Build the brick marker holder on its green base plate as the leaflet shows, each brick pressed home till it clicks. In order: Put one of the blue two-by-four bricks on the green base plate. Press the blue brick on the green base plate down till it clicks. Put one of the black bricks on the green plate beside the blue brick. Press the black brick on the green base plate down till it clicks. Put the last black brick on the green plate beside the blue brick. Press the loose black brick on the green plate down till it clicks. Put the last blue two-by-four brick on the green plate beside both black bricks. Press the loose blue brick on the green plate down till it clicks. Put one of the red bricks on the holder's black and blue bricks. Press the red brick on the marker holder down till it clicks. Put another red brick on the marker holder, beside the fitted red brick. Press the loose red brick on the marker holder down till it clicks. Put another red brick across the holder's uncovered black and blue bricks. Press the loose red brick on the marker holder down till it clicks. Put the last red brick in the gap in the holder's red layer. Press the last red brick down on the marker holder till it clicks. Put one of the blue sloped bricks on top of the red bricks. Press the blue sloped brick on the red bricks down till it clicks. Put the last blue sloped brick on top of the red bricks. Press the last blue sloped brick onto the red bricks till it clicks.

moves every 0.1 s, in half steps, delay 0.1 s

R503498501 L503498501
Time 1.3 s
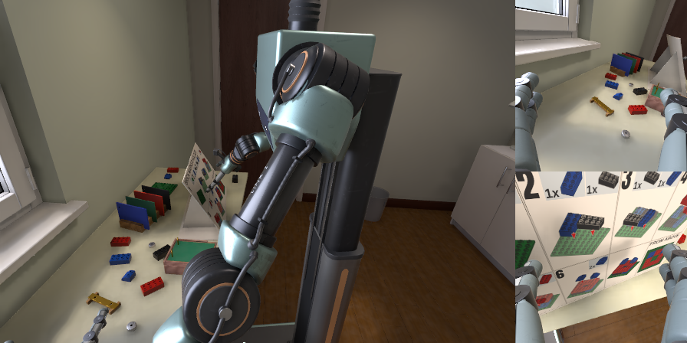C526 R456629503442573536521471593126t500425646i512574647m488574647e559562512 L407627332456507590589490544126t500575645i512426647m488426647e485577316

E490495
E466483
E433466
E400450
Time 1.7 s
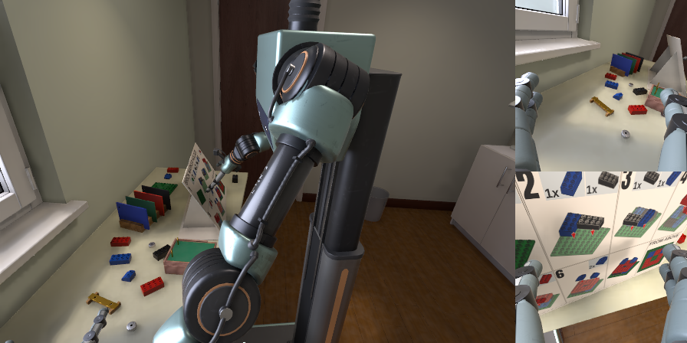C526 R456629503442573536521471593126t500425646i512574647m488574647e559561512 L407627332456507590589490544126t500575645i512426647m488426647e486577316

E378439
E371436
E382441
E409454
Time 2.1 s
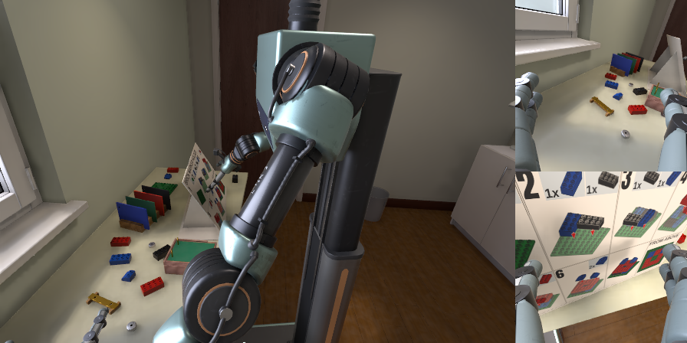C526 R456629503442573536521471593126t500425646i512574647m488574647e559561512 L407627332456507590589490544126t500575645i512426647m488426647e486577316

E444472
hold
hold
hold
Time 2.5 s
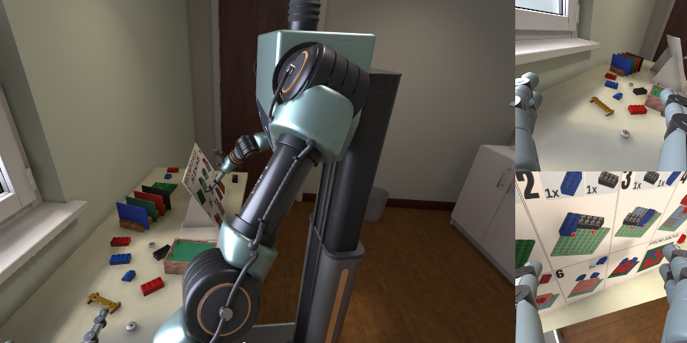C526 R456629503442573536521471593126t500425646i512574647m488574647e559561512 L407627332456507590589490544126t500575645i512426647m488426647e486577316

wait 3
E502500
E513502
E533505
E559508
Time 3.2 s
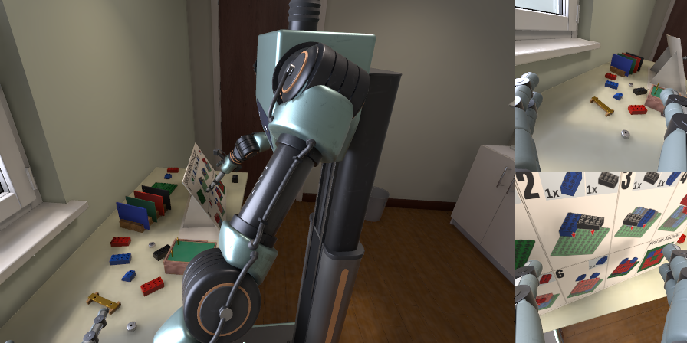C526 R456629503442573536521471593126t500425646i512574647m488574647e559561512 L407627332456507590589490544126t500575645i512426647m488426647e486577316

E587512
E613516
E636520
E654522
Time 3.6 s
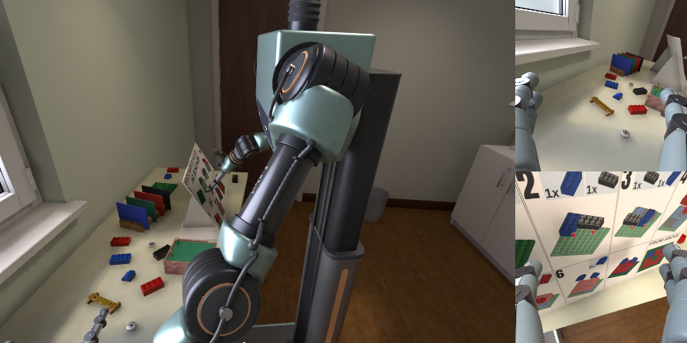C526 R456629503442573536521471593126t500425646i512574647m488574647e559561512 L407627332456507590589490544126t500575645i512426647m488426647e486577316

E669524
E677525
E679526
E675525
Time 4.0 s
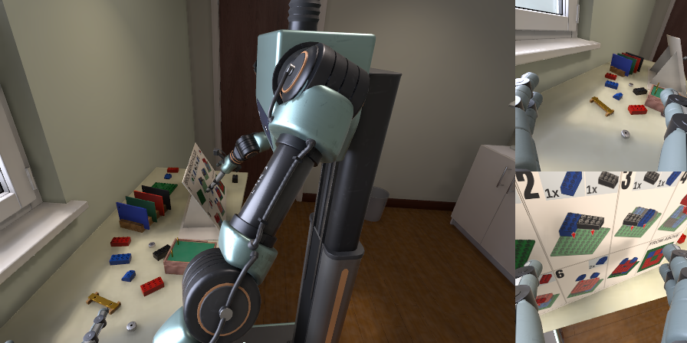C526 R456629503442573536521471593126t500425646i512574647m488574647e559561512 L407627332456507590589490544126t500575645i512426647m488426647e486577316

E667524
E653522
E635519
E613516
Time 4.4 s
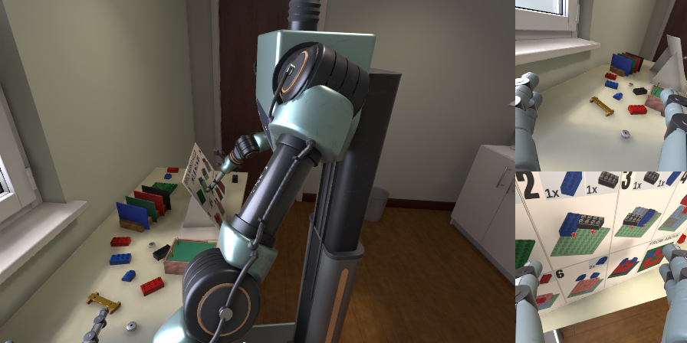C526 R456629503442573536521471593126t500425646i512574647m488574647e559561512 L407627332456507590589490544126t500575645i512426647m488426647e486577316

E588512
E558508
hold
hold
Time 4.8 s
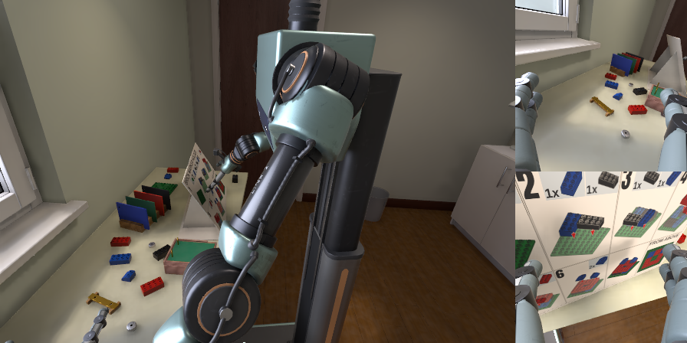C526 R456629503442573536521471593126t500425646i512574647m488574647e559561512 L407627332456507590589490544126t500575645i512426647m488426647e486577316

hold
hold
hold
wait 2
B497499499
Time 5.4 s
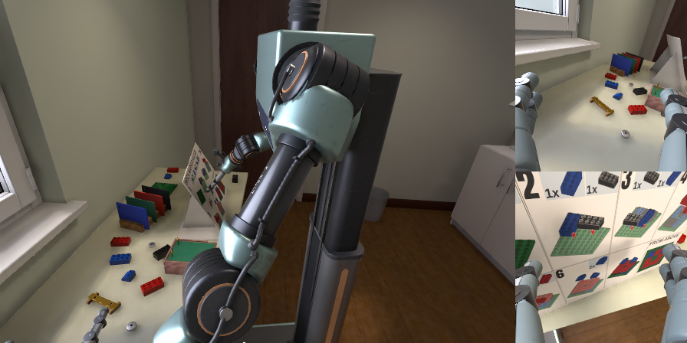C526 R456629503442573536521471593126t500425646i512574647m488574647e559561512 L407627332456507590589490544126t500575645i512426647m488426647e486577316

B489494494
B476488486
B462481479
R513500510 B453477474
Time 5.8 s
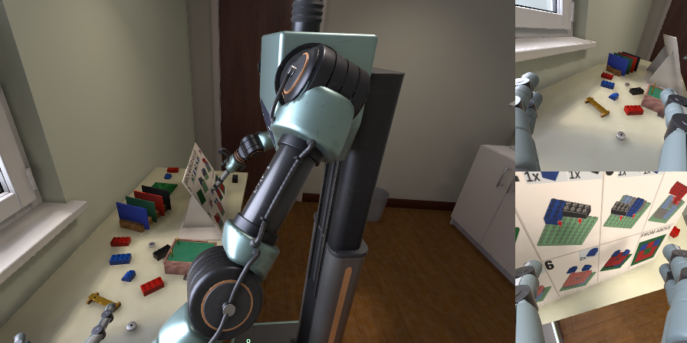C526 R463629508444573538523470593126t500425646i512574647m488574647e565561515 L409629338459507591590489541126t500575645i512426647m488426647e488577319

B447474471
B445474469
B450476472
B457479476
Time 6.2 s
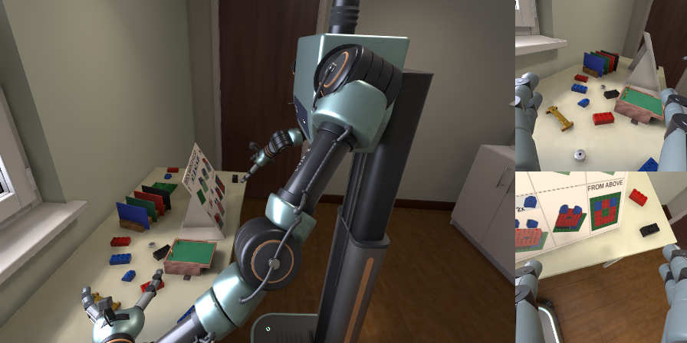C526 R495629528446573542531471591126t500425646i512574647m488574647e594561524 L427627363467507594594490534126t500575645i512426647m488426647e501577335

B468484482
B481491489
hold
hold
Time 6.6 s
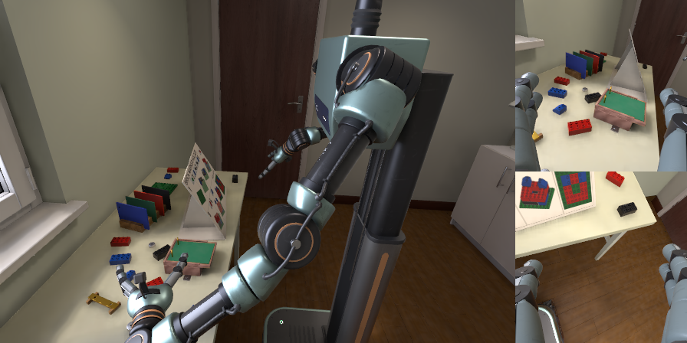C526 R512629537448573544535471589126t500425646i512574647m488574647e614561529 L436626375471507595595490529126t500575645i512426647m488426647e510577346

hold
hold
hold
hold
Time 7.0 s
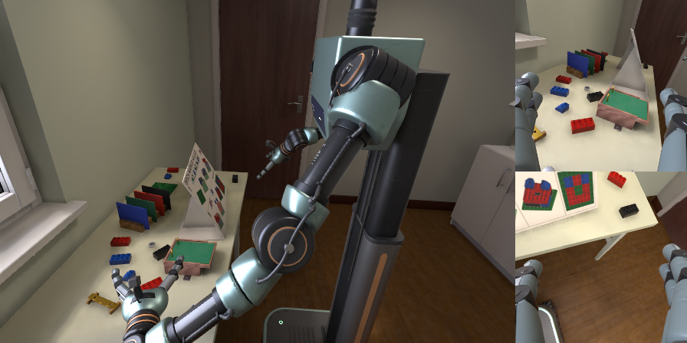C526 R509629535449573545535470589126t500425646i512574647m488574647e613562528 L434628374471507595595489529126t500575645i512426647m488426647e510577346

hold
hold
hold
hold
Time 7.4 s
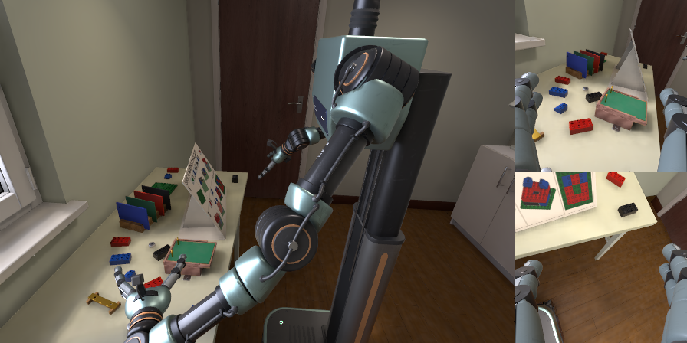C526 R510629536448573544535471589126t500425646i512574647m488574647e613561529 L435627374471507595595490530126t500575645i512426647m488426647e510577346

hold
R503506500e500506500 L503504500e500506500
R504520501e500520500 L504518501e500522500
R502536501e501536498 L502536501e497534500
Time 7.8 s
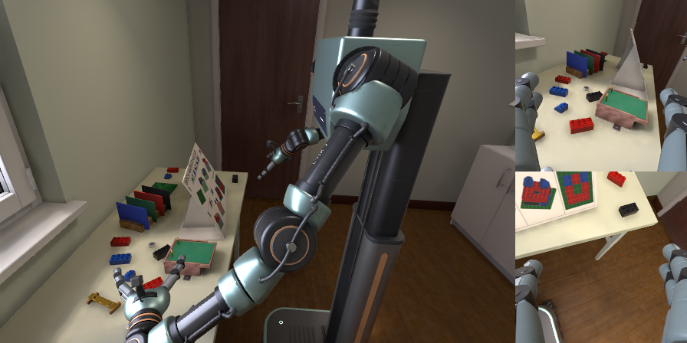C526 R510630536449573544535471589126t500425646i512574647m488574647e613562528 L435628374471507595595490530126t500575645i512426647m488426647e510577346

R500548500e500546493 L500548500e485536504
R500554500e500550490 L500554500e475530506
R502546501e501544496 L500546500e483532502
R503540500e500542500 L502540501e497540500
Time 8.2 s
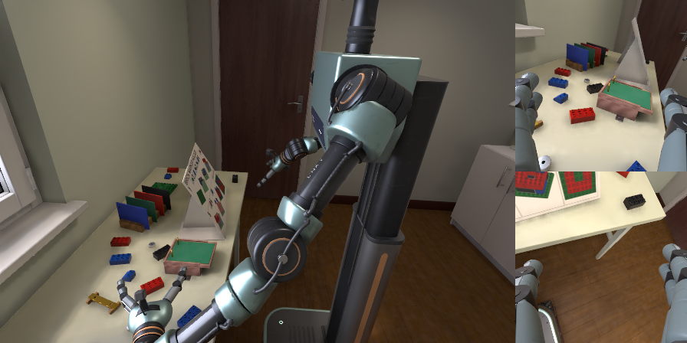C526 R510641536449573545535471589126t500425646i512574647m488574647e614571527 L435639374471507595595489530126t500575645i512426647m488426647e507584346

R503540500e500542500 L503540500e501542498
R503538500e500542503 L503538500e508548499
R502528501e499534514 L501526498e528558493
Re498518513 L503512500e525540494
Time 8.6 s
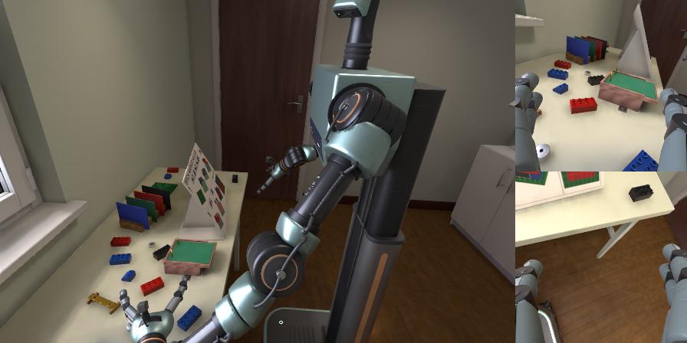C526 R510649536449573545535471589126t500425646i512574647m488574647e614580527 L435647374471507596595489529126t500575645i512426647m488426647e507593346

L503500500e510512497
hold
R503502500
hold
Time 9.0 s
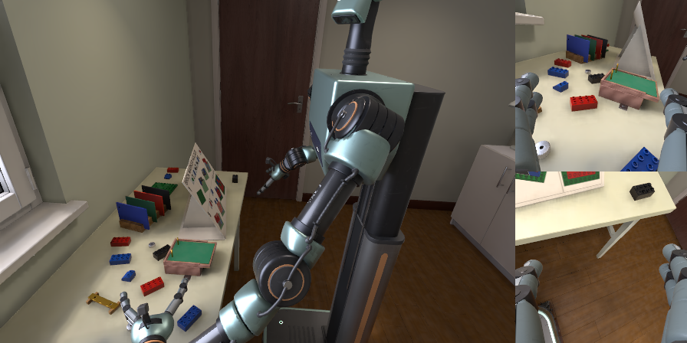C526 R510650536449573545535471589126t500425646i512574647m488574647e613582529 L435648374471507595595490529126t500575645i512426647m488426647e510598346

L502500501t500496500i500504500m500504500
L509504502497500500500t500488500i500512500m500512500
L516510502493500502500t500488500i500512500m500512500
L523514502484498508500t500490500i500511500m500511500
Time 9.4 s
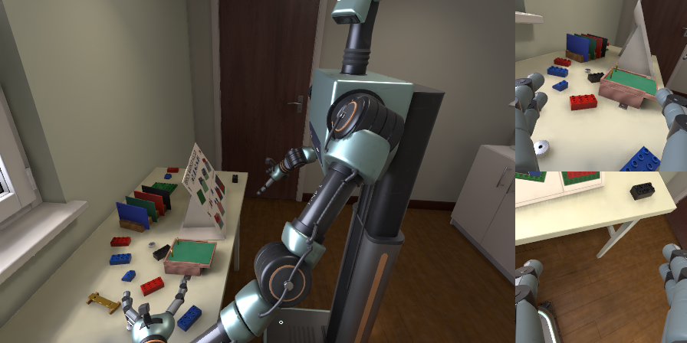C526 R510650536449573545535471589126t500425646i512574647m488574647e613583528 L436649374471508595595490529115t500567646i512434647m488434647e511598346

L526516502476496515500t500493500i500511500m500511500
L526514502467496518500t500495500i500511500m500511500
L523512502460496520500t500495500i500511500m500511500
L522508504456498522500t500494500i500510500m500510500
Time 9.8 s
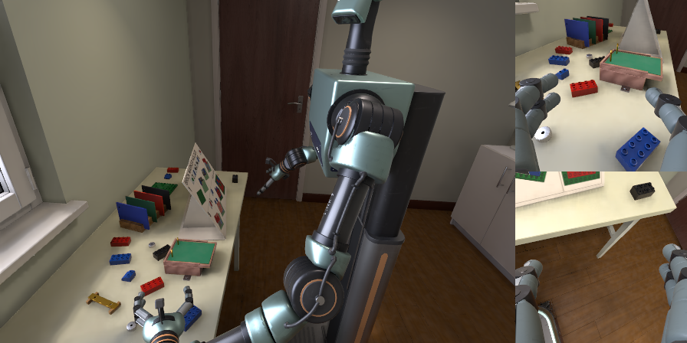C526 R510650536449573545535471589126t500425646i512574647m488574647e613582528 L440653374467524591595506532093t500558646i512448647m488448647e525604342

L522506507456500522500t500492500i500504500m500504500
L522506504456502522500t500492500i500503500m500503500
L522506504457502520500t500501500
L522504504456502519500t500494500i500509499m500509499
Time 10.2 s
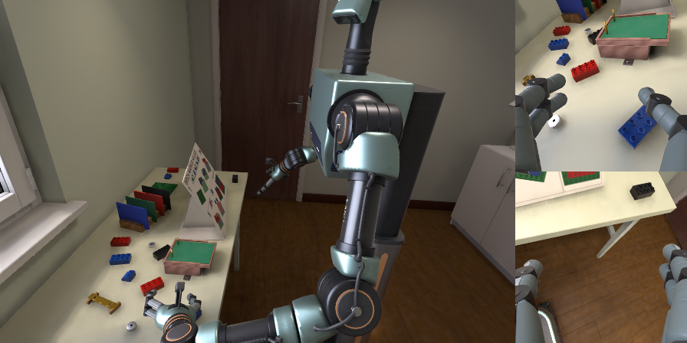C526 R510650536449573545535471589126t500425646i512574647m488574647e613583528 L445656375462546580592530526078t500550646i512454647m488454647e541605337

L522504507456504519500t500497500i500501500m500501500
L522504507456506519500t500495499
L522504507454506518500
L522502507454506515500
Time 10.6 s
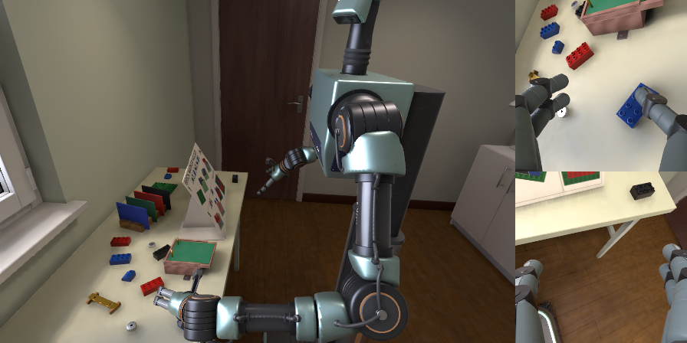C526 R510650536449573545535471589126t500425646i512574647m488574647e613583528 L449657376456564563587549510072t500546646i512457647m488457647e551604336

L524502505452508514500
L524504505453510512500
L522504507454510511500
L524502505453510510500
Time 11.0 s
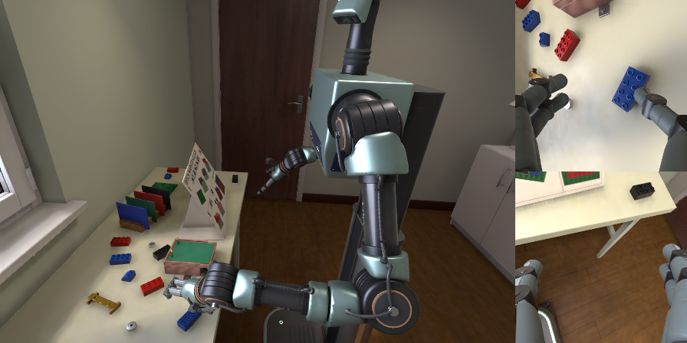C526 R510650536449573545535471589126t500425646i512574647m488574647e613583528 L454658376452578541581557486072t500545645i512456647m488456647e559606340

L524502505452510511500
L524502505453510510500
L526502505452510507500
L529502504459508504500
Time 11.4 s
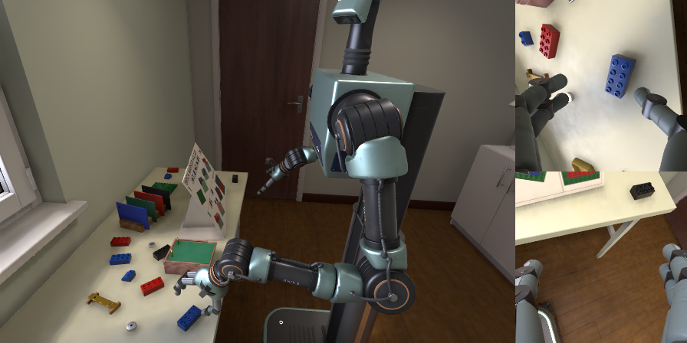C526 R510650536449573545535471589126t500425646i512574647m488574647e613583528 L459659377449584517575554461072t500545645i512456647m488456647e566611353

L531502506466506502500
L528500503476504502500
L522500501487502500500
L513500500
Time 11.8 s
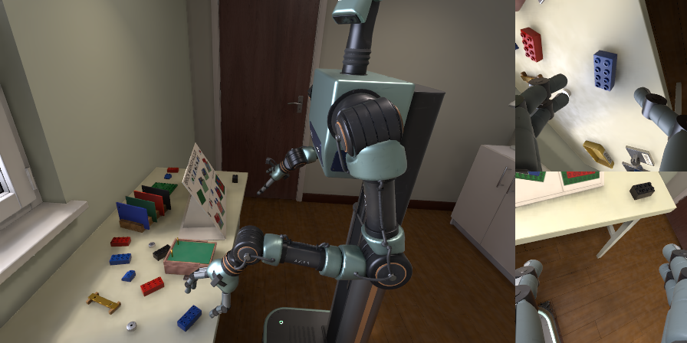C526 R510650536449573544535471589126t500425646i512574647m488574647e613583528 L465659378447585501572545448072t500545645i512456647m488456647e574612370

hold
L501500498500500500500
hold
L498500499t500496501i500504500m500504500
L488504499499500494500t500495501i500505500m500505500
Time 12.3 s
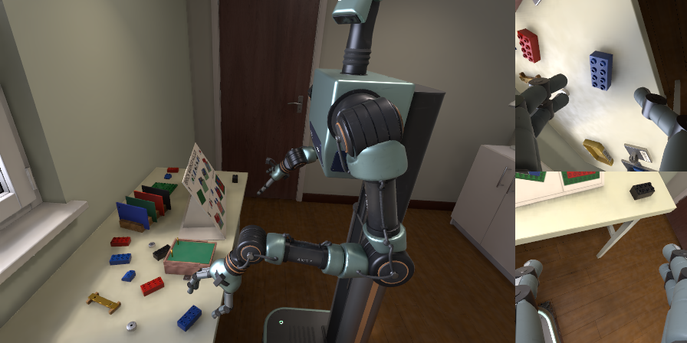C526 R510650536449573544535471589126t500425646i512574647m488574647e613583528 L466659378448585500572545447072t500545645i512456647m488456647e575612372

L478510499500500487500t500495500
L468516499500500477500t500495500i500505500m500505500
L464518498500500467500t500495500i500505500m500505500
L464520498500500463500t500495500i500505500m500505500
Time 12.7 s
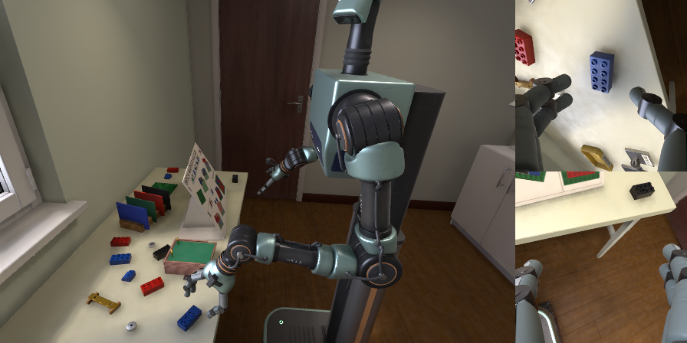C526 R510650536448573544535471589126t500425646i512574647m488574647e613583528 L462662378455589500576538447062t500540646i512461647m488461647e567614372

L468522499502500461500t500495500i500505500m500505500
L474524498500500460500t500495500i500505500m500505500
L481524498499500462500t500495500i500505500m500505500
L487528500501500468500t500494500i500506500m500506500
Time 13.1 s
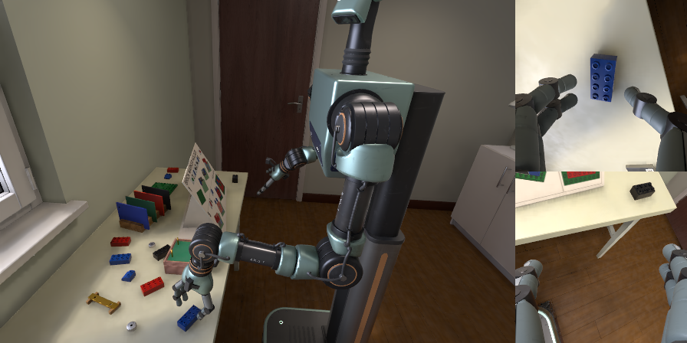C526 R510650536449573544535471589126t500425646i512574647m488574647e613583528 L456667377482598500583515447050t500534646i512467647m488467647e545616372

L493532500500500477500t500494500i500506500m500506500
L498530499500500487500t500494500i500506500m500506500
L500524500t500494500i500506500m500506500
L501512498t500494500i500506500m500506500
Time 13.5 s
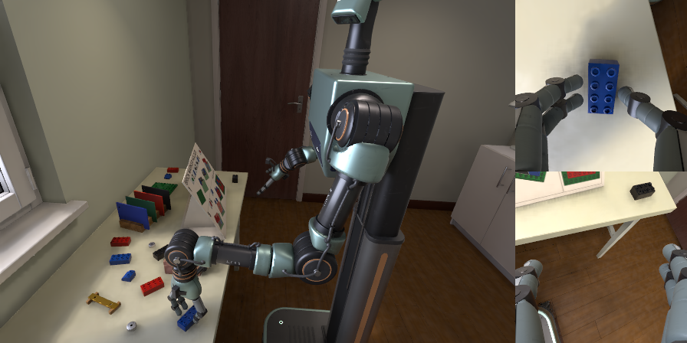C526 R510650536449573544535471589126t500425646i512574647m488574647e613583528 L454673377500600500585500447036t500527646i512473647m488473647e534614374

Lt500494500i500506500m500506500
Lt500498499i500501499m500502499
Lt500490496i500508497m500508497
L501498498t500481492i500515495m500515495
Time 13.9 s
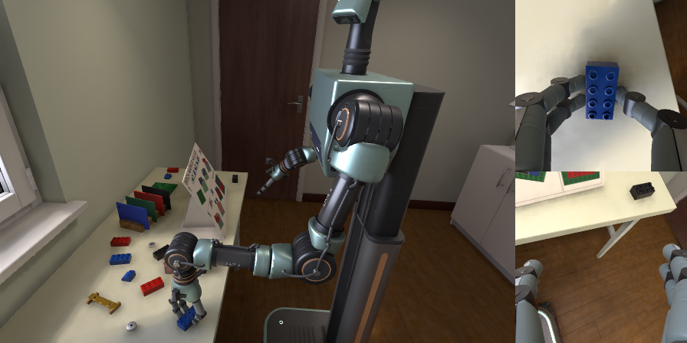C526 R510650536449573544535471589126t500425646i512574647m488574647e613583528 L454675377500600500585500447029t500523646i512477647m488477647e533614374

L501490498t500475489i500519493m500519493
L501476498i500519493m500519493
L501456496m500519493
L503436490i500519493
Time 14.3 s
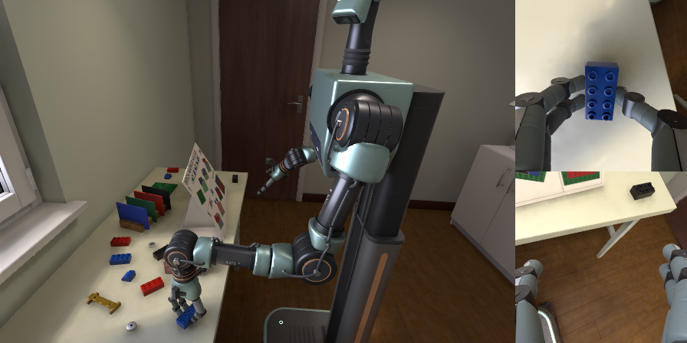C526 R510650536449573544535471589126t500425646i512574647m488574647e613583528 L454672377500600500585500447026t500521645i512478646m488478646e534614373

L505420474
L507414458
L510420437
L512432421500498500500
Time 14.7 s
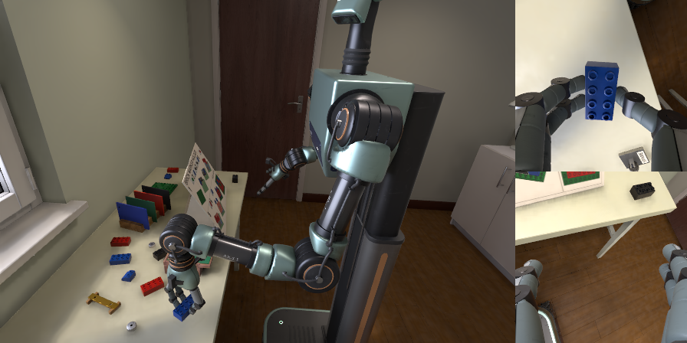C526 R510650536449573544535471589126t500425646i512574647m488574647e613583528 L455655371499600500585501447026t500521645i512478646m488478646e533613367

L516448409
L516458402501496498500
L516468399
L517474398500498500500
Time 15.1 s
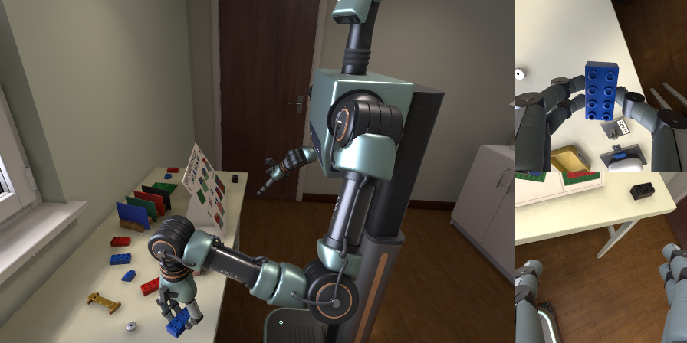C526 R510650536449573544535471589126t500425646i512574647m488574647e613583528 L458645351500600500586500449026t500521645i512478646m488478646e534607344

L518482396500498500500
L516484395500498500500
L517488398500496500500
L517490398
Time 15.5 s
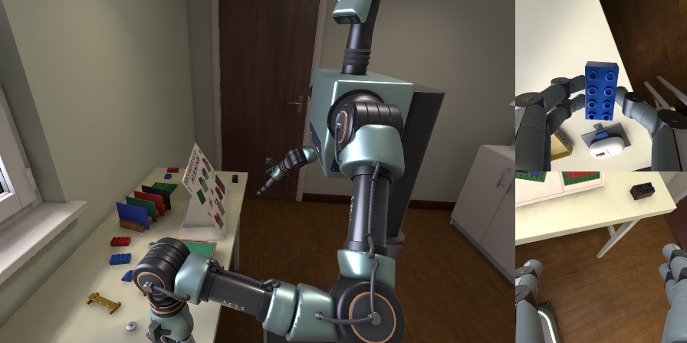C526 R510650536449573544535471589126t500425646i512574647m488574647e613582528 L461641329500600500586500450026t500521645i512478646m488478646e539592321

L515494406
L513496420
L509498444
L505496466
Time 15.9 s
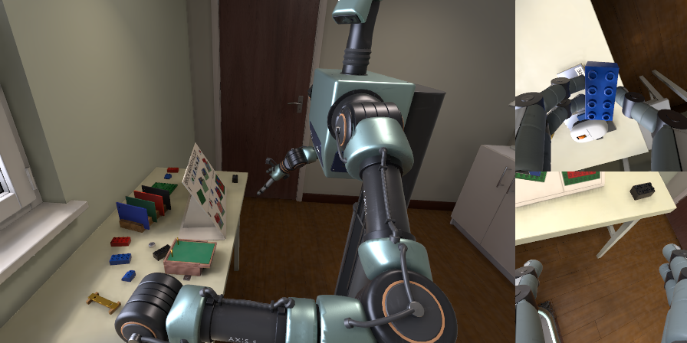C526 R510650536449573545535471589126t500425646i512574647m488574647e613583528 L464641311500600500587500451026t500521645i512478646m488478646e543576308

L504498485
hold
hold
hold
hold
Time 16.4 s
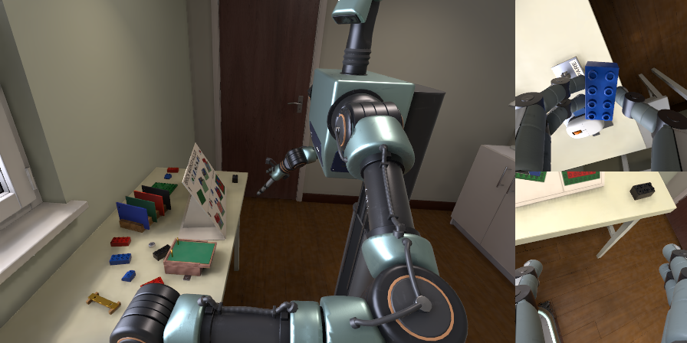C526 R510650536449573545535471589126t500425646i512574647m488574647e613583528 L464641308500600500587500451026t500521645i512478646m488478646e543572306

hold
L502496504
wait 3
B501499497
B503495488
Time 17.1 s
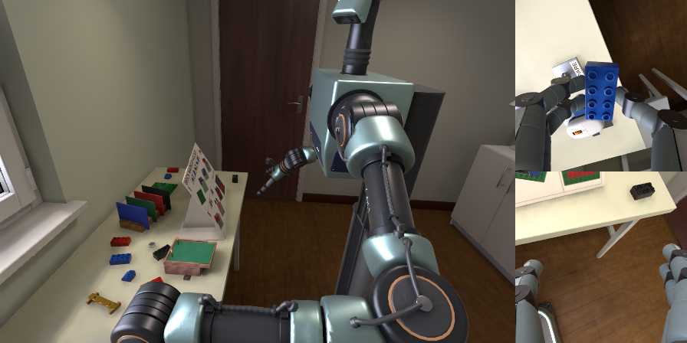C526 R510650536449573545535471589126t500425646i512574647m488574647e613583528 L464640308500600500587500451026t500521645i512478646m488478646e543572306

B507490474
B510484460
B514479449
B516475440
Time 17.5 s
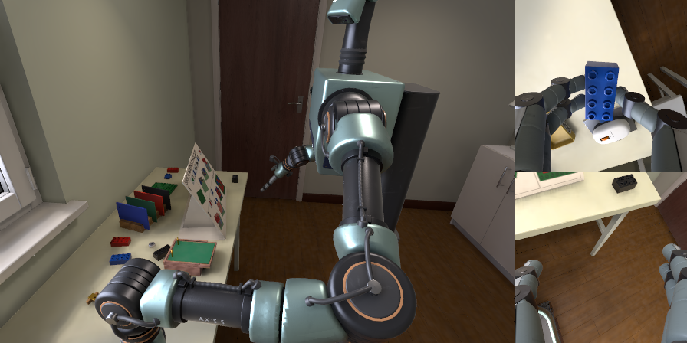C526 R517650545453573549543471585126t500425646i512574647m488574647e617582529 L451641322500600500582501443026t500521645i512478646m488478646e532572312

B518472431
B518470426
B519469422
B518470424
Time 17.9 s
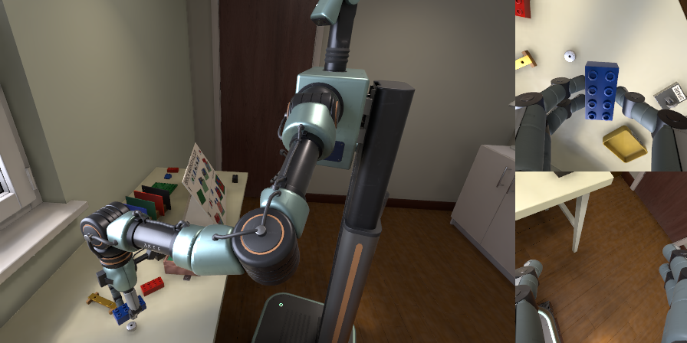C526 R534650567464573558559471575126t500425646i512574647m488574647e629582530 L424641362500600500569500428026t500521645i512478646m488478646e502572334

B518471427
B517472431
B515476439
B512481450
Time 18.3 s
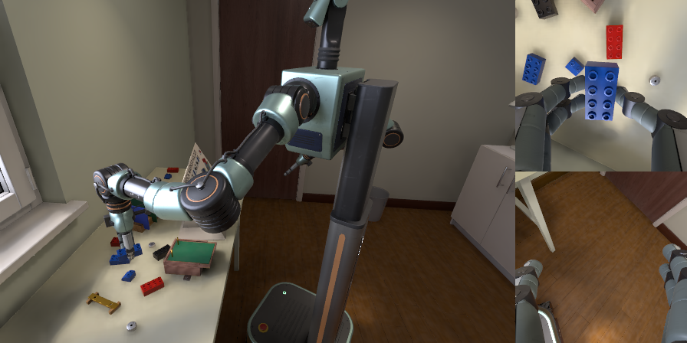C526 R556650585476573564574471561126t500425646i512574647m488574647e641582529 L405640408500600500552500415026t500521645i512478646m488478646e476572364

B510485461
R502496496 B507490475
B503496489
B503498492
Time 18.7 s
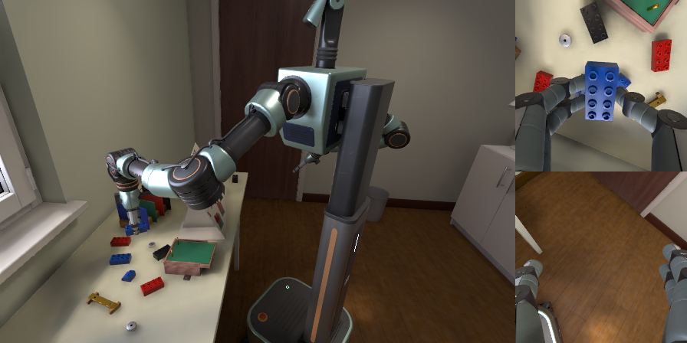C526 R568650592483573566580471553126t500425646i512574647m488574647e648582527 L400640431500600500543500410026t500521645i512478646m488478646e464572383

B508497483
B515494469
B522491455
B528487443
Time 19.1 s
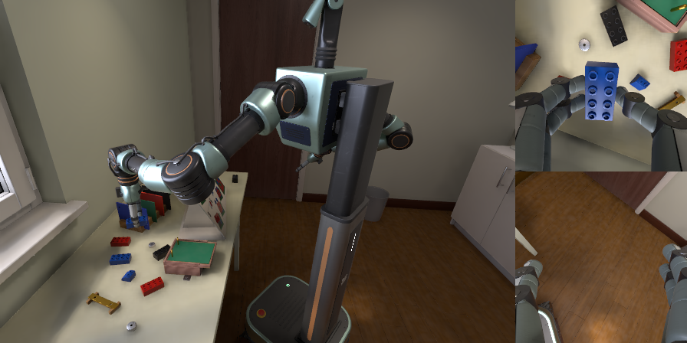C526 R573649594487573567583471548126t500425646i512574647m488574647e649582525 L396640443500600501538501407026t500521645i512478646m488478646e458572391

B532485434
B534483428
B536483424
B536483423
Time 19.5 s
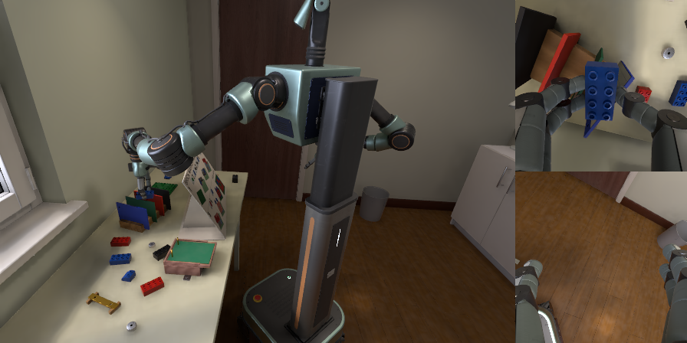C526 R590650604501573568591471531126t500425646i512574647m488574647e651582521 L386641491500600500519500402026t500521645i512478646m488478646e438572424

B535483424
B533483427
B530485435
B526488444
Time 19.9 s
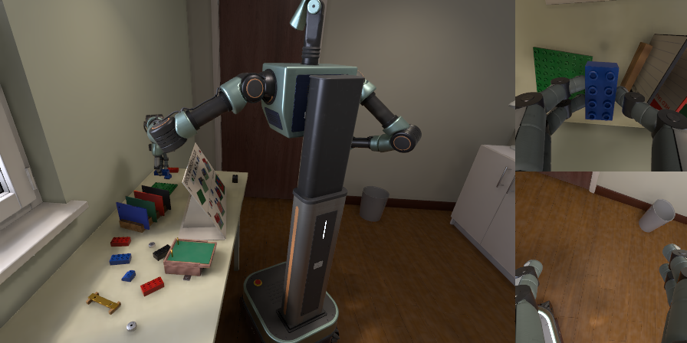C526 R610650609515573566595471510126t500425646i512574647m488574647e652582515 L387641543500600500497500400026t500521645i512478646m488478646e424572467

B521491455
B515494469
B508496483
hold
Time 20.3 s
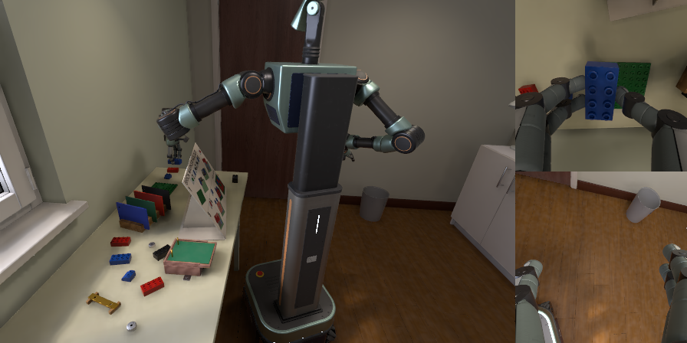C526 R622650610523573564596471499126t500425646i512574647m488574647e653582511 L393640572500600500485500401026t500521645i512478646m488478646e419572495

hold
hold
hold
hold
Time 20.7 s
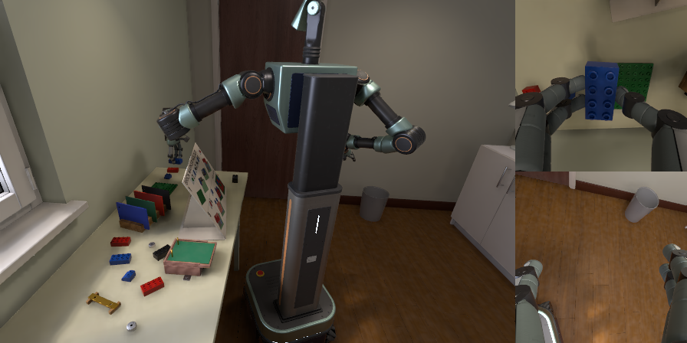C526 R623650609523573564596471499126t500425646i512574647m488574647e653582511 L393640572500600500485500401026t500521645i512478646m488478646e419572497

hold
hold
hold
hold
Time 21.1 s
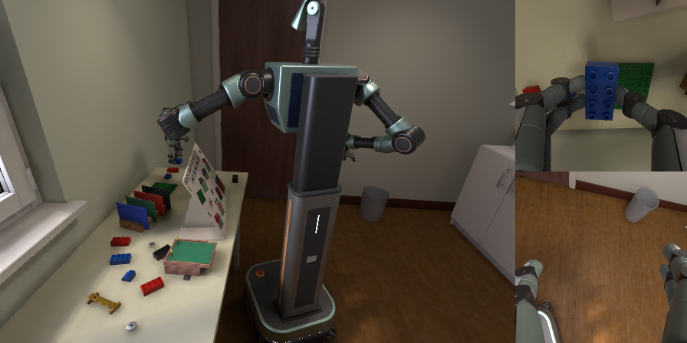C526 R623650610523573564596471499126t500425646i512574647m488574647e653582511 L393640572500600500485500401026t500521645i512478646m488478646e419572497

L497504495501500502500
L491514489502500503500
L484526482504500510500
L475536476506498517500
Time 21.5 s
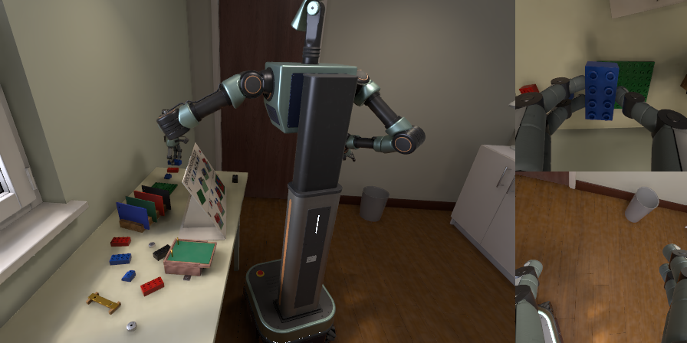C526 R623650610523573564596471499126t500425646i512574647m488574647e653582511 L392643571498600501485501401026t500521645i512478646m488478646e419572497

L466542465511498524500
L457542458513498525500
L447542450507496515500
L438540447499496498500
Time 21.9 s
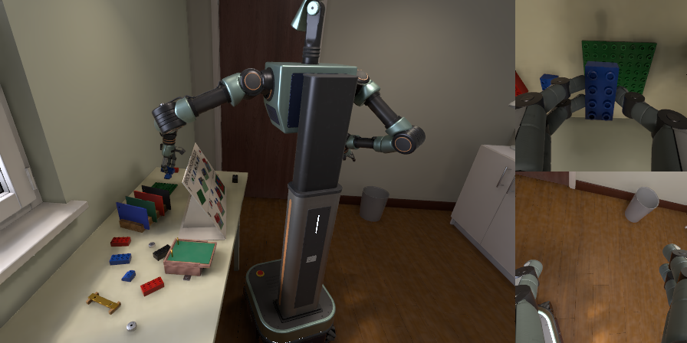C526 R623650610523573564596471499126t500425646i512574647m488574647e653582511 L383652563483598508486505401026t500521645i512478646m488478646e418564490

L438540451494496483500
L448540459491498478500
L470546474491498478500
L487546487492498484500
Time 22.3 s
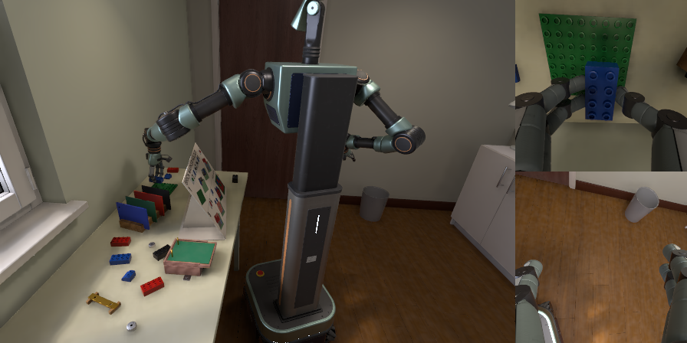C526 R623650610523573564596471499126t500425646i512574647m488574647e653582511 L371661553495600503489502401026t500521645i512478646m488478646e421572493

L498536497495500492500
L502522499
L502510499500500500500
hold
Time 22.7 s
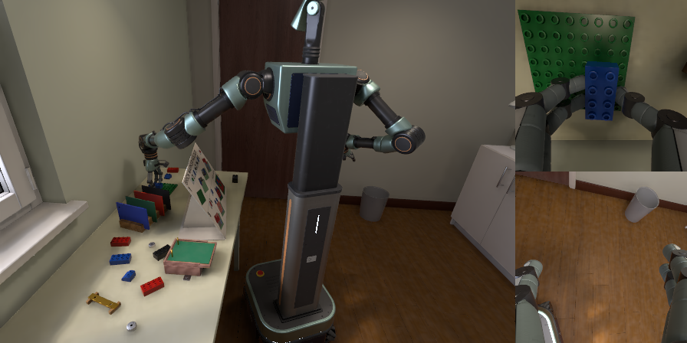C526 R623650610523573564596471499126t500425646i512574647m488574647e653582511 L371668553501600500489500401026t500521645i512478646m488478646e424582501

L500498500
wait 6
L500496500
hold
hold
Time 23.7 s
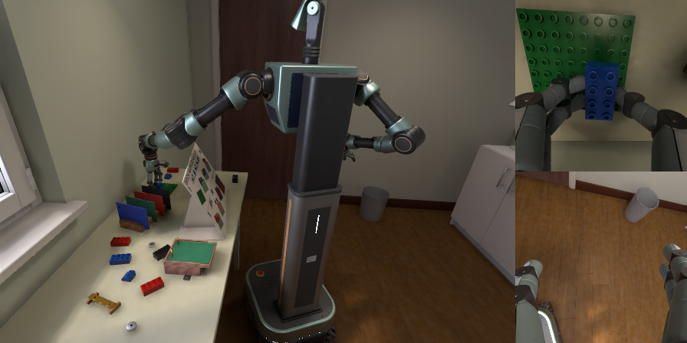C526 R623650610523573564596471499126t500425646i512574647m488574647e653582511 L371668553501600500489500401026t500521645i512478646m488478646e424582502

L502498499
hold
L501502497501500502500
L500504496t500477490m500520492
L502508496501500502500
L503510498
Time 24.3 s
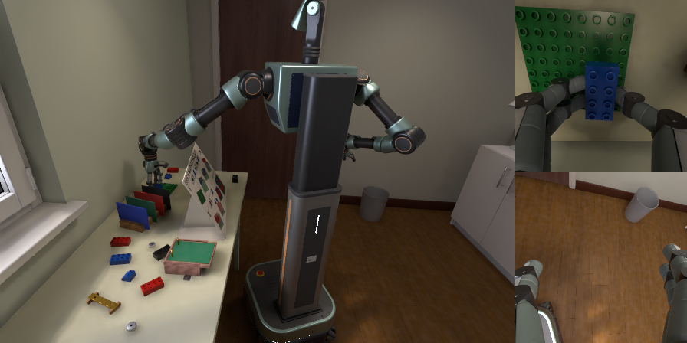C526 R623650610523573564596471499126t500425646i512574647m488574647e653582511 L370669552500600501489501401025t500521645i512478646m488478646e425582501

L502512499
L500510500
L502508499
L502506499
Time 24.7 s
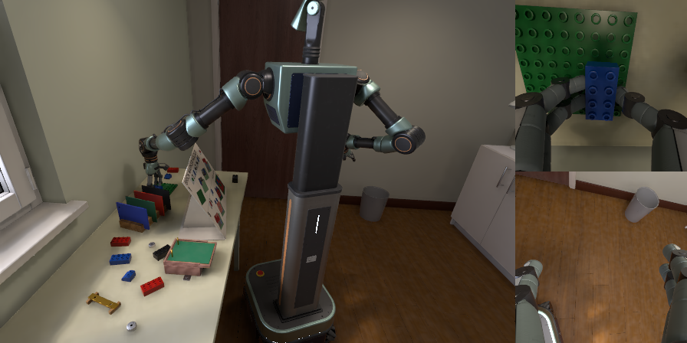C526 R623650610523573564596471499126t500425646i512574647m488574647e653582511 L370672552500600501489501401025t500521645i512478646m488478646e425584502

L502504499
L502502499
hold
hold
L501498502
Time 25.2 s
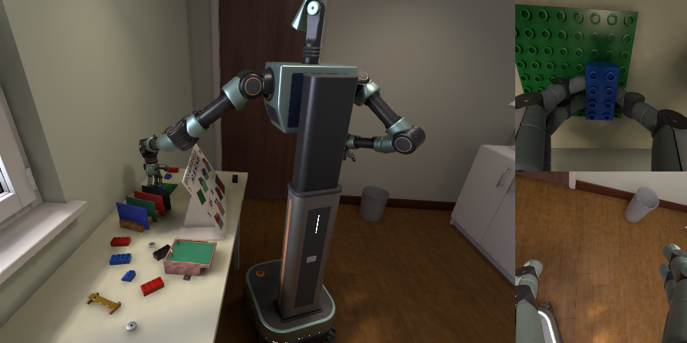C526 R623650610523573564596471499126t500425646i512574647m488574647e653582511 L370673552500600501489501401025t500521645i512478646m488479646e426584503

L501496502
L501496502498500501500
L503498501
L503500501
L502502499
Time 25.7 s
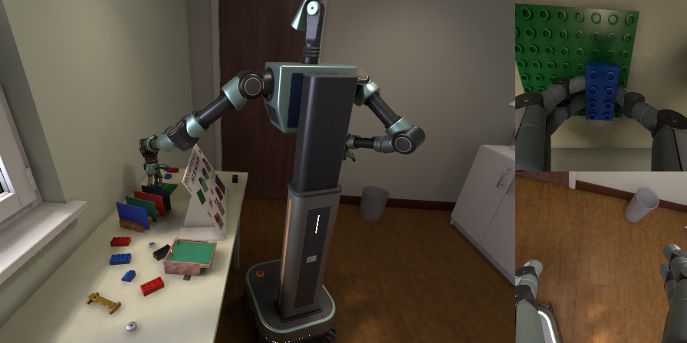C526 R623650610523573564596471499126t500425646i512574647m488574647e653582511 L370673552500600500489500401025t500521645i512478646m488479646e426584503

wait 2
Lt500482493i500515495m500515495
L500498500t500494498i500505499m500505499
L500496500t500501500i500499500m500499500
L502494499t500502500i500498500m500498500
L502484499t500503500i500497500m500497500
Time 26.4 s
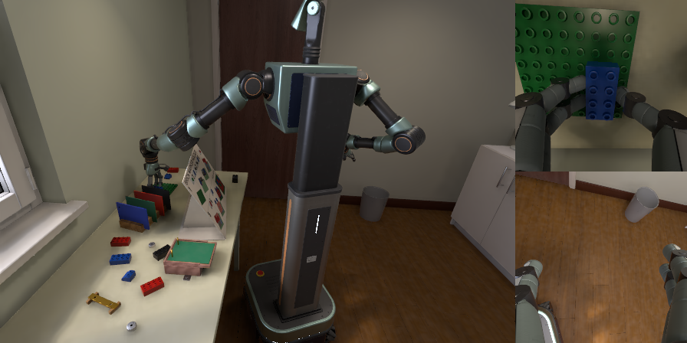C526 R623650610523573564596471499126t500425646i512574647m488574647e653582511 L370673552500600500489500401028t500523645i512478646m488478646e426585504

L501474502t500503500i500496500m500496500
L502470506t500506500i500495500m500495500
L504472514
L505478530m500498500
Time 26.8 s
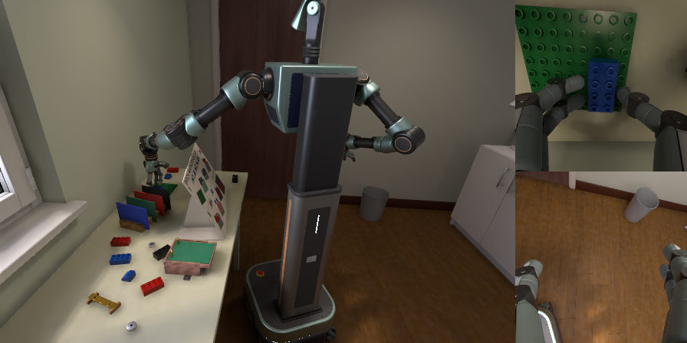C526 R623650610523573564596471499126t500425646i512574647m488574647e653582511 L370669553499600500489500401036t500527645i512473647m488473647e425582501

L506484539497500499500
L506494532
L505500518
L504508507
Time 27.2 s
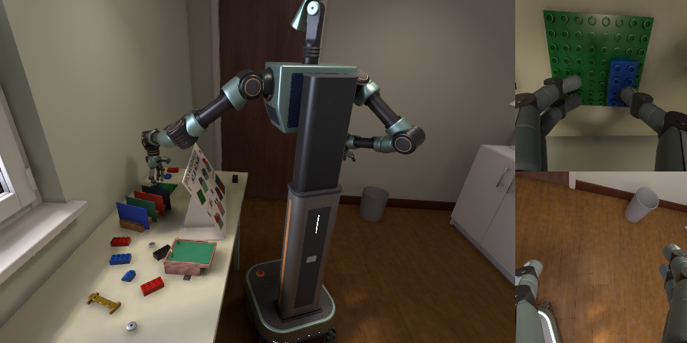C526 R623650610523573564596471499126t500425646i512574647m488574647e653582511 L371666559500600499489499401042t500530645i512471647m488471647e425584506

L503514501
L501516497
L502514499
L500516500
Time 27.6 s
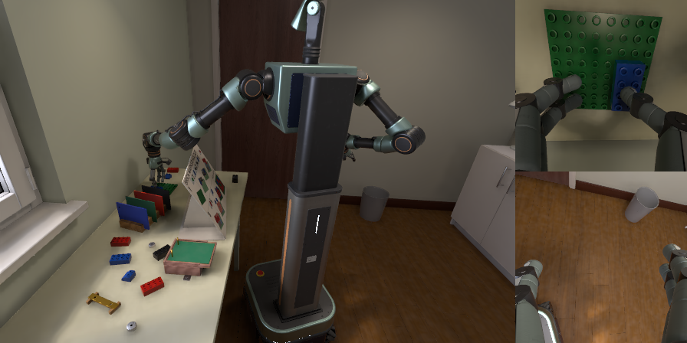C526 R623650610523573564596471499126t500425646i512574647m488574647e653582511 L371669560500600499489499401042t500530645i512471647m488471647e426586509

L502524499
L502530499
L502536499t500501501
L503536501t500501502
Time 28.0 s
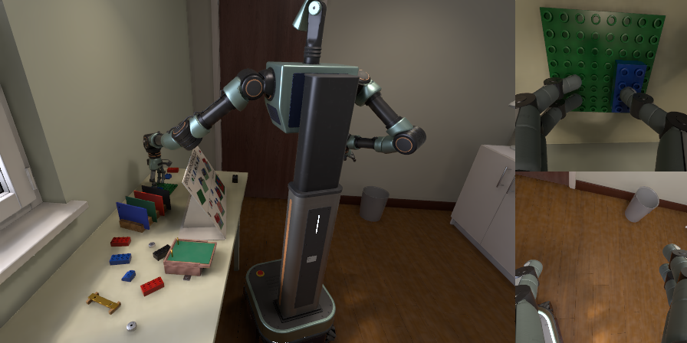C526 R623650610523573564596471499126t500425646i512574647m488574647e652582511 L371670560499600498489498401041t500529644i512471647m488471647e427587511

hold
L501526502
L502516503t500502503
L502506503t500502503
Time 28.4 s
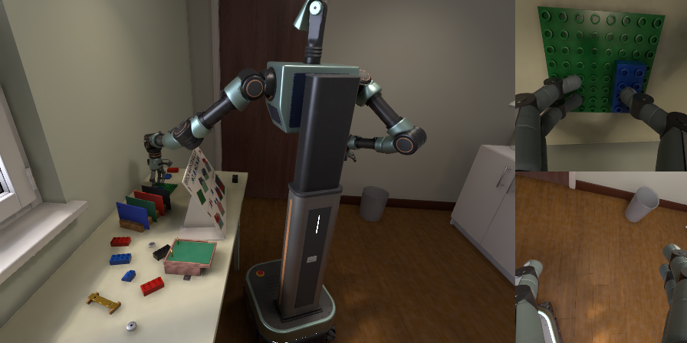C526 R624650610523573564596471499126t500425646i512574647m488574647e652582511 L371670560499600496489496401041t500529644i512471647m488471647e427587512

L502496503
L501488502t500500502
L501480502
L502482499t500499500
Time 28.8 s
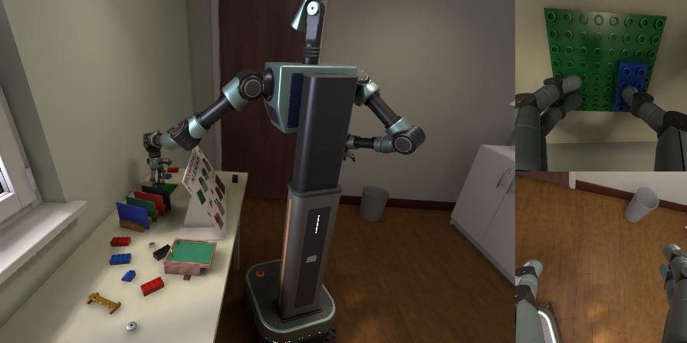C526 R623650610523573564596471499126t500425646i512574647m488574647e653583511 L371669561500600498489498401044t500532647i512471647m488471647e427587510

Lt500499498
hold
hold
L502490506t500503500i500497500m500496500
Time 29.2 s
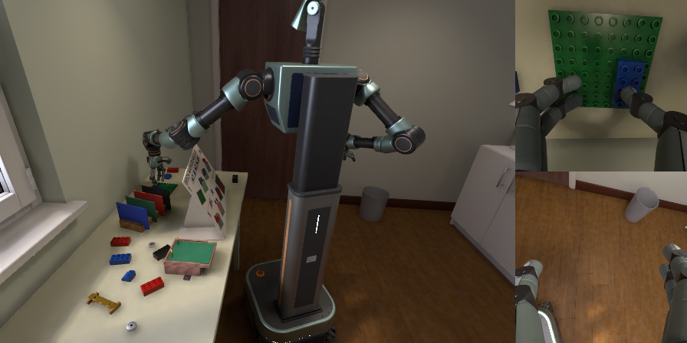C526 R623650610523573564596471499126t500425646i512574647m488574647e653582511 L371667561500600499489499401042t500530646i512471647m488471647e426585508

L503478512t500512500i500488500m500488500
L508466531t500515500i500485500m500485500
L513458551497500502500t500511500
L524454575493500504500
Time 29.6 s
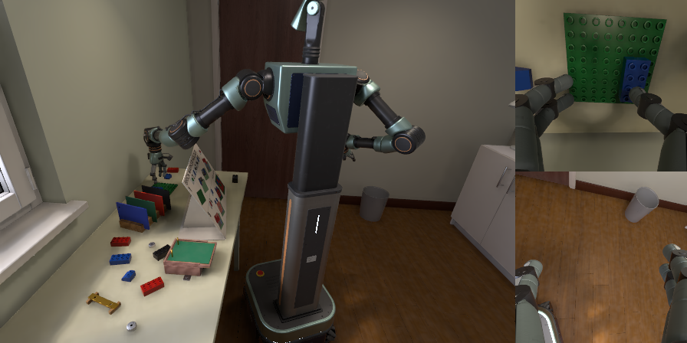C526 R623650610523573564596471499126t500425646i512574647m488574647e653582511 L372662565500600499489499401065t500542646i512460647m488460647e425585509

L533454593488502507500
L545460597488506510500
L554464593488510510500
L568470585490520511500
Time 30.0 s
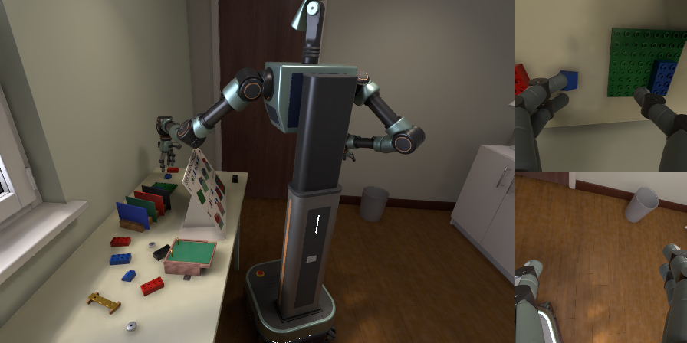C526 R623650610523573564596471499126t500425646i512574647m488574647e653582511 L380654584494599491487490401072t500545646i512456647m488456647e429589523

L578476574491530508500
L591484561488542507500
L599490548487550506500
L605498531492552503500
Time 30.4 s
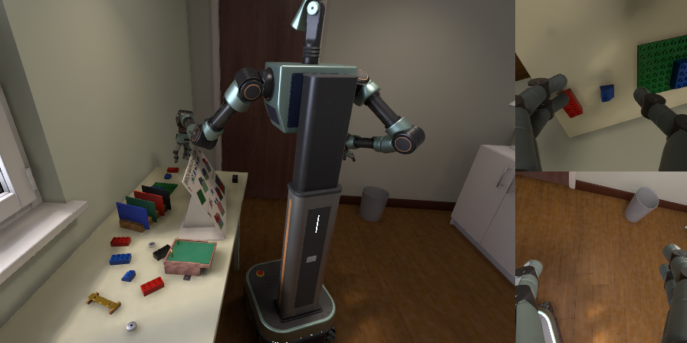C526 R623650610523573564596471499126t500425646i512574647m488574647e653582511 L396649599485598486464481409072t500545646i512456647m488456647e440596536

L608502517498554501500
L609506500506554498500
L604508489514552496500
L600512482519552497500
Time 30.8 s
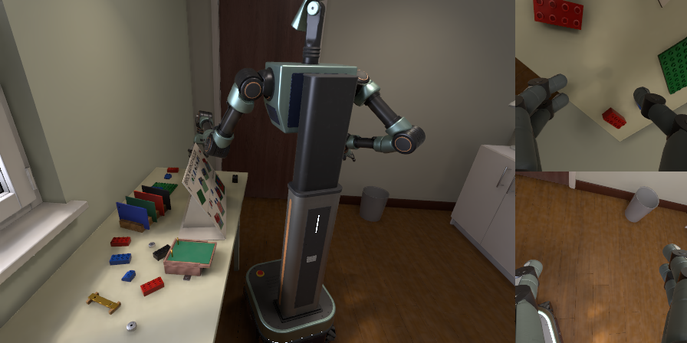C526 R623650610523573564596471499126t500425646i512574647m488574647e653582511 L418650602480598494432481429072t500545646i512456647m488456647e454606534

L593512479525550498500
L593512474526550500500
L588512470525548503500
L593516467527548505500
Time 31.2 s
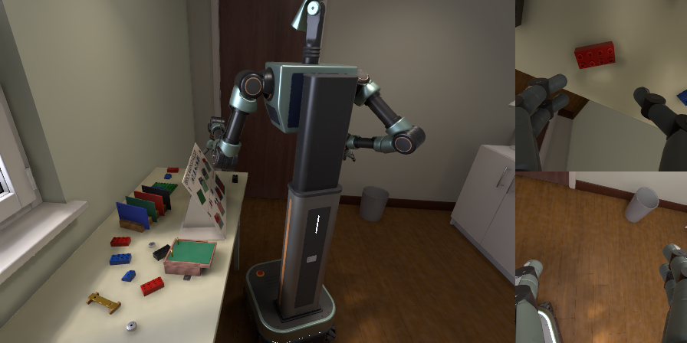C526 R623650610523573564596471499126t500425646i512574647m488574647e653582511 L438653598482597518410491456072t500545646i512456647m488456647e465612515

L592516466526546507500
L592516463526540507500
L593514460526532507500
L584512464519522504500
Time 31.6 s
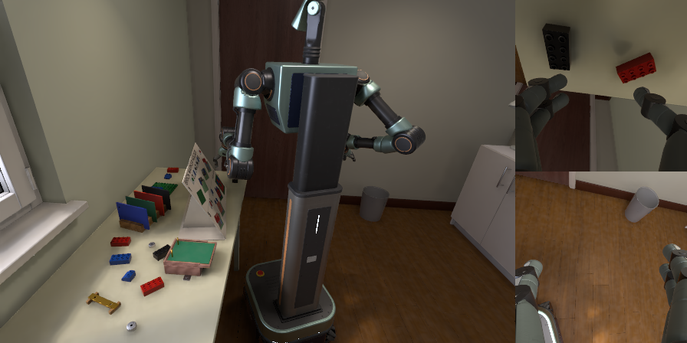C526 R623650610523573564596471499126t500425646i512574647m488574647e653582511 L458656591486590541401492485072t500545646i512456647m488456647e482613494

L569510471512512504500
L549508481506506501500
L530504488
L511502495
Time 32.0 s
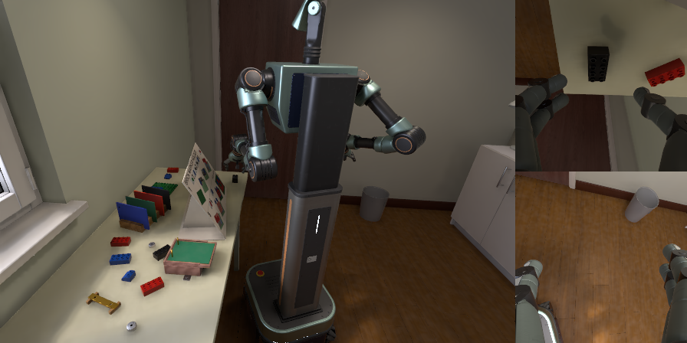C526 R623650610523573564596471499126t500425646i512574647m488574647e652582511 L471658586488586549401490492072t500545646i512456647m488456647e504607483

hold
L498500501502500499500
hold
L500500500500500500500
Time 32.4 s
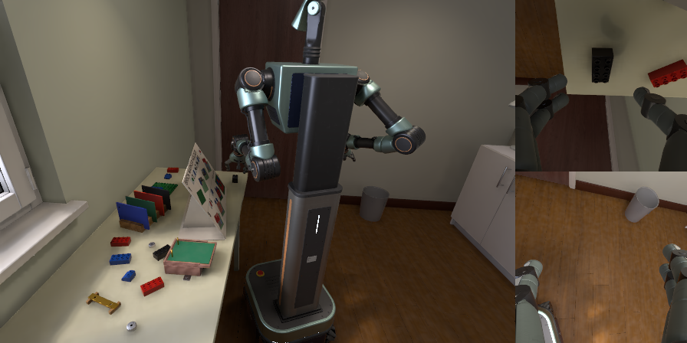C526 R623650610523573564596471499126t500425646i512574647m488574647e653582511 L472658586488586549401491492072t500545646i512456647m488456647e507607483

hold
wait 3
L498500501
L498502501
hold
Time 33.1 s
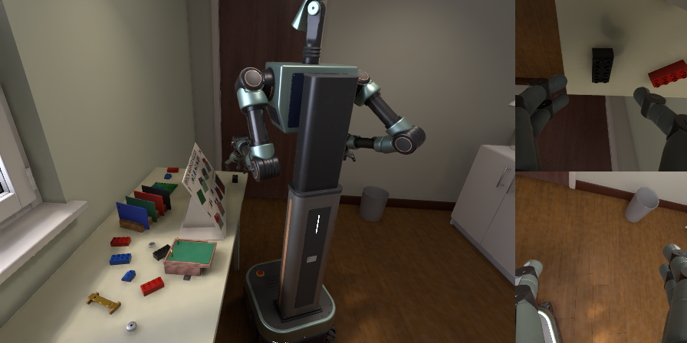C526 R623650610523573564596471499126t500425646i512574647m488574647e653582511 L472658586488586549401491492072t500545646i512456647m488456647e507607483

hold
hold
L496504509494500499500t500496500i500505500m500505500
L495510518488500496500
L493516526478500495500t500495500i500505500m500505500
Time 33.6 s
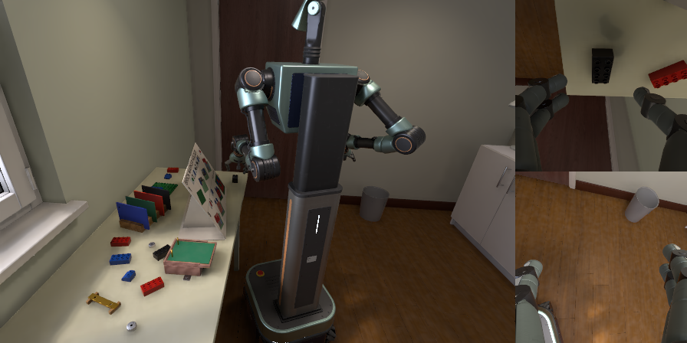C526 R623650610523573564596471499126t500425646i512574647m488574647e653582511 L472659586488587548401491493070t500544646i512457647m488457647e506607484

L491522531470500493500t500495500i500505500m500505500
L493524530464500492500t500495500i500505500m500505500
L493524526463500490500t500495500i500505500m500505500
L494526520463500490500t500495500i500505500m500505500
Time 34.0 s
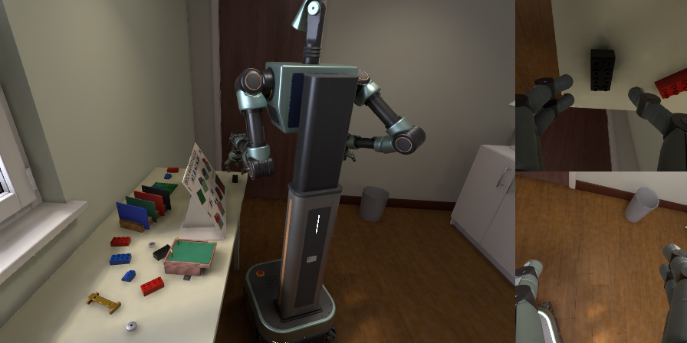C526 R623650610523573564596471499126t500425646i512574647m488574647e653582511 L471663592493595530400494494058t500538646i512463647m488463647e502613500

L495530515466500491500t500495500i500505500m500505500
L496534509470500493500t500494500i500505500m500505500
L498534504478500495500t500494500i500505500m500505500
L499530503489500498500t500494500i500505500m500505500
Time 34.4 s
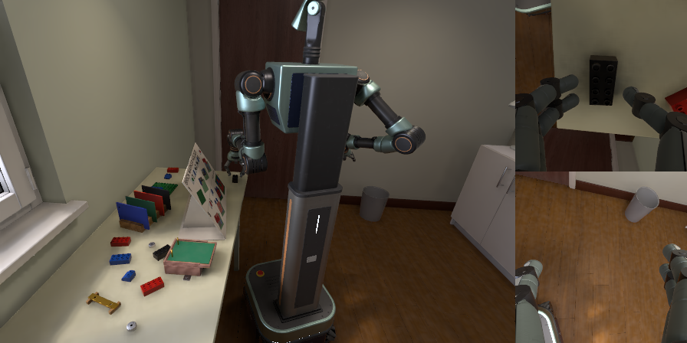C526 R623650610523573564596471499126t500425646i512574647m488574647e653582511 L470670595499600505400499495046t500532646i512468647m488469647e496616516

L500524500t500494500i500505500m500505500
L499514498500500500500t500494500i500505500m500505500
L499504498t500494500i500505500m500505500
Lt500494500i500505500m500505500
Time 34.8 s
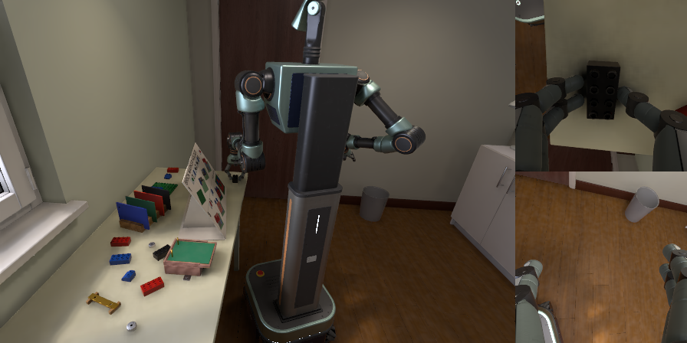C526 R623650610523573564596471499126t500425646i512574647m488574647e653582511 L470675595500600500400500495033t500525646i512474647m488474647e494616520

Lt500499500i500505500m500505500
L499498498t500493498i500504499m500505499
L494490499t500484493i500511496m500511496
L488478500t500475488i500517493m500517493
L471464507t500475488i500518493m500518493
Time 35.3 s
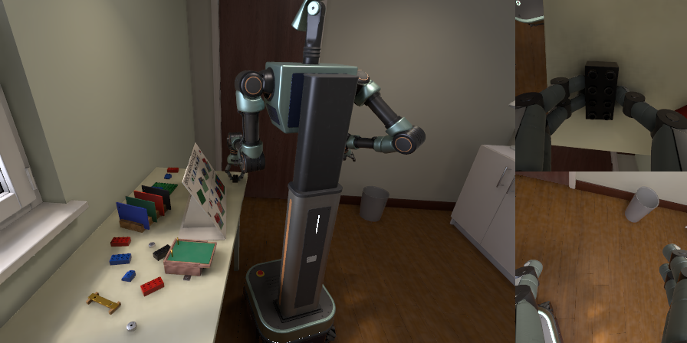C526 R623650610523573564596471499126t500425646i512574647m488574647e653582511 L470675595500600500400500495027t500521646i512477647m488477647e494616520

L452454509497500499500t500476489i500519493m500519493
L429450514494500499500m500520493
L409446517492500498500t500477490
L398452515489500498500
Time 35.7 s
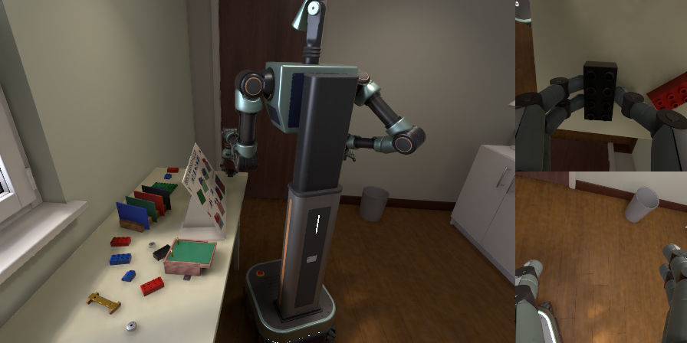C526 R623650610523573564596471499126t500425646i512574647m488574647e653582511 L460666597500600498400500495025t500520645i512477646m488477646e484616523

L394458512486500497500
L394464508487500499500
L393468506489500498500
L390472498489500498500
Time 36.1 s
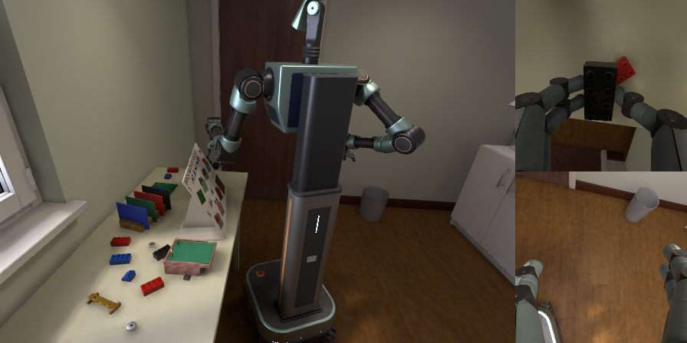C526 R623650610523573564596471499126t500425646i512574647m488574647e653582511 L438657600502599489400501495025t500520645i512477646m488477646e462610531

L391476493490500499500
L389480485
L389484478498502501500
L394492468503504501500
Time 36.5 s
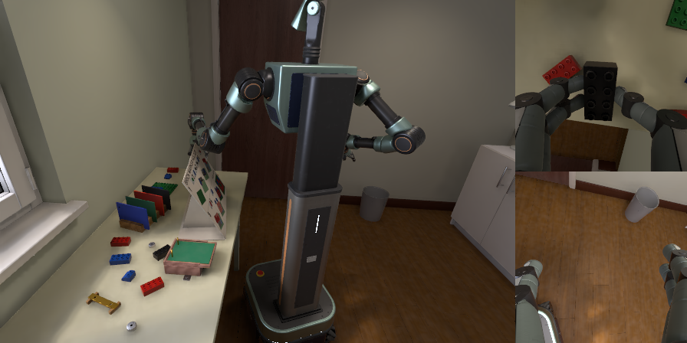C526 R623650610523573564596471499126t500425646i512574647m488574647e653582511 L415652599503598483400502495025t500520645i512477646m488477646e447601537

L397496461508508502500
L398502451513510501500
L403508443513512501500
L412516435513512501500
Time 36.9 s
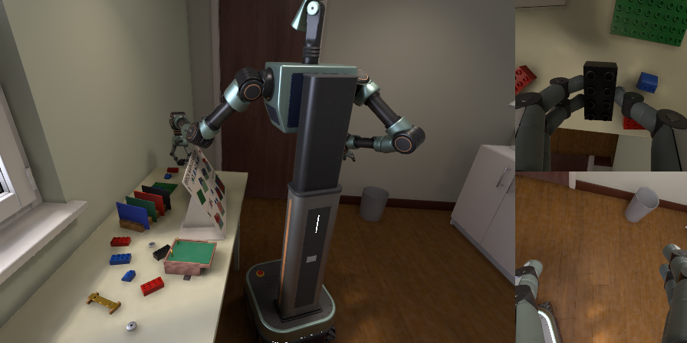C526 R623650610523573564596471499126t500425646i512574647m488574647e653582511 L392652591503599487400502500025t500520645i512477646m488477646e435593532

L420522430513512501500
L427530423512510504500
L440536424511510502500
L456540433508506502500
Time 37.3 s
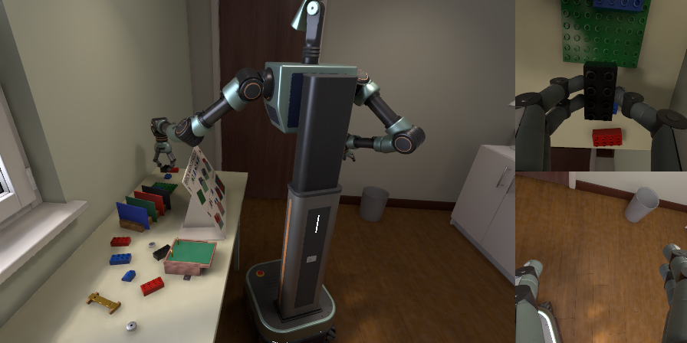C526 R623650610523573564596471499126t500425646i512574647m488574647e653582511 L375657577501600496400501508025t500520645i512477646m488477646e427587521

L471536450
L487530468501502502500
L496520486
L501512494
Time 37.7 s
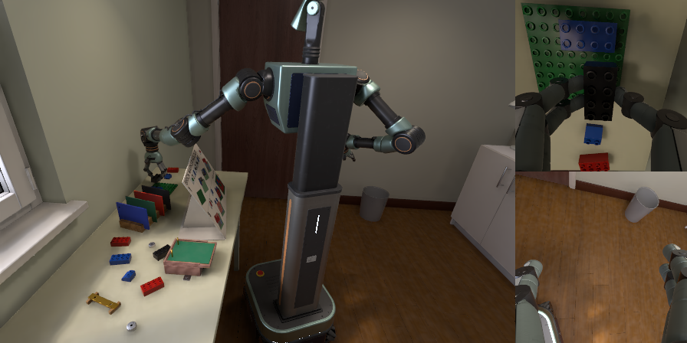C526 R623650610523573564596471499126t500425646i512574647m488574647e653582511 L367665566500600500401500511025t500520645i512477646m488477646e425585516

hold
hold
hold
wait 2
L503496501
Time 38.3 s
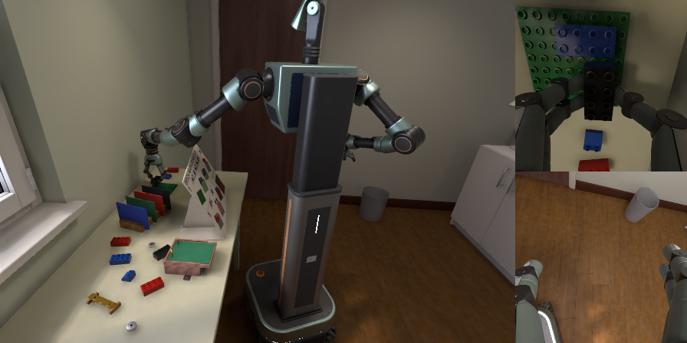C526 R623650610523573564596471499126t500425646i512574647m488574647e653582511 L367667565500600499401500512025t500520645i512477646m488477646e426586517

hold
hold
hold
L501504497501500497500
L502512496501500494500
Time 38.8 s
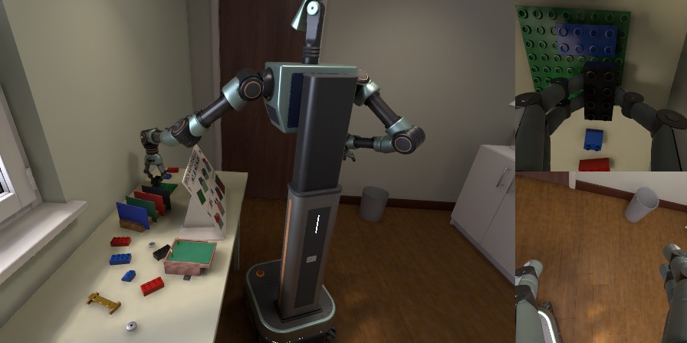C526 R623650610523573564596471499126t500425646i512574647m488574647e653582511 L367667565500600499401500512025t500520645i512477646m488477646e426586517

L503518498
L503520498499500498500
L502516499
L501512497
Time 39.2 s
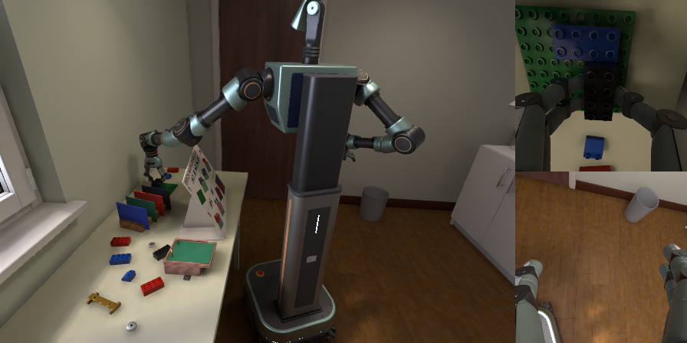C526 R623650610523573564596471499126t500425646i512574647m488574647e653582511 L368671565503600499401503512025t500520645i512477646m488477646e426586520

L501508497
L502506499
L502504499
L502502499
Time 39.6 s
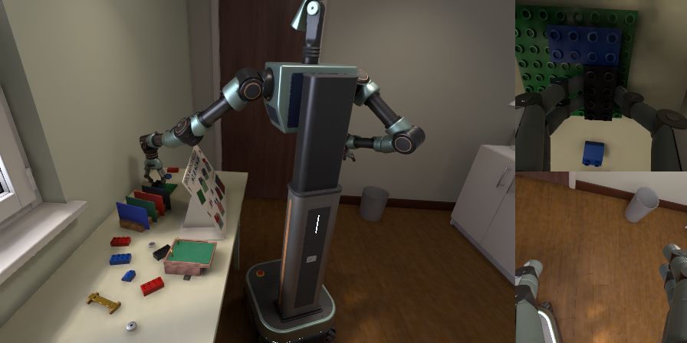C526 R623650610523573564596471499126t500425646i512574647m488574647e653582511 L367673565503600499401503512025t500520645i512477646m488477646e427587522

L502500499
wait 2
L502498499t500488496i500510497m500511497
Lt500501500i500501500m500501500
L502496499t500501500i500499500m500499500
L502492499t500502500i500497500m500497500
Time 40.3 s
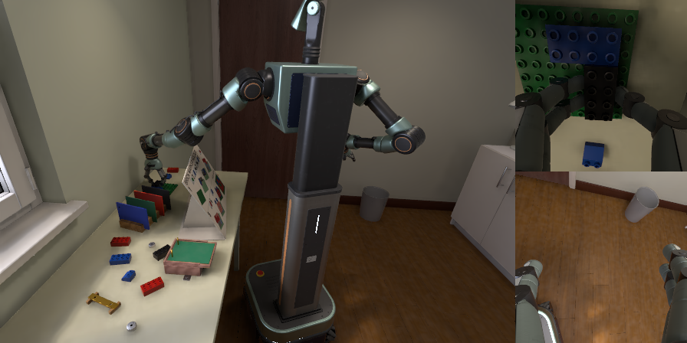C526 R623650610523573564596471499126t500425646i512574647m488574647e653582511 L367673565503600499401503512028t500522645i512476647m488477647e427587523

L500484500t500503500i500496500m500496500
L502474499t500507500i500494500m500494500
L508468497501500502500i500497500m500497500
L518468495
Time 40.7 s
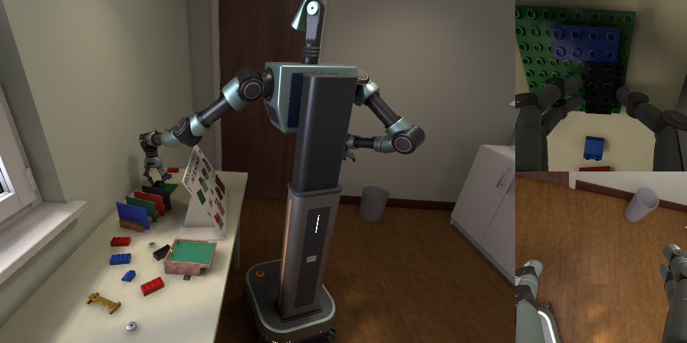C526 R623650610523573564596471499126t500425646i512574647m488574647e653582511 L368670565503600499401503512038t500527645i512471647m488472647e426586520

L533476493502500503500t500502500
L542484492500500504500
L539494494500500504500
L522500498
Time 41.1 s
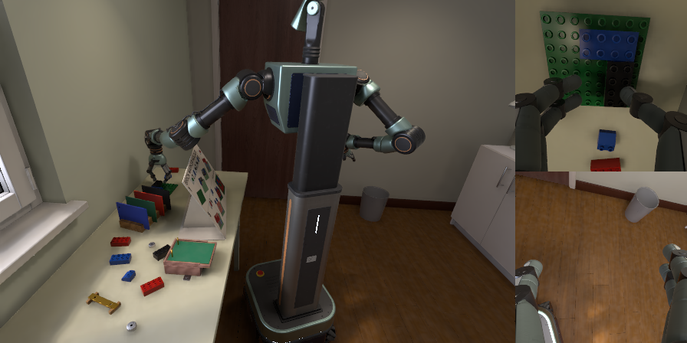C526 R623650610523573564596471499126t500425646i512574647m488574647e653582511 L374666564500600500401500512042t500530645i512471647m488471647e426586509

L509510499
L503514501
L500516500
L502514499
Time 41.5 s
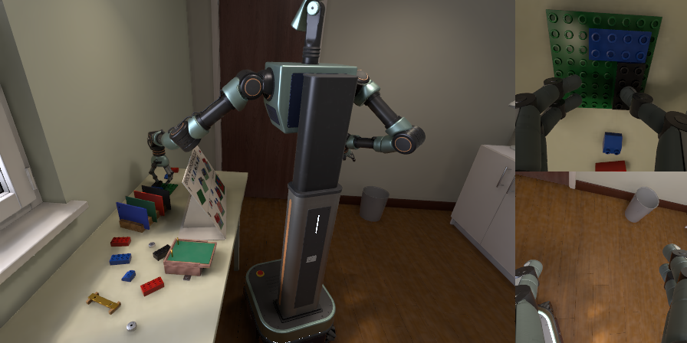C526 R623650610523573564596471499126t500425646i512574647m488574647e653582511 L376668564499600500401499512042t500530645i512471647m488471647e427586507

L502516499
L503522498
L503530498
L503536498t500502501
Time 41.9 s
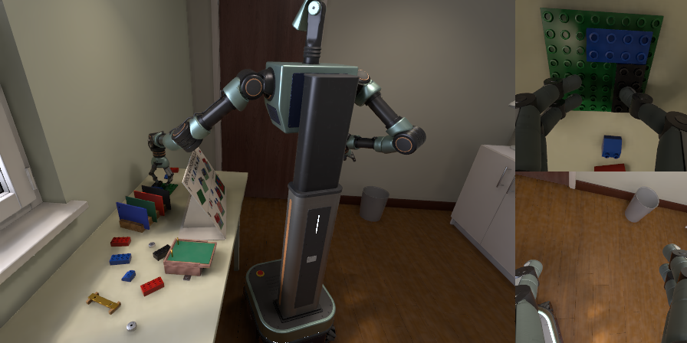C526 R623650610523573564596471499126t500425646i512574647m488574647e652582511 L376670564498600500401498512041t500529644i512471647m488471647e428588508

L503534498t500503502
Lt500504503
L508524497
L508514497t500505504
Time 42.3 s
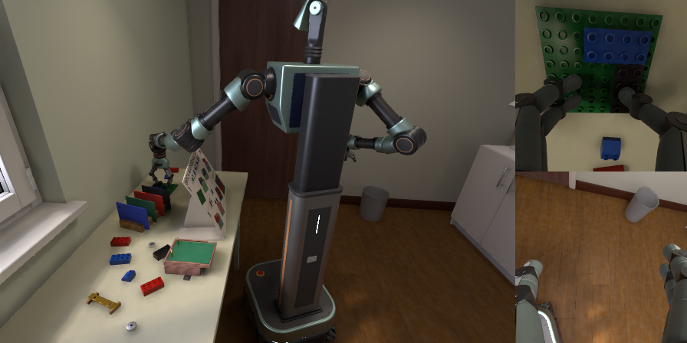C526 R624650609523573564596471499126t500425646i512574647m488574647e652582511 L375670564495600501401495512040t500528644i512471647m488471647e429588509

L508504497
L506496498t500504503
L503486498
L503480498t500502501
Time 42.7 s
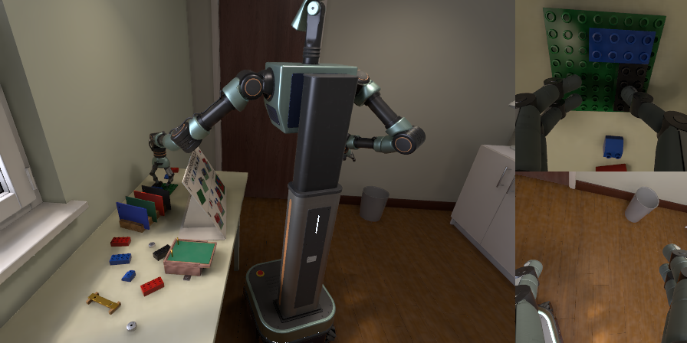C526 R623650610523573564596471499126t500425646i512574647m488574647e653583511 L376669564498600500401498512044t500532647i512471647m488471647e428588507

L502482499t500500499
Lt500498498
Lt500497498
Lt500498499
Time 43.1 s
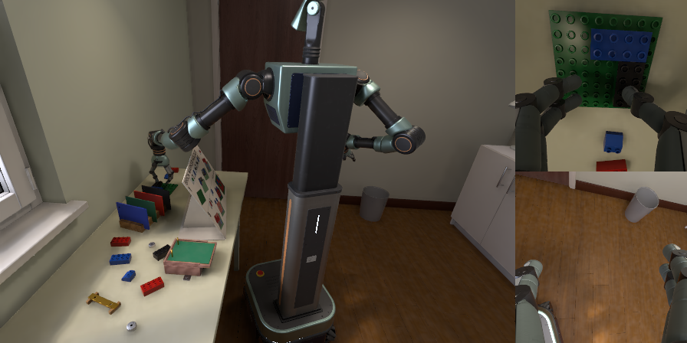C526 R623650610523573564596471499126t500425646i512574647m488574647e653582511 L376667563499600500401499512043t500532646i512471647m488471647e427586506

L503498501t500503500i500496500m500496500
L503488501t500512500i500488500m500488500
L503478498500498500500t500520500i500480500m500480500
L502464499500486500500
L500458500500468500500
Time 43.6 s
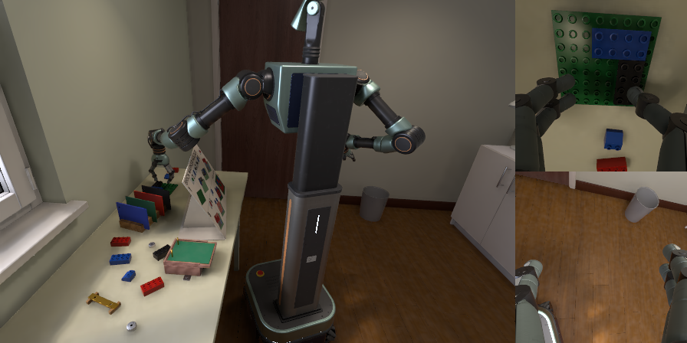C526 R623650610523573564596471499126t500425646i512574647m488574647e653582511 L377665564499600500401499511064t500541646i512460647m488461647e426585505

L500462500500450500500
L502472499500438500500
L502478499502430499500
L502482499502430499500
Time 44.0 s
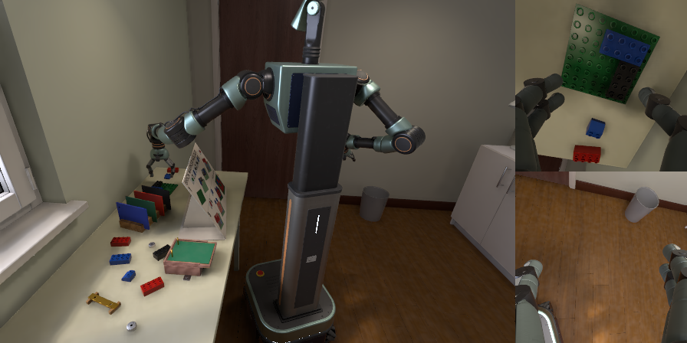C526 R623650610523573564596471499126t500425646i512574647m488574647e653582511 L377658564499600500402499478083t500551646i512451647m488451647e423580502

L500482500500428500500
L501480502500428500500
L501480502500428500500
L503482501500428500500
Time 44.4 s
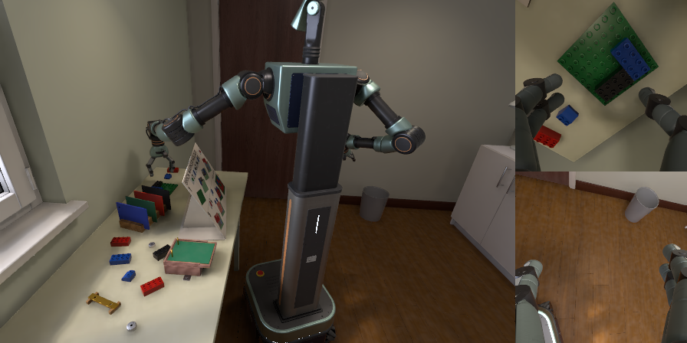C526 R623650610523573564596471499126t500425646i512574647m488574647e653582511 L377654564499600500426500433083t500551646i512451647m488451647e422578501

L501482502500428500500
L501482502500430500500
L501482502502428499500
L503482501502428499500
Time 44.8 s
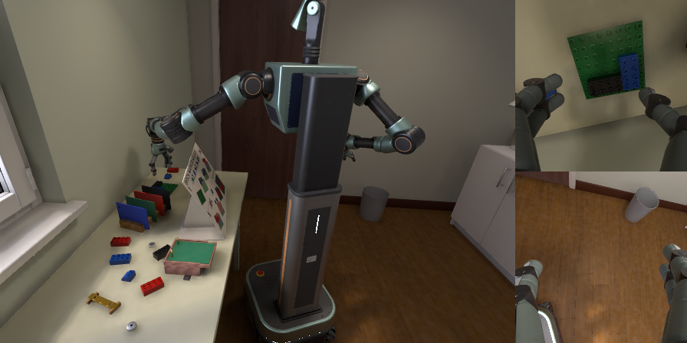C526 R623650610523573564596471499126t500425646i512574647m488574647e653582511 L376651564500600500469499405083t500551646i512451647m488451647e421576500

L501482502500428500500
L501482502500428500500
L502482503500430500500
L502482503500430500500
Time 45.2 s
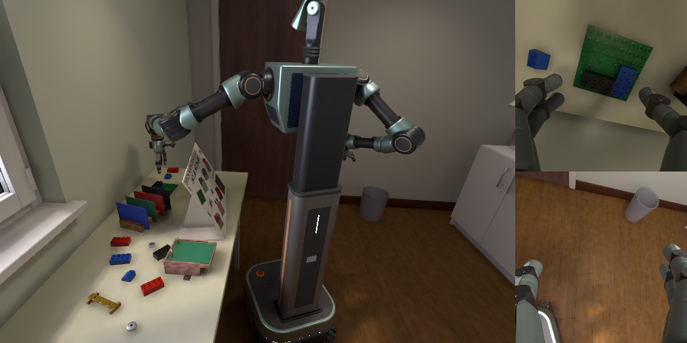C526 R623650610523573564596471499126t500425646i512574647m488574647e653582511 L376647565500600500521500402083t500551646i512451647m488451647e420573500

L500480504500428500500
L502480506500430500500
L503480508500436500500
L502480511500444500500
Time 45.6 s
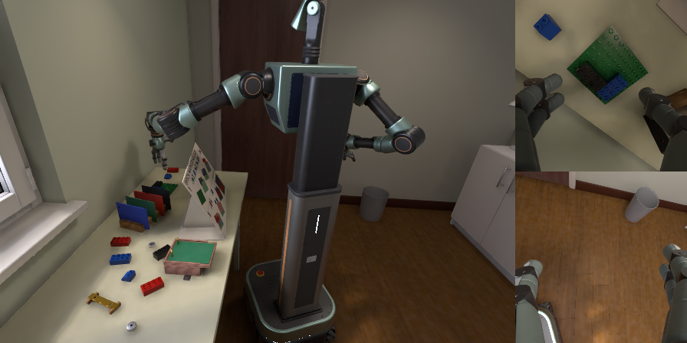C526 R623650610523573564596471499126t500425646i512574647m488574647e653582511 L376644566500600500566500425083t500551646i512451647m488451647e419572500

L501482516500460500500
L501488516500478500500
L502494511
L502498503500498500500
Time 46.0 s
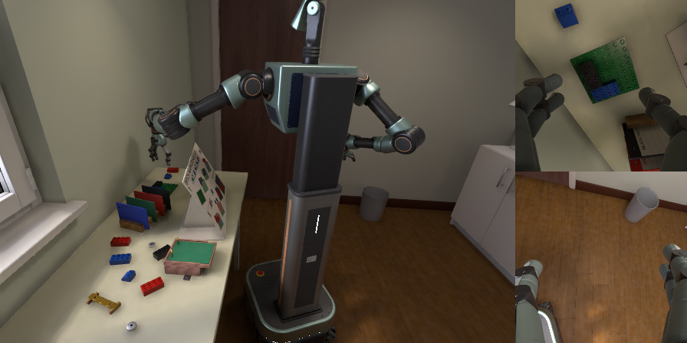C526 R623650610523573564596471499126t500425646i512574647m488574647e653582511 L376640569500600500586500448083t500551646i512451647m488451647e419573502

hold
L502498499
hold
hold
B498499503
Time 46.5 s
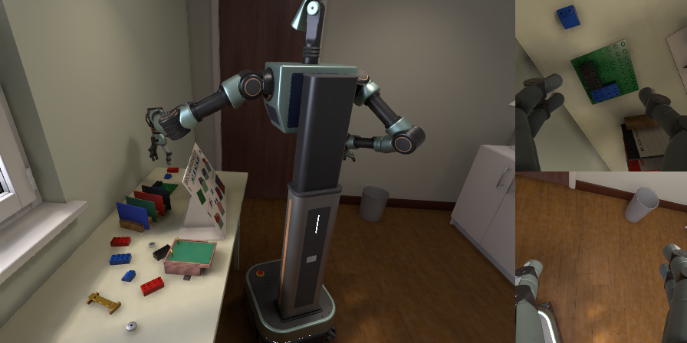C526 R623650610523573564596471499126t500425646i512574647m488574647e653582511 L376640569500600500586500449083t500551646i512451647m488451647e419573503

B494496514
B488490529
B483485543
B478481555
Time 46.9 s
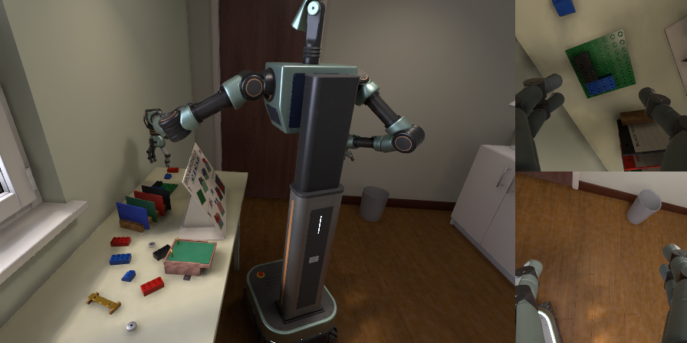C526 R621650612521573565596470503126t500425646i512574647m488574647e655582513 L376641561501600500588499453083t500551646i512451647m488451647e422573496

B474477565
B472475570
B471474574
B471474573
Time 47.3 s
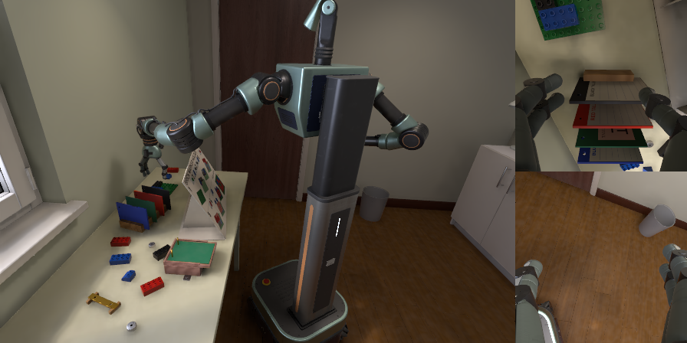C526 R615650615509573568594471520126t500425646i512574647m488574647e667582526 L384640521500600500595500469083t500551646i512451647m488451647e440573466

B473475570
B476478562
B480482553
B484487540
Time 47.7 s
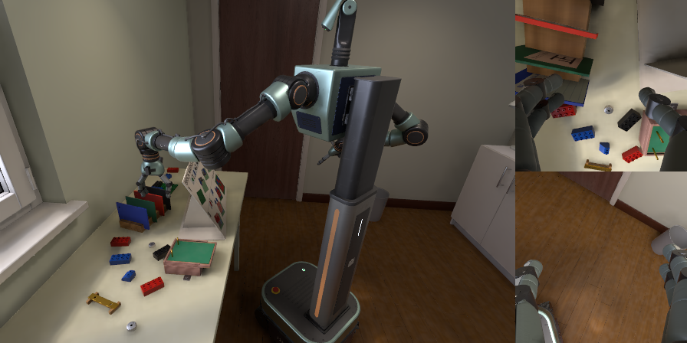C526 R608650619495573568588471538126t500425646i512574647m488574647e676582541 L401640481500600500599500489083t500551646i512451647m488451647e466573438

B491492524
hold
hold
hold
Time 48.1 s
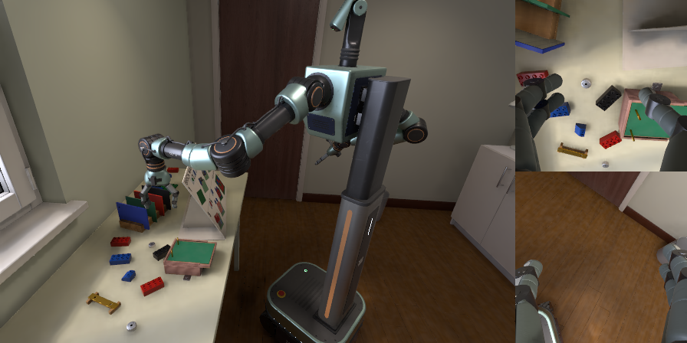C526 R605650620489573567584471545126t500425646i512574647m488574647e679582549 L410640465500600500600500498083t500551646i512451647m488451647e479573428

hold
hold
hold
hold
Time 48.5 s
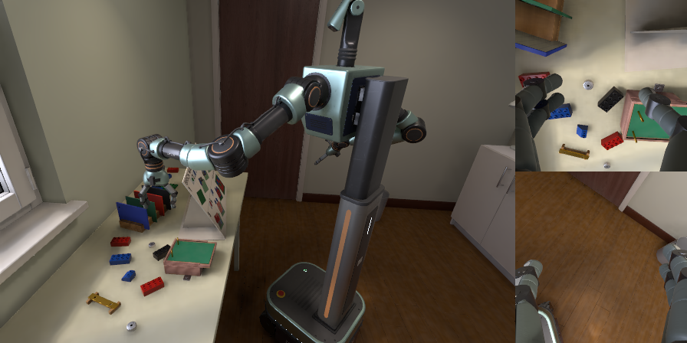C526 R604650621490573567584471545126t500425646i512574647m488574647e678582549 L408641466500600500600500497083t500551646i512451647m488451647e478573428

hold
hold
L504506494500498502500
L505516486500494504500
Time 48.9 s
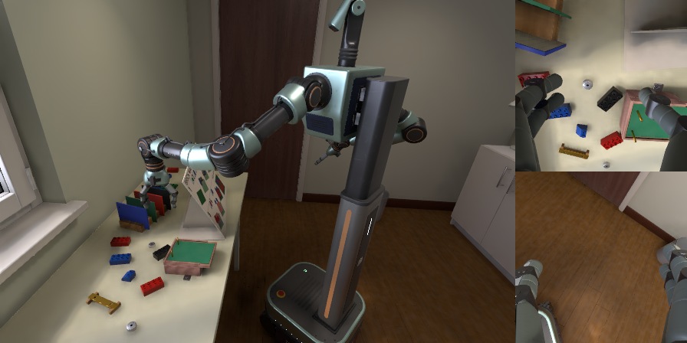C526 R604650621489573567584471545126t500425646i512574647m488574647e679582549 L409640466500600500600500497083t500551646i512451647m488451647e478573428

L509528477498478508500
L510538469499462514500
L514544459501444516500
L515540453505432514500
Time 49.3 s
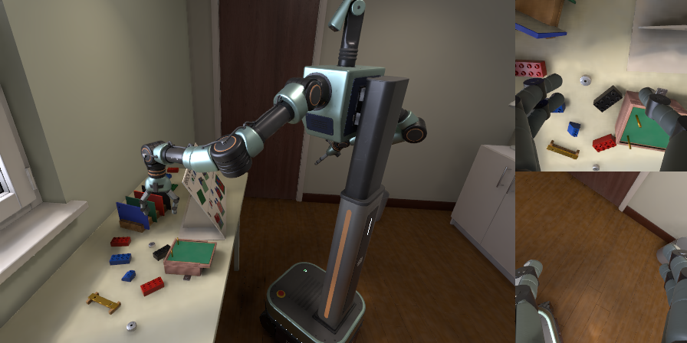C526 R604650621489573567584471545126t500425646i512574647m488574647e679582549 L410647461494600499599506512083t500551646i512451647m488451647e481571423

L517536447506426504500
L515530445508428494500
L513526445507438488500
L513524449505450486500
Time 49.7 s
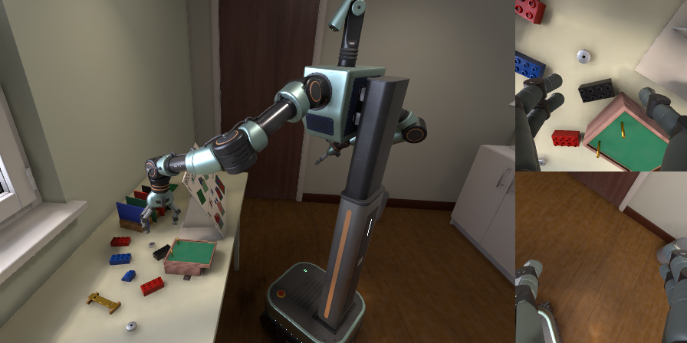C526 R604650621489573567584471545126t500425646i512574647m488574647e679582549 L413655450492600499580507559083t500551646i512451647m488451647e483566418

L512520461503470488500
L507514476500488494500
L503506490
L504500498500500500500
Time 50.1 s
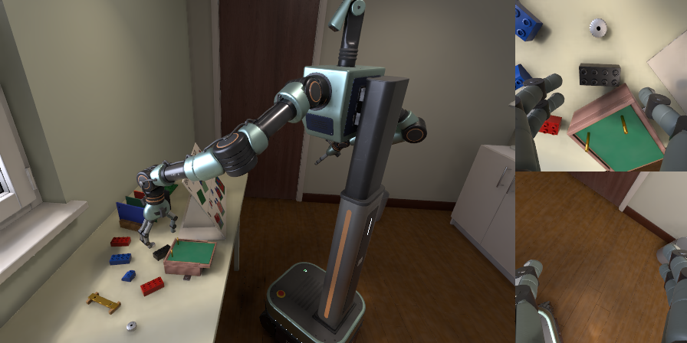C526 R604650621489573567584471545126t500425646i512574647m488574647e679582549 L415659442500600500564500577083t500551646i512451647m488451647e483568419

L502496502500500500500
hold
hold
L502506500t500497500i500502500m500502500
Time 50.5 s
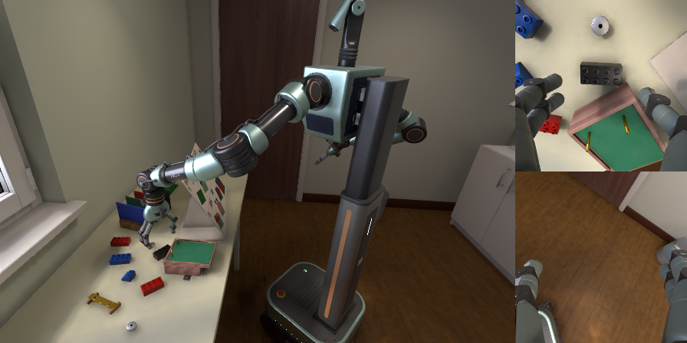C526 R604650621489573567584471545126t500425646i512574647m488574647e679582549 L415659442500600500563500577083t500551646i512451647m488451647e484568419

L502516500t500494500i500503500
L502528498t500498500i500502500
L500536498t500496500i500503500m500503500
L500540500t500491500i500507500m500507500
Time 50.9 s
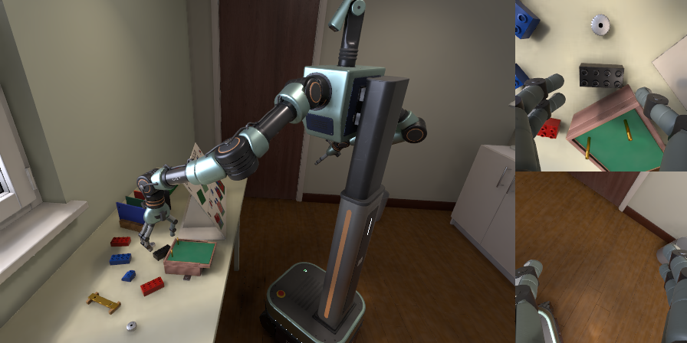C526 R604650621489573567584471545126t500425646i512574647m488574647e679582549 L415663441500600500563500577077t500547646i512453647m488452647e484572421

L502542502t500502500i500501500m500500499
L502536502t500504500i500498500m500498500
L502530502
L500518500
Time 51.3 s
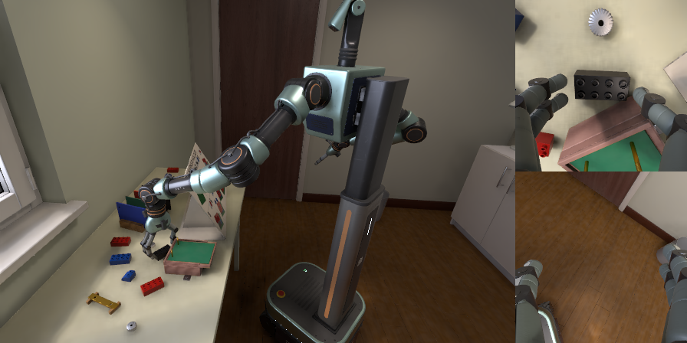C526 R604650621489573567584471545126t500425646i512574647m488574647e679582549 L415672441501600500563500577074t500546646i512455647m488454646e486581426

L502512500
hold
hold
hold
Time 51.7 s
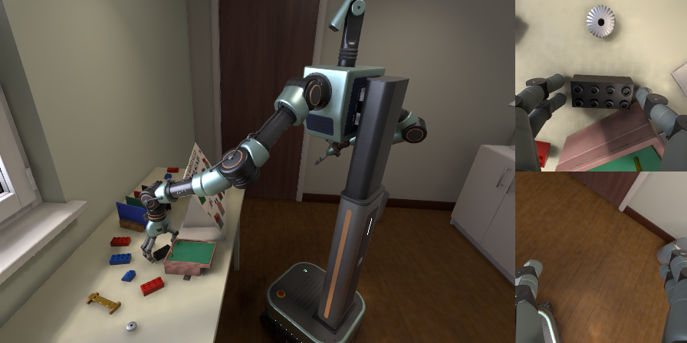C526 R604650621489573567584471545126t500425646i512574647m488574647e679582549 L415675441500600500563500577077t500548646i512453647m488453647e486583429

L502498500500498500500t500492500i500508500m500508500
Lt500488500i500512500m500512500
Lt500489500i500512500m500512500
Lt500499500i500501500m500501500
Lt500491498i500506499m500506499
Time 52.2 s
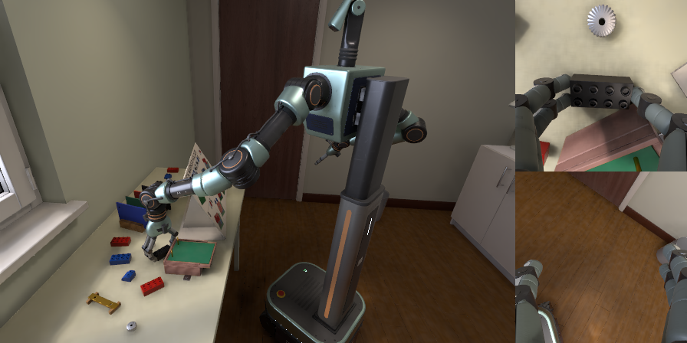C526 R604650621489573567584471545126t500425646i512574647m488574647e679582549 L415675441500600500563500578060t500539646i512462647m488462647e486583429

Lt500481496i500513498m500513498
Lt500474493i500519496m500519496
Lt500476494
Lt500474493i500522495m500522495
Li500522496m500522496
hold
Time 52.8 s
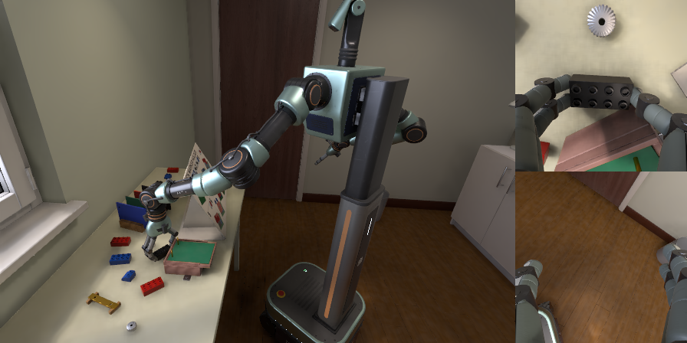C526 R604650621489573567584471545126t500425646i512574647m488574647e679582549 L415675441500600500563500578057t500537645i512463646m488462646e486583429

hold
L500488504
L496474506500502500500
L493454512500508502500
L489440521502518502500
L490434527506540502500
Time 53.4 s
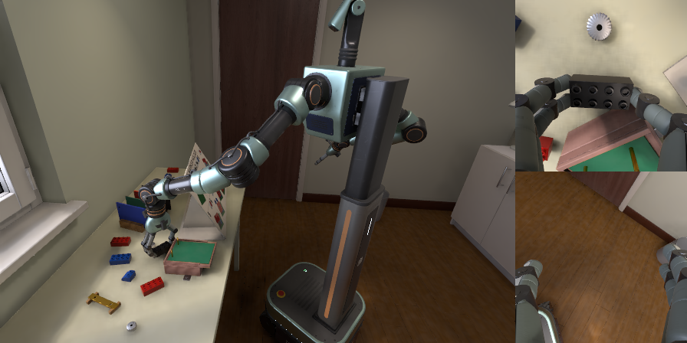C526 R604650621489573567584471545126t500425646i512574647m488574647e679582549 L414670443500600500565500576057t500537645i512463646m488462646e485580426

L488434533506560502500
L488440535504568502500
L486442539502570502500
L488444543500572502500
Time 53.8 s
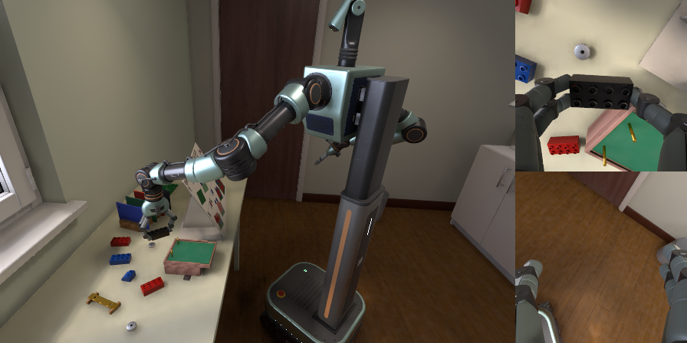C526 R604650621489573567584471545126t500425646i512574647m488574647e679582548 L411657449499600504588499547057t500537645i512463646m488462646e482572422

L491446547496570502500
L495448548494560500500
L499452548494546500500
L500462536496528500500
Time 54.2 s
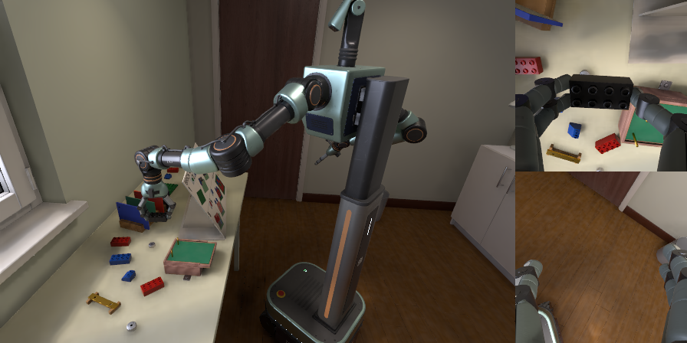C526 R604650621489573567584471545126t500425646i512574647m488574647e679582548 L409646458500600502600500500057t500537645i512463646m488462646e480571425

L501474522498512500500
L501486510500504500500
hold
L502498500
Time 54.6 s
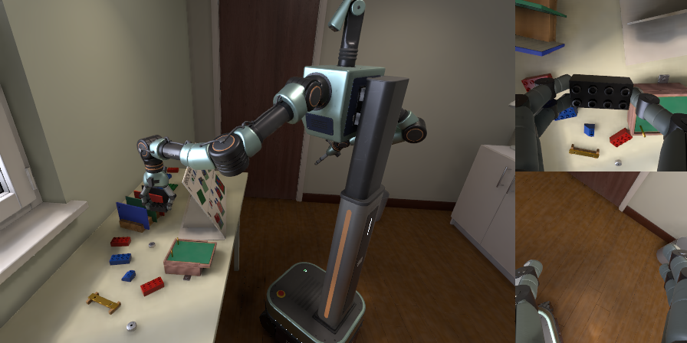C526 R604650621489573567584471545126t500425646i512574647m488574647e679582549 L409641464500600500599500486057t500537645i512463646m488462646e478572427

hold
B500500499
B502502492
B507505480
B512508464
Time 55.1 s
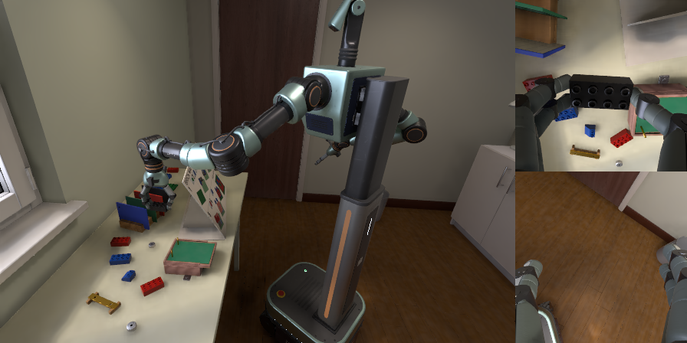C526 R605650620490573567585471545126t500425646i512574647m488574647e679582548 L408641465500600500599500485057t500537645i512463646m488462646e477572427

B516511450
B519513440
B522515432
B524516426
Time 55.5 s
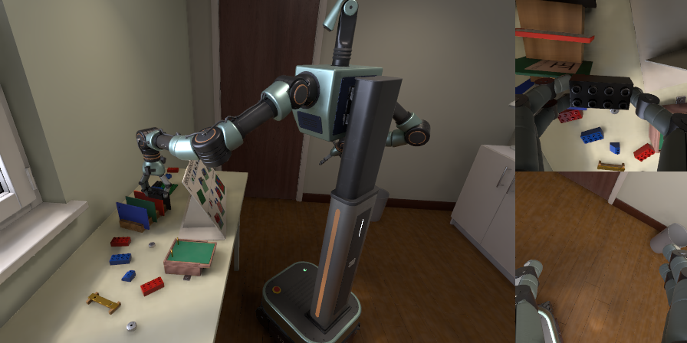C526 R613650618499573568590471533126t500425646i512574647m488574647e676582537 L397641490500600500596500473057t500537645i512463646m488462646e461572444

B524516426
B524515427
B522514433
B519512442
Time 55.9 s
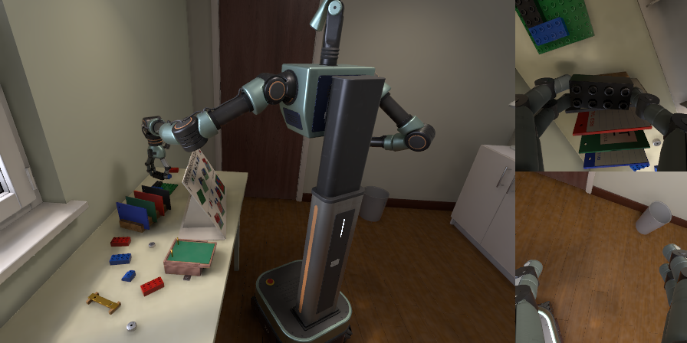C526 R625650612514573567595471513126t500425646i512574647m488574647e669582519 L386641534500600500588500452057t500537645i512463646m488462646e439572475

L504496500500500500500 B515510453
B511508465
B506505480
hold
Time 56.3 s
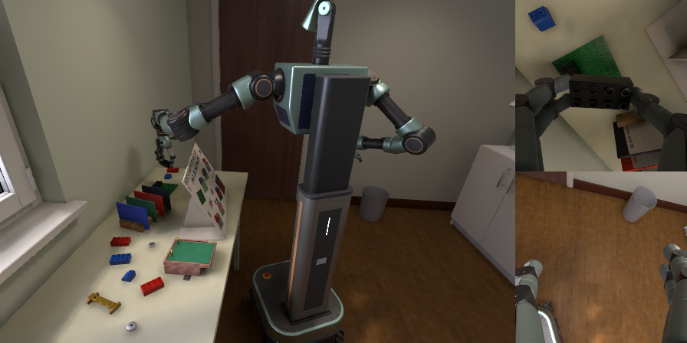C526 R632650608523573564596471499126t500425646i512574647m488574647e662582508 L385641565500600500580500440057t500537645i512463646m488462646e428572499

hold
hold
hold
hold
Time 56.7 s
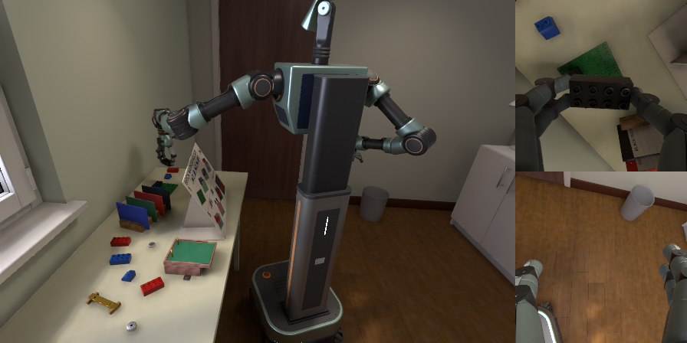C526 R633650607524573564596471498126t500425646i512574647m488574647e662582508 L385641566500600500579500439057t500537645i512463646m488462646e427572500

L500498500
hold
hold
hold
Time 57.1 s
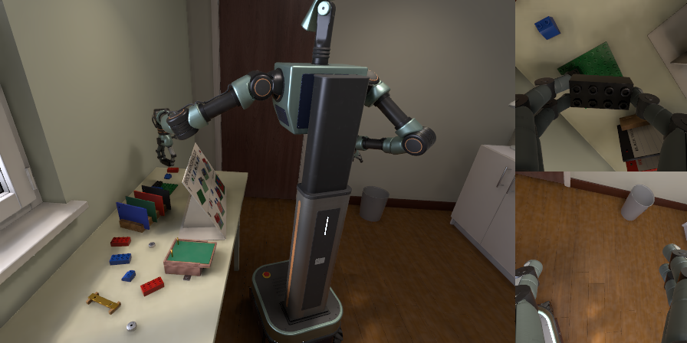C526 R632650607524573564596471498126t500425646i512574647m488574647e662582508 L385641567500600500579500439057t500537645i512463646m488462646e427572500

L502506496501502502500
L502516492502506506500
L501526487504518514500
L502532484506532520500
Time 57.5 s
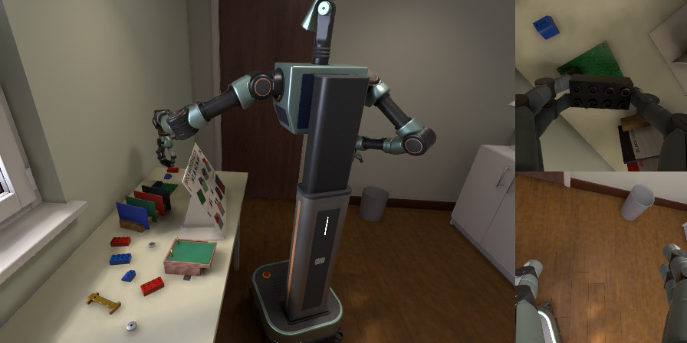C526 R633650607524573564596471498126t500425646i512574647m488574647e662582508 L385642566498600501578502438057t500537645i512463646m488462646e427572499

L501536480505550526500
L502538477503564527500
L500538471496572517500
L498538468489572505500
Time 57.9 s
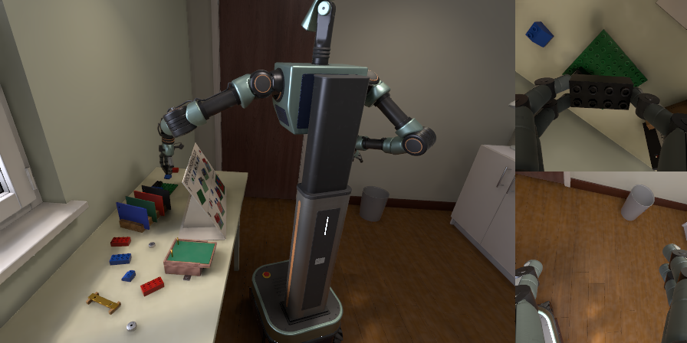C526 R632650607524573564596471498126t500425646i512574647m488574647e662582508 L384650562483598507552515416057t500537645i512463646m488462646e427566491

L495536470485568491500
L493536474483564480500
L495536482485550476500
L501538490489534479500
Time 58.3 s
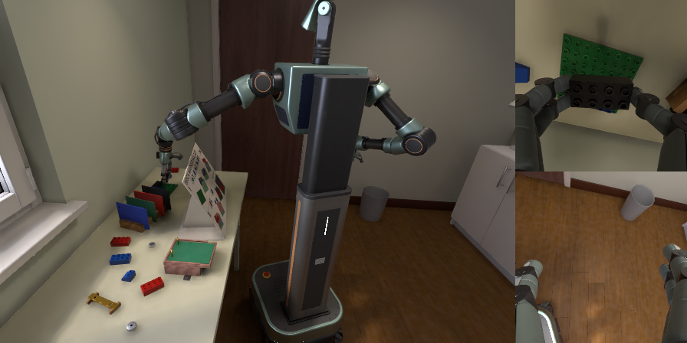C526 R633650607524573564596471498126t500425646i512574647m488574647e662582508 L383658556490599505505505400057t500537645i512463646m488462646e429571491

L503530498495518489500
L503522501498508497500
L502512499
hold
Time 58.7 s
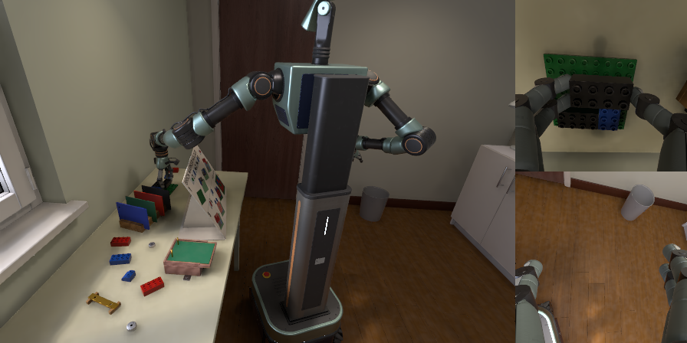C526 R632650607524573564596471498126t500425646i512574647m488574647e662582508 L383666555501600501489501401057t500537645i512463646m488462646e433581498

hold
hold
L500504500
L498512501
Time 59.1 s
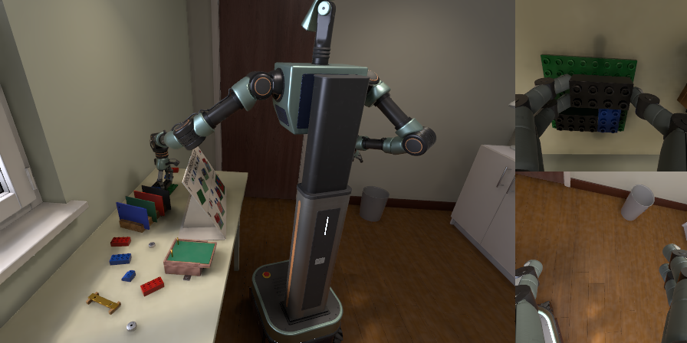C526 R632650607524573564596471498126t500425646i512574647m488574647e662582508 L383666554501600501489501401057t500537645i512463646m488462646e433581499

L498518501
L500520500
L501518502
L500514500
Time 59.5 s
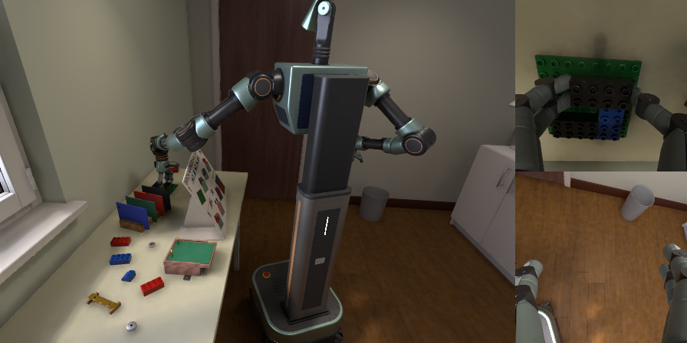C526 R632650607524573564596471498126t500425646i512574647m488574647e662582508 L383671555501600501489501401057t500537645i512463646m488462646e435584501

L502510499
L502504499
L500502500
L500502500
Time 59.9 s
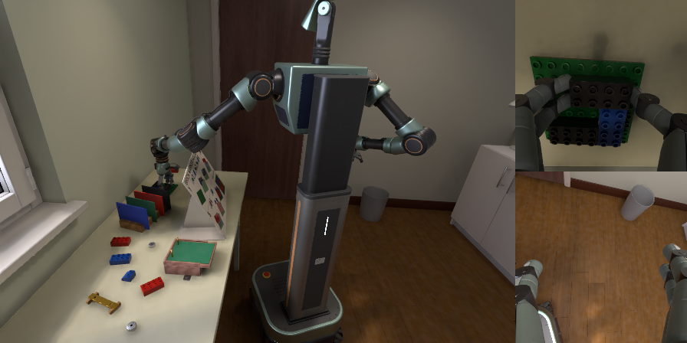C526 R632650607524573564596471498126t500425646i512574647m488574647e662582508 L383673555501600501489501401057t500537645i512463646m488462646e436586503

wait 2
Lt500487498i500511499m500511499
L502498499t500499500i500501500m500500501
L502496499t500501500i500499500m500499500
L502494499t500502500i500498500m500498500
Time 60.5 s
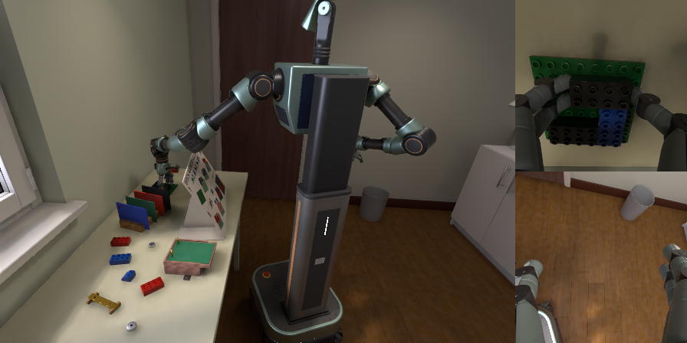C526 R633650607524573564596471498126t500425646i512574647m488574647e662582508 L383673555501600501489501401060t500539645i512461647m488461647e436586503

L502484499t500503500i500497500m500497500
L500474500t500507500i500493500m500494500
L502466503i500495500
L503468505m500497500
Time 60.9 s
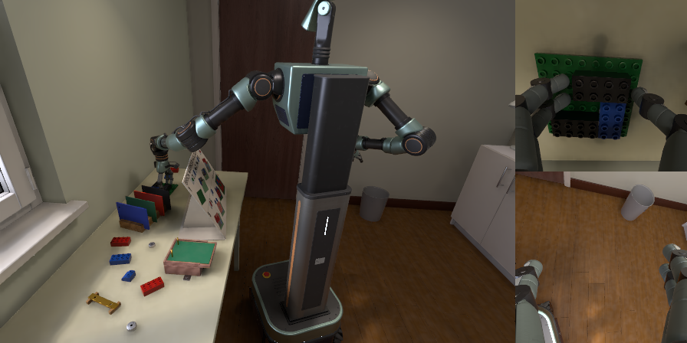C526 R632650607524573564596471498126t500425646i512574647m488574647e662582508 L383669555501600501489501401070t500544645i512457647m488457647e435584501

L502478503
hold
hold
hold
L500494504t500491500i500508500m500508500
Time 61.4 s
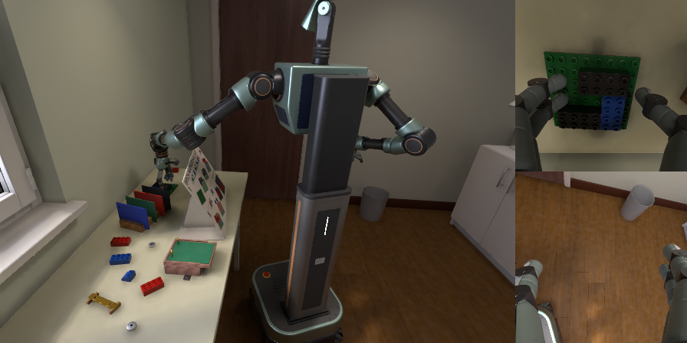C526 R632650607524573564596471498126t500425646i512574647m488574647e662582508 L383666556501600501489501401074t500546645i512455647m488455647e434582500

L502490511498500501500t500487500i500512500m500512500
L505490518t500488500i500512500m500512500
L506494525t500499500i500501500m500501500
L505498526t500493499i500506499m500506499
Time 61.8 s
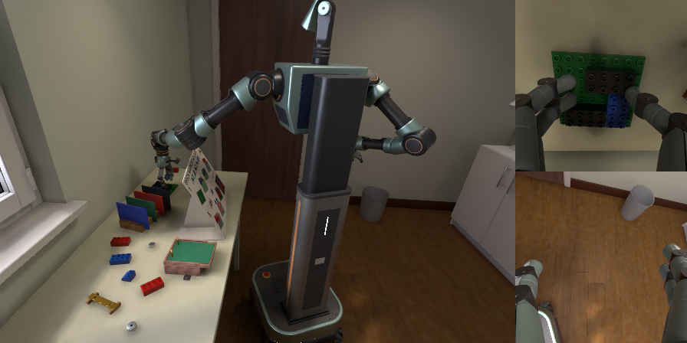C526 R633650607524573564596471498126t500425646i512574647m488574647e662582508 L383665558500600500489500401051t500535645i512466647m488466647e434583501

L505502526498500501500t500497500i500504500m500504500
L504504517t500495500i500505500m500505500
L503506508t500494499i500504499m500505499
L503510501t500485496i500511497m500512497
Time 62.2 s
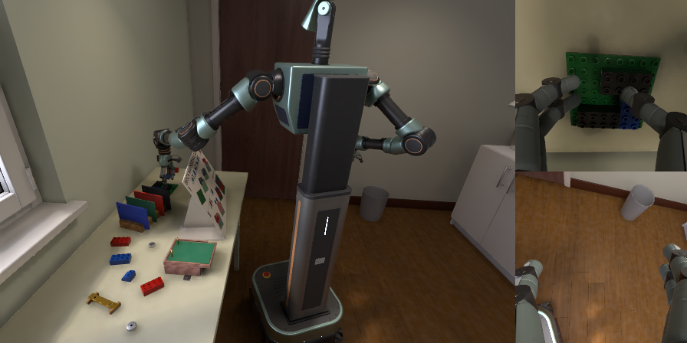C526 R632650607524573564596471498126t500425646i512574647m488574647e662582508 L384666563500600499489499401044t500531645i512470646m488470647e435586506

L502514499t500501500i500501500m500501500
L502514499t500505502m500497501
L500514500
L500516500t500503501
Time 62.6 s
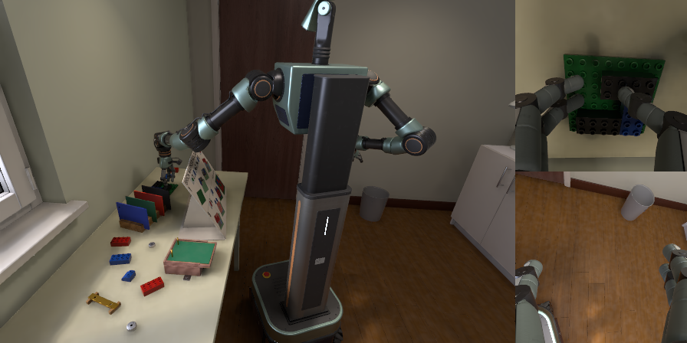C526 R633650607524573564596471498126t500425646i512574647m488574647e662582508 L384669563500600499489499401038t500528645i512473646m488473646e436587508

L502522499
L502530499t500503501
L502534499t500503501
L501536497t500503502
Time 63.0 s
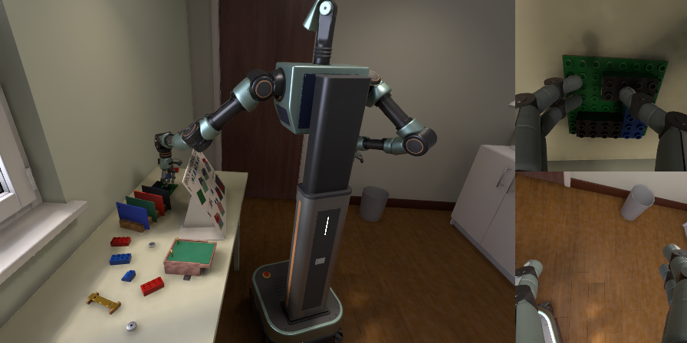C526 R633650607524573564596471498126t500425646i512574647m488574647e662582508 L384670563499600498489498401040t500528644i512472646m488471647e437588511

Lt500504503
L500526500t500505503
L501516502
L501506502t500505503
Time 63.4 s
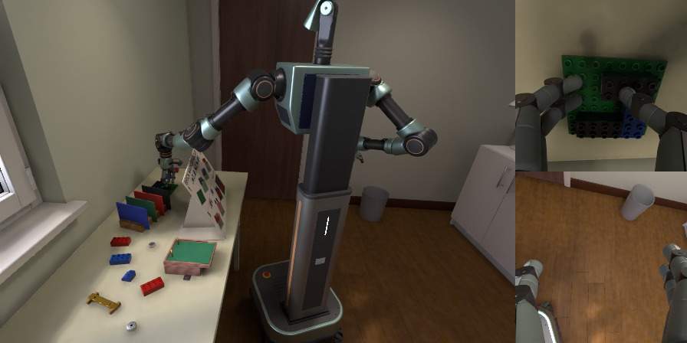C526 R633650607524573564596471498126t500425646i512574647m488574647e661582507 L384670563499600497489497401040t500529644i512472646m488471647e438589512

L501496502t500505503
L500486500
L502480499
L502484499t500500501
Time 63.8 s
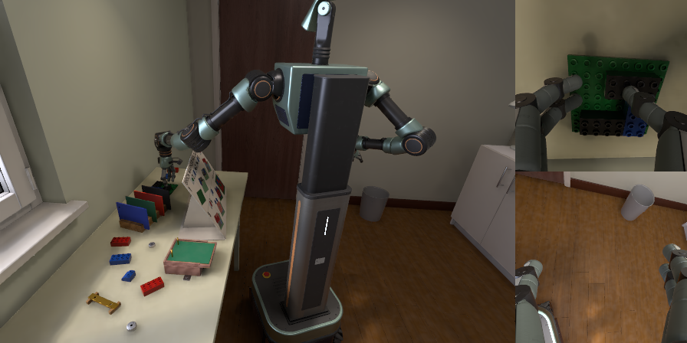C526 R632650607524573564596471498126t500425646i512574647m488574647e662583508 L384668564500600498489498401045t500533647i512472646m488471647e437588510

L502490499t500497499
hold
Lt500497498
Lt500502499i500496500m500496500
L502488499t500511499i500488500m500488500
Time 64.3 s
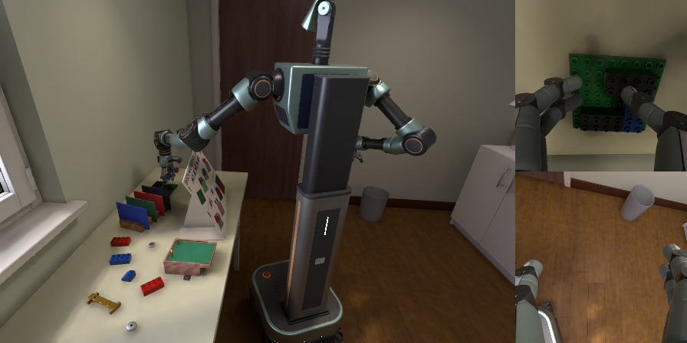C526 R633650607524573564596471498126t500425646i512574647m488574647e662582508 L384667564500600499489499401042t500531646i512472646m488471647e436587508

L502474499t500512500i500488500m500488500
L501452497500502500500
L498434497500508500500
L487412491502518499500t500501500
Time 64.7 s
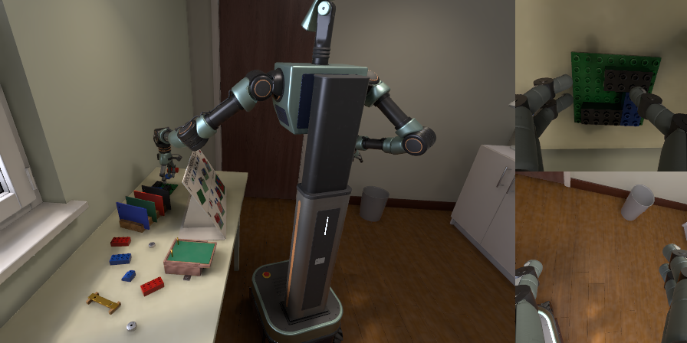C526 R632650607524573564596471498126t500425646i512574647m488574647e662582508 L384662564500600499488499401064t500541646i512461646m488460647e434584506

L479404485502528499500
L463416476502528499500
L456444469502522499500
L460470471500514500500
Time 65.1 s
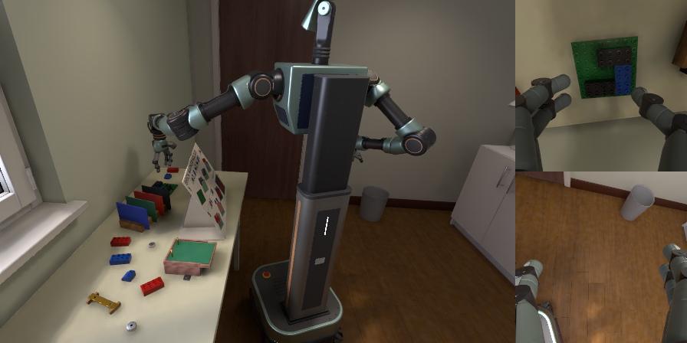C526 R633650607524573564596471498126t500425646i512574647m488574647e662582508 L379644561500600500472500404066t500542646i512459646m488459647e427571499

L474488481
L487496491
hold
L503498501500500500500
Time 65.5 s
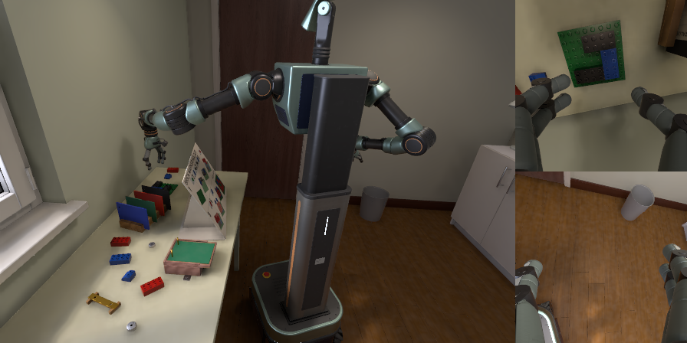C526 R632650607524573564596471498126t500425646i512574647m488574647e662582508 L372640556500600500466500406066t500542646i512459646m488459647e425567499

hold
B500500501
B499501508
B499502520
B498504535
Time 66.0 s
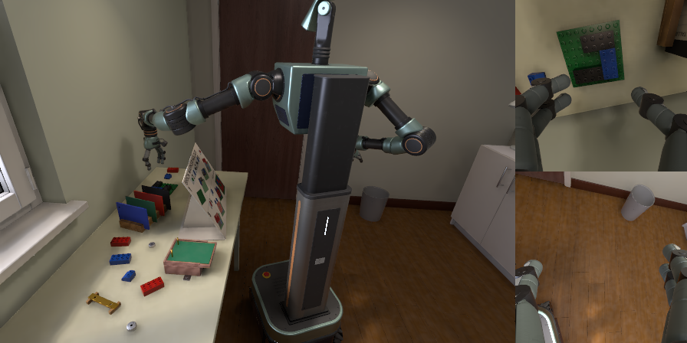C526 R632650607523573564596471499126t500425646i512574647m488574647e662582508 L372640555500600500467500406066t500542646i512459646m488459647e425567498

B497506549
B496507560
B496507568
B496508573
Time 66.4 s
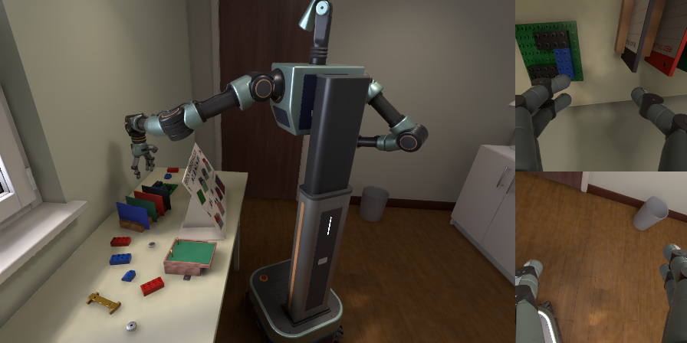C526 R617650614515573566595471511126t500425646i512574647m488574647e660582520 L367640528500600500480500402066t500542646i512459646m488459647e427567478

B495509576
B495508574
B496507571
B497507563
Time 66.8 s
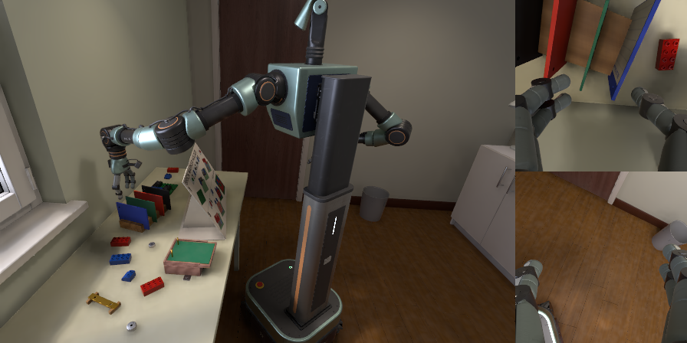C526 R592650621500573568590471531126t500425646i512574647m488574647e654582538 L366641483500600500501500400066t500542646i512459646m488459647e435567448

B497506552
B497504538
B498502523
B500501510
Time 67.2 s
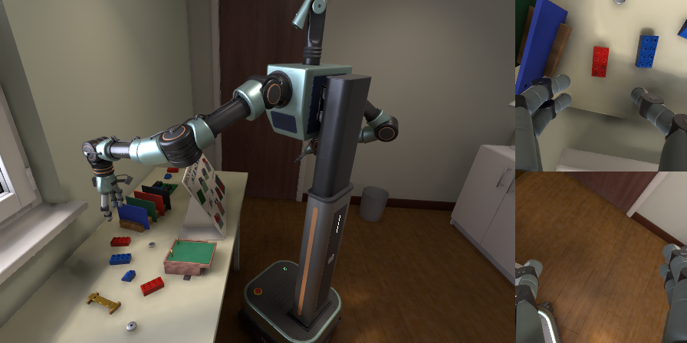C526 R573650623490573567584471545126t500425646i512574647m488574647e647582551 L371641451500600500517500401066t500542646i512459646m488459647e446567427

hold
hold
hold
hold
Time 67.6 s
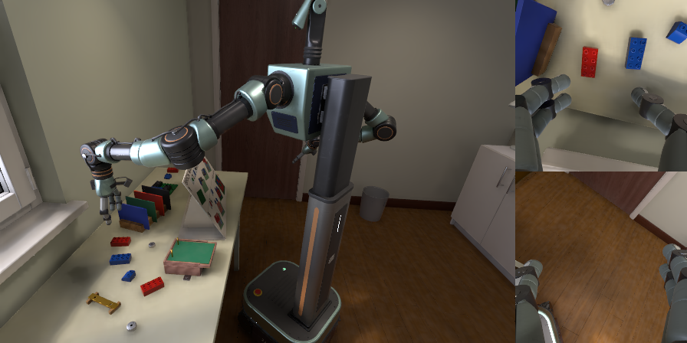C526 R571650623488573567583471547126t500425646i512574647m488574647e646582552 L372640448500600500518500402066t500542646i512459646m488459647e447567425

hold
L504504496
L506514492500500502500
L511530486498500506500
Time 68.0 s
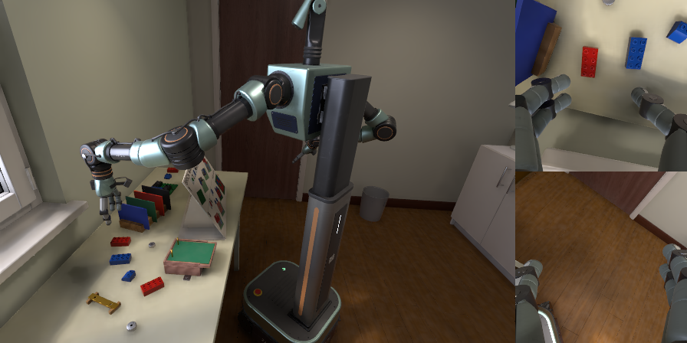C526 R571650623488573567583471547126t500425646i512574647m488574647e646582552 L372641448500600500518500402066t500542646i512459646m488459647e447567425

L517544475496500510500
L522554461495502514500
L526554449493502518500
L530544447495502516500
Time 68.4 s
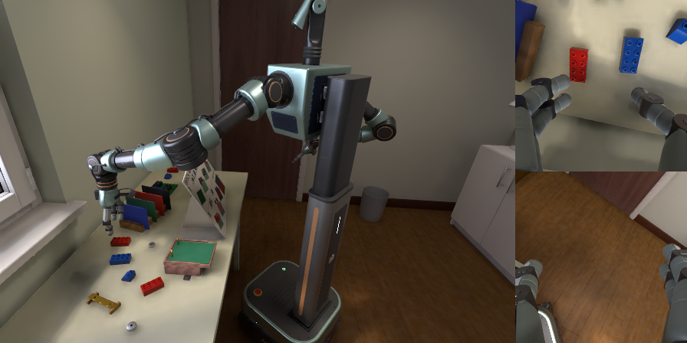C526 R571650623488573567583471547126t500425646i512574647m488574647e646582552 L375650442494600498518499402066t500542646i512459646m488459647e450565421

L526530455496500512500
L519520469498500508500
L511512482
L504504492
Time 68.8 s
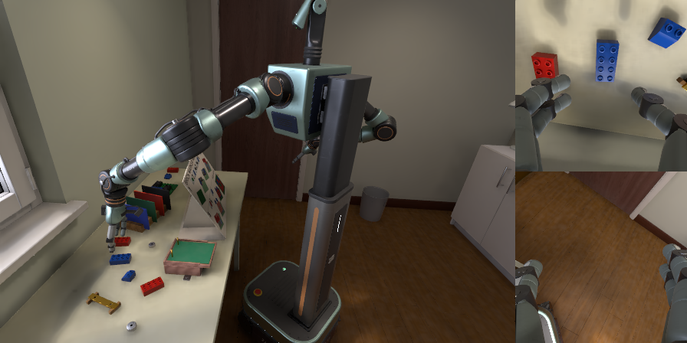C526 R571650623488573567583471547126t500425646i512574647m488574647e646582552 L380658433484599495517498402066t500542646i512459646m488459647e452557415

L502500496
hold
hold
L498504498500500498500t500496500i500504501m500504500
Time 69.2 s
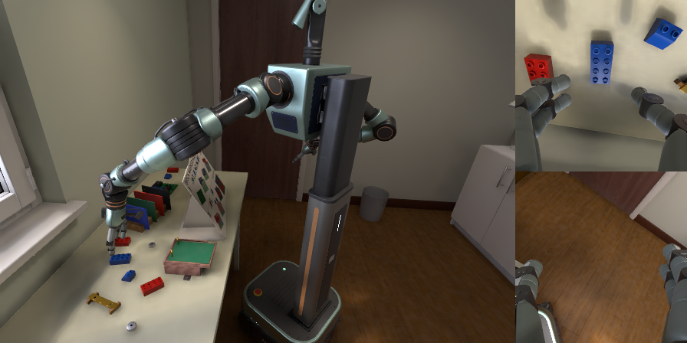C526 R571650623488573567583471547126t500425646i512574647m488574647e646582552 L380659431484599495517498402066t500542646i512459646m488459647e452556415

L494512498502500494500t500495500i500505501m500505500
L490524496504500490500t500495500i500505500m500505500
L488532496503500486500t500495500i500505500m500505500
L490542498505500484500t500495500i500505500m500505500
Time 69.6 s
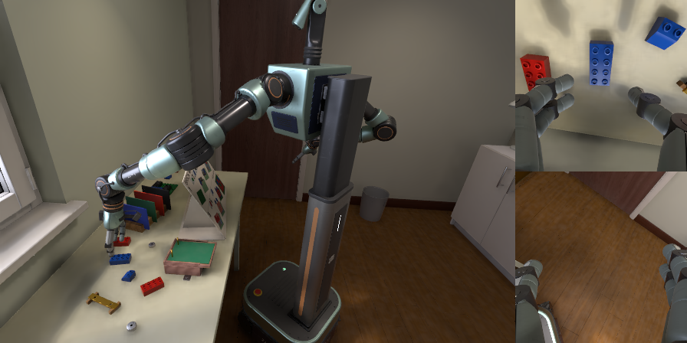C526 R571650623488573567584471547126t500425646i512574647m488574647e646582552 L379661431488599496517498402058t500538646i512463647m488463647e454566417

L494546500505500484500t500495500i500505500m500505500
L500542502504500488500t500495500i500505500m500505500
L500534502t500495500i500505500m500505500
L502524500t500494500i500505500m500505500
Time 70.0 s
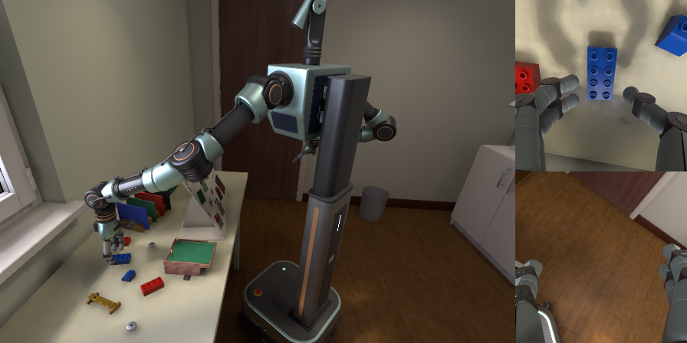C526 R571650623488573567583471547126t500425646i512574647m488574647e646582552 L378671431499600500517500401046t500532646i512469647m488468647e451580431

L502514500t500494500i500505500m500505500
L502506500t500494500i500505500m500505500
L500500500500500500500t500494500i500505500m500505500
Lt500494500i500505500m500505500
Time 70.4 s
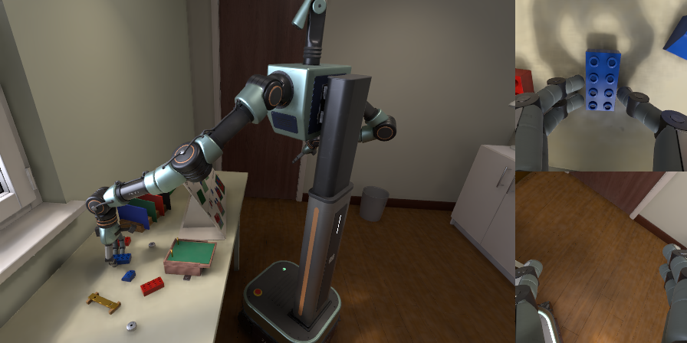C526 R571650623488573567583471547126t500425646i512574647m488574647e646582552 L378675431500600500517500401034t500525646i512475647m488474647e450583435

Lt500497500i500506500m500505500
L502496500t500494498i500505499m500504499
L502488500t500485494i500511496m500511496
L500476500t500476489i500517493m500517494
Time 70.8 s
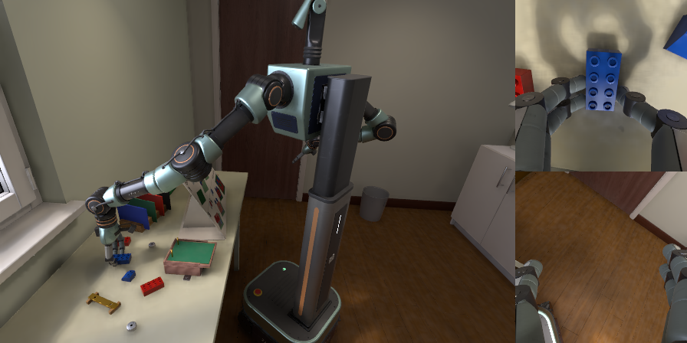C526 R571650623488573567583471547126t500425646i512574647m488574647e646582552 L378675431500600500517500401028t500522646i512478647m488477647e449582436

L500456498t500475488i500519492m500518493
L500438498t500475489i500520493m500519493
L500418496500504500500
L498406494500510500500
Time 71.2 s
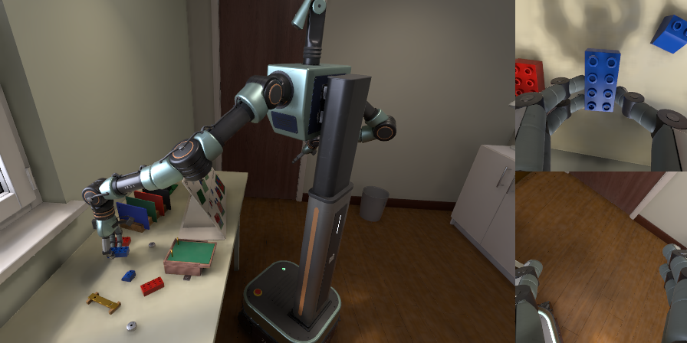C526 R571650623488573567583471547126t500425646i512574647m488574647e646582552 L377665430500600500517500401025t500520645i512478647m488478646e451578429

L491402486500512500500
L485406477502512500500
L477426467502508498500
L470444459500506498500
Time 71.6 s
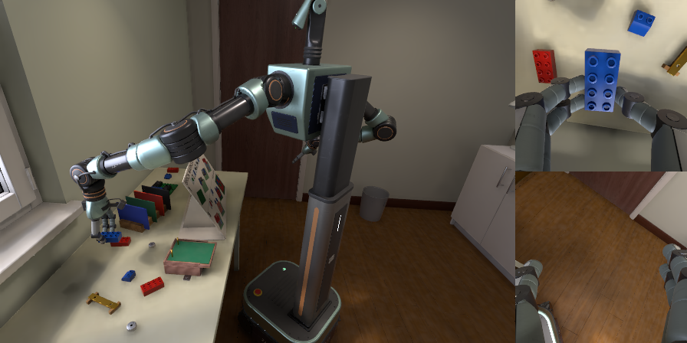C526 R571650623488573567584471547126t500425646i512574647m488574647e646582552 L375646426500600500509500400025t500520645i512478647m488478646e449560419

L477470465500504500500
L485488477
L494498488
hold
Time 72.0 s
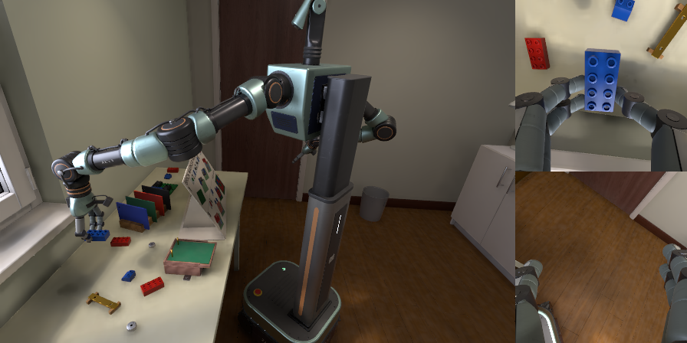C526 R571650623488573567584471547126t500425646i512574647m488574647e646582552 L370641420500600500506500400025t500520645i512478647m488478646e447560421

hold
hold
B502498499
B506494498
B513487495
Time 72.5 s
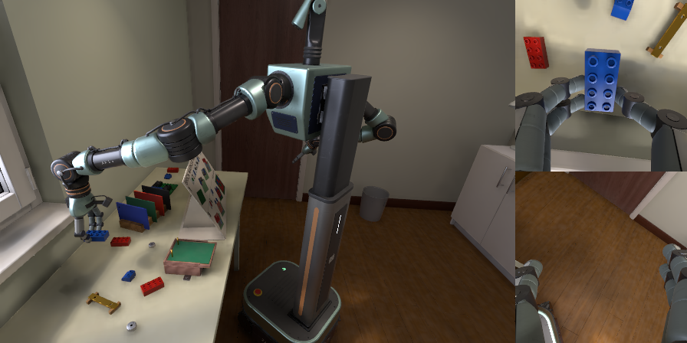C526 R571650623488573567584471546126t500425646i512574647m488574647e646582552 L370641420500600500506500400025t500520645i512478647m488478646e446560422

B520479492
B527471489
B533465487
B538460485
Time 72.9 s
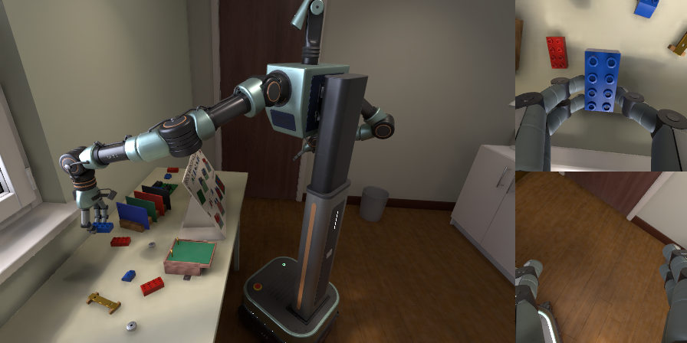C526 R573650633490573568585471545126t500425646i512574647m488574647e647582562 L368641434500600500504500400025t500520645i512478647m488478646e444560435

B543456483
L502498502 B545453482
B546451481
B548449481
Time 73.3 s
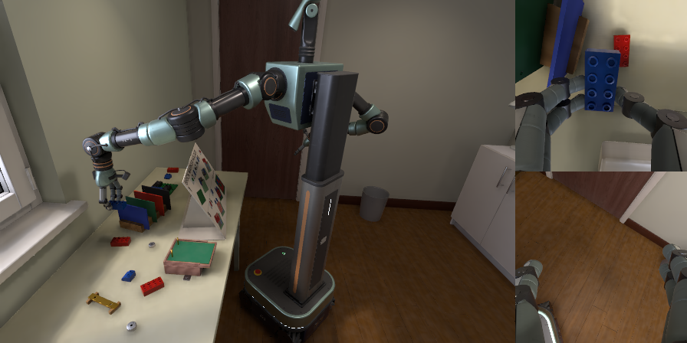C526 R579650658493573568587471541126t500425646i512574647m488574647e649582582 L364641469500600500499500400025t500520645i512478647m488478646e440560466

B548450481
B548450481
B547451481
B544454482
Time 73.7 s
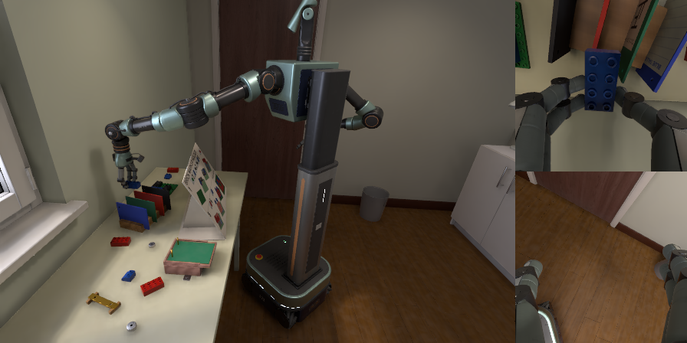C526 R587650686497573568589471536126t500425646i512574647m488574647e653582606 L362641509500600500494500400025t500520645i512478647m488478646e438560502

B538459484
B533465486
B529470488
B523476491
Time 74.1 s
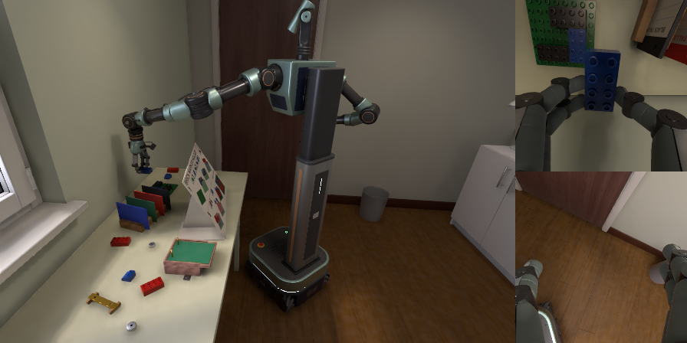C526 R595650709500574568590471531126t500425646i512574647m488574647e657582626 L362640544500600500489500401025t500520645i512478647m488478646e438560532

B517482493
Lt500477490i500520492m500520493 B510490496
hold
hold
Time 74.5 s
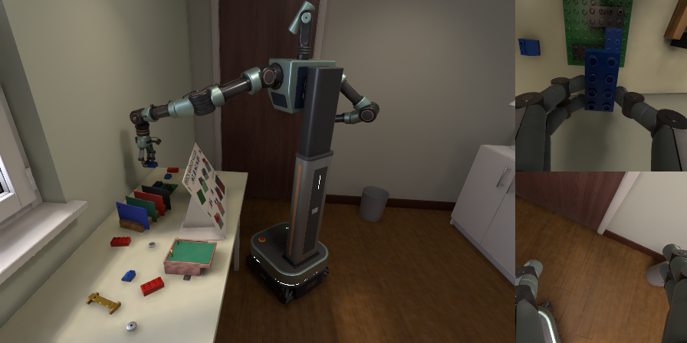C526 R599650719502574568591471530126t500425646i512574647m488574647e659582635 L362640559500600500487500401025t500520645i512478647m488478646e438560546

hold
hold
hold
hold
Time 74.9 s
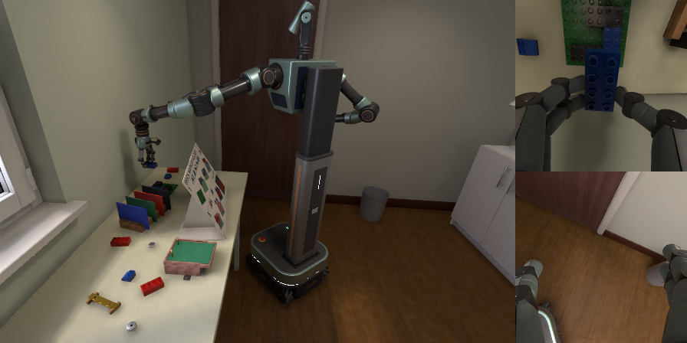C526 R599650718502573568591471529126t500425646i512574647m488574647e659582634 L362641557500600500487500401025t500521645i512478646m488478646e438560545

hold
hold
hold
L507506502
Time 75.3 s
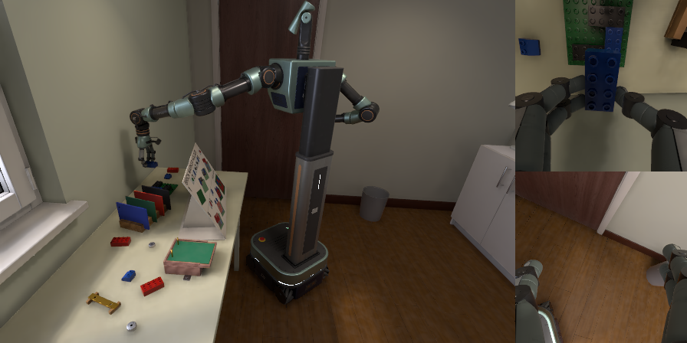C526 R599650719502573568591471529126t500425646i512574647m488574647e659582634 L362641558500600500487500401025t500521645i512478646m488478646e438560545

L512518507499500504500
L524538513498500511500
L535552518497500513500
L555562530499498506500
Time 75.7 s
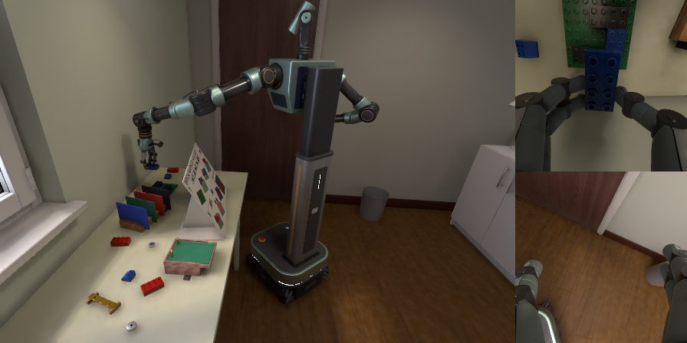C526 R599650719502573568591471529126t500425646i512574647m488574647e659582634 L364645560496600499487499401025t500521645i512478646m488478646e439559543

L564564536501498498500
L553562530502498491500
L534558521503500489500
L517542510
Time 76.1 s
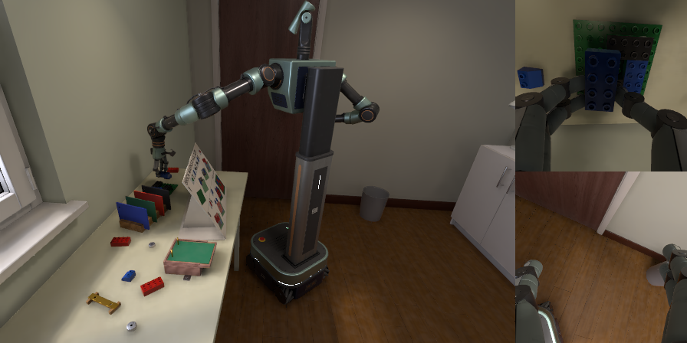C526 R599650719502573568591471529126t500425646i512574647m488574647e659582634 L376659566496600499488499401025t500521645i512478646m488478646e443564540

L509528504501500496500
L502512501
hold
L502498500
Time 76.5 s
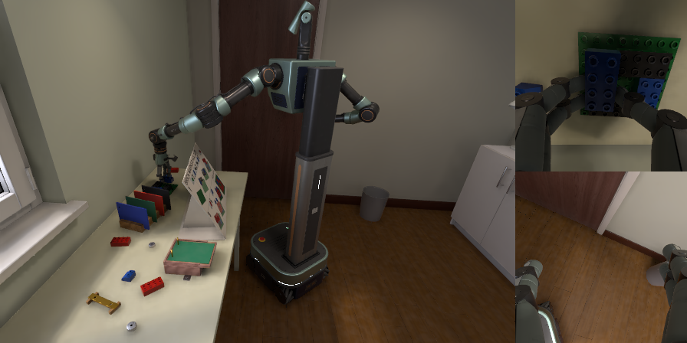C526 R599650719502573568591471529126t500425646i512574647m488574647e659582634 L378666567500600501488501401025t500521645i512478646m488478646e445573544

hold
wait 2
L500506500502500501500
L500514502502498501500
L502520501502498501500
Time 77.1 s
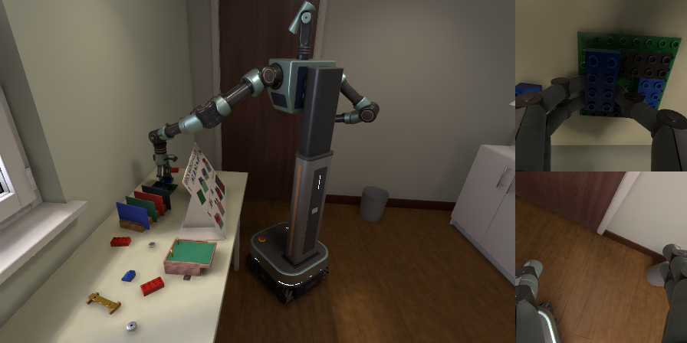C526 R599650719502573568591471529126t500425646i512574647m488574647e659582634 L378667567500600501488501401025t500521645i512478646m488478646e446573544

L500520500
L500516498
L500512500
L500508500
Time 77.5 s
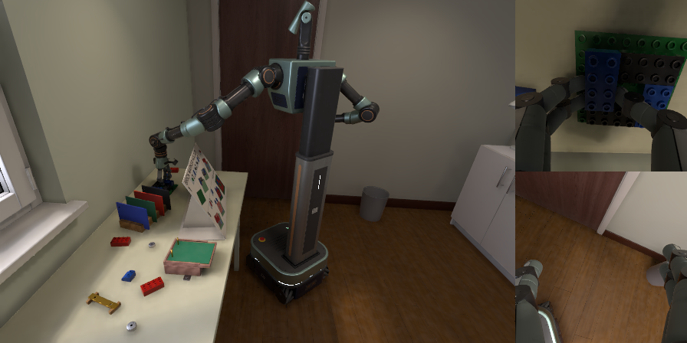C526 R599650719502573568591471529126t500425646i512574647m488574647e659582634 L377671567500600502489502401025t500521645i512478646m488478646e446577547

L500506498
L500502500
L502502500
hold
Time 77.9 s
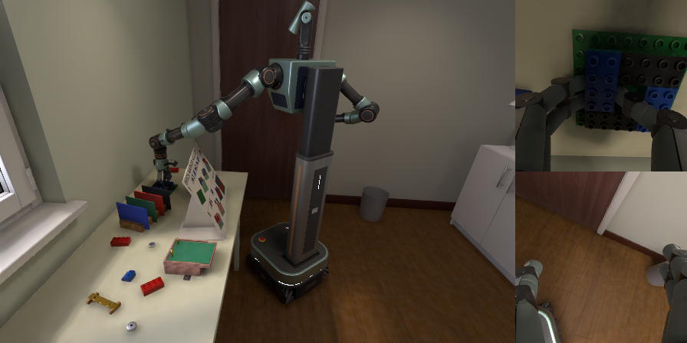C526 R599650719502573568591471529126t500425646i512574647m488574647e659582634 L377673567499600502489502401025t500521645i512478646m488478646e446579548

L502500500
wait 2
Lt500488496i500510497m500511497
L502498500t500499500i500501500m500501500
L502496500t500501500i500499500m500499500
L502494500t500502500i500498500m500497500
L500484500t500503500i500497500m500497500
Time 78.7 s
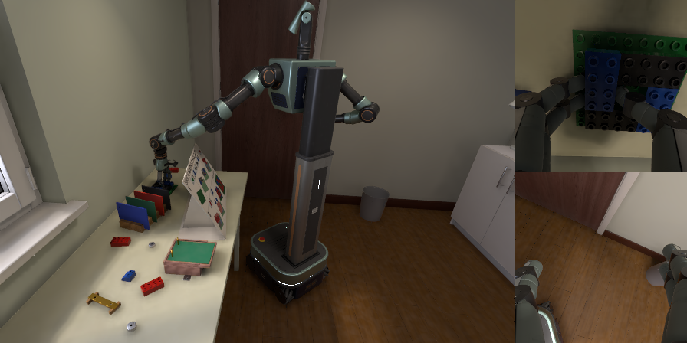C526 R599650719502573568591471529126t500425646i512574647m488574647e659582634 L377673567499600502489502401029t500522646i512477647m488476647e447579548

L500474502t500507500i500494500m500494500
L504468509i500496500m500496500
L511470518498500500500
L517476529496500501500
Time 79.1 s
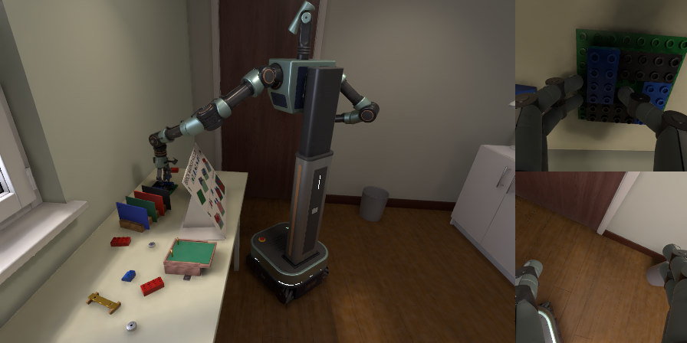C526 R599650719502573568591471529126t500425646i512574647m488574647e659582634 L377669567499600502489502401040t500528646i512472647m488471647e446575545

L522484538496500499500
L516492531
L511500520
L504508507
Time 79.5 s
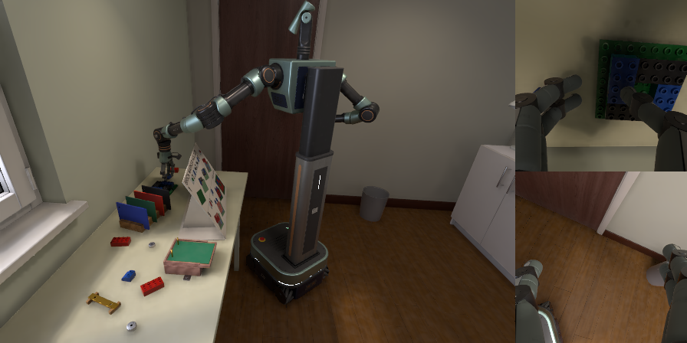C526 R599650719502573568591471529126t500425646i512574647m488574647e659582634 L381666574500600499489499401042t500530646i512471647m488471647e446573543

L503514503500500500500
L502516500
L502514500
L500516500
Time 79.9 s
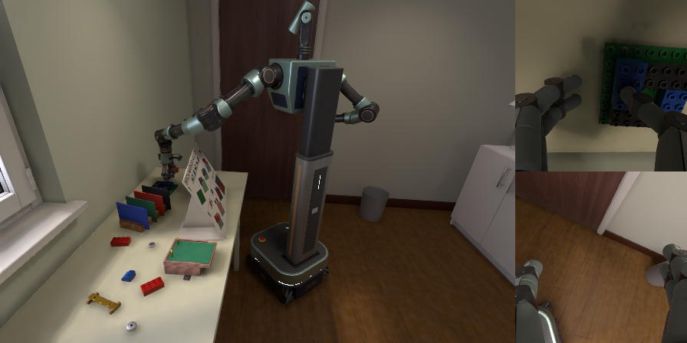C526 R599650719502573568591471529126t500425646i512574647m488574647e659582634 L381668575500600499489499401042t500530646i512471647m488471647e447577545

L502524500
L502530500
L502534500
L502536501t500502502
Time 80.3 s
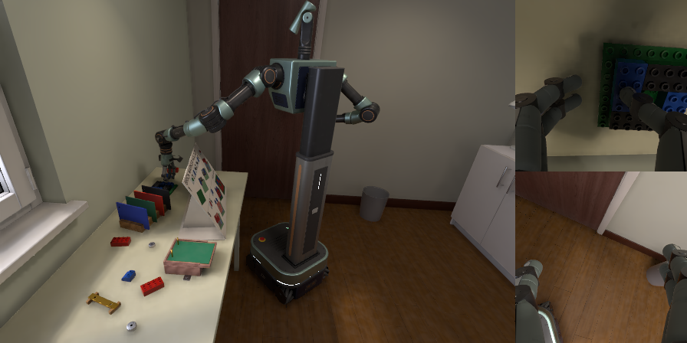C526 R600650719501573568591471529126t500425646i512574647m488574647e659582634 L381670575499600498489498401041t500529644i512471647m488471647e447579547

hold
L501526504
L501514506t500503503
L501506504
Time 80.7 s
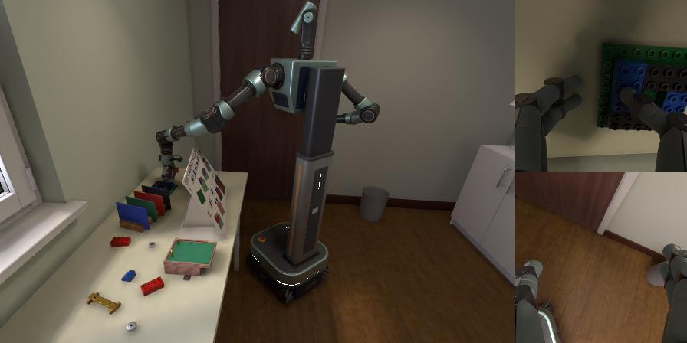C526 R600650719501573568591471529126t500425646i512574647m488574647e659582634 L381670575498600496489496401041t500529644i512471647m488471647e448580548

L501496504t500501503
L502486501t500501502
L502480501t500500501
L502484501
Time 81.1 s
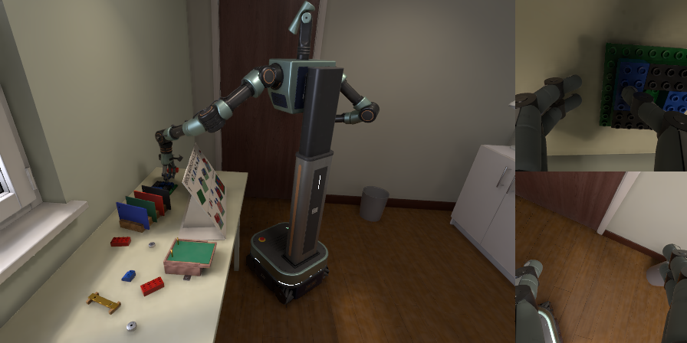C526 R599650719502573568591471529126t500425646i512574647m488574647e659583635 L381669575500600498489498401044t500532647i512471647m488471647e447577546

L502492501t500499499
Lt500498498
hold
L500496500t500502499i500497500m500497500
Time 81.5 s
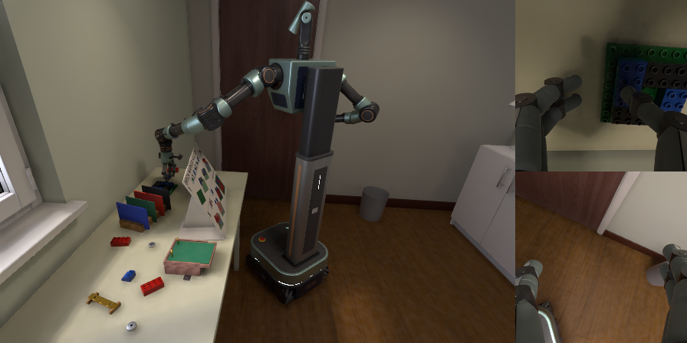C526 R599650719502573568591471529126t500425646i512574647m488574647e659582635 L381667576500600499489499401042t500530646i512471647m488471647e447576544

L500486502t500511500i500488500m500489500
L502478510t500515500i500485500m500486500
L506470532501498506500m500488500
L506468552503496512500
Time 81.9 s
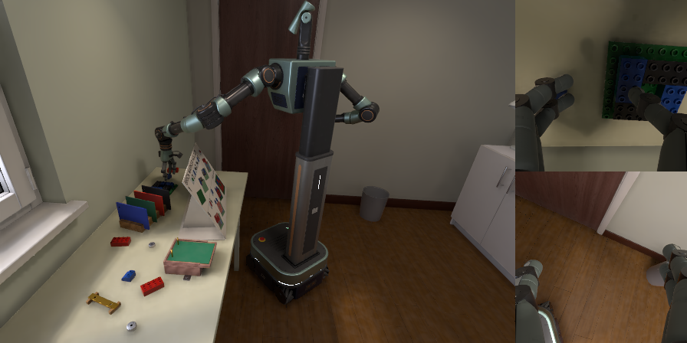C526 R599650719502573568591471529126t500425646i512574647m488574647e659582634 L381664577499600499489499401064t500541646i512460647m488460647e446574544

L510472566506494523500
L511482569508490533500
L513490571511488536500
L513494569513488538500
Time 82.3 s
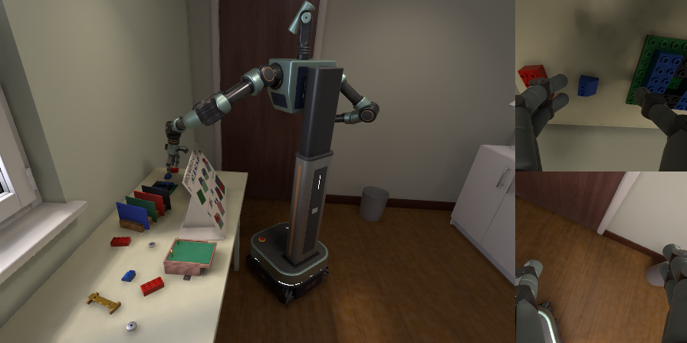C526 R599650719502573568591471529126t500425646i512574647m488574647e659582634 L382660591481598503495502400072t500545645i512456647m488456647e446569540

L512496567515488537500
L510496568517490535500
L510496566513492530500
L507498562510492524500
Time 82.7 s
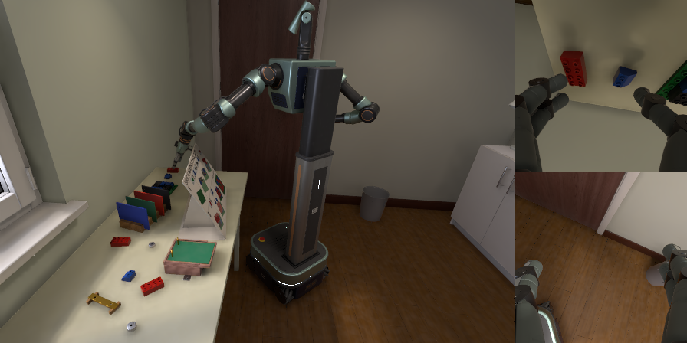C526 R599650719502573568591471529126t500425646i512574647m488574647e659582634 L384659605456589510501512401072t500545645i512456647m488456647e452575539

L506498550506494515500
L504498534502498508500
L501498514
L501500504
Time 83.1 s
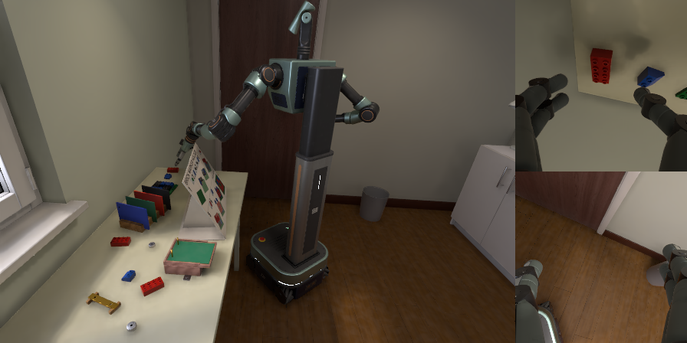C526 R599650719502573568591471529126t500425646i512574647m488574647e659582634 L385658614447584512503515401072t500545645i512456647m488456647e459588544

hold
hold
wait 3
L500500498
hold
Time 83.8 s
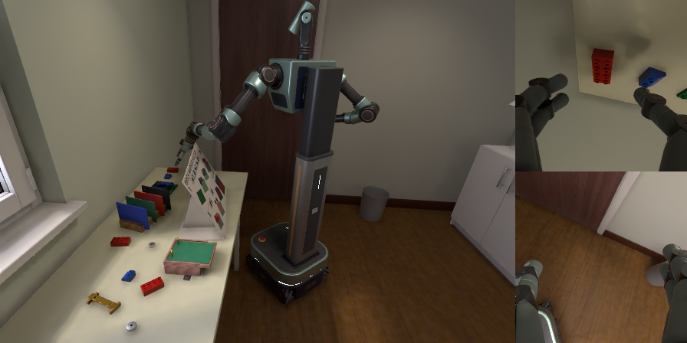C526 R599650719502573568591471529126t500425646i512574647m488574647e659582634 L385659614447584512502515401072t500545645i512456647m488456647e459588544

hold
hold
L490504502499500494500t500495500i500505500m500505500
L480508503497500488500
L470514505494500477500t500495500i500505500
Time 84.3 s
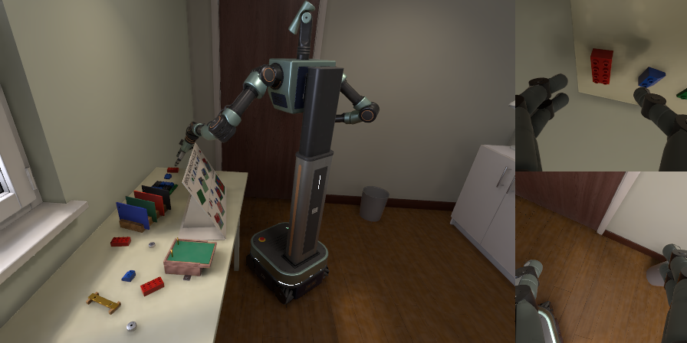C526 R599650719502573568591471529126t500425646i512574647m488574647e659582634 L384659614449585511503515401070t500544646i512457647m488457647e459589545

L466518506492500467500t500495500i500505500m500505500
L467520508493500463500t500495500i500505500m500505500
L471524509493500461500t500495500i500505500m500505500
L477526506491498461500t500495500i500505500m500505500
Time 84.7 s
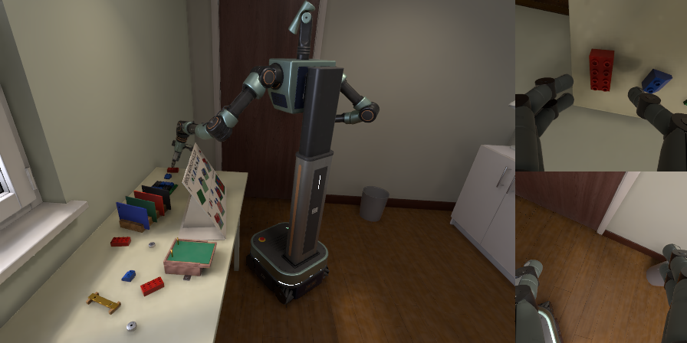C526 R599650719502573568591471529126t500425646i512574647m488574647e659582634 L377663615468594507505510401057t500538646i512463647m488463647e453592557

L483528504491498463500t500495500i500505500m500505500
L490530502492500469500t500495500i500505500m500505500
L496532501492500477500t500495500i500505500m500506500
L500530500495500487500t500495500i500506500m500506500
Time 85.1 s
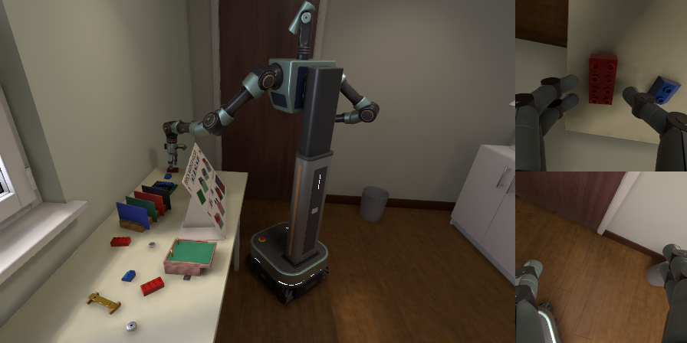C526 R599650719502573568591471529126t500425646i512574647m488574647e659582634 L374670616494600502507502400046t500532646i512469647m488468647e446592579

L501524498t500495500i500506500m500506500
L501512496t500495500i500506500m500506500
Lt500495500i500506500m500506500
Lt500495500i500506500m500506500
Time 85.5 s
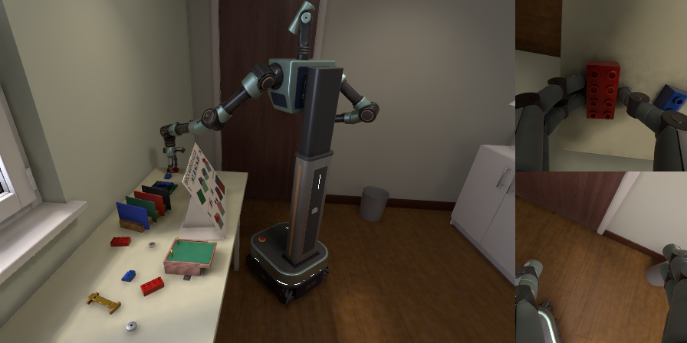C526 R599650719502573568591471529126t500425646i512574647m488574647e659582634 L374675616500600500507500400033t500526646i512476647m488475647e443590588

Lt500499500i500506500m500506500
Lt500494498i500505498m500505498
L501490498t500484494i500511496m500511496
L501476494t500475489i500517493m500517493
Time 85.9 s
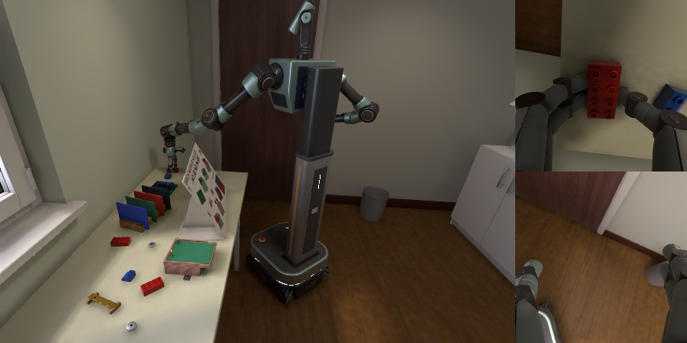C526 R599650719502573568591471529126t500425646i512574647m488574647e659582634 L374675616500600500507500400028t500524646i512479647m488479647e443590588

L500460482501500506500t500474489i500518493m500518493
L501450463501502512500i500519493m500519493
L502452440501506522500
L504460423501508531500
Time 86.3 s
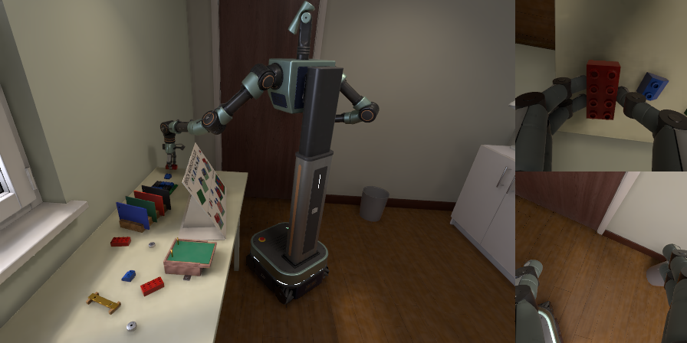C526 R599650719502573568591471529126t500425646i512574647m488574647e659582634 L373667611493600500506500400025t500522645i512480647m488479647e445591577

L504474415499512531500
L503480409498514527500
L501486409499514506500
L496490408498514482500
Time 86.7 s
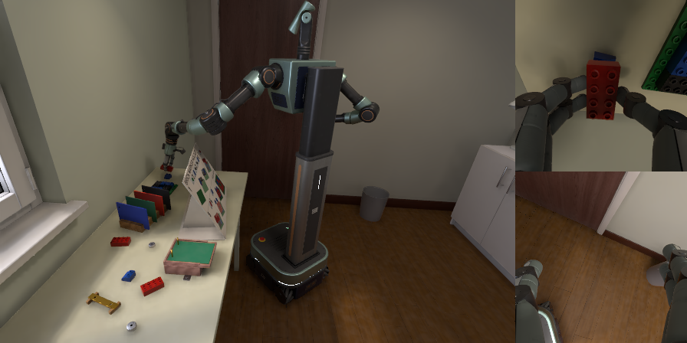C526 R599650718502573568591471529126t500425646i512574647m488574647e659582634 L373662593473596501498500400025t500522645i512480647m488479647e448582549

L492496409495512470500
L494500415496510468500
L497506429498508474500
L499510443499504480500
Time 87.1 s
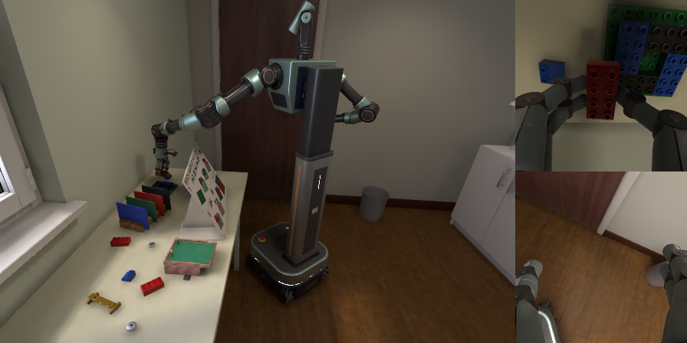C526 R599650719502573568591471529126t500425646i512574647m488574647e659582634 L372661574493600500489499401025t500522645i512480647m488479647e445573545

L502514465
L502514483499500496500
L502510493
hold
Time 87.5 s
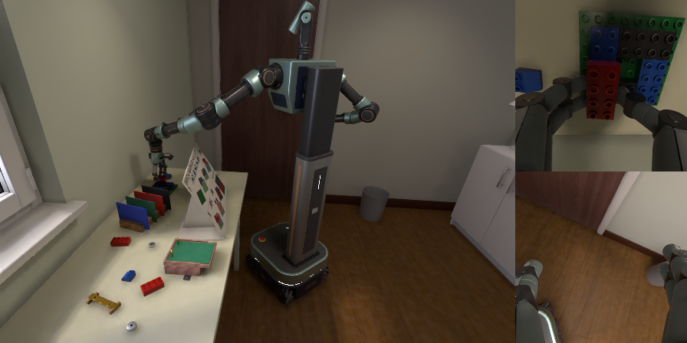C526 R599650719502573568591471529126t500425646i512574647m488574647e659582635 L372665568501600500488500401025t500522645i512480647m488479647e443576550

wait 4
L502498501
hold
hold
L502496501
hold
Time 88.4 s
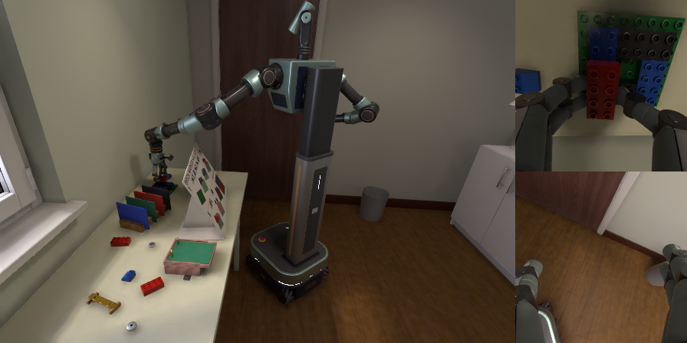C526 R599650719502573568591471529126t500425646i512574647m488574647e659582634 L372665568500600500488500401025t500522645i512480647m488479647e443576550

hold
L500502500502500500500
L500506502504500501500
L502508501
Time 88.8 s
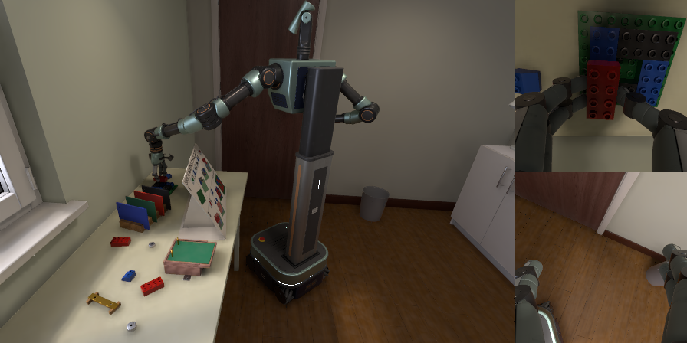C526 R599650719502573568591471529126t500425646i512574647m488574647e659582634 L372666568501600501488501401025t500522645i512480647m488479647e443576550

L502508500
L502506500
L500504502
L502502501
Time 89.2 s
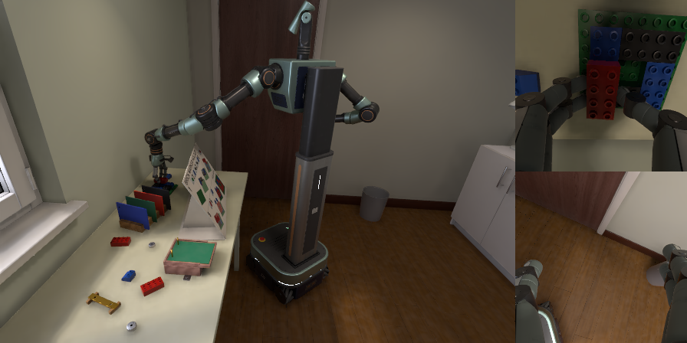C526 R599650719502573568591471529126t500425646i512574647m488574647e659582634 L372667568500600502488502401025t500522645i512480647m488479647e444578551

L502502500
hold
hold
hold
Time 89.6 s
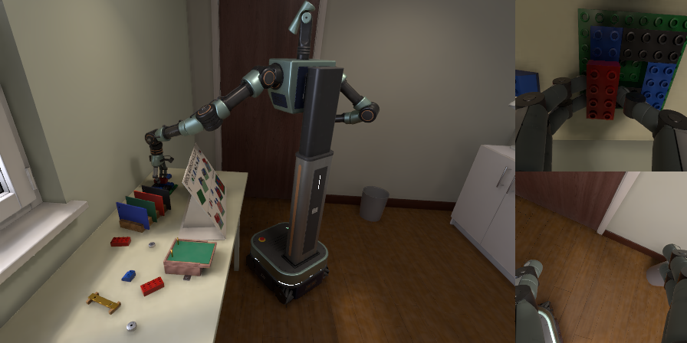C526 R599650719502573568591471529126t500425646i512574647m488574647e659582634 L372668568500600502488502401025t500522645i512480647m488479647e444578552

hold
Lt500482494i500515495m500515495
L502498501t500494498i500505498m500505498
L502496501t500501500i500499500m500499500
L500494500t500502500i500498500m500498500
L500484498t500503500i500497500m500497500
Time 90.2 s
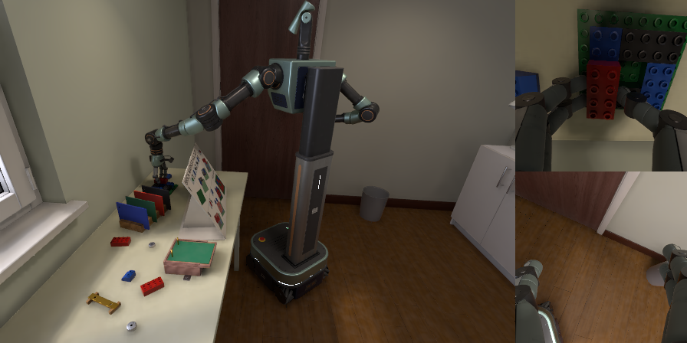C526 R599650719502573568591471529126t500425646i512574647m488574647e659582634 L372668568500600502488502401028t500524645i512479647m488478647e444578551

L500472502t500503500i500496500m500496500
L504468509t500505500i500494500m500494500
L506472517498500500500
L507478529
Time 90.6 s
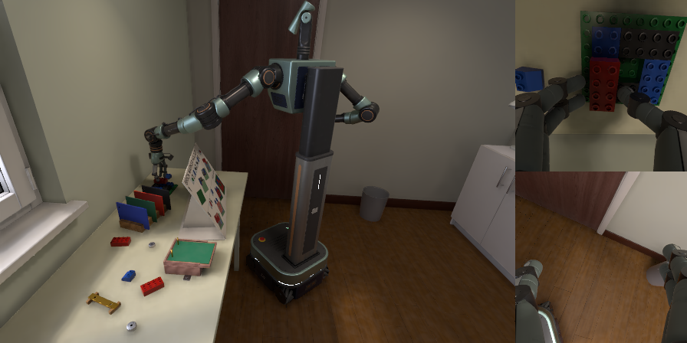C526 R599650719502573568591471529126t500425646i512574647m488574647e659582634 L372664569500600502488502401036t500528645i512474647m488474647e443575549

L507484537496500501500
L506492532
L505500519
L504510507
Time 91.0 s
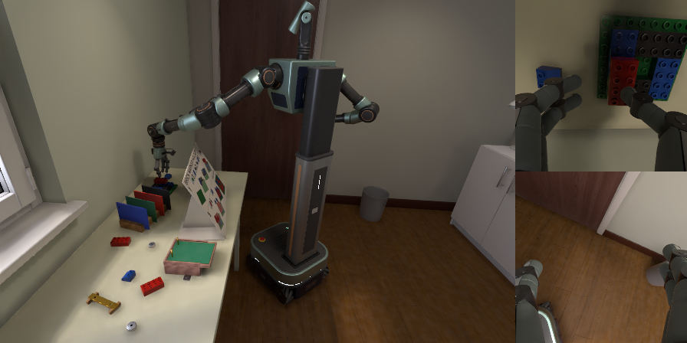C526 R599650719502573568591471529126t500425646i512574647m488574647e659582634 L373661575499600500488499401042t500530645i512471647m488471647e443575548

L502514501
L500514500
L502514500
L502516500
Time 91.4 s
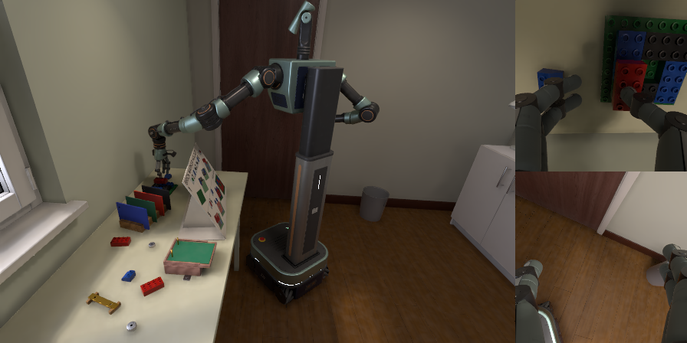C526 R599650719502573568591471529126t500425646i512574647m488574647e659582634 L373664576499600500488500401042t500530645i512471647m488471647e444577550

L502522501
L502532501500500498500t500501501
L500536500
L502534501t500501502
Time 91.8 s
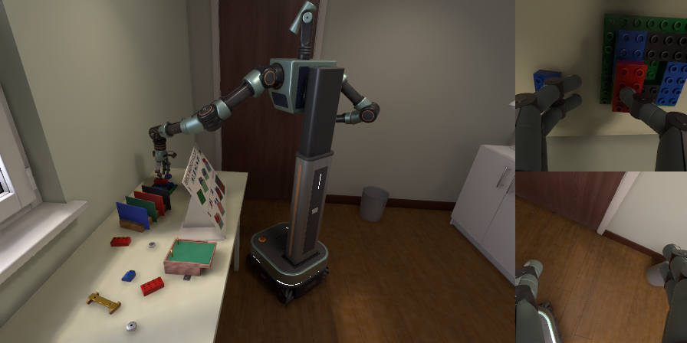C526 R600650719501573568591471529126t500425646i512574647m488574647e659582634 L373665576499600498488498401041t500529644i512471647m488471647e444580553

L502534501
L503526503t500502503
L501514506
L501506506t500502503
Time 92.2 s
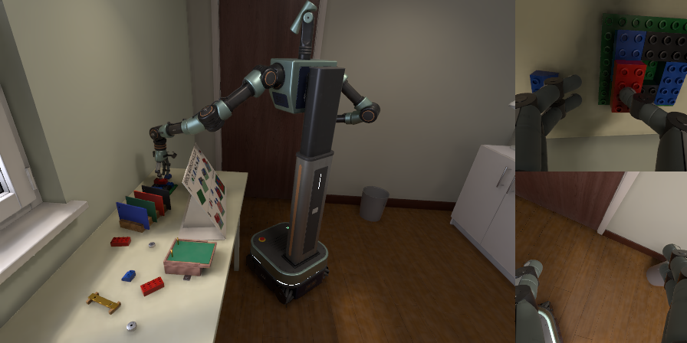C526 R600650719501573568591471529126t500425646i512574647m488574647e659582634 L373665576499600496488496401041t500529644i512471647m488471647e444580555

L503496503
L503486503t500501502
L502480501t500500501
L502482501t500499500
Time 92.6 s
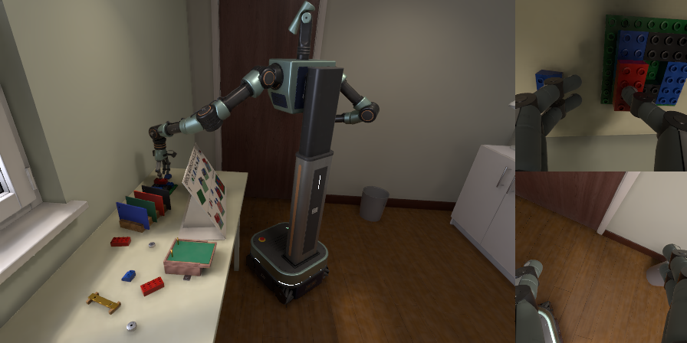C526 R599650719502573568591471529126t500425646i512574647m488574647e659583635 L373664576500600498488498401044t500532647i512471647m488471647e444579552

Lt500499499
Lt500499498
hold
Lt500502499i500497500m500497500
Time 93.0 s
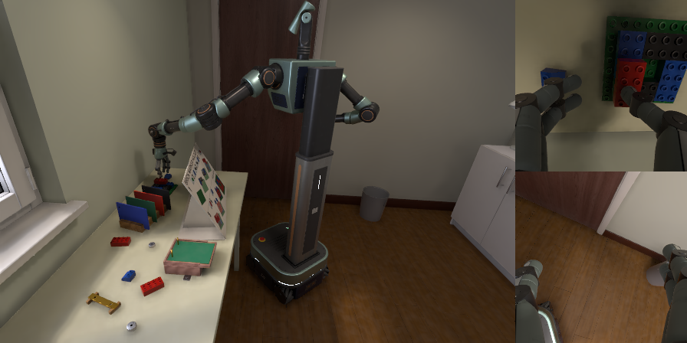C526 R599650719502573568591471529126t500425646i512574647m488574647e659582635 L374662577500600499488499401042t500531647i512471647m488471647e444577550

L500488500t500511500i500489500m500489500
L502474500t500511500i500488500m500488500
L503454503500498502500
L504436509500492500500
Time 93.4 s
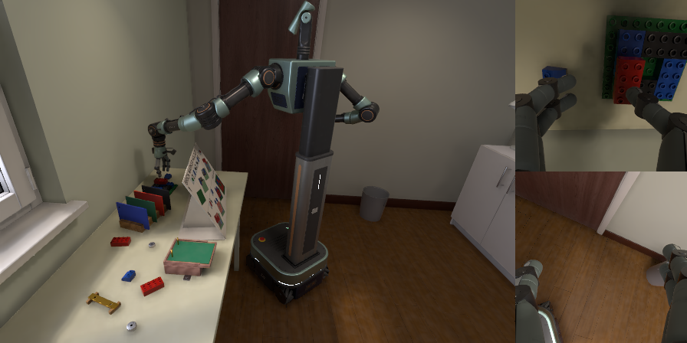C526 R599650719502573568591471529126t500425646i512574647m488574647e659582634 L373660577500600499488499401058t500539646i512463647m488463647e443575549

L507422527502480500500t500502500
L510418549502472500500
L512436565500472500500
L513464569500476500500
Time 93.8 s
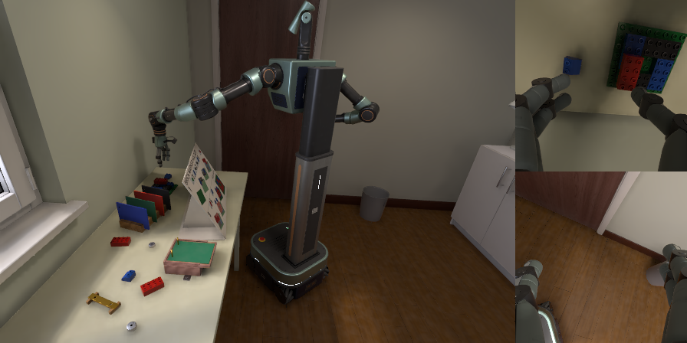C526 R599650718502573568591471529126t500425646i512574647m488574647e659582634 L374645582499600500501500400066t500542646i512459647m488459647e440563544

L509484555502484500500
L507494535
L504498516
L503498503500500500500
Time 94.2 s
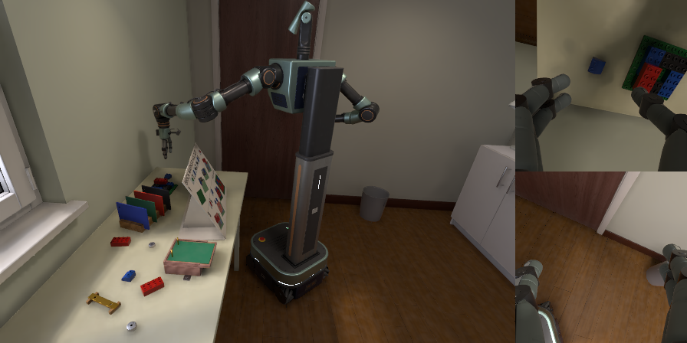C526 R599650719502573568591471529126t500425646i512574647m488574647e659582634 L376640594500600500513500401066t500542646i512459647m488459647e440568548

hold
hold
hold
B496505505
B490512515
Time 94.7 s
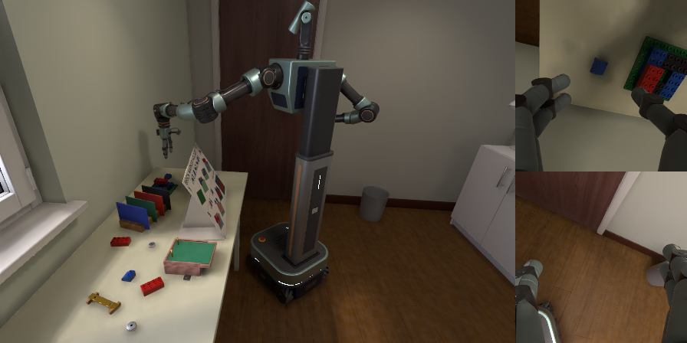C526 R599650719502573568591471529126t500425646i512574647m488574647e659582634 L376640594500600500513500401066t500542646i512459647m488459647e440568548

B482522527
B475530536
L498502490 B469537545
B464542552
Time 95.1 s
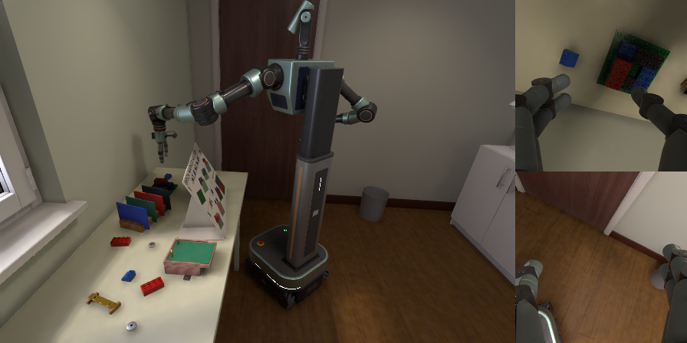C526 R589651712497574568589471536126t500425646i512574647m488574647e655582631 L375640572500600499520499402066t500542646i512459647m488459647e442568529

B460546558
B456550562
B455550563
B454552566
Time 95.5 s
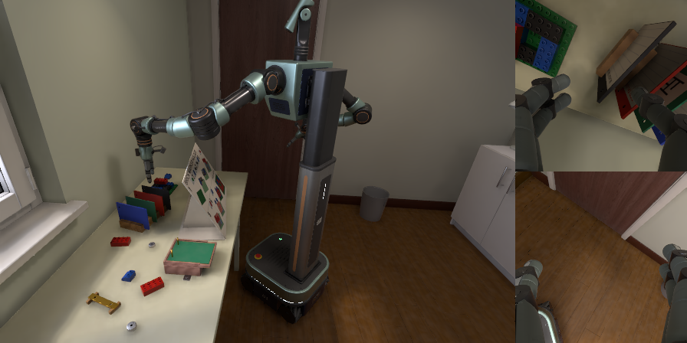C526 R567650689486573567582471550126t500425646i512574647m488574647e645582621 L378641517500600500535500406066t500542646i512459647m488459647e451569487

B456550564
B459547559
B463542553
B468536546
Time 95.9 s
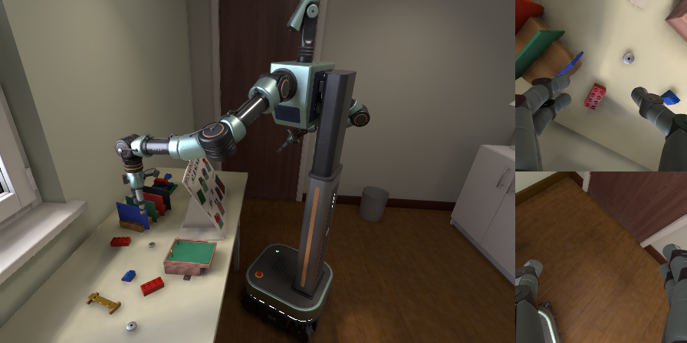C526 R547650661474573563571470564126t500425646i512574647m488574647e636582609 L394641456500600500552500415066t500542646i512459647m488459647e471569441

B475530538
B482521527
B489513517
hold
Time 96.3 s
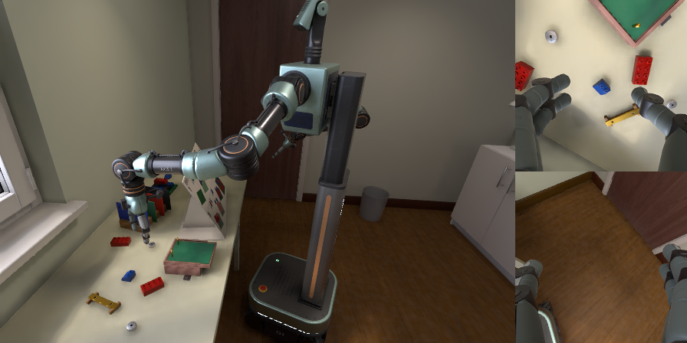C526 R538650642467573560563471571126t500425646i512574647m488574647e632582601 L409640421500600500561500421066t500542646i512459647m488459647e487569415

hold
hold
hold
hold
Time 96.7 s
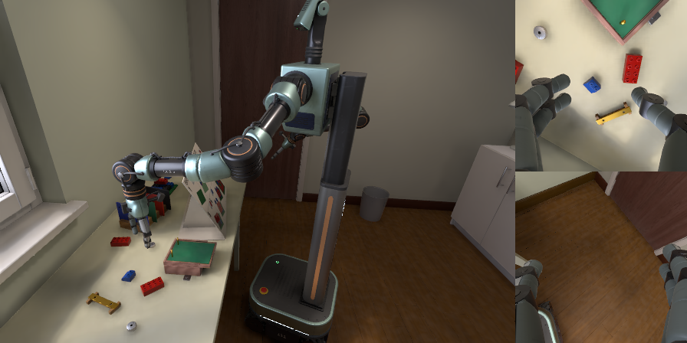C526 R536650642466573559562471572126t500425646i512574647m488574647e631582601 L410640419500600500562500422066t500542646i512459647m488459647e489569413

hold
hold
hold
hold
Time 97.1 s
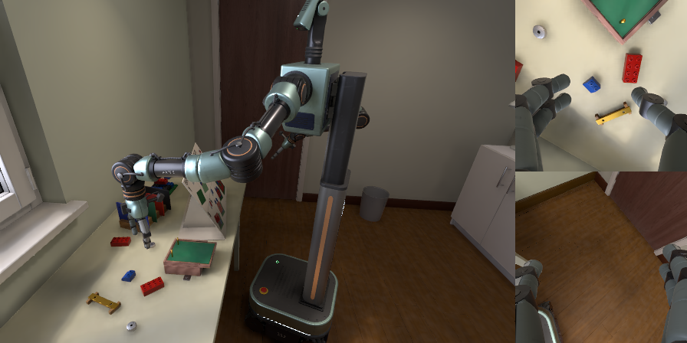C526 R536650641466573559562471572126t500425646i512574647m488574647e631582600 L410641419500600500562500422066t500542646i512459647m488459647e488569413

L504504499
L508514494499500502500
L513530485496500505500
L517544478493500508500
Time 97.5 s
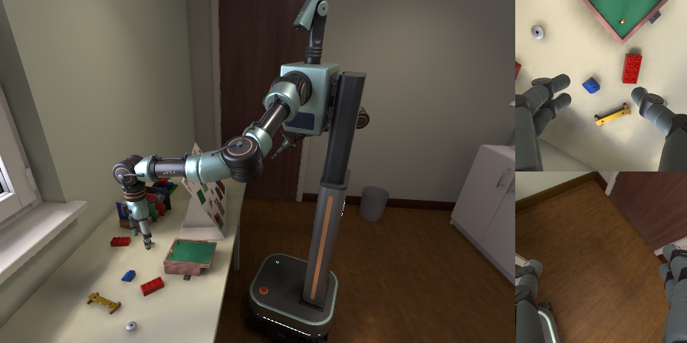C526 R536650641466573559562471572126t500425646i512574647m488574647e631582600 L411642418500600500562500422066t500542646i512459647m488459647e489569413

L527552469492500512500
L536554461489500515500
L539544458489502513500
L535532463493502510500
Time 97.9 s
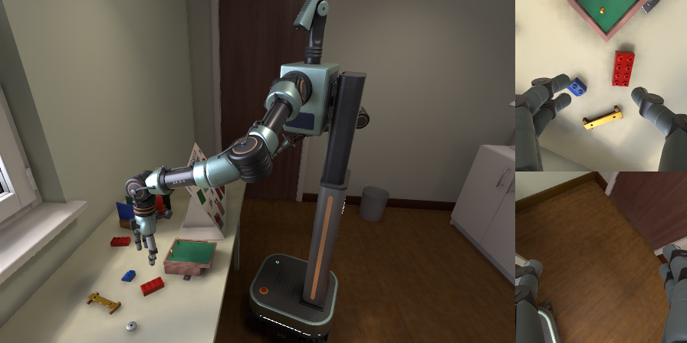C526 R536650641466573559562471572126t500425646i512574647m488574647e631582600 L416653411491599493562500422066t500542646i512459647m488459647e495566409

L524520472
L513512485499500504500
L506504494
hold
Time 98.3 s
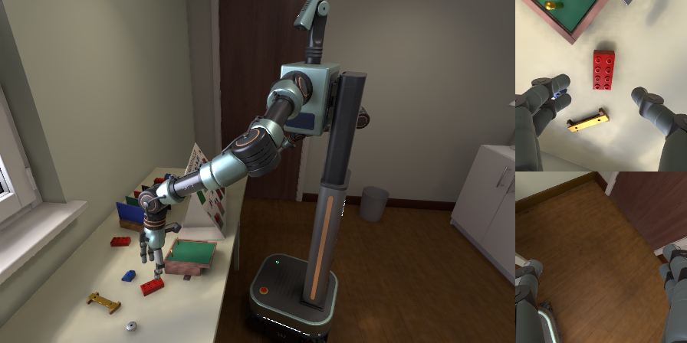C526 R536650641466573559562471572126t500425646i512574647m488574647e631582600 L421658405486599490562501421066t500542646i512459647m488459647e497560406

hold
hold
L496504499501500498500t500495500i500505500m500505500
L493512496504500495500
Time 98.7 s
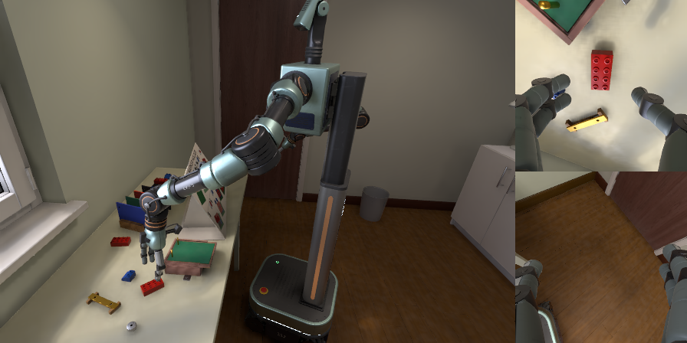C526 R536650641466573559562471572126t500425646i512574647m488574647e631582600 L421659405486599490562501421066t500542646i512459647m488459647e497560405

L491524495507500490500t500495500i500505500m500505500
L492534493509500486500t500495500i500505500m500505500
L490542497509500484500t500495500i500505500m500505500
L494544498509500486500t500495500i500505500m500505500
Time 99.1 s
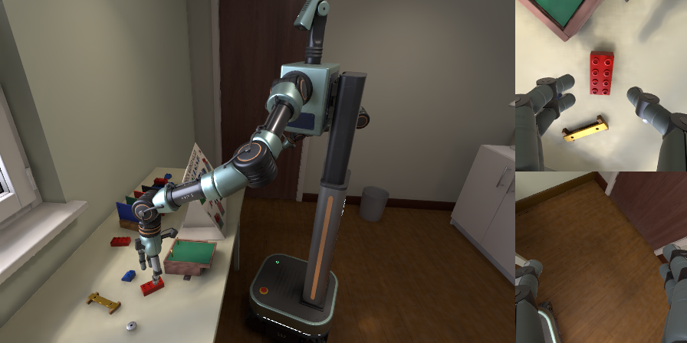C526 R536650641466573559563471572126t500425646i512574647m488574647e631582600 L419664404493600495562501421055t500537646i512464647m488464647e496573412

L497542501507500492500t500495500i500506500m500506500
L499536502503500497500t500494500i500506500m500506500
L502526501t500494500i500506500m500506500
L502514501t500494500i500506500m500506500
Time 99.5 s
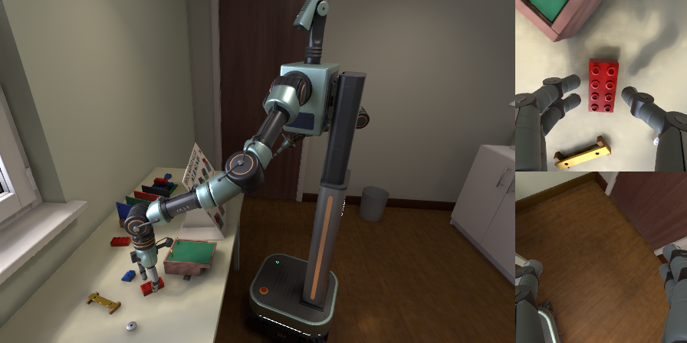C526 R536650641466573559562471572126t500425646i512574647m488574647e631582600 L418673404500600500562500421043t500530646i512471647m488471647e490583422

L502504501498500499500t500494500i500506500m500506500
Lt500494500i500506500m500506500
Lt500494500i500506500m500506500
Lt500498499i500502499m500502499
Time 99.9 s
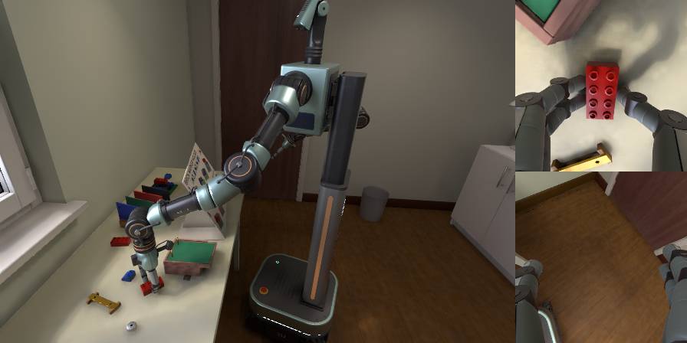C526 R536650641466573559562471572126t500425646i512574647m488574647e631582600 L419675404500600500562500421029t500524646i512477647m488477647e489584424

Lt500489496i500508497m500508497
Lt500480491i500515494m500515494
L503498499t500474489i500519493m500519493
L503498499i500519493m500519493
L501498498t500476490
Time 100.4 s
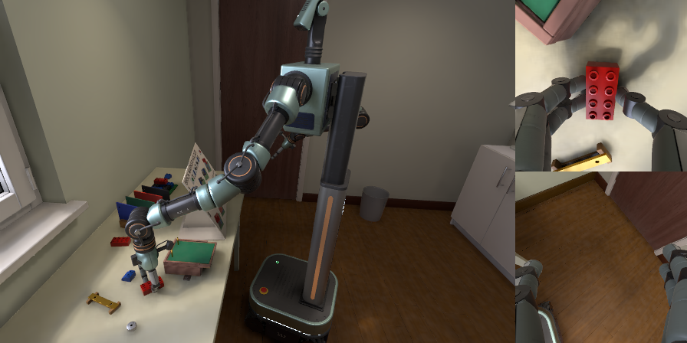C526 R536650641466573559563471572126t500425646i512574647m488574647e631582600 L419675404500600500562500421026t500522645i512479646m488479646e489584424

L500498500
hold
hold
L502488501
L502474501
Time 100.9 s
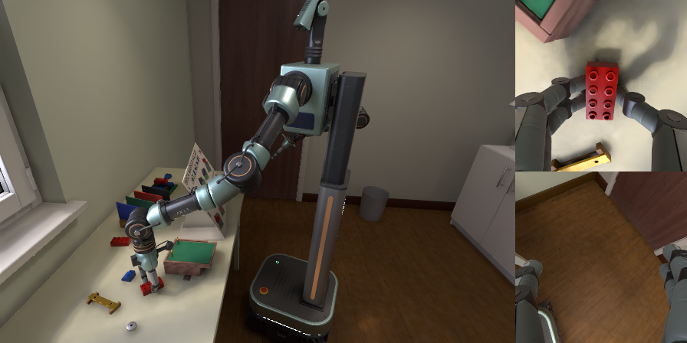C526 R536650641466573559562471572126t500425646i512574647m488574647e631582600 L419675403500600500562500421026t500521645i512479646m488479646e488584424

L500454500500510500500
L502438501500524500500
L501434503500544500500
L501438503502562501500
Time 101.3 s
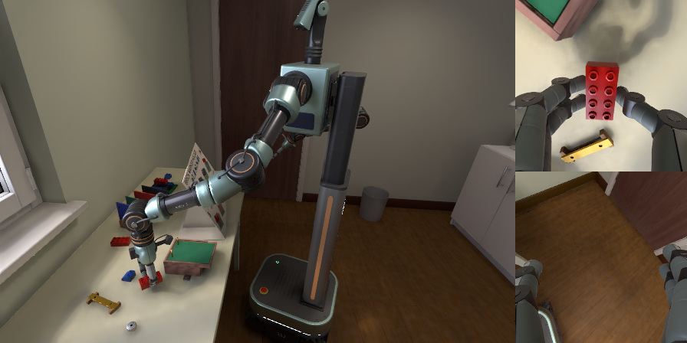C526 R536650641466573559562471572126t500425646i512574647m488574647e631582600 L418667403500600499555499417025t500521645i512479646m488479646e491579418

L499442504502570501500
L499444504500572500500
L498444506500572500500
L496444505501572498500
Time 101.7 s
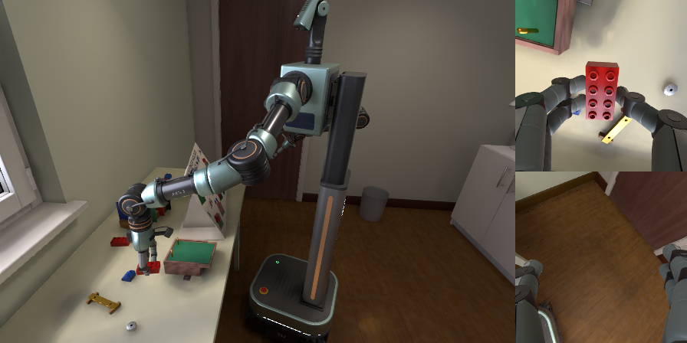C526 R536650641466573559563471572126t500425646i512574647m488574647e631582600 L418655404500600500510500401025t500521645i512479646m488479646e493569411

L496444507501564498500
L493448510500554500500
L491462514500534500500
L489474515500516500500
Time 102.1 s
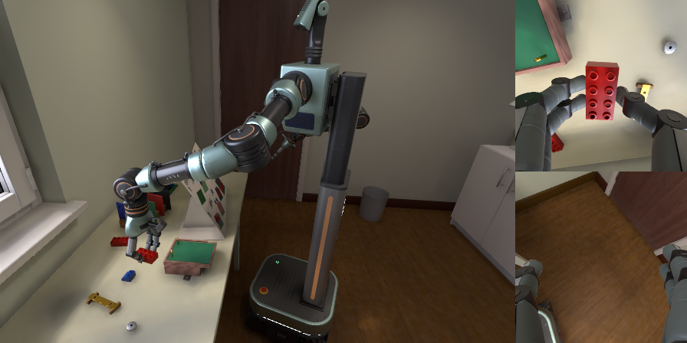C526 R536650641466573559563471572126t500425646i512574647m488574647e631582600 L417644405500600500465500407025t500521645i512479646m488479646e491557407

L493488510
hold
L502498501
hold
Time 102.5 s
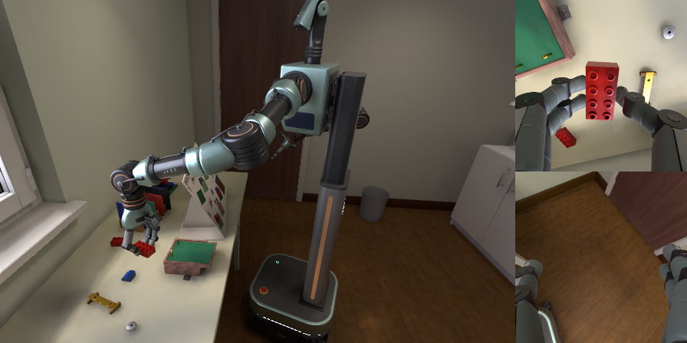C526 R536650641466573559563471572126t500425646i512574647m488574647e631582600 L415641407500600500458500409025t500521645i512479646m488479646e491557407

hold
B500501495
B500501485
B500502474
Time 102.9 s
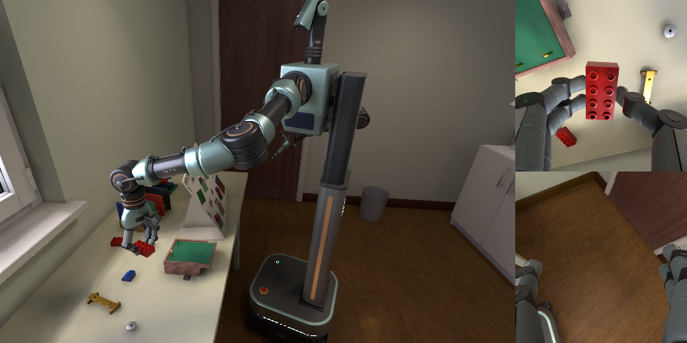C526 R537650641467573559563471572126t500425646i512574647m488574647e632582600 L414640408500600500457500410025t500521645i512479646m488479646e490557407

B500504463
B500505453
B500506444
B501506436
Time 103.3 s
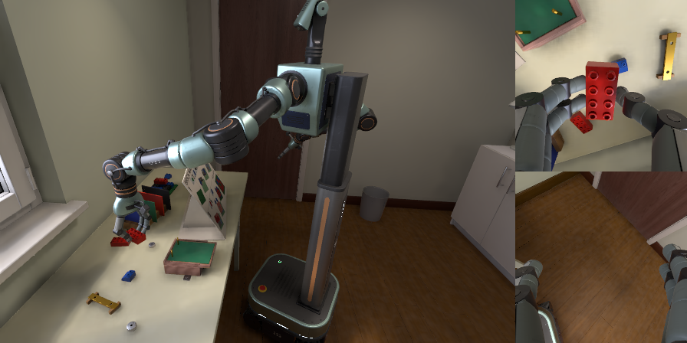C526 R550650642474573563571471564126t500425646i512574647m488574647e638582591 L401640424500600500447500415025t500521645i512479646m488479646e478557414

B501507429
B501508424
B500508421
B500508419
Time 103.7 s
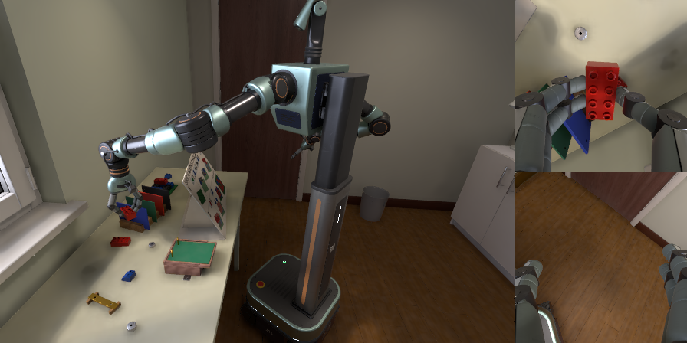C526 R573650639487573567583471548126t500425646i512574647m488574647e648582572 L381640458500600500430500428025t500521645i512479646m488479646e456557430

B501508419
B501509419
B501508420
B500507425
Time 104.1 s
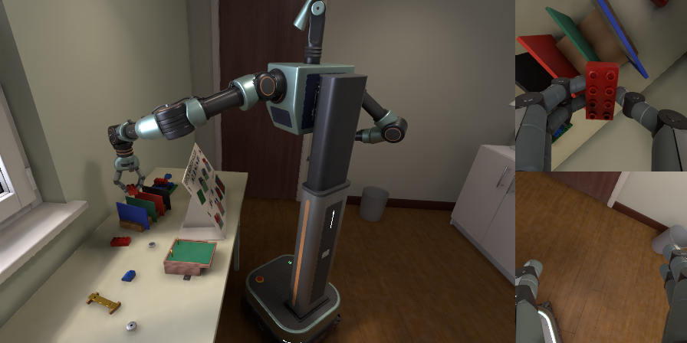C526 R598650629504573568592471527126t500425646i512574647m488574647e655582547 L368640499500600499415500447025t500521645i512479646m488479646e434557455

B500507429
B500507437
B501506445
B501505452
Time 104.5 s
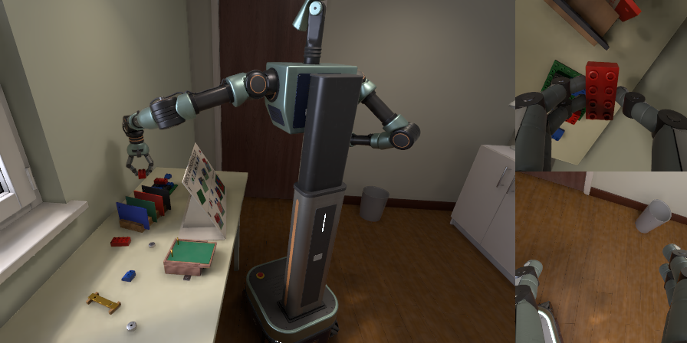C526 R616650617517573566595471508126t500425646i512574647m488574647e656582524 L366640535500600499406500465025t500521645i512479646m488479646e421557480

B500504462
B500502473
B500501484
hold
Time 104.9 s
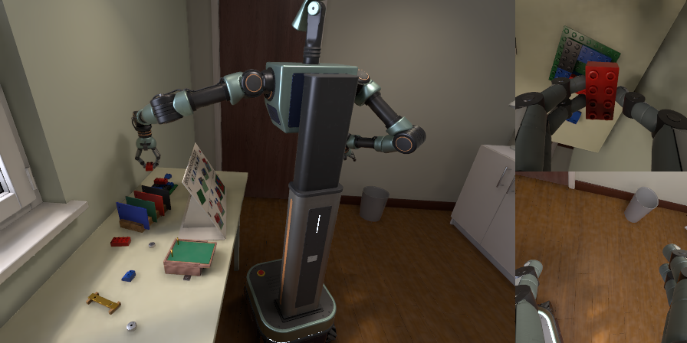C526 R624650610524573564596471498126t500425646i512574647m488574647e654582511 L367641554500600499403500474025t500521645i512479646m488479646e415557495

hold
hold
hold
hold
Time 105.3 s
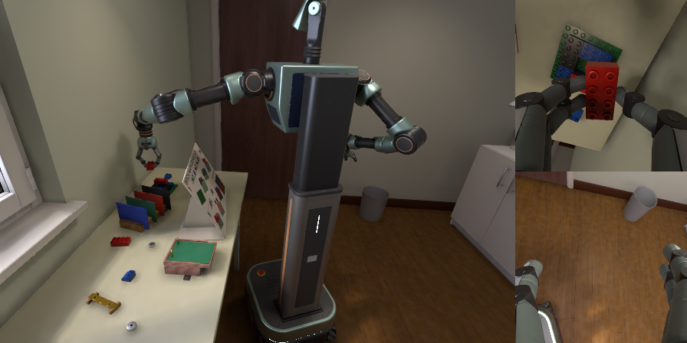C526 R625650610524573564596471498126t500425646i512574647m488574647e654582510 L367641555500600500403500475025t500521645i512479646m488479646e415557497

L502504499
L503514501500504500500
L501530502500516500500
L501542502500526500500
L502552503499536498500
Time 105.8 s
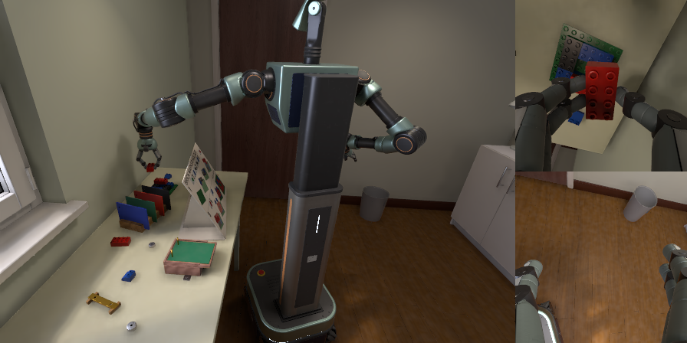C526 R625650610524573564596471498126t500425646i512574647m488574647e654582510 L367644555500600500402500480025t500521645i512479646m488479646e417562498

L500558504499542498500
L502554506500536500500
L500546504500526500500
L501532502500514500500
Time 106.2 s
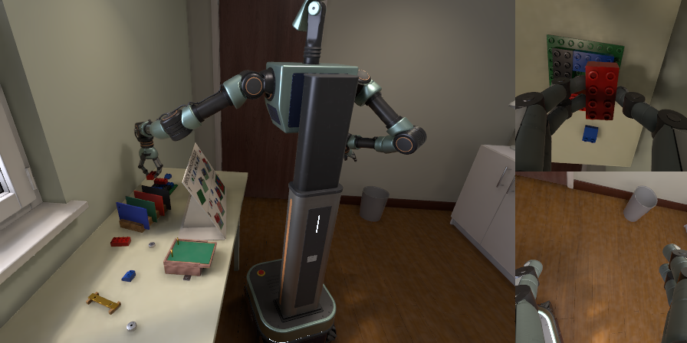C526 R625650610524573564596471498126t500425646i512574647m488574647e654582510 L367656556501600499400502506025t500521645i512479646m488479646e421575503

L503520501
L502508499
L501502497
hold
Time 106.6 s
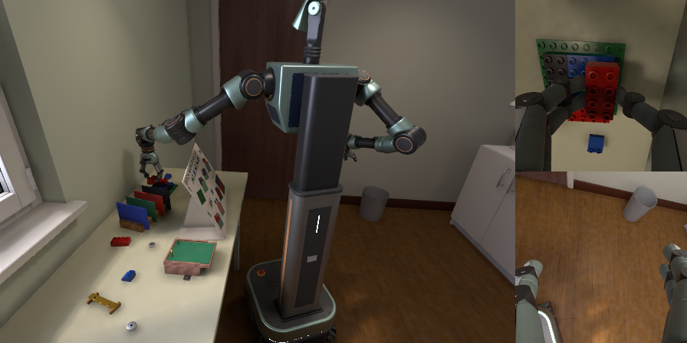C526 R625650610524573564596471498126t500425646i512574647m488574647e654582510 L367661556502600499401502512025t500521645i512479646m488479646e423579507

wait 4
L503496501
hold
hold
hold
L502506499
L503512498499500503500
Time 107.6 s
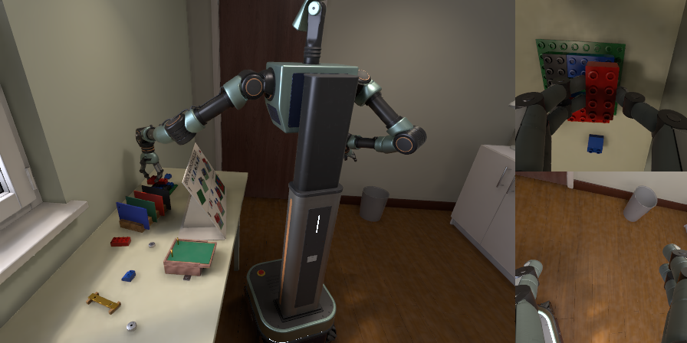C526 R625650610524573564596471498126t500425646i512574647m488574647e654582510 L367661556501600499401502512025t500521645i512479646m488479646e423579506

L504518500
L503518501
L501516502
L501512502
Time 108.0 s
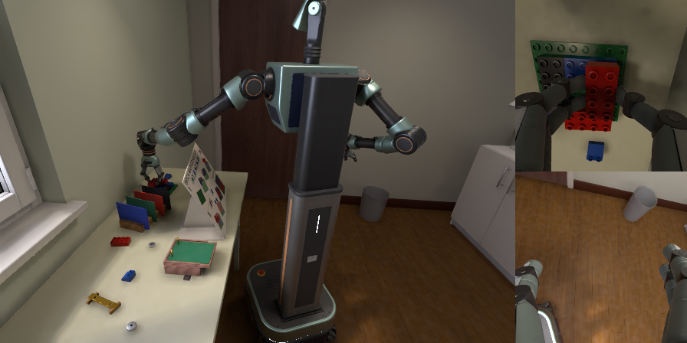C526 R625650610524573564596471498126t500425646i512574647m488574647e654582510 L367665556501600499401501512025t500521645i512479646m488479646e424581508

L503510501
L503506501
L500502500
L500502500
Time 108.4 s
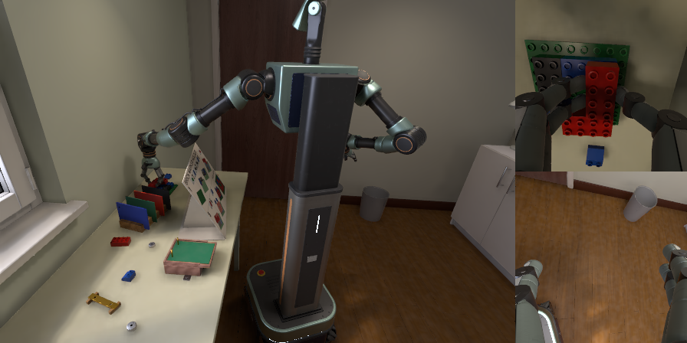C526 R625650610524573564596471498126t500425646i512574647m488574647e654582510 L367668556501600499401501512025t500521645i512479646m488479646e425583510

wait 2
Lt500482493i500515495m500515495
L502498499t500494498i500505499m500505499
L502496499t500501500i500499500m500499500
L502494499t500502500i500498500m500498500
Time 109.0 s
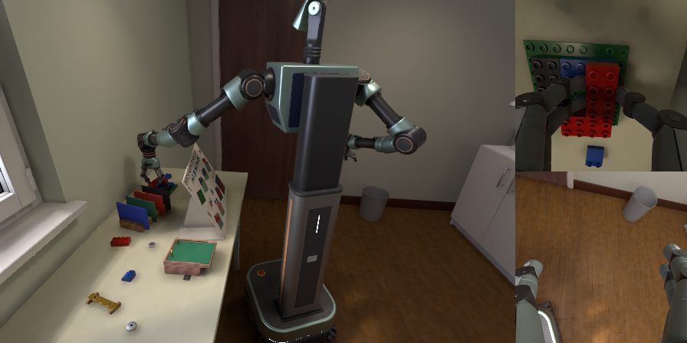C526 R625650610524573564596471498126t500425646i512574647m488574647e654582510 L367668556500600499401501512027t500522645i512478647m488478647e425583510

L502484499t500503500i500497500m500497500
L502472499t500503500i500496500m500496500
L509468499t500505500i500495500m500495500
L519474497
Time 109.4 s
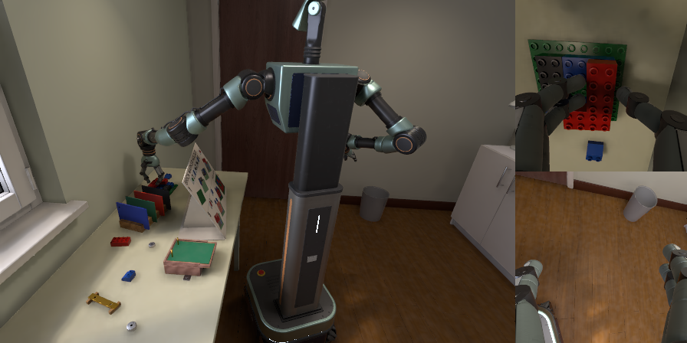C526 R625650610524573564596471498126t500425646i512574647m488574647e654582510 L367664556500600499401500512035t500526645i512474647m488474647e424582508

L531480497501500502500t500503500
L540486496504500502500
L533494495
L521500496
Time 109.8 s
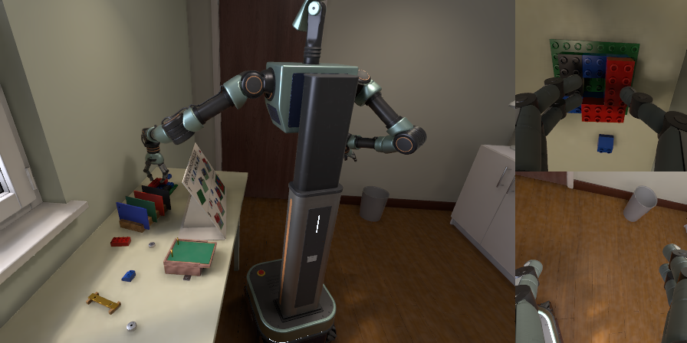C526 R625650610524573564596471498126t500425646i512574647m488574647e654582510 L374661556499600500401499512041t500530645i512471647m488471647e423577500

L510508501
L504514502
L500514500
L502514499
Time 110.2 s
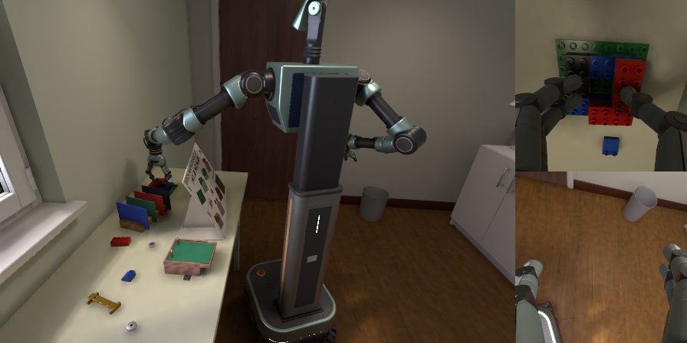C526 R625650610524573564596471498126t500425646i512574647m488574647e654582510 L375663556499600500401499512041t500530645i512471647m488471647e423577498

L502516499
L502524499
L502532499
L503536498t500502502
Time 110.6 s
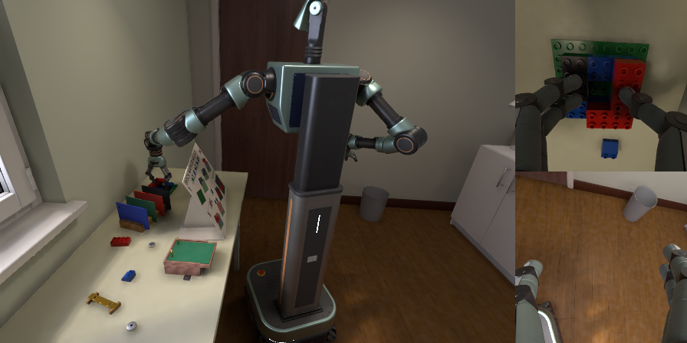C526 R625650609524573564596471498126t500425646i512574647m488574647e654582510 L375665556498600501401497512040t500528644i512471647m488471647e424579499

L505536497t500503502
Lt500505503
L508526497
L508516497t500505504
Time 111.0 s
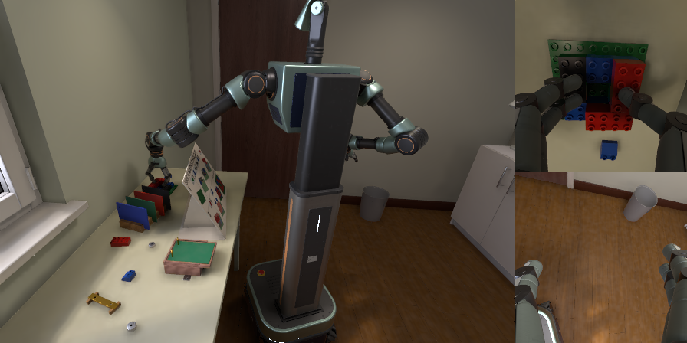C526 R626650609524573564596471498126t500425646i512574647m488574647e653582510 L375666556495600501401495512040t500528644i512471647m488471647e425580500

L506506498
L505496497t500504503
L505488497
L503482498
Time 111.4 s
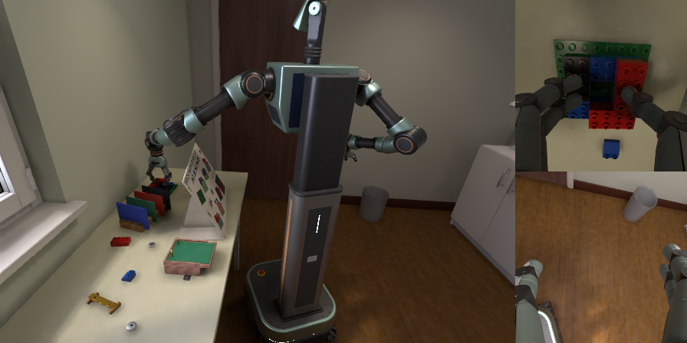C526 R625650610524573564596471498126t500425646i512574647m488574647e654583510 L376664555498600500401498512044t500532647i512471647m488471647e424578498

L503482501t500500499
Lt500497498
L502496499
hold
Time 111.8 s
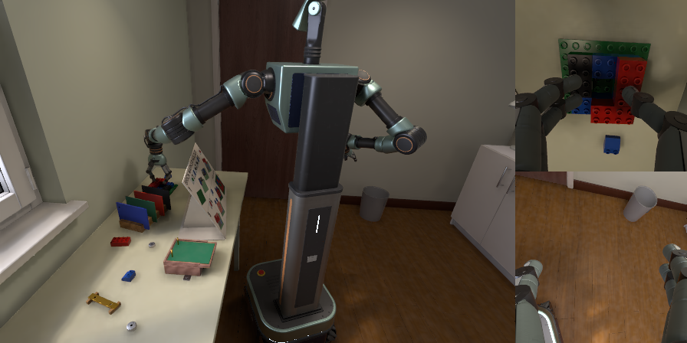C526 R625650610524573564596471498126t500425646i512574647m488574647e654582510 L376662555499600500401499512043t500531646i512471647m488471647e423576497

L502498499t500503500i500496500m500496500
L502490499t500512500i500488500m500488500
L500478500t500520500i500480500m500480500
L501458502i500483500m500483500
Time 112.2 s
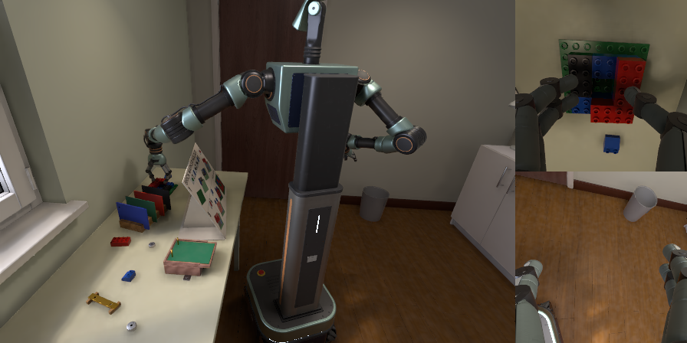C526 R625650610524573564596471498126t500425646i512574647m488574647e654582510 L376661555499600500401499512056t500538646i512464647m488464647e423575497

L503440505500504500500
L502426518500510500500
L501422531500516500500
L501434545499516498500
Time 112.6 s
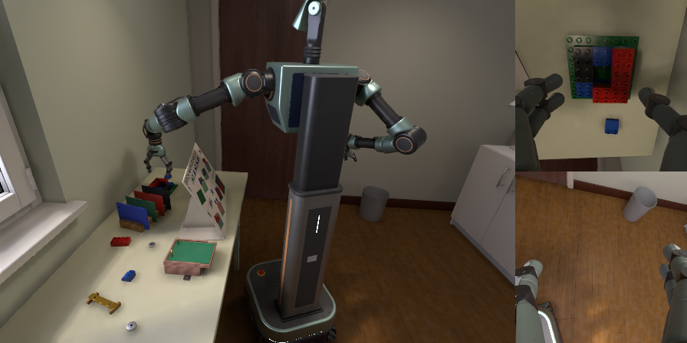C526 R625650610524573564596471498126t500425646i512574647m488574647e654582510 L376648558499600500401499517083t500551646i512451647m488451647e418565495

L500456552499512498500
L501478545502508499500
L501492531500504500500
L501498513
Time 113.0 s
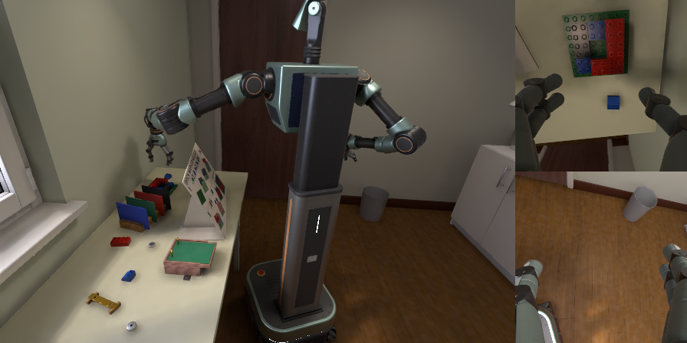C526 R625650610524573564596471498126t500425646i512574647m488574647e654582510 L375640567500600500403500525083t500551646i512451647m488451647e418568501

L503498505
hold
hold
B499500501
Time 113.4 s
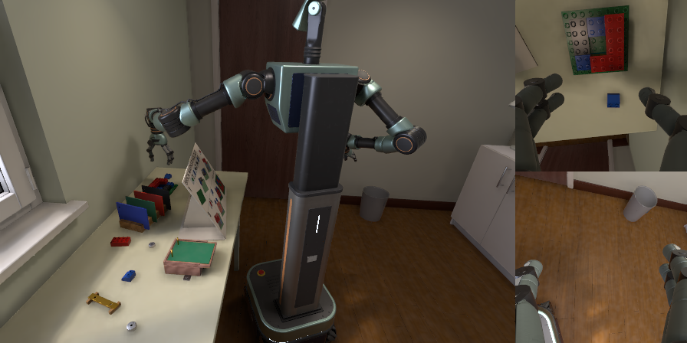C526 R625650610524573564596471498126t500425646i512574647m488574647e654582510 L376641569500600500403500525083t500551646i512451647m488451647e419571503

B494502509
B485506525
B475511542
B466514556
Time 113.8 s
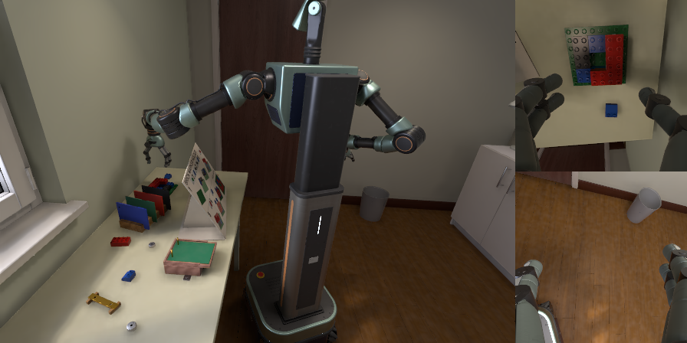C526 R620651610521574564596471502126t500425646i512574647m488574647e654582511 L373641557500600499402500520083t500551646i512451647m488451647e419571496

B460515565
B457516569
B460515565
B464514559
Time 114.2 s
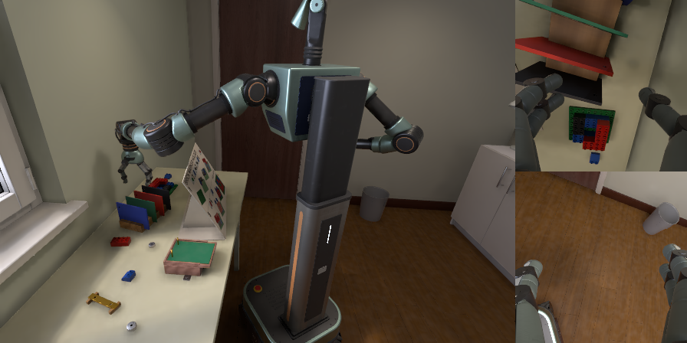C526 R601650601509573568593471520126t500425646i512574647m488574647e653582512 L368641503500600500400500502083t500551646i512451647m488451647e424570456

B473510546
B484506529
B493502513
hold
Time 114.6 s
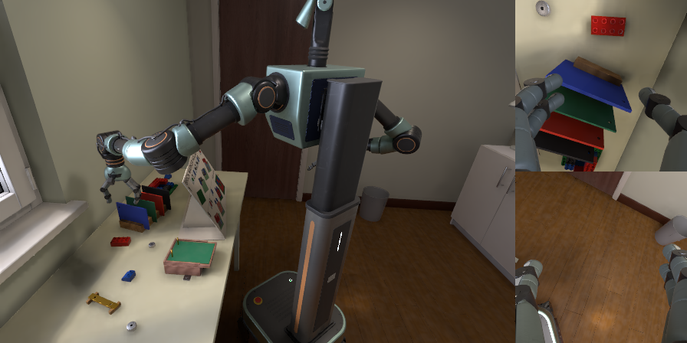C526 R591650596500573568591471531126t500425646i512574647m488574647e652582514 L371640470500600500401500490083t500551646i512451647m488451647e434570425

hold
hold
hold
hold
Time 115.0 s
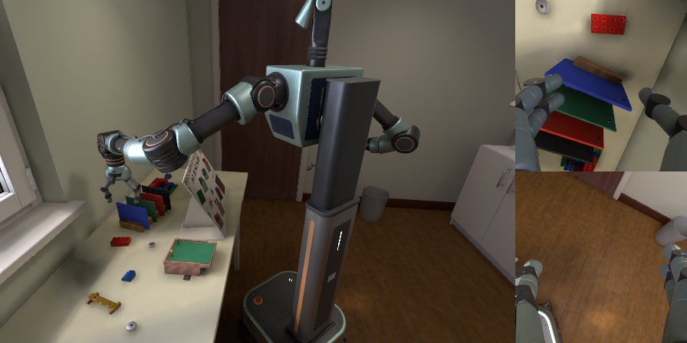C526 R590650597501573568590471531126t500425646i512574647m488574647e652582514 L371641472500600500401500490083t500551646i512451647m488451647e434571425

hold
hold
hold
L504490501
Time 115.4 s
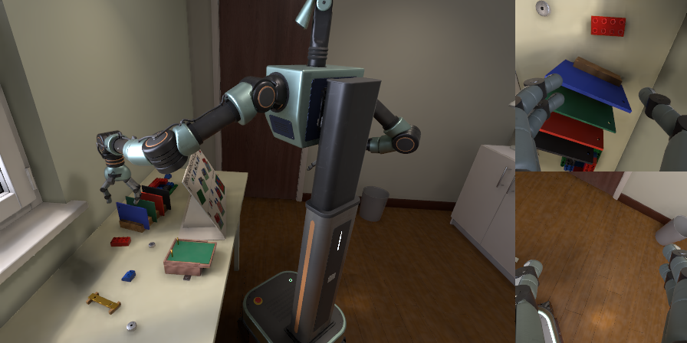C526 R590650597501573568591471531126t500425646i512574647m488574647e652582513 L371641472500600500401500490083t500551646i512451647m488451647e434571425

L509482496498500500500
L514478480496500501500
L515484466492500502500
L508512455491500504500
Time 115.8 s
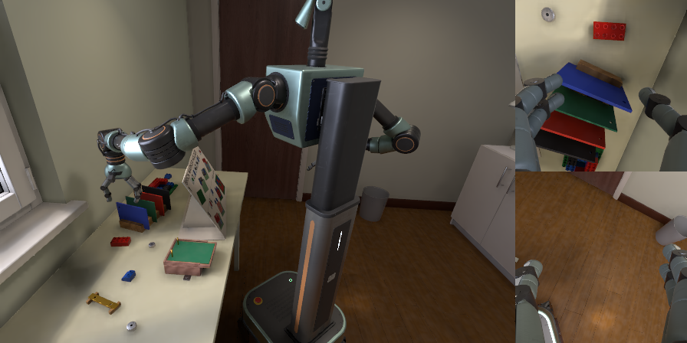C526 R590650597501573568590471531126t500425646i512574647m488574647e652582513 L373638469499600498401499490083t500551646i512451647m488451647e434566422

L503544450492500508500
L500564453497500513500
L501568457504502518500
L505562466508502519500
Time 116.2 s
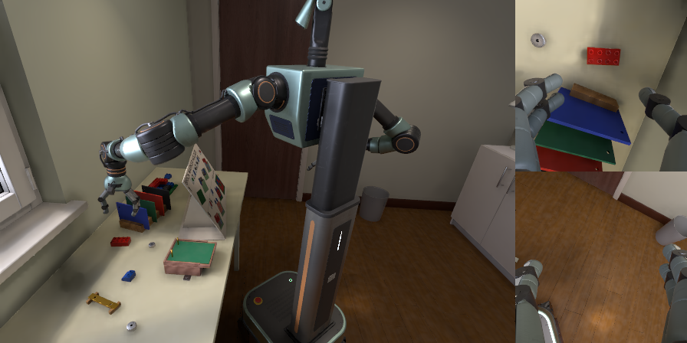C526 R590650597501573568590471531126t500425646i512574647m488574647e652582513 L373648459492599493401492490083t500551646i512451647m488451647e435561417

L506552474509502514500
L505538487506500509500
L503524493
hold
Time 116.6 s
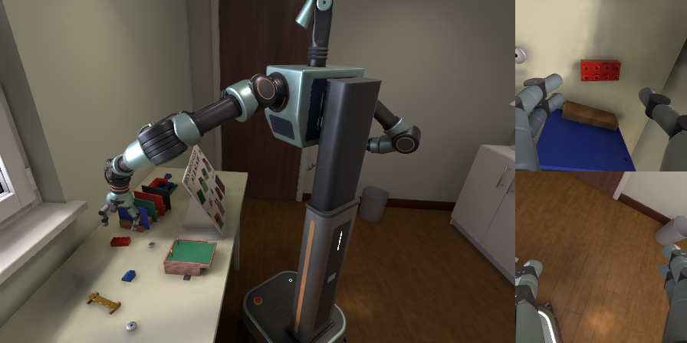C526 R591650597500573568591471531126t500425646i512574647m488574647e652582514 L373658455483599499402483490083t500551646i512451647m488451647e437560414

L502502500
hold
hold
L498502498500500498500t500497500i500502500m500502500
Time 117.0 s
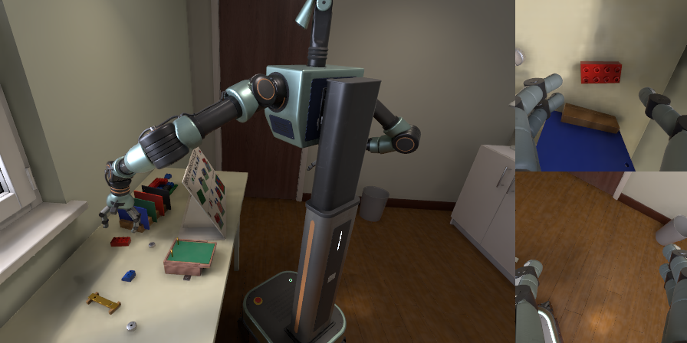C526 R590650597501573568590471531126t500425646i512574647m488574647e652582514 L373659454483599499402483490083t500551646i512451647m488451647e438562414

L494510499501500494500t500493500i500503500m500503500
L489524498502500489500t500498500i500502500m500502500
L489534498501500485500t500495500i500503500m500503500
L492542500500500484500t500503500i500500499m500500499
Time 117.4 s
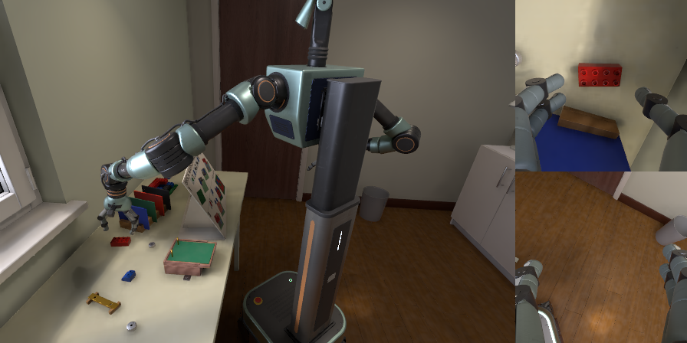C526 R591650597500573568591471531126t500425646i512574647m488574647e652582514 L372663454489599499401489490077t500547646i512453647m488453647e440569416

L494544501500500484500t500496500i500504500m500504500
L498542502501500487500t500502500i500499500m500499500
L500536502i500499500
L502524500
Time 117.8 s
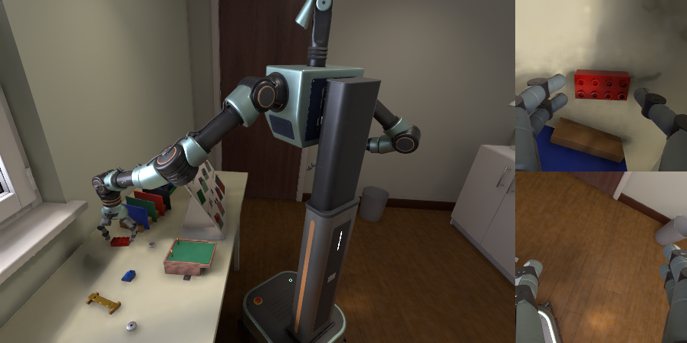C526 R590650597501573568590471531126t500425646i512574647m488574647e652582514 L371672454500600500400500490074t500546646i512454647m488454647e440582429

L502514500
L502504500500500500500
hold
hold
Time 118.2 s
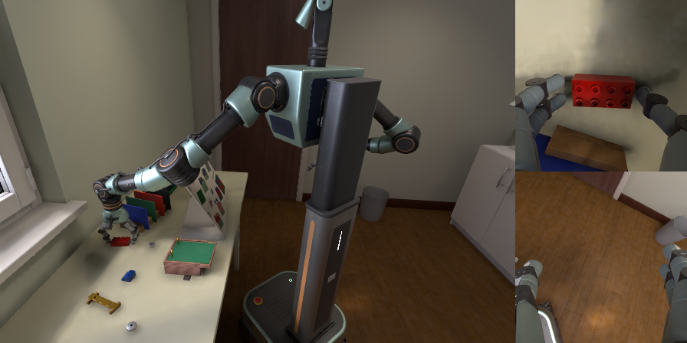C526 R591650597500573568590471531126t500425646i512574647m488574647e652582513 L371675454500600500400500490077t500547646i512453647m488453647e441585432

Lt500496500i500504500m500504500
L502498500t500489500i500512500m500512500
Lt500489500i500512500
Lt500489500i500512500m500512500
Lt500495499i500504500m500504500
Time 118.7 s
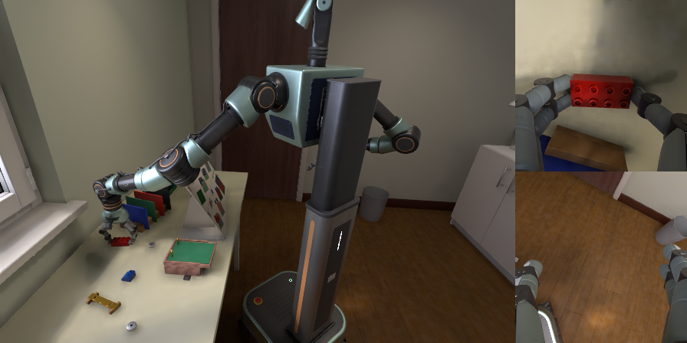C526 R590650597501573568591471531126t500425646i512574647m488574647e652582513 L371675454500600500400500490060t500539646i512462647m488462647e440585432

Lt500485496i500510498m500510498
Lt500475493i500517496m500517496
Lt500475493i500518496m500518496
Lt500473493i500522496m500522496
hold
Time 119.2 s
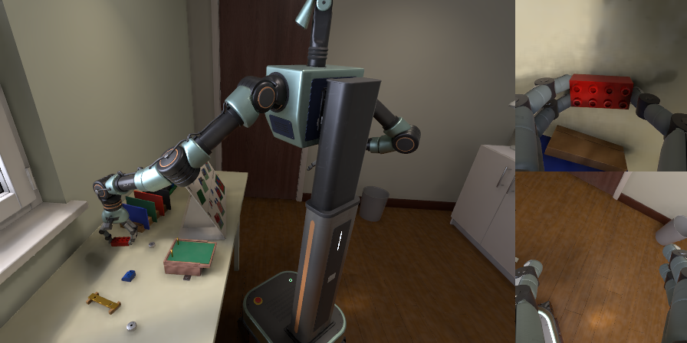C526 R590650597501573568591471531126t500425646i512574647m488574647e652582513 L371675454500600500400500490057t500537645i512463646m488463647e441585432

hold
L500488500
L500476500
L502456500500490500500
L502442502500478500500
L502438502500460500500
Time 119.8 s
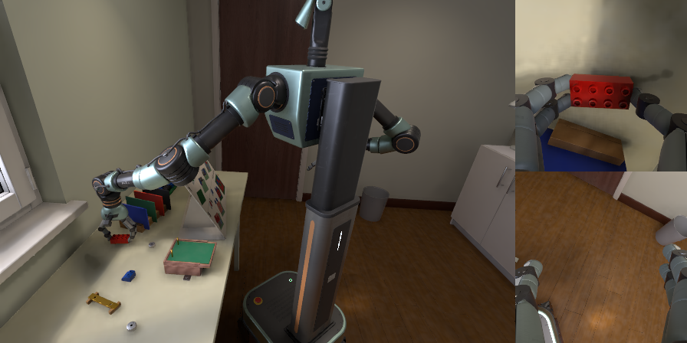C526 R590650597501573568590471531126t500425646i512574647m488574647e652582513 L371670454500600500401500487057t500537645i512463646m488463647e440582429

L503442503500442500500
L503446503500434500500
L503450505500432500500
L503450505502430500500
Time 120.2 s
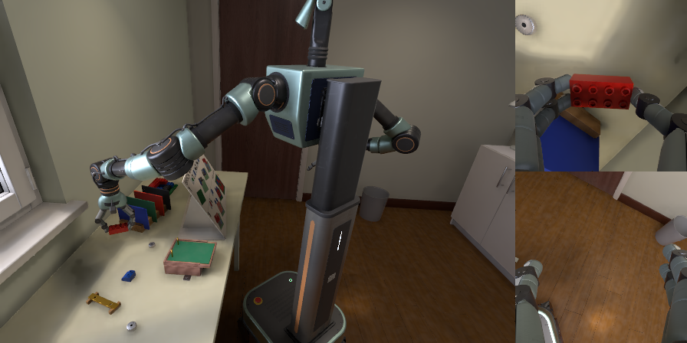C526 R591650597501573568590471531126t500425646i512574647m488574647e652582513 L371659455499600500412499452057t500537645i512463646m488463647e438573421

L504452507502432500500
L503450512500432498500
L504452516500432498500
L507456523500440500500
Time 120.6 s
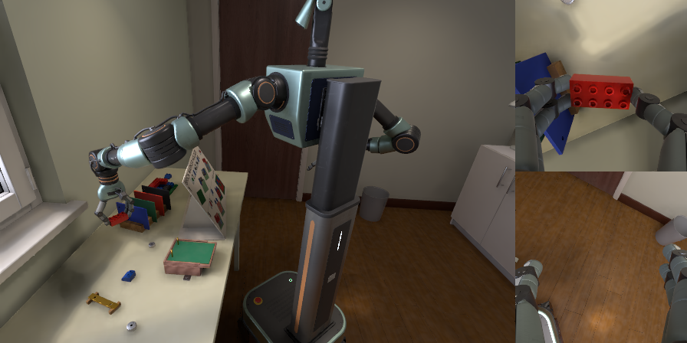C526 R590650597501573568591471531126t500425646i512574647m488574647e652582513 L371649456500600500446500416057t500537645i512463646m488463647e435563418

L509458529500448500500
L509472529500468500500
L506484525500484500500
L505494515
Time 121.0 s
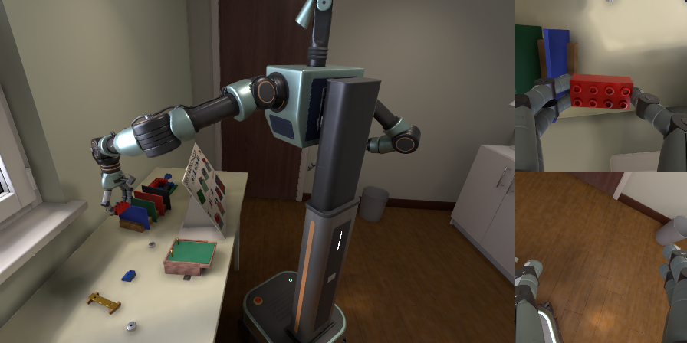C526 R591650597501573568591471531126t500425646i512574647m488574647e652582513 L372641462500600499479499402057t500537645i512463646m488463647e433556417

hold
hold
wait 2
L502500500
hold
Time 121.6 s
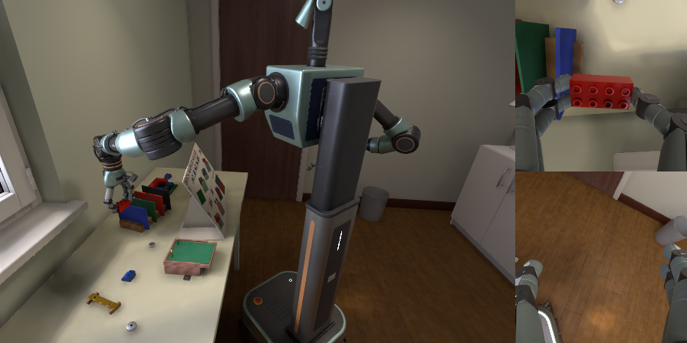C526 R590650597501573568590471531126t500425646i512574647m488574647e652582513 L373640464500600500481500402057t500537645i512463646m488463647e433558418

hold
L502498500
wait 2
B502498496
B508493484
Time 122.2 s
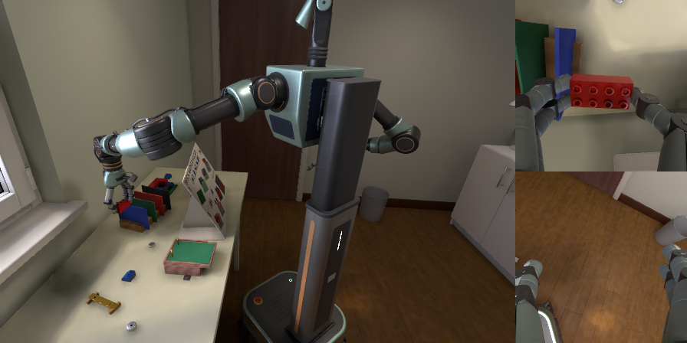C526 R591650597501573568591471531126t500425646i512574647m488574647e652582513 L373641463500600500481500402057t500537645i512463646m488463647e433558418

B516486466
B523479450
B528473438
B531470432
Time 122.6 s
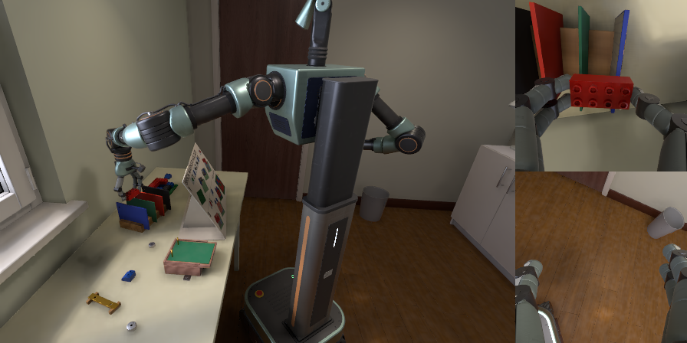C526 R603650601508573568593471521126t500425646i512574647m488574647e655582513 L372641492500600500470500405057t500537645i512463646m488463647e428558436

B530471433
B528473437
B523477447
B517484462
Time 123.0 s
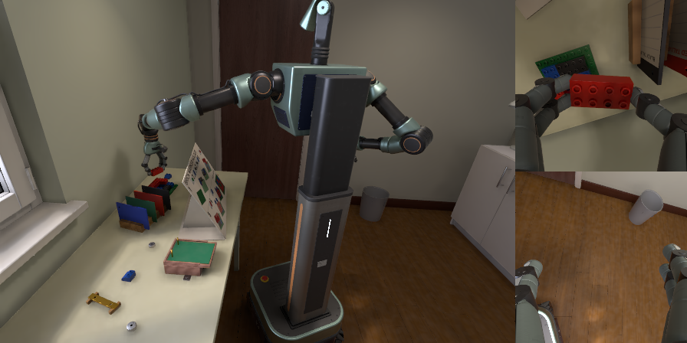C526 R627650608521573565596471503126t500425646i512574647m488574647e661582510 L380641545500600499453499412057t500537645i512463646m488463647e424558479

B509492480
hold
hold
hold
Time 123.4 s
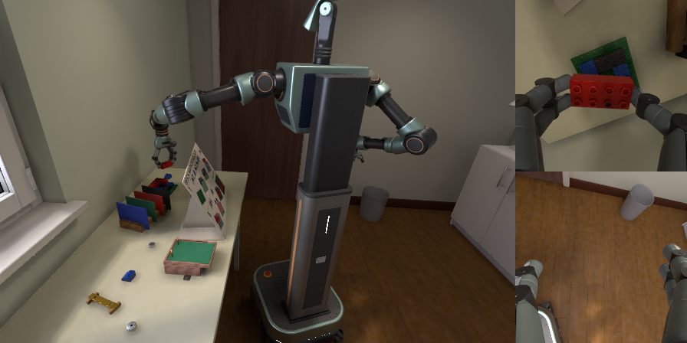C526 R634650608524573564596471498126t500425646i512574647m488574647e663582508 L384641559500600499448499415057t500537645i512463646m488463647e425558495

hold
hold
hold
hold
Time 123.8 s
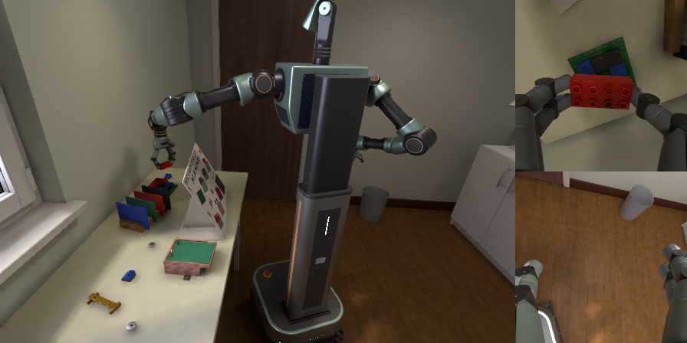C526 R634650608524573564596471498126t500425646i512574647m488574647e663582508 L384641558500600500448500414057t500537645i512463646m488463647e425558494

hold
hold
L502506499500498500500
L502516503500494500500
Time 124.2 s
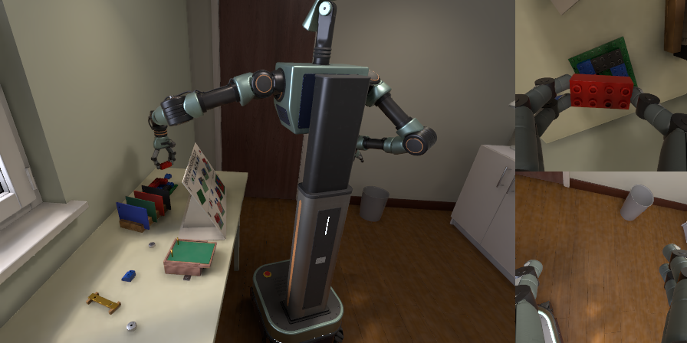C526 R634650608524573564596471498126t500425646i512574647m488574647e663582508 L383641558500600500448499414057t500537645i512463646m488463647e425558494

L503530505500484500500
L503540505503470501500
L503552508503458501500
L503554512502454499500
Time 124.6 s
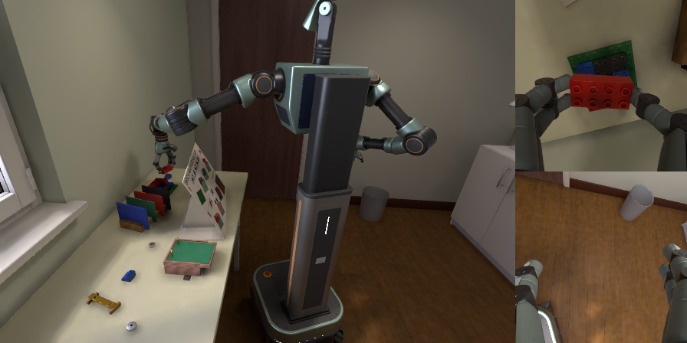C526 R634650608524573564596471498126t500425646i512574647m488574647e663582508 L384648559500600501463501407057t500537645i512463646m488463647e427567496

L507552515502460499500
L506544513501472502500
L503534508501484502500
L502520503
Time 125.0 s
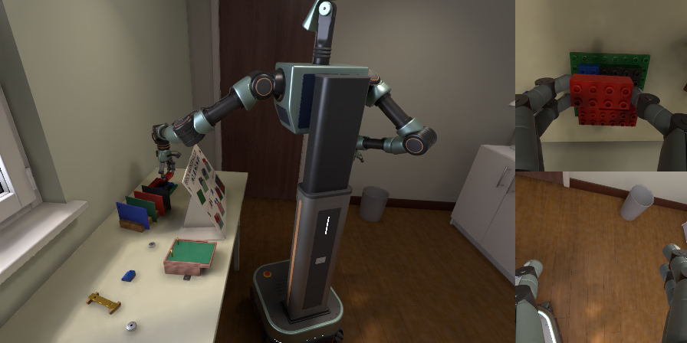C526 R634650608524573564596471498126t500425646i512574647m488574647e663582508 L384659562500600501487501401057t500537645i512463646m488463647e433579501

L502508499
L502502499
Lt500474494i500522495m500522495
hold
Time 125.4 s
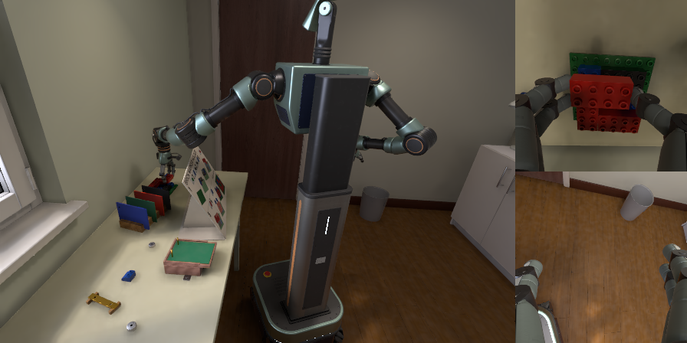C526 R634650608524573564596471498126t500425646i512574647m488574647e663582508 L384661562500600502488502401057t500537645i512463646m488463647e434581503

hold
hold
L500504500499500498500
L498512501
L501518502
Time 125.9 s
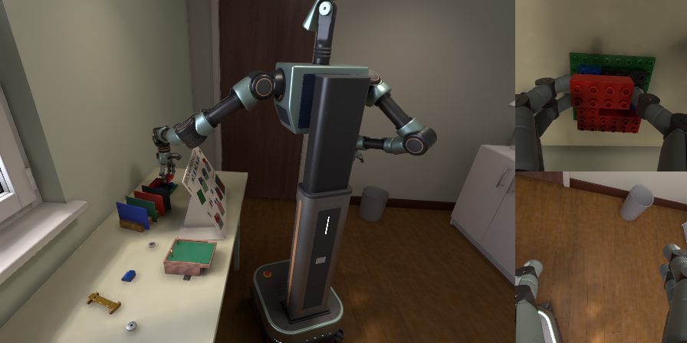C526 R634650608524573564596471498126t500425646i512574647m488574647e663582508 L384662562501600501488501401057t500538645i512463646m488463646e434582503

L501520502
L500516500
L500512500
L500508500
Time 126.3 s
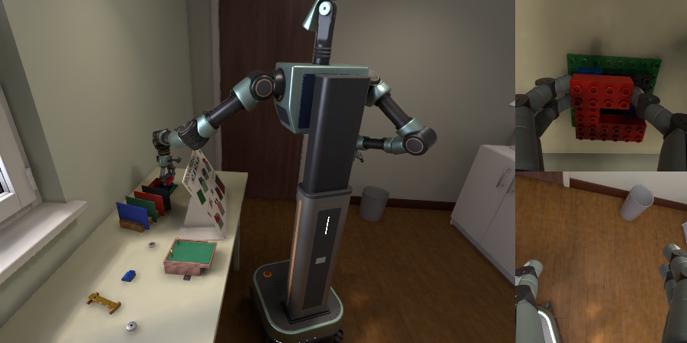C526 R634650608524573564596471498126t500425646i512574647m488574647e663582508 L384666562501600501488501401057t500538645i512463646m488463646e436585506

L502506499
L502504499
hold
L502500499
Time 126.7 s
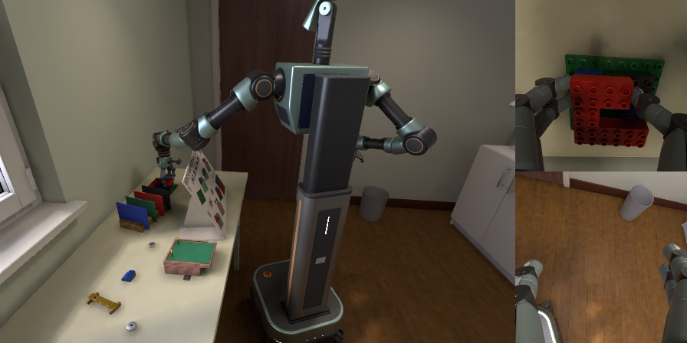C526 R634650608524573564596471498126t500425646i512574647m488574647e663582508 L384668562501600501488501401057t500538645i512463646m488463646e436586507

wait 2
Lt500486498i500511498m500511498
L502498499t500501500i500501500m500501500
L502496499t500501500i500499500m500499500
L500494500t500502500i500497500m500497500
L500484500t500503500i500496500m500496500
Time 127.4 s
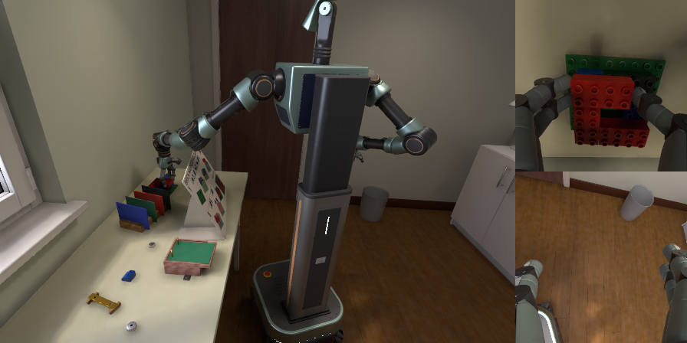C526 R634650608524573564596471498126t500425646i512574647m488574647e663582508 L384668562501600501488501401061t500540645i512462646m488462646e436586507

L500472500t500506500i500493500m500493500
L503466501i500495500m500495500
L502468503
L502480503
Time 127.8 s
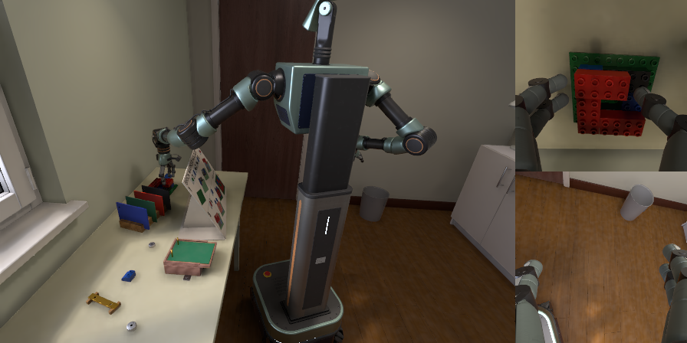C526 R634650608524573564596471498126t500425646i512574647m488574647e663582508 L384663563501600501488501401073t500545645i512456646m488456647e435583505

hold
hold
L502498499498500501500
hold
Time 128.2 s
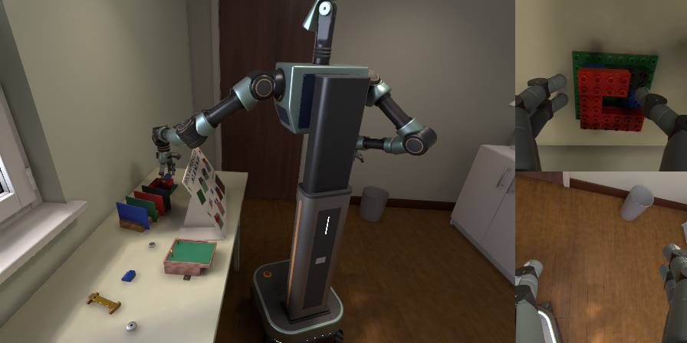C526 R634650608524573564596471498126t500425646i512574647m488574647e663582508 L384661563501600501488501401074t500546645i512455646m488455646e434582505

L503498501500500500500
Lt500496500i500505500m500504500
L502494503t500488500i500512500m500512500
L501490509t500488500i500512500m500512500
L504490517498500501500t500488500i500511500m500512500
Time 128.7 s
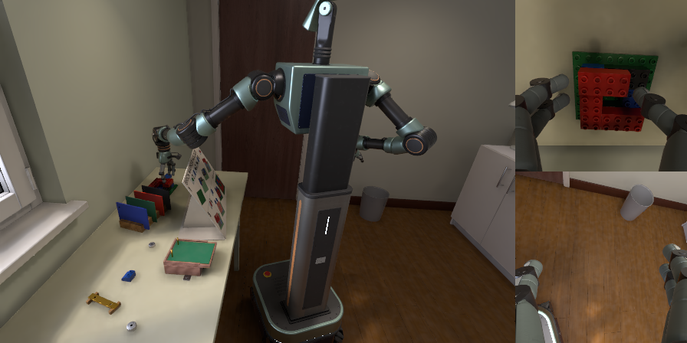C526 R634650608524573564596471498126t500425646i512574647m488574647e663582508 L384661563501600501488501401065t500542645i512460646m488459647e434582505

L506494524t500494499i500505499m500505499
L506498527498500501500t500498500i500502500m500502500
L504502524t500494499i500504500m500505500
L504504517498500501500t500486497i500510498m500511498
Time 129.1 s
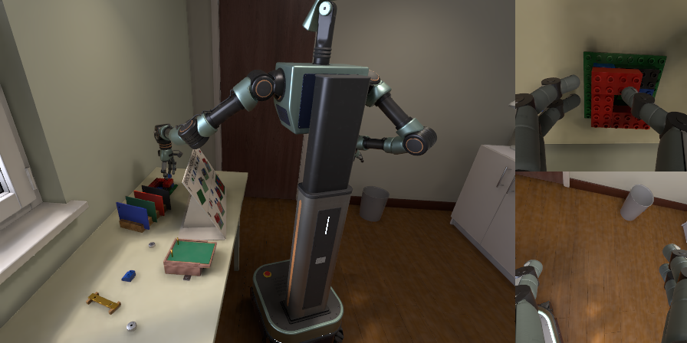C526 R634650608524573564596471498126t500425646i512574647m488574647e663582508 L385660568500600500488500401045t500531645i512469646m488469646e435584509

L504506507t500497500i500502500m500502500
L501508502t500504501i500498501m500497501
L502514499
L502516499
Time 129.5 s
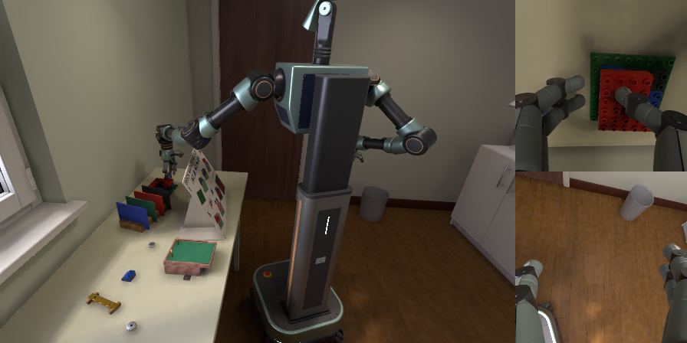C526 R634650608524573564596471498126t500425646i512574647m488574647e663582508 L385662570500600499488499401035t500526645i512473646m488474646e437586513

L502514499m500499500
L500514500
L502522499t500501501
L502530499
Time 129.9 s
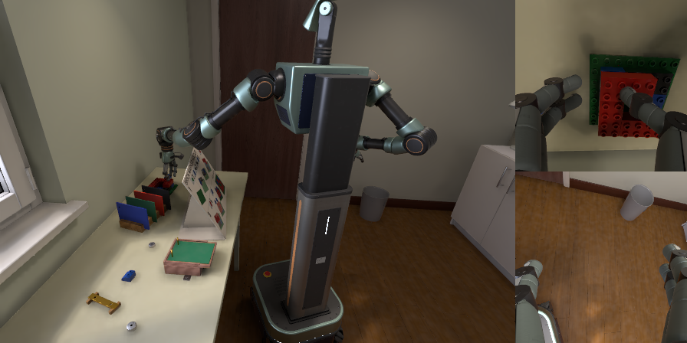C526 R634650608524573564596471498126t500425646i512574647m488574647e663582508 L385664570500600498488498401041t500529645i512471647m488471647e437587515

L502536499
L500536500t500502502
hold
L501526502t500503502
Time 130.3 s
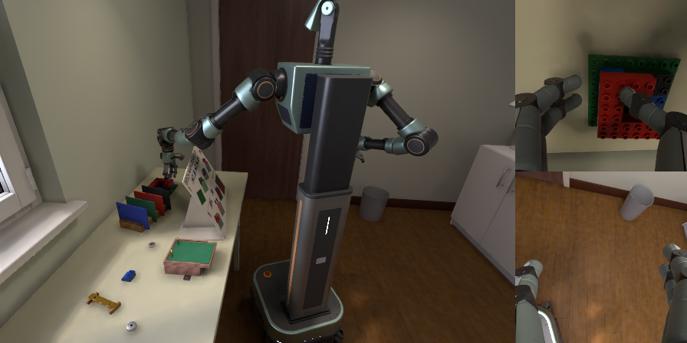C526 R635650607524573564596471498126t500425646i512574647m488574647e663582508 L385665570499600497488497401040t500529644i512471647m488471647e438588517

L502516503
L502506503t500503503
L501496502
L501486502
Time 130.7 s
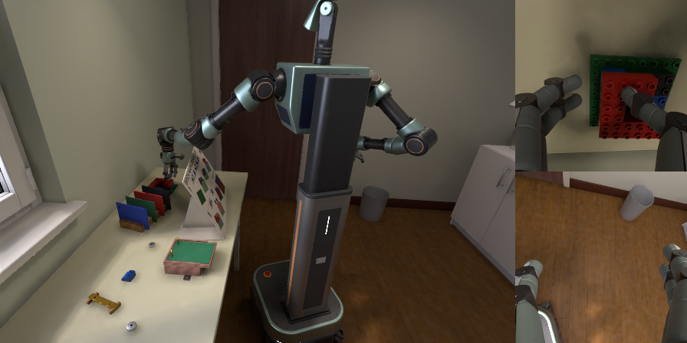C526 R634650608524573564596471498126t500425646i512574647m488574647e663583508 L385665571499600497488497401043t500531645i512471647m488471647e438588516

L502480499
L502482499t500499499
Lt500498499
Lt500498499
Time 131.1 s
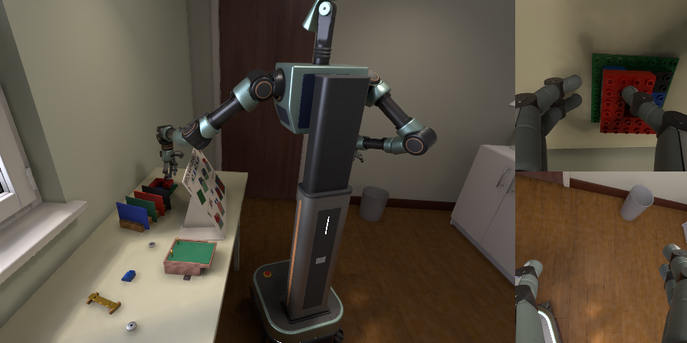C526 R634650608524573564596471498126t500425646i512574647m488574647e663582508 L385662571500600498488498401044t500532647i512471647m488471647e437587514

Lt500499499
hold
hold
L504488502t500508500i500492500m500492500
L509478506t500515500i500484500m500485500
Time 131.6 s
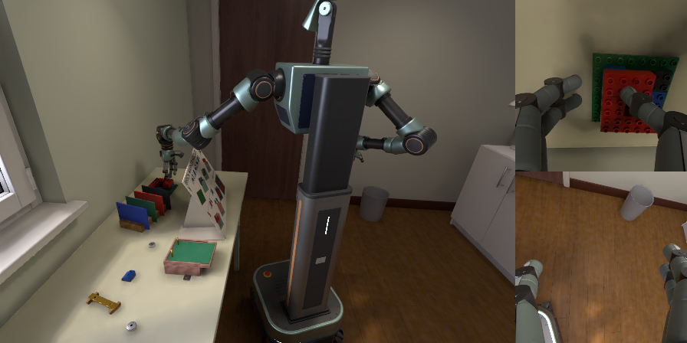C526 R634650608524573564596471498126t500425646i512574647m488574647e663582508 L385662571500600499488499401042t500530646i512471647m488471647e437587514

L524468518t500514500i500486500
L541464533503498501500
L561464546508488505500
L575468554513478508500
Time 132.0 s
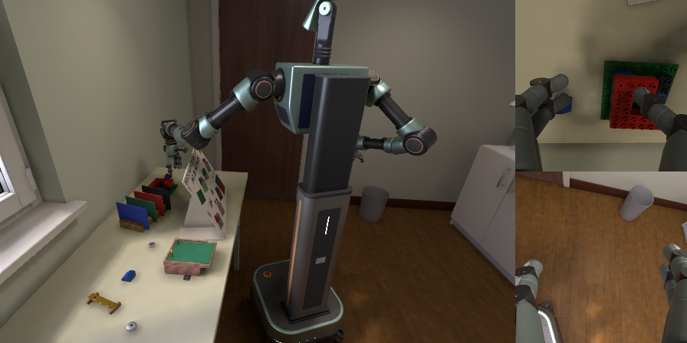C526 R634650608524573564596471498126t500425646i512574647m488574647e663582508 L391656576499600500490500401071t500545646i512457647m488457647e437586512

L584476553519466511500
L590484551525456510500
L592492543530452509500
L590498537532452508500
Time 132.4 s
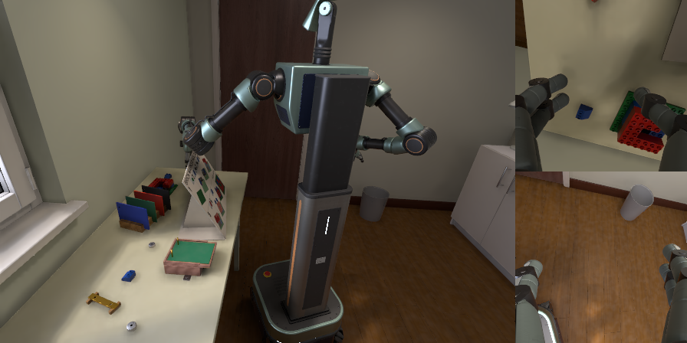C526 R634650608524573564596471498126t500425646i512574647m488574647e663582508 L408651588489599513516515402072t500545646i512456647m488456647e440590506

L591504530535454506500
L591508522537456505500
L593516511538458504500
L590520503537464502500
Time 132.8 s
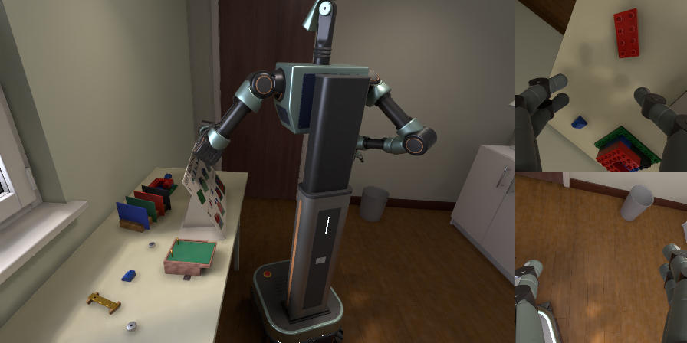C526 R634650608524573564596471498126t500425646i512574647m488574647e663582508 L427652594477592532544539419072t500545646i512456647m488456647e451597498

L582522494529474500500
L567522490517484501500
L547520488510492501500
L528514491
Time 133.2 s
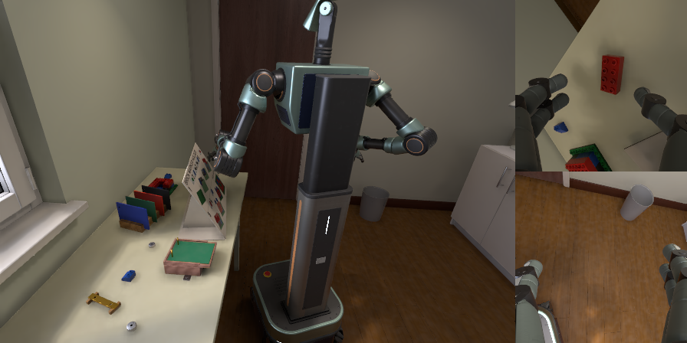C526 R634650608524573564596471498126t500425646i512574647m488574647e663582508 L443657593470585544556553436072t500545646i512456647m488456647e471606490

L511506495
L503502498
hold
hold
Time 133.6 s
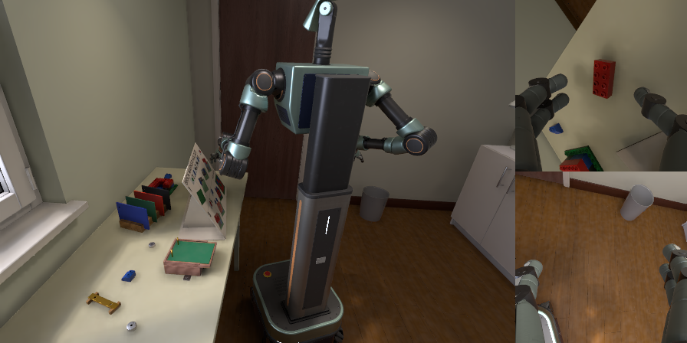C526 R634650608524573564596471498126t500425646i512574647m488574647e663582508 L445658592470584544556554437072t500545646i512456647m488456647e476608488

hold
hold
hold
L498500501
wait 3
L493504507495498496500t500495500i500505500m500505500
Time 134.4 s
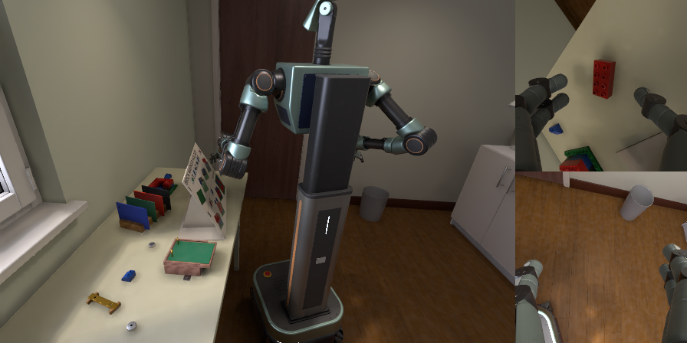C526 R634650608524573564596471498126t500425646i512574647m488574647e663582508 L445659592470584544556553437072t500545646i512456647m488456647e476608488

L486510516488498493500
L481514526479500485500t500495500i500505500m500505500
L480518527473500480500t500495500i500505500m500505500
L480522527469500477500t500495500i500505500m500505500
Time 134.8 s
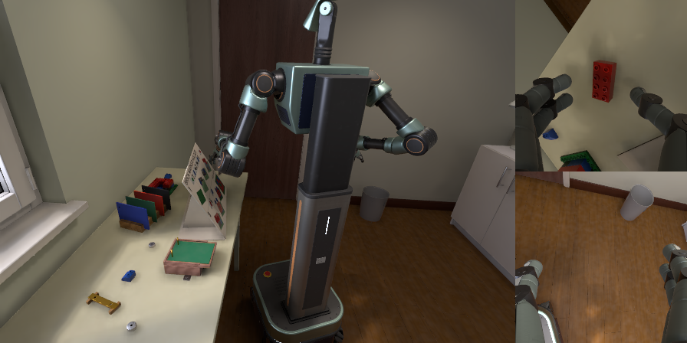C526 R634650608524573564596471498126t500425646i512574647m488574647e663582508 L442661596476591535560542432062t500540646i512461647m488461647e473609496

L482524524466500477500t500495500i500505500m500505500
L486526519466500477500t500495500i500505500m500505500
L490528514469500477500t500495500i500505500m500505500
L494530509474500481500t500495500i500505500m500505500
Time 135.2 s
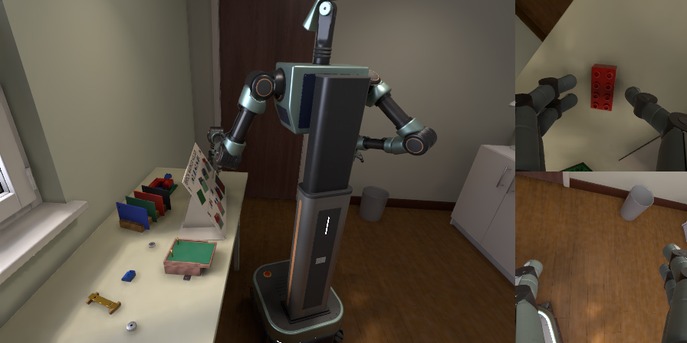C526 R634650608524573564596471498126t500425646i512574647m488574647e663582508 L439667600492599512565515425050t500534646i512467647m488467647e469610515

L497532507480500487500t500495500i500505500m500505500
L499530503488500493500t500495500i500506500m500505500
L500524500t500494500i500506500m500506500
L501512497t500494500i500506500m500506500
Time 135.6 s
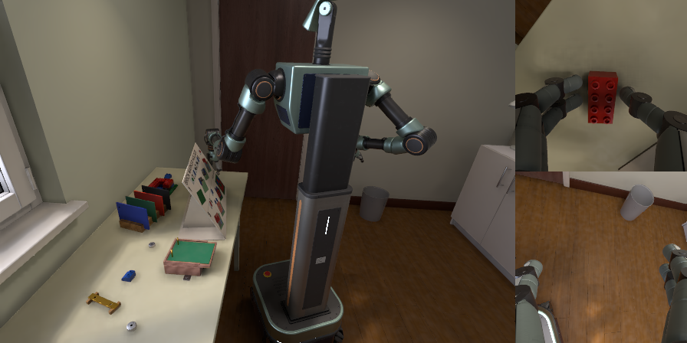C526 R634650608524573564596471498126t500425646i512574647m488574647e663582508 L438674601501600499566499424038t500528646i512473647m488473647e468609528

Lt500494500i500506500m500506500
L501500497t500494500i500506500m500506500
Lt500499500i500501500m500502500
L499498498t500490497i500507498m500507498
L498490497t500481492i500514495m500514495
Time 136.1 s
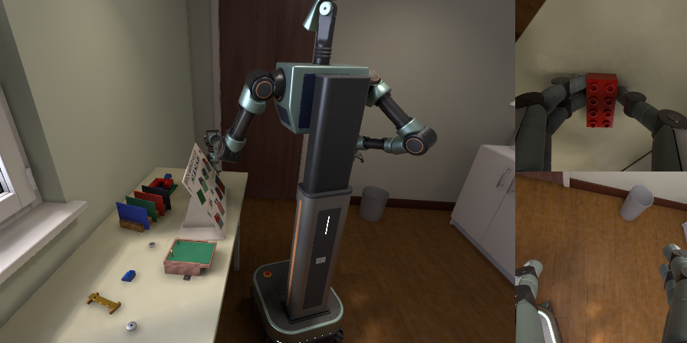C526 R634650608524573564596471498126t500425646i512574647m488574647e663582508 L439675601500600500566500424029t500524646i512478647m488478647e469609528

L494478494t500474488i500520492m500519492
L481462486498496501500t500476489
L465450475498490504500t500476489i500520492m500520492
L448444467494472509500m500520493
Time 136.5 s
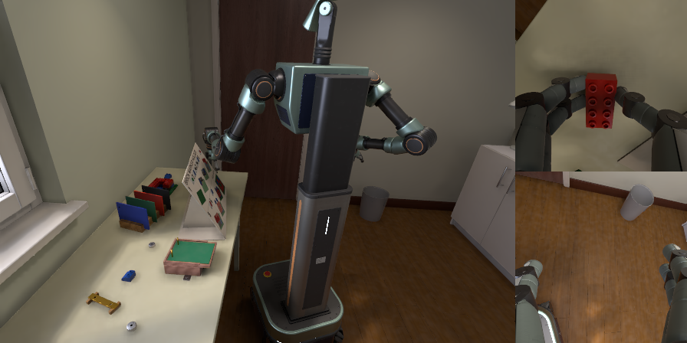C526 R634650608524573564596471498126t500425646i512574647m488574647e663582508 L436669599499600499567500426025t500521645i512478647m488479646e466608527

L436446460492454513500i500520493
L436456460493440514500
L442466461494432516500
L447472463496430517500
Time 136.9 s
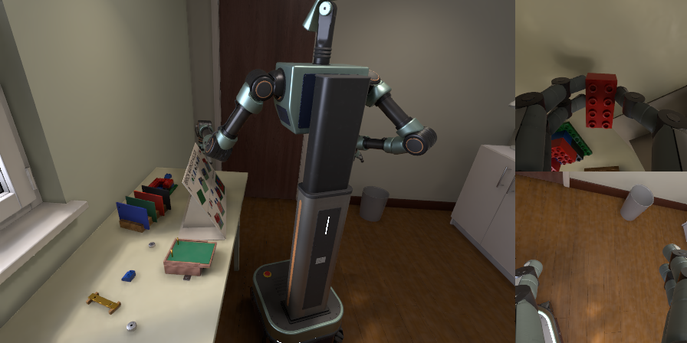C526 R634650608524573564596471498126t500425646i512574647m488574647e663582508 L423660591492599492588503453025t500521645i512479647m488479646e457604522

L447474463498430518500
L448478460500430519500
L448482460503430519500
L448484460506430517500
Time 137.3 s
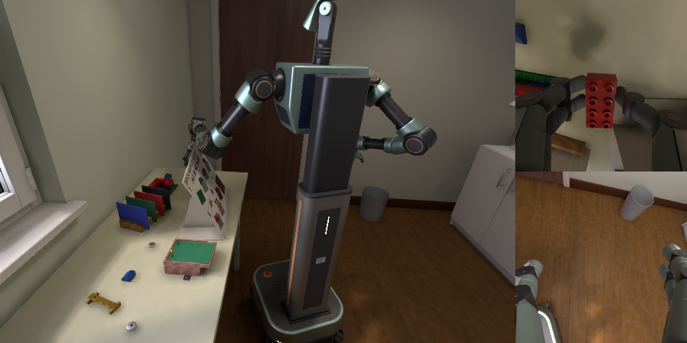C526 R634650608524573564596471498126t500425646i512574647m488574647e663582508 L411655583485598486599516502025t500521645i512479647m488479646e451600519

L447486458510430512500
L447488455514432507500
L449490454518432505500
L449494454518430502500
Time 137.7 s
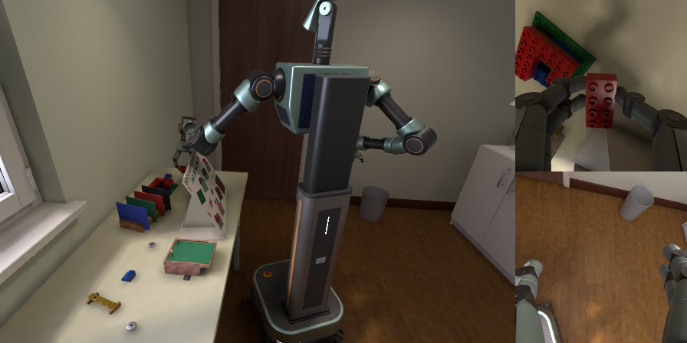C526 R634650608524573564596471498126t500425646i512574647m488574647e663582508 L400652575484598486584521551025t500521645i512479647m488479646e443593512

L448496453519428500500
L447498451518428495500
L449502450518432495500
L441510443516436492500
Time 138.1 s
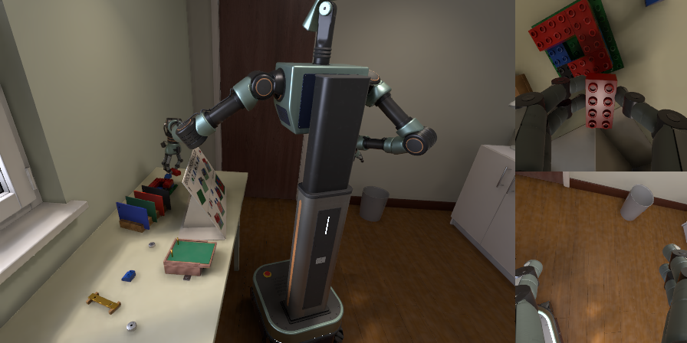C526 R634650608524573564596471498126t500425646i512574647m488574647e663582508 L389652565492599492548511587025t500521645i512479647m488479646e434582503

L439518439515442490500
L446524447512460492500
L461530458507478496500
L479528475
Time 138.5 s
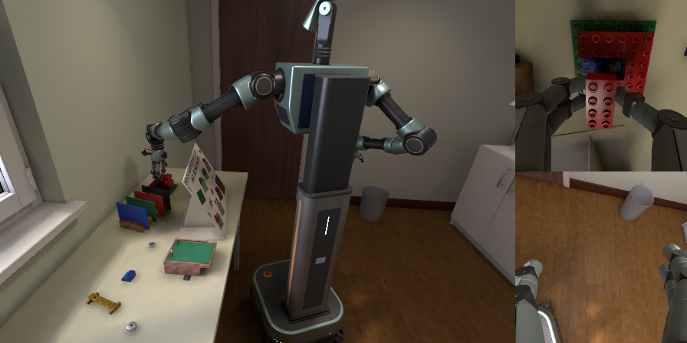C526 R634650608524573564596471498126t500425646i512574647m488574647e663582508 L377657553499600500514500599025t500521645i512479647m488479646e430574498

L493520490
L499510498
L502504499
hold
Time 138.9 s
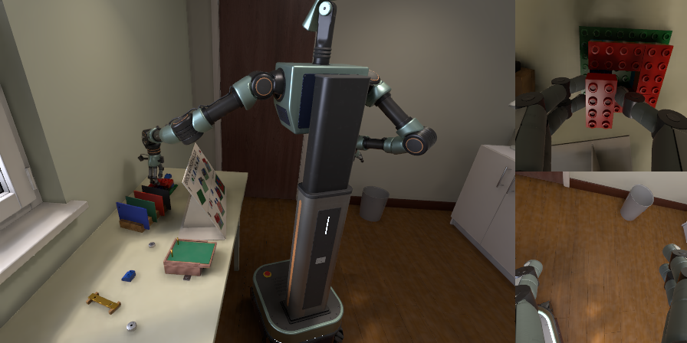C526 R634650608524573564596471498126t500425646i512574647m488574647e663582508 L375661551499600501512499599025t500521645i512479647m488479646e431577500

hold
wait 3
L503494501
hold
hold
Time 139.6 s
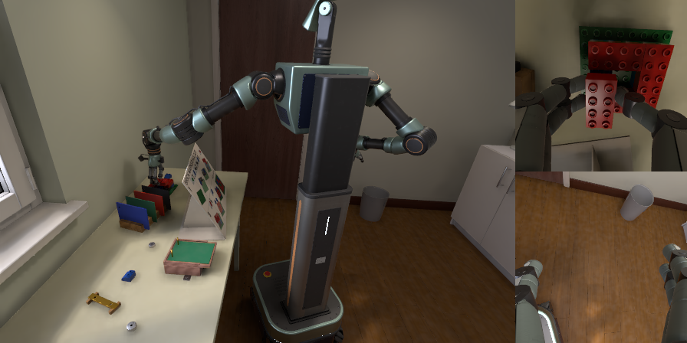C526 R634650608524573564596471498126t500425646i512574647m488574647e663582508 L375661551499600501512499599025t500521645i512479647m488479646e431577500

hold
L503506498497498499500
L503514498
L502518499497498499500
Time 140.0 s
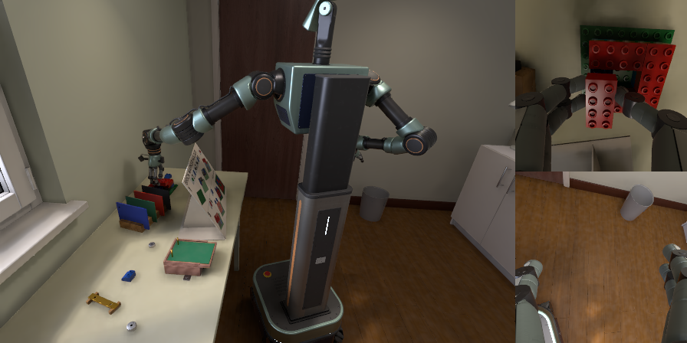C526 R634650608524573564596471498126t500425646i512574647m488574647e663582508 L376662551500600500512501599025t500521645i512479647m488479646e432577501

L500520500
L501518502
L501512502
L500508500
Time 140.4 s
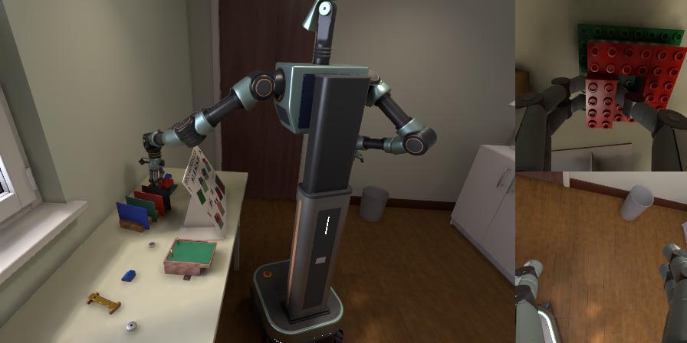C526 R634650608524573564596471498126t500425646i512574647m488574647e663582508 L376666551500600499511501599025t500521645i512479647m488479646e433581504

L500504500
L502504499
hold
hold
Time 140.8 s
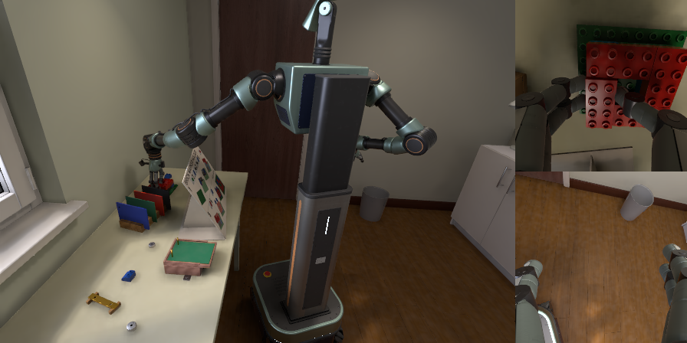C526 R634650608524573564596471498126t500425646i512574647m488574647e663582508 L375668551500600499511501599025t500521645i512479647m488479646e434582505

hold
Lt500488496i500511497m500510497
Lt500499500i500501500m500501500
L502496499t500501500i500499500m500499500
L503492501t500502500i500497500m500497500
L500484500t500503500i500496500m500496500
L501474497t500506500i500494500m500494500
L503470491m500496500
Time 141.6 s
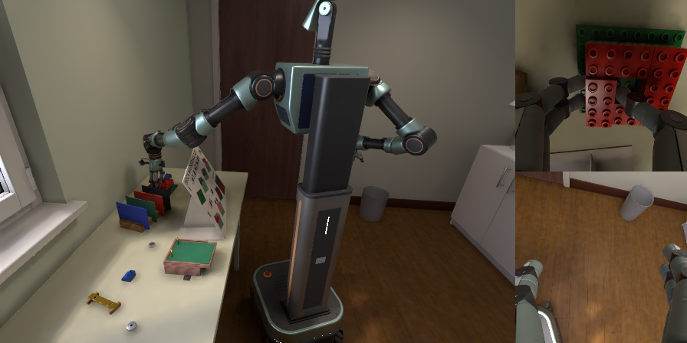C526 R634650608524573564596471498126t500425646i512574647m488574647e663582508 L375666551500600499511501599032t500524645i512475647m488475647e434581505

L507474481502500499500i500497500
L510480467
L513486458504500500500t500501500
L513494465
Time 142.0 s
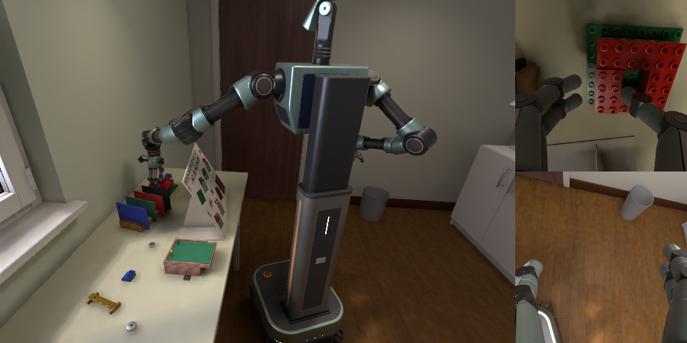C526 R634650608524573564596471498126t500425646i512574647m488574647e663582508 L376662548500600499511501599041t500529646i512471647m488471647e431575498

L508500478
L505508492
L502514499
L503516501
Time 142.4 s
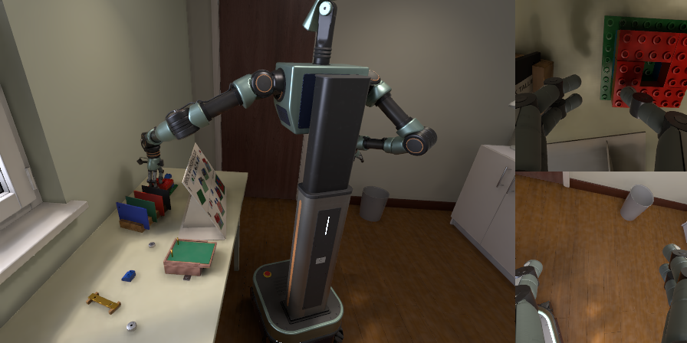C526 R634650607524573564596471498126t500425646i512574647m488574647e663582508 L378662543500600501511499599042t500530646i512471647m488471647e430570492

L503514501
L502516499
L501524497
L500532496
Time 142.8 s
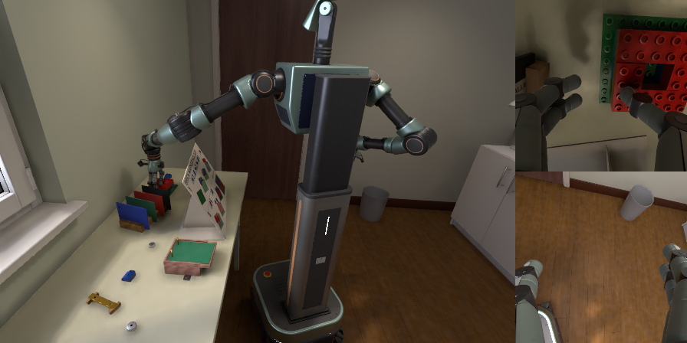C526 R634650608524573564596471498126t500425646i512574647m488574647e663582508 L378664543500600502511498599041t500529645i512471647m488471647e431573494

L500536496t500502501
L501536494
Lt500505503
L500526488t500506504
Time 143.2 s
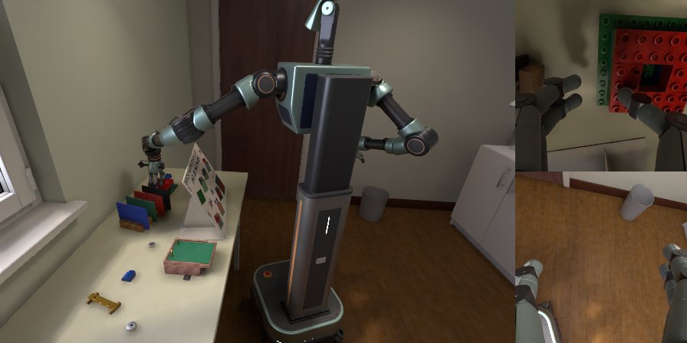C526 R635650607524573564596471498126t500425646i512574647m488574647e663582508 L378666544499600504512496599038t500526643i512471647m488471647e432575495

L499514487t500507504
L500504488t500507504
L501496490t500506503
L501488494
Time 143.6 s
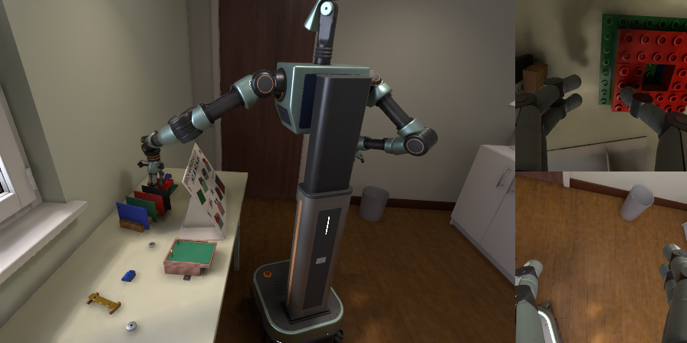C526 R634650608524573564596471498126t500425646i512574647m488574647e663583508 L378665543500600503511497599042t500530645i512471647m488471647e431573493

L501480497
L502482499
Lt500497499
Lt500496498
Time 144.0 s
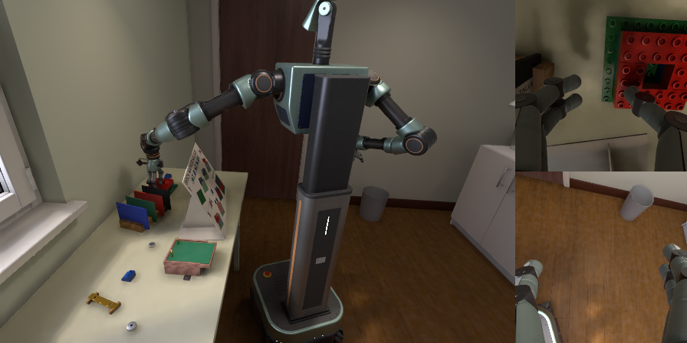C526 R634650608524573564596471498126t500425646i512574647m488574647e663582508 L378662542500600501511499599046t500534647i512471647m488471647e430569492

hold
hold
hold
L501488502t500508500i500492500m500492500
L499476503t500512500i500488500m500487500
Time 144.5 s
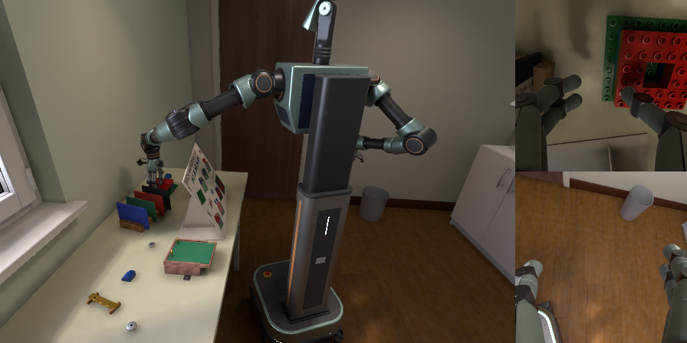C526 R634650608524573564596471498126t500425646i512574647m488574647e663582508 L378662542500600501511499599042t500530646i512471647m488471647e430570492

L493458504500502500500
L486444511500506500500
L472432527500514500500
L469428544500522500500
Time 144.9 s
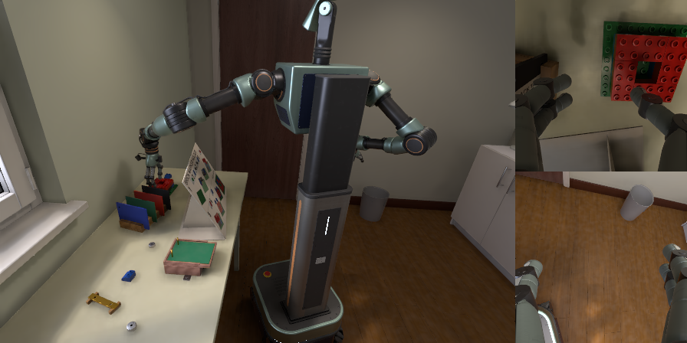C526 R634650608524573564596471498126t500425646i512574647m488574647e663582508 L376655543500600501513499599065t500541646i512460647m488459647e427563492

L486436559500528500500
L514452562498528501500
L543470548498524501500
L560486523500518500500
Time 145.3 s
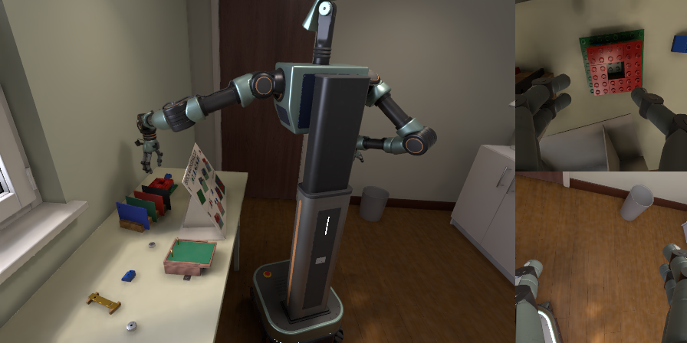C526 R634650608524573564596471498126t500425646i512574647m488574647e663582508 L373642554500600500531500595066t500542646i512459647m488459647e426564498

L555494505500510500500
L536498500
L517500501
hold
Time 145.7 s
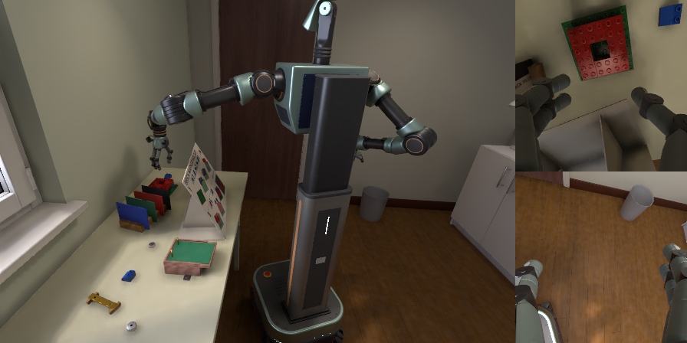C526 R634650608524573564596471498126t500425646i512574647m488574647e663582508 L383640557500600500539500592066t500542646i512459647m488459647e424557494

hold
L502498499
hold
hold
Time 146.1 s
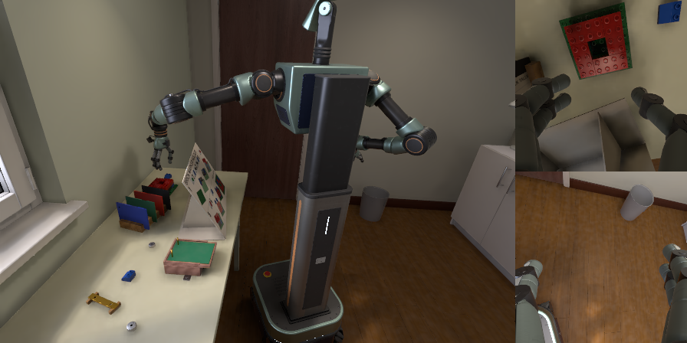C526 R634650608524573564596471498126t500425646i512574647m488574647e663582508 L384641558500600500538500592066t500542646i512459647m488459647e424557494

B500500501
B497501508
B492504520
B487507536
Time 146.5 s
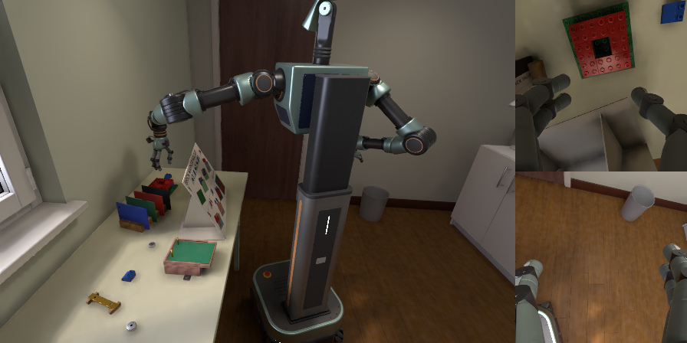C526 R633650608523573564596471499126t500425646i512574647m488574647e663582509 L383641555500600500537500593066t500542646i512459647m488459647e424556493

B482509549
B477510561
B474511568
B473512574
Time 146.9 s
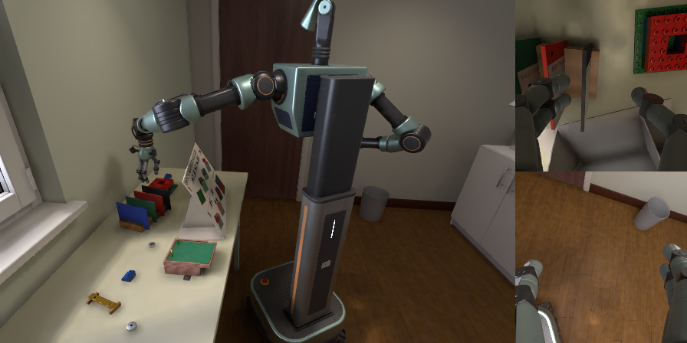C526 R617650609513573567595471514126t500425646i512574647m488574647e662582515 L378641518500600500523500597066t500542646i512459647m488459647e428556467

B472513575
B473512573
B475511568
B478509560
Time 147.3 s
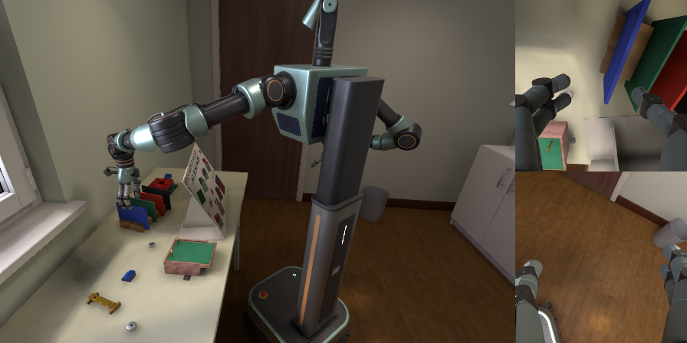C526 R594650606498573568589471534126t500425646i512574647m488574647e659582524 L381641465500600500501500600066t500542646i512459647m488459647e440556427

B482508548
B487506537
B493504522
hold
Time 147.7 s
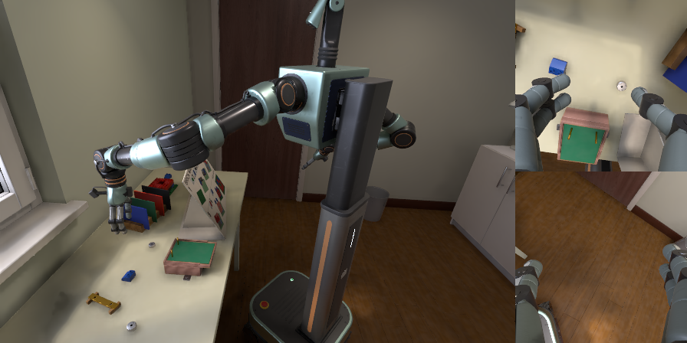C526 R582650602489573567584471545126t500425646i512574647m488574647e656582530 L389641435500600500488500599066t500542646i512459647m488459647e454556401

hold
hold
hold
hold
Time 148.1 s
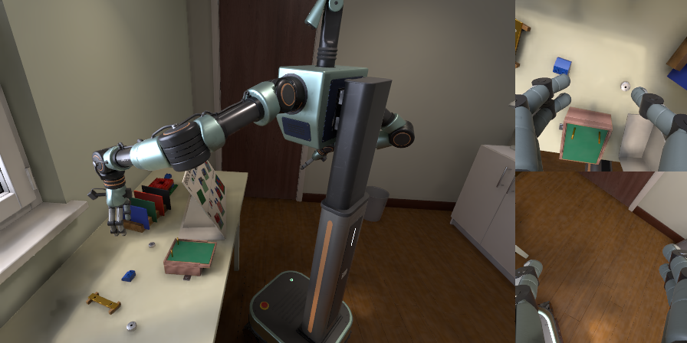C526 R581650602489573567584471546126t500425646i512574647m488574647e655582530 L389641434500600500487500599066t500542646i512459647m488459647e455556399

hold
L498504492500500502500
L491512486498502504500
L481522479497506512500
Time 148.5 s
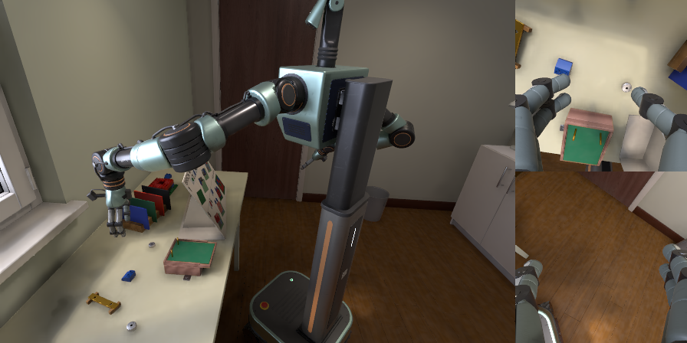C526 R581650602489573567584471546126t500425646i512574647m488574647e655582530 L388642433499600500487500599066t500542646i512459647m488459647e456557399

L474532469495510520500
L477544451491518526500
L485552437489524525500
L511548435494528506500
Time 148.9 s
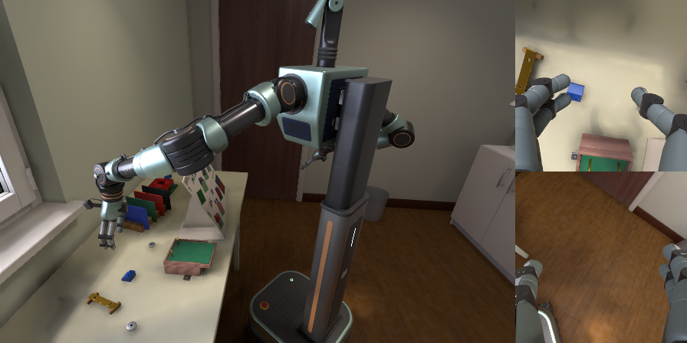C526 R581650602489573567584471546126t500425646i512574647m488574647e655582530 L383650425485599496497504600066t500542646i512459647m488459647e457558398

L539542440501526484500
L552528459505520474500
L555518479505514476500
L544510490503508484500
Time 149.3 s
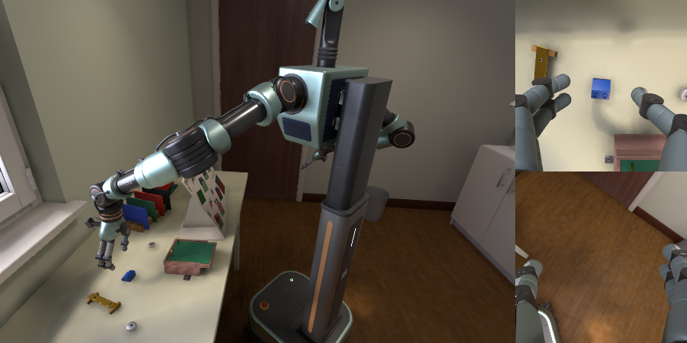C526 R581650602489573567584471546126t500425646i512574647m488574647e655582530 L391658414494600499514502599066t500542646i512459647m488459647e460559396

L530506494
L514502497500500498500
L506500500
hold
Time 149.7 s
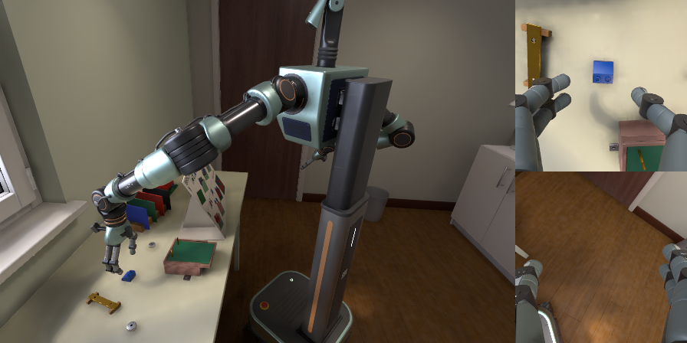C526 R581650602489573567584471546126t500425646i512574647m488574647e655582530 L396659413500600500517500599066t500542646i512459647m488459647e460557395

hold
L500502500500500496500t500496500i500504500m500504500
L500510500500500492500t500495500i500505500m500505500
L498522500499500488500t500495500
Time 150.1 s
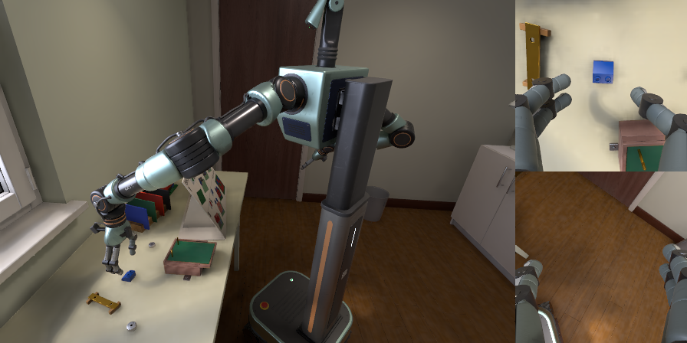C526 R581650602489573567584471546126t500425646i512574647m488574647e655582530 L396660412502600500516500599063t500540646i512461647m488460647e460559395

L498530500497500484500t500495500i500505500m500505500
L498538504495498480500t500495500i500505500m500505500
L500540504495498482500t500495500i500506500m500505500
L502540506497500486500t500495500i500506500m500505500
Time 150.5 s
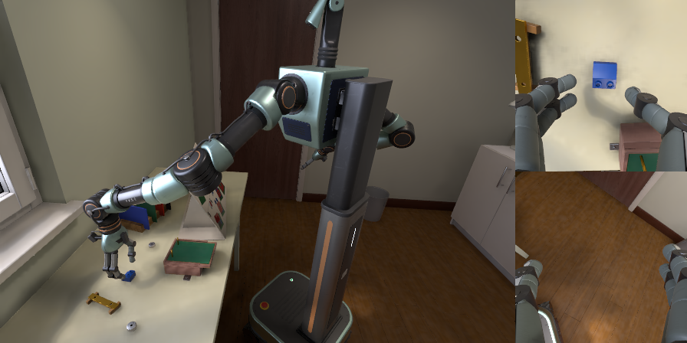C526 R581650602489573567584471546126t500425646i512574647m488574647e655582530 L396667413514599498516499599051t500534646i512466647m488466647e461576405

L502536502t500495500i500506500m500506500
L502528502498500498500t500495500i500506500m500506500
L502516500498500500500t500495500i500506500m500506500
Lt500495500i500506500m500506500
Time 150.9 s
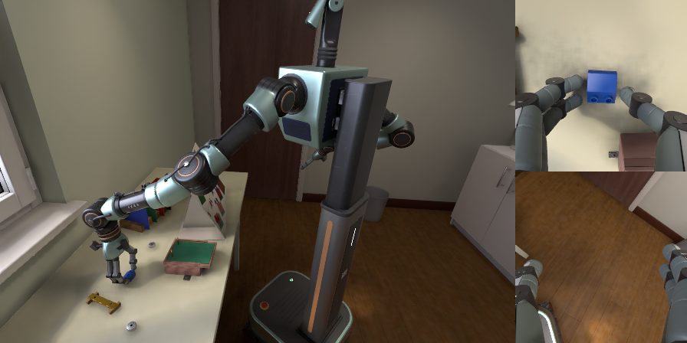C526 R581650602489573567584471546126t500425646i512574647m488574647e655582530 L396674413519598497516500599038t500528646i512473647m488472647e457583417

Lt500495500i500506500m500506500
Lt500495500i500506500m500506500
Lt500498500i500506500m500506500
Lt500494498i500505498m500505498
L500490504t500485495i500512496m500511496
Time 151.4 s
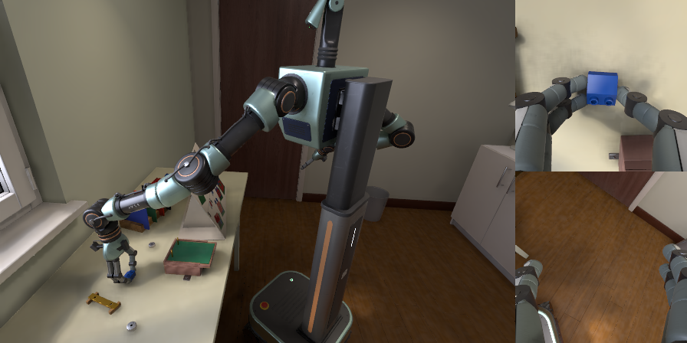C526 R581650602489573567584471546126t500425646i512574647m488574647e655582530 L396675413519598497516500599029t500524646i512479648m488478647e457584418

L500478508t500476490i500518493m500517493
L499456516t500474489i500519493m500518493
L499436526502502498500i500520492m500519493
L500418538504508496500
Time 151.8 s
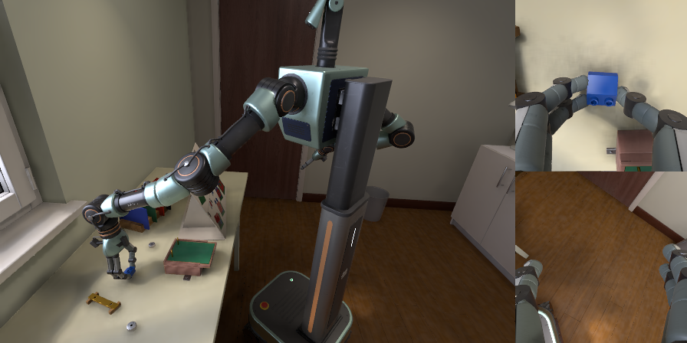C526 R581650602489573567584471546126t500425646i512574647m488574647e655582530 L395671415519598497516500599026t500522645i512480647m488480647e458582414

L501408550506514494500
L503408558508524494500
L503408566512532495500
L506414570514538495500
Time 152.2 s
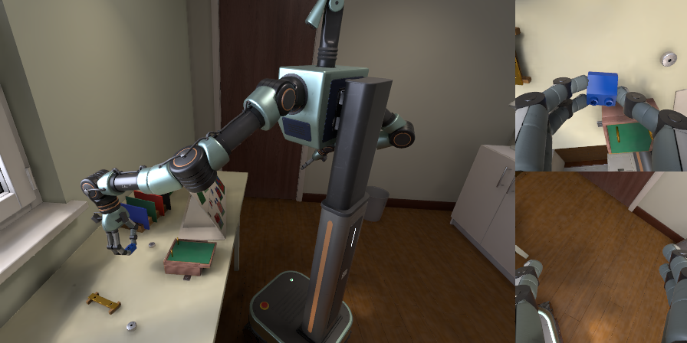C526 R581650602489573567584471546126t500425646i512574647m488574647e655582530 L395653425522598498526496596025t500522645i512480647m488480647e457574408

L506416572514540497500
L508420574512540501500
L510422578512542503500
L514422579511544509500
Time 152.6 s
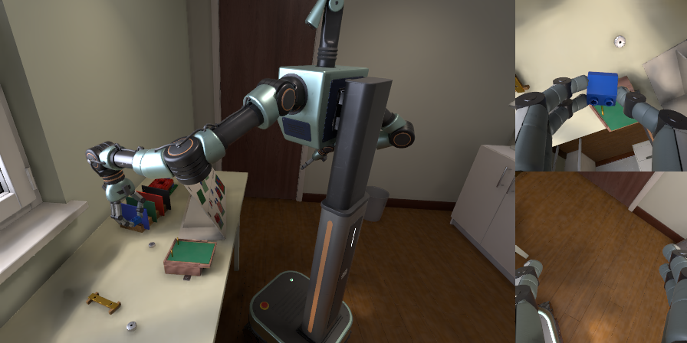C526 R581650602489573567584471546126t500425646i512574647m488574647e655582530 L396636440523597500552488585025t500522645i512480647m488480647e454568406

L520426579509542514500
L526426581507542518500
L530428579507540518500
L536426576505538516500
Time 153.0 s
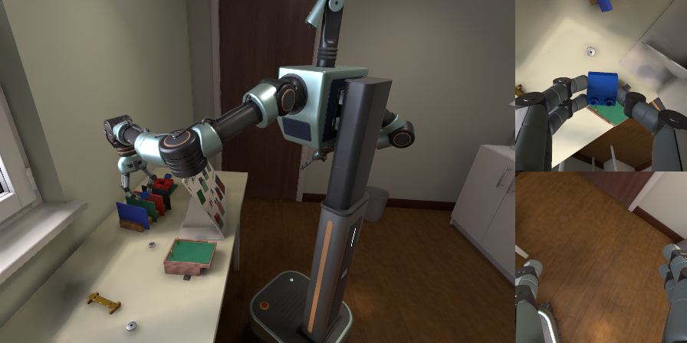C526 R581650602489573567584471546126t500425646i512574647m488574647e655582530 L400620456514599500577489563025t500522645i512480647m488480647e452562405

L542428570503532514500
L545434560501522512500
L544442546501512510500
L534458530500506504500
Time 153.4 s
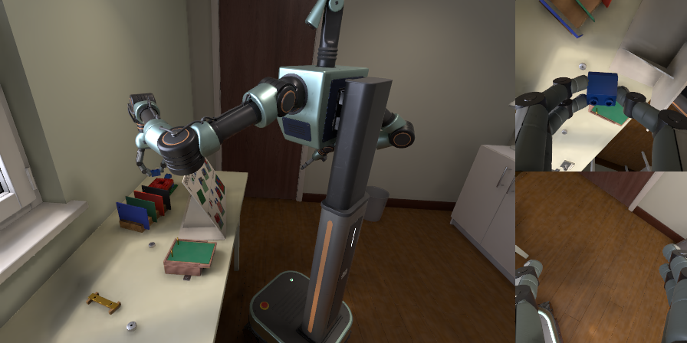C526 R581650602489573567584471546126t500425646i512574647m488574647e655582530 L408605471502600500590498543025t500522645i512480647m488480647e451563407

L521474517
L510488507
hold
hold
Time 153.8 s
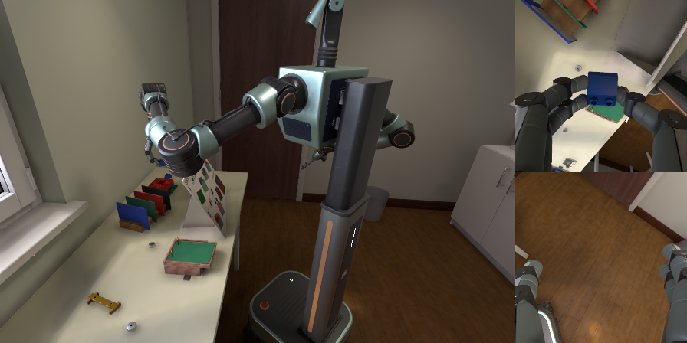C526 R581650602489573567584471546126t500425646i512574647m488574647e655582530 L412599476500600500591500541025t500522645i512480647m488480647e450565410

hold
hold
B501500499
B506497492
B516493480
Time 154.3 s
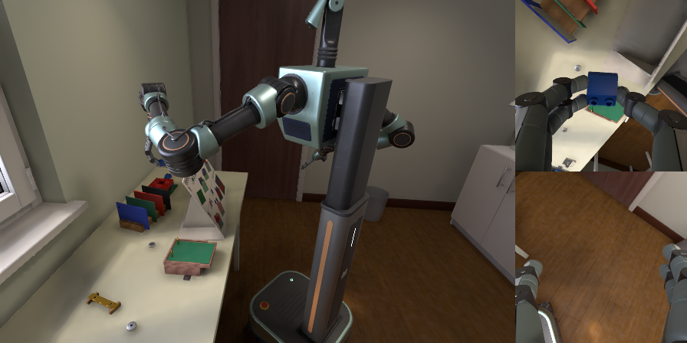C526 R581650602489573567584471546126t500425646i512574647m488574647e655582530 L412599476501600500591499541025t500522645i512480647m488480647e449565410

B527487465
B537482451
L498500514498500500500 B545478440
B551475431
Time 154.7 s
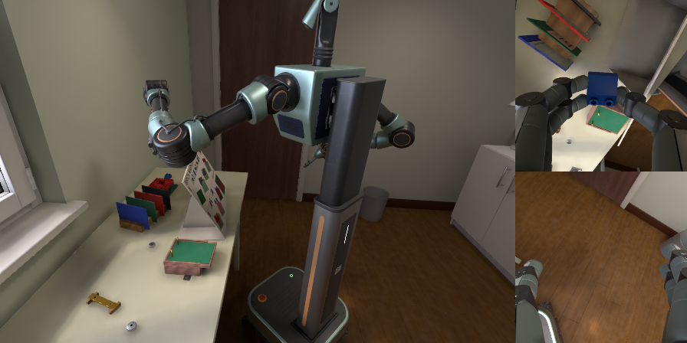C526 R588650609495573568588471537126t500425646i512574647m488574647e655582532 L408599499501600501595499532025t500522645i512480647m488480647e439566432

B553473428
B555472425
B555472425
B550474430
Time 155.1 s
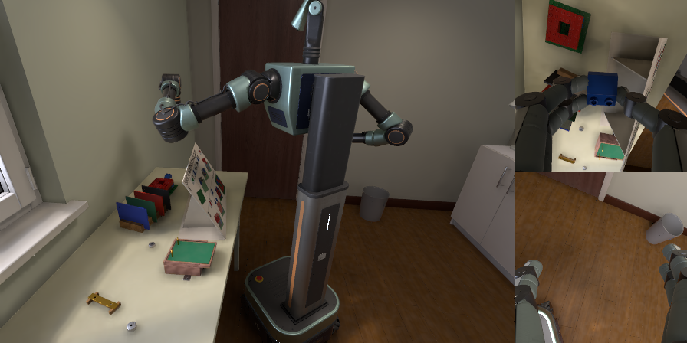C526 R605650626510573567594471519126t500425646i512574647m488574647e655582536 L406599555501600500599499512025t500522645i512480647m488480647e423566482

B543477441
B537481450
B526488465
B515493478
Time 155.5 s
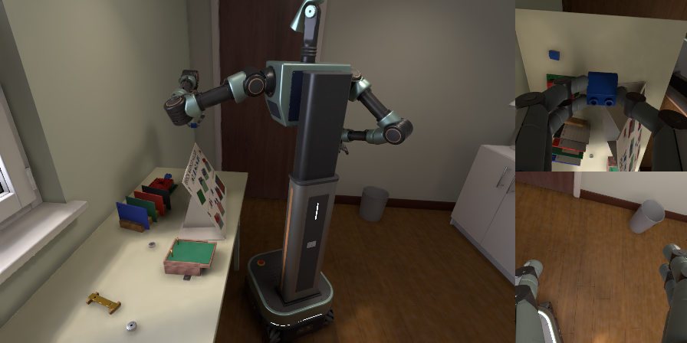C526 R623650638521574564596471501126t500425646i512574647m488574647e656582538 L415599604500600499600500494025t500522645i512480647m488480647e418565528

hold
hold
hold
hold
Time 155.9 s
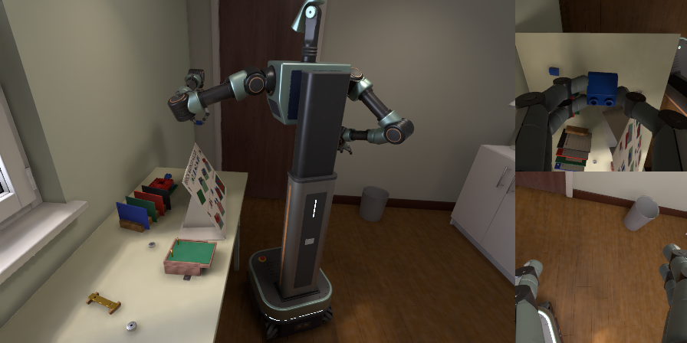C526 R627650638524573564596471498126t500425646i512574647m488574647e656582538 L418599612500600500599500490025t500522645i512480647m488480647e417565537

hold
hold
hold
L501498497
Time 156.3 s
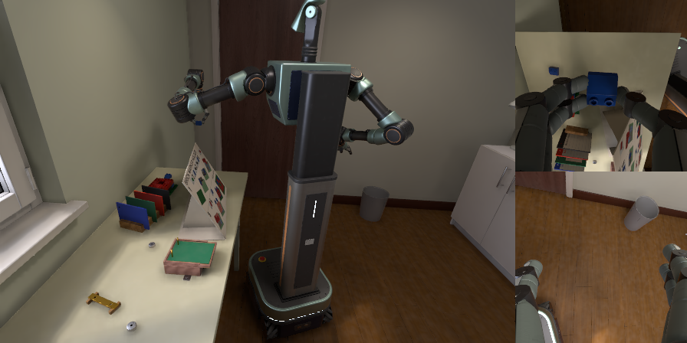C526 R627650638524573564596471498126t500425646i512574647m488574647e656582539 L418599612501600500599499490025t500522645i512480647m488480647e418566537

hold
hold
L497506495
L487516492
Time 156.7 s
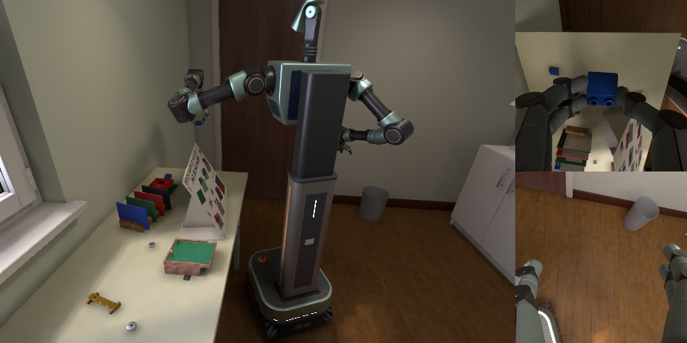C526 R627650638524573564596471498126t500425646i512574647m488574647e656582539 L418599612500600500599499490025t500522645i512480647m488480647e418566537

L471532485498500501500
L455548479498500504500
L440562474494500506500
L429572472493500507500
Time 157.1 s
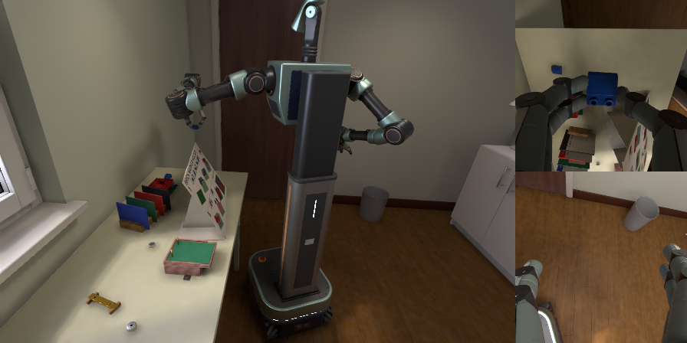C526 R627650638524573564596471498126t500425646i512574647m488574647e656582539 L412606610499600499600500490025t500522645i512480647m488480647e416560532

L426574467490500507500
L425572458488500508500
L428568447488500508500
L432564439490500507500
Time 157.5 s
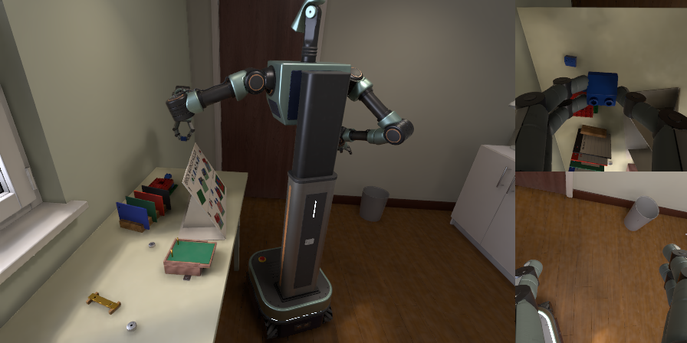C526 R627650638524573564596471498126t500425646i512574647m488574647e656582539 L396622602495600491599504490025t500522645i512480647m488480647e418564530

L436562430492500503500
L439560425493500500500
L443560423494500499500
L447562425496500498500
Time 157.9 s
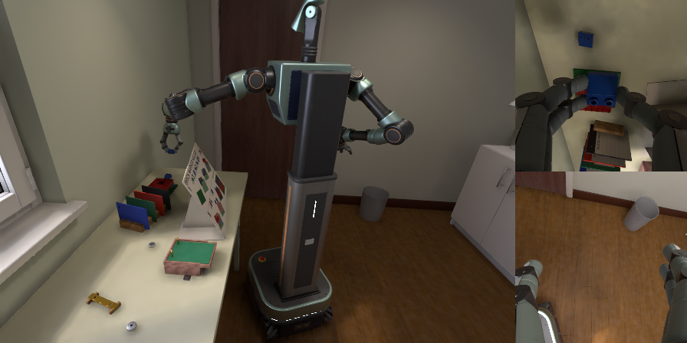C526 R627650638524573564596471498126t500425646i512574647m488574647e656582539 L382635588494599485599505490025t500522645i512480647m488480647e418561526

L452566426497500495500
L459570429
L471564447499500498500
L482554464499500498500
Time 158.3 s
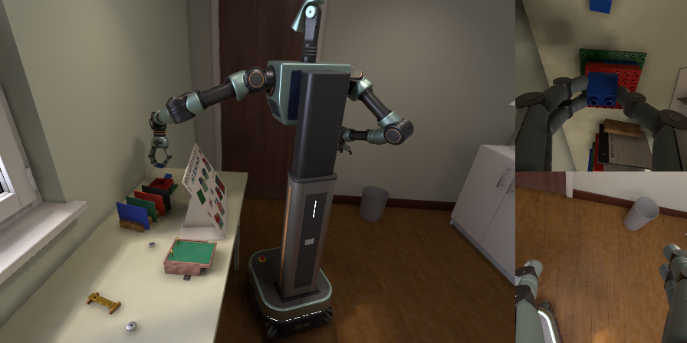C526 R627650638524573564596471498126t500425646i512574647m488574647e656582539 L371650572497598483599501490025t500522645i512480647m488480647e420565524

L492540481
L498526494
L500512500
hold
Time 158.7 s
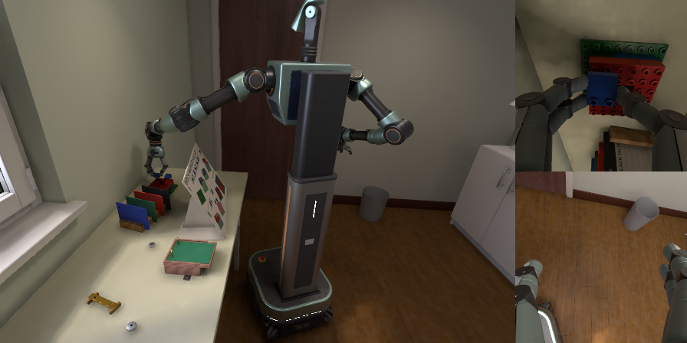C526 R627650638524573564596471498126t500425646i512574647m488574647e656582539 L369660567498598482599500490025t500522645i512480647m488480647e423573526

L502498499
L502498499
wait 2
L501500502
L499504503501498502500
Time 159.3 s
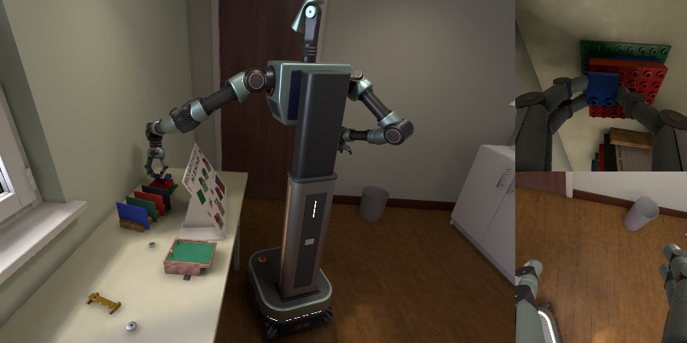C526 R627650638524573564596471498126t500425646i512574647m488574647e656582539 L369660567498598482599500490025t500522645i512480647m488480647e424574526

L501508502
L502508499
L502506499
L500504500
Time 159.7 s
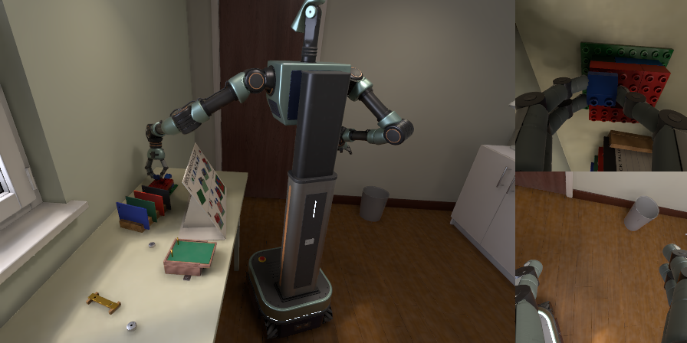C526 R627650638524573564596471498126t500425646i512574647m488574647e656582539 L368662567497598483600501491025t500522645i512480647m488480647e424575527

L501504502
L503504501
hold
hold
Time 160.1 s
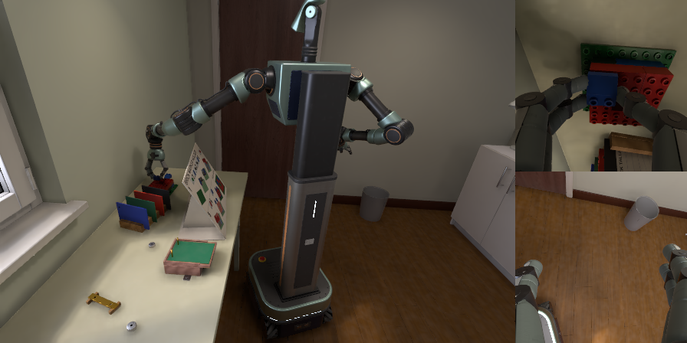C526 R627650638524573564596471498126t500425646i512574647m488574647e656582539 L368663567497598482600501491025t500522645i512480647m488479647e425576528

L502498499503500501500
L503494498
L503496498501500502500
hold
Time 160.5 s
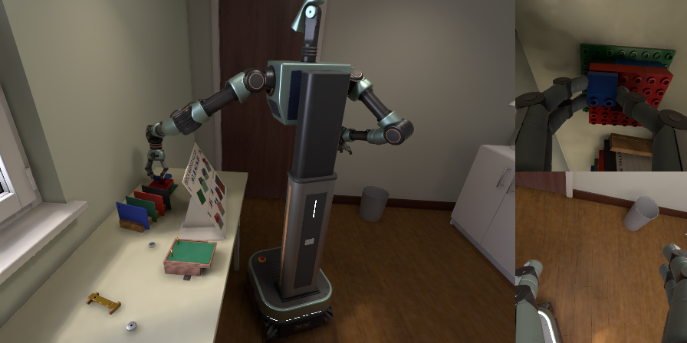C526 R627650638524573564596471498126t500425646i512574647m488574647e656582539 L369663567497599484600501491025t500522645i512480647m488479647e425576527

L501500502
L501502502
hold
hold
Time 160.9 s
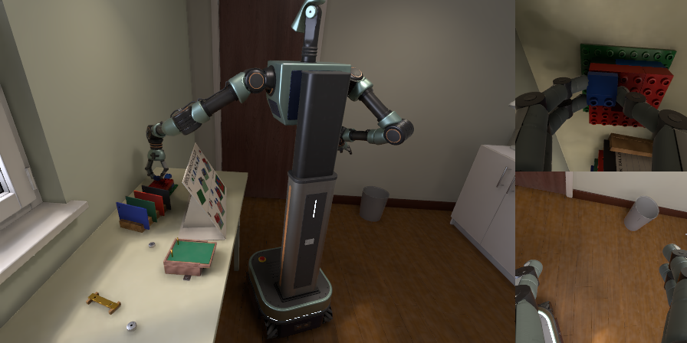C526 R627650638524573564596471498126t500425646i512574647m488574647e656582539 L369663567496599484600502491025t500522645i512480647m488479647e425576527

Lt500487496i500510497m500510497
L503498501t500499500i500501500m500501500
L503496501t500501500i500499500m500499500
L502494499t500503500i500498500m500498500
L500484500t500503500i500497500m500497500
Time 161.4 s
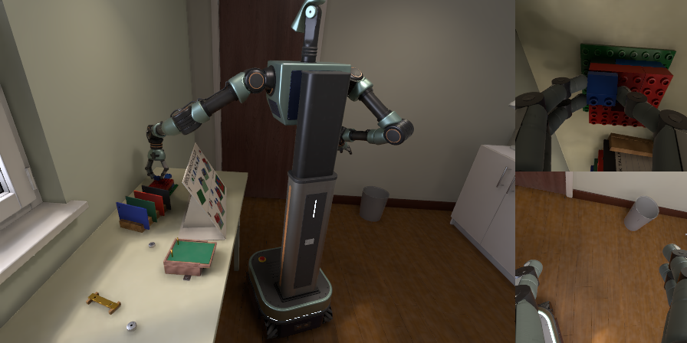C526 R627650638524573564596471498126t500425646i512574647m488574647e656582539 L369663567496599484600502490029t500524646i512478647m488478647e425575527

L500474500502500499500t500506500i500493500m500493500
L496470500506500498500m500494500
L485472503511500498500t500503500
L474480505517500496500
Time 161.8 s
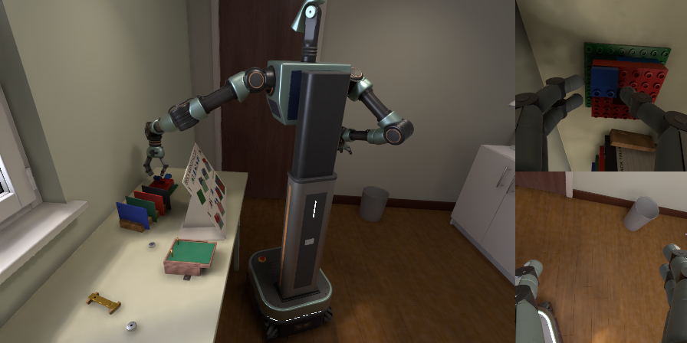C526 R627650638524573564596471498126t500425646i512574647m488574647e656582539 L368658568497599486600502490041t500530646i512472647m488472647e423571525

L466488506522500493500
L470494505518500495500
L483500504511500498500
L496506500
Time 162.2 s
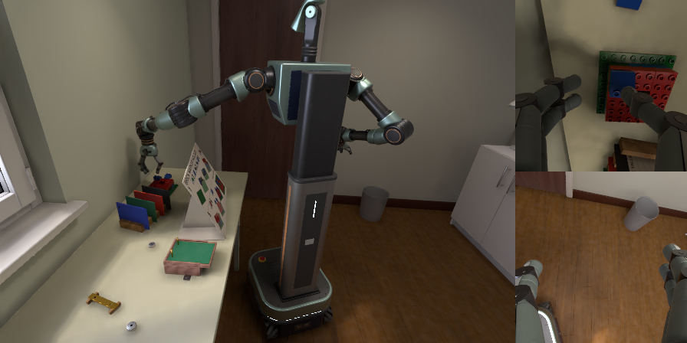C526 R627650638524573564596471498126t500425646i512574647m488574647e656582539 L361657569501600499600499491042t500530646i512471647m488471647e421569526

L500512500
L503514501
L503514501
L500516500
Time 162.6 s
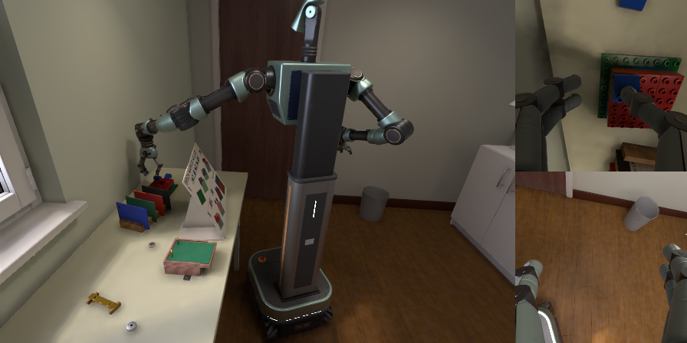C526 R627650638524573564596471498126t500425646i512574647m488574647e656582539 L361659569501600500600499490043t500530646i512471647m488471647e422572528

L502524499i500500499
L502530499
L502536499
L500538500
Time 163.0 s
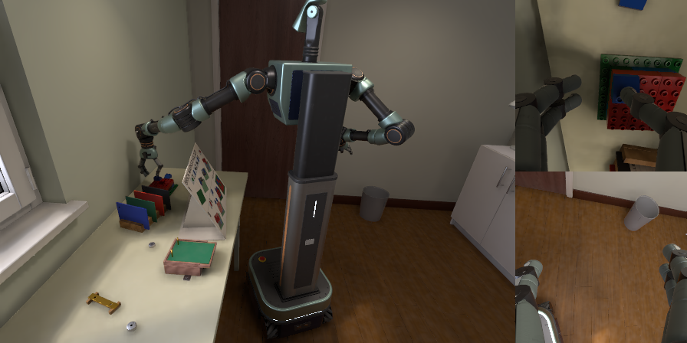C526 R628650638524573564596471498126t500425646i512574647m488574647e656582539 L361660569502600500600498490041t500529644i512471646m488471647e423574531

Lt500501502
L494528499t500502503
L494518499
L493508500t500502503
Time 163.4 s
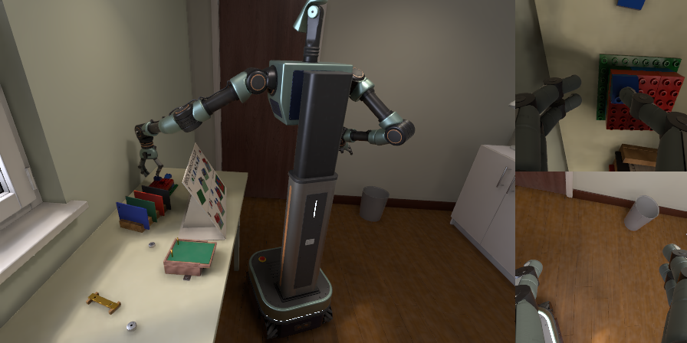C526 R628650638524573564596471498126t500425646i512574647m488574647e656582539 L361660569503600499599497490041t500529644i512471646m488471647e423575532

L494498499
L497490499
L500482500
L500482500
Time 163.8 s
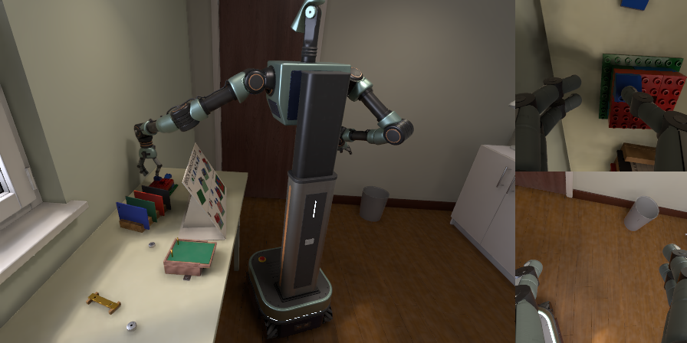C526 R627650638524573564596471498126t500425646i512574647m488574647e656583539 L360659569502600500600498490043t500531647i512471646m488471647e422573530

L503490501501500502500t500499499
hold
hold
L503488501t500503499i500497500m500497499
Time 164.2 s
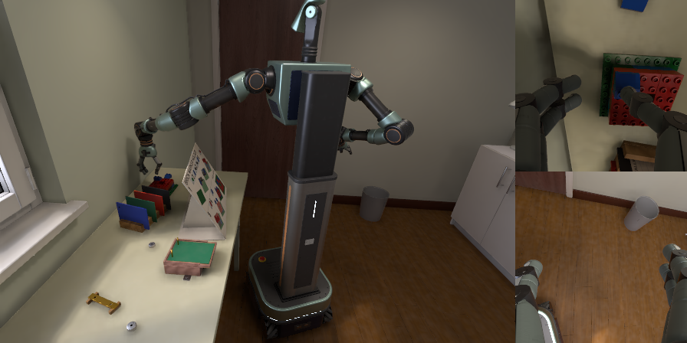C526 R627650638524573564596471498126t500425646i512574647m488574647e656582539 L360658569501600500600499490042t500530646i512471646m488471647e422571528

L506478506t500512499i500488500m500489499
L517470520502502503500t500512500m500488500
L531470537503502508500
L543478551506506517500m500496500
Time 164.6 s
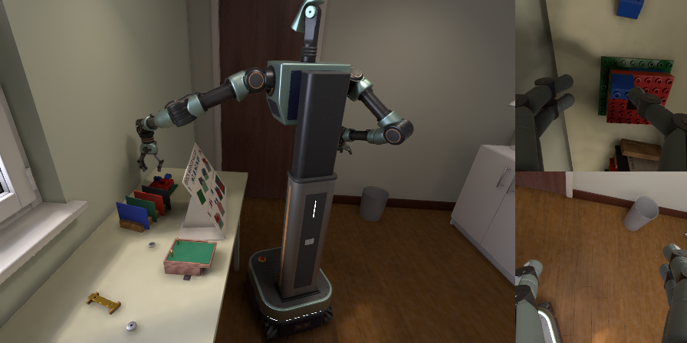C526 R627650638524573564596471498126t500425646i512574647m488574647e656582539 L362654572499600501599501490062t500540645i512461646m488461647e420567526

L550490558510508527500
L555502560512510530500
L557510558511510528500
L548518552511510524500
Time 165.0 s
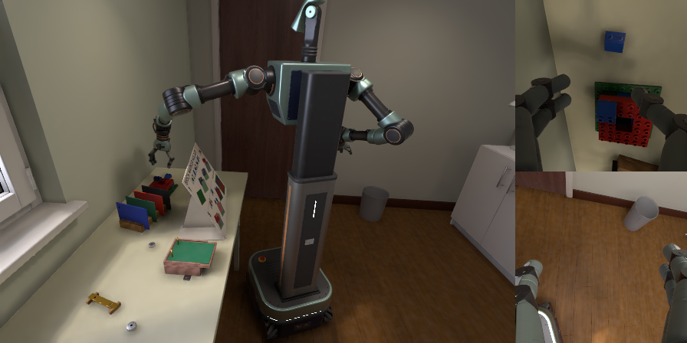C526 R627650638524573564596471498126t500425646i512574647m488574647e656582539 L372652584480598508597521484066t500542646i512459646m488459647e418555521

L535524544508508519500
L523524528505504511500
L513518516502500506500
L507510507
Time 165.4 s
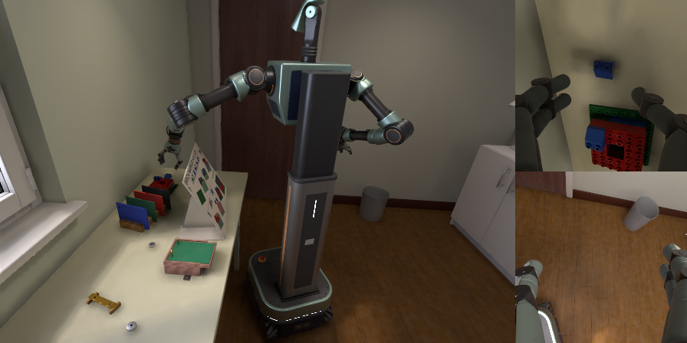C526 R627650638524573564596471498126t500425646i512574647m488574647e656582539 L378657592470594513593532481066t500542646i512459646m488459646e423567518

hold
hold
hold
hold
L493504500501500494500t500496500i500504500m500504500
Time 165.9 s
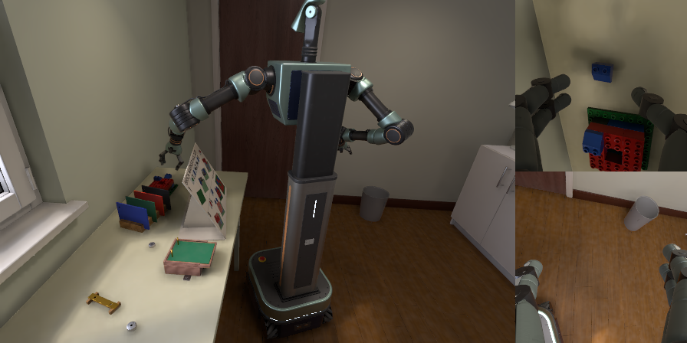C526 R627650638524573564596471498126t500425646i512574647m488574647e656582539 L379658593469594513593533482066t500542646i512459646m488459646e425571518

L485512503502502489500t500495500i500505500m500505500
L478522507503502479500t500495500i500505500m500505500
L477528508505502471500t500495500i500505500m500505500
L478536507505502468500t500495500i500505500m500505500
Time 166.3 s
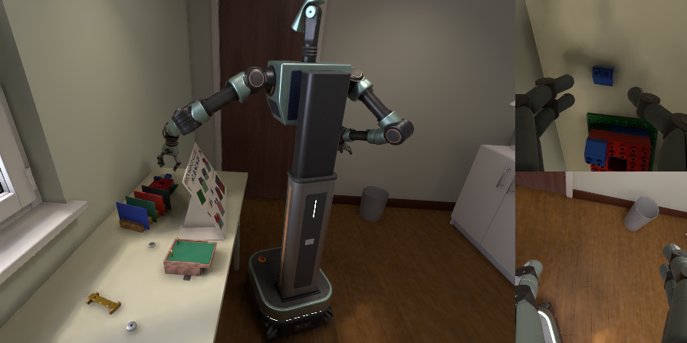C526 R627650638524573564596471498126t500425646i512574647m488574647e656582539 L375662594480597515596523481057t500538646i512464646m488463647e426574521

L483538504505502468500t500495500i500505500m500505500
L492542503504502473500t500495500i500505500m500505500
L497540502504502483500t500495500i500505500m500505500
L500536500502502492500t500494500i500505500m500505500
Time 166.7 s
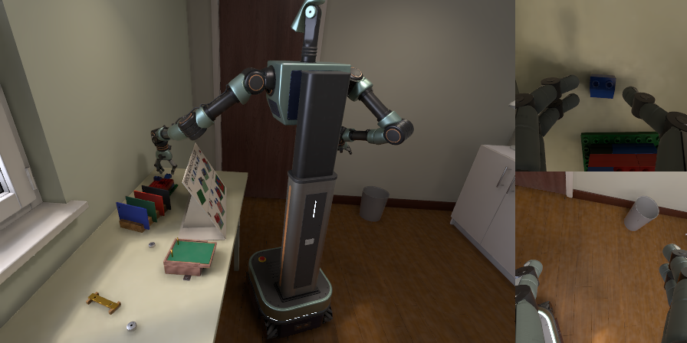C526 R627650638524573564596471498126t500425646i512574647m488574647e656582539 L373670595501598519598502480045t500532646i512469646m488469647e428584534

L502524499501500497500t500494500i500505500m500505500
Lt500494500i500505500m500505500
L501500497t500494500i500505500m500505500
Lt500494500i500505500m500505500
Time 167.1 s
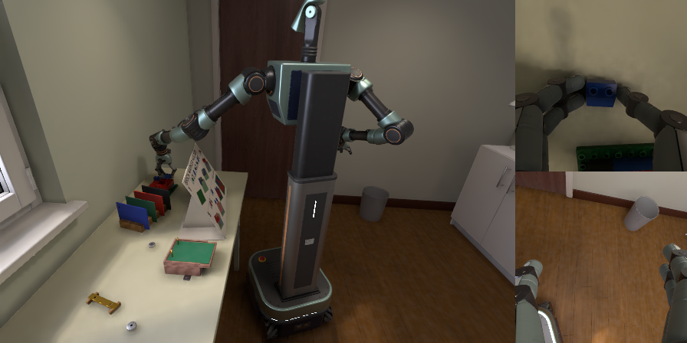C526 R627650638524573564596471498126t500425646i512574647m488574647e656582539 L373675595504598519598500480032t500524646i512475646m488475647e430587541

Lt500494500i500505500m500505500
L500496500t500494498i500504499m500504499
L500488500t500485494i500510497m500511497
L500476500t500477489i500517493m500517493
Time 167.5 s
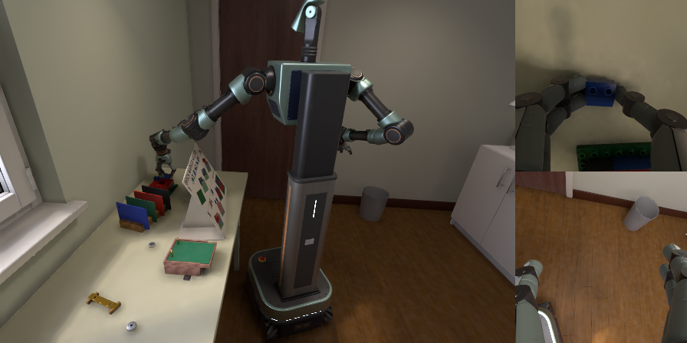C526 R627650638524573564596471498126t500425646i512574647m488574647e656582539 L373675595504598519598500480028t500522646i512477647m488477647e430587541

L502456499497500502500t500476489i500519493m500519493
L502438496494502502500t500476489i500520493m500520493
L501418494485504503500
L500408488479506504500
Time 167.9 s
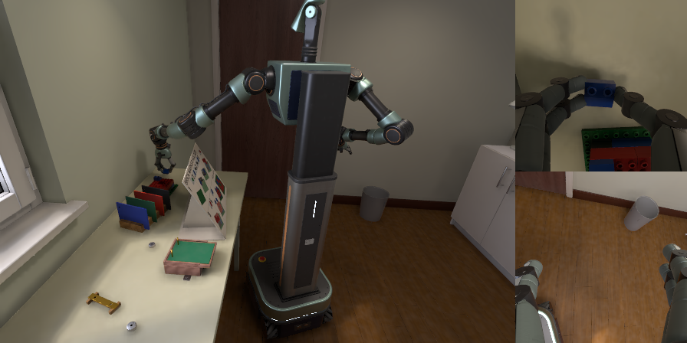C526 R627650638524573564596471498126t500425646i512574647m488574647e656582539 L373665594503599516598500479025t500520645i512478646m488477646e427583535

L496418479479504504500
L494434468482504502500
L494458468488502500500
L497482473496502500500
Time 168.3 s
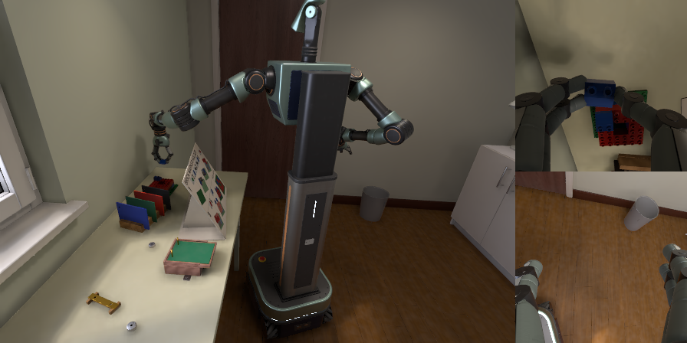C526 R627650638524573564596471498126t500425646i512574647m488574647e656582539 L371649589500600501597500476025t500520645i512478646m488477646e422573530

L499494484
hold
hold
hold
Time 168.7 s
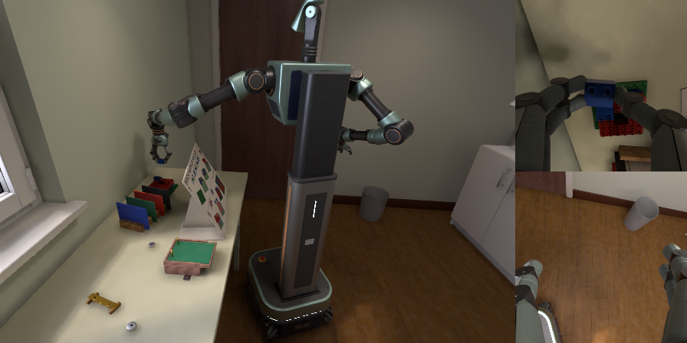C526 R627650638524573564596471498126t500425646i512574647m488574647e656582539 L371648587500600501597500476025t500520645i512478646m488477646e421569528

B500500505
B499498519
B498497537
B498496549
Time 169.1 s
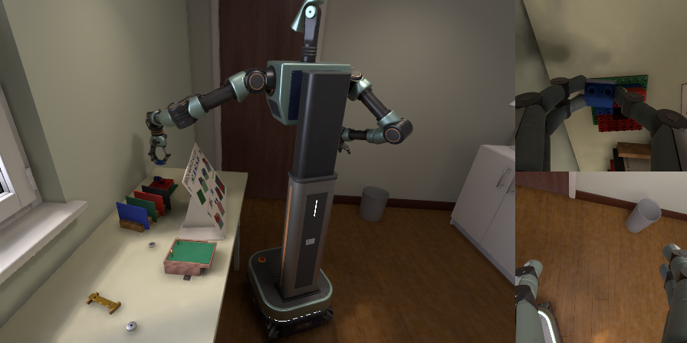C526 R624650641522573564596471501126t500425646i512574647m488574647e656582541 L370648580500600500598500479025t500520645i512478646m488477646e421569525

B498496550
B498497540
B499498523
hold
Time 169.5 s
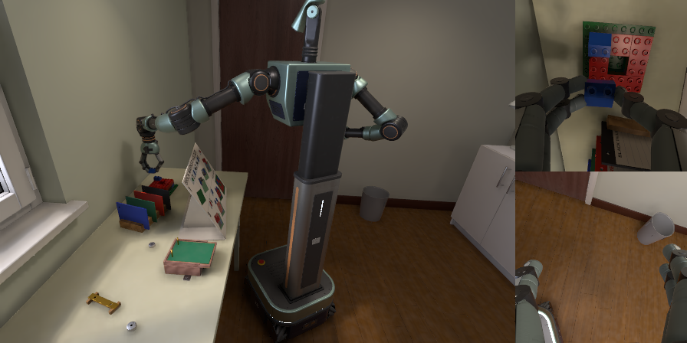C526 R613650648513573567595471513126t500425646i512574647m488574647e658582554 L369648555500600501600500492025t500520645i512478646m488477646e427569507

hold
hold
hold
hold
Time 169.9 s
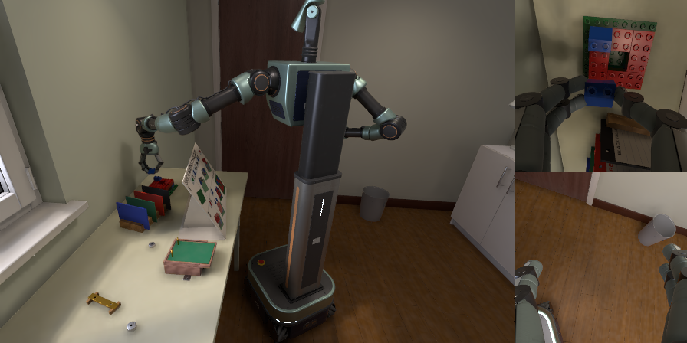C526 R612650649513573567595471514126t500425646i512574647m488574647e658582556 L369648555500600501600500492025t500520645i512478646m488477646e428569506

L501502497503500501500
L500510496506500499500
L499514492514500498500
L498518490521502498500
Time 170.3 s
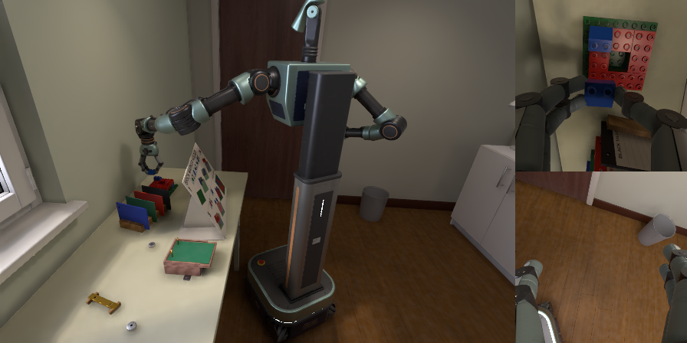C526 R613650649513573567595471514126t500425646i512574647m488574647e658582556 L369650555500600504600500492025t500520645i512478646m488477646e428569505

L496518486523502497500
L497518488521500498500
L499518492514500498500
L501516497
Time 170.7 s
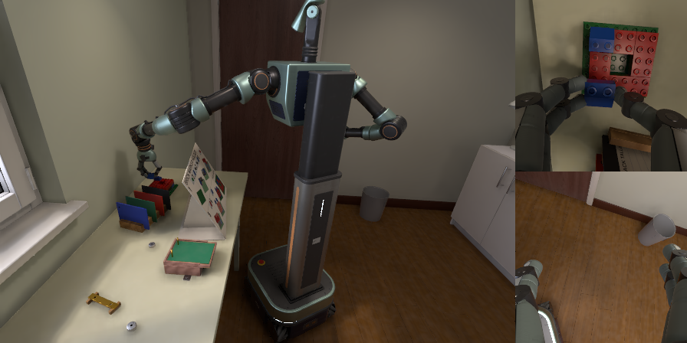C526 R613650649513573567595471514126t500425646i512574647m488574647e658582556 L368654553502598519600499492025t500520645i512478646m488477646e428567502

L502510499
L503504501
hold
hold
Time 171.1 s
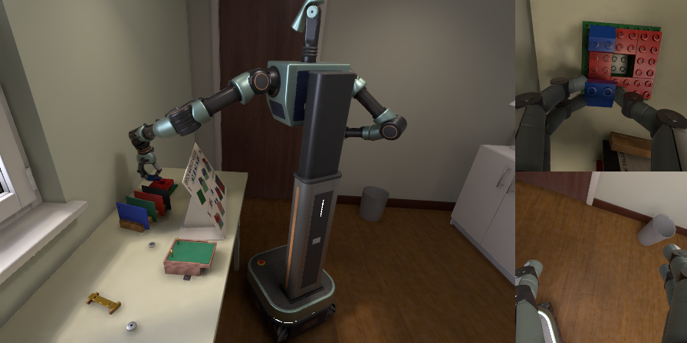C526 R613650649513573567595471514126t500425646i512574647m488574647e658582556 L368656553503598520600499491025t500520645i512478646m488477646e429569503

hold
L502506499500500504500
L502514499499498507500
L502518499501498506500
L502518499
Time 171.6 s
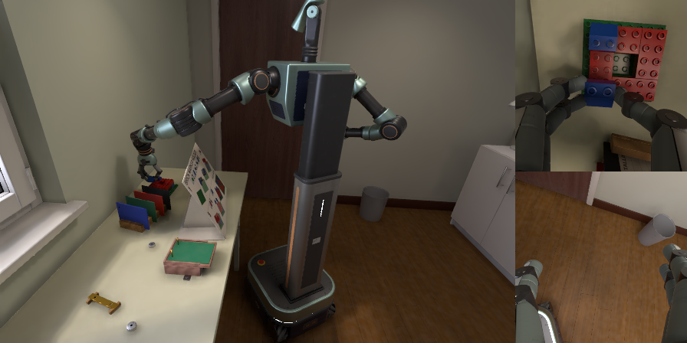C526 R613650649513573567595471514126t500425646i512574647m488574647e658582556 L368658552500598520600502492025t500520645i512478646m488477646e430570502

L502518499
L503514501
L501508502
L503506501
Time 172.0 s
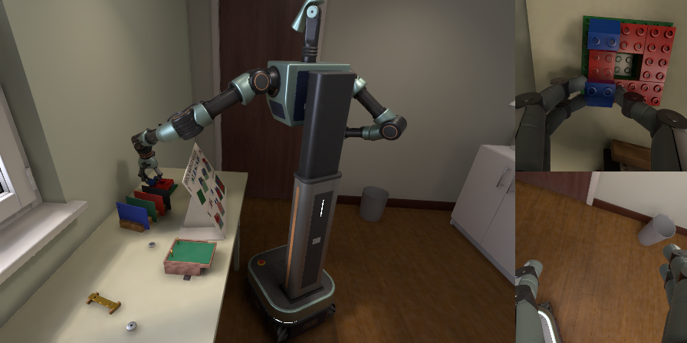C526 R613650649513573567595471514126t500425646i512574647m488574647e658582556 L368662552499598520600502492025t500520645i512478646m488477646e431573503

L502504499
L502502499
hold
hold
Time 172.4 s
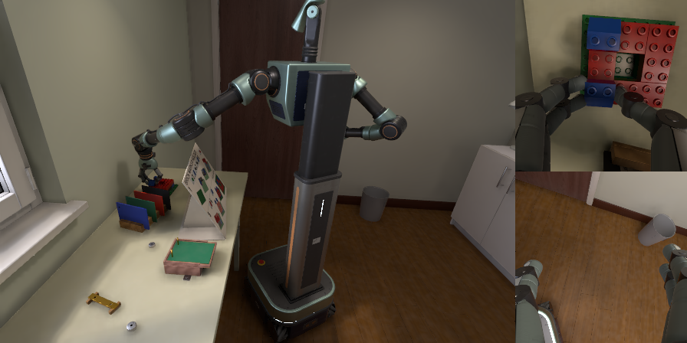C526 R613650649513573567595471514126t500425646i512574647m488574647e658582556 L368663552499598520600503492025t500520645i512478646m488477646e431574504

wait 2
L500500500
hold
L502500499
hold
Lt500477490m500521492
Lt500483493i500516495m500516495
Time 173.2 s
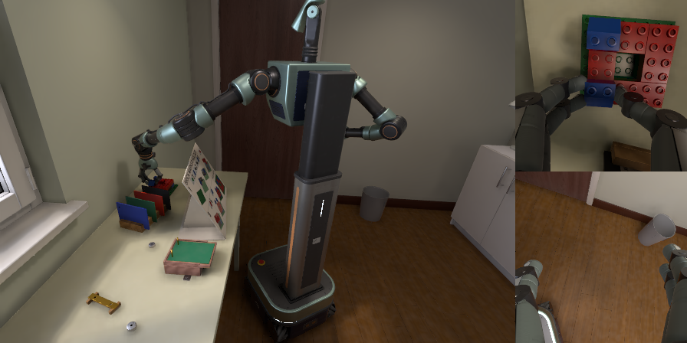C526 R613650649513573567595471514126t500425646i512574647m488574647e658582556 L368663552499598520600503492026t500521645i512477646m488477646e432574504

Lt500494498i500505499m500505499
L502498499t500501500i500499500m500499500
Lt500502500i500498500m500498500
L502494499t500503500i500497500m500497500
L500484500t500504500i500496500m500496500
L498474501498500501500t500507500i500495500m500495500
L494470501494500501500i500497500m500497500
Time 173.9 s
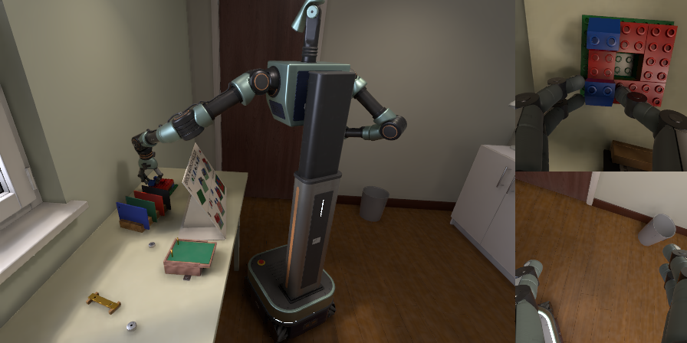C526 R612650649513573567595471514126t500425646i512574647m488574647e658582556 L368662552499598520600502492033t500524645i512474647m488474647e431573503

L485474500488500498500m500499500
L470480500480502498500
L461488501473502498500
L468494503478500499500
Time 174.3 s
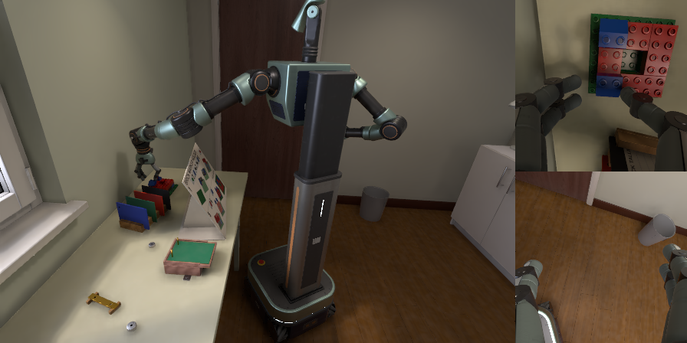C526 R613650649513573567595471514126t500425646i512574647m488574647e658582556 L364657552500599512600501492042t500530645i512471647m488471647e429574508

L484500503485500500500
L496506500
L502512499
L504514498
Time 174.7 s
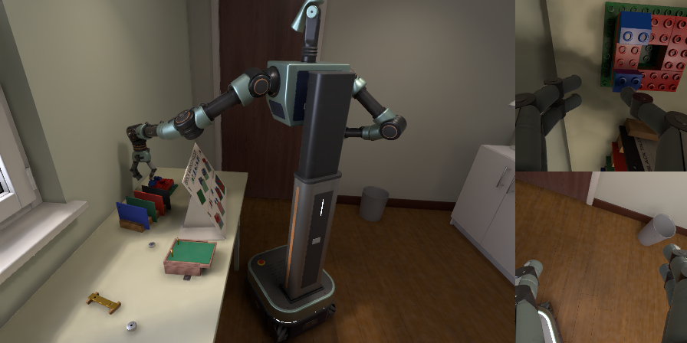C526 R612650649513573567595471514126t500425646i512574647m488574647e658582556 L359657552501600500600499491042t500530645i512471647m488471647e429578519

L502514499
L500516500
L500526500
L500532500
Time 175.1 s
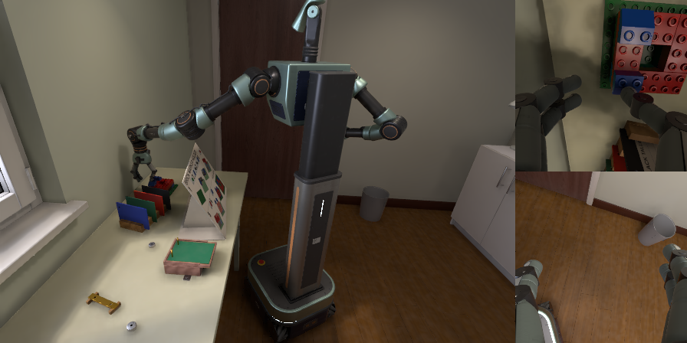C526 R613650649513573567595471514126t500425646i512574647m488574647e658582556 L359660552501600500600500491042t500530645i512471647m488471647e429579522

L500536500t500500501
L499540498
hold
L497530499499498503500t500501503
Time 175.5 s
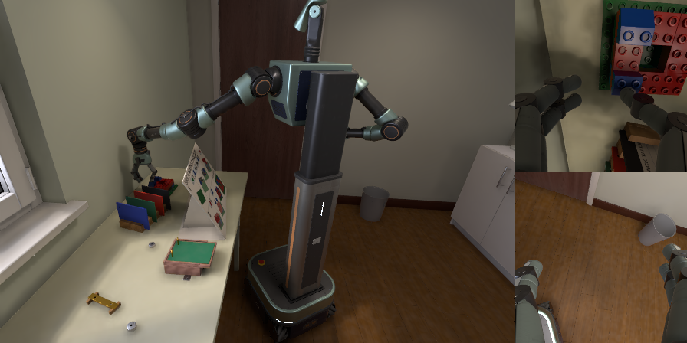C526 R614650649512573567595471514126t500425646i512574647m488574647e658582556 L360660552502600500600499491041t500529644i512471647m488471647e428579525

L496520500
L494510501t500502504
L494500501
L496492500
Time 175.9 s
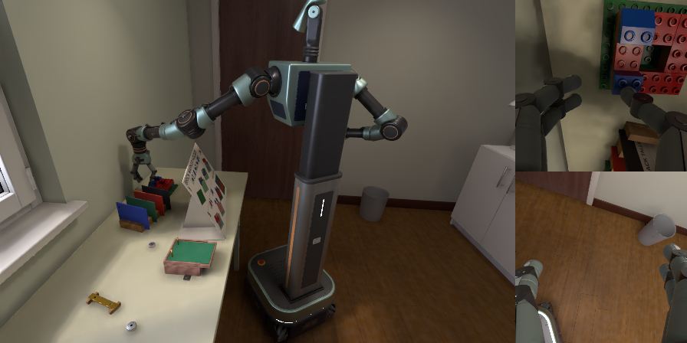C526 R613650649513573567595471514126t500425646i512574647m488574647e658583556 L359660552502600500600498492042t500530646i512471647m488471647e428579524

L499484498
L500484500t500499499
Lt500499498
hold
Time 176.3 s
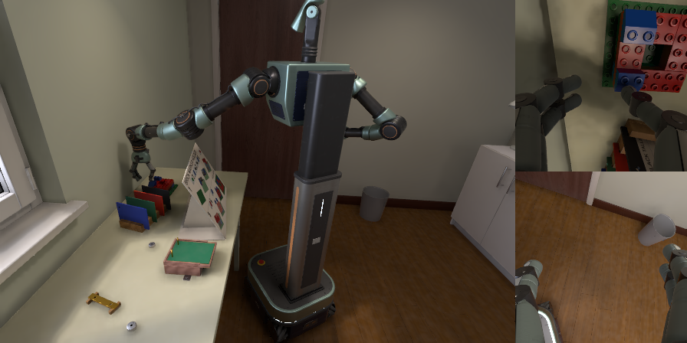C526 R612650649513573567595471514126t500425646i512574647m488574647e658582556 L358658552501600500600499492043t500531647i512471647m488471647e428579521

hold
L503488501t500503500i500497500m500497500
L504478505501500502500t500512500i500488500m500489500
L504464509501500508500t500520500i500480500m500481500
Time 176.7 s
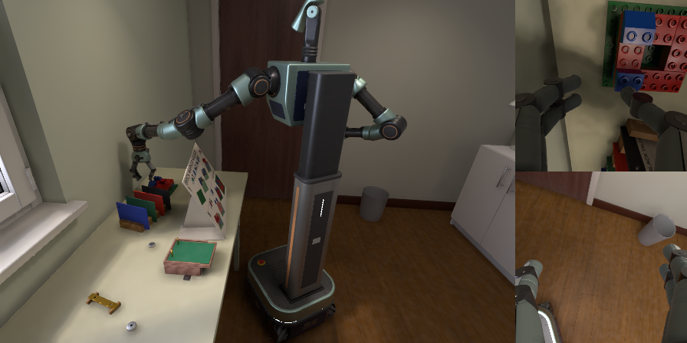C526 R612650649513573567595471514126t500425646i512574647m488574647e658582556 L358657552501600500600499492043t500531646i512470647m488470647e428578521

L506456515503500516500t500518500i500482500m500482500
L508456518502500525500
L509460522503500533500
L513464525506500534500
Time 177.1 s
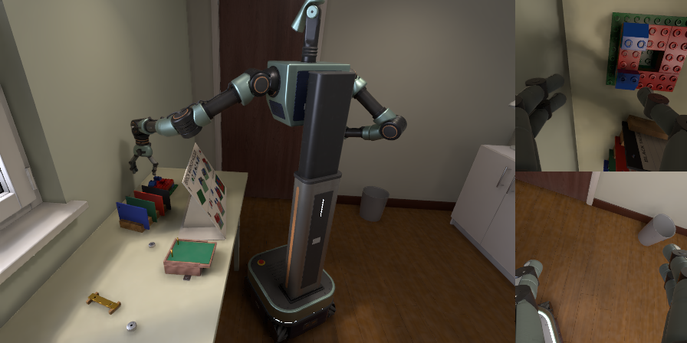C526 R612650649513573567595471514126t500425646i512574647m488574647e658582556 L359649555489599501599511492082t500550646i512451647m488451647e428573510

L514466529505500533500
L515468535505500533500
L514470538506500534500
L515470539506500534500
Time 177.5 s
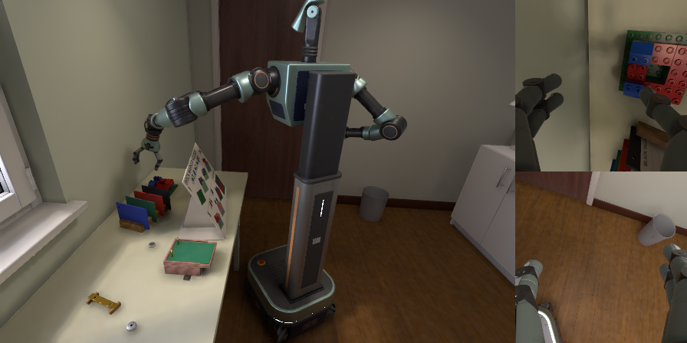C526 R613650649513573567595471514126t500425646i512574647m488574647e658582556 L361642561465593504593536492085t500552646i512450647m488450647e426559500

L516468541505500533500
L512470543504500524500
L510470544503500518500
L510478533502500510500
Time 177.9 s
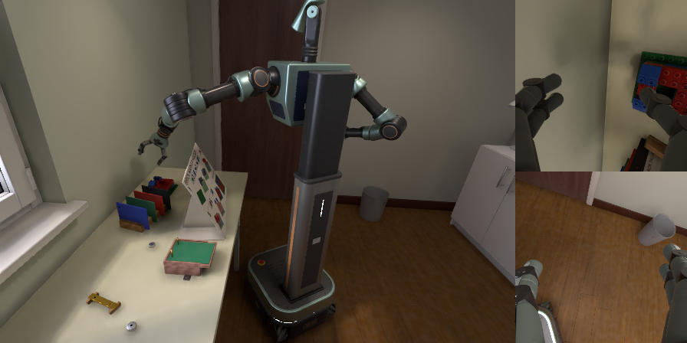C526 R613650649513573567595471514126t500425646i512574647m488574647e658582556 L363636570445583507583556494085t500552646i512450647m488450647e427558499

L508484523
hold
hold
L502498499
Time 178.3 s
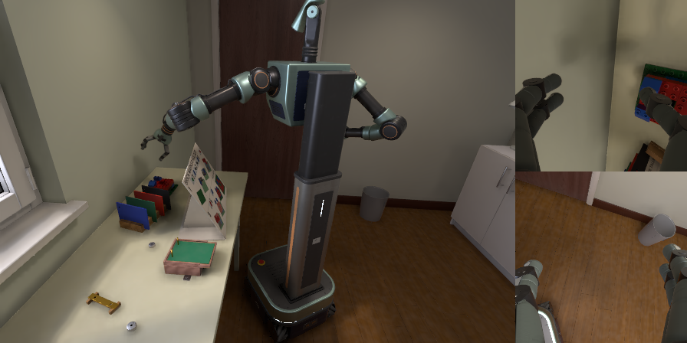C526 R613650649513573567595471514126t500425646i512574647m488574647e658582556 L364633575441580508580559494085t500552646i512450647m488450647e429565500

hold
hold
hold
hold
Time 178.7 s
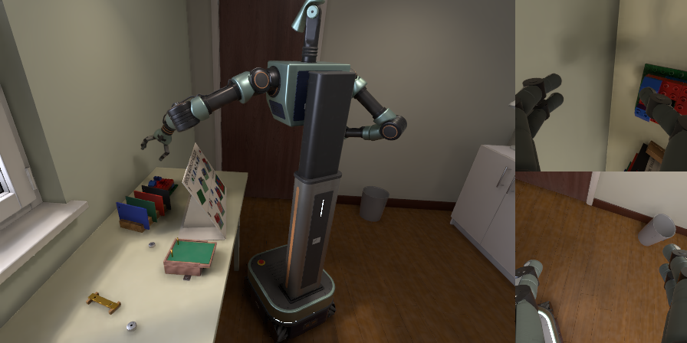C526 R613650649513573567595471514126t500425646i512574647m488574647e658582556 L364633575441580508580559494085t500552646i512450647m488450647e429565500

hold
hold
hold
hold
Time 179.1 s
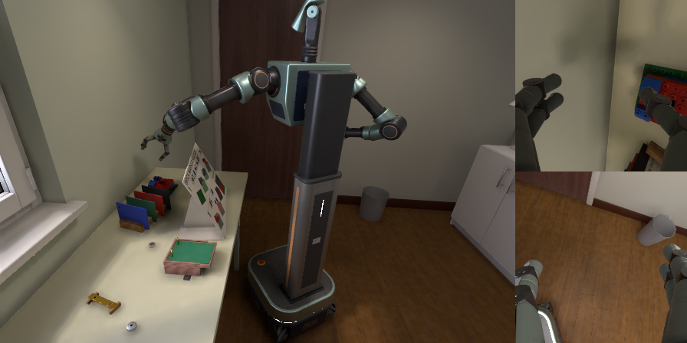C526 R613650649513573567595471514126t500425646i512574647m488574647e658582556 L364633575441581508580559494085t500552646i512450647m488450647e429565500

done
